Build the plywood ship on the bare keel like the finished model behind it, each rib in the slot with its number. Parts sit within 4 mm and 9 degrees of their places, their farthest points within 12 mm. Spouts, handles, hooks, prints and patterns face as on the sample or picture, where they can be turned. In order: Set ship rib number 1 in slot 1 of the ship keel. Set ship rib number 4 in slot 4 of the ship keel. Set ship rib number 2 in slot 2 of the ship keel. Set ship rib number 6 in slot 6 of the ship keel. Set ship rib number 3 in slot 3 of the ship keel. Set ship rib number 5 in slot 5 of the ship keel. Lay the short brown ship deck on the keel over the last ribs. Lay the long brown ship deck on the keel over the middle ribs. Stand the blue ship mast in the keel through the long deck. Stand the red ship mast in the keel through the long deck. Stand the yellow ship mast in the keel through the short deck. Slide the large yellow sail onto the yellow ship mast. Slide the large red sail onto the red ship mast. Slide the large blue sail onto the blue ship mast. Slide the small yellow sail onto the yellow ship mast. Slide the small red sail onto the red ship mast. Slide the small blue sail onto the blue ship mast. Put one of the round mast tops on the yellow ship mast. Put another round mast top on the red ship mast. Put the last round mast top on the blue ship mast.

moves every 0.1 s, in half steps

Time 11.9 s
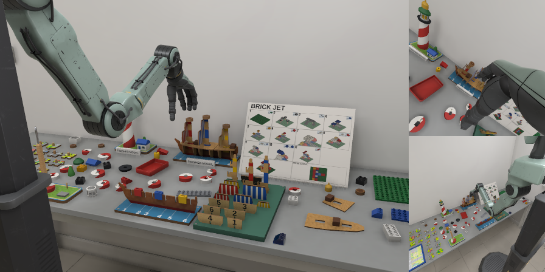C520 R472605614500600500533500594115t519487648i527625649m505626650r484626645e427580514

hold
Rm500498500
Ri497500500m500477498r500488501
Ri495500500m501448482r500451492
Ri493500499m502435455r502430465
Rm502452449r503439437
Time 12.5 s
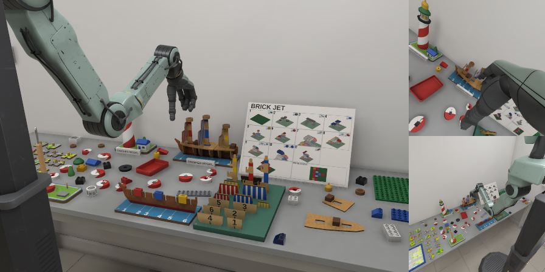C520 R472605614500600500533500594087t519487648i521622649m506563620r483564625e427580514

Rm502479463r504471444
Rm501495485
Rm501498492r500500491
Ri499500500m500499494
R504504492t500503501i500497500
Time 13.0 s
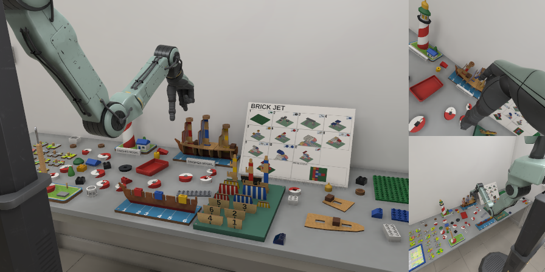C520 R473605614500600500533500594080t520487647i519620650m508552590r487549580e427580514

R509508481t500507501i500494500
R518518461500502500500t500510501i500491500
R528526438502504500500t500511501i500491500
R537534422504506500500t500510500i500490500
R541538413504506500500t500511500i500489500
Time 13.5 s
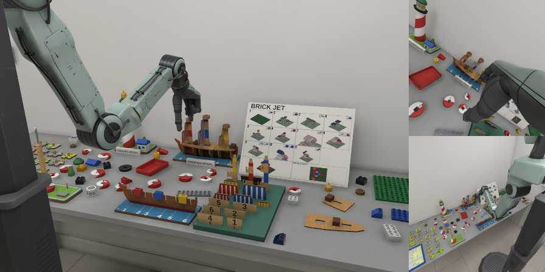C520 R480612598500600502536498593058t520502649i520606650m508552589r487549580e426584504

R541538411502508500500t500510500i500489500
R541540413502510498500t500510500i500489500
R539540414504508498500t500510500i500489500
R541540411504508500500t500509500i500489500
R541540411502508500500t500509500i500489500
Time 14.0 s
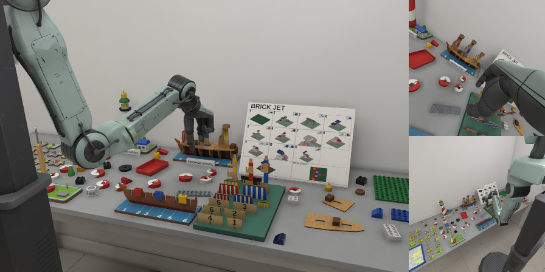C520 R491623574501600506543494590035t520517649i520589650m508552589r487549580e420590487

R541540413502508498500t500510500i501489500
R541540413502510498500t500510500i501489500
R539540414502510500500t500510500i501494500
R541538413504508500500t500511500i500494500
R541538413504508498500t500511500i500496500
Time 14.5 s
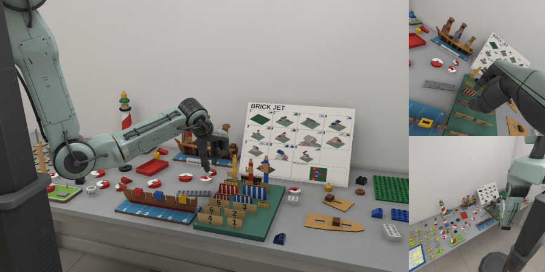C520 R502634549502599510550490586013t520532649i521577650m508552589r487549580e414592477

R539540412502510498500t500504499i500493499r500500499
R541540413502510498500t501514496i503482495m500500497r500500497
R541542413502508500500t500502500i500499500m500501500r500500499
R539542414502508500500t500504499i500498499
R539540418502508498500t501510497i501494497m500500498r500500498
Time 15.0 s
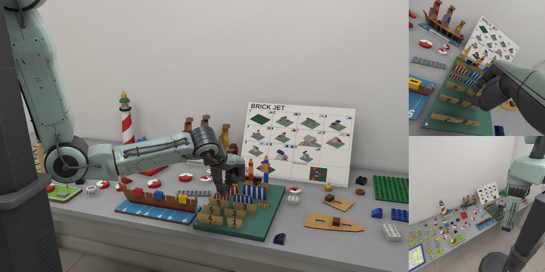C520 R513646525504599513557487581000t520541648i522568649m508553589r487549579e413592474

R536540424500506498500t499498501i499505501m500500501r500500501
R527538444
R514532471
R503520490
R500508500t500499500
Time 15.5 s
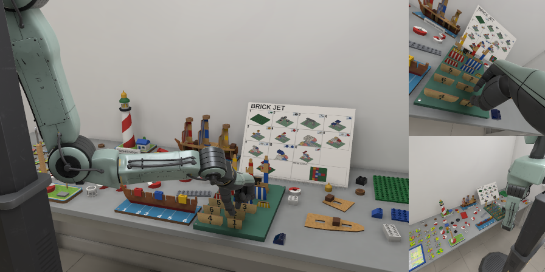C520 R518654514505599513559487580005t519539649i521573650m508553590r487548580e416592472

hold
hold
R500500498
R500506494
R499516490
R497528490
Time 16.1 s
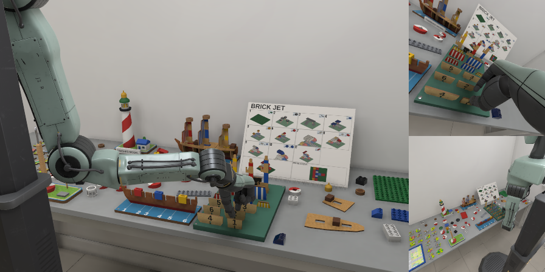C520 R517656513505599513559487580005t519538649i521573650m508553590r487548580e416592472

R500534492
R500530494
R500522498
R500512500
hold
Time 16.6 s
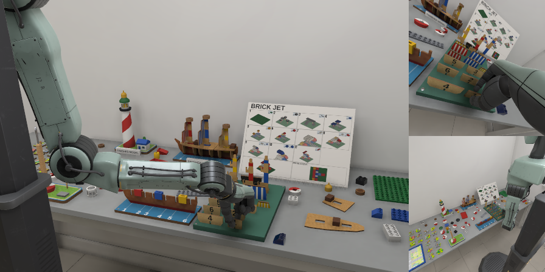C520 R517663512505599513559487580005t519538649i521573650m508553590r487548580e417591472

hold
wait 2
Rt500504500i500497500
Rt500505500i500496500
Rt500505500
Rt500505500i500496500
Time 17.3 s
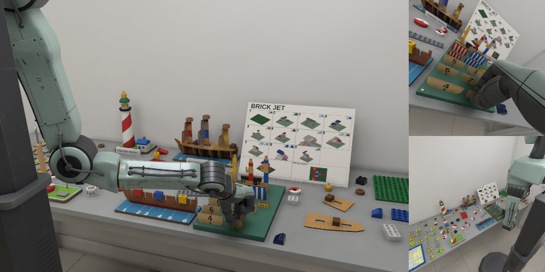C520 R517663512505599513559487580000t519543649i521569650m508553590r487548580e417591472

Rt500505500i500496500
Rt500505500i500496500
Rt500505500i501495500
Rt501507498i501493498m500500499
Rt502519492i503481492m500500496r500500497
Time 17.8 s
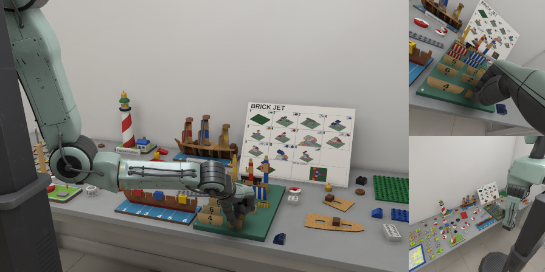C520 R517663512505599513559487580000t519547649i522566651m508553589r487548580e417591472

Rt504531485i506470484r500500496
Rt505533484i507468483m500500496
Rt505534484i507468483m500500496r500500497
Rt505533484m500500496r500500497
Rm500500496r500500497
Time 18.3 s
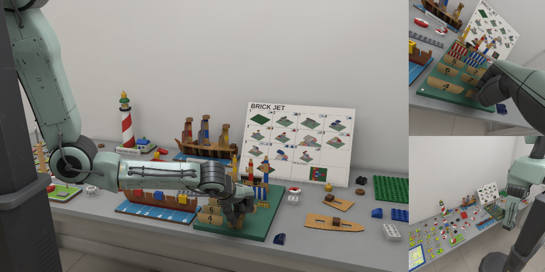C520 R517663512505599512559487580000t519549648i522564650m508553582r487549574e417591472

Rm500500496r500500497
R500492500502500500500r500501497
R500478500m500500497r500501497
R494462504500496500500m500500497r500501497
R483446515500490500500
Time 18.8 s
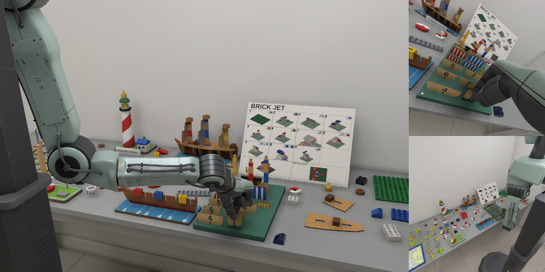C520 R516656513505599513557486581000t519549648i522565650m508553577r487550569e416592472

R464440530500478500500t506533484m500501498r500501498
R445442545500466500500
R433450556500460502500
R425458560500458502500r499501499
R426470562500458502500
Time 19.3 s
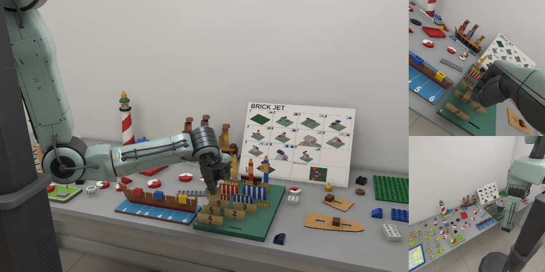C520 R500642527501599513527487595000t519549648i522565650m508554576r486551567e412592473

R427482560502460502500
R443500547502470502500
R466518528502484502500
R485520513502494502500
R496510502500498502500
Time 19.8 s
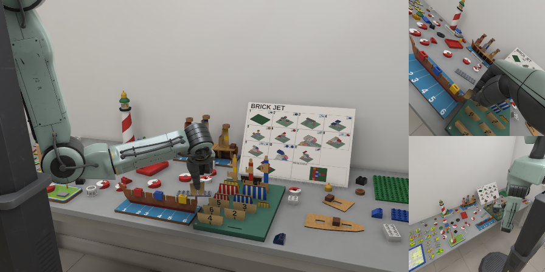C520 R489643536498599514509486599000t519549648i522565650m508554576r486551567e410592473

hold
hold
hold
B496500500
B485500500
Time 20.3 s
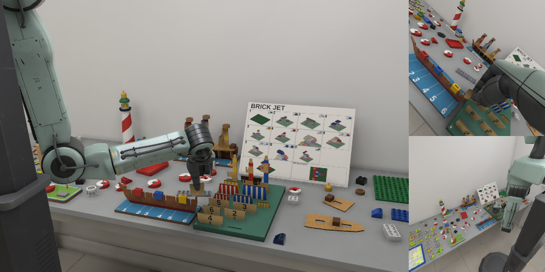C520 R489644535497599513509487599000t519549648i522565650m508554576r486551567e410592473

B471500500
R498496494 B462500500
B461500500
B468500500
B482500500
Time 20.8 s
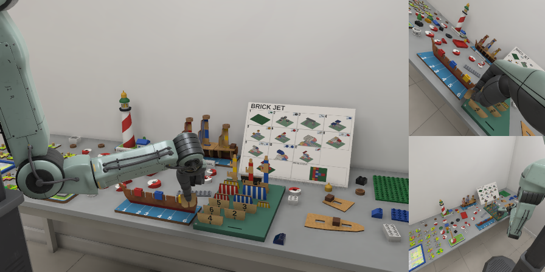C520 R482643516498599514509486599000t519549648i522565650m508554576r486551567e404592456

hold
hold
hold
hold
hold
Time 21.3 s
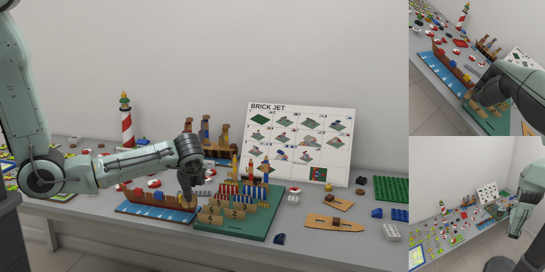C520 R482644517497599514509487599000t519549648i522565650m508554576r486551567e404592455

hold
hold
hold
Rt507533484
hold
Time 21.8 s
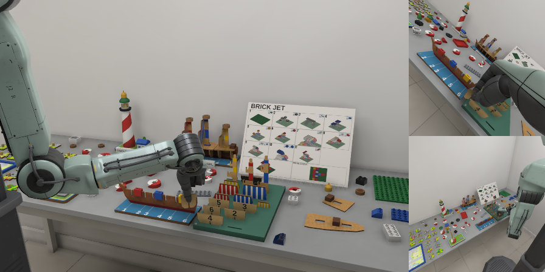C520 R483644517497599514509487599000t519549648i522565650m508554576r486551567e404592455

R494498502
R485500513500498500500
R468500528500490500500
R448498543500476500500
R435498552500464500500
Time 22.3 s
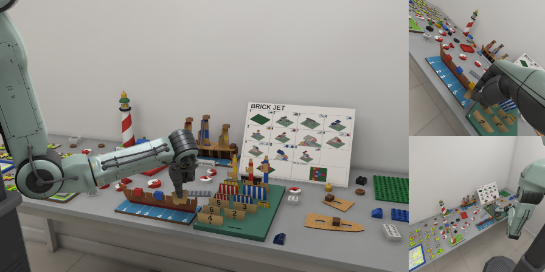C520 R474643524496599513496487599000t519549648i522565650m508554576r486551567e402592455

R427498558502456500500
R424498563502452502500
R424496565500452502500
R424496565500450502500
R424498565502450502500
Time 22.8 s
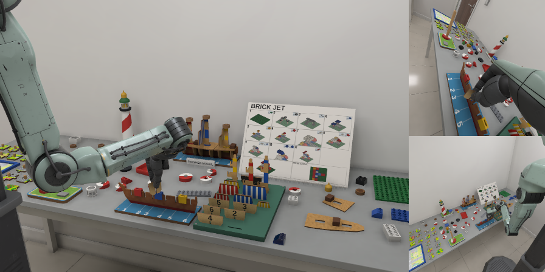C520 R453643542491599509452487587000t519549648i522565650m508554576r486551567e407591460

R424498565502452502500
R424498565502452502500
R426500562502454502500
R429502558502462502500
R445508545502476502500
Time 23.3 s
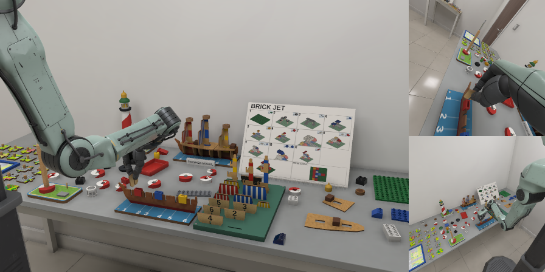C520 R433643559487599505422487561000t519549648i522565650m508554576r486551567e413589473

R469514526500490502500
R489512511
R496506502
R500502500502500500500
R500500500
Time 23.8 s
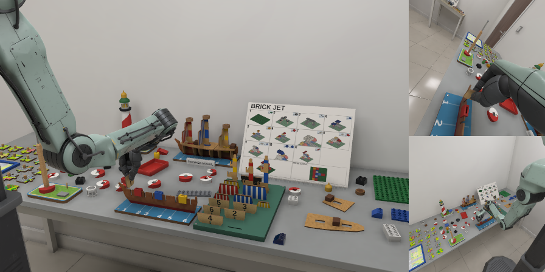C520 R430646561487599505420486559000t519549648i522565650m508554576r486551567e413588476

hold
R500502500
R500506498
R500510496
R500510496
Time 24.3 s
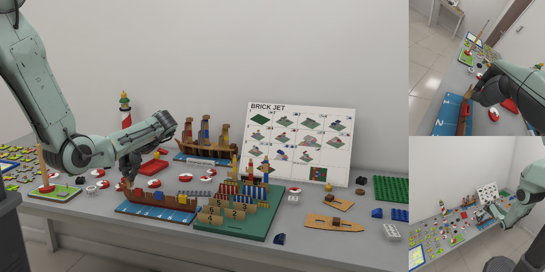C520 R430647561487599505420486559000t519549648i522565650m508554576r486551567e413588475

R500508498
R500506500
R500506500t508533484
R500506500
R500506500
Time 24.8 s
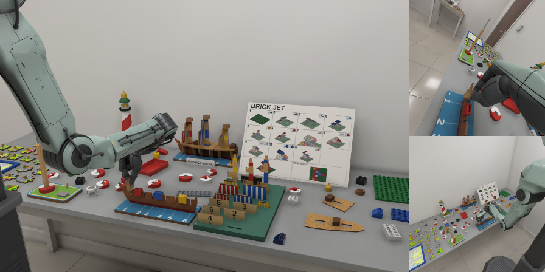C520 R430649561487599505420486559000t520549648i522564650m508554576r486551567e413588475

R500508500
R500508500
hold
hold
R500512502
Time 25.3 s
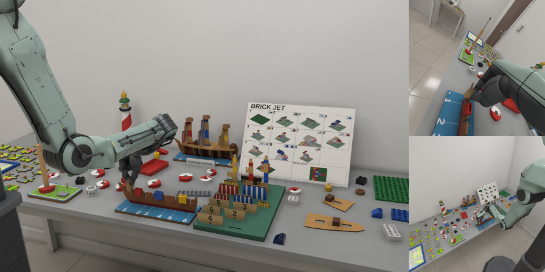C520 R430650561487599505420486559000t520549648i522565650m508554576r486551567e414588475

R500516502
hold
R500508500
hold
hold
R500500500t506525489i505476489
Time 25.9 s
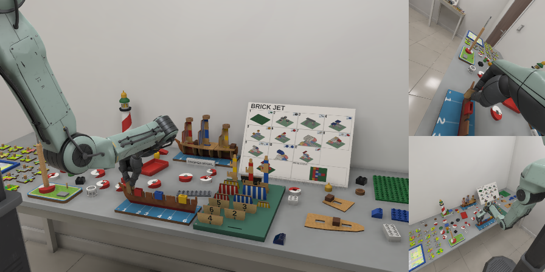C520 R430651561487599505420486559000t520549648i522565650m508554576r486551567e414588476

R500498500t502509497i502491497
Rt500499500i500501500
R498498500
hold
Rt501500500i500500499
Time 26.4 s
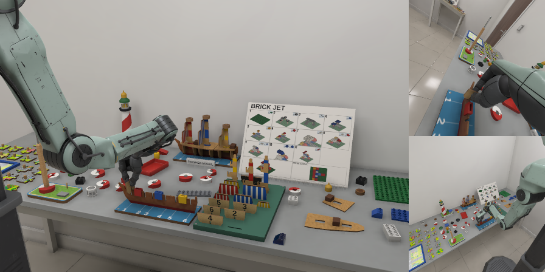C520 R430651561487599505420486559000t519546649i522567650m508554576r486551567e414588476

Rt500498500i499502500
Rt500495500i499505500m500499503r500499504
Rt500494499i499507500m500498505r500499506
Rt500496500i499504500m500499509r500499506
Rm500501506r500499507
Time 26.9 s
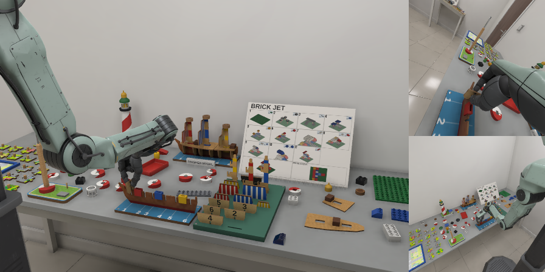C520 R430651561487599505420486559003t519540648i521573650m508552583r486550573e414588476

Rm500500504r501499506
Ri500499500m500500503r501499505
Rm500500503
Rm500500503
R500496500m500500502r500499501
R500486500m500500502
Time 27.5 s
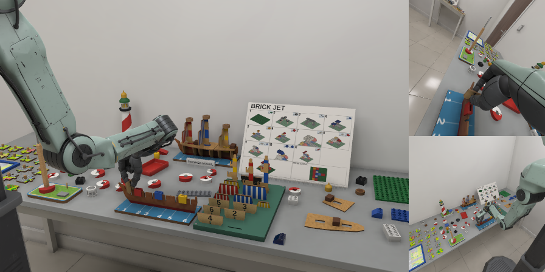C520 R430650561487599505420486559003t519540649i521572650m508553588r487549579e414588476

R500476500
R500474500
R500478498500504500500
R500488500498522500500
R500496500496542498500
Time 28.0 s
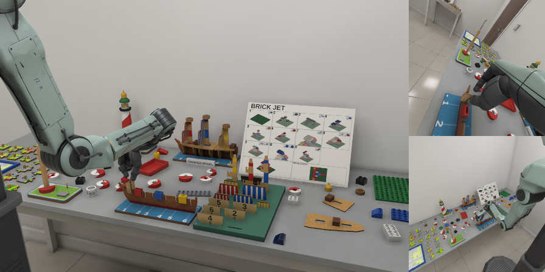C520 R430645561488599506425487565003t519540649i521572650m508553589r487548580e412589473

R498498498494554496500
R496500498494562496500
R496500500496566496500
R498500500496566496500
R500500500496562496500
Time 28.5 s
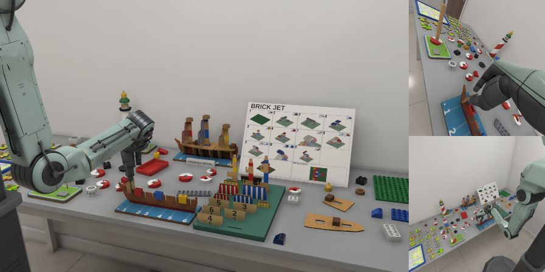C520 R430645561493600505473494596003t519540649i521572650m508553589r487548580e400592458

R498500500496556496500
R498500500496552496500
R498500500496550496500
R498500500496550496500
R498500502496548496500
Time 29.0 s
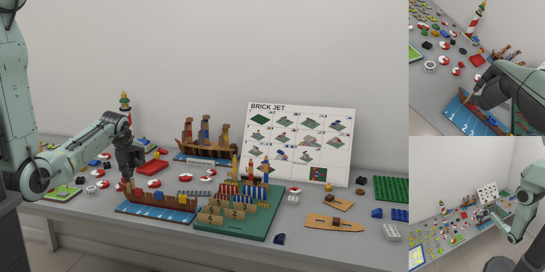C520 R429645560498600502524498597003t519540649i521572650m508553589r487548580e395592449

R498500502496546496500
R498502502496542498500
R500508500498524498500
R500514500
R502520498500490500500
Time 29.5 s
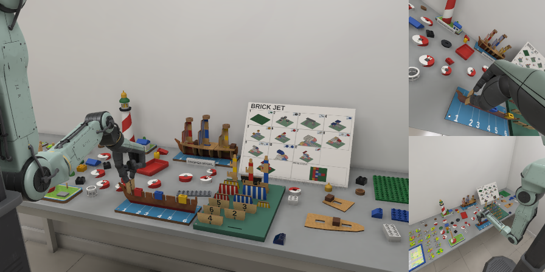C520 R429646561500600500551500586003t519540649i521571650m508553589r487548580e395592449

R504526498500482500500
R502536498
R500540498i500501501
R500542498
R500540498i500502501
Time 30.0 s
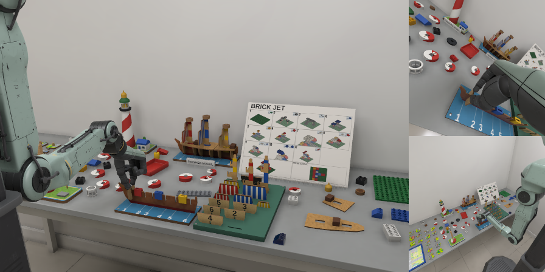C520 R430653561500600500544499590002t519540648i521571650m508553589r487548580e395592449

R500528498
hold
Ri499503501
Ri499504501
R500514496t501499501i499506501
R500504496
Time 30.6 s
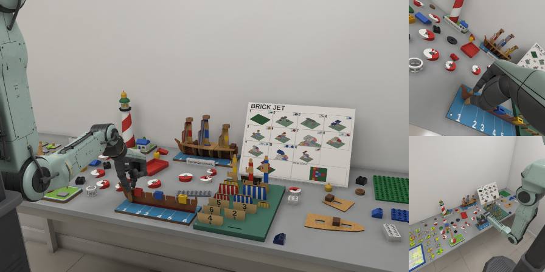C520 R430655561500600501544499590002t519540648i521571650m508553589r487548580e395592449

R502488496t501498501i499507501
R512470493t501497500i499505500
R525458486t500499499i500500499
R550466469502502500500i501497499
R576478455504504500500i500497500
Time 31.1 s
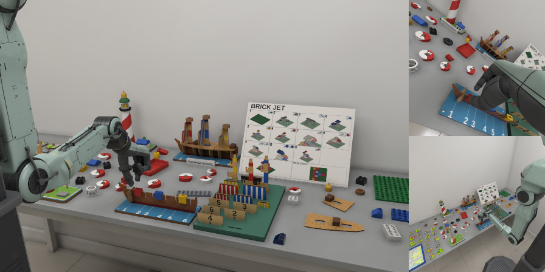C520 R436647557500600501544499590007t520538648i521575650m508553589r487548580e394592447

R585492451504506500500
R587500449504508498500
R585506449506508496500
R585508449506508496500
R585508449504508498500
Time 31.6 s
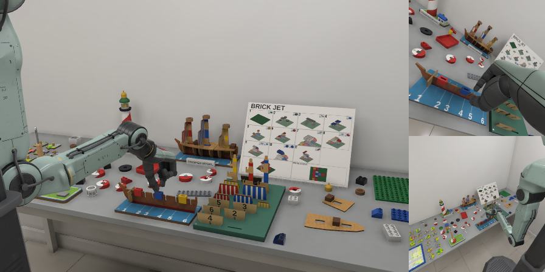C520 R460647542502600506550494586006t520538648i521574650m508553589r487548580e390592446

R587508451504508498500
R587510451504508498500
R587512449504508498500
R585512449504508496500
R583510451504506496500
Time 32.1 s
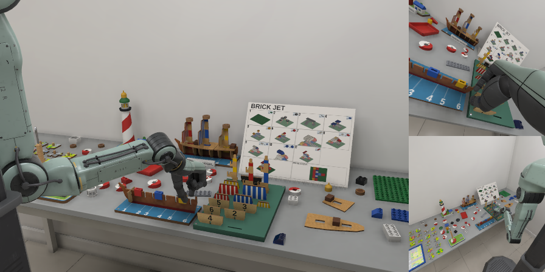C520 R484650528504599511556489582006t520538648i521574650m508553589r487548580e394592451

R579512453502506498500
R570516460502506498500
R543520475
R516520491
R502512498
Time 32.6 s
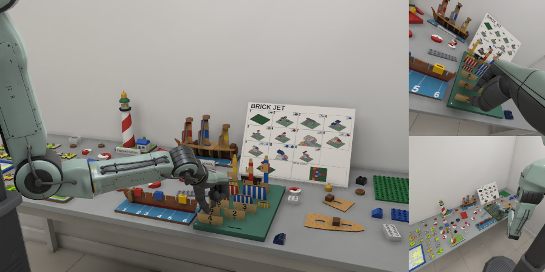C520 R499655519505599513559486580006t520538648i521574650m508553589r487548580e402592455

R498504500
hold
hold
R500514500
R500528500
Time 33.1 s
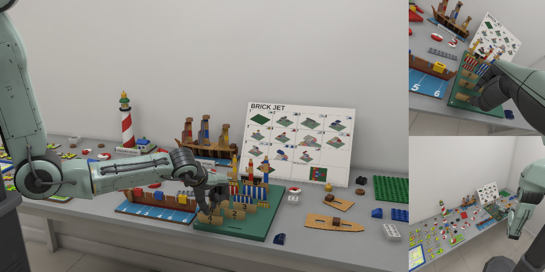C520 R499656519505599513559487580006t520538648i521574650m508553589r487548580e402592455

R500534502
R500532502500500502500
R500518500
hold
hold
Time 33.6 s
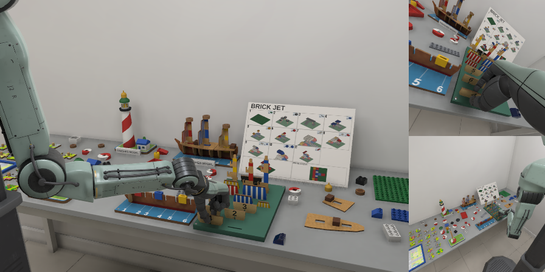C520 R499663519504599513559487580006t520538648i521574650m508553589r487548580e404592455

R500500500
Ri501497500
Rt500504500i501494500
Ri501494500
Ri501494500
Rt500503500i501494500
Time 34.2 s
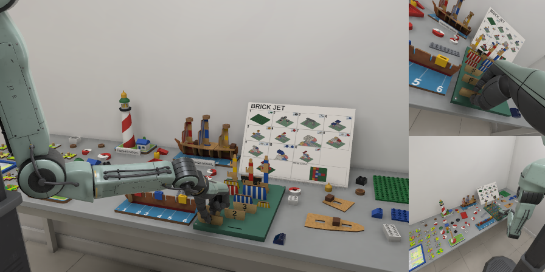C520 R499663519504599513559487580000t520542648i522567651m508553589r487548580e404592455

Rt499503501i500495500
Rt499503500i500496499
Rt500502500
Rt502513495i503487495m500499498r500501498
Rt503526489i504476489m500499496r500500496
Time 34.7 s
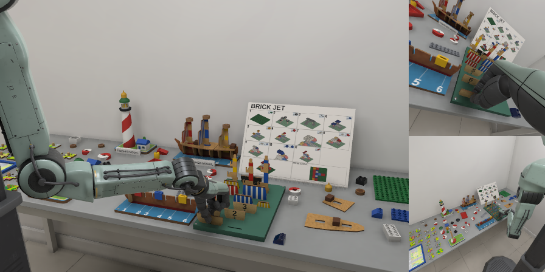C520 R499663519504599513559487580000t519543649i523561650m508553589r487548579e404592455

Rt505536483i506467483
Ri505469483m500500496r500500496
Rt505535484i506466482m500500496r500500497
Rm500500496r500500497
Rm500500496r500500497
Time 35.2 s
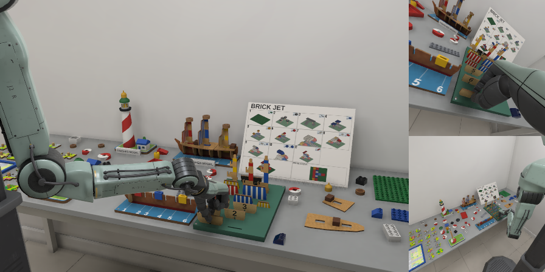C520 R499663519504599513559487580000t518545648i523561650m508552583r487548574e404592455

R500498500
R500486500m500500496r500501497
R498472500500498500500
R488458507500488500500t507535484m500501497r500501497
R477450515500474500500
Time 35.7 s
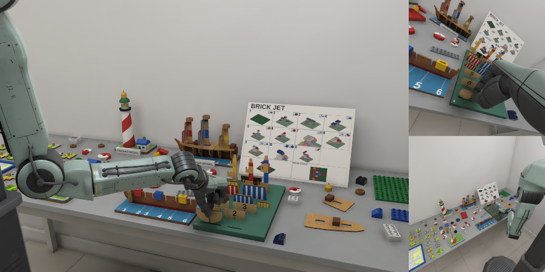C520 R498657520504599513556487582000t518545648i523561650m508552577r487549570e403592455

R469456524500460500500
R466466530500450500500m500501499r499502499
R462472532502446502500
R460476532502444504500
R460478532500444502500
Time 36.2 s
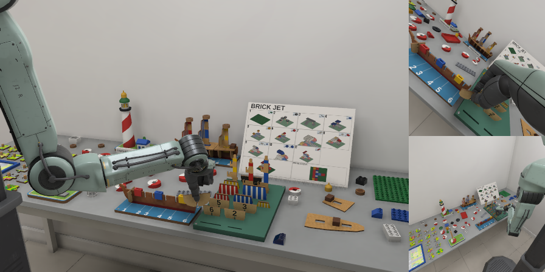C520 R488647528498599514513486598000t518545648i523561650m508554576r486551568e410591458

R458480535500444502500
R456482535502446502500
R458484535502446502500
R456486537500444502500
R456486537500444502500
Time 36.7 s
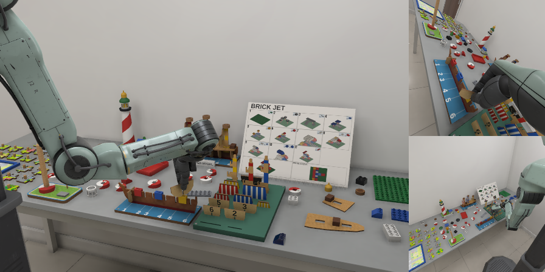C520 R476642537492599511462486592000t518545648i523561650m508554576r486552568e420589465

R456488537500444504500
R456492537500446504500
R454502537502448502500
R456512535502454502500t508535484i507467483
R469522522500472502500
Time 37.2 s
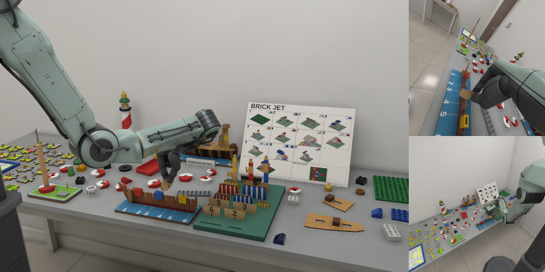C520 R463642547486599506423485562000t518545648i523561650m508554576r486552568e429584477

R486526509500488500500
R498516502
hold
R500500500
hold
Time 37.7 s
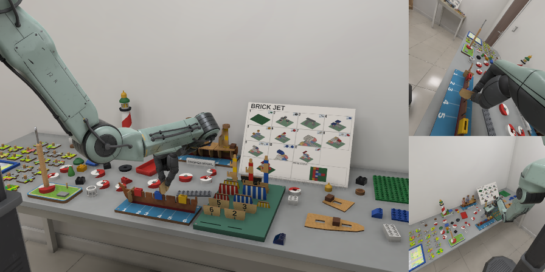C520 R462646548486599506420485558000t519545648i523561650m508554576r486552568e430583479

hold
R498502500
R498504500498502498500
R496506500496502496500
R494506502496502496500
R496506502498502496500
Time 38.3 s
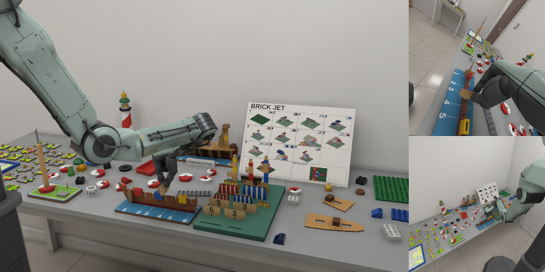C520 R461647549488599503421488559000t519545648i523561650m508554576r486552568e429583479

R500504500498500496500
R500504500
R500504502
R500506500
R500506500
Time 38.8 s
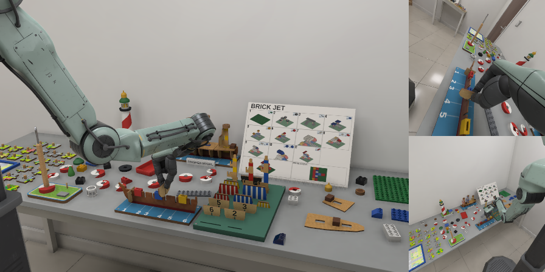C520 R461649549489599502420490560000t519545648i523561650m508554576r486552568e429583479

R500508500t509535484
R500508500
hold
hold
R500508500
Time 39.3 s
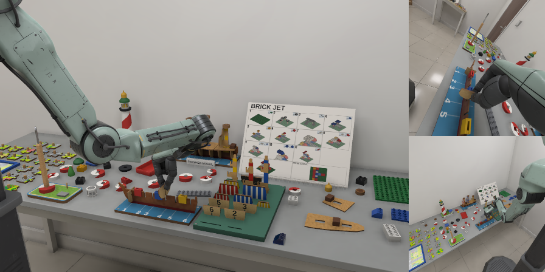C520 R461650549489599503420490560000t519545648i523561650m508554576r486552568e429583479

R500512500
R500514498
R500514498
hold
R500508500
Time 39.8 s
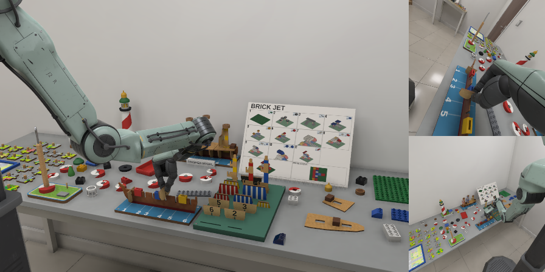C520 R461651549489599503420490559000t519545648i523561650m508554576r486552568e429583480

hold
hold
R500502498t507527489i505475489
R500500498t502509497i501491497
R500500500t500499500i500501500
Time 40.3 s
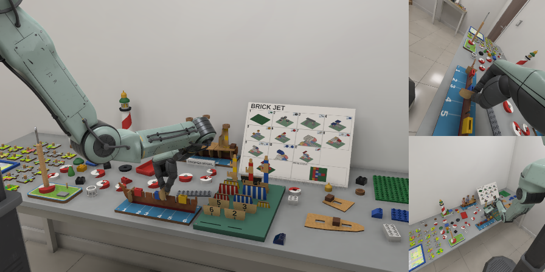C520 R461651549489599503420490560000t519545648i522561650m508554576r486552568e429583479

hold
hold
Rt501500499i500502500
Rt501499500i499505501
Rt501495500i498514501m500499504r500499503
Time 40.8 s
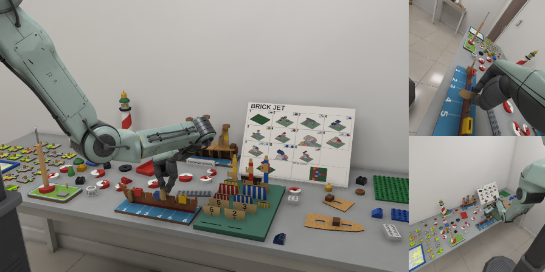C520 R461651549489599502420490560000t518541648i523561650m508554576r486552568e429583480

Rt501494500i498517499m500500507r500499506
Ri499512498m500500507r500499506
Rt501499500i500503499m500497506r500499507
Rt500502501i500497501m500498505r501499506
Rt500504500m500499505r501498505
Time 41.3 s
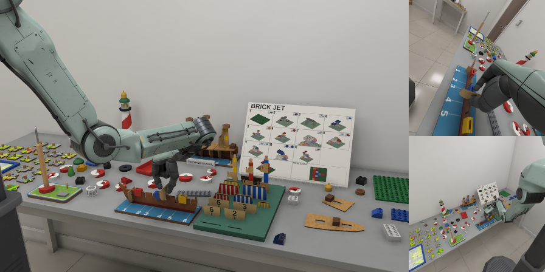C520 R461652549489599502420490560007t520537649i521575650m508551585r486550577e429583480

Rm500500503
R500496500m500501502
R500486500t500501500m500501502
R498478500
R498474500
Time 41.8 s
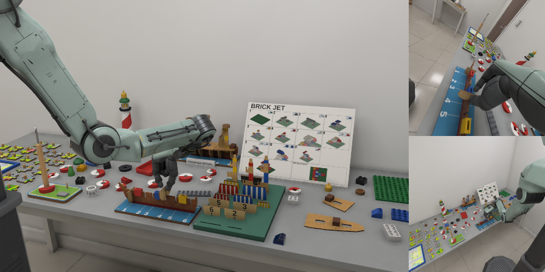C520 R461649549489599503420490560003t520540648i521572650m508552590r487548579e429583479

R500476498500504500500
R502486500498520500500
R500496500498538498500
R500500498496552496500
R498500496496562496500
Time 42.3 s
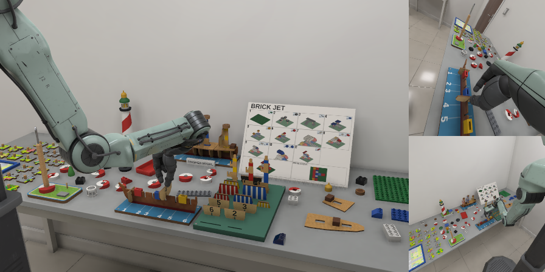C520 R461645549491600503439493579003t520540649i521572650m508553590r487548579e422587473

R498500498496568496500
R500502500496572496500
R500502500496572496500
R500500500496570494500
R500500500498564494500
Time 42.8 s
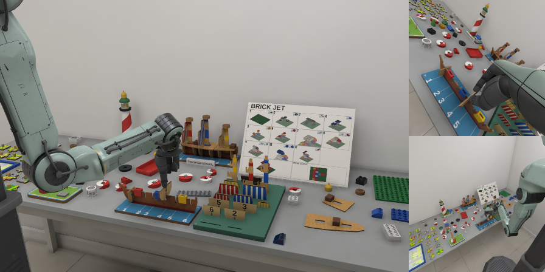C520 R461645548496600502501498600003t520540649i521572650m508553590r487548579e404592460

R500500500498558494500
R500500500496552496500
R500500500496546496500
R500506500498530496500
R500512500
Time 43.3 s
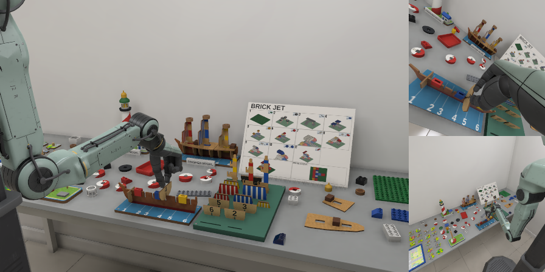C520 R462646548500600500545500589003t520540649i521572650m508553590r487548579e397592453

R500516500
R498520500500496500500
R496530500500494500500
R498538500
R498542500i500501500
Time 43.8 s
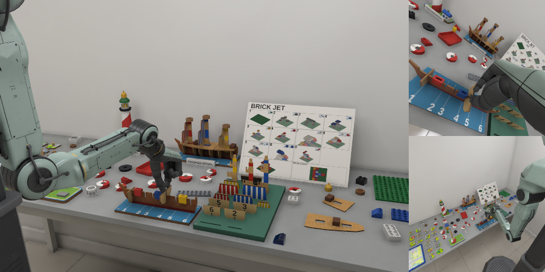C520 R461651548500600500544499590003t519540648i521571650m508553590r487548579e397592453

R498542498
R500532498
hold
Ri499503501
hold
Rt499500501
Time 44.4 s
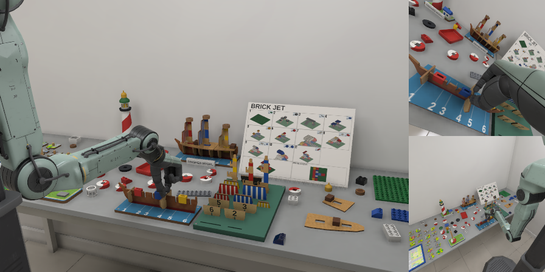C520 R461655549500600501544499590002t520541648i521570650m508553590r487548579e397592454

Ri499504501
Rt499499501
hold
Ri499504501
Rt499497500i499505501
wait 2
Rt499497501
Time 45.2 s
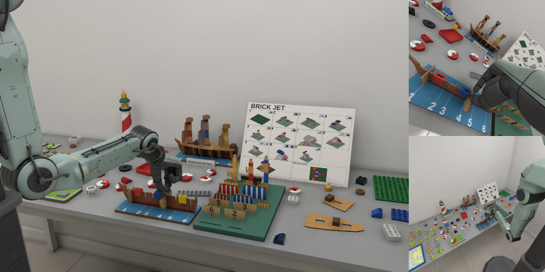C520 R461655549500600501544499590001t520542648i521571650m508553590r487548579e397592454

Ri499506501
Rt499496501
Rt499495501i499507502
R500508498t499494501i499508502
R500494498t499493501
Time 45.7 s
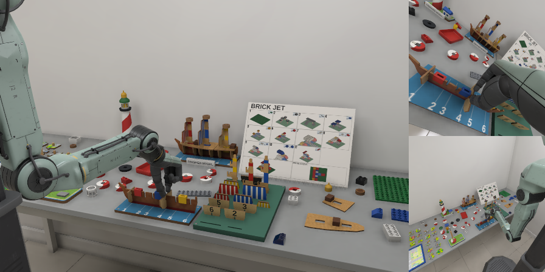C520 R461654548500600500544500590006t519539649i521576651m508553590r487548579e397592453

R510476493t499494501
R525458490500502500500t500499500i500499500
R551462479502504500500t500502500i500496499
R578478467506506500500t501503499i501495498
R594494462508508498500i500497499
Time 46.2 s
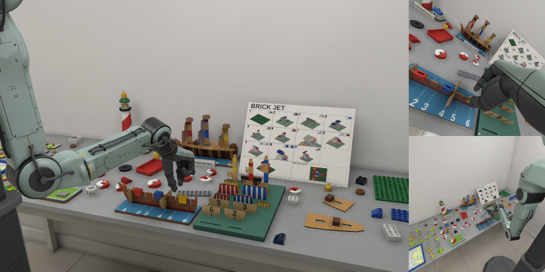C520 R475647543501600504547497588007t519538649i521574650m508553590r487548579e399592455

R598504460506510498500
R598508462506510498500
R596510460506510498500
R594512460506510496500
R596512460508510496500
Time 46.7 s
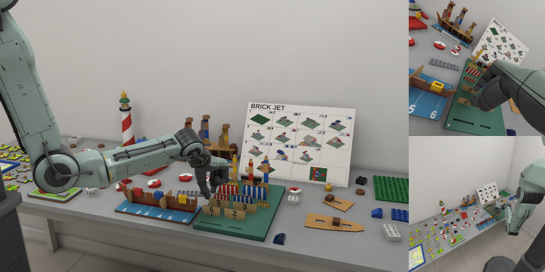C520 R502649531503599510555490583006t520538648i521574650m508553590r487548579e409591459

R592516463506510498500
R586518467504508498500
R561520476504504498500
R529522488
R506518496
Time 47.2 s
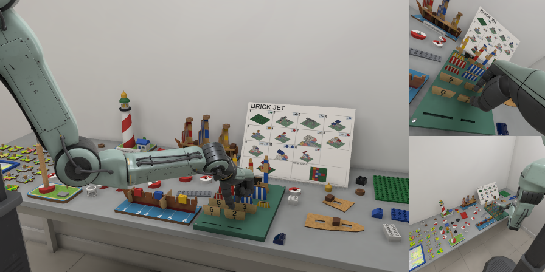C520 R519655525504599514558486580006t520538648i521574650m508553590r487548579e422589462

R500506500
hold
hold
R500514500498502500500
R500530500
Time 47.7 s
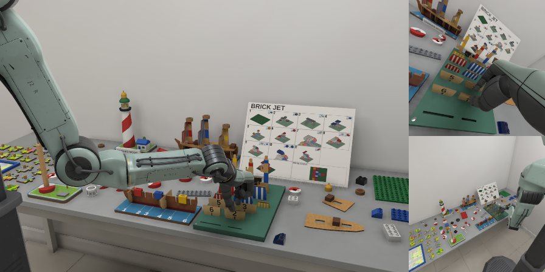C520 R518658525505599513559487580006t520538648i521574650m508553590r487548579e422589462

R500534500
R500530500498500498500
R500518500
hold
hold
Ri500498500
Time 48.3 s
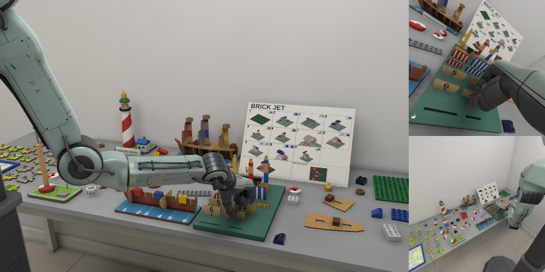C520 R519663525505599512559487580006t520538648i521574650m508553590r487548579e423588462

Rt500504500i501494500
hold
Rt500504500i501494500
Rt500504500i501494500
Rt500504500i501494500
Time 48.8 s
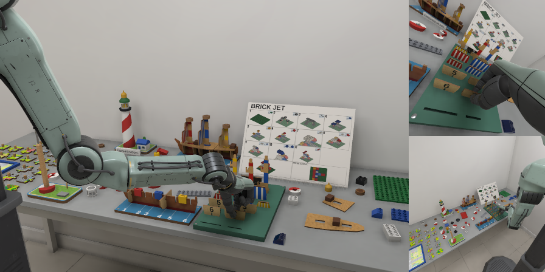C520 R519663525505599512559487580000t520543649i522566651m508553590r487548579e423588462

Rt500504500
Rt500499500
Rt501512496i502486495m500500498r500500499
Rt503524490i505474488m500499496r500500497
Rt504534484i506466482r500500496
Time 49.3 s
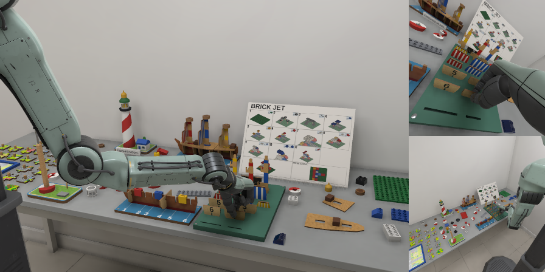C520 R519663525505599512559487580000t519545648i522562650m508552587r487548578e423588462

Ri507468483m500500496
Rt505533485i507468483m500500496r500500496
Rm500500496
Rm500500496r500500497
R500498500m500500496r500501497
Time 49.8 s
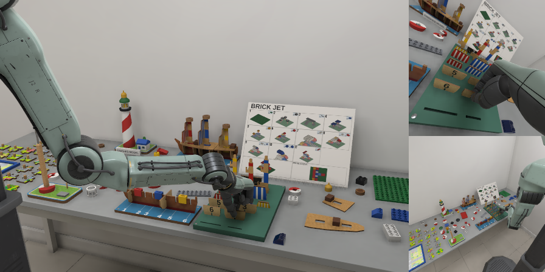C520 R519663525505599512559487580000t519546648i522562650m508552581r487548572e423588462

R500488500
R498474500m500500496r500501497
R488454503500496500500
R476440507500488500500m500501498r500501498
R457440519500472500500
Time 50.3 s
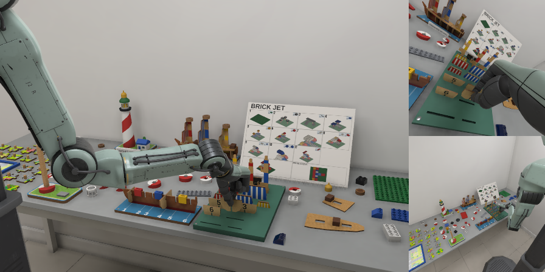C520 R515651526505599512553487584000t519546648i522562650m508553577r487550569e420589461

R435450526500456502500m500502499r499502499
R424462531500448502500
R422472533500448502500
R420480533500448504500
R416484535500446504500
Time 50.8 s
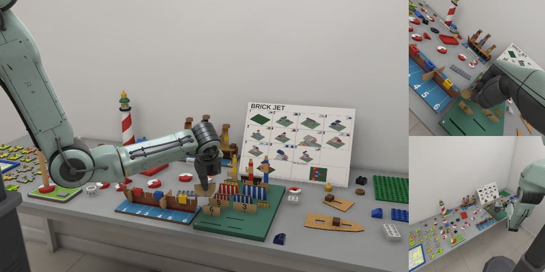C520 R493643535498599513508488599000t519546648i522562650m508554576r486552568e418590462

R416486535500446502500
R416488535500446502500
R416492535500446502500
R416492535500448504500
R416494535500448504500
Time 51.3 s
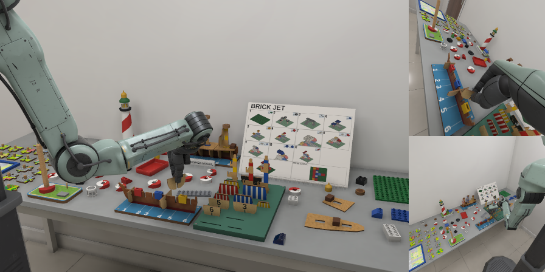C520 R470640544492599510460488591000t519546648i522562650m508554576r486552568e419589466

R414494537500446502500
R414498537500446502500
R414502535500448504500t507533485r500500499
R418512533500456504500
R428522530500466502500
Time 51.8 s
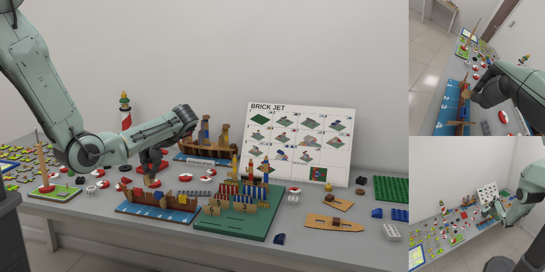C520 R447641554488599505423488563000t519546648i522562650m508554576r486552567e420587475

R455528519500482502500
R482528507
R496516502
R500504500
hold
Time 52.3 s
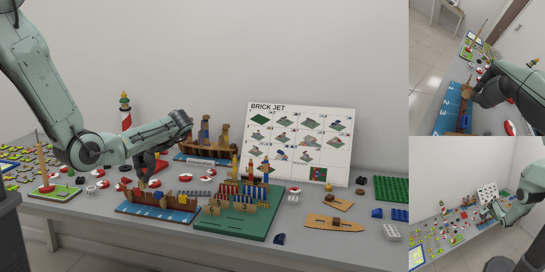C520 R443646556487599504421487559000t519546648i522562650m508554576r486551567e419587477

hold
R498502500502498498500
R498504500
R498506502502498498500
R500508502502498498500
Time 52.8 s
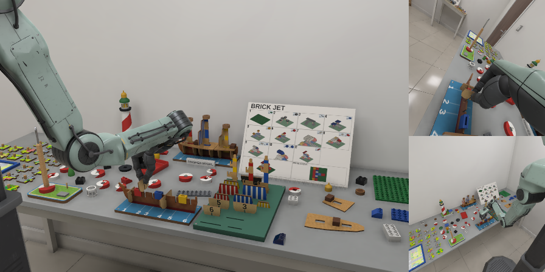C520 R442647556489599505419488558000t519546648i522562650m508554576r486551567e419587477

R500506500502498498500
R500504500502500498500
R500504500
R498504498
R500506500
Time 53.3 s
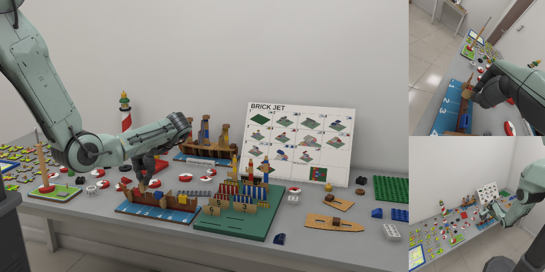C520 R442648556490599506419488558000t519546648i522562650m508554576r486551567e418587476

R500506500
R500508500
R500508500
R500504500
hold
hold
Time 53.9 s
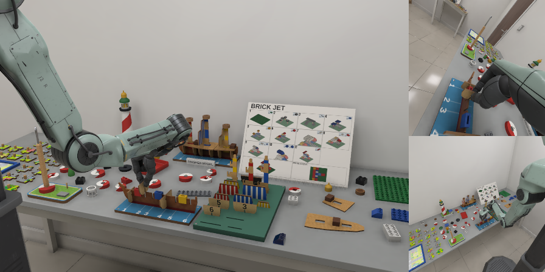C520 R442650556490599506419488558000t519546648i522562650m508554576r486551567e418587476

R500512500
R500518500
hold
hold
hold
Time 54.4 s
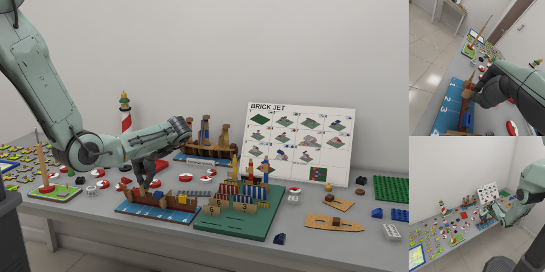C520 R442651556490599506419488558000t519546648i522562650m508554576r486551567e419587477

R500502500t503517494i503483493
R500500500t500501500i500499500
Rt500499500i500501500
R500500500
Rt500499499i500500499
Ri500502500
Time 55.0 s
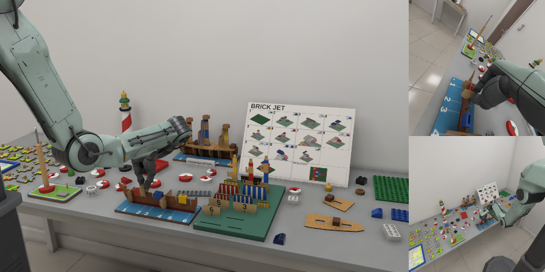C520 R442651556490599506419488558000t519543648i522562650m508554576r486551567e418587477

Rt501497499i499508499m500500501r500500501
Rt501496500i498518500m500499506r500498506
Rt501495501m500500507r501497508
Rt500498501i499506500m500497506r501497508
Rt500501501i500497500m500499505r500499506
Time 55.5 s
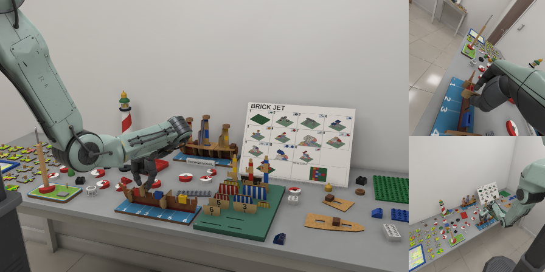C520 R442651556490599506419488558009t519538648i521578650m508553583r487548575e418587477

Rt500503500m500500503r500500505
Ri500497500m500500503
Rm500500503
Rm499500503
R500492500m499500503
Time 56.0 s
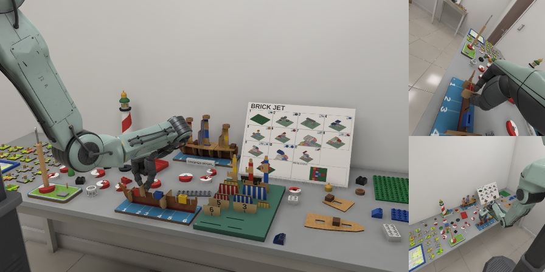C520 R442651556490599506419488558003t520540649i521572650m508552588r487548580e418587477

R500480500
R498474498m500500501
R498474498
R500482500498512500500
R500494500498532500500
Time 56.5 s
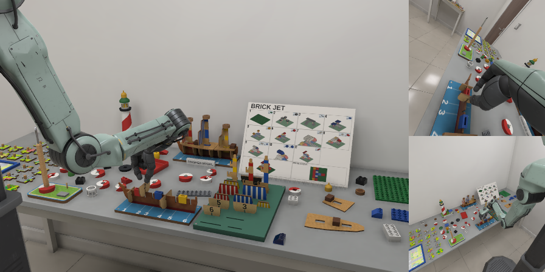C520 R443645556490599506424489564003t520540649i521572650m508552589r487548580e417588475

R500500498496548498500
R500500498494558498500
R498500500496566498500
R498500500496570496500
R500500498494568496500
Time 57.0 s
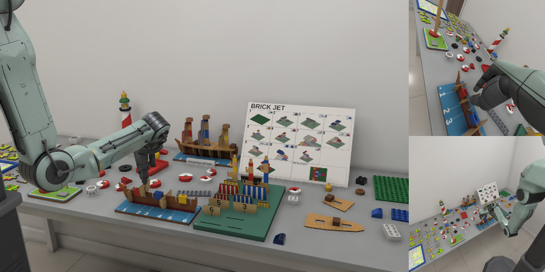C520 R443645556495600505473494596003t520540648i521572650m508552589r487548580e404592461

R502500498496564496500
R500500500496560496500
R500500500496556498500
R500500500496554498500
R500500500496550496500
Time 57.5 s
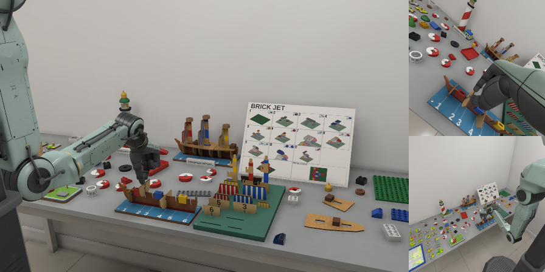C520 R443645555498600501528499596003t520540648i521572650m508552589r487548580e396592451

R500500500496546496500
R500504500498534498500
R500510500
R500516500
R498520502500496500500
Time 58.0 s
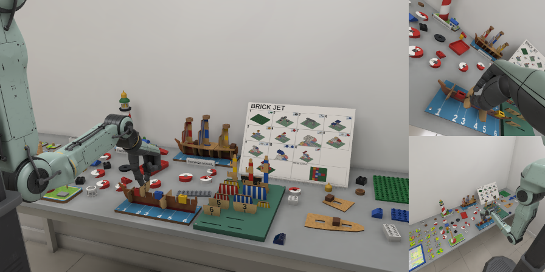C520 R443647556500600500546500589003t519540648i521572650m508552589r487548580e395592450

R496528500500494500500
R498536500
R500540500498498500500
R500542498
R500534498
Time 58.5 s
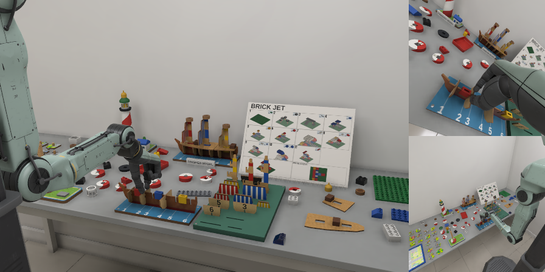C520 R443655556500600500544500590002t520540648i521571650m508552589r487548580e395592450

hold
hold
Rt499499501i499502501
Ri499503501
hold
Rt499498501
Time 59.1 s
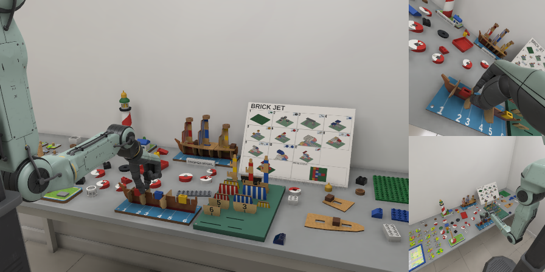C520 R443655556500600500544500590001t520542649i521570650m508552589r487548580e395592450

Ri499504501
hold
R500514496t499496500i499506501
R500502496t499494500i499507501
R502488496i499507501
R516468493i499505501
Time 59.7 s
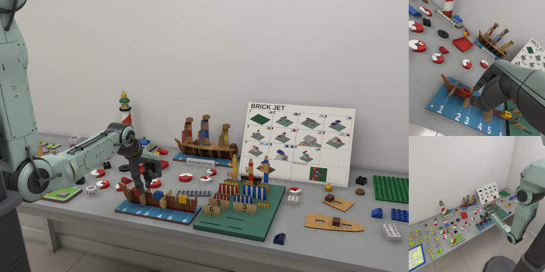C520 R443653555500600500544501590009t519537649i521577651m508552590r487548580e395592450

R533456486502502500500t500501500i500499500
R563468474504506500500t501502500i501497500
R586486465506508498500i501497499
R596498462508508498500i500498499
R600504462508510498500
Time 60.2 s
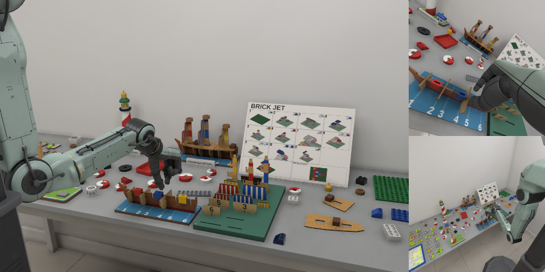C520 R464647547501600505549495587006t519538649i521574650m508552590r487548580e395592451

R600508460506510498500
R598512460506510496500
R596514460506510496500
R594514462506510496500
R590516465506508498500
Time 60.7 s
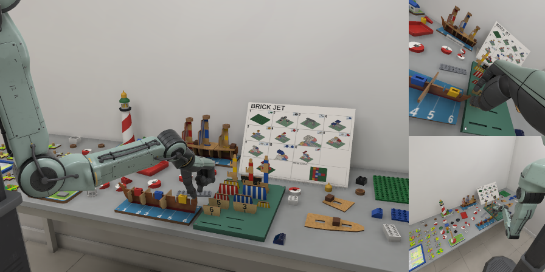C520 R491651536504599512556488582006t519538649i521574650m508552590r487548580e402592456

R578518467504506498500
R551522481502504498500
R520522493500502498500
R504514498
hold
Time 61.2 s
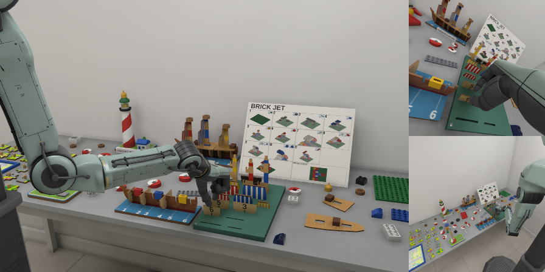C520 R500655532505599513558487580006t519538649i521574650m508552590r487548580e408592459

hold
hold
R500514500
R500528500
R500534500500502500500
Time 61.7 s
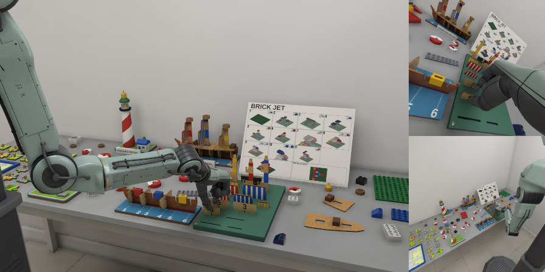C520 R500659532505599513558487580006t519538649i521574650m508552590r487548580e408591459

R500530500
R500518500
hold
hold
Rt500502500i500499500
Rt500505500i500496501
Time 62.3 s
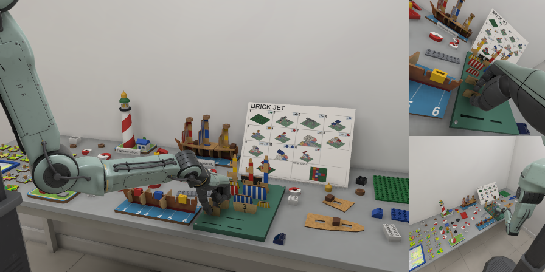C520 R500663532505599513559487580005t519538649i521573650m508552590r487548580e409591459

Rt500505500
Rt500505500i501495500
Rt500505500i501493500
Rt500505500i501493500
Rt500505500i501494500
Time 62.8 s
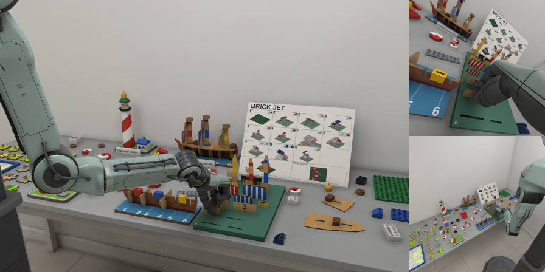C520 R500663532505599513559487580000t520545649i522566651m508552590r487548580e409591459

Rt500506498i501491497
Rt502519493i504479492m500500497r500500497
Rt504531485i506469485m500500496r500500496
Rt505538481i505468483
R498498502t505541481i504467482m500500496r500500497
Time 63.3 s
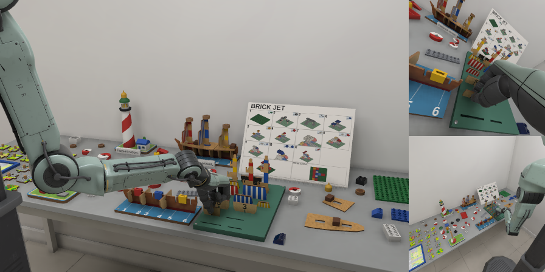C520 R500663532505599513559487580000t518547648i523562650m508552586r487549576e409591459

R498486500t506538483i506465482m500500496r500500497
R500472500500502500500t507537483i506464481r500500497
R500462500500512500500i507463481m500500496r500501497
R496458502500524500500t508536483m500500496r500501497
R492464502498534500500
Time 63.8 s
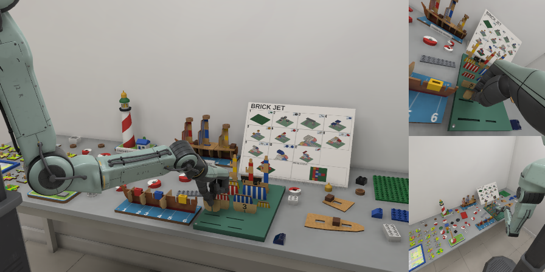C520 R500655532506599512566487574000t517548649i523563651m508553580r487549572e405592458

R492470502498538500500t509536483m501500497r500501497
R492476504500538500500
R492476506500540500500t509537483i507464481m500501498r500501498
R490476505500540500500
R486478505500540500500m500501499r500501499
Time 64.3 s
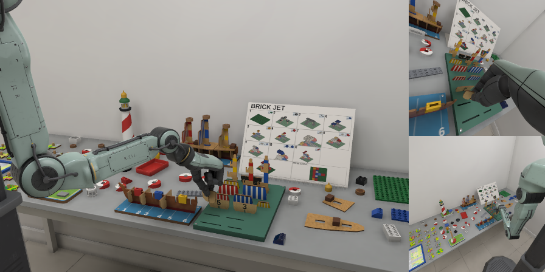C520 R498647533510599509589487544000t517548649i523563651m508553577r487551568e401592456

R484478507500542500500
R482478509498546500500
R477480511498550502500
R473482514500552502500t510537482
R471484514500552500500
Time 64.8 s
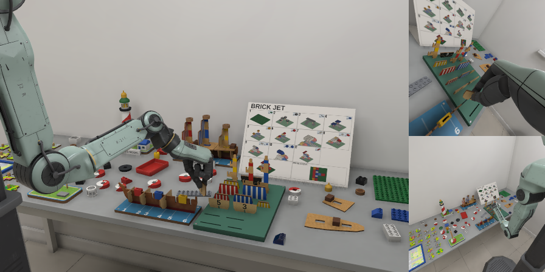C520 R492641535513599504599487500000t517548649i523563651m509554576r487551568e402592460

R469488514498552500500
R469494514498554502500
R471502514498554502500
R473514514498550502500
R479522511498542504500
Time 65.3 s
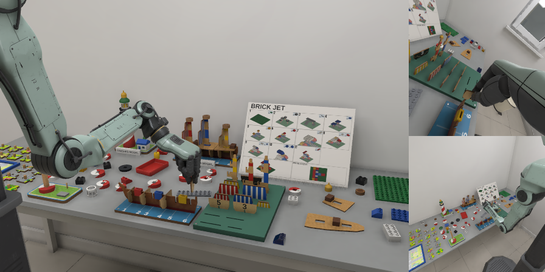C520 R484641539514599497587487452000t518548649i523563651m509554576r487551568e408589475

R488528505498526504500t511537482i507465482
R496528502498512502500
R498516500
hold
R500500500
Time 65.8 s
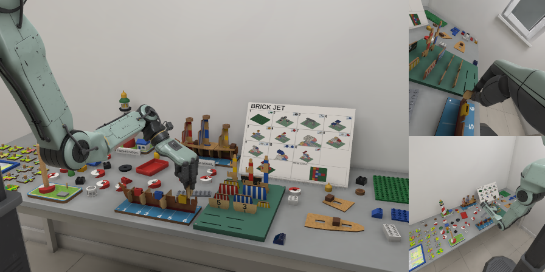C520 R482646539512599495580487442000t518548649i522563651m509554576r487551568e410588480

hold
hold
R500502500502502500500t512538482
R498504500502504500500
R498506500502506498500
R500506502502508496500
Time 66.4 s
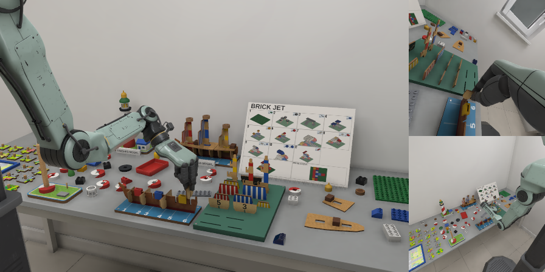C520 R482647539513599496578487439000t518548649i522563651m509554576r487551568e410588480

R500506500502506498500
R500504500502504500500
R500504498
R500504500
R498506500t513538481
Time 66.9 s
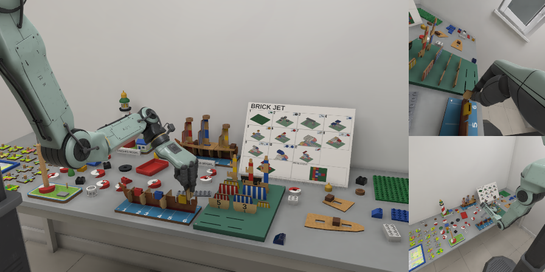C520 R482648539513599496576487436000t518548649i522563651m509554576r487551568e410587481

R500508500
R500510500
R500508500
hold
hold
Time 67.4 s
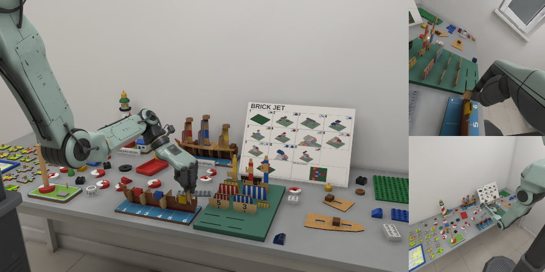C520 R482649540513599497576487436000t518548649i522563651m509554576r487551568e410587481

R500510500
R500516500
hold
hold
hold
R500502500t507520493i503482493
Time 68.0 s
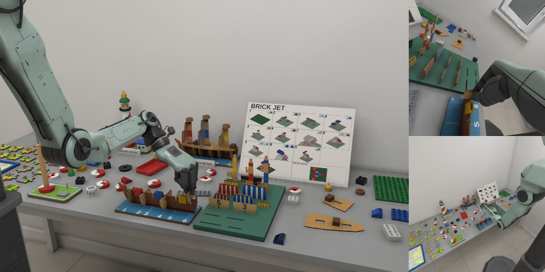C520 R482651540513599496576487436000t518548649i522563651m509554576r487551568e411587481

R500498500t501500500i500499500
Rt500499500i500501500
hold
Rt501500500
Rt501500500i500500499
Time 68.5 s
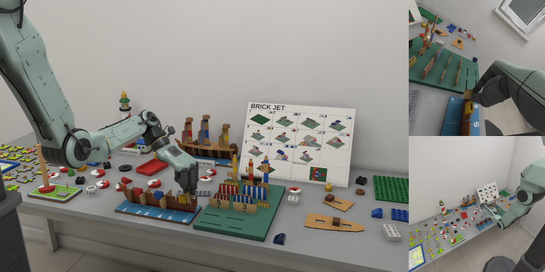C520 R482651540513599496576487436000t518545649i522566651m509554576r487551568e411587481

Rt501496499i500504499m500500501r500500501
Rt501492499i499509499m500499506r500498505
Rt502492499i499509499m500500506r500499506
Rt501497500i499504500m500497506r500499506
Rt501501500m500498505r500499506
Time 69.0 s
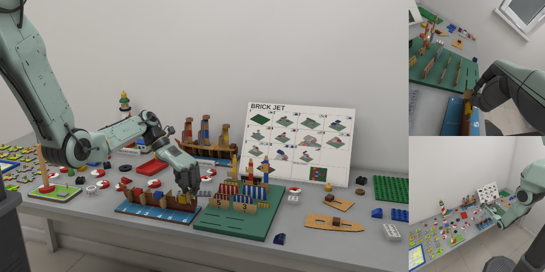C520 R482651540513599496576487436007t519538648i521574650m509553582r487550573e410587481

Ri500498501m499498505r500499506
Rm499500503r500499504
Ri500499500m500500503
Rm500501502
R500492500m500501502r500500501
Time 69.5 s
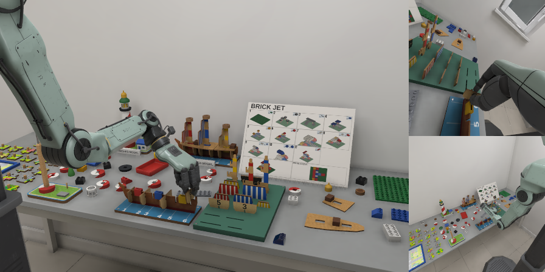C520 R482650540513599496576487436003t520540648i521572650m508551588r487549579e410587481

R498482500
R498476498m500501501
R500472498
R502480500500488500500
R502492500498470502500
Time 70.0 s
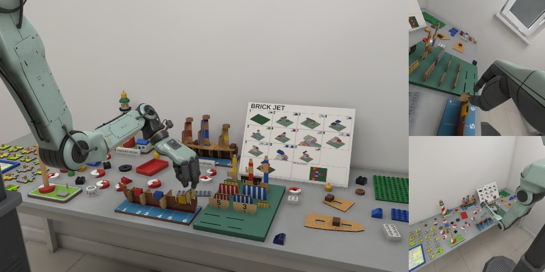C520 R482645540513599497581488442003t520540648i521572650m508552589r487549580e410588479

R500498500496456504500
R500500500498446504500
R502500498498438504500
R502500498498432504500
R500500500498434504500
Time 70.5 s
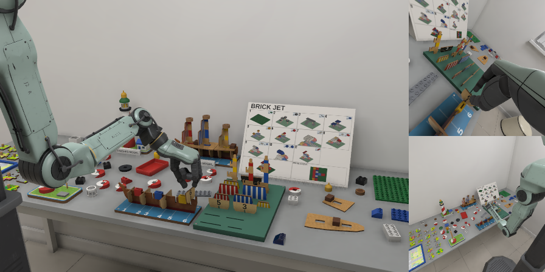C520 R482645540509600500599491495003t520540648i521572650m508552589r487549580e403591464

R502500500498440504500
R502500500498442504500
R502502500498446504500
R502500502500448504500
R502500500500450504500
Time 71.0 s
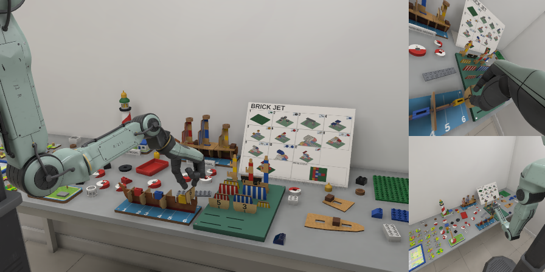C520 R483645540504600501588496547003t520540648i521572650m508552589r487549580e399592456

R502500500498450502500
R500500500498450502500
R502500502498452504500
R502500500498454504500
R502500500498458504500
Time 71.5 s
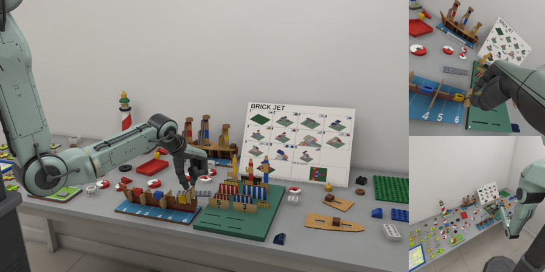C520 R483645540501600501558499581003t520540648i521572650m508552589r487549580e402592457

R500508500498476502500
R500514500498492500500
R498520500500488500500
R498526500500480500500
R500538498498486502500t500502500i500498500r500500499
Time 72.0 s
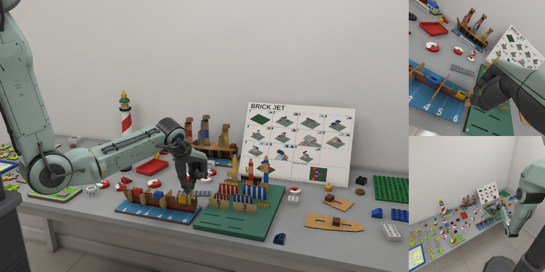C520 R483649540501600500544500590003t520540648i521571650m508552589r487549580e405592459

R500542498t500505499i501494499m500500497r500500497
R500542498t500508498i501491497m500499496r500500496
R498540496500500500500i501494498
R498528498t500502500i500500499m500500496r500500497
Rt500498501i500504501m500500496r500500497
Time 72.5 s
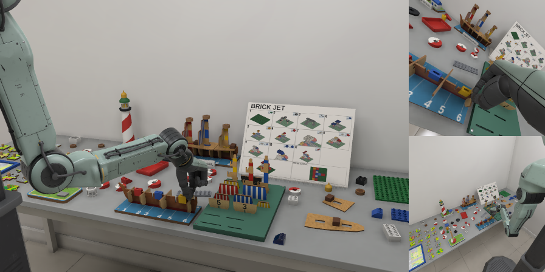C520 R483655540500600501543499590000t520548646i522565648m508552584r487549575e405592459

R500514498t499496501r500500497
Ri499504502m500501498r500501498
R500512498
R498502498t499495502i499505502m500500502r500500501
R500488498t499493502i498508502m500499504r500499505
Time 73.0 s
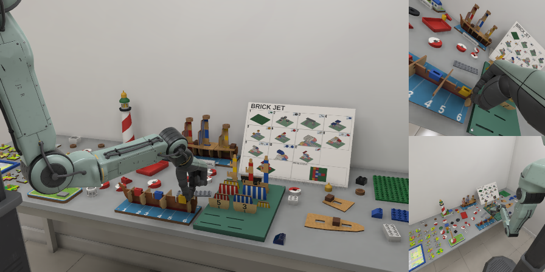C520 R482655540500600500543500590000t520544648i522568649m508552583r487549573e405592459

R512470499t500494502i499508502m500499505r500499506
R526456496502502500500t500496501i499505501m500499504r500499505
R554466493504508498500m500500503r500500503
R582484489506510498500m500501503
R596498490508512498500
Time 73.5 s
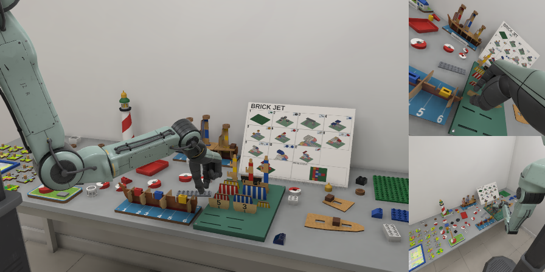C520 R497647538501600504548496587005t519539649i521574651m508552589r487548580e411591462

R600508490510512497500
R595514488510512497500
R593516488510512495500
R587518489508512496500
R576520492506510498500
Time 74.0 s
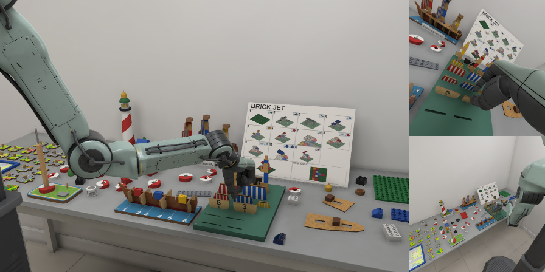C520 R523652535504599512558488581005t519539649i521574651m508553590r487548580e428586467

R548522495
R520522497
R502514500
hold
hold
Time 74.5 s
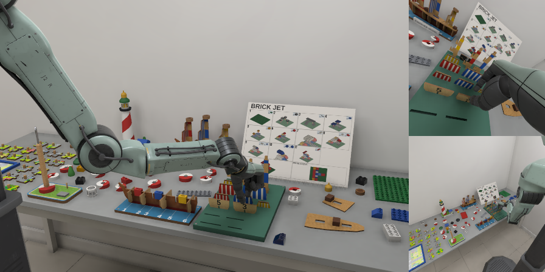C520 R527655535505599513558487580005t519539649i521574651m508553590r487548580e434584468

hold
R500508500
R500516500
R500524500
R500530500500500498500
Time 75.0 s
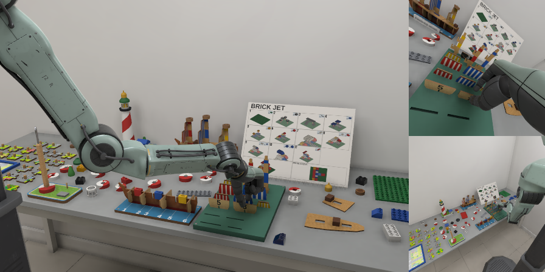C520 R527659535505599513558487580005t519539649i521574651m508553590r487548580e434584468

R500526500
R500518502
hold
R500502500
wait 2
Rt500503500i500497500
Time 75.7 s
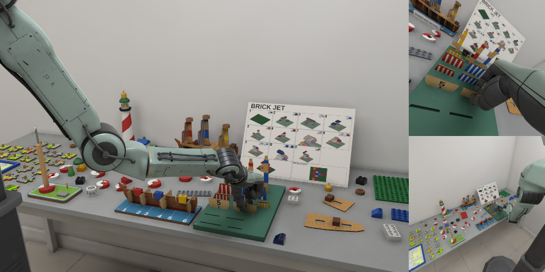C520 R528663535506599513558486580005t519539649i521574651m508553590r487548580e435583469

Rt500506500i501494500
Ri501493500
Rt500506500i501493500
Rt500505500i501493500
Rt500505500
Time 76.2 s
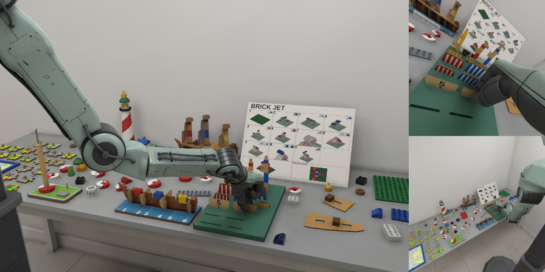C520 R528663535506599513558486580000t519546649i522566651m508553590r487548580e435583469

Rt500507497i501491497m500500499r500500499
Rt502520492i503479491m500500496r500500497
Rt504532485i506468484r500500496
Rt505535483i507467482m500500496
Ri507467482m500500496r500500497
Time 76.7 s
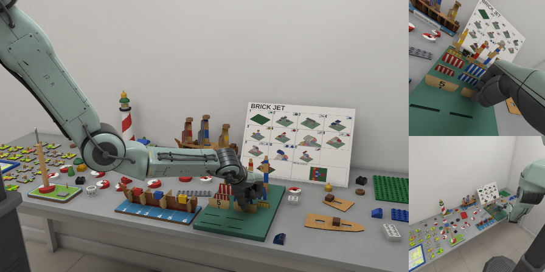C520 R527663535506599513558486580000t519548648i522563650m508553585r487548576e435583469

Rm500500496r500500497
Rm500500496r500500497
Rm500500496r500500497
Rm500500496r500501497
R500496500
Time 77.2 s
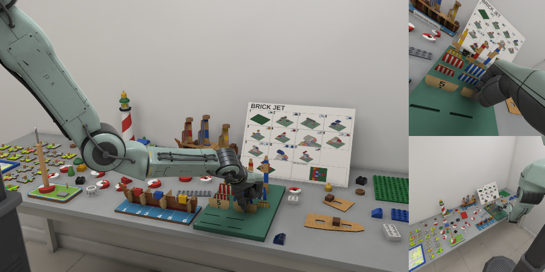C520 R527663535506599513558486580000t519548648i522564650m508553579r487549571e435583469

R500486500m500501497r500501497
R498474500
R490456503500496500500
R478442505500488500500r500501498
R454442509500472500500
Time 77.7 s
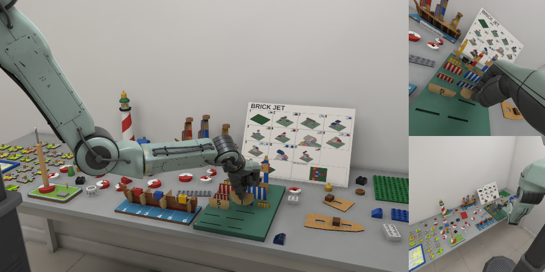C520 R524652536505599513552486584000t519548648i522564650m508554576r487550568e432585467

R435448514500458502500
R423462517500452502500
R419472519500448502500
R415480519500448502500
R413484521500448504500
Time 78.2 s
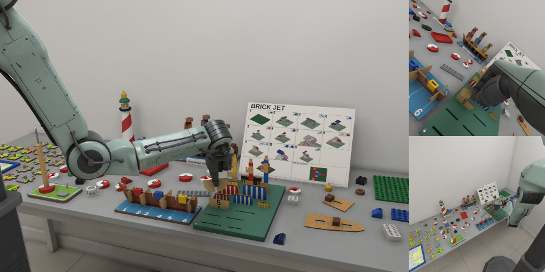C520 R502643541499599514509487599000t519548648i522564650m508554576r487551567e427587466

R413488521498446504500
R415490521498446502500
R413492521500448502500
R411492519500448504500t507534484m500500499r499501500
R411492521500448504500
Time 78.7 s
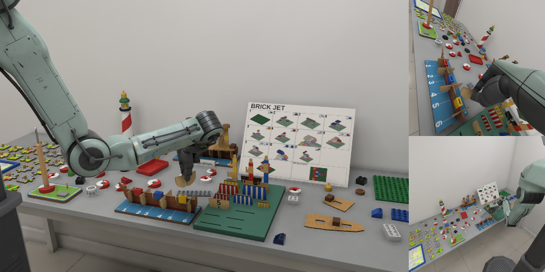C520 R477640546492599510461487591000t519548648i522564650m508554576r486551567e425587470

R413494521500448502500
R413500521498446502500
R413504521498448502500
R415514521500456504500
R425524518500468504500
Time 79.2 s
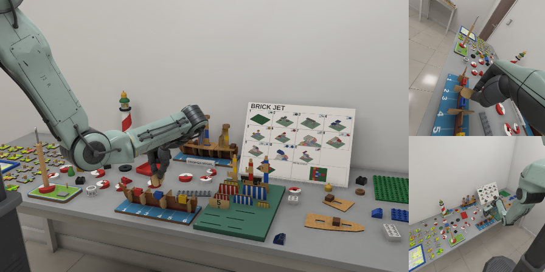C520 R454641552488599505425488565000t519548648i522564650m508554576r486552567e423586476

R453528511500482502500
R482526503
R496516500
hold
hold
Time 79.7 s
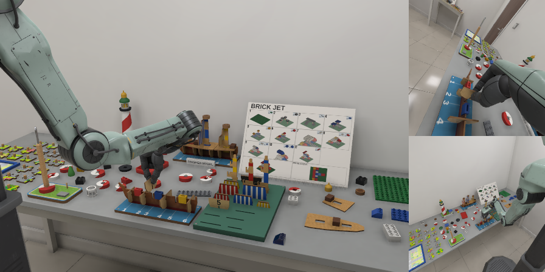C520 R450646553487599505422487561000t519548648i522564650m508554576r486552567e422586477

hold
R500502500500498500500
R502506500502496502500
R502508500502496502500
R502508498502496502500
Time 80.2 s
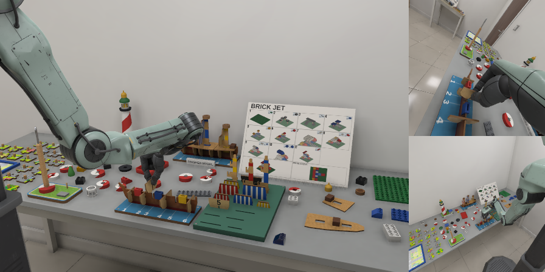C520 R450647553486599505421486559000t519548648i522564650m508554576r486552567e423586478

R500508498502496504500
R500506500502496502500
R500504500
R500504500
R500506500
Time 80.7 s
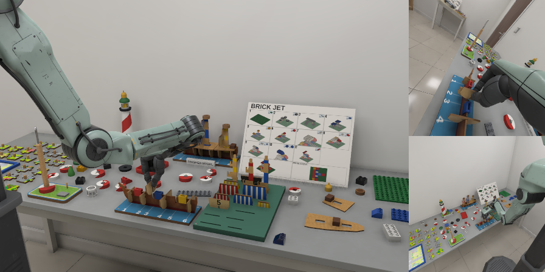C520 R450649553485599506419484557000t519548648i522564650m508554576r486552567e424585478

R500506500
R500508500
R500508500
R500506500
hold
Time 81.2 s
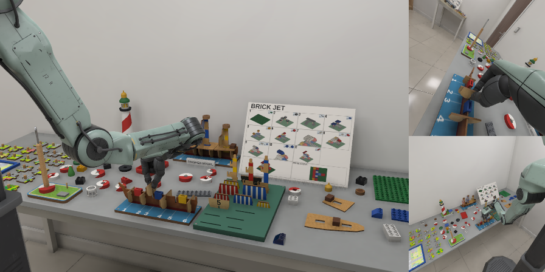C520 R450650553485599506419484557000t519548648i522564650m508554576r486552567e424585479

hold
R500508500
R500512498
R500512498
R498512500
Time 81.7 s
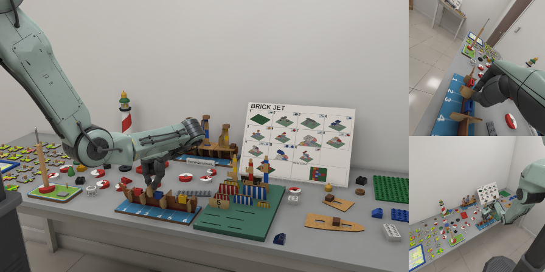C520 R450651553485599506419484557000t519548648i522564650m508554576r486552567e425585479

R498510500
hold
Rt508534484i507467483
hold
Rt506526489i505474488
R500502498t502509497i502491497
R500500498t500499500i500501500
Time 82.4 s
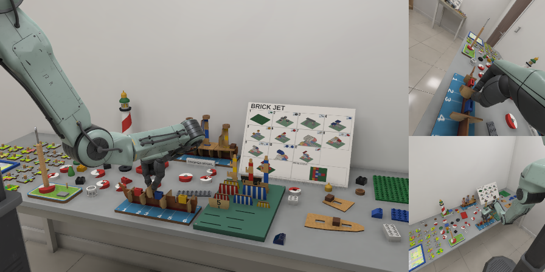C520 R450652553485599506419484557000t519548648i522564650m508554575r486552567e424585479

R500500500
Rt500499500
Ri500500499
Rt500498499i499502499
Rt501494499i499506499m500499503r500499503
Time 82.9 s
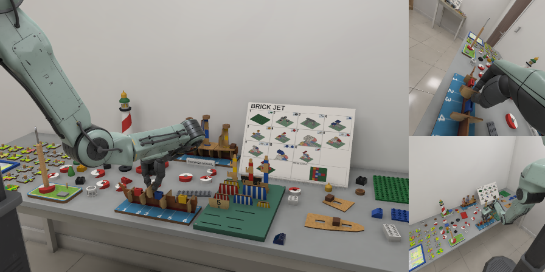C520 R450652553485599506419484557000t519545648i522567650m508554575r486552567e424585479

Rt501493500i499507500m500499505r500499506
Rt500496501m500499510r501499506
Rt500499501i500502501r501499507
Ri500499500m500500504r500499506
Rt500501500m500500503r500498505
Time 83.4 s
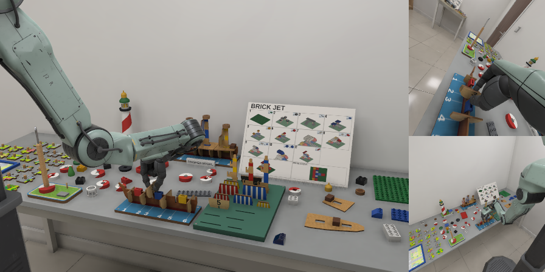C520 R450652553485599506419484557004t519540649i521573650m508552585r487550576e424585479

Ri500499500m500500503r500499503
hold
Rm499500503r500500501
R498492500
R498480500m500500501
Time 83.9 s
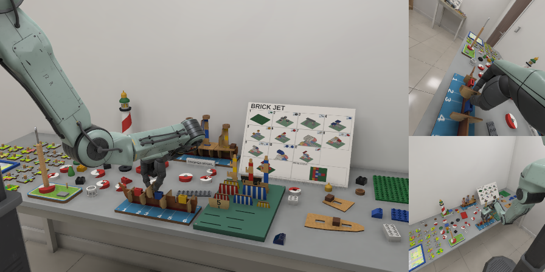C520 R450651553485599506419484557003t519540649i521572650m508552589r487548580e424585479

R500474498
R500474498
R500482500498512500500
R500492500496530500500
R498498500496544498500
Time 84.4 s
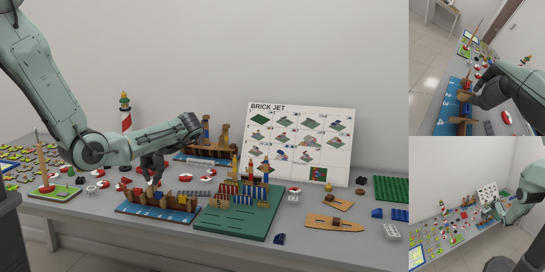C520 R450646553486599506426485566003t519540649i521572650m508552590r486548580e421587475

R498500500494556496500
R498500498492566494500
R496500498492572494500
R496500500494572494500
R498500502494566494500
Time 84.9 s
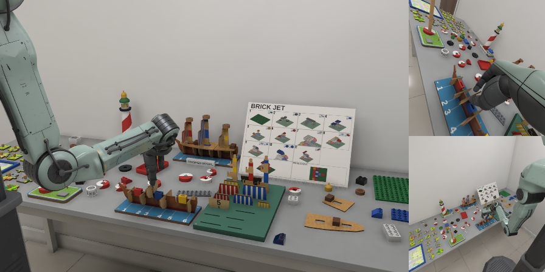C520 R450645553493600505479494597003t519540649i521572650m508552590r486548580e404592461

R500500500494560494500
R500502500496556494500
R498502502496552494500
R498500502496548496500
R498500502496544496500
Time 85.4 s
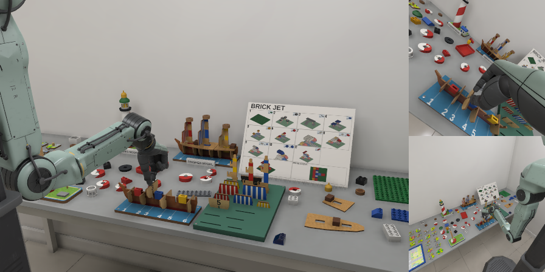C520 R450645553498600502531499595003t519540649i521572650m508552590r486548580e396592452

R498504500496532496500
R500508500498514498500
R500516500
R500520500500498500500
R498530498
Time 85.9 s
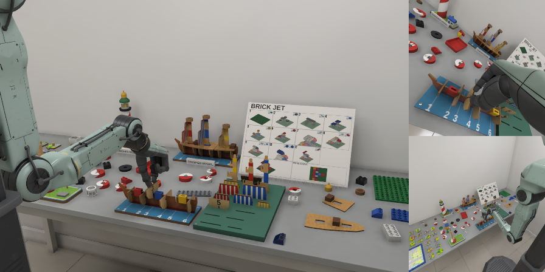C520 R450648553500600500544500590003t519540649i521572650m508552590r486548580e395592451

R500538498
R500542498
R500542500
R500534498
hold
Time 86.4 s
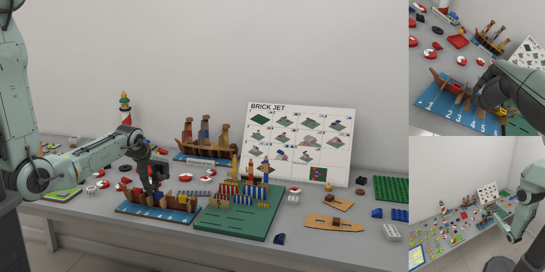C520 R450655553500600501544499590002t520541648i522570650m508552590r486548580e395592451

Ri499502500
Ri499502500
Ri499503500
Ri499503501
Rt499497501i499505501
R498510498t499496501i499505501
R500496498t499495501i499506501
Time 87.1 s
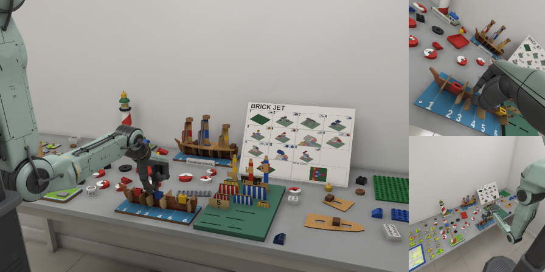C520 R450655553500600501544500590001t520542648i521572650m508552590r486548580e395592451

R504474498t499494501
R510450497t500498500i500501500
R534446494502502500500t500501500i500498500
R569456488506506498500
R591474487506510498500
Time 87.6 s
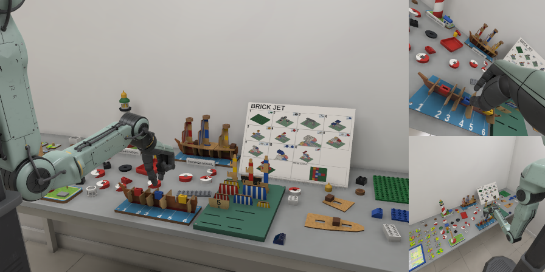C520 R458644551501600502546497589007t519538649i521575650m508552590r486548580e396592453

R601496484506510498500
R603512482508510498500
R601520482508510498500
R599524482506510498500
R599526482506510496500
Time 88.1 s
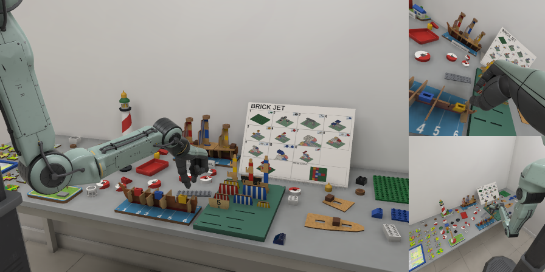C520 R486647546502600509554491584006t519538649i521574650m508552590r486548580e405592460

R597526484506510496500
R589528487506508498500
R566528490504504498500
R532528494
R508520498
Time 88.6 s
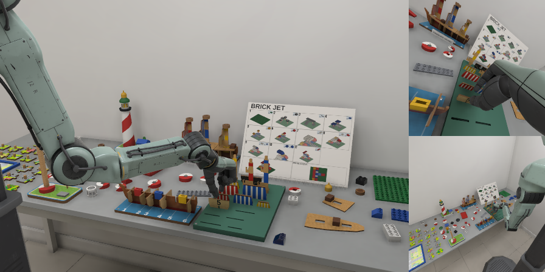C520 R506654543504599513558487580006t519538649i521574650m508552590r486548580e417589465

R500508500500502498500
hold
hold
R500502500
R500514500
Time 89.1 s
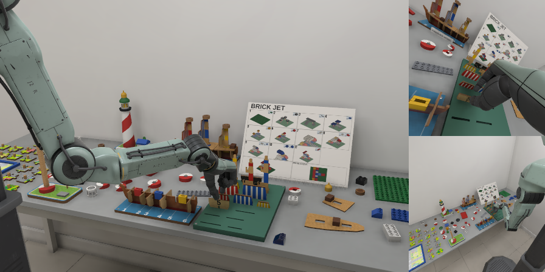C520 R507656543505599513559487580006t519538649i521574650m508552590r486548580e417589465

R500528502
R500534502
R500530500
R498518500
hold
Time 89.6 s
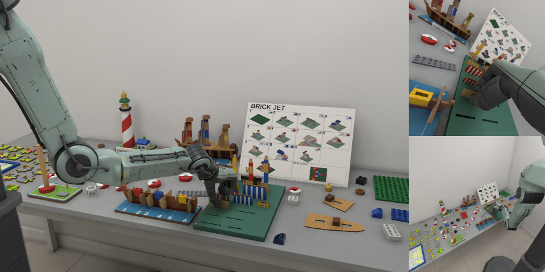C520 R507663543505599513559487580006t519538649i521574650m508552590r486548580e418589466

hold
hold
Rt500503500i500497500
Rt501506500i501494500
Ri501494500
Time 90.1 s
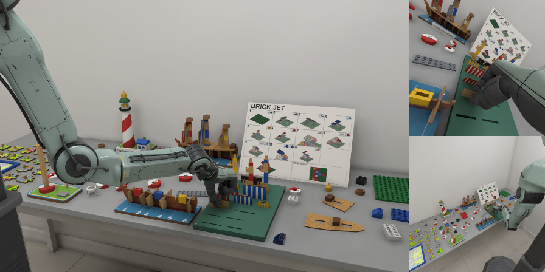C520 R507663543505599513559487580000t519542649i521571651m508552590r486548580e418589466

Rt500506500i501494500
Rt500506500i501494500
Rt500506500i501494500
Rt501507497i501492497
Rt502519492i503480491m500500497r500500497
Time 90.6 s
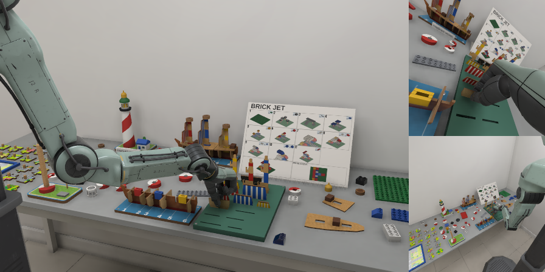C520 R506663543505599513559487580000t519545650i522564651m508552590r486548580e418589466

Rt504532485i506470484m500499496r500500496
Rt505536482i507470482
Rt505536483i507467482m500500496r500500497
Ri507467483m500500496r500500497
Rt506533485m500500496r500500497
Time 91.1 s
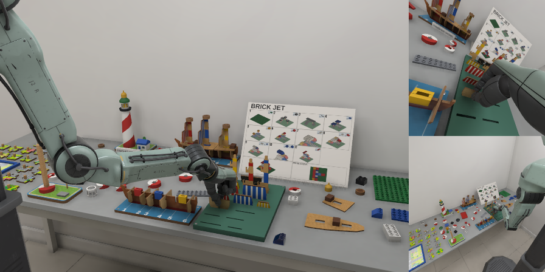C520 R506663543505599513559487580000t519549648i522565650m508552583r487549574e418589466

R502500500m500500496r500501497
Ri507466482m500500496r500501497
R500498500
R500486500m500501497r500501497
R498472500
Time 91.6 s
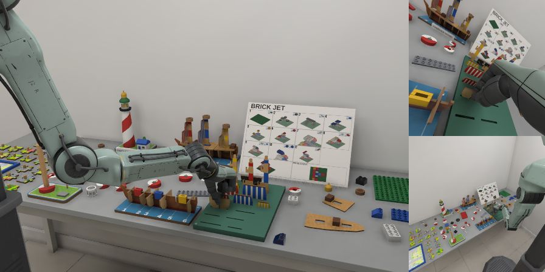C520 R507661543505599513559487580000t519549648i522564650m508552578r486550570e418589466

R482462501500512500500
R466458502500524500500m500501498r500501498
R464464502500532500500
R470474502500536500500
R472480502500536500500
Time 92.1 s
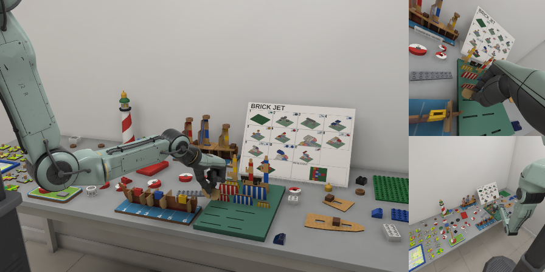C520 R499651543508599511578487562000t519549648i522565650m508554576r486551567e408591461

R472482502500536500500
R472480502500536500500
R472480502500538500500
R468478502500542500500
R466478502500544500500
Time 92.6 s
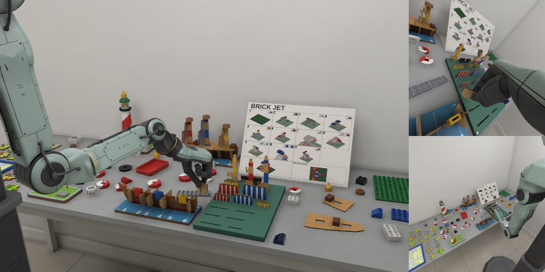C520 R491645544512599508595486528000t519549648i522565650m508554576r486551567e402592459

R462476502500548500500
R460474502498552500500
R456474503498554500500
R454478505500554502500
R452484505500554502500
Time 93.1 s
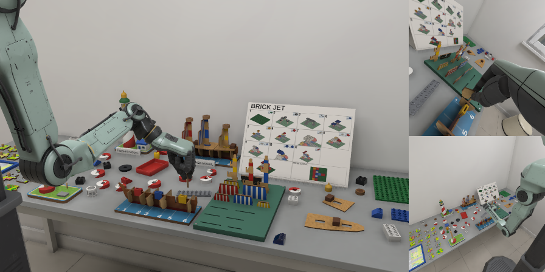C520 R479638544516599502597485479000t519549648i522565650m508554576r486551567e403591466

R452492503498554502500
R456510503498552502500
R466532504498550504500
R478540503498536504500
R490536501498516502500
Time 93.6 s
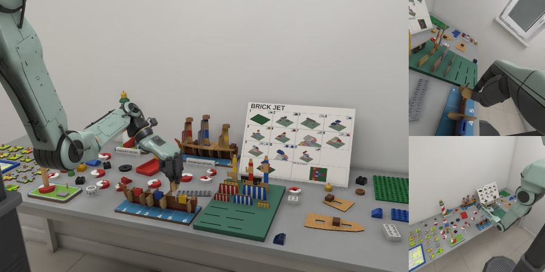C520 R470644545515599495580485441000t519549648i522565650m508554576r486551567e406588480

R498524498498504502500
hold
hold
hold
R498506502
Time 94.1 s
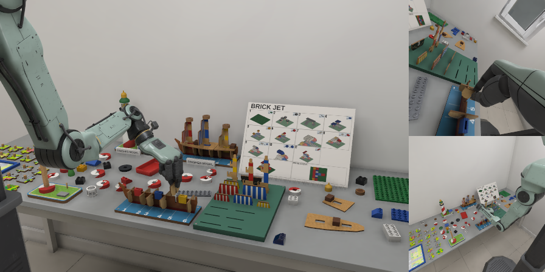C520 R470646544514599495579485441000t519549648i522565650m508554576r486551567e406588481

R498508502
R500508500t507533484r500501500
R500508500
R500508500
R500506500
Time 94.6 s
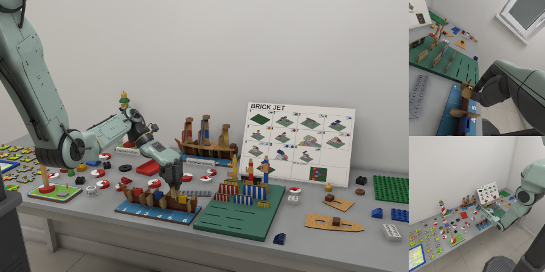C520 R469649545514599495579486441000t519549648i522565650m508554576r486552567e406588481

R500506500
R500506500
R500506500
R500508500
hold
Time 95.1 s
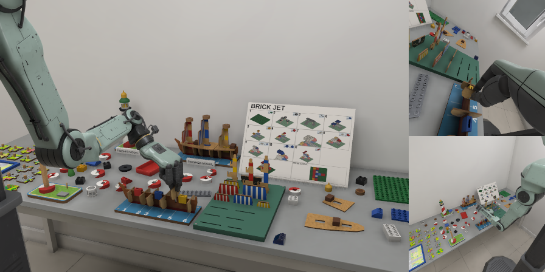C520 R469650545514599495579485441000t519549648i522565650m508554576r486552567e406588482

hold
R500508498
R500512498
R500514498
R500514498
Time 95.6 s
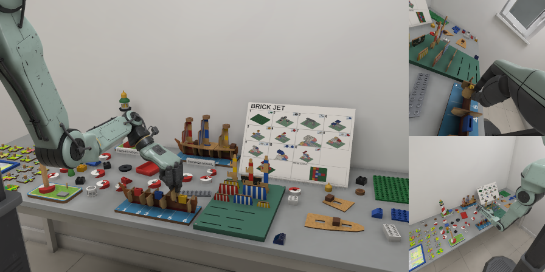C520 R469651545514599495579485441000t519549648i522565650m508554576r486552567e406588482

R500512498
hold
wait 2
R500502500t504517494i503482493
R500500500t499500500i500499500
Rt500499500i500501500
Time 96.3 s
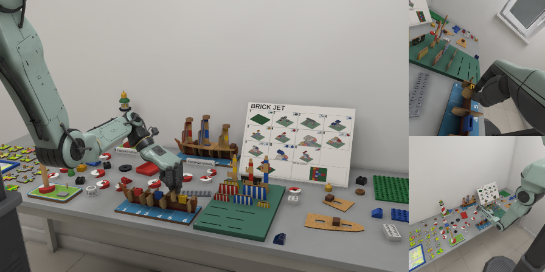C520 R469652545514599495579486441000t519548648i522566651m508554576r486552567e406588482

R500500498
Rt501500499i500500499
Rt501500499i500501499
R500500500t500496499i499505499m500500501r500500501
Rt500494500i499507500m500500502r500498505
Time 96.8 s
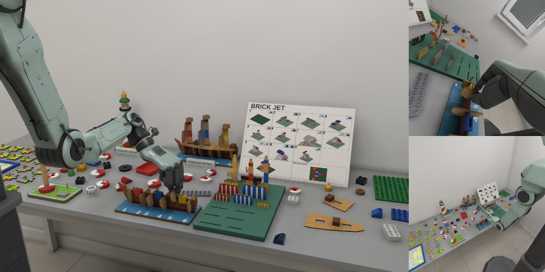C520 R469652544514599495579486441000t519544648i522569650m508554576r486552568e406588481

Rt500494500i499505500m500499509r500499506
Rt501497501m500499506r500499506
Rm500499509r500499506
Rm500500506r500498505
Ri500499500m500500506r500498505
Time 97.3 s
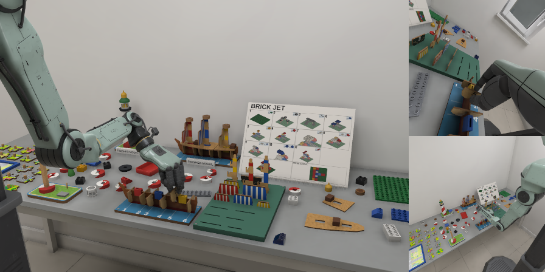C520 R469652544514599495579486441004t520540649i521573650m508552587r486549577e406588482

hold
hold
R500488500
R500476500
R500472500
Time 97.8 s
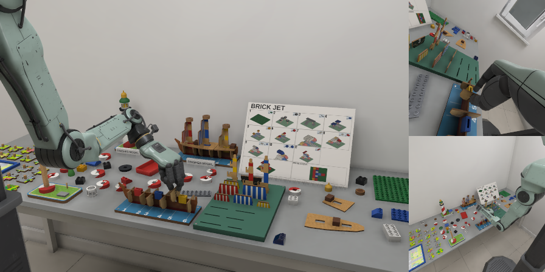C520 R469648544514599495580486441003t520540649i521572650m508552589r487548580e406588481

R500474500500498500500
R500484500498482502500
R500496500498464504500
R500502498498450504500
R502500498498440504500
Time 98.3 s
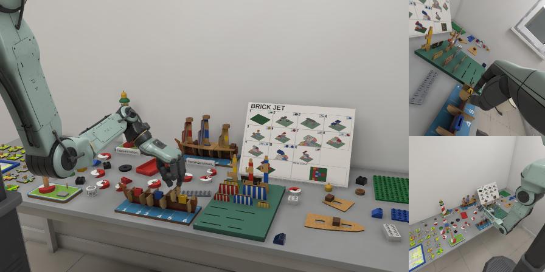C520 R469646545512599497594488468003t520540649i521572650m508552589r486548580e404590473

R502500498498434504500
R502500500498430506500
R502500500498432506500
R502500500498438504500
R502500500498442504500
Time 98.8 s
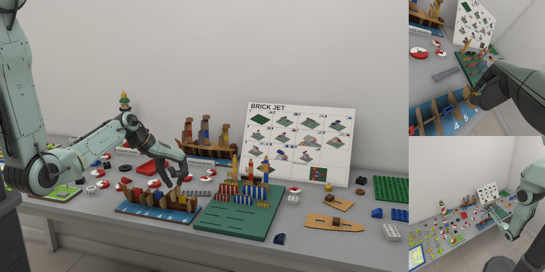C520 R470646545507600500595493530003t520540649i521572650m508552589r486548580e398592456

R502500500498446504500
R502500500500450504500
R502500502500452504500
R502500500498452504500
R502500500498452504500
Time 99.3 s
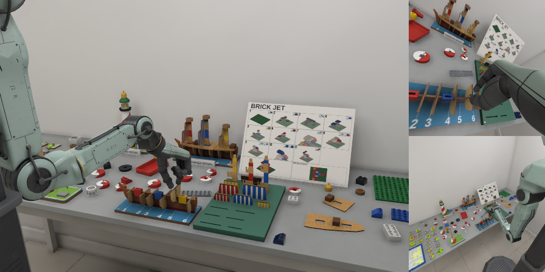C520 R470645545503600501570498571003t520540649i521572650m508552589r486548580e396592453

R502500500498452504500
R502500500498454504500
R502502502498466504500
R500508500498484502500
R500514500500494500500
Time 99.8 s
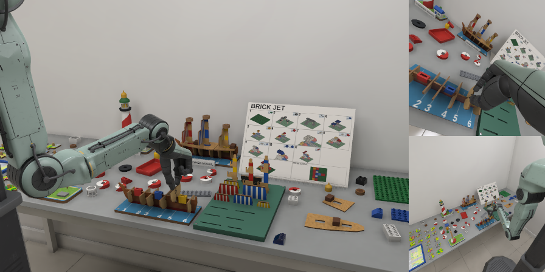C520 R470646545500600500546500589003t520540649i521572650m508552589r486548580e399592456

R500518500500494500500
R500526498i500501500
R500534500500498500500t500504499i500497499m500500499r500500499
R500540500t500508498i501494498m500500496r500500497
R500542498t501512496i502491497r500500496
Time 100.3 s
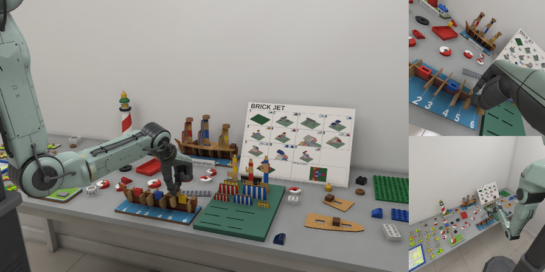C520 R470653545500600500543500590000t520545647i522567648m508553587r487548578e400592456

R498536498i501493498m500500496
Rm500500496r500500497
Rm500500496r500500497
Rm500500496r500500497
R500512498t500502500m500500496r500501497
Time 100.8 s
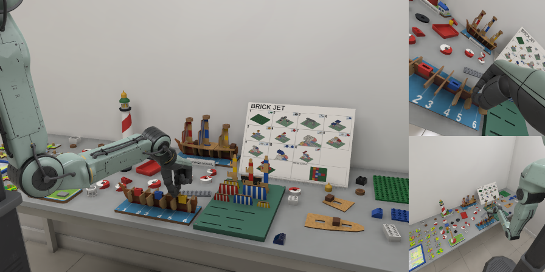C520 R470655545500600500543499590000t521549646i523564647m508553581r487548573e400592456

R500506498t500501500i500499500m500500498
R500492498t500492502i499508502m500500502r500500502
R490476505t499482503i497517503r500499507
R473460520500502500500t499480502i497520502m499500509
R452454531502506502500t499485501i498514501r500500505
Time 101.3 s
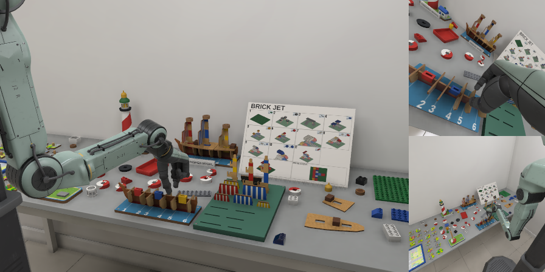C520 R466649548500600500544500590016t519532648i520582650m508552586r487548578e399592455

R432452542502512504500
R421452551504518504500m500500502
R419454553504520504500
R419456553504518504500
R419456553506518506500
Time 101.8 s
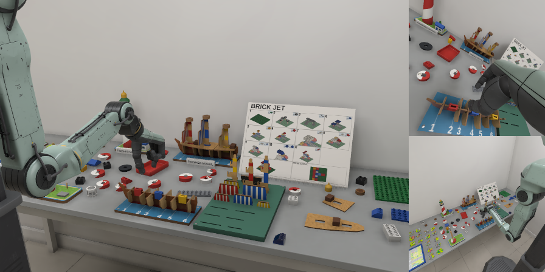C520 R444636562498600504559498581022t519527648i520585650m508552589r487548579e397592454

R419456553506520506500
R419458553506520506500
R419458553506518506500
R417458553504518506500
R417458553504520506500
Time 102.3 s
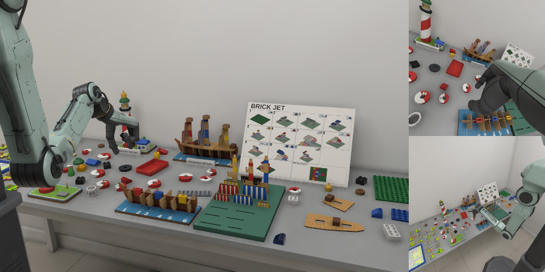C520 R421624578495599511573496568023t519527648i520585650m508552589r487548579e398592463

R419458553504520504500
R419456553504518504500
R417456553504518506500
R419458551504518506500
R425460548504516504500
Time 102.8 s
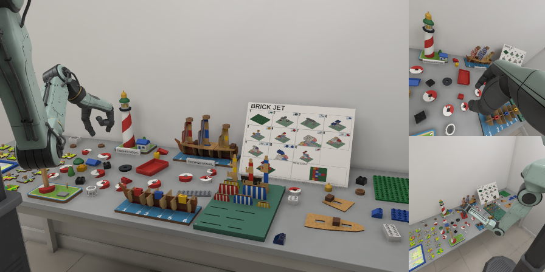C520 R399612593494598516585496553023t519527648i520585650m508552589r487548579e392588482

R436466542502510502500
R456478529500504502500
R475488517
R490494507
hold
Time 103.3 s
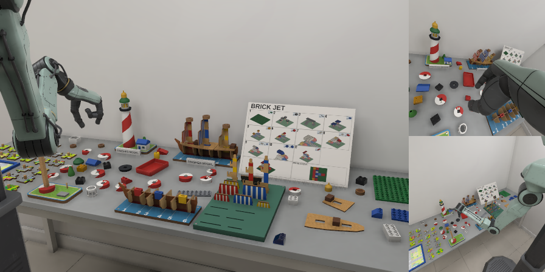C520 R390607599494598517587496550023t519527648i520585650m508552589r487548579e387584492

hold
hold
B500500499
B500500495
B500500488
B500500481
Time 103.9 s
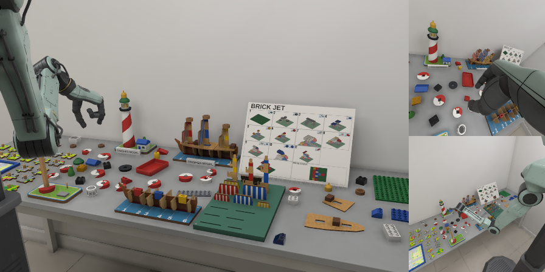C520 R393607599494598517587496548023t519527648i520585650m508552589r487548579e388584492

B500500476
R502500500 B500500470
R502500500 B500500464
B500500459
R502500500 B500500454
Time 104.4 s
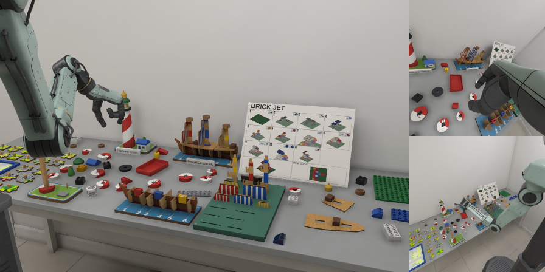C520 R414608597496598518593497537023t519527648i520585650m508552589r487548579e396584491

B500500450
B500500446
B500500442
B500500439
R502498498 B500500437
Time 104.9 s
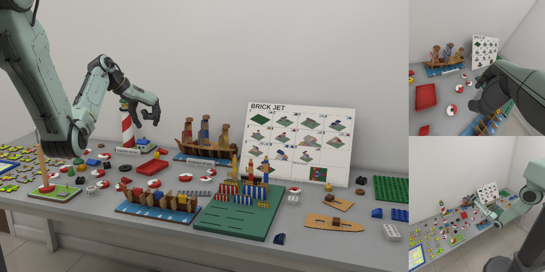C520 R448608588500598518599497516023t519527648i520585650m508552589r487548579e408584489

B500500435
B500500433
R500500500 B500500432
B500500432
B500500433
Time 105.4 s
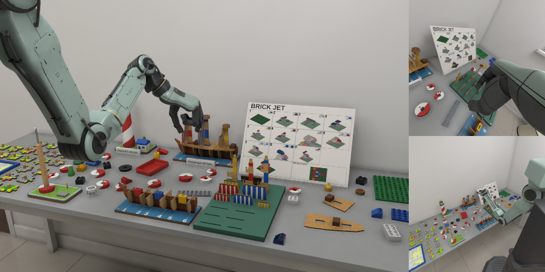C520 R486607567505598518599497490023t519527648i520585650m508552589r487548579e422584482

R500500500 B500500435
B500500436
B500500438
B500500441
B500500444
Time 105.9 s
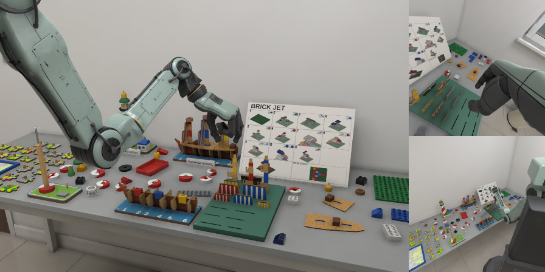C520 R516607540509598516594497466023t519527648i520585650m508552589r487548579e432584473

B500500448
B500500452
B500500457
R498500502 B500500462
B500500468
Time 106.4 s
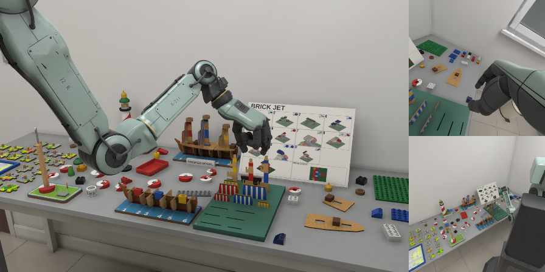C520 R533607516512598514587497450023t519527648i520585650m508552589r487548579e439584465

B500500474
B500500480
B500500486
R498500502 B500500492
B502500497
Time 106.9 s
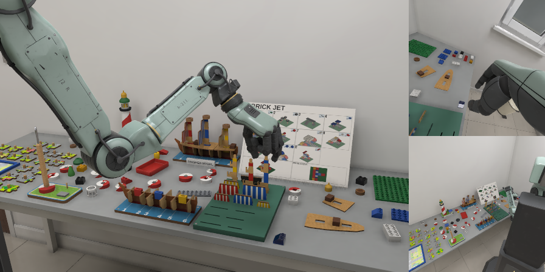C520 R538607505513598513583497444023t519527648i520585650m508552589r487548579e441584461

B508500500
B519500500
B530500500
B540500500
B547500501
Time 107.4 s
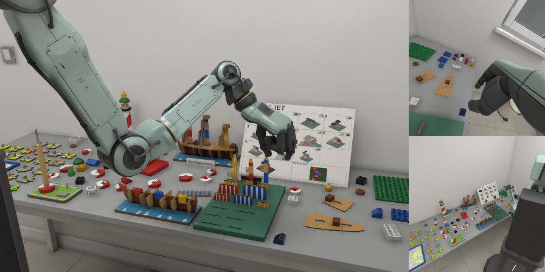C520 R550607507513598513583496444023t519527648i520585650m508552589r487548579e453584463

B552500501
B555500500
B556500500
B554500500
B551500500
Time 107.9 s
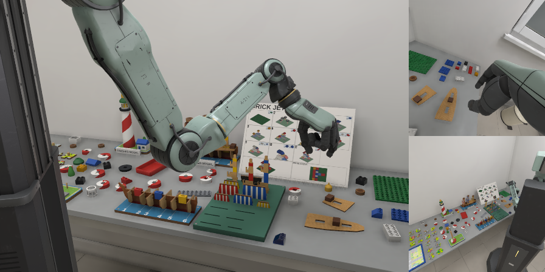C520 R581608511513598513583497444023t519527648i520585650m508552589r487548579e483584466

B545500500
B537500500
B527500500
B517500500
hold
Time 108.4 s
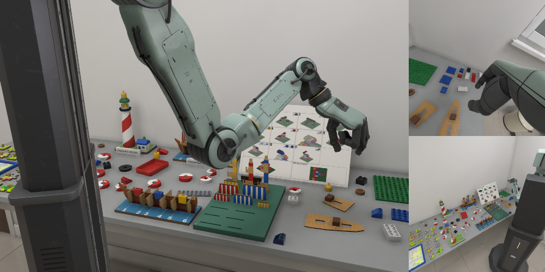C520 R600608513512598513583497444023t519527648i520585650m508552589r487548579e502584469

hold
B500500500
R498502500
R504514500e500512500
R504524500e502524500
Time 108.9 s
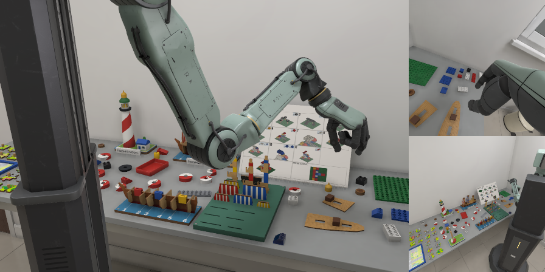C520 R599609513513598513583497444023t519527648i520585650m508552589r487548579e502585469

R500532500e502534500
R498540500e500540500
R498550500e498544498
R500548500e498542498
R502542500e500540500
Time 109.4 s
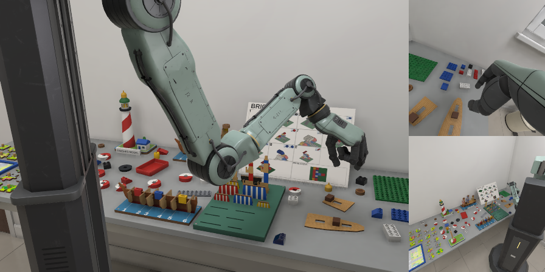C520 R599621513513598513583497444023t519527648i520585650m508552589r487548579e501596468

R500538500e500540500
R498538500e500540500
R500540500e500540500
R500542500e500540500
R500538500e500540500
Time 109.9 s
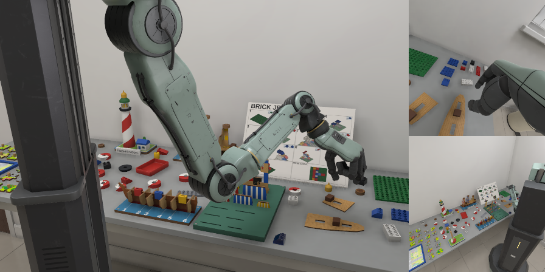C520 R599632513513598513583497444023t519527648i520585650m508552589r487548579e501607468

R500538500e500540500
R500538500e502540500
R500542500e500540500
R500540500e500540500
R500538500e500540500
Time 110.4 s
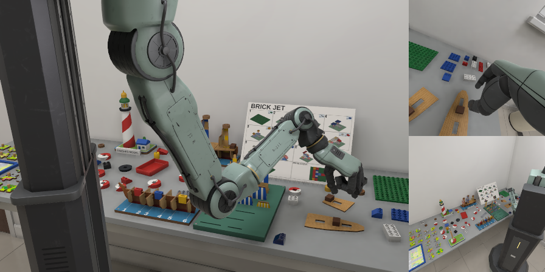C520 R599644513513598513583497444023t519527648i520585650m508552589r487548579e501619468

R500538500e500540500
R500538500e500540500
R500536500e502540500
R500530500e504538502
R500518500e504528502
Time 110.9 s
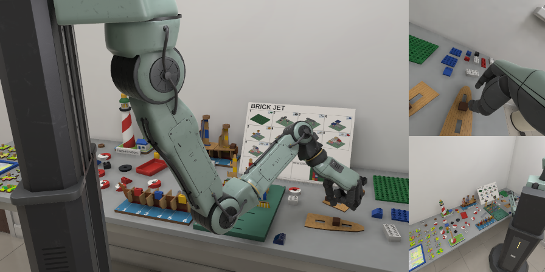C520 R599654513513598513583497444023t519527648i520585650m508552589r487548579e502630468

R500508500
hold
hold
hold
hold
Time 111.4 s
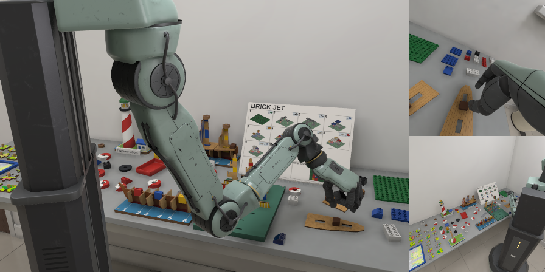C520 R599654513513598513583497444023t519527648i520585650m508552589r487548579e502631469

R501500512
R502498528500502500500
R505498554502508500500
R508498576504512498500
R509498592504514498500
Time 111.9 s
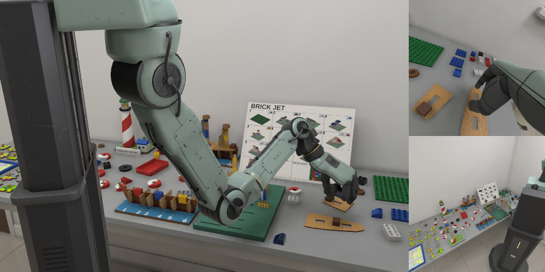C520 R601654527515598514579497439023t519527648i520585650m508552589r487548579e506627476

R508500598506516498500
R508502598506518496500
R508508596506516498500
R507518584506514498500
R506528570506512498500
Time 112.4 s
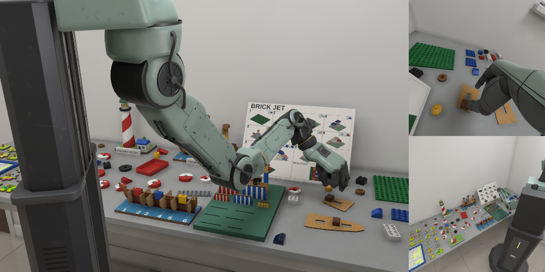C520 R604657553519597516568498427023t519527648i520585650m508552589r487548579e514614495

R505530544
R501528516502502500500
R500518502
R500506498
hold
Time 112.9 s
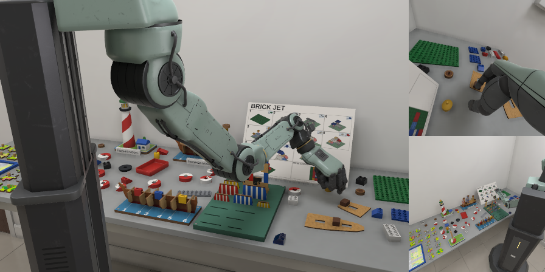C520 R604662557520597516567499426023t519527648i520585650m508552589r487548579e516609500

hold
R500490500
R504480496
R519474483500504500500
R536478470
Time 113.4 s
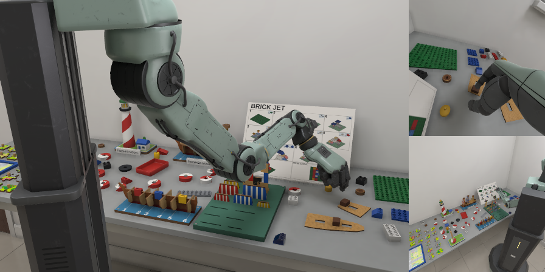C520 R607658554520597516566499424023t519527648i520585650m508552589r487548579e517609499

R546496463500504500500
R544518463500506500500
R529526476
R510522491
R500512498
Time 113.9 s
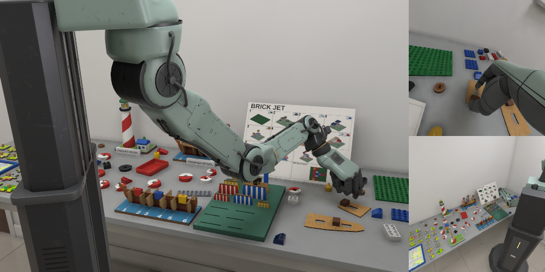C520 R615662548521597516563499423023t519527648i520585650m508552589r487548579e521608497

hold
hold
R500512500
R500526502
R500530502
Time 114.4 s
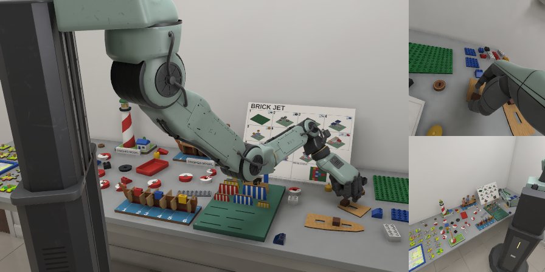C520 R615666548521597515563499423023t519527648i520585650m508552589r487548579e521608497

R500526500
R500516498
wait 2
Rt500502500i500498500
Rt500505500i500494500
hold
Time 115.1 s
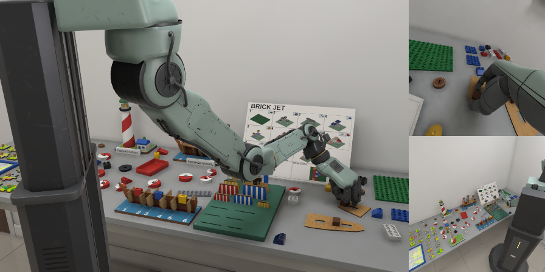C520 R615669548521597516563499423020t519529648i520583650m508552589r487548579e521608497

Rt500504500i501494500
Rt500503500i501494500
Rt500503500i501494500
Rt500503500i500494500
Rt500504500i500494500
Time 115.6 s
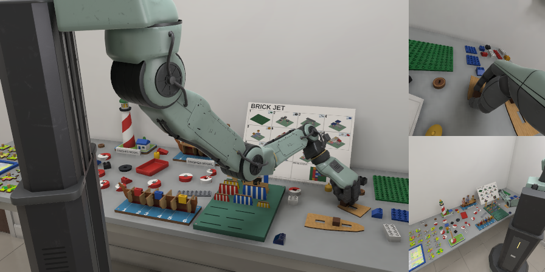C520 R615669548521597516563499423010t519534648i521574650m508552589r487548579e521608497

Rt500504500i501494500
Rt500506499i501493498
Rt502519494i504481492m500500497r500500497
Rt504531488i506470485m500500496
Rt504534486i506468484r500500496
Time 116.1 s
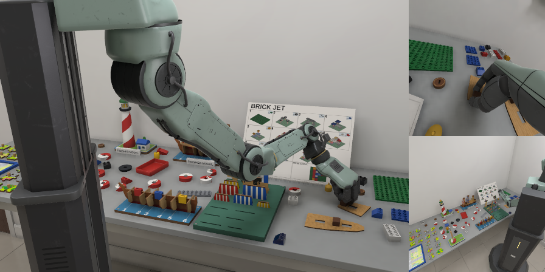C520 R615669548521597516563499423007t520536648i522571650m508553587r487549577e521608497

Rt504534487i506467485m500500496r500500497
Rm500500496r500500497
R500500500m500500496r500500497
Rm500500496r500501497
R500498500
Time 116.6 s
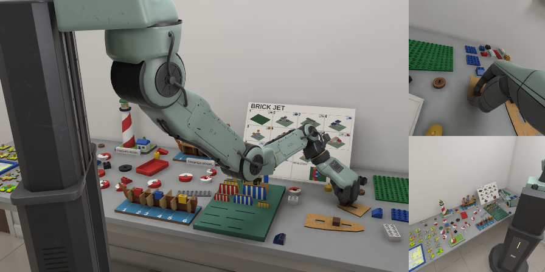C520 R615669548521597516563499423006t519537648i521571650m508553581r487549572e521608497

R500492500m500500496r500501497
R500486500
R500490500m500501497r500501497
hold
hold
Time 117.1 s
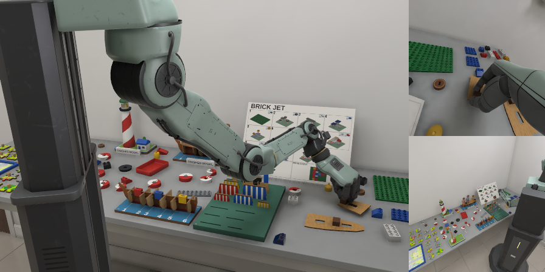C520 R615667548521597516563499423007t519536648i521571650m508554577r487551568e521608497

R500498500m500500499r500501499
R500492500
R500482500e498484500
R500470500e498466500
R500460500e498458500
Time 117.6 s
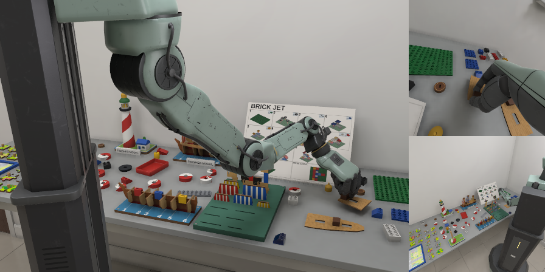C520 R615662548521597516563499423007t519536648i521571650m508554576r486551568e521604497

R498452500e498460500
R500450500e498462500
R500458498498500500500e498462500
R500464498e500462500
R500464500e498462500
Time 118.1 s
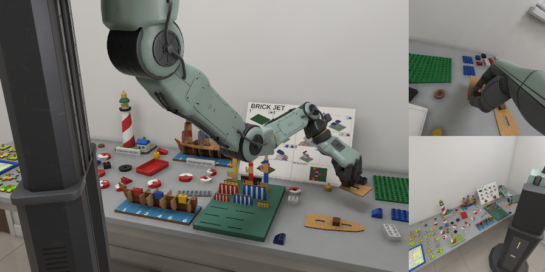C520 R615649548521597515564498423007t519536648i521571650m508554576r486551568e521593497

R500462500e500464500
R500464500e498464498
R500466500e498464498
R500464500e498464498
R500464500e500464498
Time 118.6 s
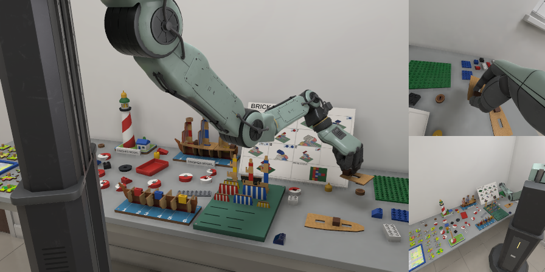C520 R615639548521597515564498423007t519536648i521571650m508554576r486551568e521583497

R500464500e500464498
R500466500e500464498
R500466500e498464498
R500464500e498464498
R500464500e498464498
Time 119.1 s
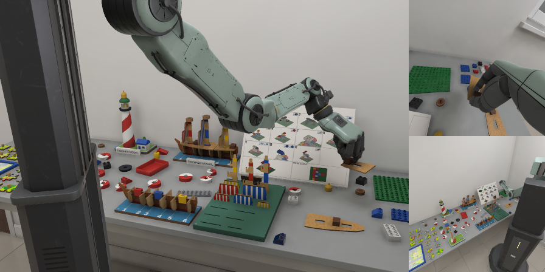C520 R615629548521597515564498423007t519536648i521571650m508554576r486551568e521573497

R500470500e500464498
R500480500e500466500
Re500482498
Rt505534486i506468485
hold
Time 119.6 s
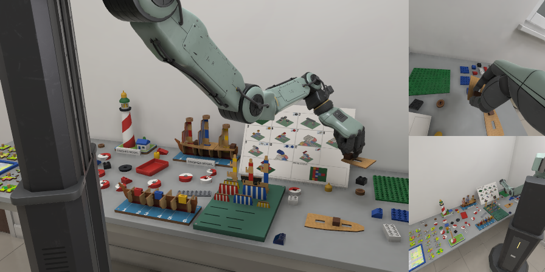C520 R615626548521597515563498423006t519537648i522571650m508554576r486551568e521567497

hold
R498496500
R492488498500498500500
R484480497500496498500
R466480496500488498500
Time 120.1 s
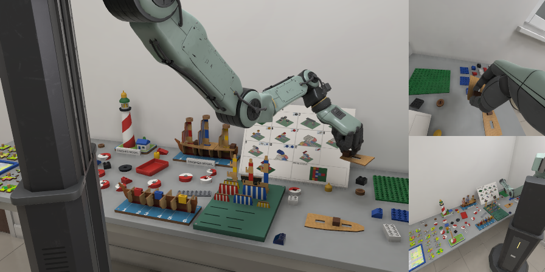C520 R612623548521596515566498425006t519537648i522571650m508554576r486551568e519569496

R449484493500480498500
R443488491500474498500
R440494494500464498500
R438500494500454498500
R437502492500450496500
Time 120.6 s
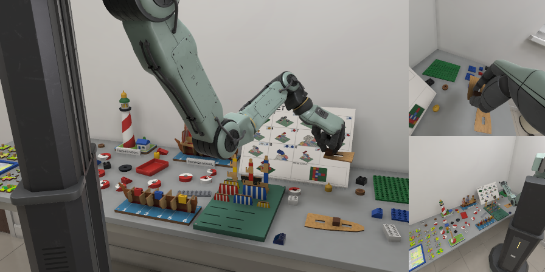C520 R595621546517596522587496451006t519537648i522571650m508554576r486551567e504585483

R437504492500448496500
R437506492500446496500
R437506492500446496500
R437506492500448496500t506533487
R439506492500448496500
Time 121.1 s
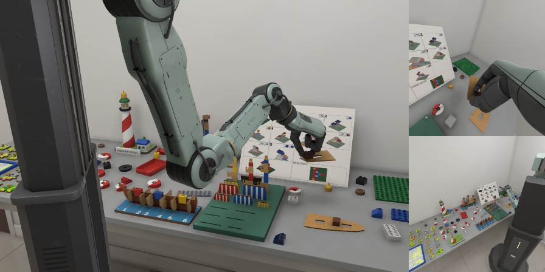C520 R577622544509596527600491500006t520537648i522571650m508554576r486551568e489595464

R440508494500448498500
R440508494500448498500
R440508494500446498500
R440508494500446498500
R440508494502448498500
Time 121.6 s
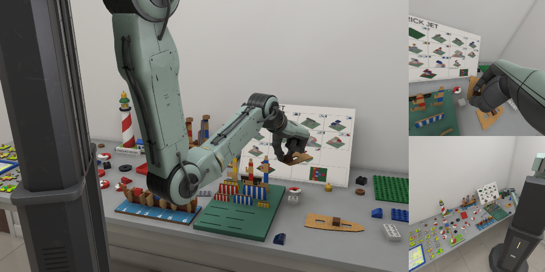C520 R559624543498596528586488549006t520537648i522571650m508554576r486551568e479598452

R440508494502448498500
R438508494500446498500
R440508496500446498500
R440508496500446498500
R438508496498448498500
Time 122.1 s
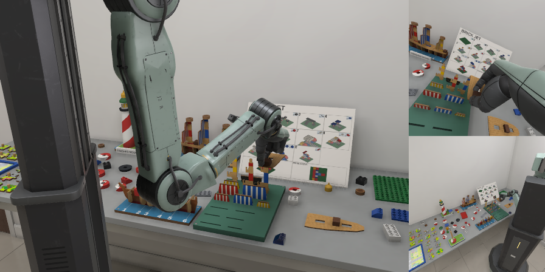C520 R542626541488596524551485585006t520537648i522571650m508554576r486551568e474599446

R438510496498448498500
R438510496498446498500
R438508496498446500500
R438508496498446500500
R440508496500446498500
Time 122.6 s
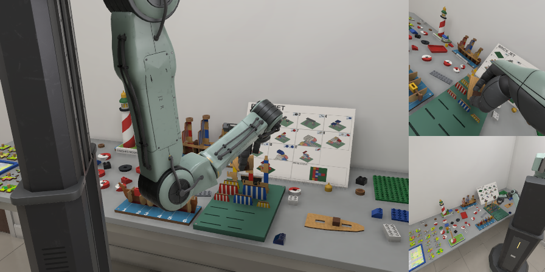C520 R524628540482597515502485599006t520537648i522571650m508554576r486551568e475598447

R438508496498446498500
R436508496498448500500
R436510496498448500500
R438512496498446498500
R438512496498446498500
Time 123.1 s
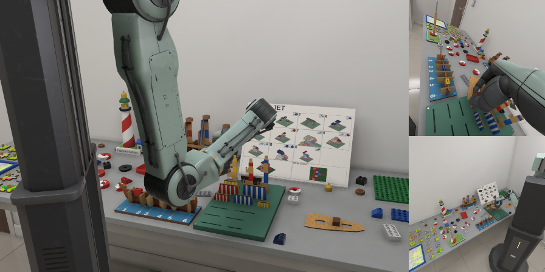C520 R506631539481598505453487587006t520537648i522571650m508554576r486551568e478598450

R438514496496446498500
R438518496496446498500
R436524496498446498500
R436530496498448498500
R440544496498456498500
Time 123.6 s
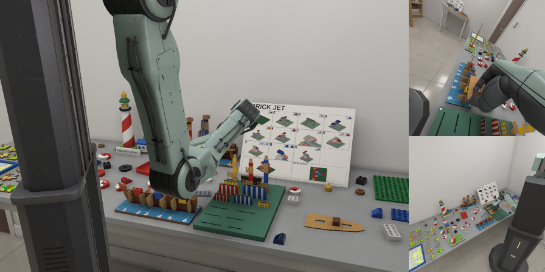C520 R488638537485599494416491553006t520537648i522571650m508554576r486551567e479597457

R448558497498468498500
R468554496500482500500
R488538499
R498518498
R500504500500500500500
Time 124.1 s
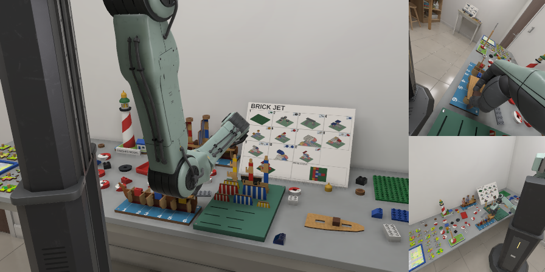C520 R482648537486599492410491543006t520537648i522571650m508554576r486551567e478597457

R500500500
hold
hold
R500504500
R500508500500502500500
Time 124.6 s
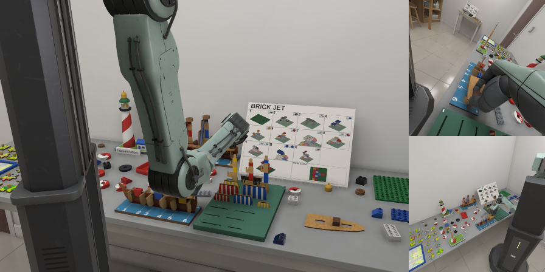C520 R482649537487599492410491543006t520537648i522571650m508554576r486551567e478597457

R500510500
R498510500502502498500
R498510500
R500508500
R502506500
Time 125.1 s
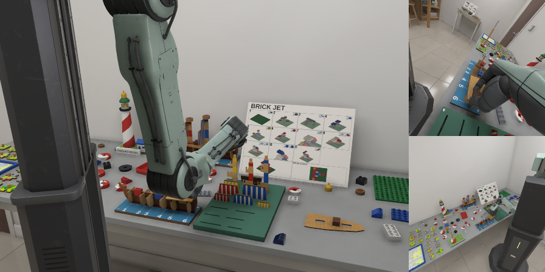C520 R482652537487599493411492544006t520537648i522571650m508554576r486551567e478598457

R502504500
R500504502500502500500
R498502504
R498502504500502500500
R498502504500504500500
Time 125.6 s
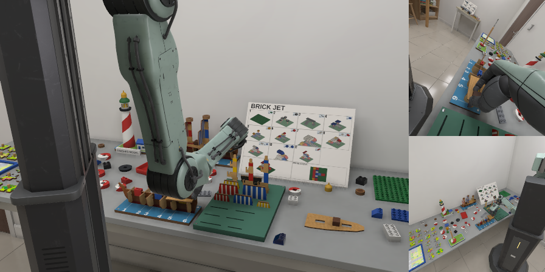C520 R482652537487599493411492546006t521537648i522571650m508554576r486551568e478597457

R498502504496502500500
R498502504492502498500
R498502506488500497500
R498502506486498497500
R500502506486498497500
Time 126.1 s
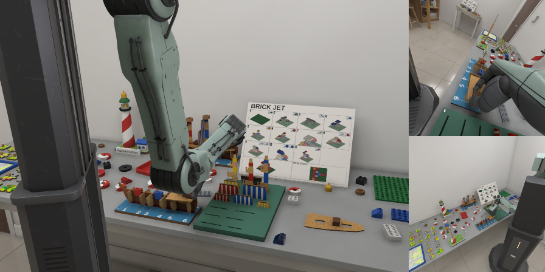C520 R482652538489598483411498546006t520537648i522571650m508554576r486551567e479597460

R500502504486496499500
R500502502
R500502500496500500500
hold
hold
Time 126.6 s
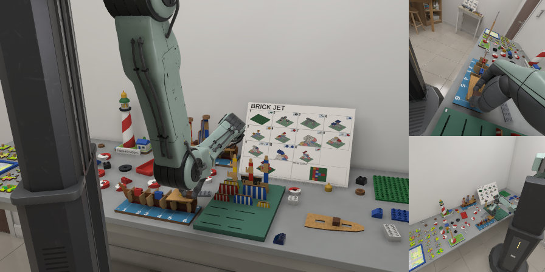C520 R482653538489597478411500545006t520537648i522571650m508554576r486551567e481596464

Rt503519494i502481493
Rt500502500i500498500
Rt500499500i500501500
hold
Rt500500499i500501499
hold
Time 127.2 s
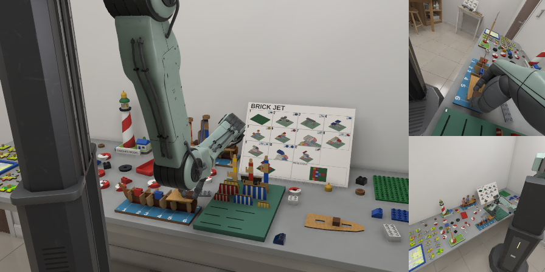C520 R482653538489597478411500545010t520534648i522573650m508554576r486551567e481596464

Rt501496500i500504500
Rt500493500i499510500m500499506r500498505
Rt500491501i498514500m500499505r500497508
Rt499495500i497513499m500500507r500498509
Rt500499500i498509499m500500507r500499507
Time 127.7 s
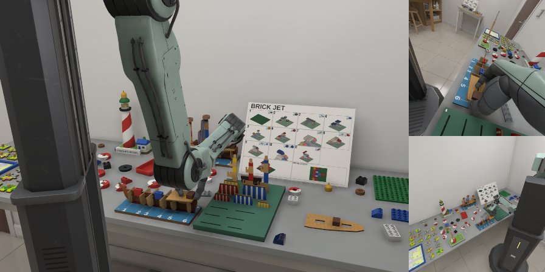C520 R482653538489597478411500545025t520526649i519588649m508553582r487549576e481596464

Rt500501500i499504500m500500507
Ri500497501m500500506r500500503
Ri501495501m500500503
Ri501494500
hold
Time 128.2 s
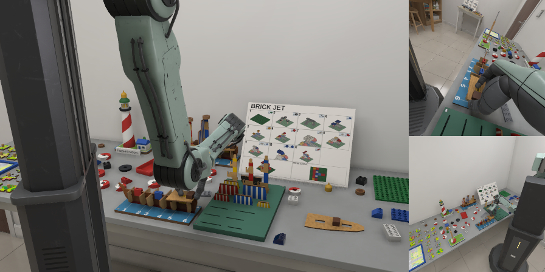C520 R482653538489597478411500545023t520527649i520586650m508552589r487549580e481596464

Ri500497500
R500496500
R500490500
R500484500i499500500
R500482500i500501500
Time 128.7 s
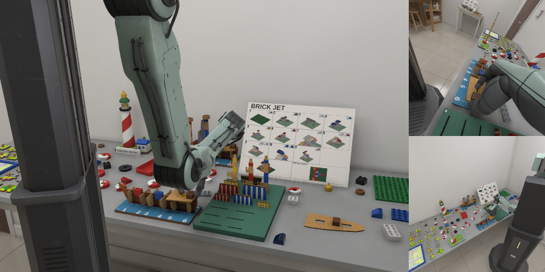C520 R482650538489597478411500545022t520527649i520584650m508552589r487549580e481596464

R498484500500508498500
R496492502502526496500
R494498502504544492500
R492500502505556490500
R488500503505566490500
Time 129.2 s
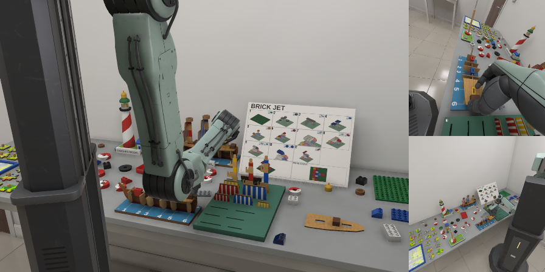C520 R480649539489598484434504575023t520527649i520585650m508553589r487549580e476598454

R488500505505572488500
R488500505507570488500
R488500505507562490500
R490500505505556490500
R490500503503552490500
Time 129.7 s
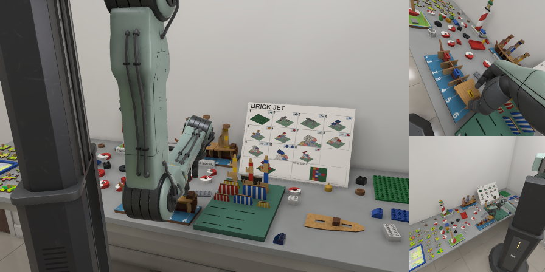C520 R478649541492600494489505599023t520527649i520585650m508553589r487549580e468598434

R490500503506548492500
R492500504506546492500
R492500504504544492500
R490500505504542492500
R492504502504536494500
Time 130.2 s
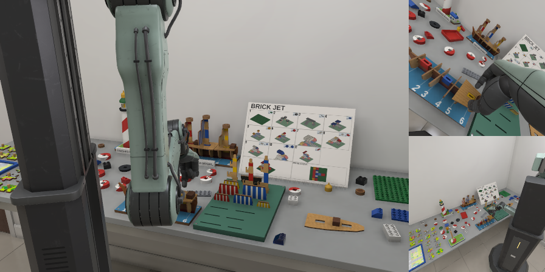C520 R475649542499600500531501595023t520527649i520585650m508553589r487549580e470597427

R496510502502520496500
R500516500
R500522500
R500524500
R500520500
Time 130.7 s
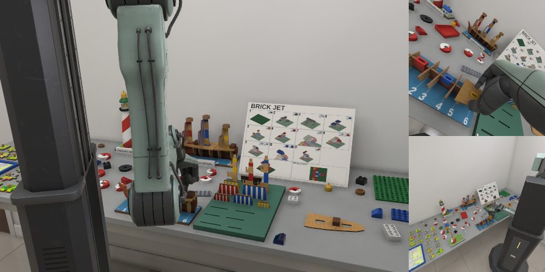C520 R475654543500600500536500593023t520527649i520585650m508553589r487549580e471597427

R500516500
R500514498i499500500
hold
Rt500502500
Ri500501500
R500508498i499502500
R500494498
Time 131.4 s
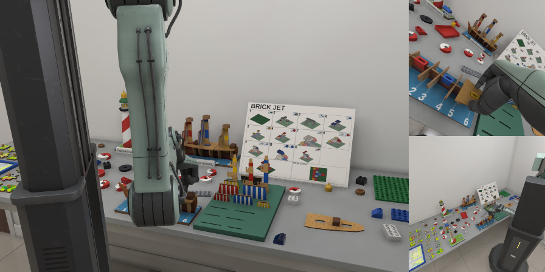C520 R475654543500600501536499593023t519527649i520585650m508553589r487549580e471597426

R510478497498502500500
R530460494500504500500
R553458489500510500500t500499500i500499500
R581472483500522500500
R599488480500534500500
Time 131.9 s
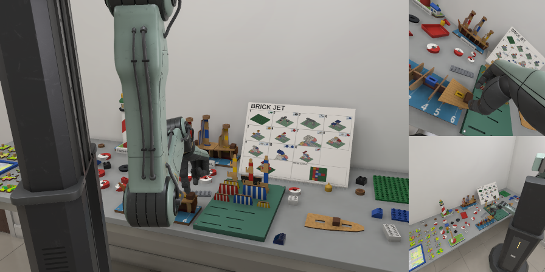C520 R487646540499600501545500589022t519527649i520585650m508553589r487549580e469597425

R605496482500542498500
R607502482500546496500
R607506480500546496500
R607508480500546498500
R605508480500546498500
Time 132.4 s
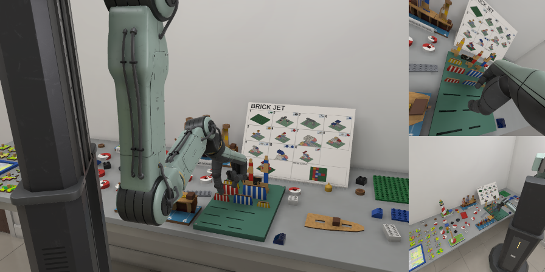C520 R516646534500600501577500563023t519527649i520585650m508553589r487549580e466598430

R607508482500546496500
R607508482498546496500
R607508482498546496500
R607508480500546496500
R607508480500546496500
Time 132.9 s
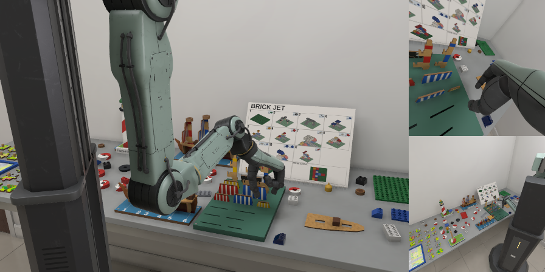C520 R546649528501600501597499524023t519527649i520585650m508553589r487549580e471599443

R605508482500546496500
R605508482500546496500
R607508482500546496500
R607510482498544496500
R605514482498544498500
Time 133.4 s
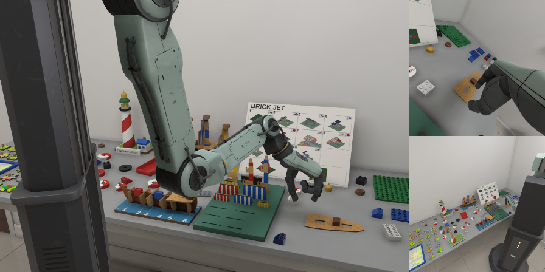C520 R575651522502600500598498481023t519527649i520585650m508553589r487549580e485596459

R601522482500540498500
R595532484500532496500
R573538488500520496500
R540536494500508498500
R512528499
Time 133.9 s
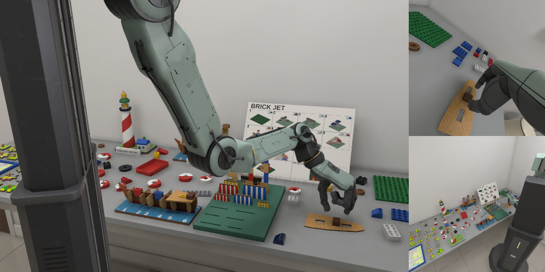C520 R597660517503600499591497458023t519527649i520585650m508553589r487549580e502590471

R500514500
hold
hold
R500514502
R500526500500502500500
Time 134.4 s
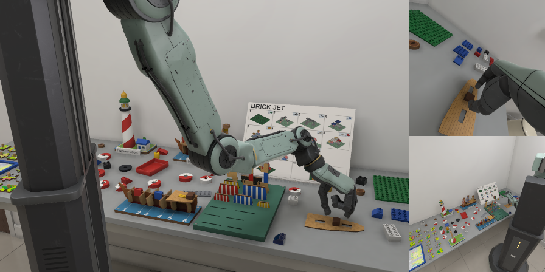C520 R597663517503600499591497458023t519527649i520585650m508553589r487549580e502590471

R500530500
R500526500
R498516500
hold
hold
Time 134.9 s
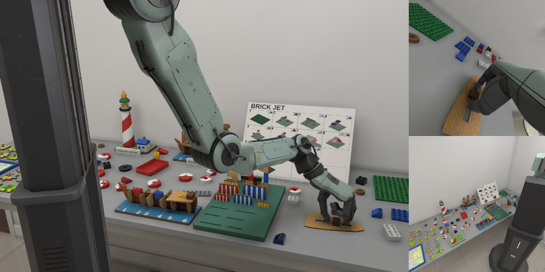C520 R597668517503600499590497457023t519527649i520585650m508553589r487549580e503589472

hold
Rt500502500i500499500
Rt500505500i500496500
Rt500505500
Rt500505500i501496500
Rt500504500i501495500
Rt500504500
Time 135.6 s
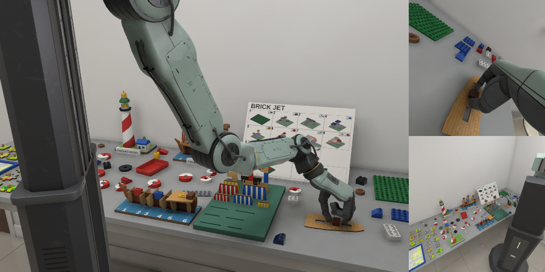C520 R597668517503600499590497457014t520533649i521580650m508553589r487549580e503589472

Rt500504500i500496500
Rt500504500i500496500
Rt500504500i500496500
Rt500501500i501495500
Rt500506498i501494498r500500499
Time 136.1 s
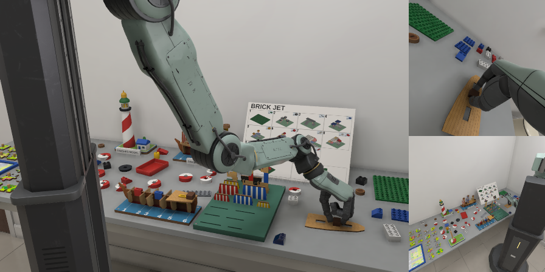C520 R597668517503600499590497457008t520537649i521576650m508553589r487549580e503589472

Rt502520493i503481493m500500497r500500497
Rt503532487i505471487m500500496r500500496
Rt504534486i506469486
Rm500500496r500500497
Ri505468486m500500496r500500497
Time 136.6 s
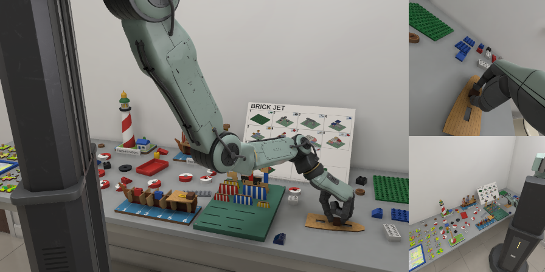C520 R597668517503600499590497457005t519539648i521574649m508553585r487549576e503589472

Rm500500496r500500497
Rm500500496r500501497
Rm500500496r500501497
R500498500
R500486500m500500497r500501497
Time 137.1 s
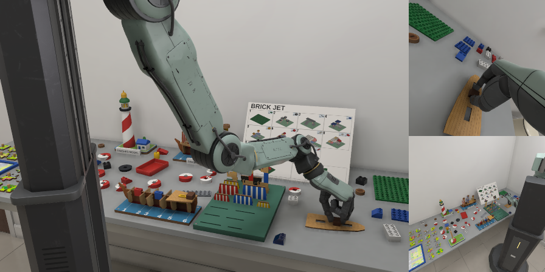C520 R597668517503600499590497457005t519540648i522574650m508553579r487550571e503589472

R494470500498498500500
R476452505500492498500t505532487m500501498r500501497
R458442508500486498500
R439446512500474500500
R423458517500458498500
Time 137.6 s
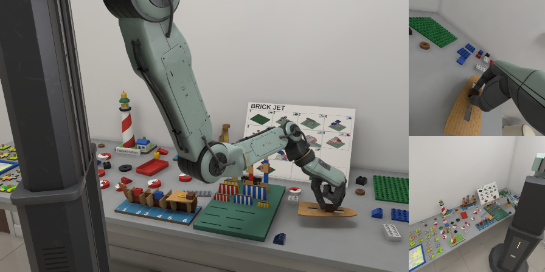C520 R588656519505600499595495468005t519540648i522574650m508554576r486551567e494593466

R415470519500450498500
R413478519502446498500
R413484519502444498500
R413490519502444498500
R413492519502444498500
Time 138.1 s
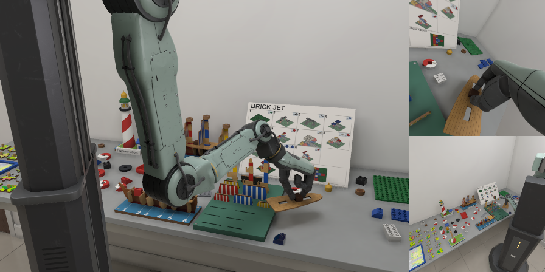C520 R565650525507600502598492518005t519540648i522574650m508554576r487551567e475598449

R413492519502444498500
R411492519502444498500
R411494519502444498500
R413494519502446498500
R413492519502444498500
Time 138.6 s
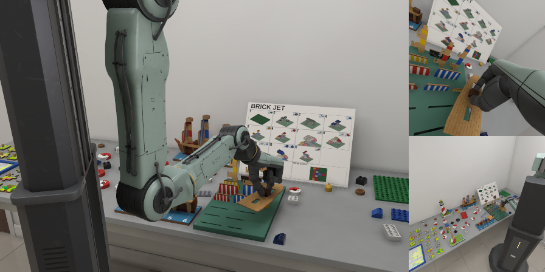C520 R541647531509599507575489565005t519540648i522574650m508554576r487551567e464598435

R413492521502444498500
R413494521502444500500
R413494519502444500500
R411492519502444500500t506532487r500501500
R413492519502444500500
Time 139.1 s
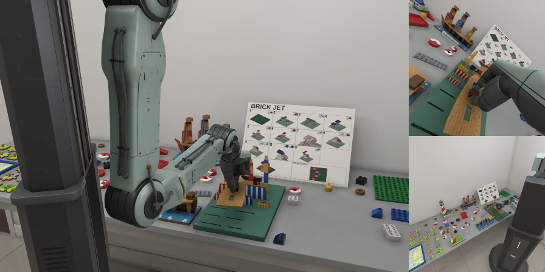C520 R516645537507599511531487594005t520540648i522574650m508554576r487551567e461597428

R413492521502444498500
R413494521502444498500
R413494521500444500500
R413492521500444500500
R413492521502444500500
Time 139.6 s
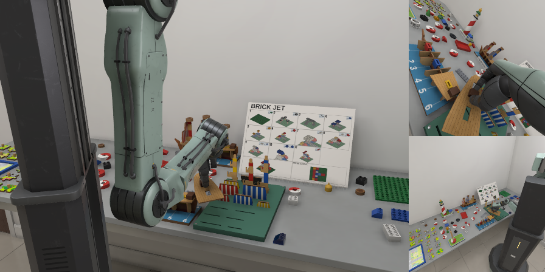C520 R492643543504599514479487597005t520539648i522574650m508554576r486552567e464597429

R413492519502444500500
R415492519500444500500
R413494521500444500500
R413494523500444500500
R411496521500444498500
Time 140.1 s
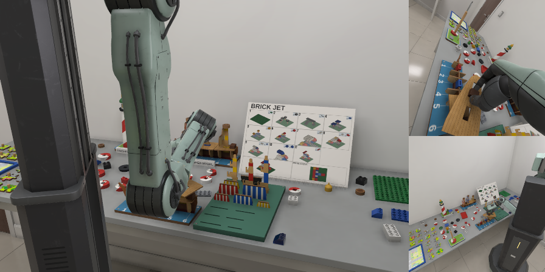C520 R468641548498599515432488573005t520539648i522574650m508554576r486552567e470599439

R407500521500446498500
R407508521500456500500
R413520521500468502500
R435528516500482502500
R466530508
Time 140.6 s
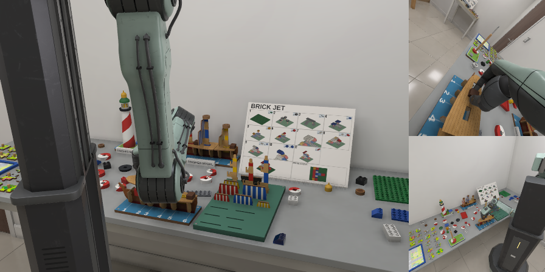C520 R445645554495599514411490544005t520539648i522574650m508554576r486552567e471598452

R490520503500498502500
R498508500
hold
hold
hold
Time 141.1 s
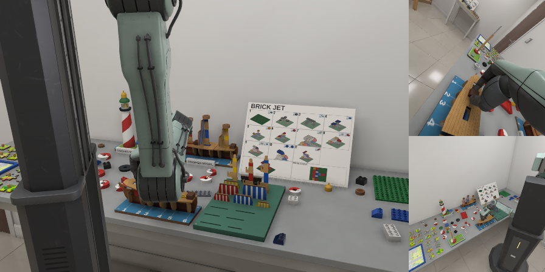C520 R444647554494599514411489543005t520539648i522574650m508554576r486552567e471598452

R502504500
R504508500
R504510500
R502508500
R500508500
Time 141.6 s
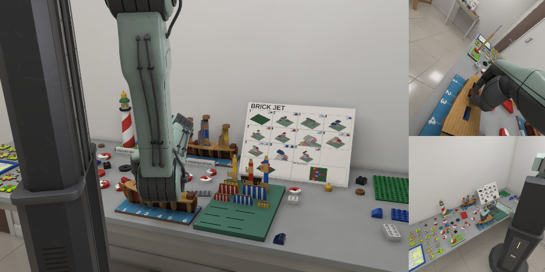C520 R444649554494599514411489543005t520539648i522574650m508554576r486552567e471598452

R500508498
R498506498
R498504500
R496504502500500496500
R496504502498500492500
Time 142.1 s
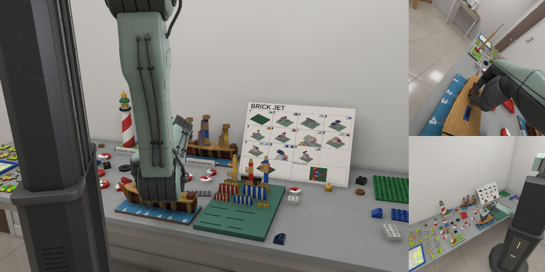C520 R444651554496599514410490543005t520540648i522574650m508554576r486552567e471598452

R494504502497500490500
R494504502497500490500
R498504502498500494500
R500504504500500498500
R502502504
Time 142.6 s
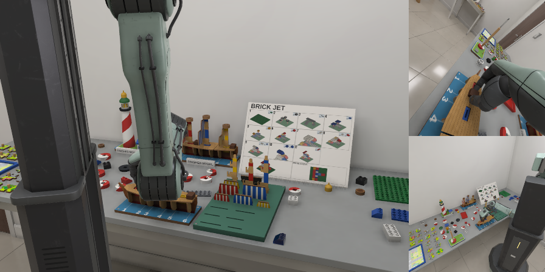C520 R444652555502599511410497543005t521539648i522573650m508554576r486552567e471598454

R502500506
R502500506496502504500
R504500506492502506500
R504502508488500507500
R502504508486500505500
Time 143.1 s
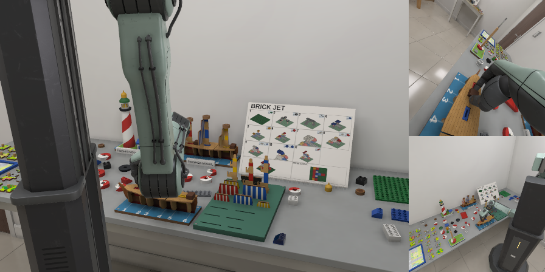C520 R444652555498600506410496544005t521539648i522573650m508554576r486552567e471598458

R500504504490500503500
R500504500
R500504498
hold
hold
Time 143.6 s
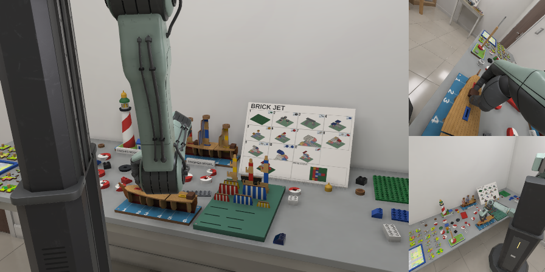C520 R444652555497600502410496544005t521539648i522573650m508554576r486552567e472597460

hold
Rt503517494i502484494
Rt499500500i500499500
Rt500499500i500501500
hold
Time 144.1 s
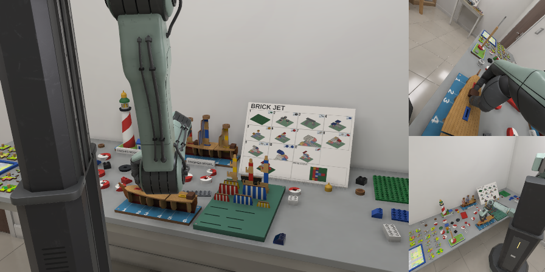C520 R444652555497600502410496544008t520537648i522575650m508554576r486552567e472597460

Rt501500500i500500499
Rt500499500i500500499
Rt500495500i499504500m500500501r500500501
Rt500489500i499509500m500499506r500498505
Rt499488500i498510501m500500507r500497508
Rt499490500i499506500m500500507r500497508
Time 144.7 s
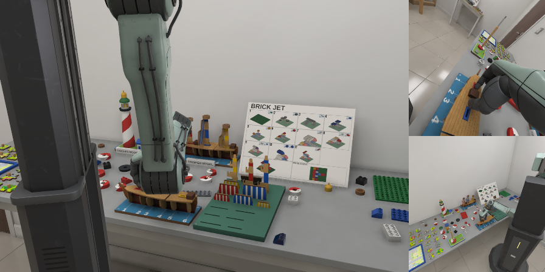C520 R444653555497600502410497544021t520529648i521584650m508553581r487550572e472597460

Rt499493500i499501500m499500507r500499507
Rt499496500m499499506
R500500500m500499504r500500503
Rm500500502
Rt499498501
Rt499499501
Rm500500501
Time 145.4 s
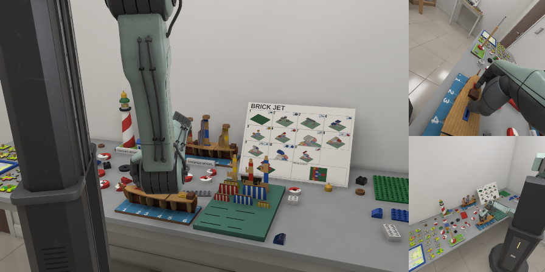C520 R444653555497600502410496544025t520525649i520585650m508552589r487548579e471597460

R500496500
R500490500t499499500
R500484500t500501500
R500480500t501503500
R500486500500510500500
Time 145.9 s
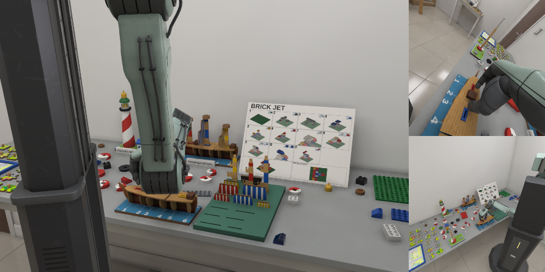C520 R444649555497600502410496544024t519526649i520585650m508552589r487548579e472597460

R500494500500528500500
R502500498498546500500t500501500
R502500498498558500500
R500498498500562500500
R500498498500558498500
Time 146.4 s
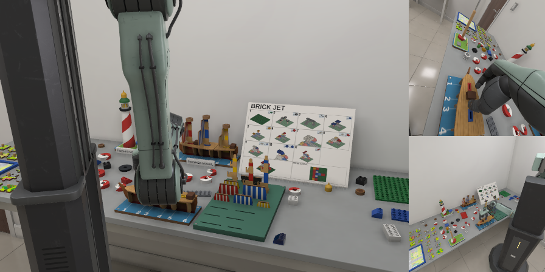C520 R444649555498600501438497578022t520528649i520585650m508552589r487548579e471598448

R500500498500554498500
R500500498500554500500
R500500500500552500500
R500500500500550498500
R500500498500550498500
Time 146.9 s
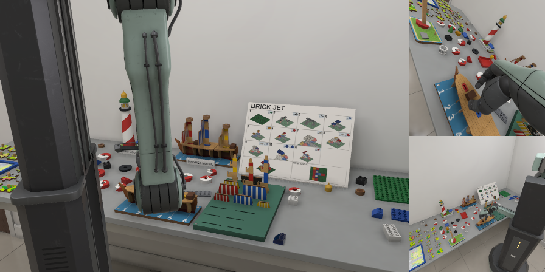C520 R445649555499600501484499599022t520528649i520585650m508552589r487548579e471599441

R500500498500550500500
R502500500498550500500
R502500500498550500500
R500500500498546500500
R500506500500532498500
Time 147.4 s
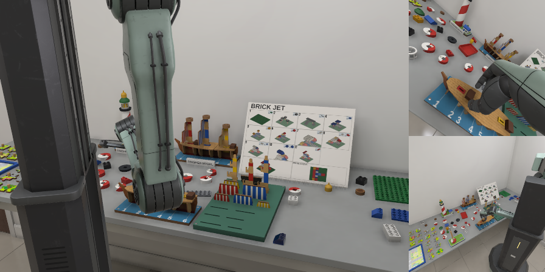C520 R445649555499600500531500595022t520528649i520585650m508552589r487548579e471599444

R500514500
R500520500
R500524500
R500524500
R500520500
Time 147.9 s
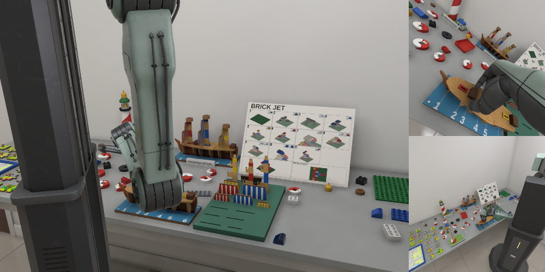C520 R445654555500600501536499593022t519527649i520585650m508552589r487548579e470599445

R500516498
R500516498498500500500
hold
hold
R500508498i500500501
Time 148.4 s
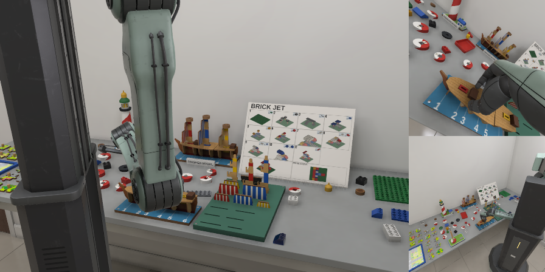C520 R445654555500600501536500593022t519527649i520585649m508552589r487548579e470599445

R500496498
R502478498
R500460500
R500462500
R500474500
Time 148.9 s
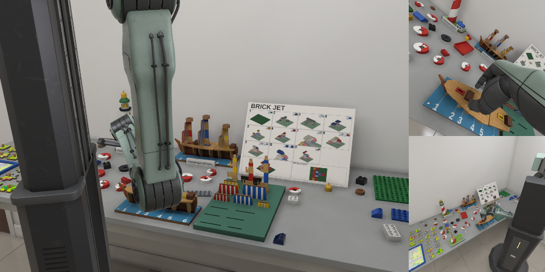C520 R445647555500600500536500593022t519528649i520585651m508552589r487548579e470599445

R500488500
hold
hold
R514496501t500504500i500494500
R532492502t500507500i501493500
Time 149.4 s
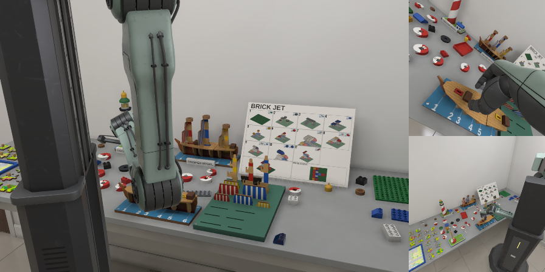C520 R446645555500600500536500593021t519528649i520584651m508552589r487548579e470599445

R556488507502502500500t500510500i501493500
R581482509504506500500t500505500i501493500
R595480508504508500500t500504500i500494500
R599478510506508498500t500503499i500494499
R601478512506508498500t501511497i502488496m500500497r500500498
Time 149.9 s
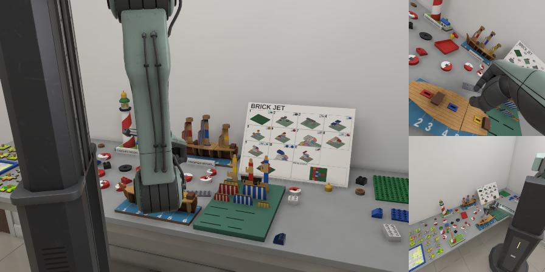C520 R468640557500600503541497591006t520537649i521573651m508552589r487548579e471599441

R599478510506508498500t500502500i500500499m500501500r500500501
R599478512506508496500i500503501m500500501r500500501
R601478512506508496500i499506502r500500501
R603476512506510498500
R601478510506510498500t500499500
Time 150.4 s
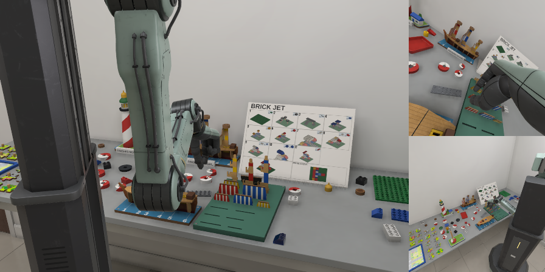C520 R497634560502600508548492588004t520540649i521573650m508552590r487548580e471599444

R599478510506508496500
R599478512506508496500
R599478512506510498500
R601478510506510498500
R601480510506508498500
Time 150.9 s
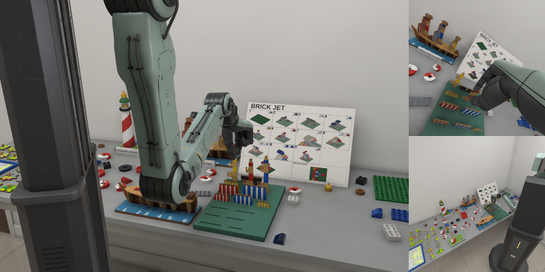C520 R525628563504599513555487583004t519539649i521573650m508552590r487548580e475598452

R599480510506508498500
R595484510504506496500
R583488509502504496500
R554502507
R524514503
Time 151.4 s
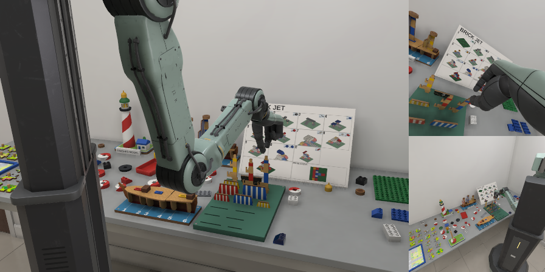C520 R548625565506599516558483580004t519539649i521573650m508552590r487548580e483596461

R506512500502502500500
hold
hold
hold
R498510500
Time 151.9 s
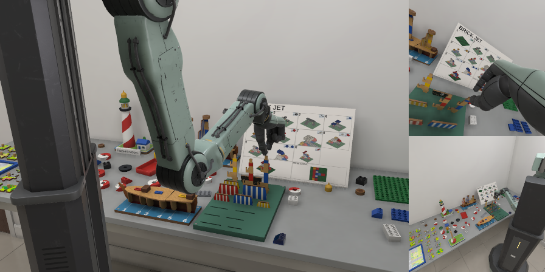C520 R549627565506598517559483579004t519539649i521573650m508552590r487548580e483596461

R498522500
R500534500
R500540500500500498500
R500536500
R500526500
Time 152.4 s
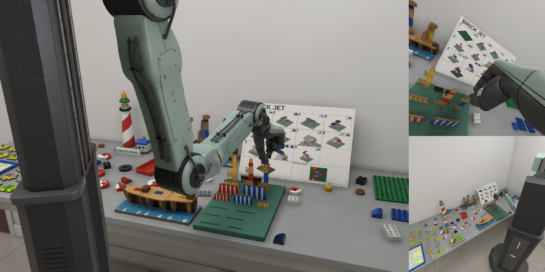C520 R549635565507598516558483579004t519539649i521573650m508552590r487548580e482597459

R500512498
R498504498
hold
R500500500
Rt500502500i500499500
Rt500505500i500495500
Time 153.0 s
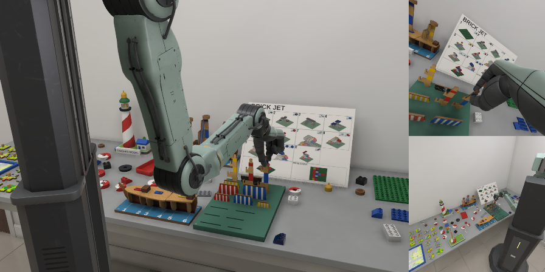C520 R549637565507598517558482579004t519539649i521573650m508552590r487548580e482597459

hold
Rt500505500i501495500
Rt500504500i501495500
Rt500504500i501495500
Rt500505500i501495500
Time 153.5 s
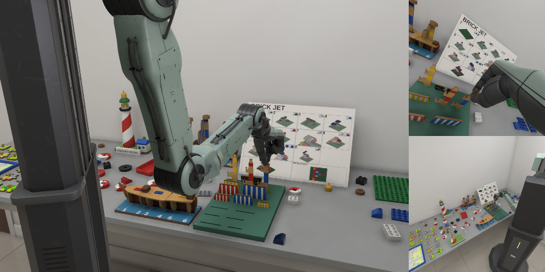C520 R549637565507598517558482579000t520546649i522566651m508552590r487548580e482597459

Rt501512496i502488495m500500498r500500499
Rt503524490i504476489m500499496r500500496
Rt504533483i506467481
Rm500500496r500500496
Rt505532484i506466482m500500496r500500497
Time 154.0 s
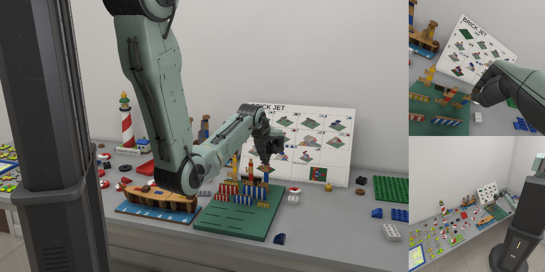C520 R549637565507598517558482579000t519549648i523564650m508552586r487548576e482597459

Rt505532485m500500496r500500497
Ri506467483m500500496r500500497
Rm500500496r500501497
R500498500
R500486500t506532485m500500497r500501497
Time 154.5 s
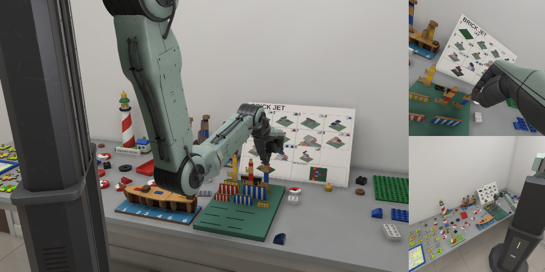C520 R549637565507598517558482579000t519549648i522564650m508552580r487549571e482597459

R498470500
R488450497m500501498r500501497
R472436494
R443438489498500500500
R419448487m500501498r500502499
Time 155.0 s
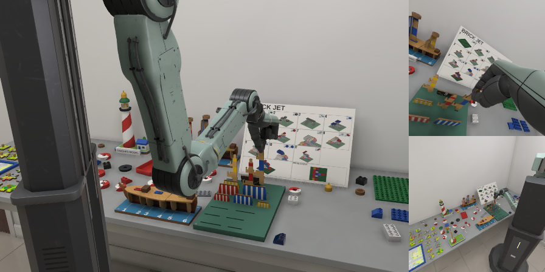C520 R542623564507598516559482579000t519549648i522564650m508553577r487550568e480597458

R405460486
R399472484498500502500
R397480482
R397484482498498502500
R397488482
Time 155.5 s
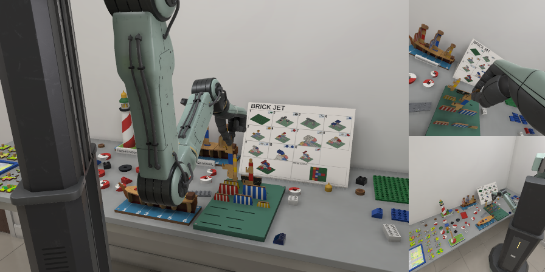C520 R515615560507598516559483579000t519549648i522564650m508554575r487552567e472598449

R395490482
R395490482498500502500
R397490482
R395492484496498504500
R395494484
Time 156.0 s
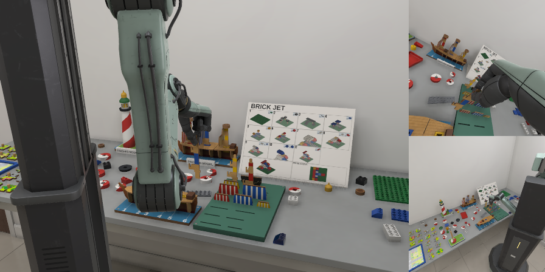C520 R486612555506599515559485579000t519549648i522564650m508554575r487552567e471599443

R395496484
R395500482
R401510484t507532485
R413522485
R445530491
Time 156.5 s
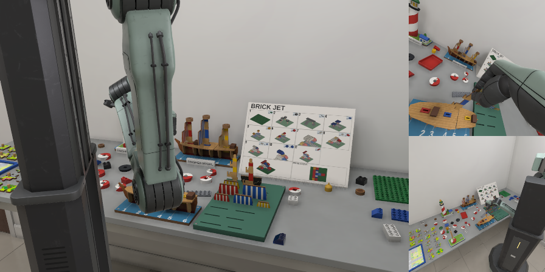C520 R459614551506599514559485580000t519549648i522564650m508554575r487552567e471599444

R478530497
R496520498498500502500
hold
R500500500
hold
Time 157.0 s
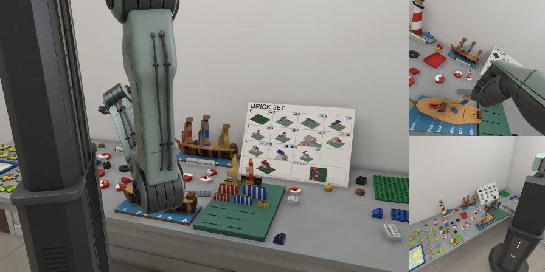C520 R456618550505599513559486580000t519549648i522564650m508554575r487552567e471599443

hold
R500504500
R500508500
R500510500
R500510500
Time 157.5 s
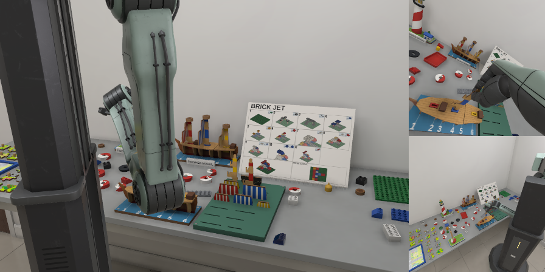C520 R456619550505599513559486580000t519549648i522564650m508554575r487552567e471599443

R500508500
R500506500
R502506500
R500506500
R500508500
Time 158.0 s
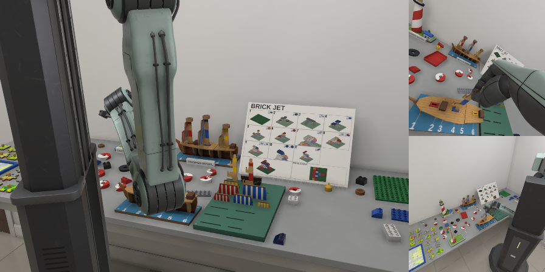C520 R456621550505599513559486580000t519549648i522564650m508554575r487552567e471599442

R500508500
R500506500t508532485
hold
hold
R500510500
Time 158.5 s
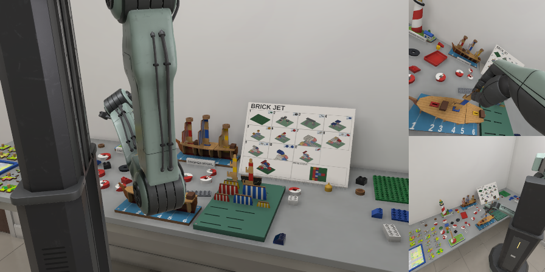C520 R456622550505599514559486580000t519549648i522564650m508554575r487552567e472599442

R500516498500498500500
R500522498
R500526498
R500524498500498500500
R500520498
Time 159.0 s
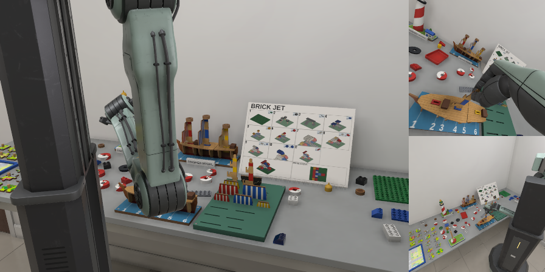C520 R455627550505599514557486581000t519549648i522564650m508554575r487552567e472599440

R500514498
hold
hold
hold
R500502500t504517494i503482493
R500498500t501500500i500499500
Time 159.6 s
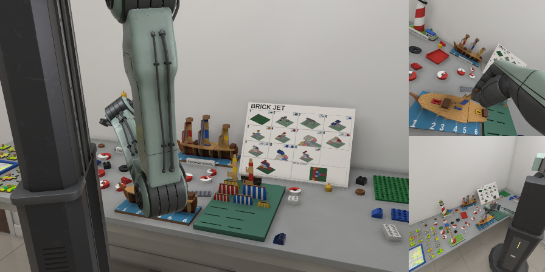C520 R455627550505599514557486581000t519548648i522564650m508554575r487552567e473599439

R500498500t500499500i500501500
R500498500
Rt500500499i500500499
Rt501500499i500501499
Rt500496500i499505500m500500501r500500501
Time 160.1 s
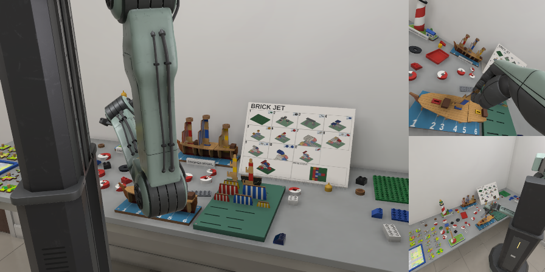C520 R455627550505599514557486581000t519546648i522567650m508554575r487552567e473599439

Rt501493501i499508500m500500502r500498505
Rt501493501m500499508r500496508
Rt500496501i499503500m500499505r500497508
Rt500499500m500499509r500499507
Rm500500506r500500505
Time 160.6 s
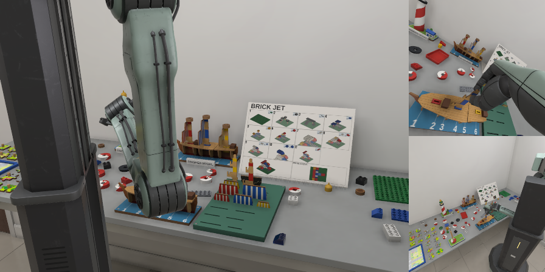C520 R455627550505599514557486581006t520539649i521574650m508552582r487549576e473599439

Ri500499500m500500506
hold
Rm500500502r500500501
R500494500
R500482500m500500501
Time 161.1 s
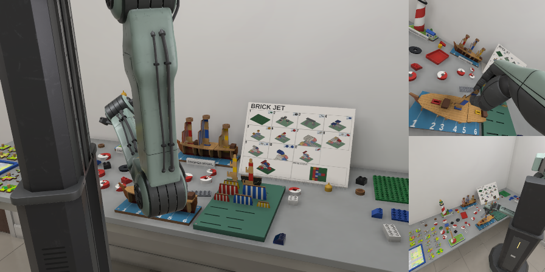C520 R455626550505599514557486581005t520539648i521573650m508552589r487549580e472599439

R500468500
R500458500
R512454503
R537458510
R561468516
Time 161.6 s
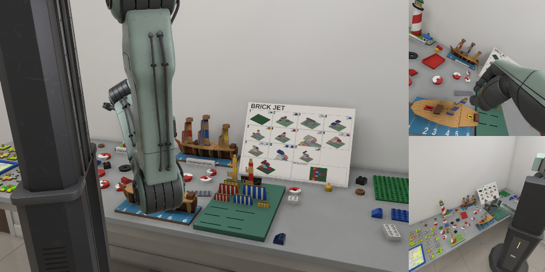C520 R461614551505599514557486581005t520539648i521573650m508552589r487549580e471599443

R584484523
R596498524
R600504526502502498500
R600510526
R598512526
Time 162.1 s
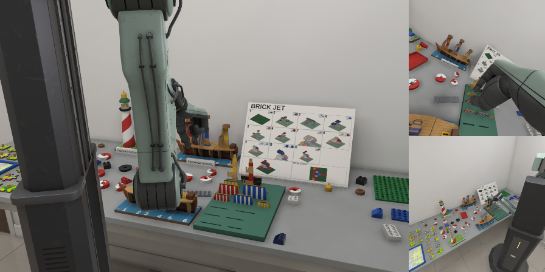C520 R488615558505599514558486581005t520539648i521573650m508552589r487549580e471599445

R598514526
R598514526504502498500
R598516526
R598516526
R598520526
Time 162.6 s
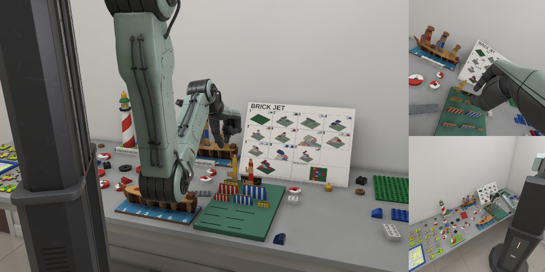C520 R515619565505599515558485580005t520539648i521573650m508552589r487549580e473598452

R598524526504502498500
R592532525
R579540521
R557542517
R527538508
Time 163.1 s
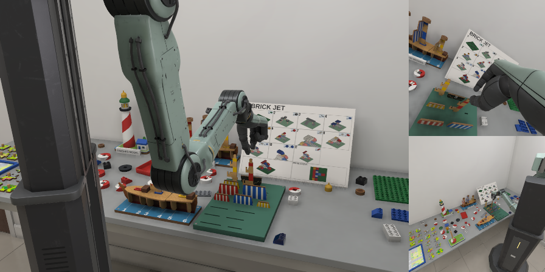C520 R536628570505599516558484579005t520539648i521573650m508552589r487549580e480597460

R506528502
R498514498
hold
hold
R500500502
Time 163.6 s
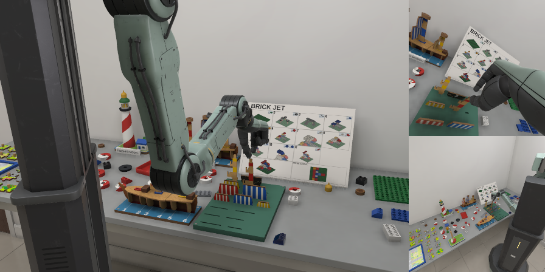C520 R536631570506598516558483579005t520539648i521573650m508552589r487549580e479597460

hold
R500500500
R500510500
R500520500
R500532500
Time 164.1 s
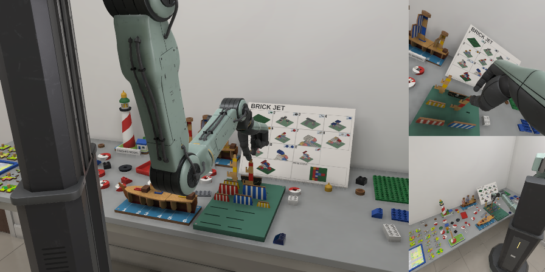C520 R536634570506598516558483579005t520539648i521573650m508552589r487549580e479597459

R500540500
R500536498
R500526498500502498500
R500514500
hold
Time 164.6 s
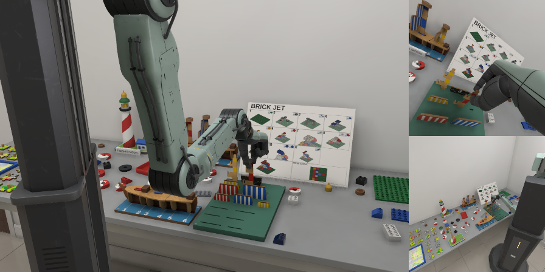C520 R536642570507598516559483579005t520539648i521573650m508552589r487549580e479597458

R500500500
hold
Rt500501500i500499500
Rt500504500i501495500
hold
Rt500504500i501495500
Rt499504500i500495500
Ri500495500
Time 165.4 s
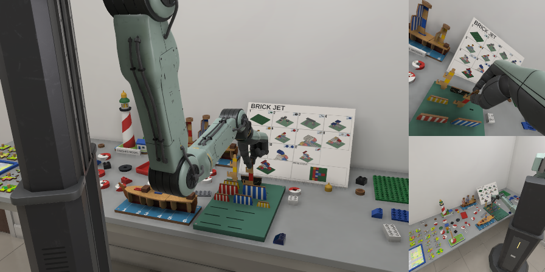C520 R536641570507598516559483579000t520544649i522567650m508552589r487549580e479597458

Rt500504500i501495500
Rt501503499i501495499
Rt502516494i503483493m500500498r500500497
Rt504528487i505472485m500500496r500500496
Rt504534484i506468482
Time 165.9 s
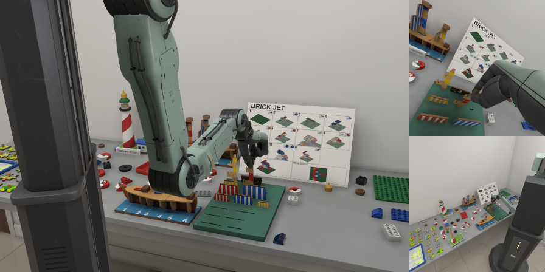C520 R536642570507598516559483579000t519547648i522563650m508552587r487549577e479597458

Rt505533485m500500496r500500497
Ri506468483m500500496r500500497
Rm500500496r500500497
Rt505531485m500500496r500500497
R500498500m500500496r500501497
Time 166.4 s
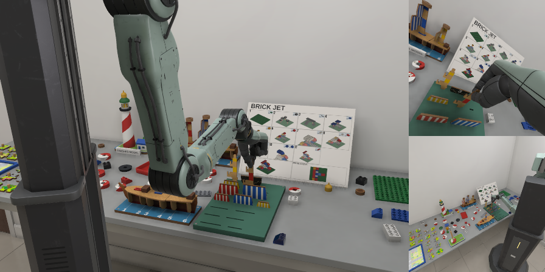C520 R536641570507598516559483579000t519548648i522564650m508552581r487549573e479597458

R500488500
R498476500m500500497r500501497
R490456499
R480440497m500501498r500501497
R453438493
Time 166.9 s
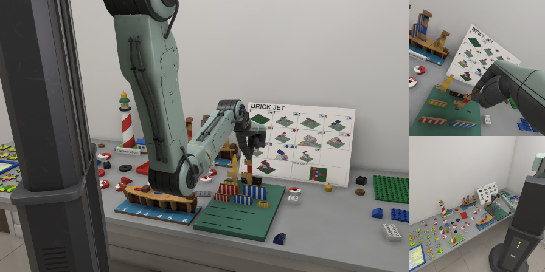C520 R534632570507598516559483579000t519548648i522564650m508553577r487550569e478597458

R427446488
R411460487498498502500
R405470488
R403480486
R401484486
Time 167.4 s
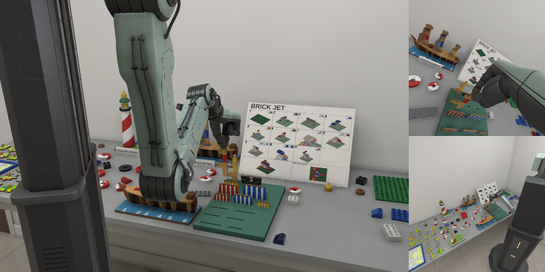C520 R510621567507598516559483579000t519548648i522564650m508554576r487551567e473598452

R399488486
R399490486
R399492486498498502500
R399492486
R399492486t506531486m500501499r500501500
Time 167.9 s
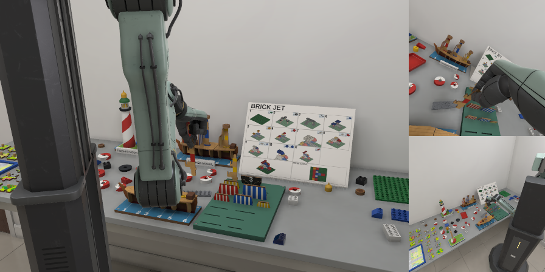C520 R482618563507599516558483580000t519548648i522564650m508554576r487551567e470599448

R399492486
R399492488496498502500
R399494488
R399498486
R399504486
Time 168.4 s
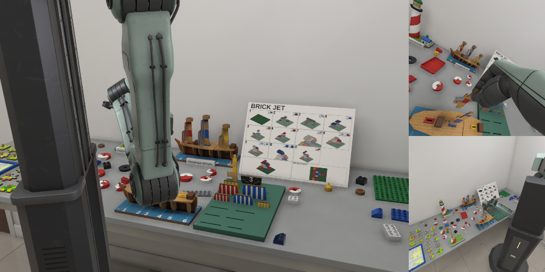C520 R454616560506599515558484580000t519548648i522564650m508555575r487552567e467598451

R407512487
R419524489
R448528493
R480528497
R498518498
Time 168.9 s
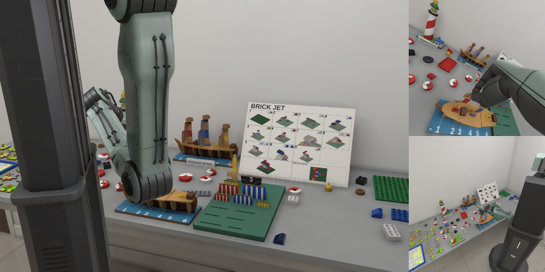C520 R437622558506599514558485580000t519548648i522564650m508555575r487552567e464598454

R502506500
R500500500t507531485
hold
hold
R500504500
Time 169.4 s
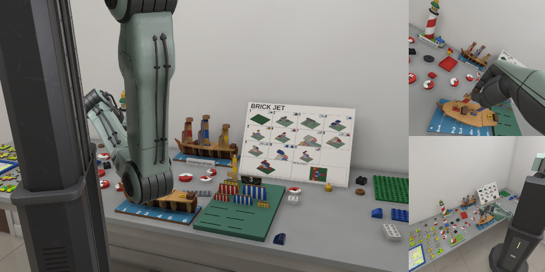C520 R437623557506599514558485580000t519548648i522564650m508555575r487552567e464598454

R500508500
R500508500
R500508500
R500508500
R502506500
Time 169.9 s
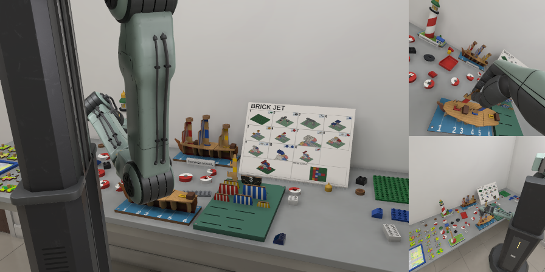C520 R437625558506599514558485580000t519548648i522564650m508555575r487552567e464598453

R502504500
R500506498
R500508500
R500508500
R500506500
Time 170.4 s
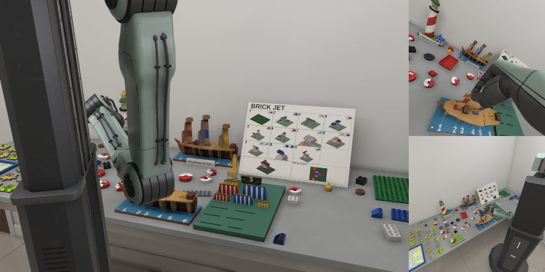C520 R437626557506599514558485580000t519548648i522564650m508555575r487552567e465598453

hold
R500504500
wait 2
R500510500
R500516500
R500522498498498500500
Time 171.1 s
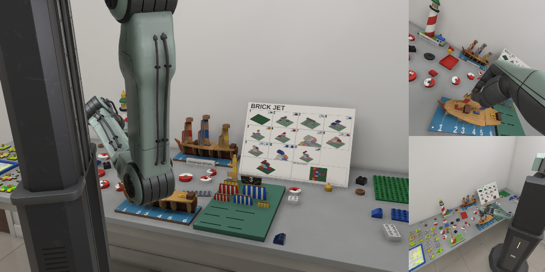C520 R437628557505599514558485580000t519548647i522564650m508555575r487552567e465598453

R500526498
R500524498
R500520498
R502516498
hold
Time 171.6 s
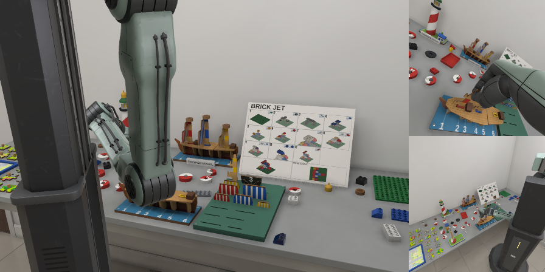C520 R437632557505599514557485581000t519548647i522564650m508555575r487552567e465598452

hold
hold
R500502500t504518493i503481492
R500498500t500502500i500498500
R500498500t500499500i500501500
hold
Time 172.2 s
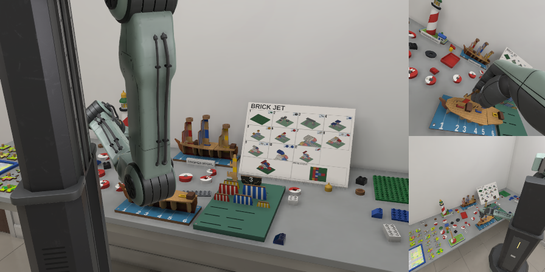C520 R437631557505599514557486581000t518546648i522566651m508554575r487552567e465598452

Ri500500499
Rt501500499i500500499
Rt501496499i500504499
Rt501493500i499507500m500499506r500498505
Rt501493501i499508500m500498508r500499506
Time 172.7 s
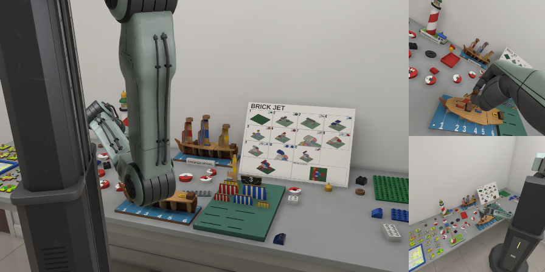C520 R437631557505599514557486581002t519541647i522571650m508554578r487550570e465598452

Rt500496502i499504501m500496508r500499506
Rt500499501m500499506r500499507
Rm500502504
Rm499502504r500499505
Rm500500503
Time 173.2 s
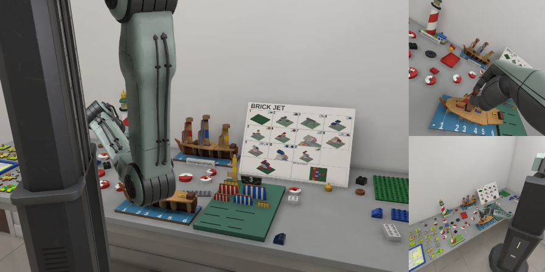C520 R437631557505599514557486581005t520539649i521573650m508553587r487549579e465598452

Rm500500502
R500492500m500500502
R500478500
R500464500
R500452500
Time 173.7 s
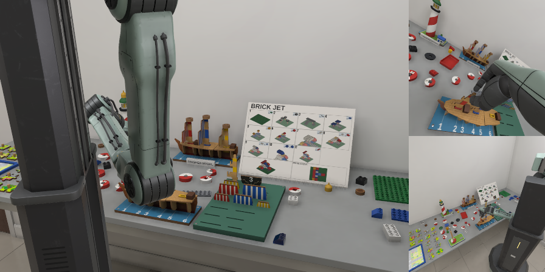C520 R437626557505599514557486581005t520539649i521573650m508553590r487549580e465598452

R518452507
R549462521
R576478532
R594492539
R601506540498500500500
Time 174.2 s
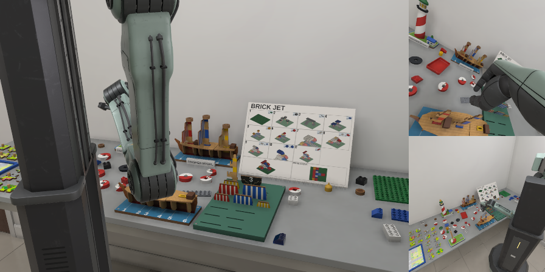C520 R455619564505599513557487581005t520539649i521573650m508553590r487549580e466598455

R601514540
R599516540
R599518540500502500500
R601518540
R601520540
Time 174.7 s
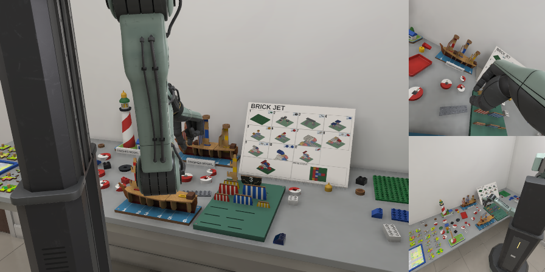C520 R483623575504599511557488581005t520539649i521573650m508553590r487549580e470597459

R599520540500502498500
R599520540
R599520542500502500500
R599520542
R597522540500500500500
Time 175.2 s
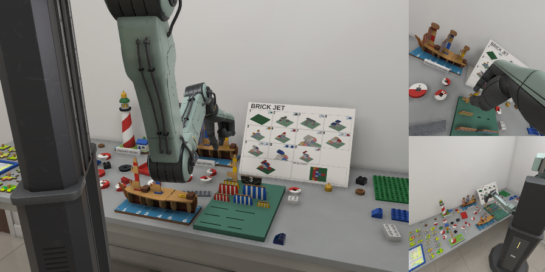C520 R511629586503599510558490581005t520539649i521573650m508553590r487549580e476595470

R590524537
R568526528
R537526514
R512520505
hold
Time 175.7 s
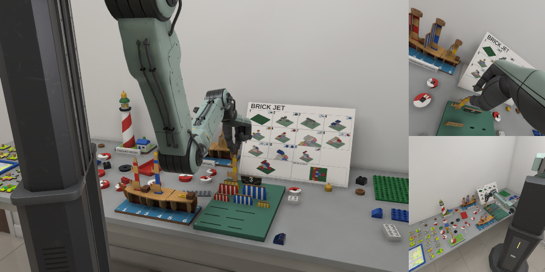C520 R524635591503599510558490581005t520539649i521573650m508553590r487549580e482592477

R498502500
hold
hold
R500512500
R500524500
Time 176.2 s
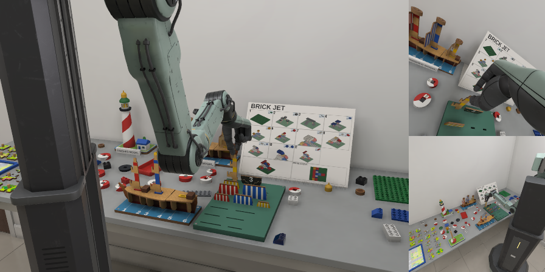C520 R524637591504599510558490581005t520539649i521573650m508553590r487549580e481592477

R500534498498502500500
R500538500
R500536500
R500526498
R500514498
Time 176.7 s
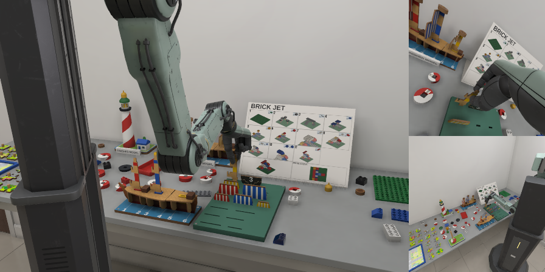C520 R524646591504600509559490580005t520539649i521573650m508553590r487549580e481593476

hold
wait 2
Rt500502500i500498500
Rt500505500i501494500
hold
Rt500505500i501494500
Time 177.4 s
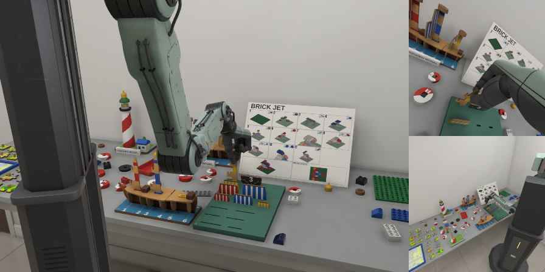C520 R524646591504599509559490580000t520543649i522568650m508553590r487549580e481593476

Rt500504500i501494500
Rt500504500i501494500
Rt500501500i500497500
Rt501512496i502486495m500500498r500500499
Rt503525489i505475488m500499496r500500496
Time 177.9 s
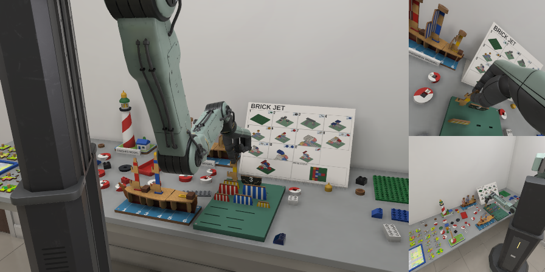C520 R524646591504599509559490580000t519546649i522563651m508553589r487549579e481593476

Rt505535483i507467481
Ri507468482m500500496r500500496
R500498500i507467483m500500496r500500497
R500486500t505532485m500500496r500500497
R498474498i507466482m500500496r500500497
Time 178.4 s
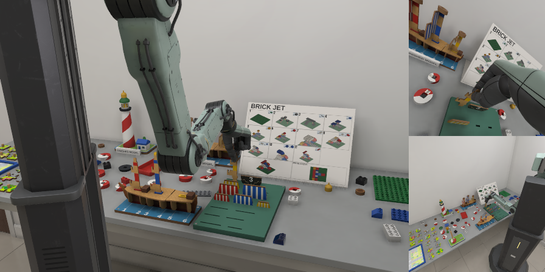C520 R524644591504599509559490580000t519548648i522564650m508552582r487549573e481593476

R489460489m500500496r500501497
R476450473
R457450454502500498500m500500496r500501497
R442458439
R436464432t506532485m500501498r500501497
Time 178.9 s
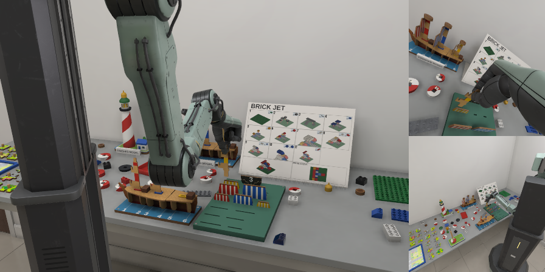C520 R513631580505599511559488580000t519548648i522564650m508552577r487550569e477596467

R434468430502498500500
R434474430m500501499r500502499
R434478428
R432480428500500500500
R432480428
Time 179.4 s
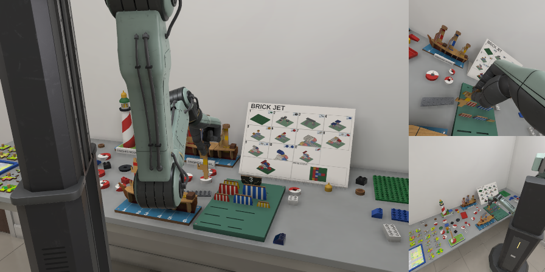C520 R494624560506599513558486580000t519548648i522564650m508554576r487552568e471599446

R432484428500498500500
R432490428500498500500
R436502432
R444514441500498502500
R466524464
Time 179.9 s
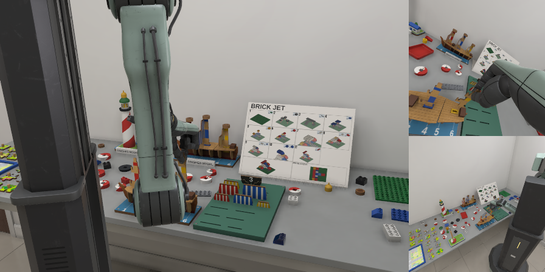C520 R477624543506599514557485581000t519548648i522564650m508554576r487552568e473597427

R485526487
R496518498
hold
hold
hold
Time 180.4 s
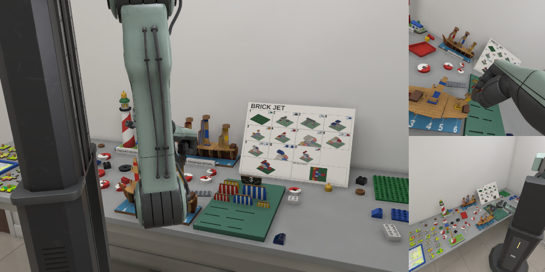C520 R476627542506599514557485581000t519548648i522564650m508554576r487552568e474597425

R500504498
R500508498
R500510500
R500510500
R500508500
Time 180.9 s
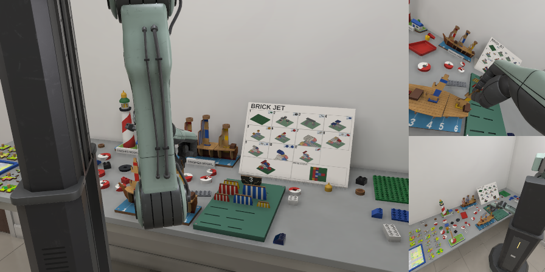C520 R476629542506599514557485581000t519548648i522564650m508554576r487552568e474597424

R500504500
R500504500
R500506500
R500508500
R500510498
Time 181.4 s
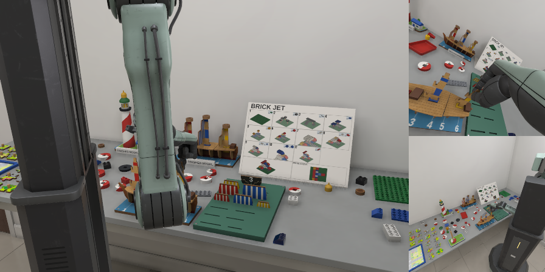C520 R476631542506599514557485581000t519548648i522564650m508554576r487552568e474597424

Rt507532485
hold
hold
R500510502
R500518502
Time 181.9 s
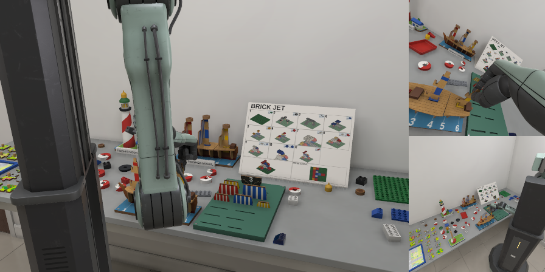C520 R476632542506599514557485581000t519548648i522564650m508554576r487552568e474597423

R500522500
R500524500
R500524502500500500500
R500522502
R500514500
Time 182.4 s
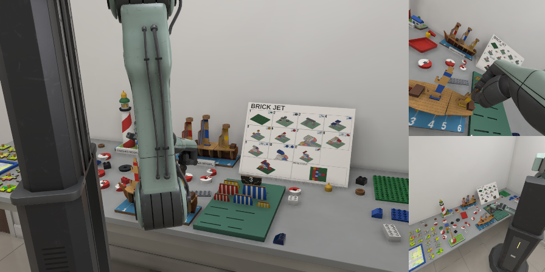C520 R476636542506599515557485581000t519548648i522564650m508554576r487552568e474596423

hold
R500510500
hold
R500508500t506524490i505474488
R500504500t502508497i502491497
R500498500t500499500i500501500
R500498500
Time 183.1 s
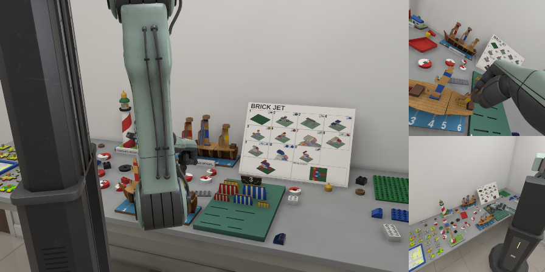C520 R476636542506599514557485581000t519546648i522565651m508554576r487552568e474597423

hold
Rt500500499i500500499
Rt500498500i499502500
Rt500493500i499508499m500499503r500498503
Rt501491500i499509499m500500505r500497507
Rt500495501i499506500m500497507r500497508
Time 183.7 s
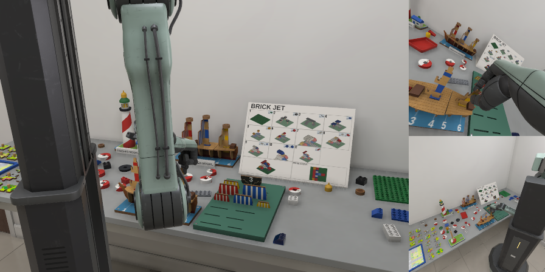C520 R476636542506599514557485581003t519540648i521572650m508553579r487550571e474596423

Rt500499501m500499508r500498508
Ri500499501m500501505
Rm500501505r500500503
Rr500500502
Rm500500503
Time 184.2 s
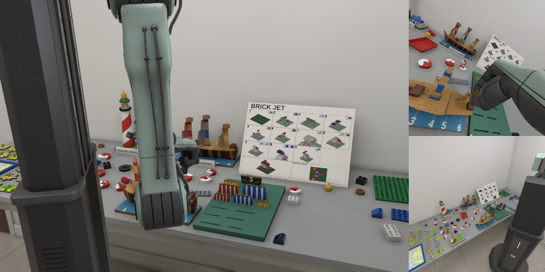C520 R476636542506599514557485581005t519539649i521573651m508552588r487548579e474596423

Rm500500502
R500494500t500501500i500499500
R500482500
R500468500
R500456500
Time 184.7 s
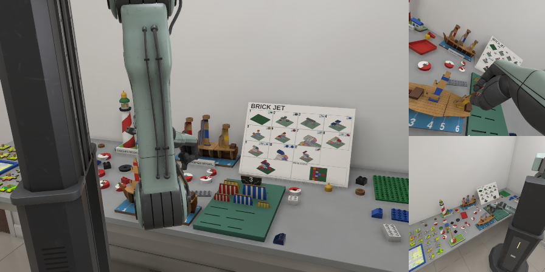C520 R476630542506599514557485581003t519540649i521572651m508552589r487548580e474597424

R508450506
R527452522500500504500
R548470537502500506500
R565502548502500508500
R573530554503502510500
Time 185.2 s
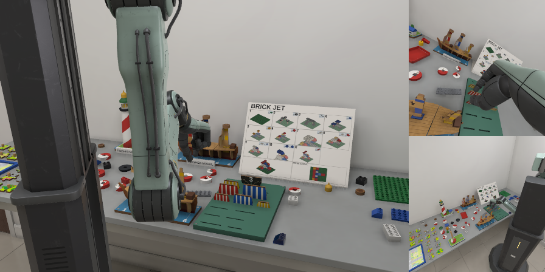C520 R488624551500599515558487581003t519540649i521572651m508552589r487548580e471598432

R575546556505502512500
R573556554507502512500
R573560554507502512500
R573560554505500512500
R573562554505502512500
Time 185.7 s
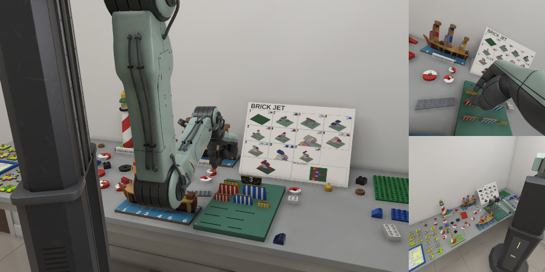C520 R508640566488597519560492580003t519540649i521572651m508552589r487548580e472599446

R571564552505502512500
R567562548505502510500
R559558543504502506500
R536548526
R513534511
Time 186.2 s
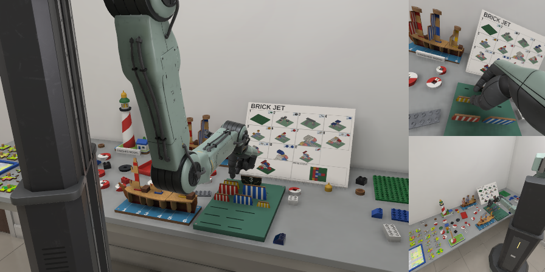C520 R523654577481596522561494579003t519540649i521572651m508552589r487548580e480597461

R502518502
R498506498502500500500
hold
hold
R500514500
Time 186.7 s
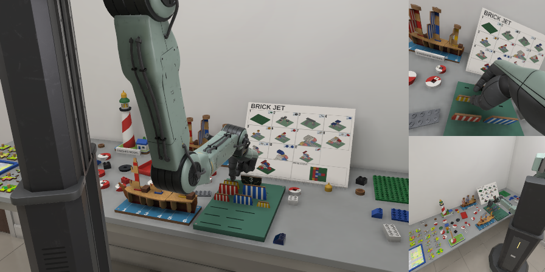C520 R523656577481596523561493579003t519540649i521572651m508552589r487548580e480597461

R498528500
R498534500500502500500
R500532500
R500518500
hold
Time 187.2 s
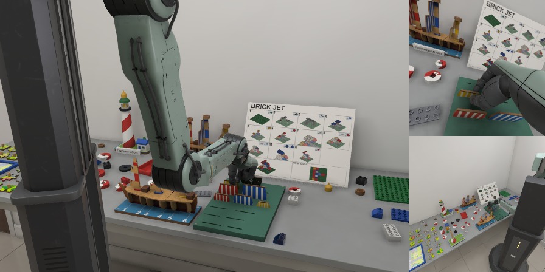C520 R523663577481596523561493579003t519540649i521572651m508552589r487548580e480597462

hold
Rt500502500i500497500
Rt500505500i500494500
Rt500506500
Rt500505500i501493500
Rt500505500i501494500
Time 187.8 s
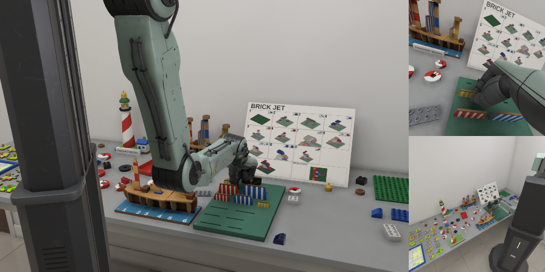C520 R523663577481596523561493579000t519545649i522566651m508552589r487548580e480597462

Rt500502499i500496499
Rt501513495i502486494m500500498r500500498
Rt503526489i505474488m500500496r500500496
Rt505535483i507466482
R500498500t505534484m500500496r500500496
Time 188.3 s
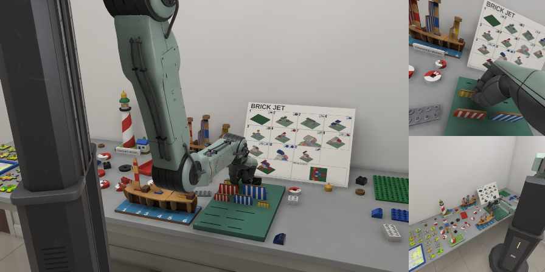C520 R523663577481596523561493579000t519548648i522564650m508552586r487548576e480597462

R500488500m500500496r500500497
R498474498498498500500m500500496r500500497
R490458497498492500500m500500496r500501497
R478448493500484500500
R463450490502468500500m500500496r500501497
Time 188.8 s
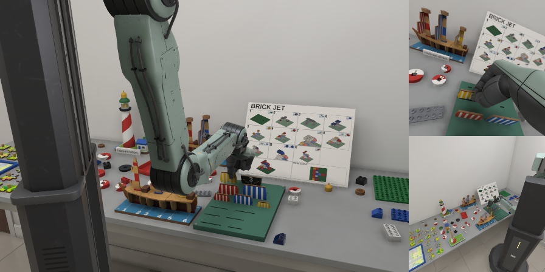C520 R519653576480596521554493584000t519548648i522564650m508552580r487549572e479597460

R453460489500454500500
R449466489500450500500m500501497r500501497
R449468489500448502500
R447472487500448502500
R445472487500448502500t506533485m500501499r500502499
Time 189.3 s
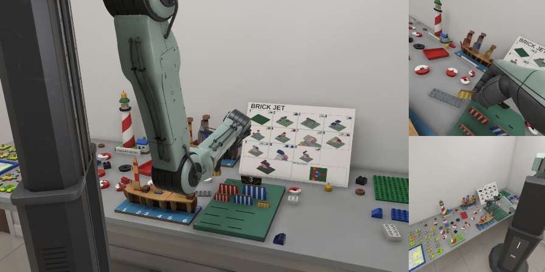C520 R504644572473596509509493599000t519548648i522564650m508553577r487550568e480597460

R443476487500448502500
R443476487500448500500
R443478483498448500500
R443480481498448502500
R443482477500448502500
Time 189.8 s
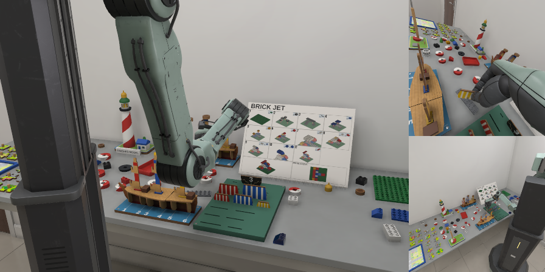C520 R488638567473596496461493592000t519548648i522564650m508554576r487552568e482595466

R444484473500448502500
R446488469498448502500
R448494463498450502500
R455502453498458500500
R461506448498466500500
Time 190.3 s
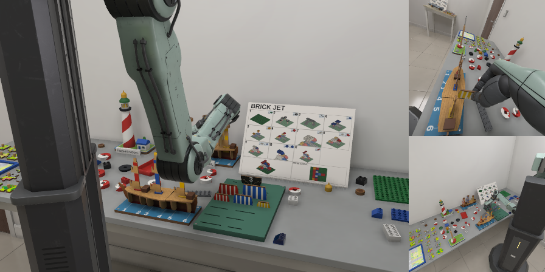C520 R475636556478596484425493566000t519548648i522564650m508554576r487552568e482595470

R473508455500482502500
R484508469500494502500
R495506484
hold
hold
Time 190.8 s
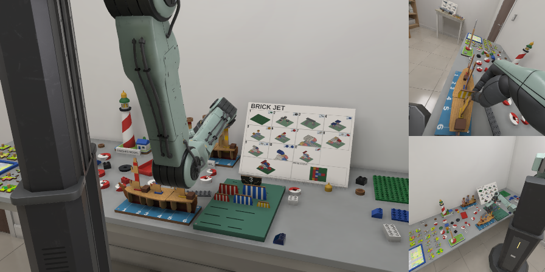C520 R472638550478596483422493562000t519548648i522564650m508554576r487552568e480596465

hold
R502502496498500500500
R504504492498500502500t507532485
R504508492498502502500
R504510494
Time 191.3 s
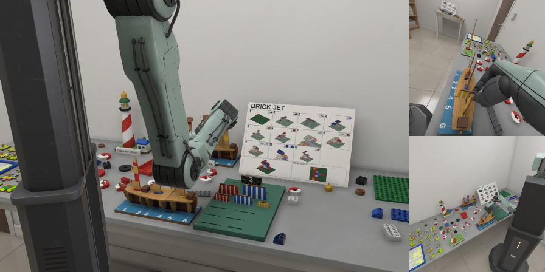C520 R472639549477596482422493562000t519548648i522564650m508554576r487552568e480596465

R502506498498500500500
R500502500
R500500500
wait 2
R500502500
R500504500
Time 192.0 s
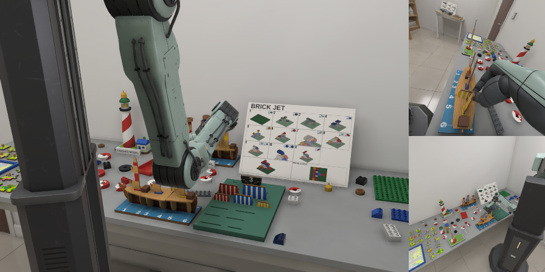C520 R472640548477595481422493562000t519548648i522564650m508554576r487552568e480596465

R500508500
R500510500
R500510500
R500510500
R500512498
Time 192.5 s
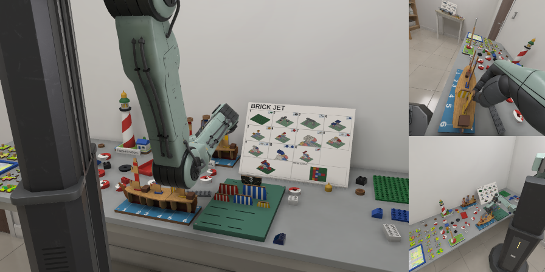C520 R472642549477595481422493562000t519548648i522564650m508554576r487552568e480596465

R500510498
R500508498
R498508500
R500508500
R502506498
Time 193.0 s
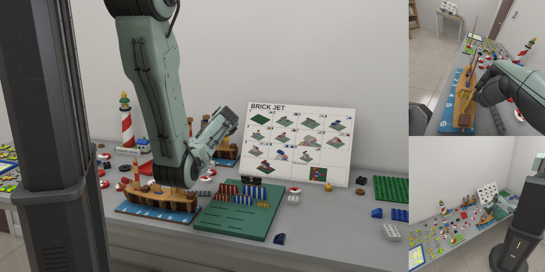C520 R472644549477595481422493562000t519548648i522564650m508554576r487552568e480596465

R500506498
R500508498
hold
Rt508533484i507467483
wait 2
R500506500
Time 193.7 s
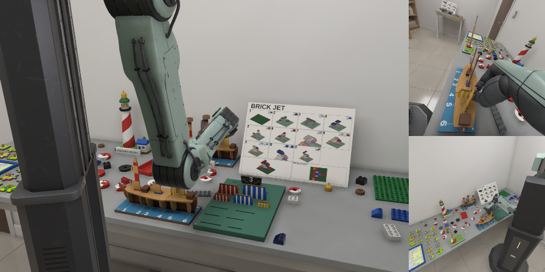C520 R472645548477595481422493562000t519548648i522564650m508554576r487552568e480596465

R500508500500498500500
R500510498500496500500
R500510498500496500500
hold
hold
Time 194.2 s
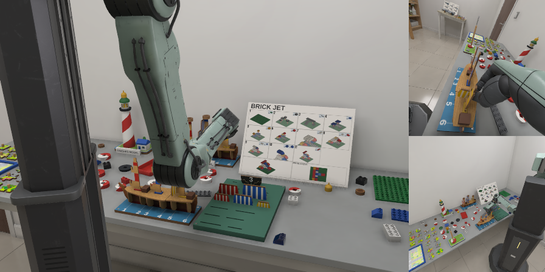C520 R473646549477595481421493560000t520548648i522564650m508554576r487552568e480596466

R500502498t506525489i505474488
R500498498t502509497i502491497
Rt500499500i500501500
hold
hold
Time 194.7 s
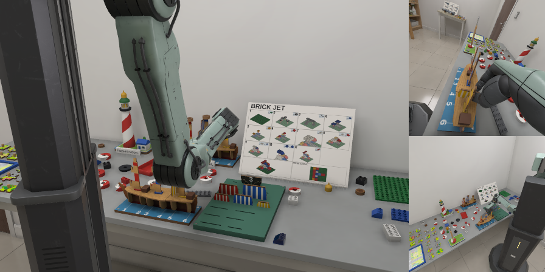C520 R473646548477595481421493560000t519546648i522566651m508554576r487552568e480596466

Rt501500500i500500499
Rt500498500i499502500
Rt501494500i499507499m500499503r500498503
Rt501492500i499507500m500499504r500497507
Rt500495500i499505500m500499509r500497508
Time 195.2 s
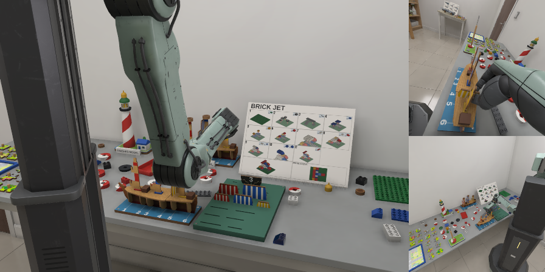C520 R473646548477595481421493560002t520541648i521571650m508553578r487550571e480596466

Rt500499500i500501500m500499505r500498508
Ri500499500m500500503
Rm500500503r500500503
Rr500500502
hold
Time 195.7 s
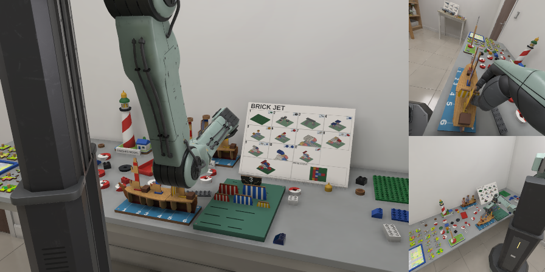C520 R473646548477595481421493560003t520540648i521572650m508553586r487548579e480596466

R500494502m500500503
R502482508
R509472516500502500500
R517464521500506500500m500500501
R529468522500518500500
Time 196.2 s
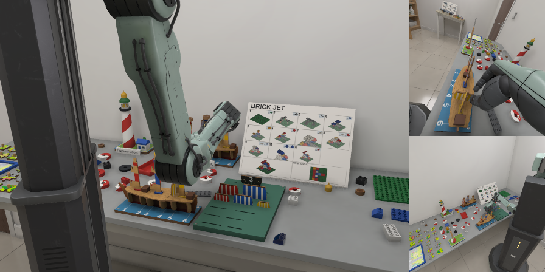C520 R475640551476595481422493562003t520540648i521572650m508552589r487548580e481595468

R543482521500536500500
R549498517500546500500
R551506513500550500500
R549510511500552498500
R547512511502552498500
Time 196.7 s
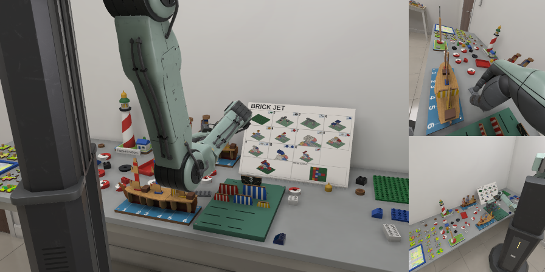C520 R487639557471595492455493589003t520540648i521572650m508552589r487548580e481596462

R547514509502550498500
R547516509500550498500
R547516509500552498500
R547518509500552498500
R547518509502552498500
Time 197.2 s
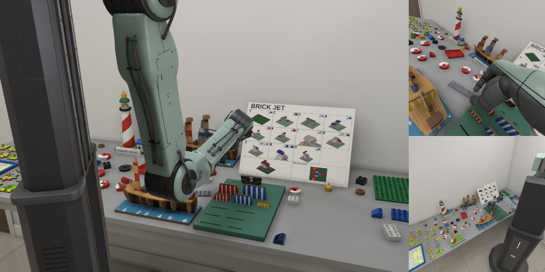C520 R501643560471595506502494600003t520540648i521572650m508552589r487548580e477598453

R545518509502550498500
R545518507500550498500
R545518509500552498500
R545520511500550498500
R545526509500546498500
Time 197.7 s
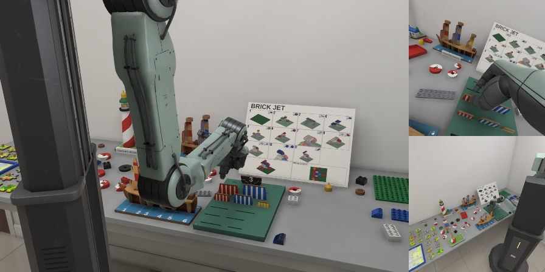C520 R514648563477595519548494587003t520540648i521572650m508552589r487548580e474598449

R539528508500534498500
R522528505
R508522502500504498500
hold
hold
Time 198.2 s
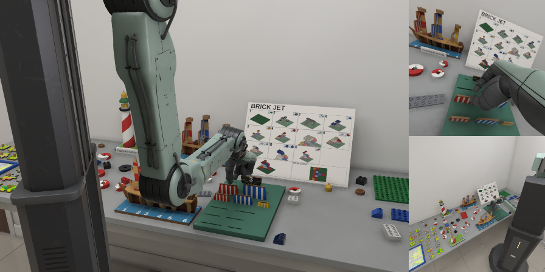C520 R520653564481596523561494579003t520540648i521572650m508552589r487548580e474598450

hold
R500516500
R500530502500500498500
R500534502
R500530500
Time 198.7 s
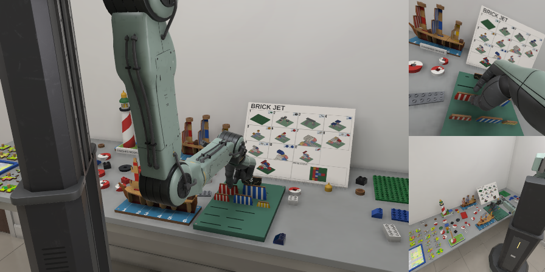C520 R520659565482596522561493579003t520540648i521572650m508552589r487548580e474598450

R500518500
hold
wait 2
Rt500502500i501497500
Rt500503500i501496500
Rt500503500i501495500
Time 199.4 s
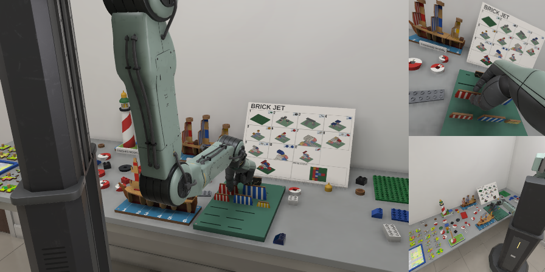C520 R520661565482596522561493579000t520542648i522570650m508552589r487548580e474598450

Rt500503500i500495500
Rt500503500i500496500
Ri500495500
Rt500503500
Rt501510497i502488496m500500499r500500499
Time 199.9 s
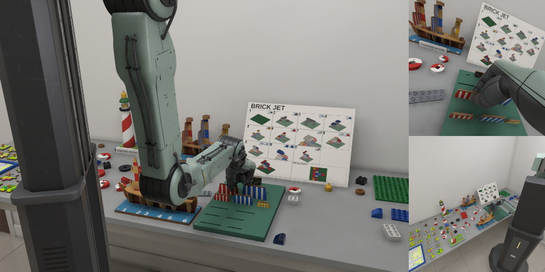C520 R520661565482596522561493579000t520544649i522565651m508552589r487548580e474598450

Rt502523491i504477489m500500496r500500496
Rt504533484i507468482
Rm500500496r500500496
Rt504532485i504468482m500500496r500500497
Ri506468483m500500496r500500497
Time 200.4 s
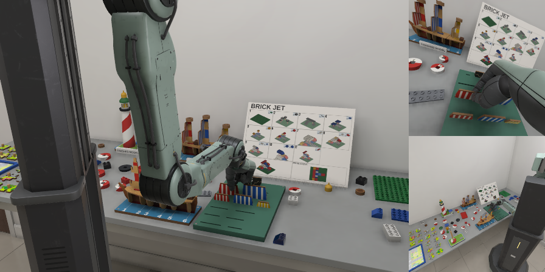C520 R520661565482596522561493579000t519547647i522563650m508553584r487548575e474598450

Rm500500496r500500497
R500500498m500500496r500501497
R500494498
R500482500t506531486m500500497r500501497
R492466504500498500500
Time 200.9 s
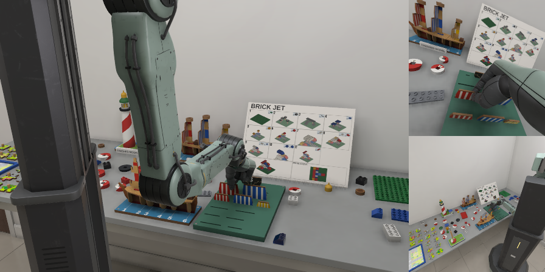C520 R520659565482596523561493579000t519547647i522563650m508553578r487549571e474598450

R477452509500494500500m500501498r500501498
R455446517500484500500
R431450526500470500500t507531485m500501499r500502499
R420458533500458500500
R414464535500452500500
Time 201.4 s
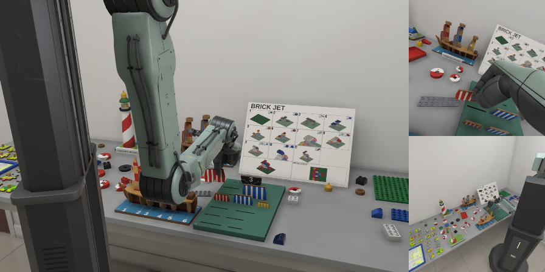C520 R505646570479596518543492590000t519547647i522563650m508554576r487551568e474598452

R412466537500450502500
R412468535500450502500
R410470535500450502500
R408472537500450502500
R408472537500450502500
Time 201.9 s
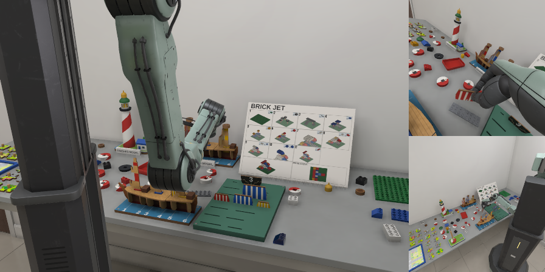C520 R480637580473596506497493600000t519548647i522563650m508554576r487552568e477596465

R408472533500450502500
R407474527500450502500
R403478518500450502500
R402484504500450502500
R403490486500450502500
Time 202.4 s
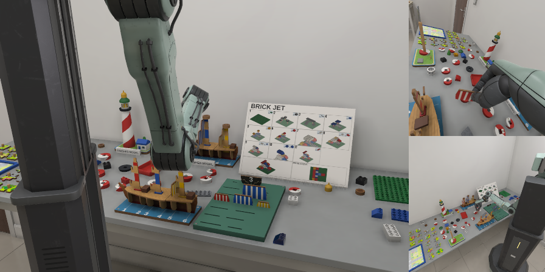C520 R454631585473596493451493587000t519548647i522563650m508554576r487552568e476591481

R410500465500452502500
R421508445500454500500
R436516434500462502500
R454520433500474502500t508531486r499500499
R471516444500486502500
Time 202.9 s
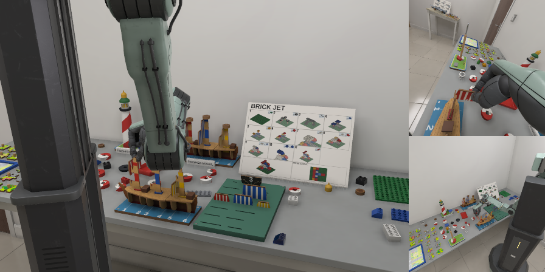C520 R434634571478596484423493563000t519548647i522563650m508554576r487552568e472592479

R484512461
R493508478
R497504490
hold
hold
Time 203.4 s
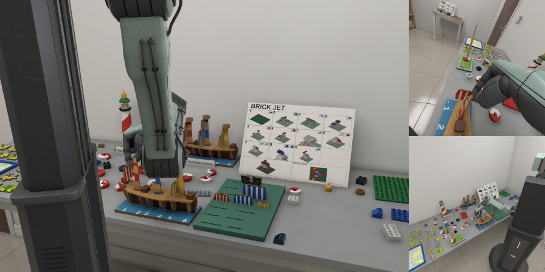C520 R432636565477596484422492562000t519547648i522563650m508554576r486552567e471594474

hold
R502502498
R504504494
R504508492
R502508494
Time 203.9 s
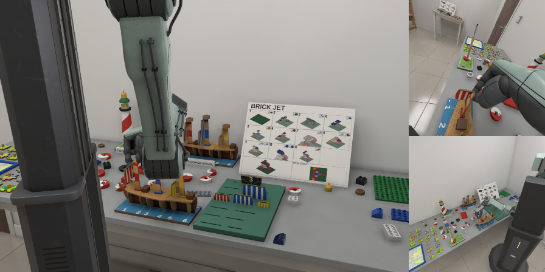C520 R432637564477596483422492562000t519547648i522563650m508554576r486552567e471594473

R500506498
R500502500
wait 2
R500500500t509531485
R500502500
R500506500
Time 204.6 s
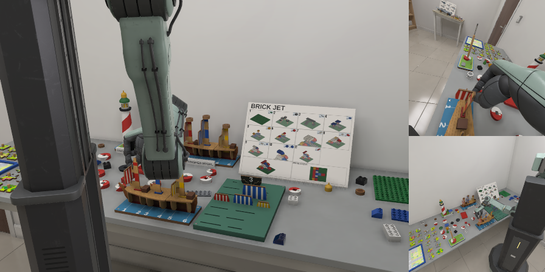C520 R432638564477596483422492562000t519547647i522563650m508554576r486552567e471594473

R500510500
R500510500
R500510498
R502512498
R502510498
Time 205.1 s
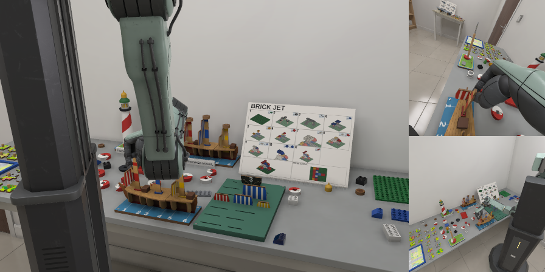C520 R433640564477596483422492562000t520548647i522563650m508554576r486552567e471594473

R500508500
R498508500
R498508498
R500508498
R500508498
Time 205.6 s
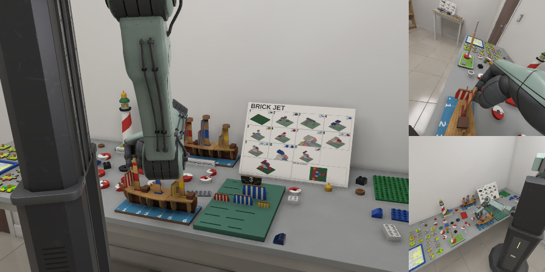C520 R433641564477596483422492562000t520548647i522563650m508554576r486552567e471594473

R500508498
hold
hold
hold
R500506500500498500500
R500510500
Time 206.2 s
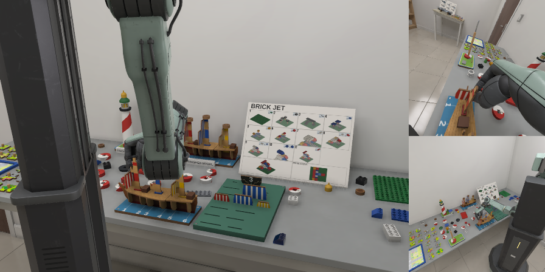C520 R433642564477596483421492561000t520548647i522563650m508554576r486552567e471594473

R500510500500496500500
R500510500
hold
hold
R500502498t507524490i504475489
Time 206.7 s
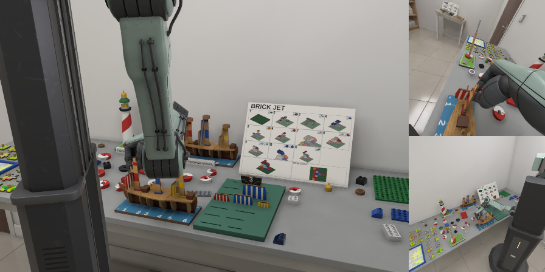C520 R433643564477596483420492560000t520548647i523563650m508554576r486552567e471594474

R500498498t502508497i501491497
R500498498t500499500i499500500
Ri499500500
Ri500501500
Rt500500499
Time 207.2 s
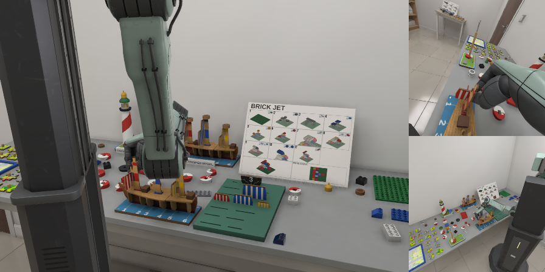C520 R433643564478596483420492560000t519545648i522565651m508554576r486552567e471594474

Rt501498500i500502499
Rt501495500i500506499m500499503r500499504
Rt501494501i499508499m500497505r500499506
Rt500496501i499506500m500499509r501499506
Ri499502501m500500505r501499507
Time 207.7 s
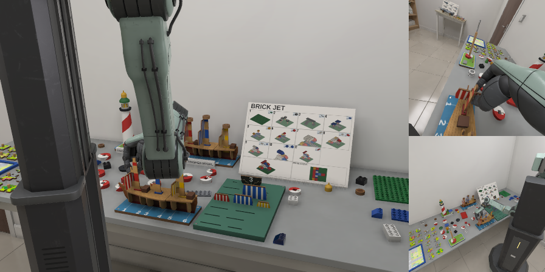C520 R433643564478596483420492560003t520540648i522572649m508551581r486550572e471594474

Rm500500503r500499506
Rm500500503r500498505
Rm499501504r500499503
Rm499501504
R502492504
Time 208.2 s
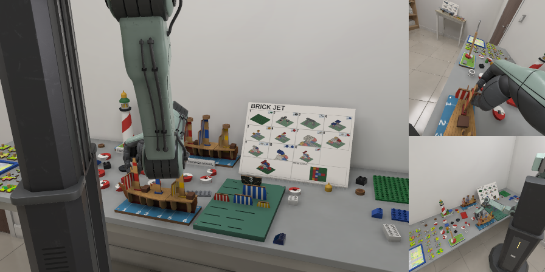C520 R433643564478596483420492560004t519539649i521572650m508553588r487548579e471594474

R505480510m500500502
R511464515t500501500
R521450523500502500500
R549452521498514500500
R581464513498528500500
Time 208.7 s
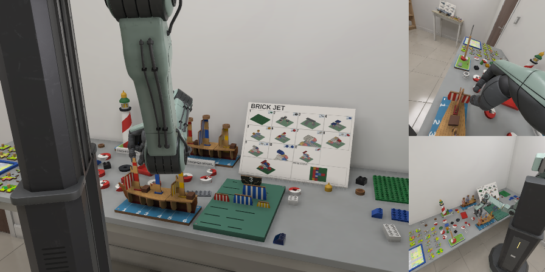C520 R439633569477596484423492563003t520540649i521572650m508553589r487548579e473593477

R600482502500540500500
R608496494500546500500
R607508488500548500500
R605516486500548500500
R605522486498548498500
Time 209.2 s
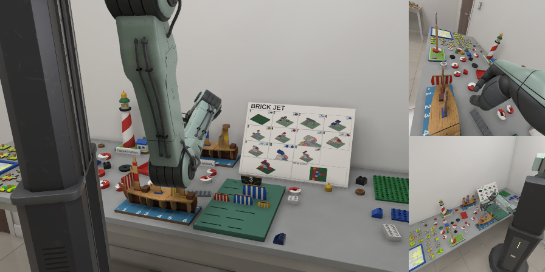C520 R467632567471596495456491590003t520540649i521572650m508553589r487548579e477596464

R605524484498550498500
R605522482500550500500
R605522482500550498500
R605524484498550498500
R603524484500548498500
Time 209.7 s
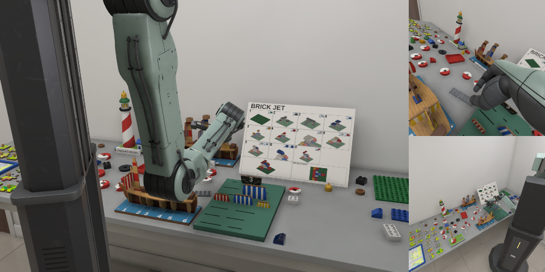C520 R497637563471595508503493600003t520540649i521572650m508553589r487548579e476598453

R603524484500548498500
R603522484500550498500
R603524482498550498500
R603526482498550498500
R601526486500542498500
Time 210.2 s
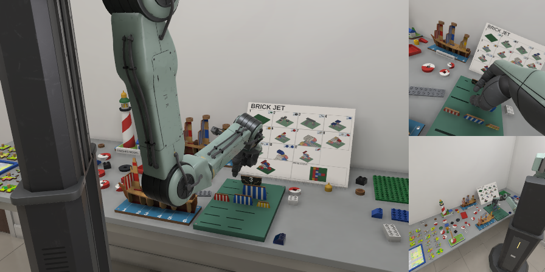C520 R526644558477595519548494588003t520540649i521572650m508553589r487548579e476598450

R595526488500532498500
R572528490500520498500
R538528494
R514522497
R504510500498502498500
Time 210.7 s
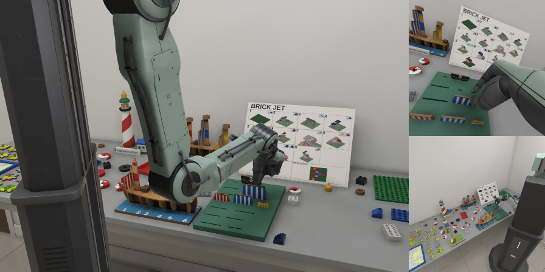C520 R542651556481595523560493579003t520540649i521572650m508553589r487548579e480598453

R500502500
hold
hold
R500504500
R500510500
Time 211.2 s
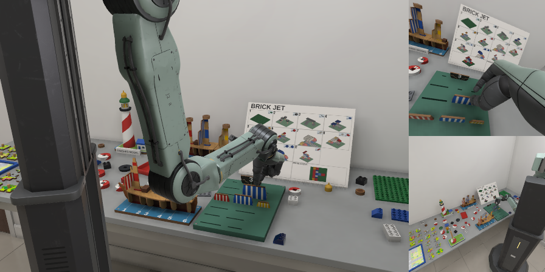C520 R542651556481596522561493579003t520540649i521572650m508553589r487548579e480598453

R500520500
R500530500
R500530500502500498500
R500522500
R498512498
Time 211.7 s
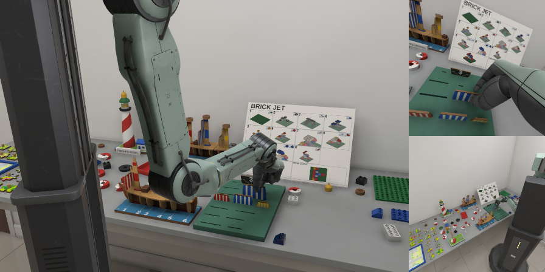C520 R542658556482596523561493579003t520540649i521572650m508553589r487548579e480598453

hold
R500500500
hold
Ri500499500
Rt500503500i501495500
Rt500504500i501494500
Rt500504500i501494500
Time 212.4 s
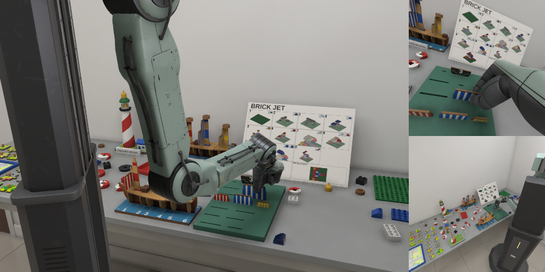C520 R542658556482596523561492579000t520542649i522569651m508553589r487548579e480598453

Rt500504500i501494500
Rt500504500
Rt499500500
Rt501513495i502485494m500500498r500500498
Rt503525489i505473487m500500496r500500496
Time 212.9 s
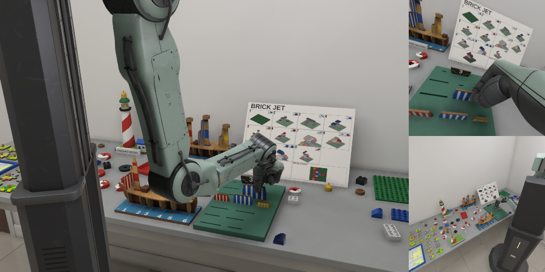C520 R542658556482596523561492579000t519545649i523563651m508553589r487549579e480598453

Rt505535484i507467482
Rt505533485m500500496r500500496
Rm500500496r500500497
Rr500500497
Rm500500496r500501497
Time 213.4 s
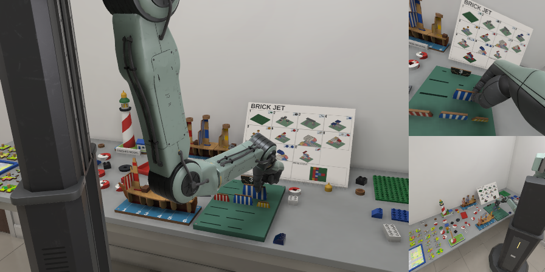C520 R542658556482596523561492579000t519547648i522562650m508553583r487549573e480598453

hold
Rm500500496r500501497
R500492500
R500478500m500500497r500501497
R494460502500496500500m500501497
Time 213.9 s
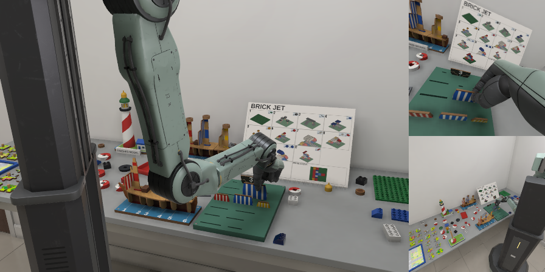C520 R542656556482596523561492579000t519547648i522562650m508553578r487550569e479598453

R482442505498492500500
R461434514498482500500t506532485r500501499
R437438526500468500500
R422446533500458502500
R414456535500452502500
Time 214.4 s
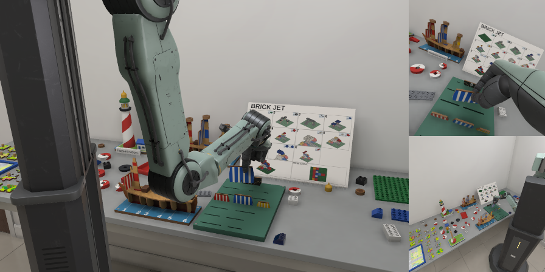C520 R529640561478596518542493591000t519547648i522562650m508554576r487551567e480598454

R410466537500450502500
R406474540500450502500
R404476540500452502500
R402478540500452502500
R404478538502450502500
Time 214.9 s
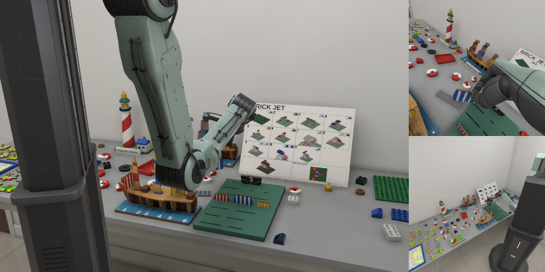C520 R503632571472596506497493600000t519547648i522562650m508554576r487551567e483596464

R402480538502450502500
R400482532500452502500
R397484524500452502500
R396488510500450502500
R395494492500450502500
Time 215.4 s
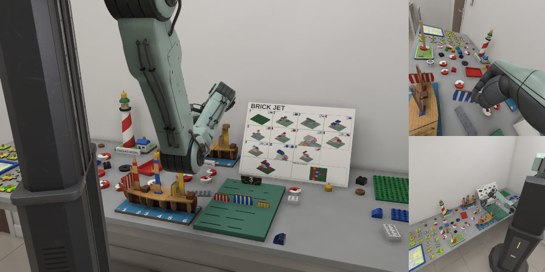C520 R475628578473596493452493587000t519547648i522562650m508554576r487551567e482592478

R404504470500452502500
R415512449500454502500
R430518434500462502500
R448522429500474502500
R464520438500486502500t507532485
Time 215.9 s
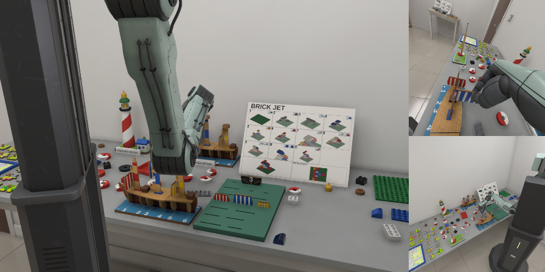C520 R453631564477596484423492563000t519547648i522562650m508554576r487551567e477594475

R479512457
R491506479
R498504492
hold
R500500500498498500500
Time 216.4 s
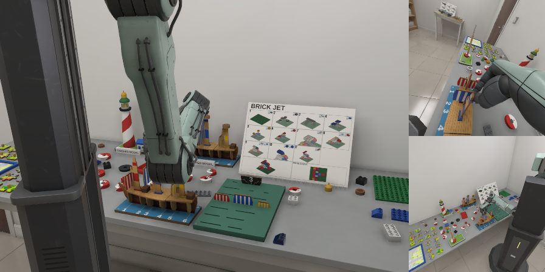C520 R450633558477596483422492562000t519547648i522562650m508554576r487551567e475595469

hold
R500500500500500500500
R502502498
R504504496
R504506494
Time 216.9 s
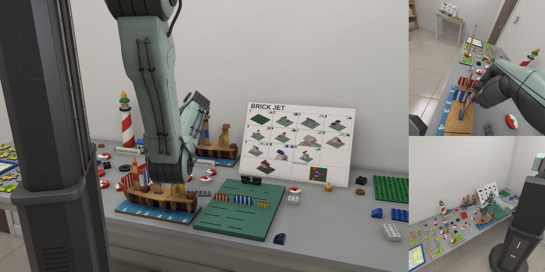C520 R451633557477596483421492561000t519547648i522562650m508554576r487551567e475595469

R504508496
R502506498
hold
hold
hold
R500502498
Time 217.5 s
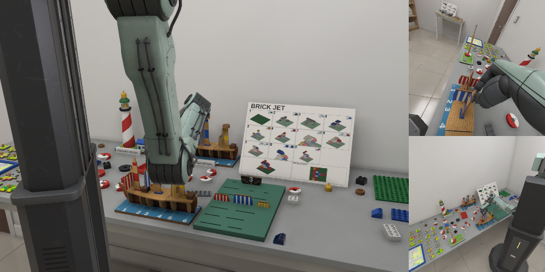C520 R451635557477596483421492561000t519547648i522562650m508554576r487551567e475595468

R500504500
R500508500
R500510500
R500510500
R500510500
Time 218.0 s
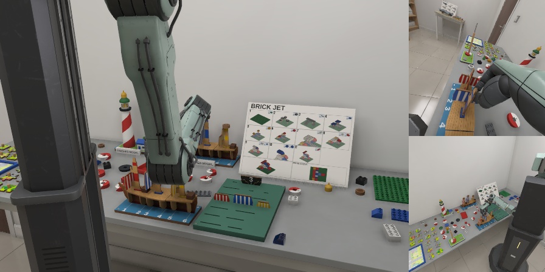C520 R451637557477596483421492561000t519547648i522562650m508554576r487551567e475595468

R502510498t508533485i507468484
R502510498
R500508500
R498506500
R498508500
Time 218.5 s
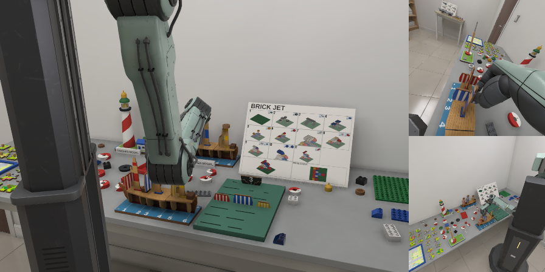C520 R451638557477596483421492561000t519547648i522563650m508554576r487551567e475595468

R500510498
hold
R500506498
hold
R500504500
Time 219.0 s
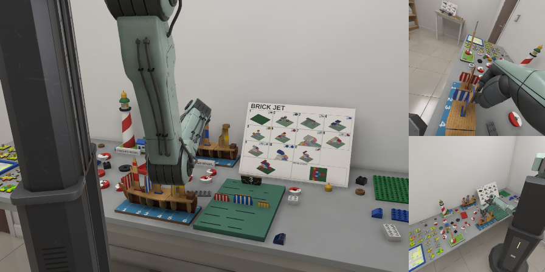C520 R451640557477596483421492561000t519547648i522563650m508554576r487551567e475596468

hold
hold
R500504498
R500508498500498500500
R500510500500496500500
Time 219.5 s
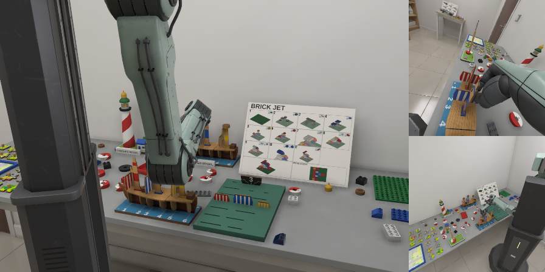C520 R451640557477596482421492560000t519547648i522563650m508554576r487551567e475595468

R500508500
R500506498500498500500
R500506498
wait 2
R500502498t504517494i503483493
R500498498t499500500i500499500
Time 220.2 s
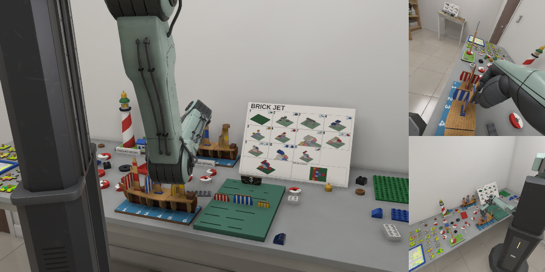C520 R451640557477596482420492559000t519547648i522563650m508554576r487551567e476595469

R500498498t500499500i500501500
hold
Rt501500499i500500499
Rt501500500i499505501
Rt501497499i499511500m500500501r500500501
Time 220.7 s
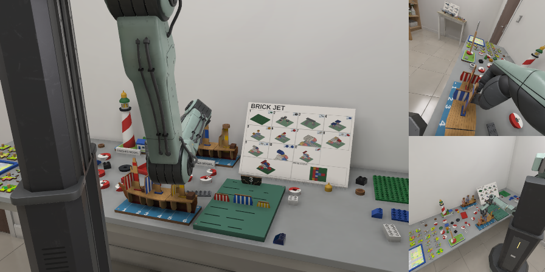C520 R451640557477596482420492559000t519543648i522563650m508554576r487551567e476595469

Rt501495500i498514499m500499506r500498506
Rt501495500m500498509r500499506
Rt500498501i500503500m500498507r500499506
Rm500498505r500499506
Ri500497500m500499504r500499506
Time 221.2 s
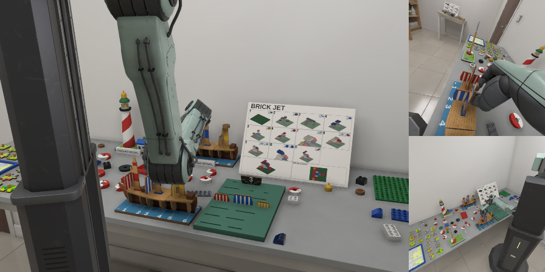C520 R451640557477596482420492559005t520539649i521575650m508551584r487550575e476595469

Rt500501500m500500503r500499504
Ri500499500m500501502
Rm500501502
R500496502m500501502r500500501
R502486506m500501502
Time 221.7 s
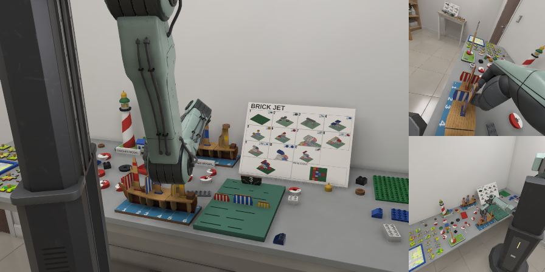C520 R451640557477596482420492559004t520540649i521573650m508552589r487549580e476595469

R507474512
R513460519
R527454520500506500500
R557464513500520500500
R584478503500534500500
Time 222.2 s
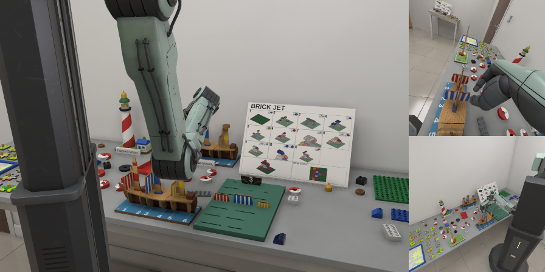C520 R461630561475596485427492568004t520540649i521573650m508552590r487549580e478594472

R596496490500544500500
R599512482500548500500
R599522478500550500500
R597528476500550500500
R595532474498550500500
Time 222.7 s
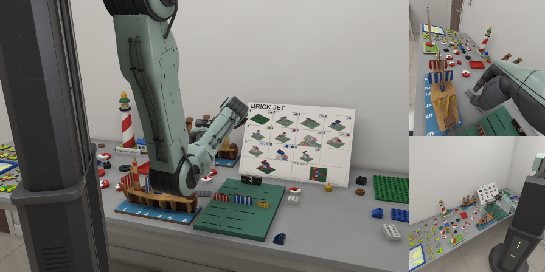C520 R488634556470595498465491593004t520540649i521573650m508552590r487549580e479597458

R595532472498550498500
R595532472500550498500
R593534475500550498500
R593534475500552498500
R593534475500552498500
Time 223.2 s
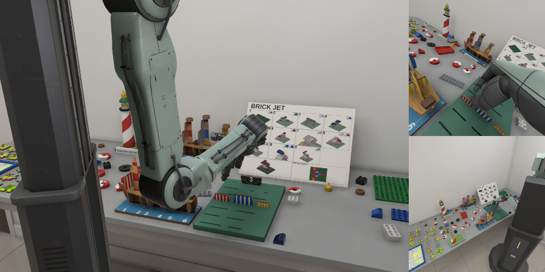C520 R514643549472595512513492599004t520540649i521573650m508552590r487549580e475598448

R593534475500550498500
R591534475500550498500
R591534475498552498500
R589536475498546498500
R583536477500534498500
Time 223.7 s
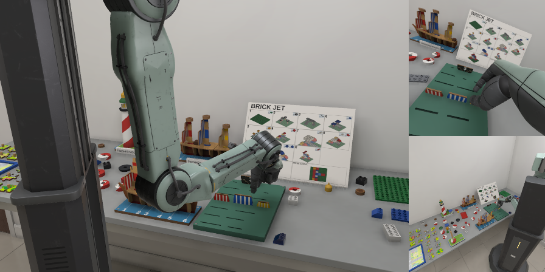C520 R540652542479595523555492583004t520540649i521573650m508552590r487549580e473599446

R569534482500522498500
R539530490500512498500
R516524497
R502514500
hold
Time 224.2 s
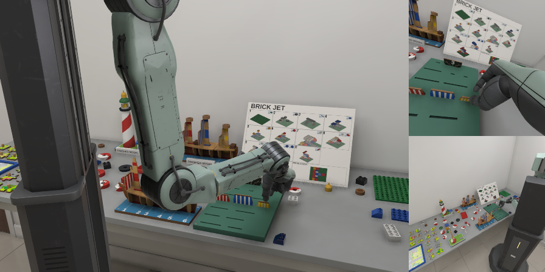C520 R548658540481595524561492579004t520540649i521573650m508552590r487549580e476598447

hold
hold
R500516500498500500500
R500530500
R500534500
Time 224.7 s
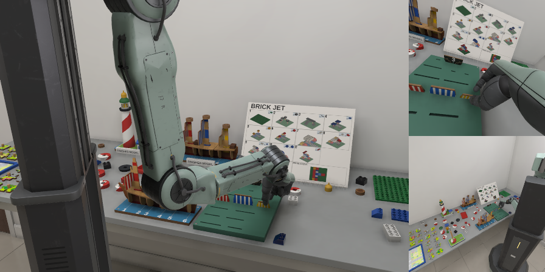C520 R547662540481595523561493579004t520540649i521573650m508552590r487549580e476598448

R500530500500500498500
R500518498
hold
hold
Rt499503500i500496500
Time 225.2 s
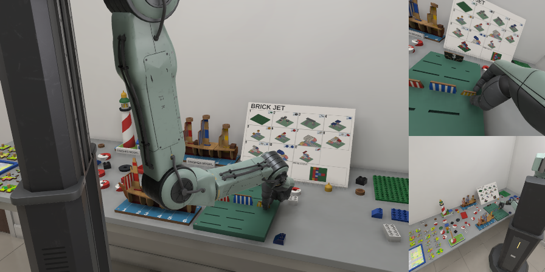C520 R547665540482596523561492579004t520540649i521573650m508552590r487549580e477598448

Rt500505500i501494500
hold
Rt500505500i501494500
Rt500504500i501494500
Rt500504500i500495500
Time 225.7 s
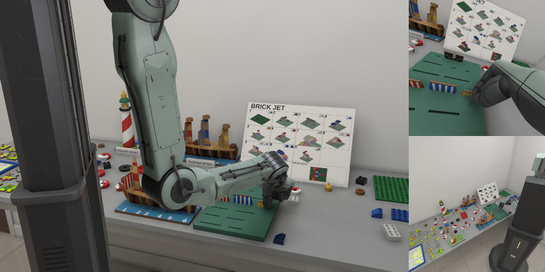C520 R547665540482596523561492579000t520545649i522566651m508552590r487549580e476598448

Rt501506498i501492497m500500499r500500499
Rt502519492i503480491m500500497r500500497
Rt504532485i506470484m500500496r500500496
Rt505535483i507469482m500500496
Rt505534484i507467482m500500496r500500497
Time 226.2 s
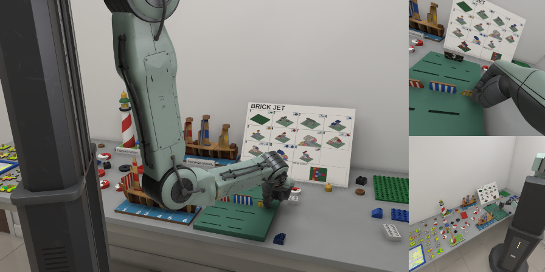C520 R547665540482596523561492579000t519548648i522564650m508553585r487549576e476598448

Rm500500496r500500497
Rm500500496r500500497
Rm500500496r500500497
Rm500500496r500501497
R500492500
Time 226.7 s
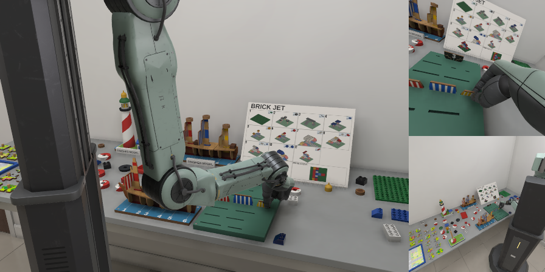C520 R547665540482596523561492579000t519548648i522564650m508553579r487549571e476598448

R500480500m500501497r500501497
R496462502498498500500
R486442507498492500500m500501498r500501497
R469432516500478500500
R449432525500462500500
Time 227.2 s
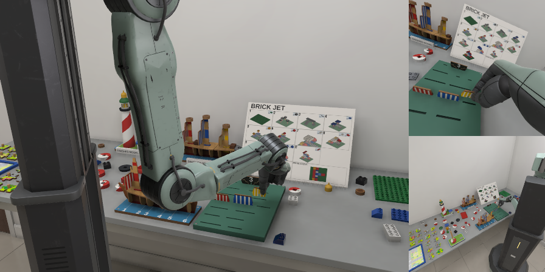C520 R542651542480596520551492585000t519548648i522564650m508554576r487551568e476598448

R436438532500450500500
R428446536500446502500
R424454539500444502500
R420460539498444500500
R416462539498444502500
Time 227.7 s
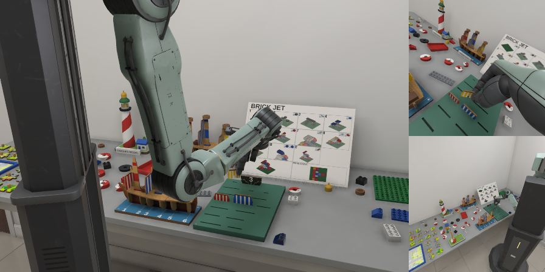C520 R521638552474596507503493600000t519548648i522564650m508554576r487551567e481597454

R416464541500444502500
R416468539500446502500
R412468537500446502500
R410470531500444502500
R407472523500444502500
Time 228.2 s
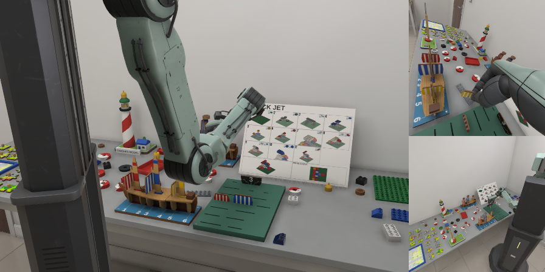C520 R498629561474596493452494588000t519548648i522564650m508554576r487551567e487594468

R404478508500446502500
R405486488500446500500
R416496467498452502500
R435508448498466502500
R457514444500480502500t507532485r500501500
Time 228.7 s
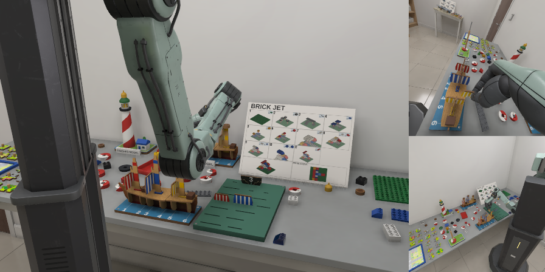C520 R476628553480596482421495561000t519548648i522564650m508554576r487551567e483594472

R475512457500490502500
R488508475
hold
hold
hold
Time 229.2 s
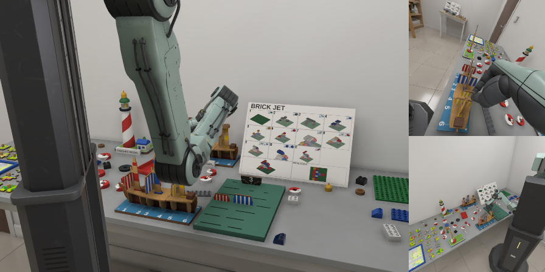C520 R474629549480596482419494559000t519548648i522564650m508554576r487552567e481595468

hold
R500500496
R502500494502502500500
R504504492504502498500
R505506490506502498500
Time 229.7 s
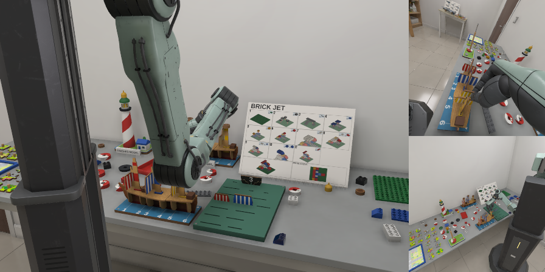C520 R474630548481597484420494560000t519548648i522564650m508554576r487552567e480596466

R504506492
R502504496502500498500
R500504500502500498500
hold
R500500500
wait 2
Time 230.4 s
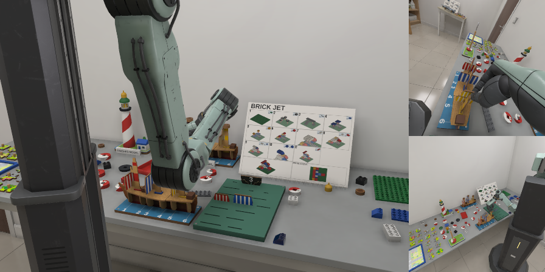C520 R474631547482597486420494560000t519548648i522564650m508554576r487552567e479596464

R500502500
R500504500
R500508500
R502510498
R502510498
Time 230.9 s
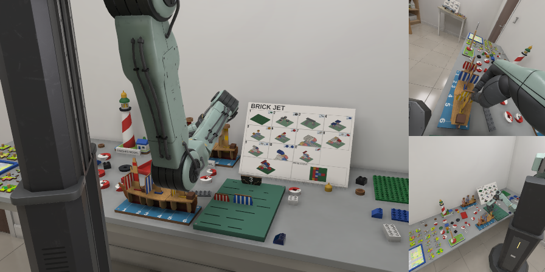C520 R475633547482597486420493560000t519548648i522564650m508554576r487552567e479596463

R500510500
R500510500
R500508500
R500508500
R498508500
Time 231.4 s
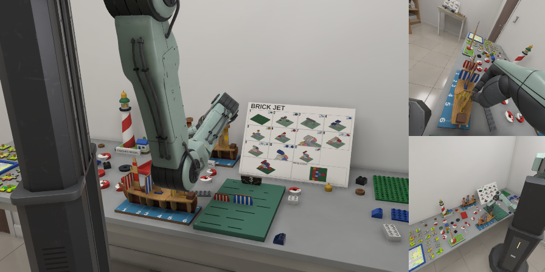C520 R475634547482597486420493560000t519548648i522564650m508554576r487552567e479596463

R500506500
R502508498
R500510498
hold
R500504500
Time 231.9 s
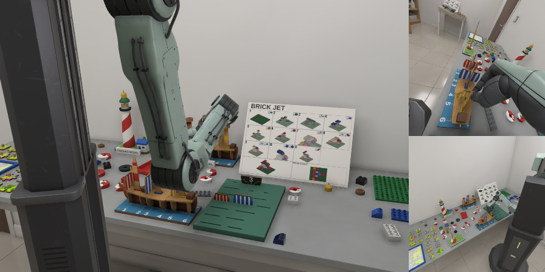C520 R475636547482597486420494560000t519548648i522564650m508554576r487552567e479596463

hold
R500502500
hold
R500504500
R502508502
R502512502
hold
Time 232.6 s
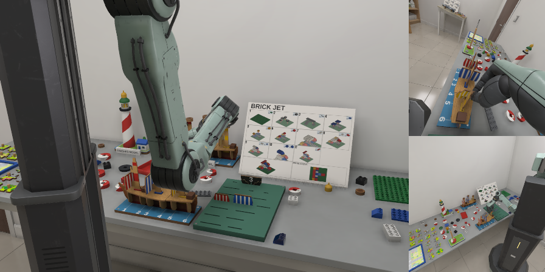C520 R475637547482597486420493560000t519548648i522564650m508554576r487552567e479596463

R500506500500498500500
hold
R500506498500500500500
Rt506525490i505474488
R500502498t502509497i502491497
R500498498t500499500i500501500
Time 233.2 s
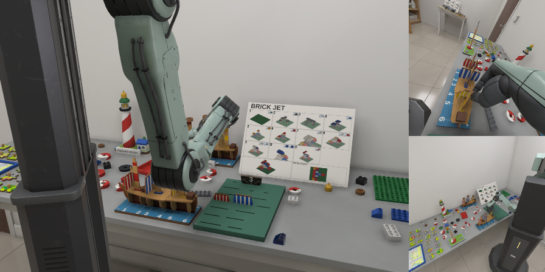C520 R475637547482597486420493560000t519547648i523564650m508554576r487552567e479596463

hold
Rt500499500
Ri499500500
Rt500498500i499502500
Rt500494500i499507499m500499503r500499503
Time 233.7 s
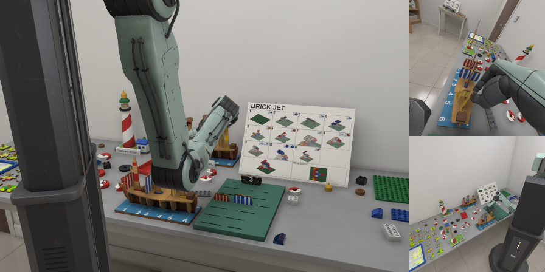C520 R475637547482597486420493560000t519545648i522567651m508554576r487552567e479596463

Rt501493500i499507499m500497505r500499506
Rt501496501m500499509r500499506
Ri500502500m500501506r500499507
Rt500501500m500500504r500499506
Rt500501500m500500503r500498505
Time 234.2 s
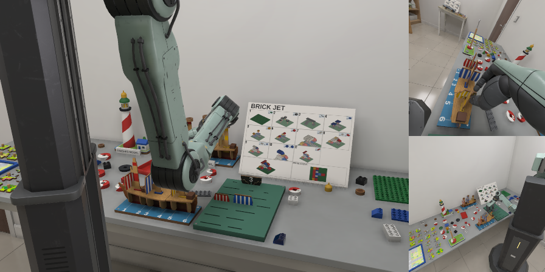C520 R475637547482597486420493560004t519540649i521573650m508552585r487550577e479596463

Rm500500503
Rm500500503
Rm500500503r500500501
R502492504
R502482508
R511472515500504500500
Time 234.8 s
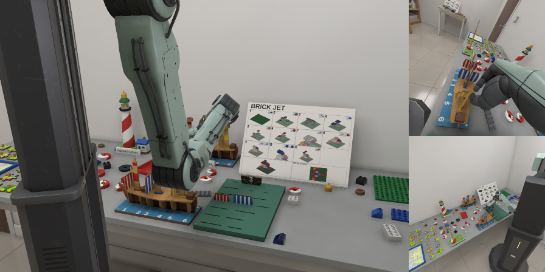C520 R475635548482597486420493560003t519540649i521573650m508552589r487548580e480596464

R519466521500508500500
R531476518500520502500
R541498514500536502500
R543516508500548502500
R540520504500550502500
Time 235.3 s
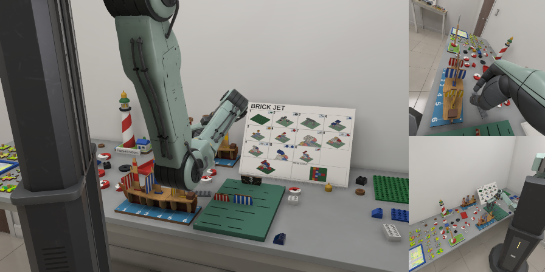C520 R484631553477597491438492578003t519540649i521573650m508552589r487549580e481596462

R540524500500550502500
R540526500500552502500
R538528500502552502500
R536528500502550500500
R536530500500550500500
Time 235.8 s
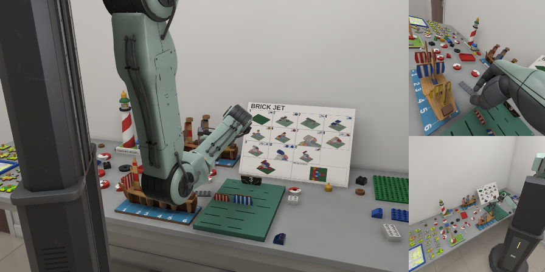C520 R495638553473596504482491598003t519540649i521573650m508552589r487549580e475598450

R536530498500552500500
R534530498500552502500
R534530500500552502500
R534530500500552500500
R532530498500550500500
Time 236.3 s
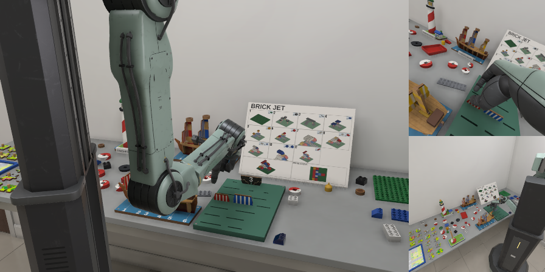C520 R505647553475596516532492595003t519540649i521573650m508552589r487549580e469599441

R534532498500548500500
R534538500500546500500
R526536500502532500500
R514532499500514498500
R506522500500504498500
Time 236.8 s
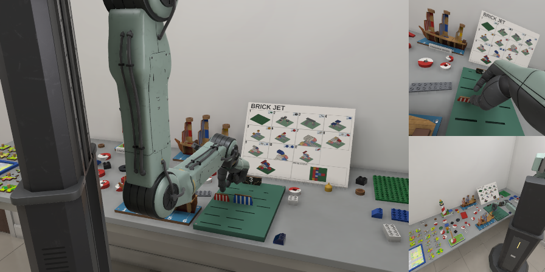C520 R513656553481595523561493579003t519540649i521573650m508552589r487549580e468598438

hold
hold
R500502500
R500516500
R500528500498502500500
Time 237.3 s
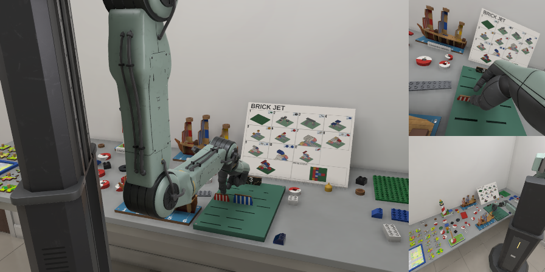C520 R513658554481595523561492579003t519540649i521573650m508552589r487549580e468598438

R500532500
R500530500
R500518500
hold
R500500500
hold
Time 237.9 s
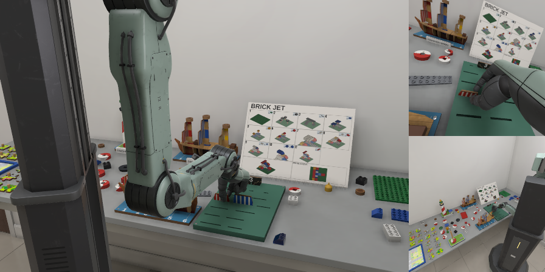C520 R513664554482596523562493578003t519540649i521573650m508552589r487549580e468598439

Rt500502500
Rt500505500i500497501
Rt500505500
Rt500505500i500496500
Rt500505500i501494500
Rt500505500i501494500
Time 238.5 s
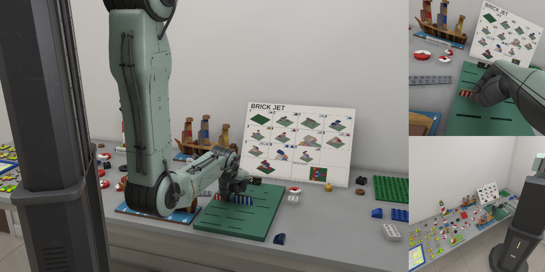C520 R513664554482596523562493578000t519546649i522569650m508552589r487549580e468598439

Rt500501500i501494500
Rt501507497i501493497r500500499
Rt502520492i503480491m500500497r500500497
Rt504533485i505470485m500499496r500500496
Rt505535483i507468483
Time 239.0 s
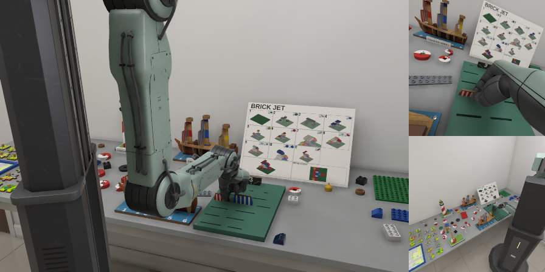C520 R513664554482596523562493578000t519548648i522565650m508552587r487549577e468598439

R500498500m500500496r500500497
R500486500t505533484i506468483m500500496r500500497
R498472502m500500496r500500497
R492452504498496498500t506533484m500500496r500500497
R483436511498490498500m500500496r500501497
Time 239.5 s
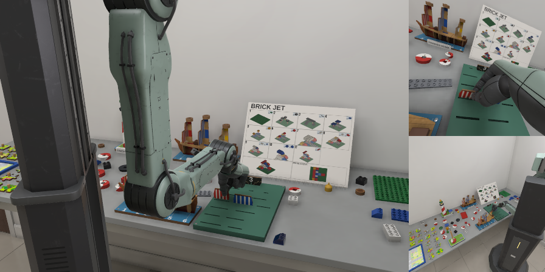C520 R512658554482596522561493579000t519549648i522565650m508552581r487549573e468598439

R463430522500476500500
R446432533500462500500m500501497r500501497
R434438542500452500500
R427446546500450500500
R423452547500450500500m500501498r500501498
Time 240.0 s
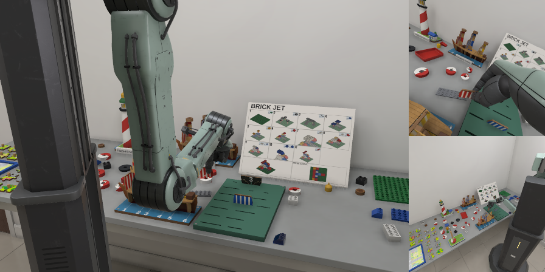C520 R497640563477596515530493595000t519549648i522565650m508553577r487550569e472599446

R419456549500448502500
R419460549500448502500
R417462551500448500500
R417464549498448500500
R415464547498448500500
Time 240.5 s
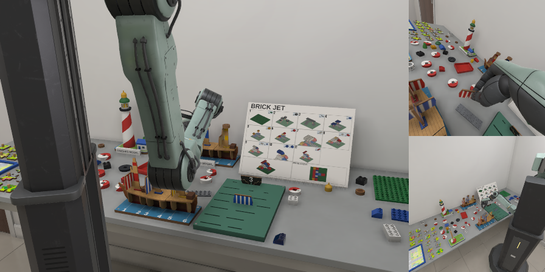C520 R474629576474597501481493598000t519549648i522565650m508554575r487551567e477596466

R410464541500450502500
R406468532500450502500
R403474514500450500500
R403482494500450500500
R412496465500450500500
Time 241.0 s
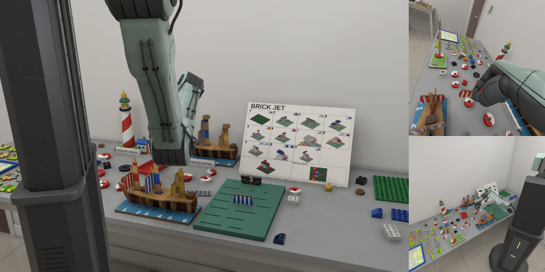C520 R449622582478597489437494578000t519549648i522565650m508554575r487551567e475590485

R422508442500454502500
R442514433500468502500
R462518436498480502500t507533484r500501500
R477516449
R486510469
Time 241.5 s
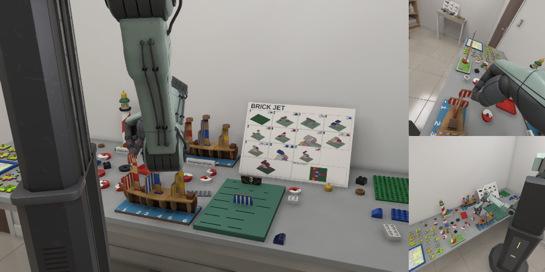C520 R434625566481597483419494558000t519549648i522565650m508554575r487551567e471592479

R493506486500500500500
hold
hold
hold
R502500496498500502500
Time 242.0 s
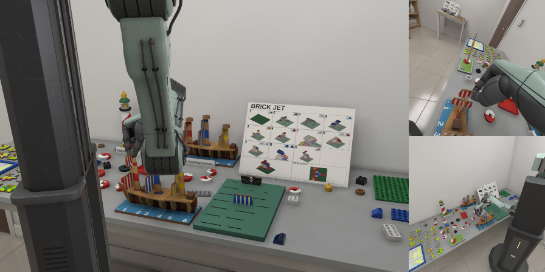C520 R434626564481597483419494558000t519549648i522565650m508554575r487552567e471593477

R504502494498502502500
R508504492500504502500
R510506491500504504500
R508506492
R504506496500502502500
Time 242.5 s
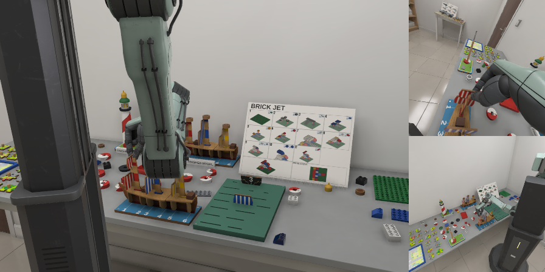C520 R435627562478596483421492560000t519549648i522565650m508554575r487552567e472594474

hold
hold
hold
R500502500
R500504500
R500506500
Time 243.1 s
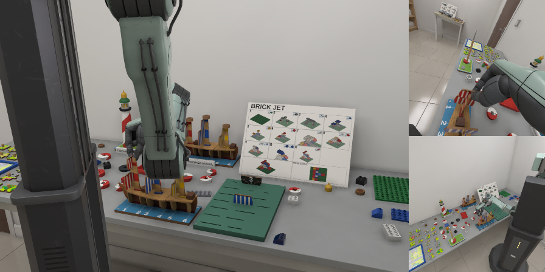C520 R435628562478596484421492561000t519549648i522565650m508554575r487552567e472594473

R500508500t508533484
R500510500
R500512500
R500510498
R500510498
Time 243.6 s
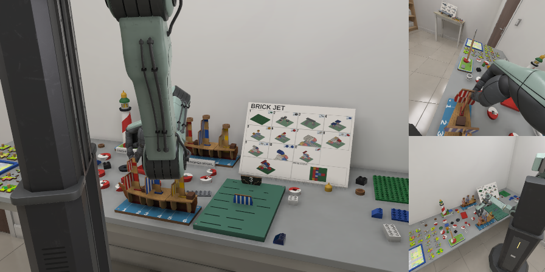C520 R435630562477596484421492561000t519549648i522565650m508554575r487552567e472594473

R500508500
R498508500
R498506500
R500508498
hold
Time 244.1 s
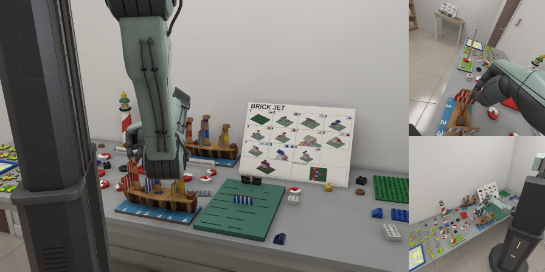C520 R435631563478596484421492561000t520549648i522565650m508554575r487552567e472594473

R500508500
hold
hold
R500502498
hold
hold
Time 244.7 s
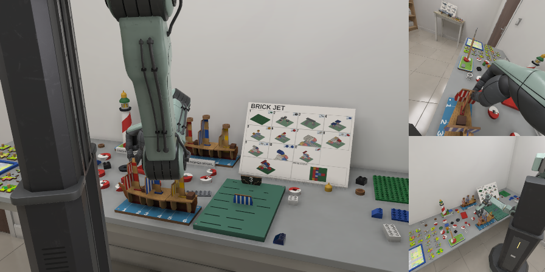C520 R435632563477596484421492561000t520549648i522565650m508554575r487552567e472594473

R502508500
R504514502
R504512500
hold
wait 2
R500502500t504517494i503483493
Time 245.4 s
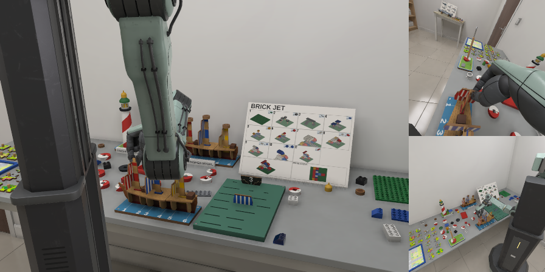C520 R436633563477596484421492561000t520550648i522565650m508554575r487552567e472594473

R500498498t500501500i500499500
R500498498t500499500i500501500
hold
R500500500t501500499i500500499
Rt501500499i500500499
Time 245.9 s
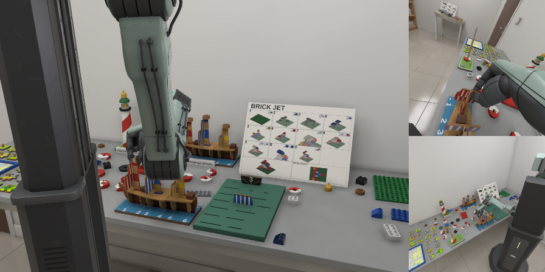C520 R436633563478596484421492561000t519547648i522568650m508554575r487552567e472594473

Rt500495500i499504500m500500501r500500501
Rt500493500i498506500m500500502r500498505
Rt500493500m500499508r500497508
Rt500497500i499502500m500499506r500497508
Rm500499509r500499507
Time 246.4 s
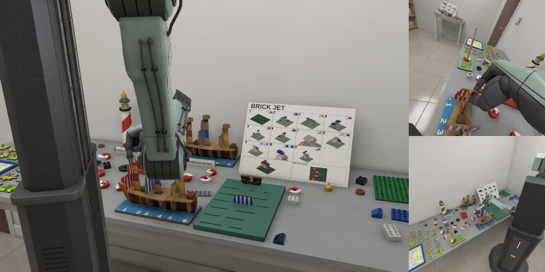C520 R436633563478596484421492561004t519540648i521573650m508553582r487549575e472594473

Rt500500501i500499500
Rm499500506r500500503
hold
Rm500500502
R500498502
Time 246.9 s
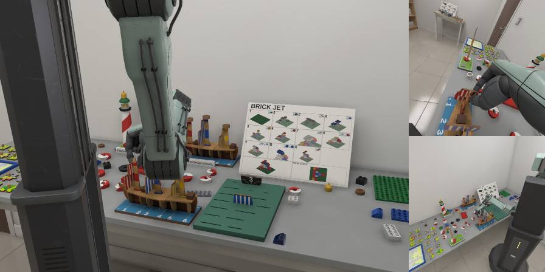C520 R436633563478596484421492561004t519540649i521573650m508552589r487548579e472594473

R502488506m500500501
R507474512
R513460517
R525456519500506500500
R555466513500518500500
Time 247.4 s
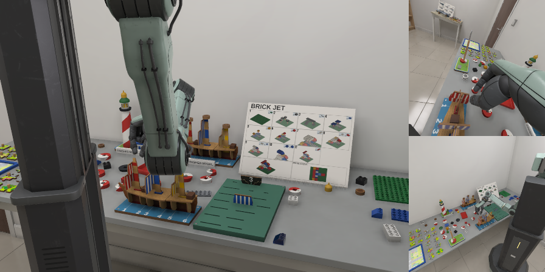C520 R441624567477596485423492564003t519540649i521573650m508552590r487548579e473593477

R582478505500532500500
R596498492498542502500
R599516482498546502500
R597526478500550500500
R595532476500550498500
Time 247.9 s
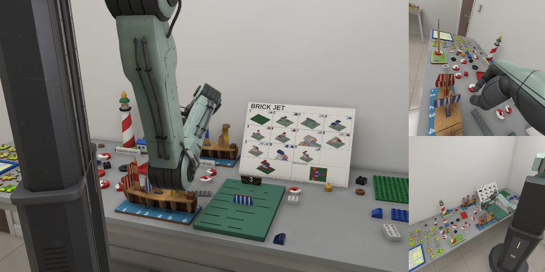C520 R467626563471596495457491590003t519540649i521573650m508552590r487548579e476596464

R593536475500550498500
R593538475498550500500
R593538475498550500500
R593538475500550498500
R591538475500550498500
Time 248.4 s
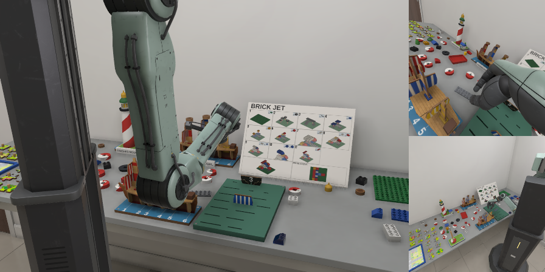C520 R493636557471595509503492600003t519540649i521572650m508552590r487548579e473598448

R591538475498550498500
R593538475498550498500
R593538477500550498500
R591540475500550498500
R589540475498548498500
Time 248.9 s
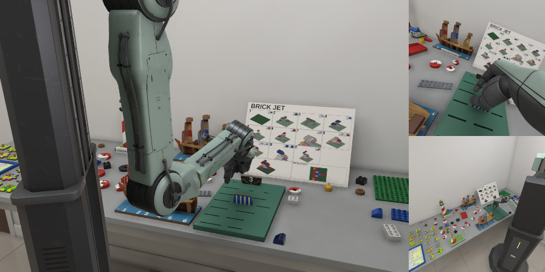C520 R518646550477595520548493587003t519540649i521572650m508552590r487548579e469599441

R581538479498536498500
R567538482500524498500
R541534490
R518526497
R506514500
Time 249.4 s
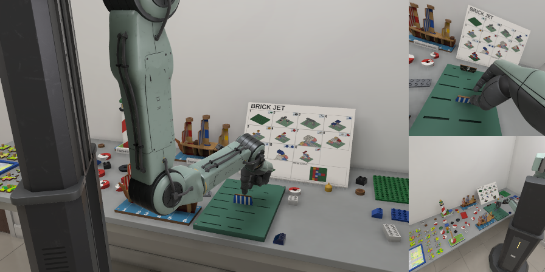C520 R531655547480595523561493579003t519540649i521572650m508552590r487548579e470599443

R500506498
R498502498500502498500
hold
hold
R500514502
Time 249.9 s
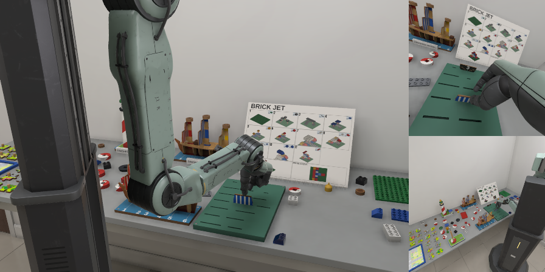C520 R531655547482595523561493579003t519540649i521572650m508552590r487548579e470599442

R500528502498500500500
R500534500
R500530500
R500518500
hold
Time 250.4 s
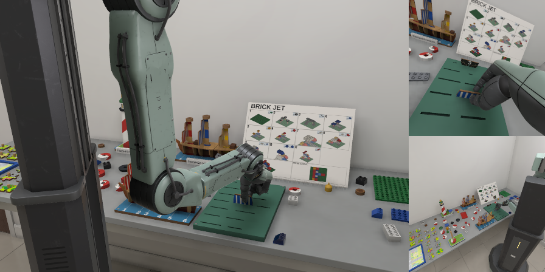C520 R531662547481596522561494579003t519540649i521572650m508552590r487548579e471599443

hold
Rt500503500i500499500
Rt500506500i501495500
hold
Rt500506500i501495500
Rt500505500i500495500
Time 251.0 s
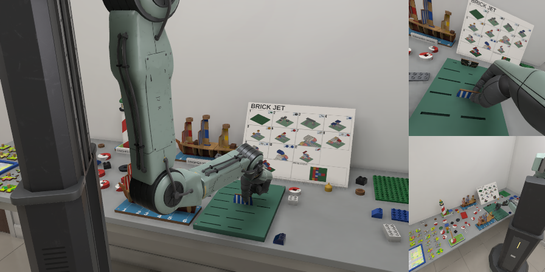C520 R531662547481596522561493579000t520546649i522568650m508552590r487548579e471599443

Rt500505499i500495500
Rt501507497i501493497m500500499
Rt502520492i503481492m500500497r500501497
Rt504531485i506470484m500500496r500500496
Rt504533484i506468483m500500496
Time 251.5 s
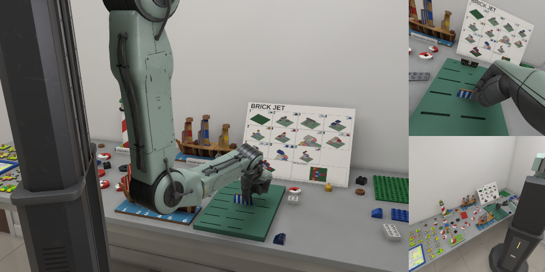C520 R531662547481596522561493579000t519549648i522565650m508552587r487549577e471599443

Rt505533484m500500496r500500497
Ri506468483m500500496r500500497
Rt505532485m500500496r500500497
Rm500500496r500501497
Rm500500496r500501497
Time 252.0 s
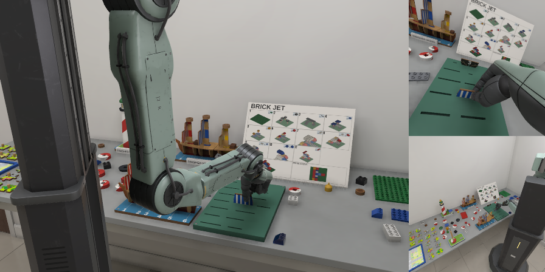C520 R531662547481596522561494579000t519549648i523565650m508552581r487549572e471599443

R500498500
R500486500m500501497r500501497
R498470500500498500500
R482450503500494500500
R464434504500486500500m500501498r500501498
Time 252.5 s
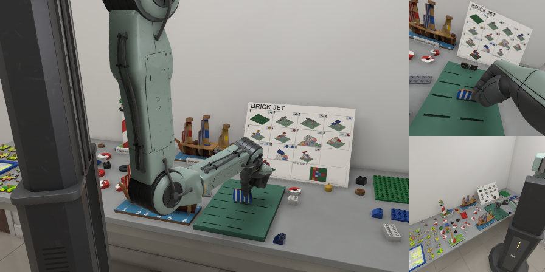C520 R529656547481596522560493580000t519549648i523565650m508553577r487550569e470599442

R444428507500470500500
R426428510500454500500
R419430513500446500500
R417434513500444502500
R415436513500444502500
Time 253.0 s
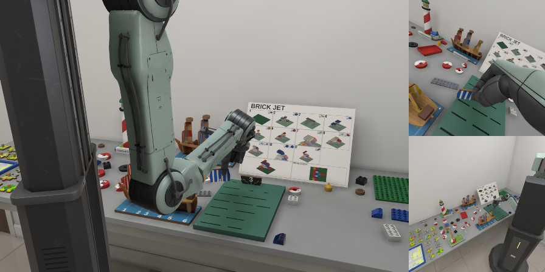C520 R509636550475596513523493597000t519549648i523565650m508554575r487551567e471599443

R411436513500444502500
R411438513500444502500
R411438513500444502500
R409438515498444502500
R409438515498444502500
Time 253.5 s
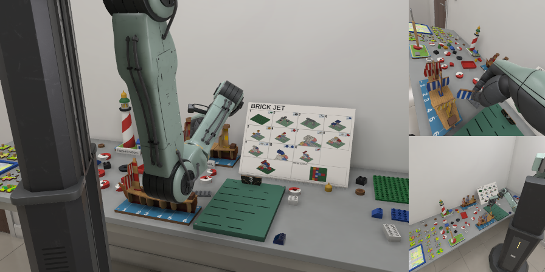C520 R485619553473596499471493595000t519549648i523565650m508554575r487551567e477598455

R407442513500444502500
R403450514500444502500
R399470514500446502500
R401496514500448502500
R426532510500460502500
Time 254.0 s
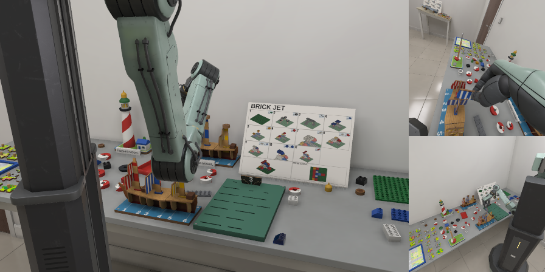C520 R458609556478596486428493569000t519549648i523565650m508554575r487551567e478594472

R458560506500476502500
R484558503500488502500
R496540500
R500520500
hold
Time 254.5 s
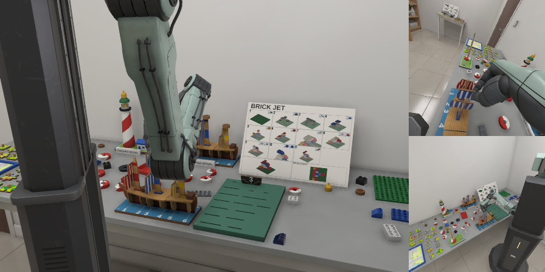C520 R453621557479596483420493560000t519549648i523565650m508554575r487551567e476594472

hold
hold
R502500496t506532485
R504502494500502502500
R505504490502502504500
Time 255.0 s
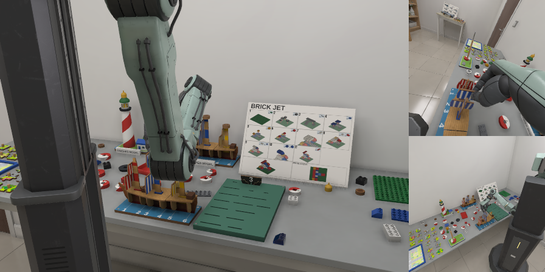C520 R453621557478596483421492560000t520549648i523565650m508554575r487551567e476595471

R507504488502502504500
R505506490502502504500
R504506496
R502504498500502502500
hold
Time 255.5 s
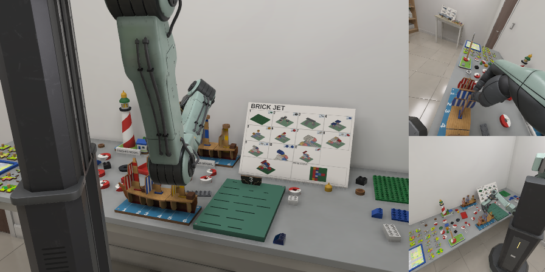C520 R454623555475596485422489562000t520549648i523565650m508554575r487551567e476595468

R498500500500500500500
hold
R500500500
R502502500
R502504500
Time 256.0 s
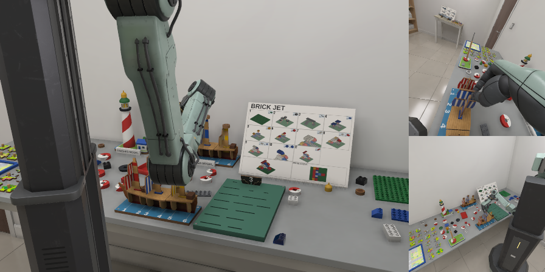C520 R454623555475596485422489561000t520549648i523565650m508554575r487551567e476596468

R500506500
R500510500
R500510500
R500510500
R500510500
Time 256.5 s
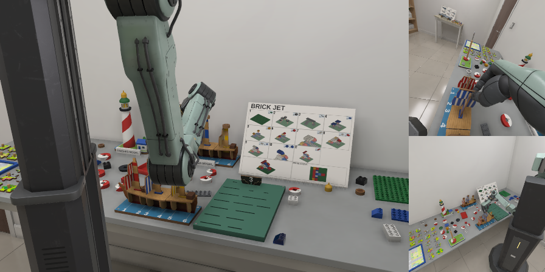C520 R454625555475596485422489561000t520549648i523565650m508554575r487551567e476596467

R500510500
R500508500
R498508500
R500508498
hold
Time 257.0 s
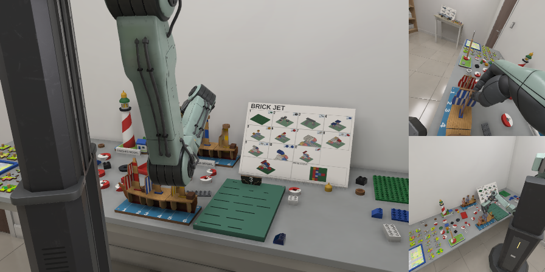C520 R454627555475596485422489562000t520549648i523565650m508554575r487551567e476596467

R500508500
R500508500
hold
hold
Rt507532485
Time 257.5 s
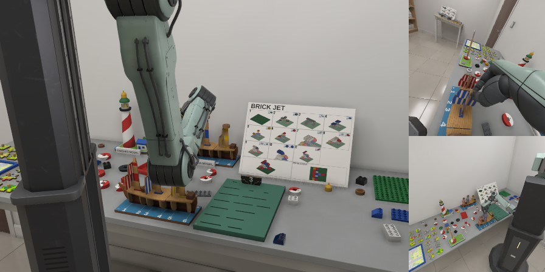C520 R454628555475596485422489561000t520549648i523565650m508554575r487551567e476596467

hold
hold
R502508502500498500500
R504514502500496500500
hold
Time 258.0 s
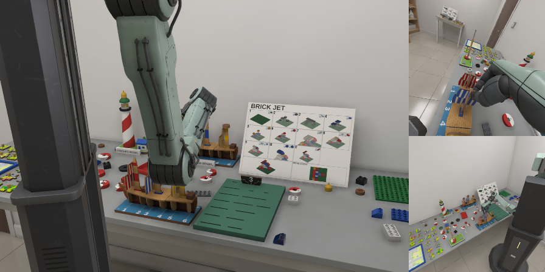C520 R455629555475596485421489560000t520549648i523565650m508554575r487551567e476596467

hold
R500506500
hold
Rt504524490i504475488
R500502498t501508497i501491497
R500498498t500499500i500501500
hold
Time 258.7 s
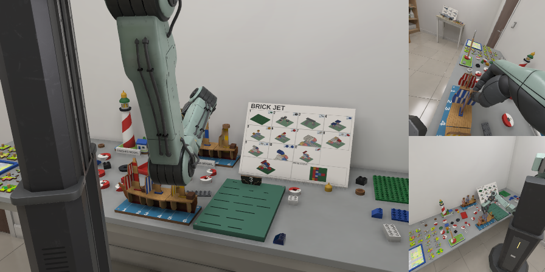C520 R455628555475596485421489560000t520547648i523567650m508554575r487551567e477596468

Ri500501500
Rt501500500
Rt501498500i500502500
Rt500493500i499505500m500498503r500499504
Rt500492500i499506500m500500505r500497507
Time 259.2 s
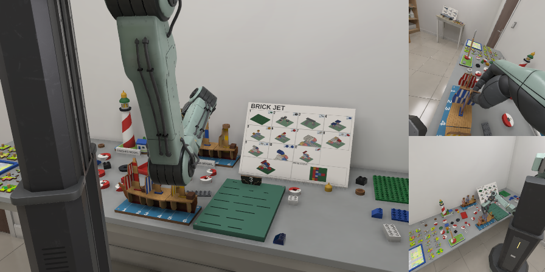C520 R455628555475596485421489560000t520543648i522571650m508553577r487551569e477596468

Rt499495500i498504500m500499510r500497508
Ri499501500m500499508r500498507
Rm500501505r500500506
Ri500499500m500500503
Rm500500503
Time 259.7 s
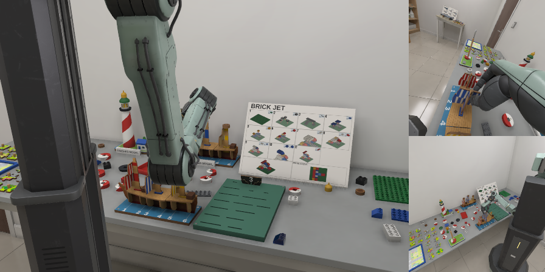C520 R455628555475596485421489560004t519540648i521573650m508553586r487548579e477596468

Rm500500502
Rm500500502
R500494502m500500502
R502486506
R502474508
R505460510
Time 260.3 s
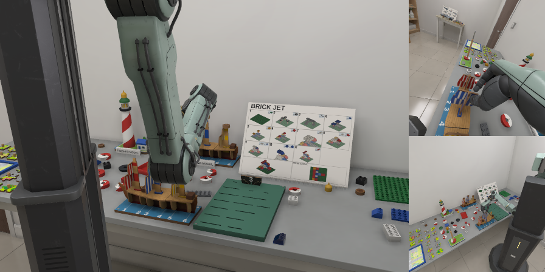C520 R455625556475596485421489560004t519540648i521572650m508553590r487548579e477595469

R505460510
R502470506
R500484500
hold
R500498500
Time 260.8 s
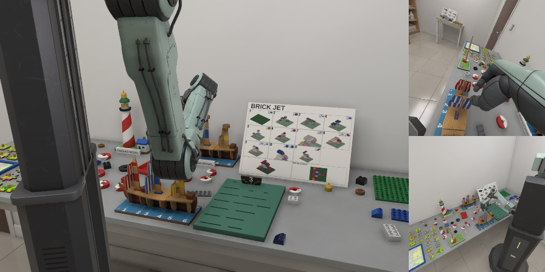C520 R456618557475596485421489560004t519540648i521572650m508553590r487548579e478594472

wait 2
Rt500498501i500503501m500500501
Rt500486503i499517503m499501514
Rt500468503i502530503m498514540
Rt500457500i509545499m498548555
Rt501463497i509535497m499564543
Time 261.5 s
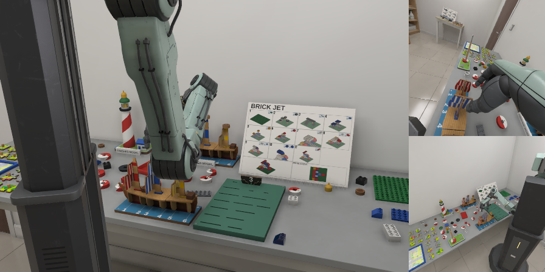C520 R456618557475596485421489560054t519511652i523603654m506566630r487548579e478594472

Rt500476496i508522496m502556521
Rt500489497m503532503
Rm502514500
hold
Rm500502500
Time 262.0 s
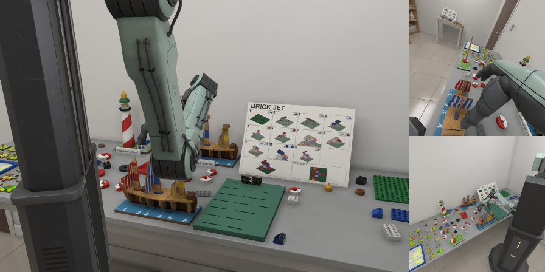C520 R456618557475596485421489560115t519487648i531625649m508626650r487548579e478594472

hold
Rt500503501i500499501
R508498500500502498500t500508501i500494501m500496500
R520494501500506498500t500511501i500491501m500493500
R542488504500512498500t500512500i500490500m500490500
R568480504500518496500t500511500i500494499m500489500
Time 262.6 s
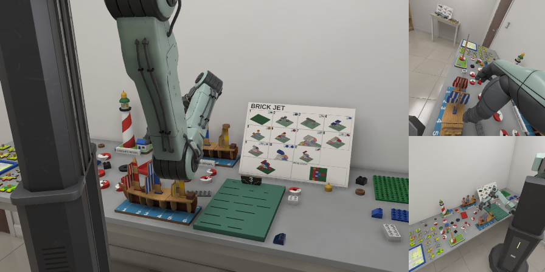C520 R463616558476596487425490565096t520500649i531613651m508617650r487548579e479594472

R586476505498522496500t500511500i500494499m500489500
R594474504498524496500t500511500i500493500m500489500
R599472506498524494500t500511500i500490500m500489500
R599472506498524494500t500511500i500490500m500489500
R597472506498526494500t500510500i500490500m500489500
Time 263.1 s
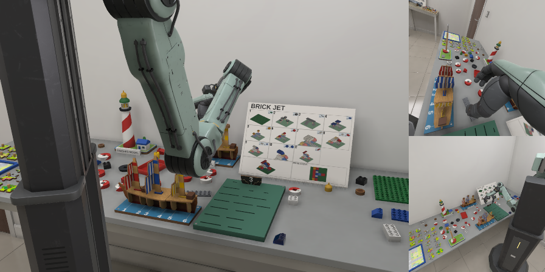C520 R490609559476597491442494581065t520517649i531601650m508600650r487548579e487593474

R597472506500526492500t500509500i500490500m500489500
R597472506500526492500t500508500i500490500m500489500
R597472506498524494500t500501500i500490500m500495500
R597474506498524494500t500502500i500494500m500495500
R597474506498526494500t500499500i500498500m500499500
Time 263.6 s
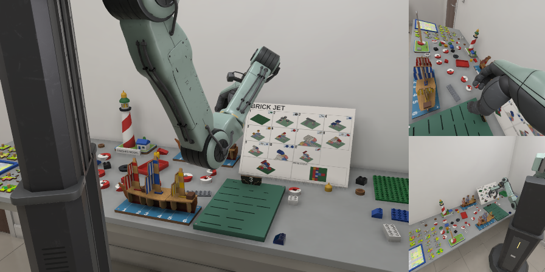C520 R517601561480598495464497593045t520524649i531587650m508588650r487548579e497589478

R597472506498526494500t500509499i500496499m500494499r500500499
R597472506500524492500t500501500i500499500m500498500r500500501
R597472506500524492500t500503499i500497499m500498499
R597472506498526494500t500498500i500501500m500501500r500500501
R597472506500526494500
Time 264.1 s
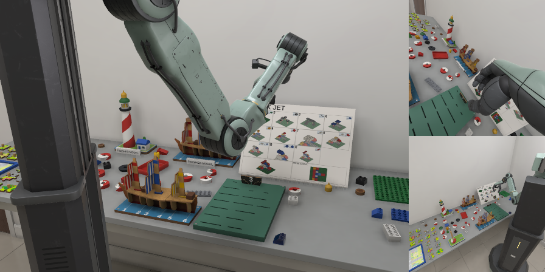C520 R545593562483599498488500599039t520527648i531585650m508585649r487548580e509583482

R597472506500526494500
R597472506500526492500
R597472506500526492500
R593474507500524494500
R587476507498522494500
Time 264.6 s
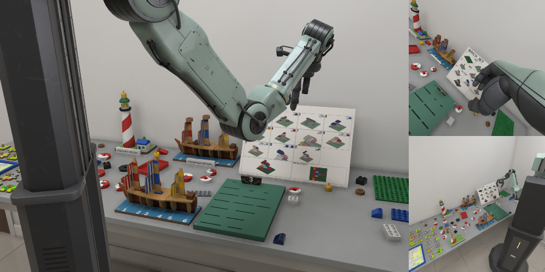C520 R572586563488599500512502599040t520527648i531586650m508585649r487548580e522574486

R570480506498520494500
R544486505500512496500
R522492503502506496500
hold
hold
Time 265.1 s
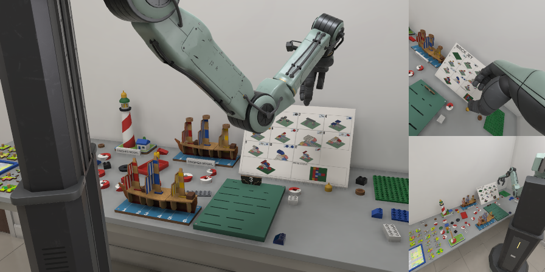C520 R581583564490600501520501598040t520527648i531586650m508585649r487548580e527570487

R498500500500500500500
hold
R500502500
R500508500e500506500
R500516500e500516500
R500524500e500526500
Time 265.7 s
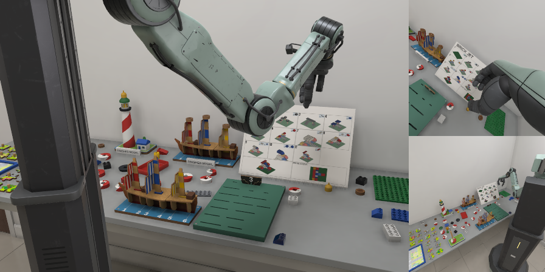C520 R580586564490600500520502598040t520527648i531586650m508585649r487548580e526572487

R500532500e500532500
R500538500e500538500
R500544500e498542500
R500552500e498544498
R500546500e498542498
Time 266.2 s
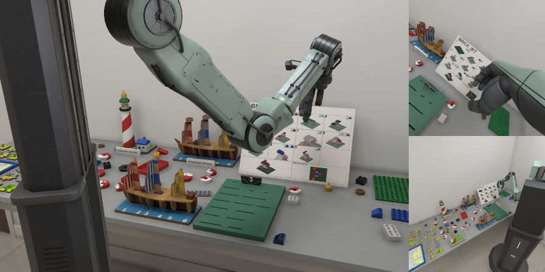C520 R580599564490600500520502598040t520527648i531586650m508585649r487548580e526582487

R500542500e500540500
R500538500e500540500
R500540498e500540500
R500538498e500540500
R500540500e500540500
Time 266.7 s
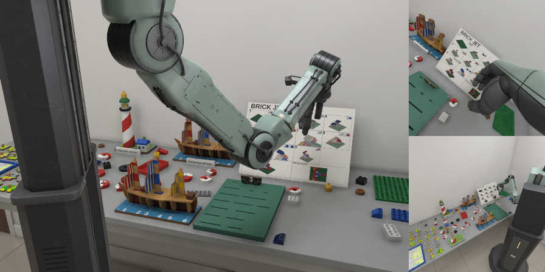C520 R581610564490600501520501598040t520527648i531586650m508585649r487548580e526594487

R500538500e500540502
R500538500e500540500
R500538500e500540500
R500542500e500540500
R500540500e500540500
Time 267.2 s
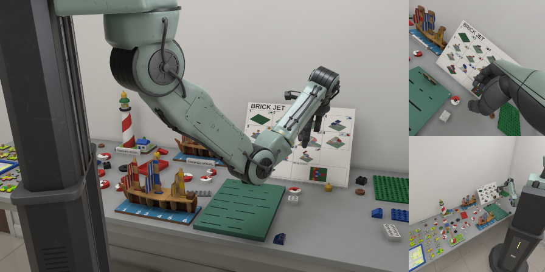C520 R581621564490600500520502598040t520527648i531586650m508585649r487548580e526605487

R500538500e500540500
R500540500e500540500
R500540500e500540500
R500540498e500540500
R500538498e500540500
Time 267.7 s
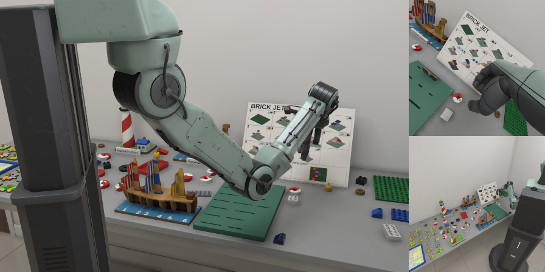C520 R581632564490600500520502598040t520527648i531586650m508585649r487548580e526616487

R500538500e500540500
R500540500e500540500
R500540500e500540500
R500538500e500540500
R500540500e500540500
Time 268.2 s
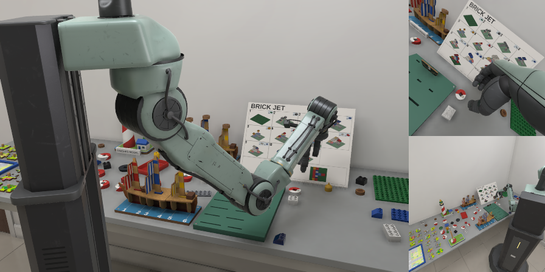C520 R581643564490600501520501598040t520527648i531586650m508585649r487548580e526628487

R500540500e500540500
R500540500e500540500
R500538500e500540500
R500540500e500540500
R500536500e500540500
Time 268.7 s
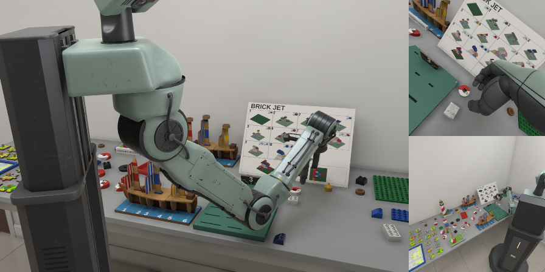C520 R581655564490600501520501598040t520527648i531586650m508585649r487548580e526639487

R500530500e502538502
R500522500e502530502
R500514500e500518502
R500506500
hold
hold
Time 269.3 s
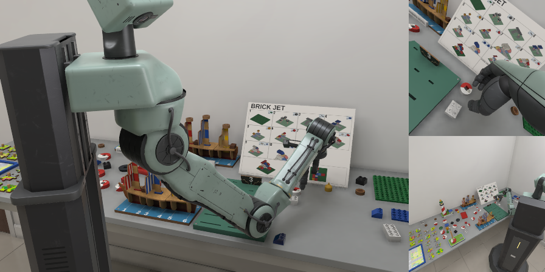C520 R581659564490600501520501598040t520527648i531586650m508585649r487548580e527645487

hold
R500486500
R506468500500502500500
R524446501500510498500
R546432501498516496500
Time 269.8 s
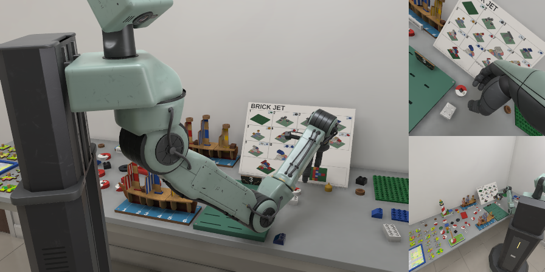C520 R584650564491600501525501597040t520527648i531586650m508585649r487548580e529642489

R570438506498520496500
R591458507498522496500
R601478508500522496500
R605490508500522494500
R607504506500522494500
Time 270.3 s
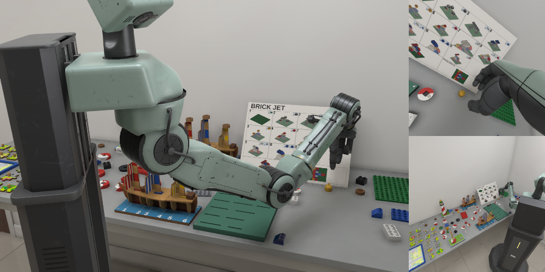C520 R611641566494600500545502589040t520527648i531586650m508586650r487548580e542626493

R605518506500524494500
R597540506500524492500
R583560507500522492500
R558578505500520492500
R534584502500516494500
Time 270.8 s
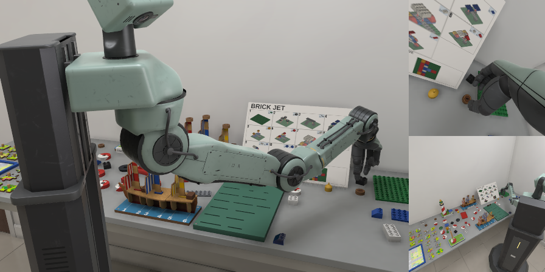C520 R633656567498600499562502578040t520527648i531586650m508586650r487548580e548615494

R514570501502508496500
R504546502502502496500
R498524500
hold
hold
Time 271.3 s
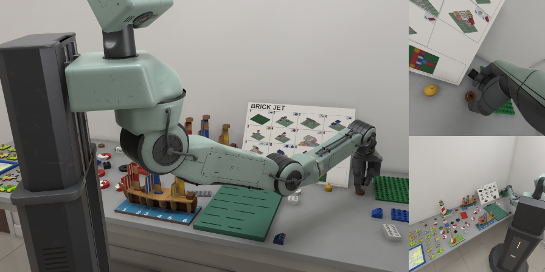C520 R634664567500600500564500577040t520527648i531586650m508586650r487548580e547617494

hold
R500514500500502500500
R500524500500504500500
R500530500500504500500
R500526502500504500500
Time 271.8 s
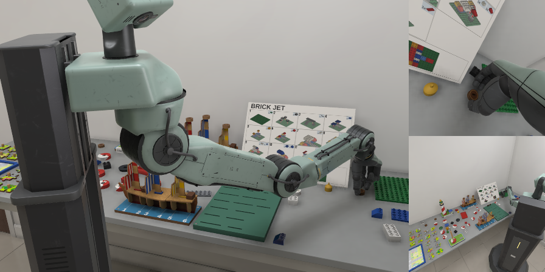C520 R634669567500600500566500575040t520527648i531586650m508586650r487548580e547619494

R498516500
hold
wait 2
Rt500503500i500497500m500497500
Rt500504500i500495500m500496500
Rm500496500
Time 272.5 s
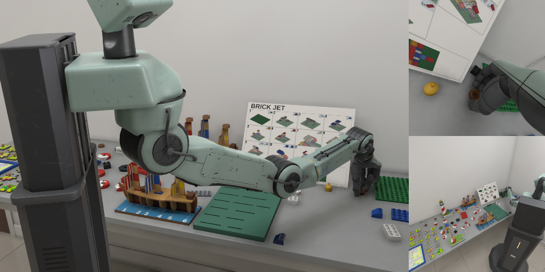C520 R634670567500600500566500575035t520529648i531583650m508583650r487548580e546619494

Rt500504500i500495500m500496500
Rt500504500i500495500m500496500
Ri500495500m500496500
Rt500504500i500495500m500496500
Rt500504500i500495500m500496500
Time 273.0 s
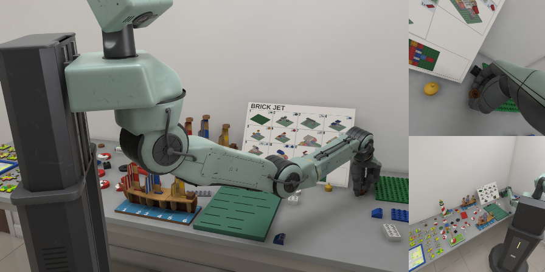C520 R634670567500600500566500575027t520531649i531577650m508577650r487548580e546619494

Rt500499500i500494500m500501500
Rt500504499i500498499m500499499r500500499
Rt500509498i499497499m500497499r500500497
Rt501515497i499496498m500494498r500500496
Ri499495498
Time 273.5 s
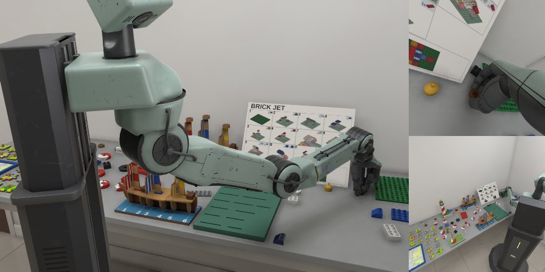C520 R634670567500600500566500575024t519533649i531576650m508577650r487549577e546619494

Ri499493498m500494498r500500496
hold
Rr500500497
Rr500501497
R500496500
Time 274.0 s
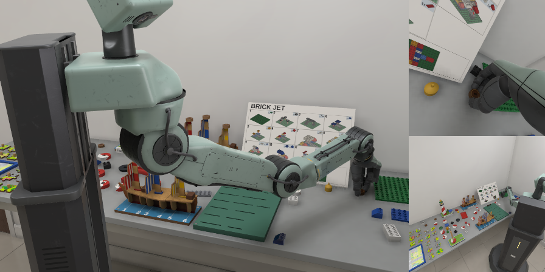C520 R634670567500600500566500575024t519533649i531576650m508577649r487549572e546619494

R500484500r500501497
R498456500
R492426498t502513497r500501497
R478412495
R461414492
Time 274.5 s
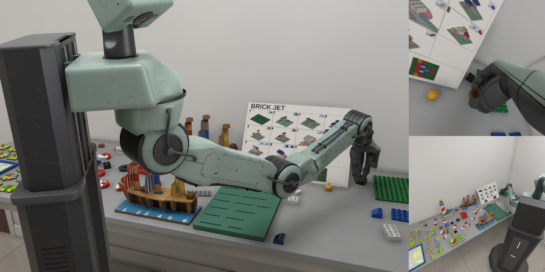C520 R630653566500600500566500575024t520533649i531576650m508576649r487551568e546619494

R443430491500498500500r500501499
R429454488
R419474485
R409494485498498502500
R403510484
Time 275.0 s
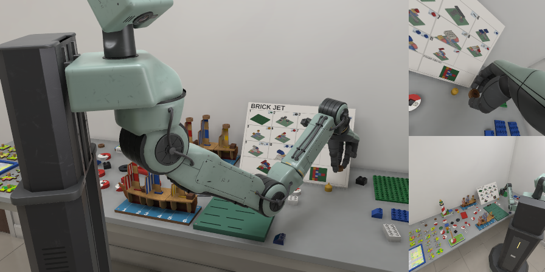C520 R609645563502600501565499576024t520533649i531576650m508576649r487551567e536633493

R401524482
R401534482498498502500
R407548483
R415560485498498502500
R431572490
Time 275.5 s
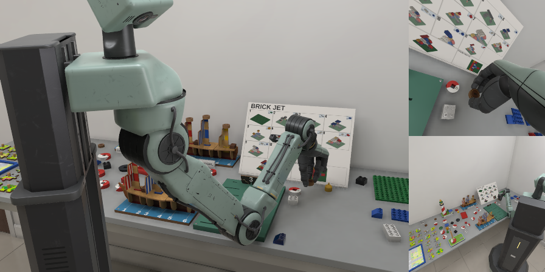C520 R584657559502600500564499576024t520533649i531576650m508576649r487551567e519651487

R453576493498498502500
R474562496
R490540497
R498526498
R500526500
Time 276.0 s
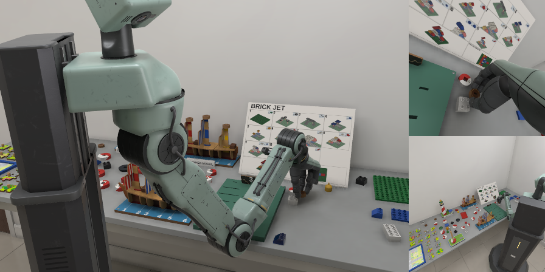C520 R579665558501600500564499577023t519534648i531576650m508577650r487551567e511657483

hold
hold
hold
R500520500
R500510500e489496489
R500496500e489482489
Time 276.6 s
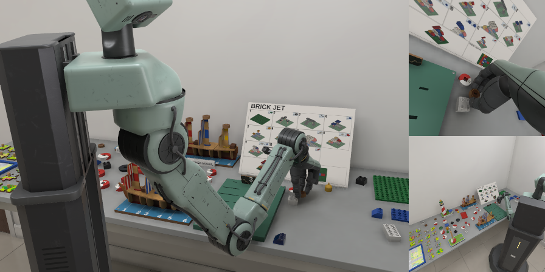C520 R579665558500600499564501577024t519534648i531576650m508577650r487551567e512656483

R498478500e491472490
R498458500e498464496
R500448500t500513497e502458502
R502452500e502458502
R500458500e502460500
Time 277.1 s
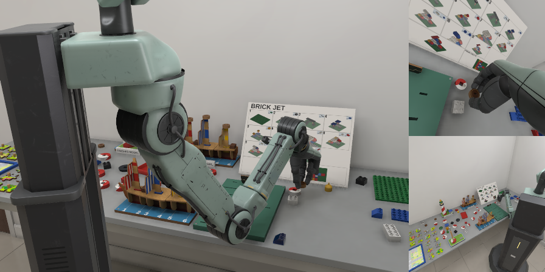C520 R579655558501600500564500577024t519534648i531576650m508577650r487551567e511645482

R500460500e500460500
R500460500e500460500
R500462500e500460498
R500462500e500460498
R500458500e500460500
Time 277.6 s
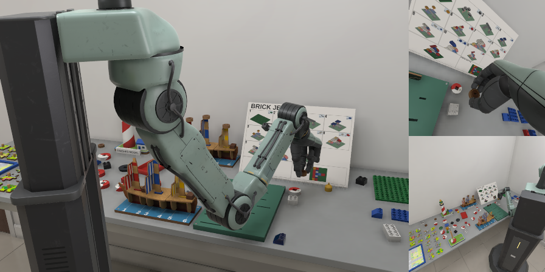C520 R578644558501600500564500577024t519534648i531576650m508577650r487551567e511634482

R500460500e500460500
R500460500e500460498
R500460500e500460498
R500460500e500460500
R500460498e500460500
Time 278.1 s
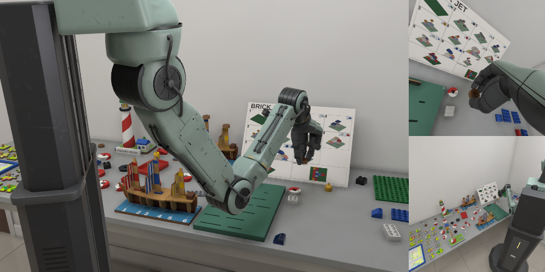C520 R579632558501600500564500577024t519534648i531576650m508577650r487551567e511623482

R500460498e500460498
R500460500e500460498
R500460500e500460500
R500460500e500460500
R500460500e500460500
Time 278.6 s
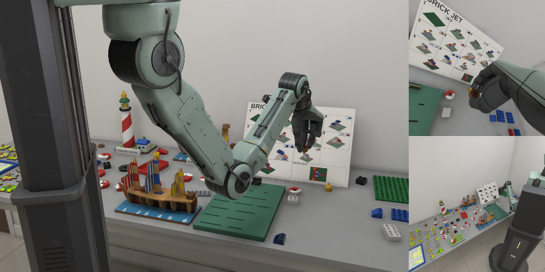C520 R579621558501600500564500577024t519534648i531576650m508577650r487551567e511611482

R500462500e500460498
R500470500e498462496
R500480500e496472496
hold
R500498500
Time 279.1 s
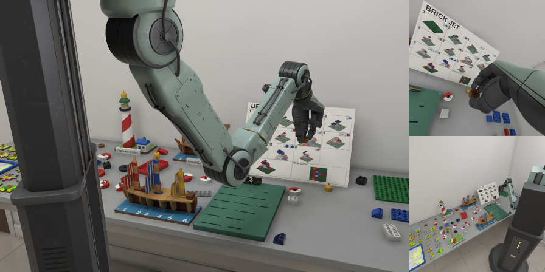C520 R578614558501600500564500577024t519534648i531576650m508577650r487551567e510603482

hold
hold
hold
R486500497
R470500494
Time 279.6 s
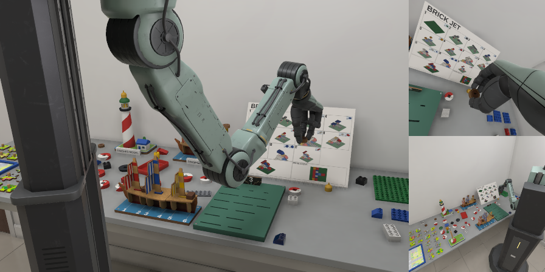C520 R576614558501600500564500577024t519534648i531576650m508577650r487551567e510604482

R443502489
R421504487500498500500
R409506483
R403506484500498502500
R401508484500498502500
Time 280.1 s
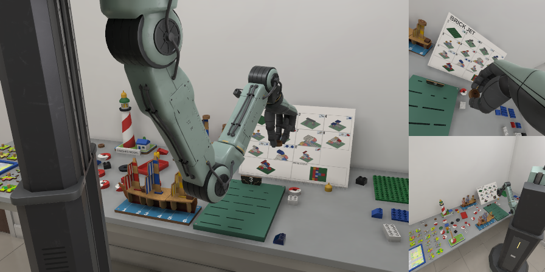C520 R553616555501600501563499578024t519534648i531576650m508577650r487551567e497611475

R399508482
R399506482498498500500
R399506482498496500500
R401508484500496502500
R401508484
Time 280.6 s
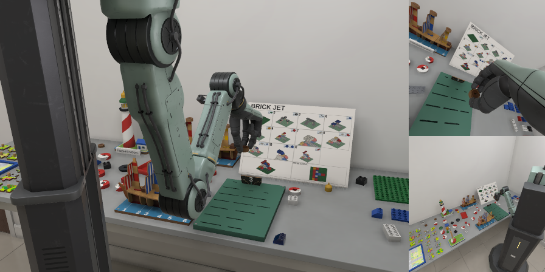C520 R525618550502600501561498579024t519534648i531576650m508577650r487551567e482617465

R399506482500498502500
R399506482
R401508484498496500500
R401508484
R401508484500498502500
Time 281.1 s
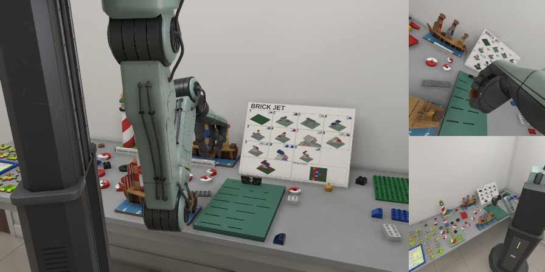C520 R497620546502600500559498580024t519534648i531576650m508577650r487551567e473619455

R401510484500498502500
R407510483500498502500
R417512485
R445518491
R474520498
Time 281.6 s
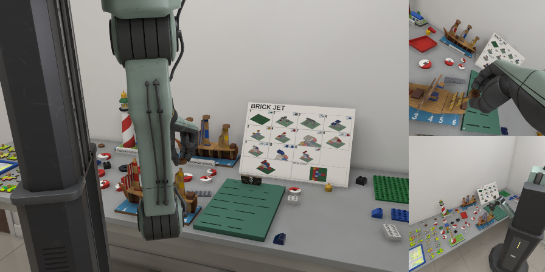C520 R476623542502600501559498581024t519534648i531576650m508577650r487551567e470620448

R492512498
hold
R500500500
hold
R500502500
R500508500
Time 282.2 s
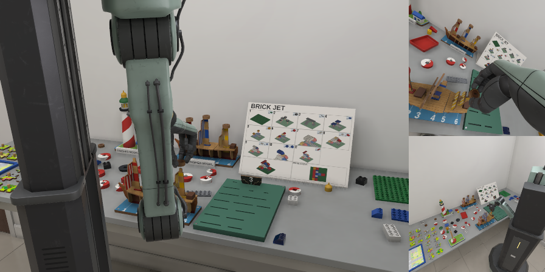C520 R476625542501600501559499581024t519534648i531576650m508577650r487551567e470620447

R500512498
R500510498
R500506500
R500506502
R500506500
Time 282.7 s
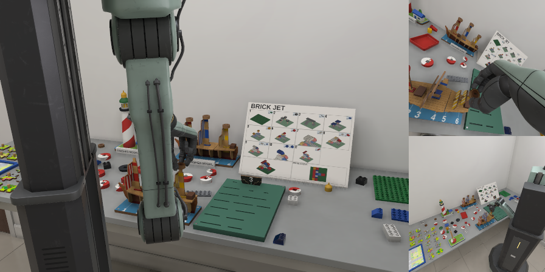C520 R476627542501600501558499581024t519534648i531576650m508577650r487551567e471620445

R500506500
R500506500
R500506500
hold
hold
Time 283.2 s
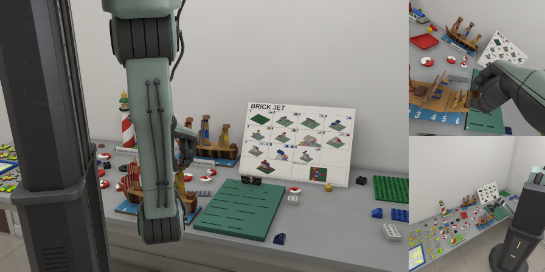C520 R476628542501600501558498581024t519534648i531576650m508577650r487551567e471620444

hold
R500508500t501520494i498491497m499492497
R500514500t501523493i498489497m499490497
R502516500t502524493
R502516500
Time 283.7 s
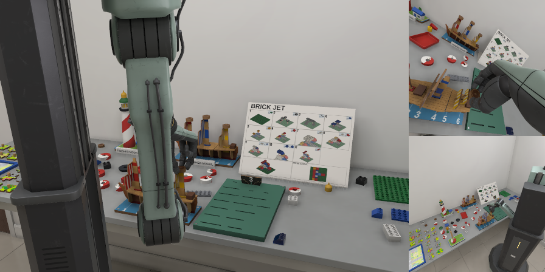C520 R476631542501600501559499581023t518535648i531576650m508577650r487551567e471620443

Ri498488497m500489496
hold
hold
R500502498t501512497i499494498m500494498
R500498498t500501500i500500499m499500500
Rt500499500i500501500m500501500
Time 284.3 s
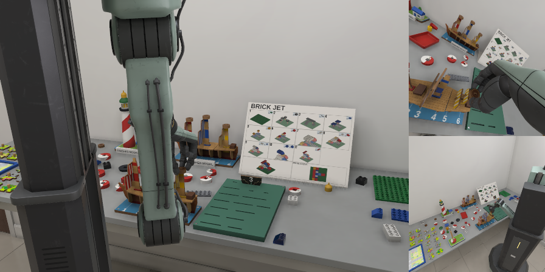C520 R476631542501600501559499581025t518534649i531577650m507578650r487551567e471620442

Ri500501500
Rt500500499i500501500m500501500
Rt500499500i500501500m500501500
Rt500496500i500505500m500505500r500500501
Rt501494500i500506499m500505499r500498506
Rt501496500r500499506
Rt501499500r500499506
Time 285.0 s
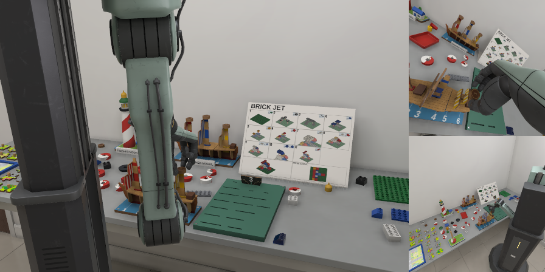C520 R476631542501600501558499581037t519528648i531584650m508584650r487550572e471620442

Rm501500500r500499506
Ri500499500r500499505
Rr500499504
hold
Rt500499500i500501500m500501500
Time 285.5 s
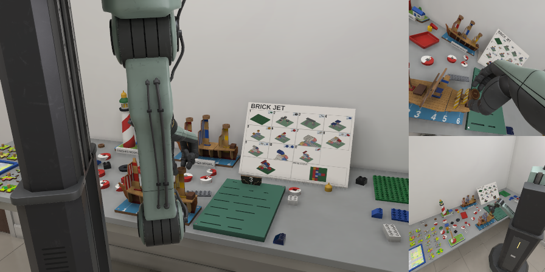C520 R476631542501600501558499581036t519528648i531583650m509584650r487549579e471620442

R500490500t500498500i500502500m500502500r500500501
R500476500
R499460514
R494448536500498500500
R489438559498494500500
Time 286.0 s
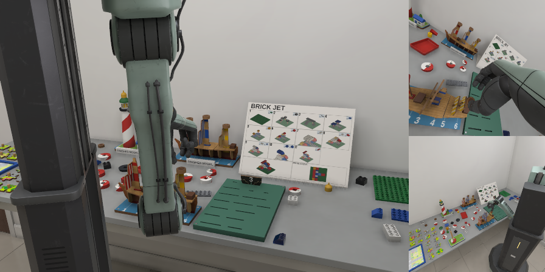C520 R475621547501600501557498582040t519526648i531585650m509586650r487549580e470619451

R486434575498488500500
R487432583500484500500
R487432585500482500500
R485434583500484500500
R485434583500484500500
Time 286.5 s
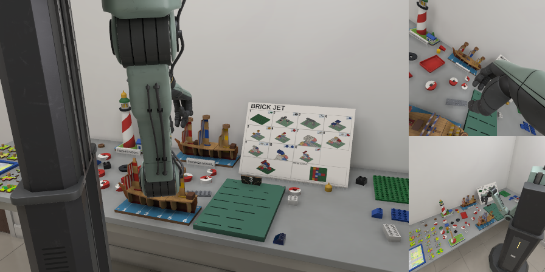C520 R471602571501600500544500590040t519526648i531585650m509586650r487549580e467611483

R485434585502482502500
R485434587502484502500
R485434585502484500500
R485434585502484500500
R485434585502484502500
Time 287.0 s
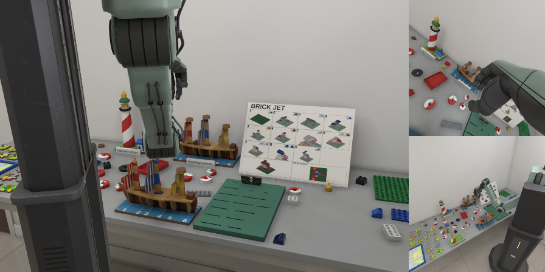C520 R468583595501600500529500596040t519526648i531585650m509586650r487549580e466595510

R485434585502482502500
R487436583502484502500
R487440579502488502500
R488452565502492500500
R490468543502496500500
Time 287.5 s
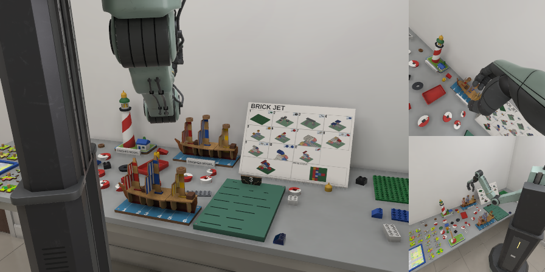C520 R464567616500600499518501598040t519526648i531585650m509586650r487549580e467575528

R493482522
hold
hold
hold
hold
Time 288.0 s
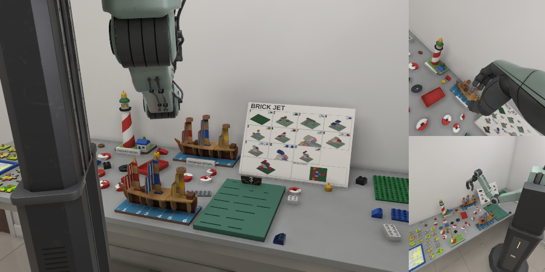C520 R464566617500600500518500598040t519526648i531585650m509586650r487549580e466573529

B500500497
B500500489
B500500479
R504500500 B500500469
B500500460
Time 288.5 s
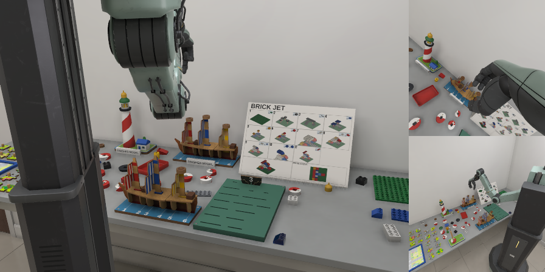C520 R477566616500600500525500597040t519526648i531585650m509586650r487549580e471573528

B500500452
R502498498 B500500446
R502498498 B500500442
B500500439
B500500438
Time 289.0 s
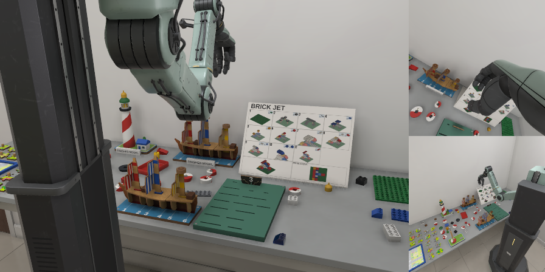C520 R515566606500600500545500589040t519526648i531585650m509586650r487549580e490573522

B500500439
B500500442
B500500446
B500500453
B500500460
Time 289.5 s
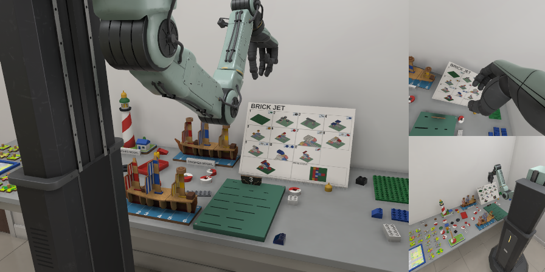C520 R548566589500600500563500578040t519526648i531585650m509586650r487549580e506573512

R498500500 B500500469
B500500479
R498500502 B500500489
R496500502 B499500497
B496500500
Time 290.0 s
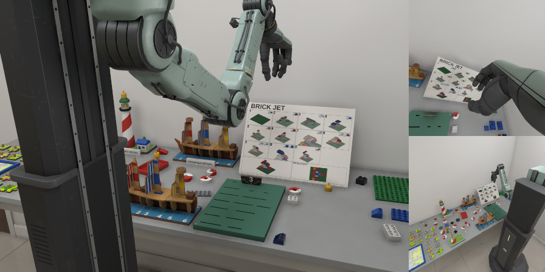C520 R556566584500600500567500574040t519526648i531585650m509586650r487549580e511573508

B492500500
B487500500
B483500500
B479500500
B475500500
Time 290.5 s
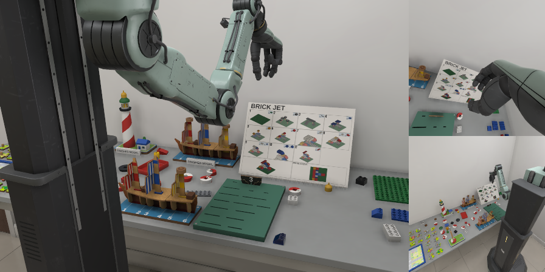C520 R547566587500600500567500574040t519526648i531585650m509586650r487549580e504573511

B471500500
B467500500
B463500499
B460500499
B457500499
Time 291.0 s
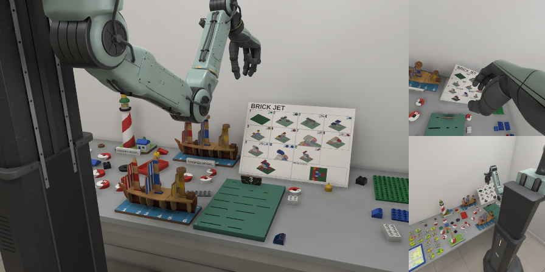C520 R529566596500600500567500574040t519526648i531585650m509586650r487549580e486573519

B453500500
B450500500
B448500499
B445500499
B443500499
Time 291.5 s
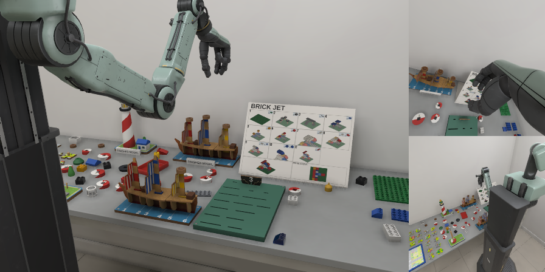C520 R503566608500600500567500574040t519526648i531585650m509586650r487549580e461573531

B441500499
B439500499
B438500500
B437500500
B435500499
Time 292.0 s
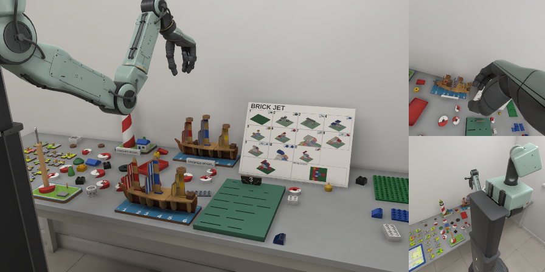C520 R472566623500600500568500574040t519526648i531585650m509586650r487549580e430573546

B435500499
B435500499
B434500499
B434500499
B435500499
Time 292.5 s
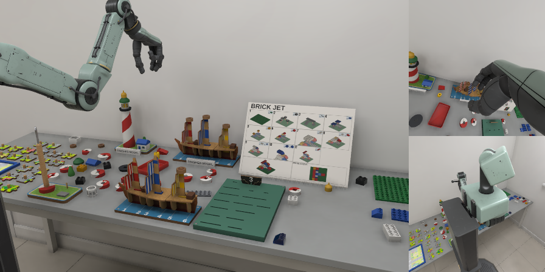C520 R439566638500600500568500573040t519526648i531585650m509586650r487549580e397573561

B436500499
B437500499
B438500499
B440500499
B442500500
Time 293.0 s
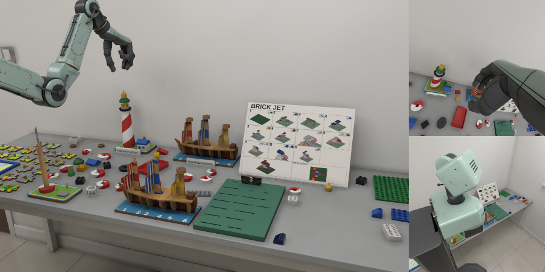C520 R409566653500600500568500573040t519526648i531585650m509586650r487549580e366573577

B444500500
B446500499
B449500499
B452500499
B455500500
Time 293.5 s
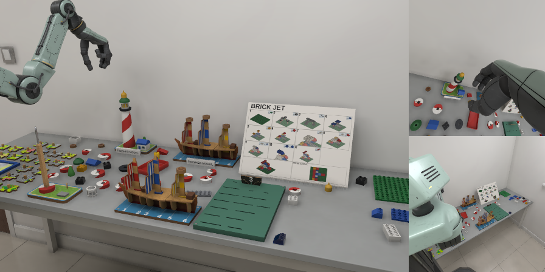C520 R383566666500600500568500573040t519526648i531585650m509586650r487549580e339573589

B458500500
B461500500
B464500499
B468500499
B473500500
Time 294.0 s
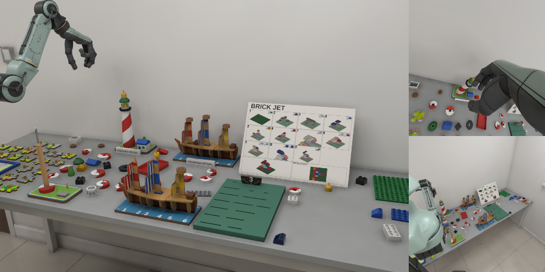C520 R365566674500600500568500573040t519526648i531585650m509586650r487549580e320573599

B477500500
B481500500
B485500500
B489500500
B493500500
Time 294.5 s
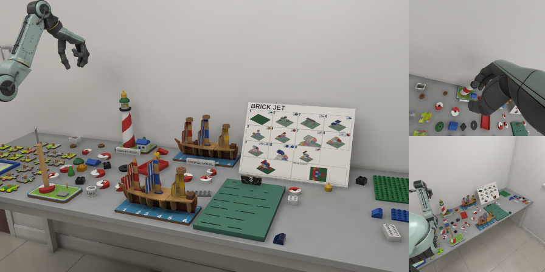C520 R357566678500600500568500573040t519526648i531585650m509586650r487549580e312573603

hold
hold
hold
hold
hold
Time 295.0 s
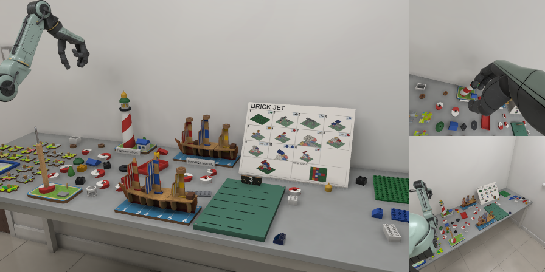C520 R357566678500600500568500573040t519526648i531585650m509586650r487549580e311573603

hold
R500506500
R500516498e500516500
R500526498e500528502
R500536500e500536502
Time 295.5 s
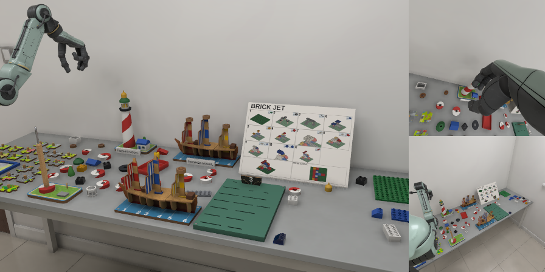C520 R357571678500600500568500573040t519526648i531585650m509586650r487549580e311576603

R500542502e500542498
R500550500e498546496
R500544498e500542498
R500538498e500540500
R500538500e500538502
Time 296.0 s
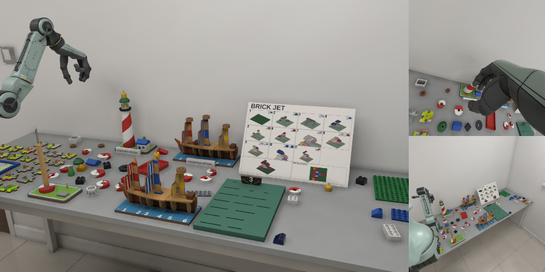C520 R357583678500600500568500573040t519526648i531585650m509586650r487549580e311588603

R500540500e500540500
R500540500e500540500
R500538500e500538500
R500534500e500536500
R500536500e500538500
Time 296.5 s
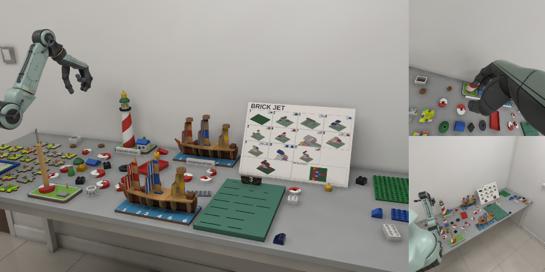C520 R357594678500600500568500573040t519526648i531585650m509586650r487549580e311599603

R500540498e500542500
R500542498e500542500
R500538500e500540500
R500538500e500540500
R498540500e500540500
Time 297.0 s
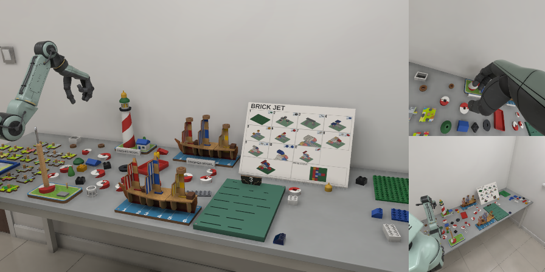C520 R357606678500600500568500573040t519526648i531585650m509586650r487549580e311610603

R498540500e500540500
R500538500e500540500
R500536500e502538502
R500528500e502534504
R500518500e502522504
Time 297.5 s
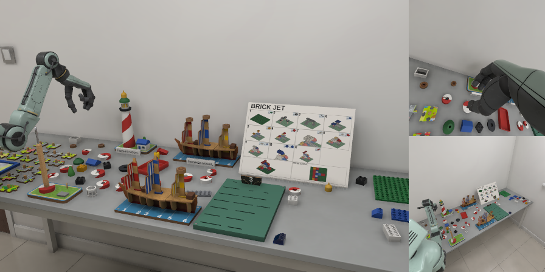C520 R357615678500600500568500573040t519526648i531585650m509586650r487549580e311621603

R500508498
hold
hold
hold
R502512508
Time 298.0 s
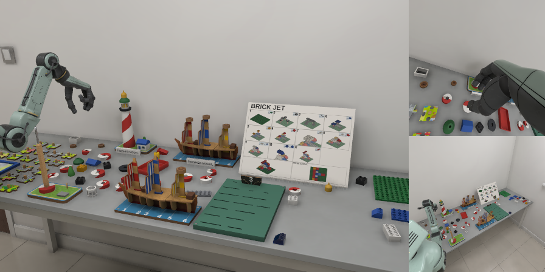C520 R357616678500600500568500573040t519526648i531585650m509586650r487549580e311622603

R505524518500498500500
R506544532500496500500
R511562543500492500500
R513574551500490500500
R513578555502488500500
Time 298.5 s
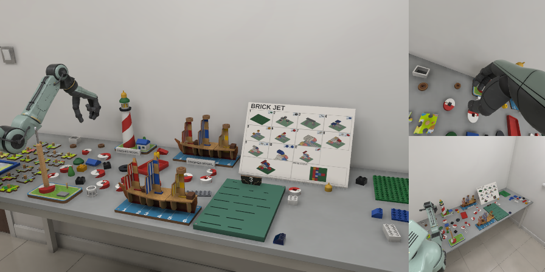C520 R360632689500600499563501577040t519526648i531585650m509586650r487549580e310624603

R513580555502488500500
R513582555502488500500
R513582555504488498500
R513580555504488498500
R513574549502490500500
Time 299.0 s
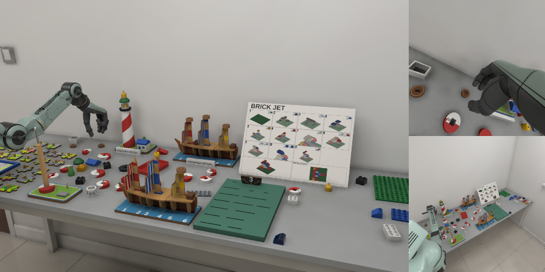C520 R364654705500600499554501584040t519526648i531585650m509586650r487549580e311620605

R510566541502492500500
R508552526
R503534512
R500516504
R500504500
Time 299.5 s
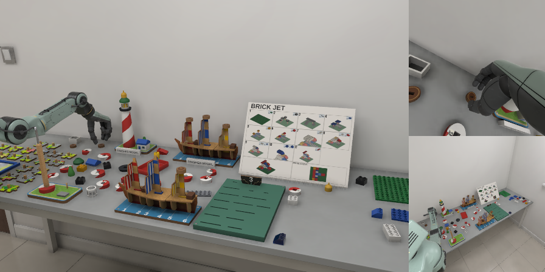C520 R365664710500600499552501586040t519526648i531585650m509586650r487549580e312616607

hold
hold
R502512500502498500500
R502524498502496500500
R502528498500496500500
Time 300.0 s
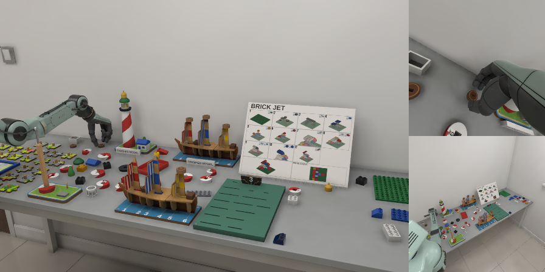C520 R366668709500600500550500586040t519526648i531585650m509586650r487549580e312617606

R502526500500496498500
R500514500
hold
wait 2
Rt501503500i500498500m500497500
Rt500504500i500496500m500495500
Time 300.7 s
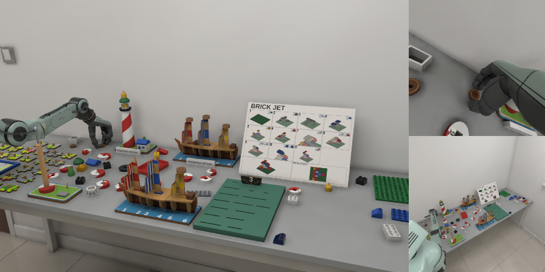C520 R366670709501600500549499587039t519527648i531585650m509586650r487549580e312617606

hold
Rt500504500i500496500m500495500
Rt500504500i500496500m500495500
Rm500495500
Rt501504500i500496500m500495500
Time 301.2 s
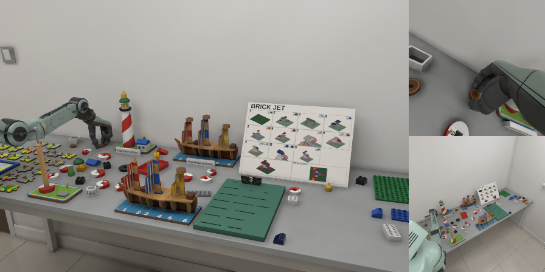C520 R366670709501600500549500587029t519530649i531579650m509577650r487549580e312617606

Rt501505500i500496500m500495500
Rt501500500m499500500
Ri500496501
Rt500503499i499501500m500498499
Rt501508499i499499500m500495499r500500499
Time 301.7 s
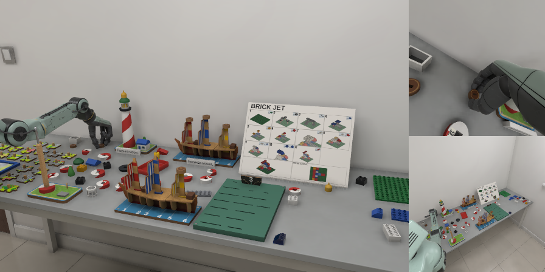C520 R366670709501600500549499587027t519530649i531575650m508576650r487549580e312617606

Rt501513497i499497498m500493498r500500496
Rt502516497i499494498m500493498
Rr500500496
Rt501514497r500500497
Rr500500497
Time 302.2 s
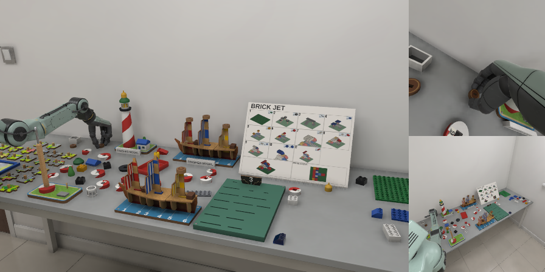C520 R366670709501600500549500587024t520532649i530575650m508575650r487549575e312617606

Rm499493497r500500497
Rr500501497
R500502500
R500496500r500501497
R500492500
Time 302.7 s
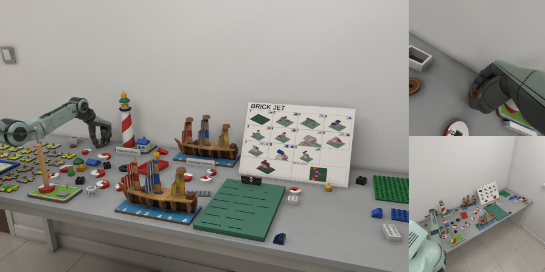C520 R366670709501600500549500587024t520532649i530575650m508574650r487550571e312618606

R500488500r500501497
R500488500
hold
hold
hold
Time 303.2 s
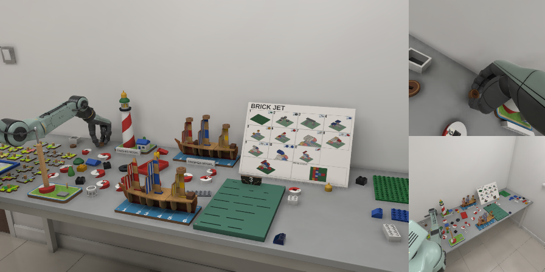C520 R366668709501600500549499587024t520532649i530575650m508574650r487551568e312617606

R500498500
R500492500e500492500
R500482500e500482500
R498474500e500474500
R498468500e500468500
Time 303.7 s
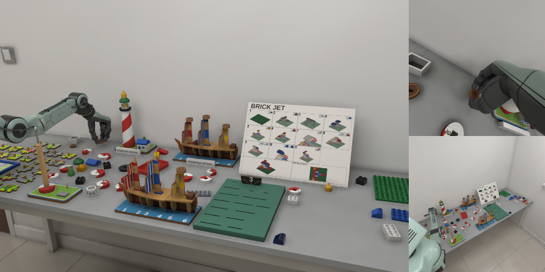C520 R366663709501600500549499587024t520532649i530575650m508574650r487551568e312614606

R500462500t500513497r500501500e502462500
R500454500e502460500
R500452498e502460500
R500454498e502460500
R500460500e502460500
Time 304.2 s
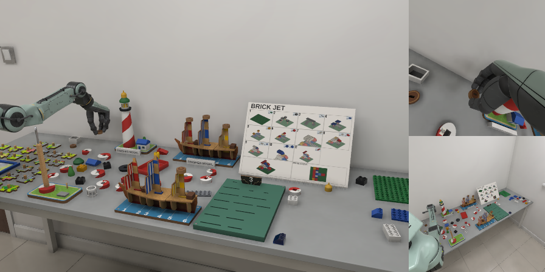C520 R366651709501600500549499587024t519532649i530575650m508574650r487552568e312603606

R500460500e500460500
R500460500e500460500
R500462500e500460500
R500462500e500460500
R500460500e500460500
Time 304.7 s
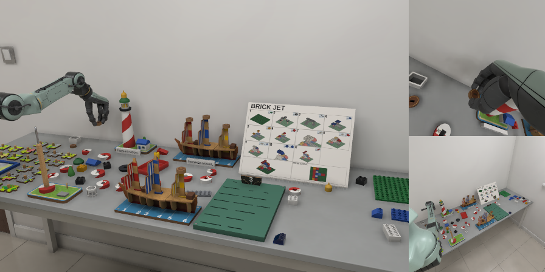C520 R366640709501600500549499587024t519532649i530575650m508574650r487552568e312592606

R498462498e500462498
R498460498e500460498
R500458500e502456500
R500454500e502456500
R500454500e502458500
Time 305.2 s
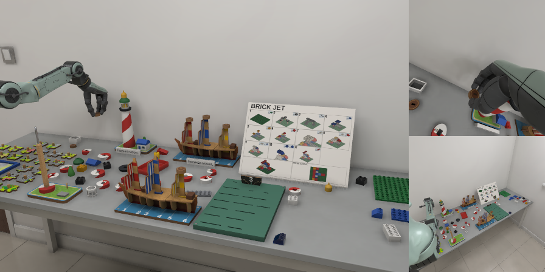C520 R366628709501600500549499587024t519532649i530575650m508574650r487552568e312580606

R500460500e502460500
R500464500e500462500
R500464500e500462500
R500462498e500462500
R500460498t499513497i500495499e500460500
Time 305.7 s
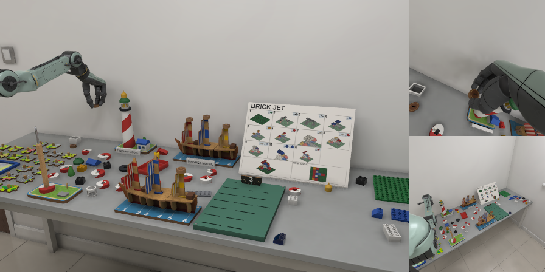C520 R366617709501600500549499587024t519532649i530575650m508574650r487552568e312569606

R500458500e500458500
R500460500e500460500
R500460500e500460500
R500462500e500460500
R500460500e500460500
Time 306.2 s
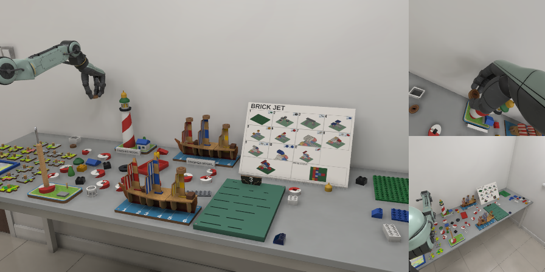C520 R366606709501600500549499587024t518532648i531575650m508575650r487552568e312558606

R498460498e500462500
R498462498e500460500
R500468500e500458500
R500476500e502466500
R500484500e500482500
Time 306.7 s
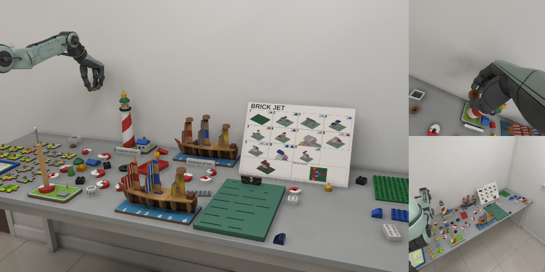C520 R366598709501600500549500587024t518532648i531575650m508575650r487552568e312547606

hold
hold
R504486492
R511476479t502513497m500492497
R523478451
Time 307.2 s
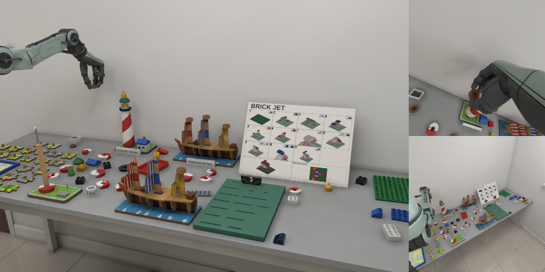C520 R367594706501600501549499587024t519532649i531575650m508575650r487552568e313548605

R536486424
R545496407500502502500
R546504403
R548512401498502500500
R546516403498504500500
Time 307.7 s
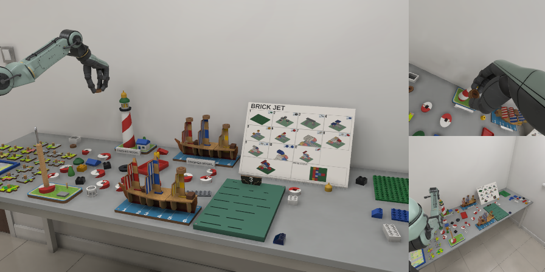C520 R379595680501600501551498586024t519532649i531575650m508575650r487552568e316563589

R546518403
R548518403
R548518403500502500500
R546518403500504500500
R544518403
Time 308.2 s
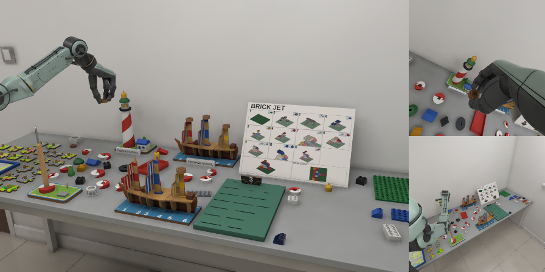C520 R392600653501600502553498585024t519532649i531575650m508575650r487552568e318573573

R547516405498502500500
R547516405498504500500
R546518403
R547516405500502500500
R545516405500502500500
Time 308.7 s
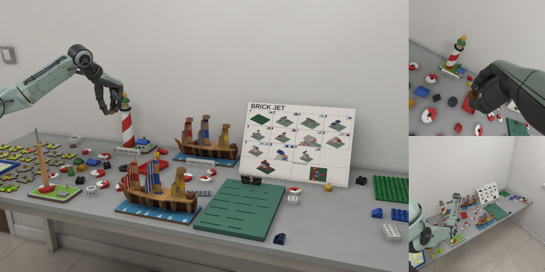C520 R404605626501600502555498584024t519532649i531575650m508575650r487552568e321578560

R547516405500502500500
R547518405500504500500
R545518405498504500500
R545516405
R547516405500502500500
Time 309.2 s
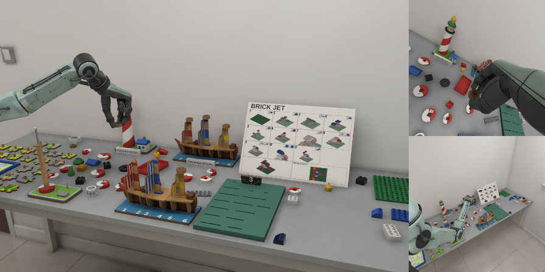C520 R417609599501600502556498583024t519532649i531575650m508575650r487552568e324579548

R547516405500504500500
R547516405
R547518405
R547518405500502498500
R545518405500504498500
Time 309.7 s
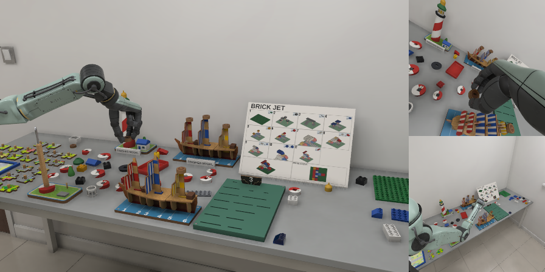C520 R429614573502600502558497581024t519532649i531575650m508575650r487552568e331577536

R541520411
R537520422
R525522448
R513520477
R502512494
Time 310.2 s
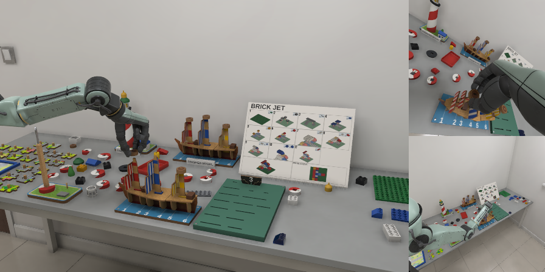C520 R436620558501600502559498581024t519532649i531575650m508575650r487552568e336573529

hold
hold
hold
R502504500
R502508500
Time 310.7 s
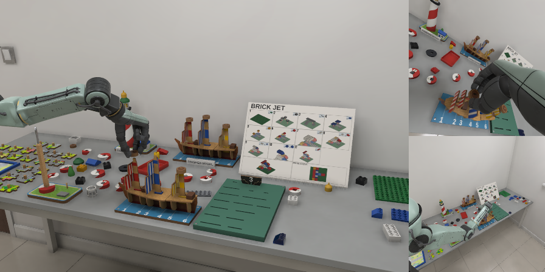C520 R436621557502600502559498581024t519532649i531575650m508575650r487552568e336573529

R500508502
R500508502
R500508500
hold
R500504500
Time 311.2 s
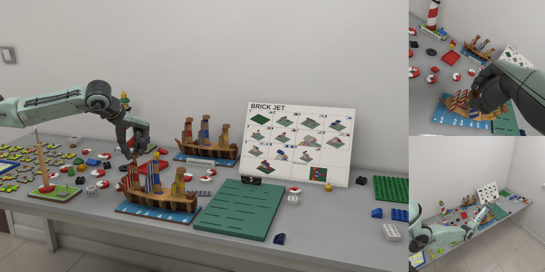C520 R436623558502600502559498581024t519532649i531575650m508575650r487552568e336573529

R500506500
R500508500
R500506500
hold
hold
R500510500500498500500t502519495i498492497m499489495
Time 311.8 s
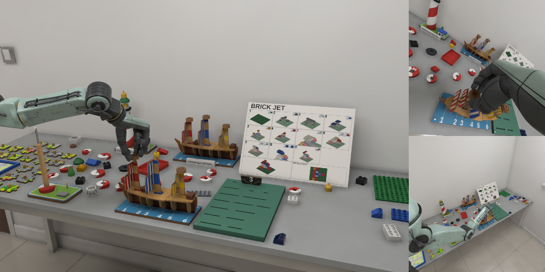C520 R436624558502600502559498581024t519532649i531575650m508575650r487552568e336573529

R500514502500496500500t502522494i498490496m499488494
R502516502500494500500t503523494i498489497m499487495
R502516500500494500500i499490497
R502510500500496500500
hold
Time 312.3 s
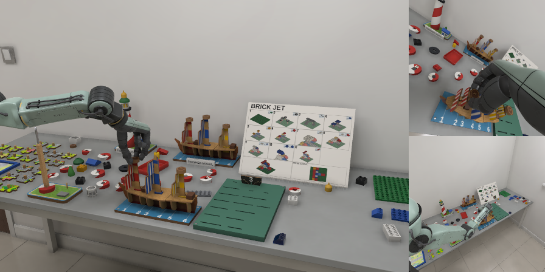C520 R437627558502600502555498583022t520532649i532574650m507573649r487552568e337571529

hold
R500500500t501517496i498492498m500492497
R500498500t500506499i499497499m500497499
Rt500499500i500501500m500501500
R500498500
Ri500501500
Rt500499500i500501500m500501500
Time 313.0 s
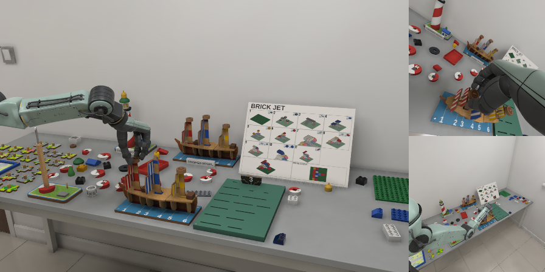C520 R437627558502600502555498583026t520530649i532576650m507575650r487552568e337572529

Rt500497500i500503500m500503500
Rt500495500i500507500m500509500r500499503
Rm501509500r500499506
Rt500499500i499504500m501506500r500499506
Rt500502500r500499507
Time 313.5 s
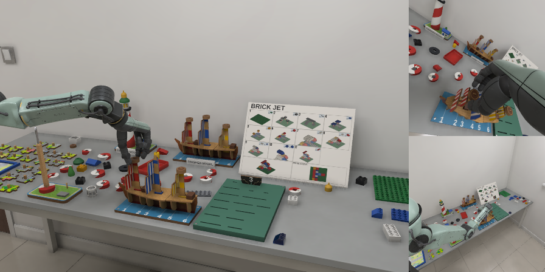C520 R437627558502600502555498583039t520526649i532583650m508584650r487550573e337571529

Rr500499506
Rr500498505
Rt500501500
hold
R500494500t500499500i500502500m500502500
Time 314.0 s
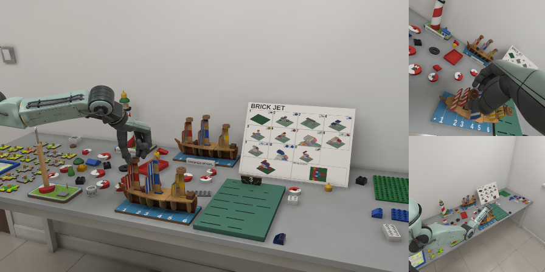C520 R437626558502600502555498583036t520528649i531583650m508584650r487548579e337571529

R500480500
R494466506i500502500
R485454521t500499500
R470452540500502502500
R454458565500506502500
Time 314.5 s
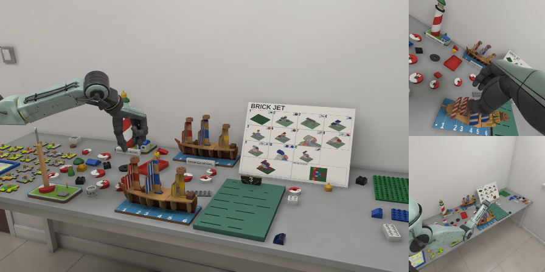C520 R432616564502600502557497582040t520527649i531585650m508586650r487548579e335574531

R441468582500508500500
R437474586498510500500
R437480586500514502500
R439484588500514502500
R439486586500514502500
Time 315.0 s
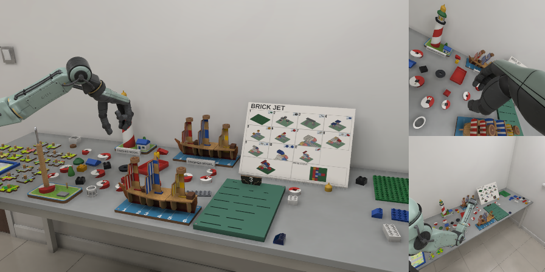C520 R415609589502600501566498575040t520527649i531585650m508586650r487548579e322583541

R437484586500514502500
R437484588500512500500
R437486588500512500500
R437486588500514502500
R439486586500514502500
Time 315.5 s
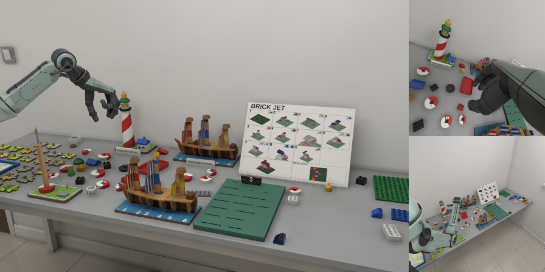C520 R398605614501600501576499565040t520527649i531585650m508586650r487548579e311586551

R439486586502514500500
R437486586502514500500
R437484588500512502500
R437484588500512502500
R437484586500514500500
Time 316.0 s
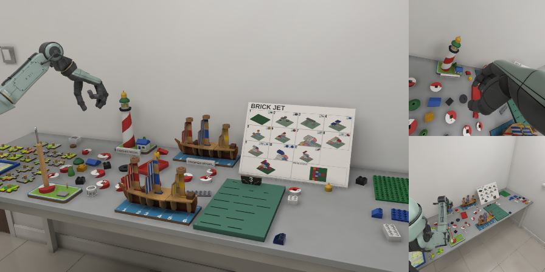C520 R381601638501600501584499555040t520527649i531585650m508586650r487548579e305585563

R437484586500514500500
R437484588500514500500
R437486586500514500500
R439484586500512500500
R439484588500512502500
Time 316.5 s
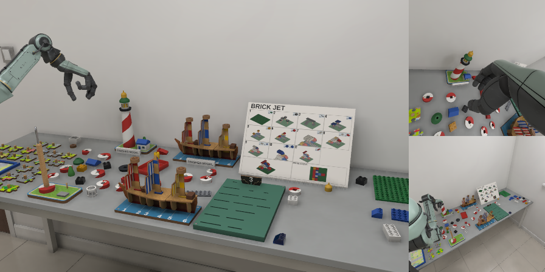C520 R364597663501600500590499543040t520527649i531585650m508586650r487548579e299580578

R437486588500514502500
R437484586500514500500
R437484586502514500500
R437484586502514500500
R437484586500512500500
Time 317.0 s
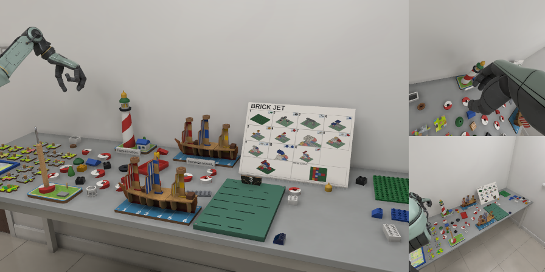C520 R346593688500600500596500529040t520527649i531585650m508586650r487548579e293568597

R437484586500512500500
R439484584500510500500
R441484582502508500500
R450486569
R465492546
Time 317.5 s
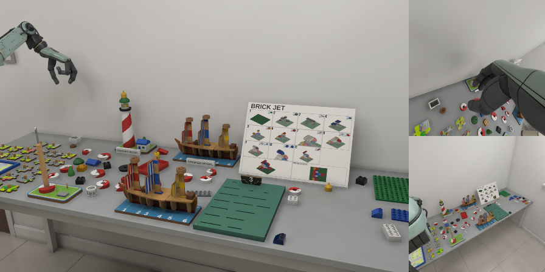C520 R331589710500600500598500522040t520527649i531585650m508586650r487548579e286549615

R481496525
hold
R500498500
hold
hold
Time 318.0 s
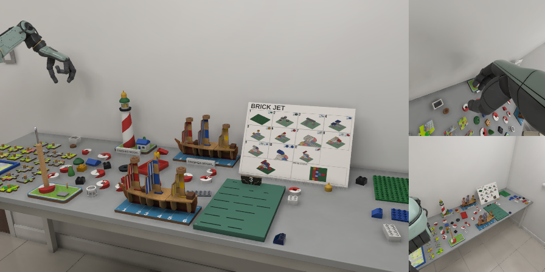C520 R330588712500600501597500522040t520527649i531585650m508586650r487548579e285546617

R500502500
R502506500
R502514498e502512502
R500524498e500524502
R500530500e500532502
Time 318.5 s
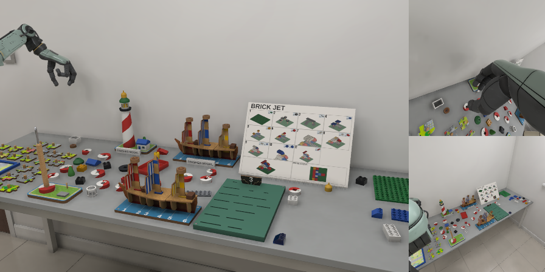C520 R330593712500600501597500522040t520527649i531585650m508586650r487548579e285548617

R500536500e500534502
R500544500e500536500
R500542500e500536500
R500536498e500536502
R500532498500502500500e500534502
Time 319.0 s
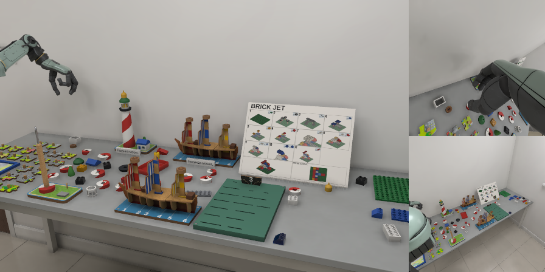C520 R330604712500600501597500522040t520527649i531585650m508586650r487548579e285558616

R500536500e500536502
R500540500e500540500
R500538500e500540500
R500538500e500540500
R500540500e500542500
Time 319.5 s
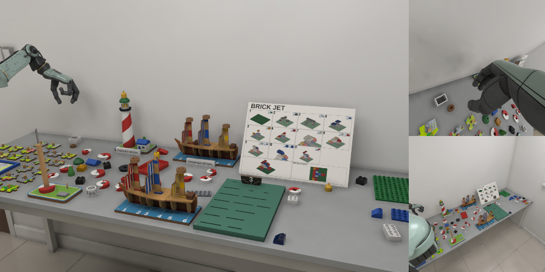C520 R330615712500600501598500522040t520527649i531585650m508586650r487548579e285569617

R500542500e500544500
R500542500e500544500
R500544500e500544500
R500544498e500544498
R500540498e500542498
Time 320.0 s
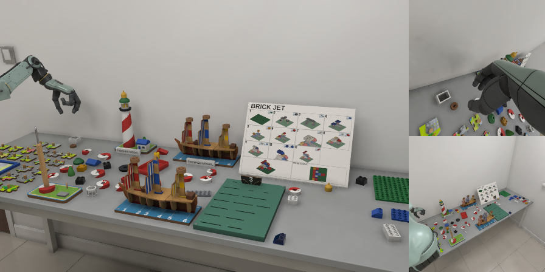C520 R330627712500600501598500522040t520527649i531585650m508586650r487548579e285581617

R500538500e500540500
R500540500e500540500
R500538500e500540500
R500540500e500542500
R498540500e500542500
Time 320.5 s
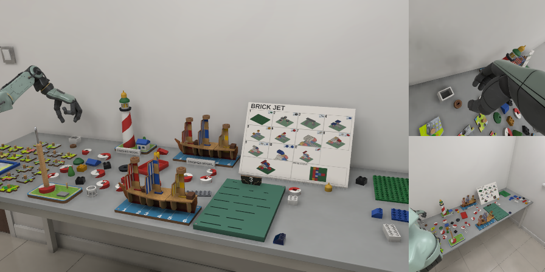C520 R330639712500600501598500522040t520527649i531585650m508586650r487548579e285593617

R498542500e500542500
R500542500e500542500
R500542498e502542500
R500538498e502540500
R500538500e502538500
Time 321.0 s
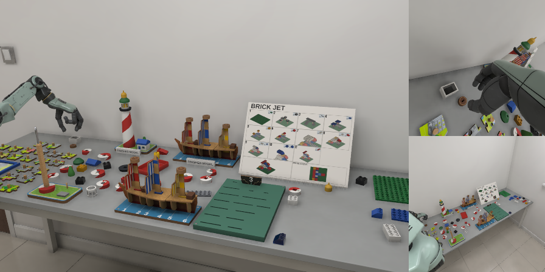C520 R330650712500600501598500522040t520527649i531585650m508586650r487548579e285604617

R500538500e502538500
R500538500e500538500
R500538500e500540500
R500536500e500542500
R500532500e502542500
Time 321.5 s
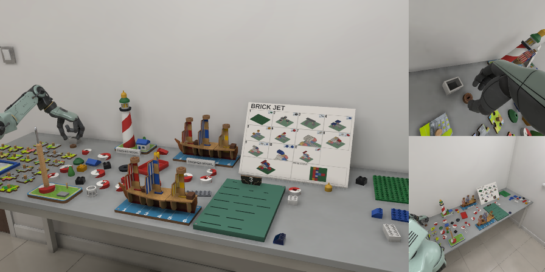C520 R330661712500600501598500522040t520527649i531585650m508586650r487548579e285616617

R500526500e502534500
R500518498e500522500
R500508498e500510500
hold
R500502500
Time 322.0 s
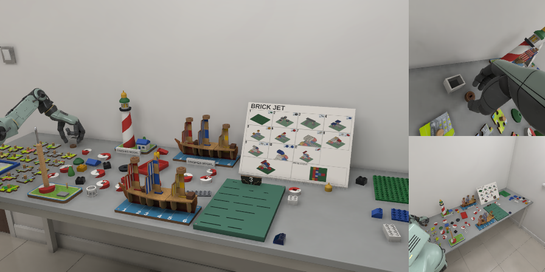C520 R330664712500600501598500522040t520527649i531585650m508586650r487548579e285621617

hold
hold
hold
R500506500500496500500
R500512500500494500500
R500520500500492502500
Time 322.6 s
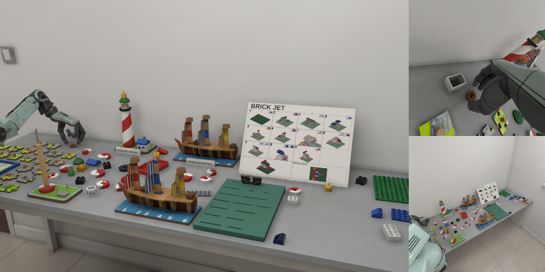C520 R330666712500600500597500525040t520527649i531585650m508586650r487548579e285622616

R500524500498490502500
R500522500
R500518500
hold
hold
R500504500t500503500i500499500m500498500
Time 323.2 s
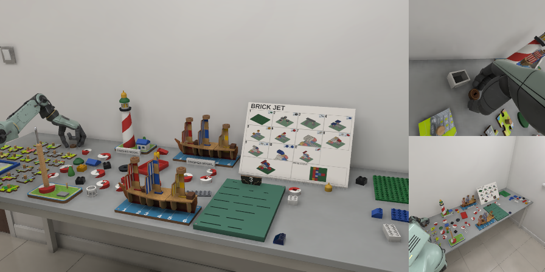C520 R330670712499600500596501528040t520527649i531585650m508586650r487548579e285623615

Rt500506500i500495500m500495500
hold
Rt500506500i500495500m500495500
Rt500506500i500495500m500495500
Rt500506500i500495500m500495500
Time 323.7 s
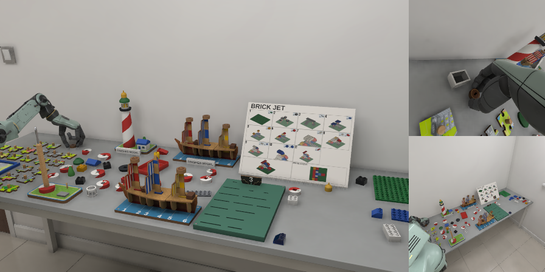C520 R330670712499600500596501528028t519531649i531578650m508578650r487548579e285623615

Rt500507499i500495500m500495500
Rt500503499i500495500m500499500
Rt500507498i500499499m500498499
Rt501512497i499497499m500496498r500500498
Rt502517496i499496498m500494497r500500496
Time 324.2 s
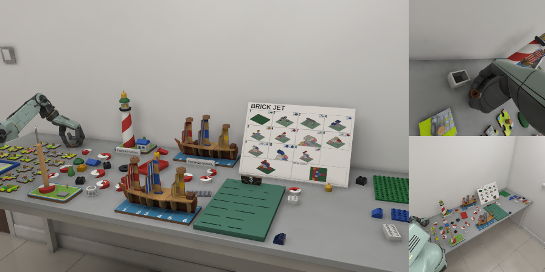C520 R330670712499600500596501528025t519533649i531576650m508577650r487548578e285623615

Ri499494498
Rr500500496
Rr500500497
Rr500500497
Rr500501497
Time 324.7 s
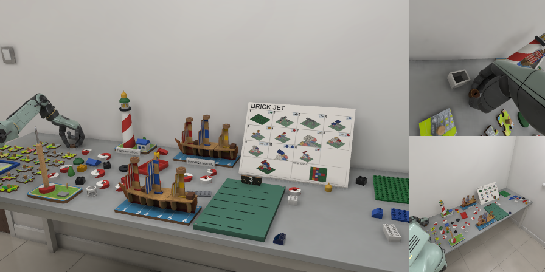C520 R330670712499600500596501528024t520534649i531576650m508577649r487548573e285623615

hold
Rr500501497
R500498500
R500494500r500501497
R500490500
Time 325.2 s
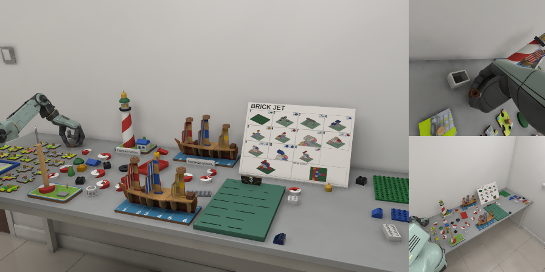C520 R330670712499600500596501528024t520534649i531577650m508577650r487550569e285623616

R500488498
R500492500t501514497r500502499
R500496500
R500498500
hold
hold
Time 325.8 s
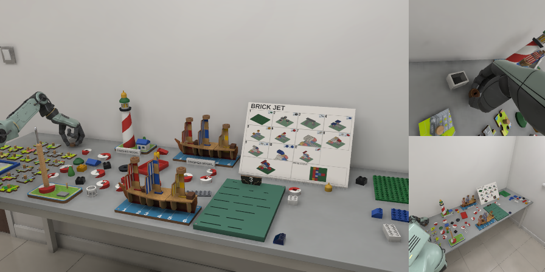C520 R330668712499600500596501528024t520534649i531577650m508577650r487552567e285623616

R500496500
R500488500e500492498
R500480500e500482498
R500472500e500472498
R500466500e500468498
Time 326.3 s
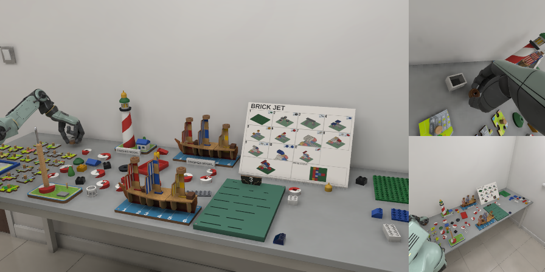C520 R330664712499600500596501528024t520534649i531577650m508577650r487552567e285619616

R500458500e500466498
R500458500e500466498
R500464500e500466498
R500468498e500468498
R500468500e500468498
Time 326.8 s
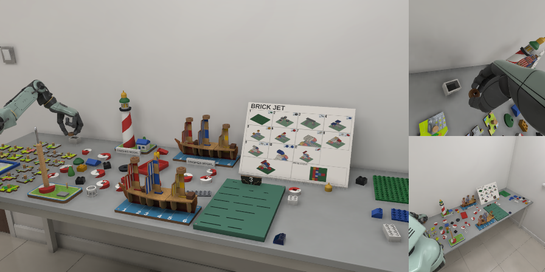C520 R330653712499600500596501528024t520534649i531577650m508577650r487552567e285610616

R500468500e500468498
R500468500e500468498
R500468500e500468498
R500470500e500470498
R500470500e498470496
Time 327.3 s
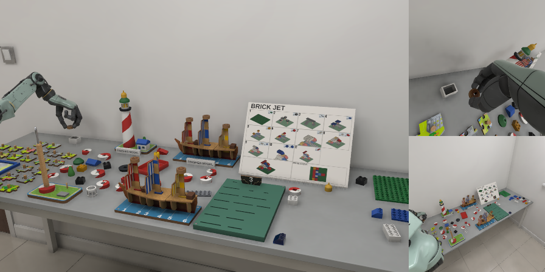C520 R330644712499600500596501528024t520534649i531577650m508577650r487552567e285601616

R500468498e500468498
R500464498e500466498
R500464500e500466498
R500468500e500468498
R500466500e500468498
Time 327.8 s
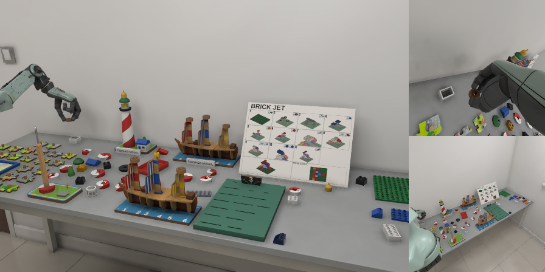C520 R330635712499600500596501528024t520534649i531577650m508577650r487552567e285592616

R500466500e500468498
R500468500e500468498
R500470500e500468498
R500466500e500468498
R500466500e500468498
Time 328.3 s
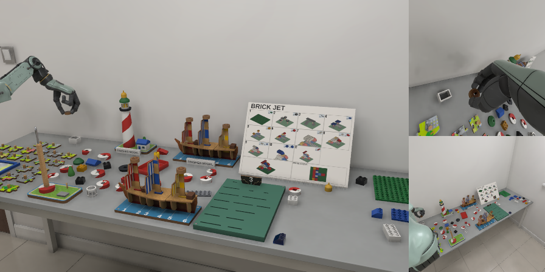C520 R330626712499600500596501528024t520534649i531577650m508577650r487552567e285582616

R500470500e500468498
R500468500e500468498
R500468500e500470498
R500470500e500472498
R500472498e500472498
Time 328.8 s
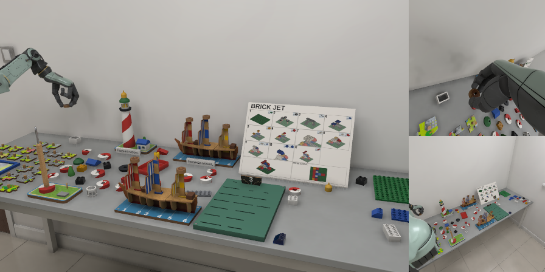C520 R330617712499600500596501528024t520534649i531577650m508577650r487552567e286574616

R500468498e500470498
R500466500e500468498
R498470500e500468498
R498468500e500468498
R500468500e500468498
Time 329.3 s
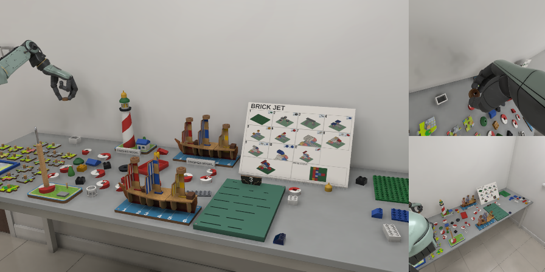C520 R330608712499600500596501528024t520534649i531577650m508577650r487552567e285565616

R500466500e500468498
R500468500e500468498
R500468500e500468498
R500468500e500468498
R500468500e500470498
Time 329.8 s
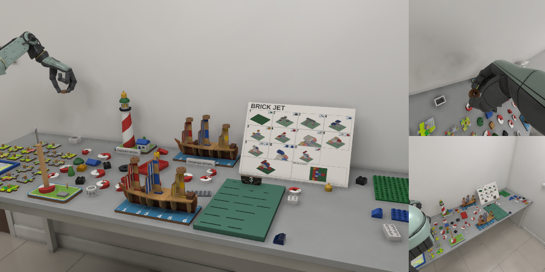C520 R330599712499600500596501528024t520534649i531577650m508577650r487552567e285556616

R500470498e500472498
R500472498t500514496m500494498e500470496
R500476500e500468496
R500482500e500474498
Re500486498
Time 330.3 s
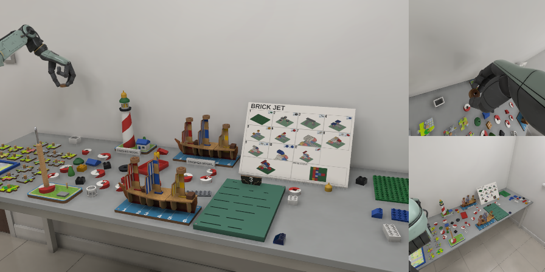C520 R330593712499600500596501528024t519534649i531577650m508577650r487552567e285548616

hold
hold
hold
hold
R509498487
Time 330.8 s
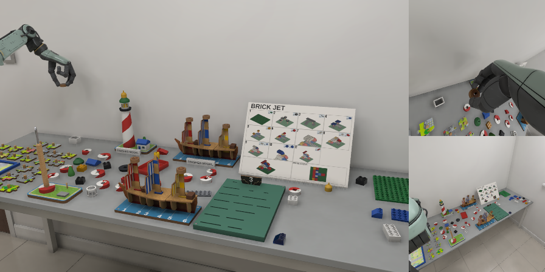C520 R330592711499600500596501528024t519534649i531577650m508577650r487552567e285547616

R520500473
R539506452
R554508433
R564510422
R563510418500502500500
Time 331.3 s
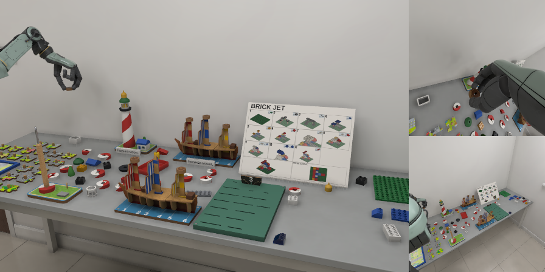C520 R343594695499600500596501528024t519534649i531577650m508577650r487552567e290561605

R565510416
R565510418500502500500
R565510418
R567510418498502498500
R567512418
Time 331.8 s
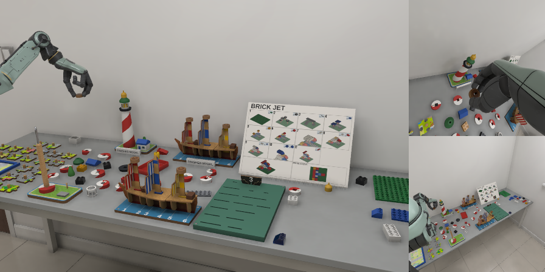C520 R361597671500600500596500527024t519534649i531577650m508577650r487552567e297573589

R565510418500502500500
R565510416500504500500t502513497m500493498
R565510418
R565510418500502500500
R565510418500502500500
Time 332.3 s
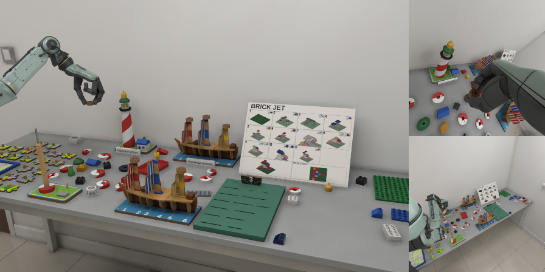C520 R379600648500600501597500524024t520534649i531577650m508577650r487552567e303580576

R565510418498504498500
R565510418
R565510418500502500500
R565510418
R565510416500502498500
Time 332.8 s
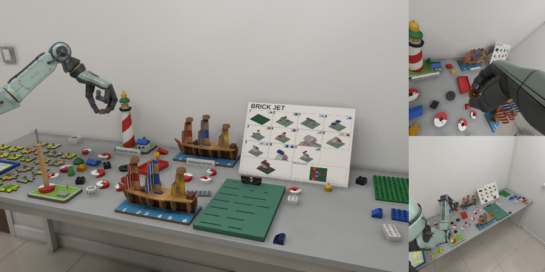C520 R397603624500600501597500523024t520534649i531577650m508577650r487552567e309583564

R565510416500504498500
R565510418
R565510420
R567510418500502498500
R567510416
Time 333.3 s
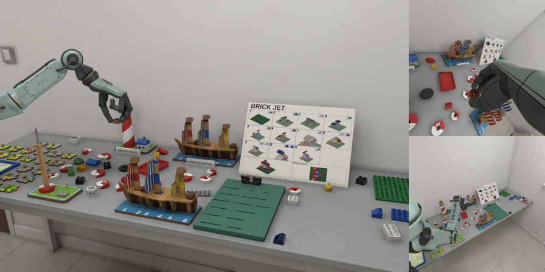C520 R416606601501600501598499520024t520534649i531577650m508577650r487552567e315583554

R565508416500504500500
R563510418
R565510418500502498500
R565510418500502498500
R565510418
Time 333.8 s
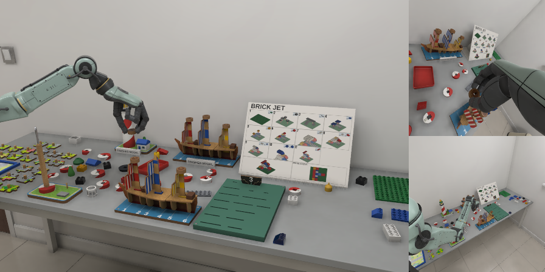C520 R434609578500600501598500518024t520534649i531577650m508577650r487552567e325579546

R565510418500502498500
R565510418502504498500
R565512418
R562512422
R556516431
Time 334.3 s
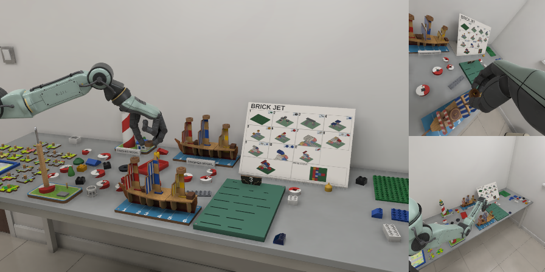C520 R451613555500600502599499517024t520534649i531577650m508577650r487552567e337572536

R537518454
R517518477
R506512494
R500504500
hold
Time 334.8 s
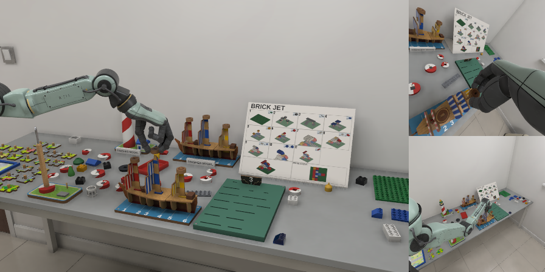C520 R455616550501600502599499517024t520534649i531577650m508577650r487552567e340568533

hold
R500504500
R498508500
R498510500
R498508500
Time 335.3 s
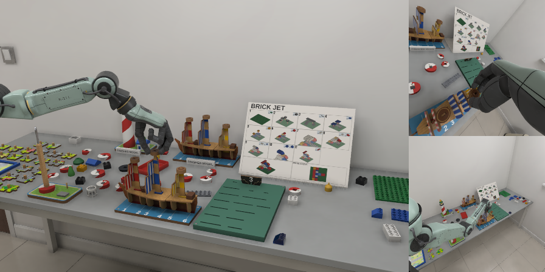C520 R455618550501600502599498517024t520534649i531577650m508577650r487552567e340569533

R498506500
R500506500
R500506500
R500504500
R500506500
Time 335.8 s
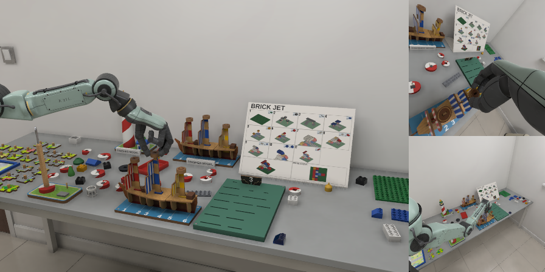C520 R455619550501600502599499517024t520534649i531577650m508577650r487552567e340569533

R500506500m499492497
hold
hold
R500510500t502519495i498490498m500490496
R500516500t502523493i498489497m500489495
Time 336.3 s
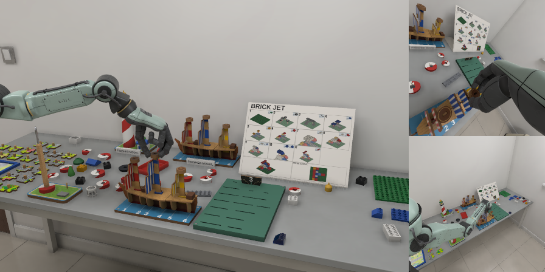C520 R455621550501600502599498517023t520534649i531576650m508576650r487552567e340569533

R500518500m500488495
R500516500i498489496
Rt502523493
R500506500500498500500
hold
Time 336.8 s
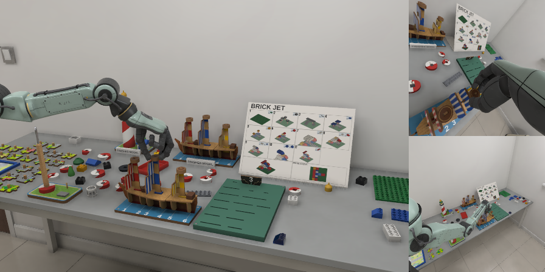C520 R455623550501600502598498517023t520534649i530576649m508576649r487552567e340569533

hold
R500500500t501518495i499492498m499492497
R500498500t500506499i500497499m500497499
Rt500499500i500501500m501500500
Rm501501500
Rt500499500i500501500m500501500
Ri500501500
Rt500498500i500503500m500503500
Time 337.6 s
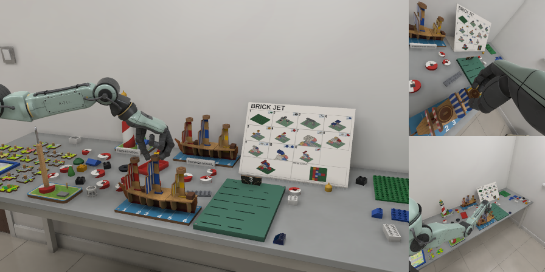C520 R455622550501600502598499517028t520532649i531578650m508578650r487552567e340569533

Rt500495500i500505500m500506500r500498503
Rt500496499r500497507
Rt500498499r500497508
Rr500498508
Rt500501500r500499506
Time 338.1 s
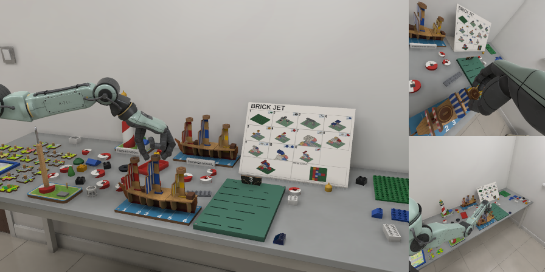C520 R455622550501600502598498517037t520528648i531583650m508584650r487548577e340569533

hold
hold
R500486500t500497500i500503500m500502500
R498470500t500494500i500507500m500506500
R484454499t500490500i500510500m500509500
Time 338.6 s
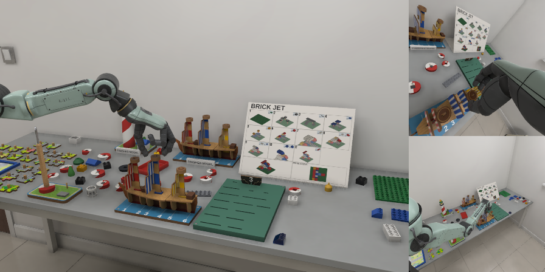C520 R454618550501600502598498517044t520525648i531588650m508588650r487548579e340569533

R466446498t500489500i500511500m500511500
R448440495t500488500i500511500m500511500
R438442496t500489500i500510500m500510500
R450456495t500493500
R468472498
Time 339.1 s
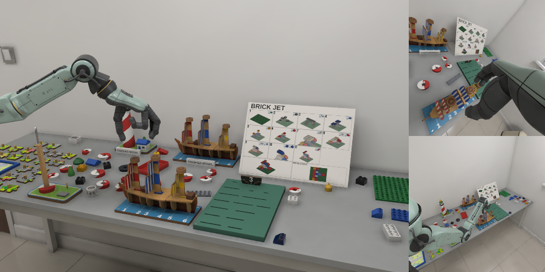C520 R441603549502600502598497517074t519510649i531602650m508602650r487548579e331576533

R486488499
R496498498
hold
hold
R498500500
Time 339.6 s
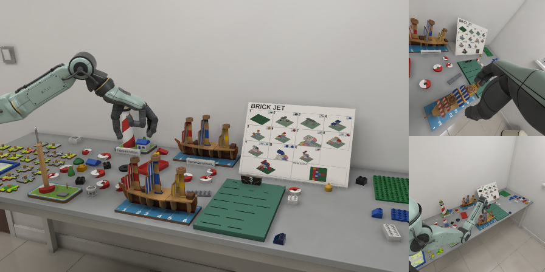C520 R440602549501600502598498517074t519509649i531603650m508603650r487548579e330577533

hold
hold
hold
hold
hold
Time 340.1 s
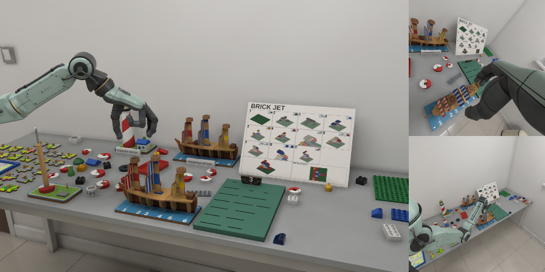C520 R440603549501600502598498517074t519509649i531603650m508603650r487548579e330577533

done
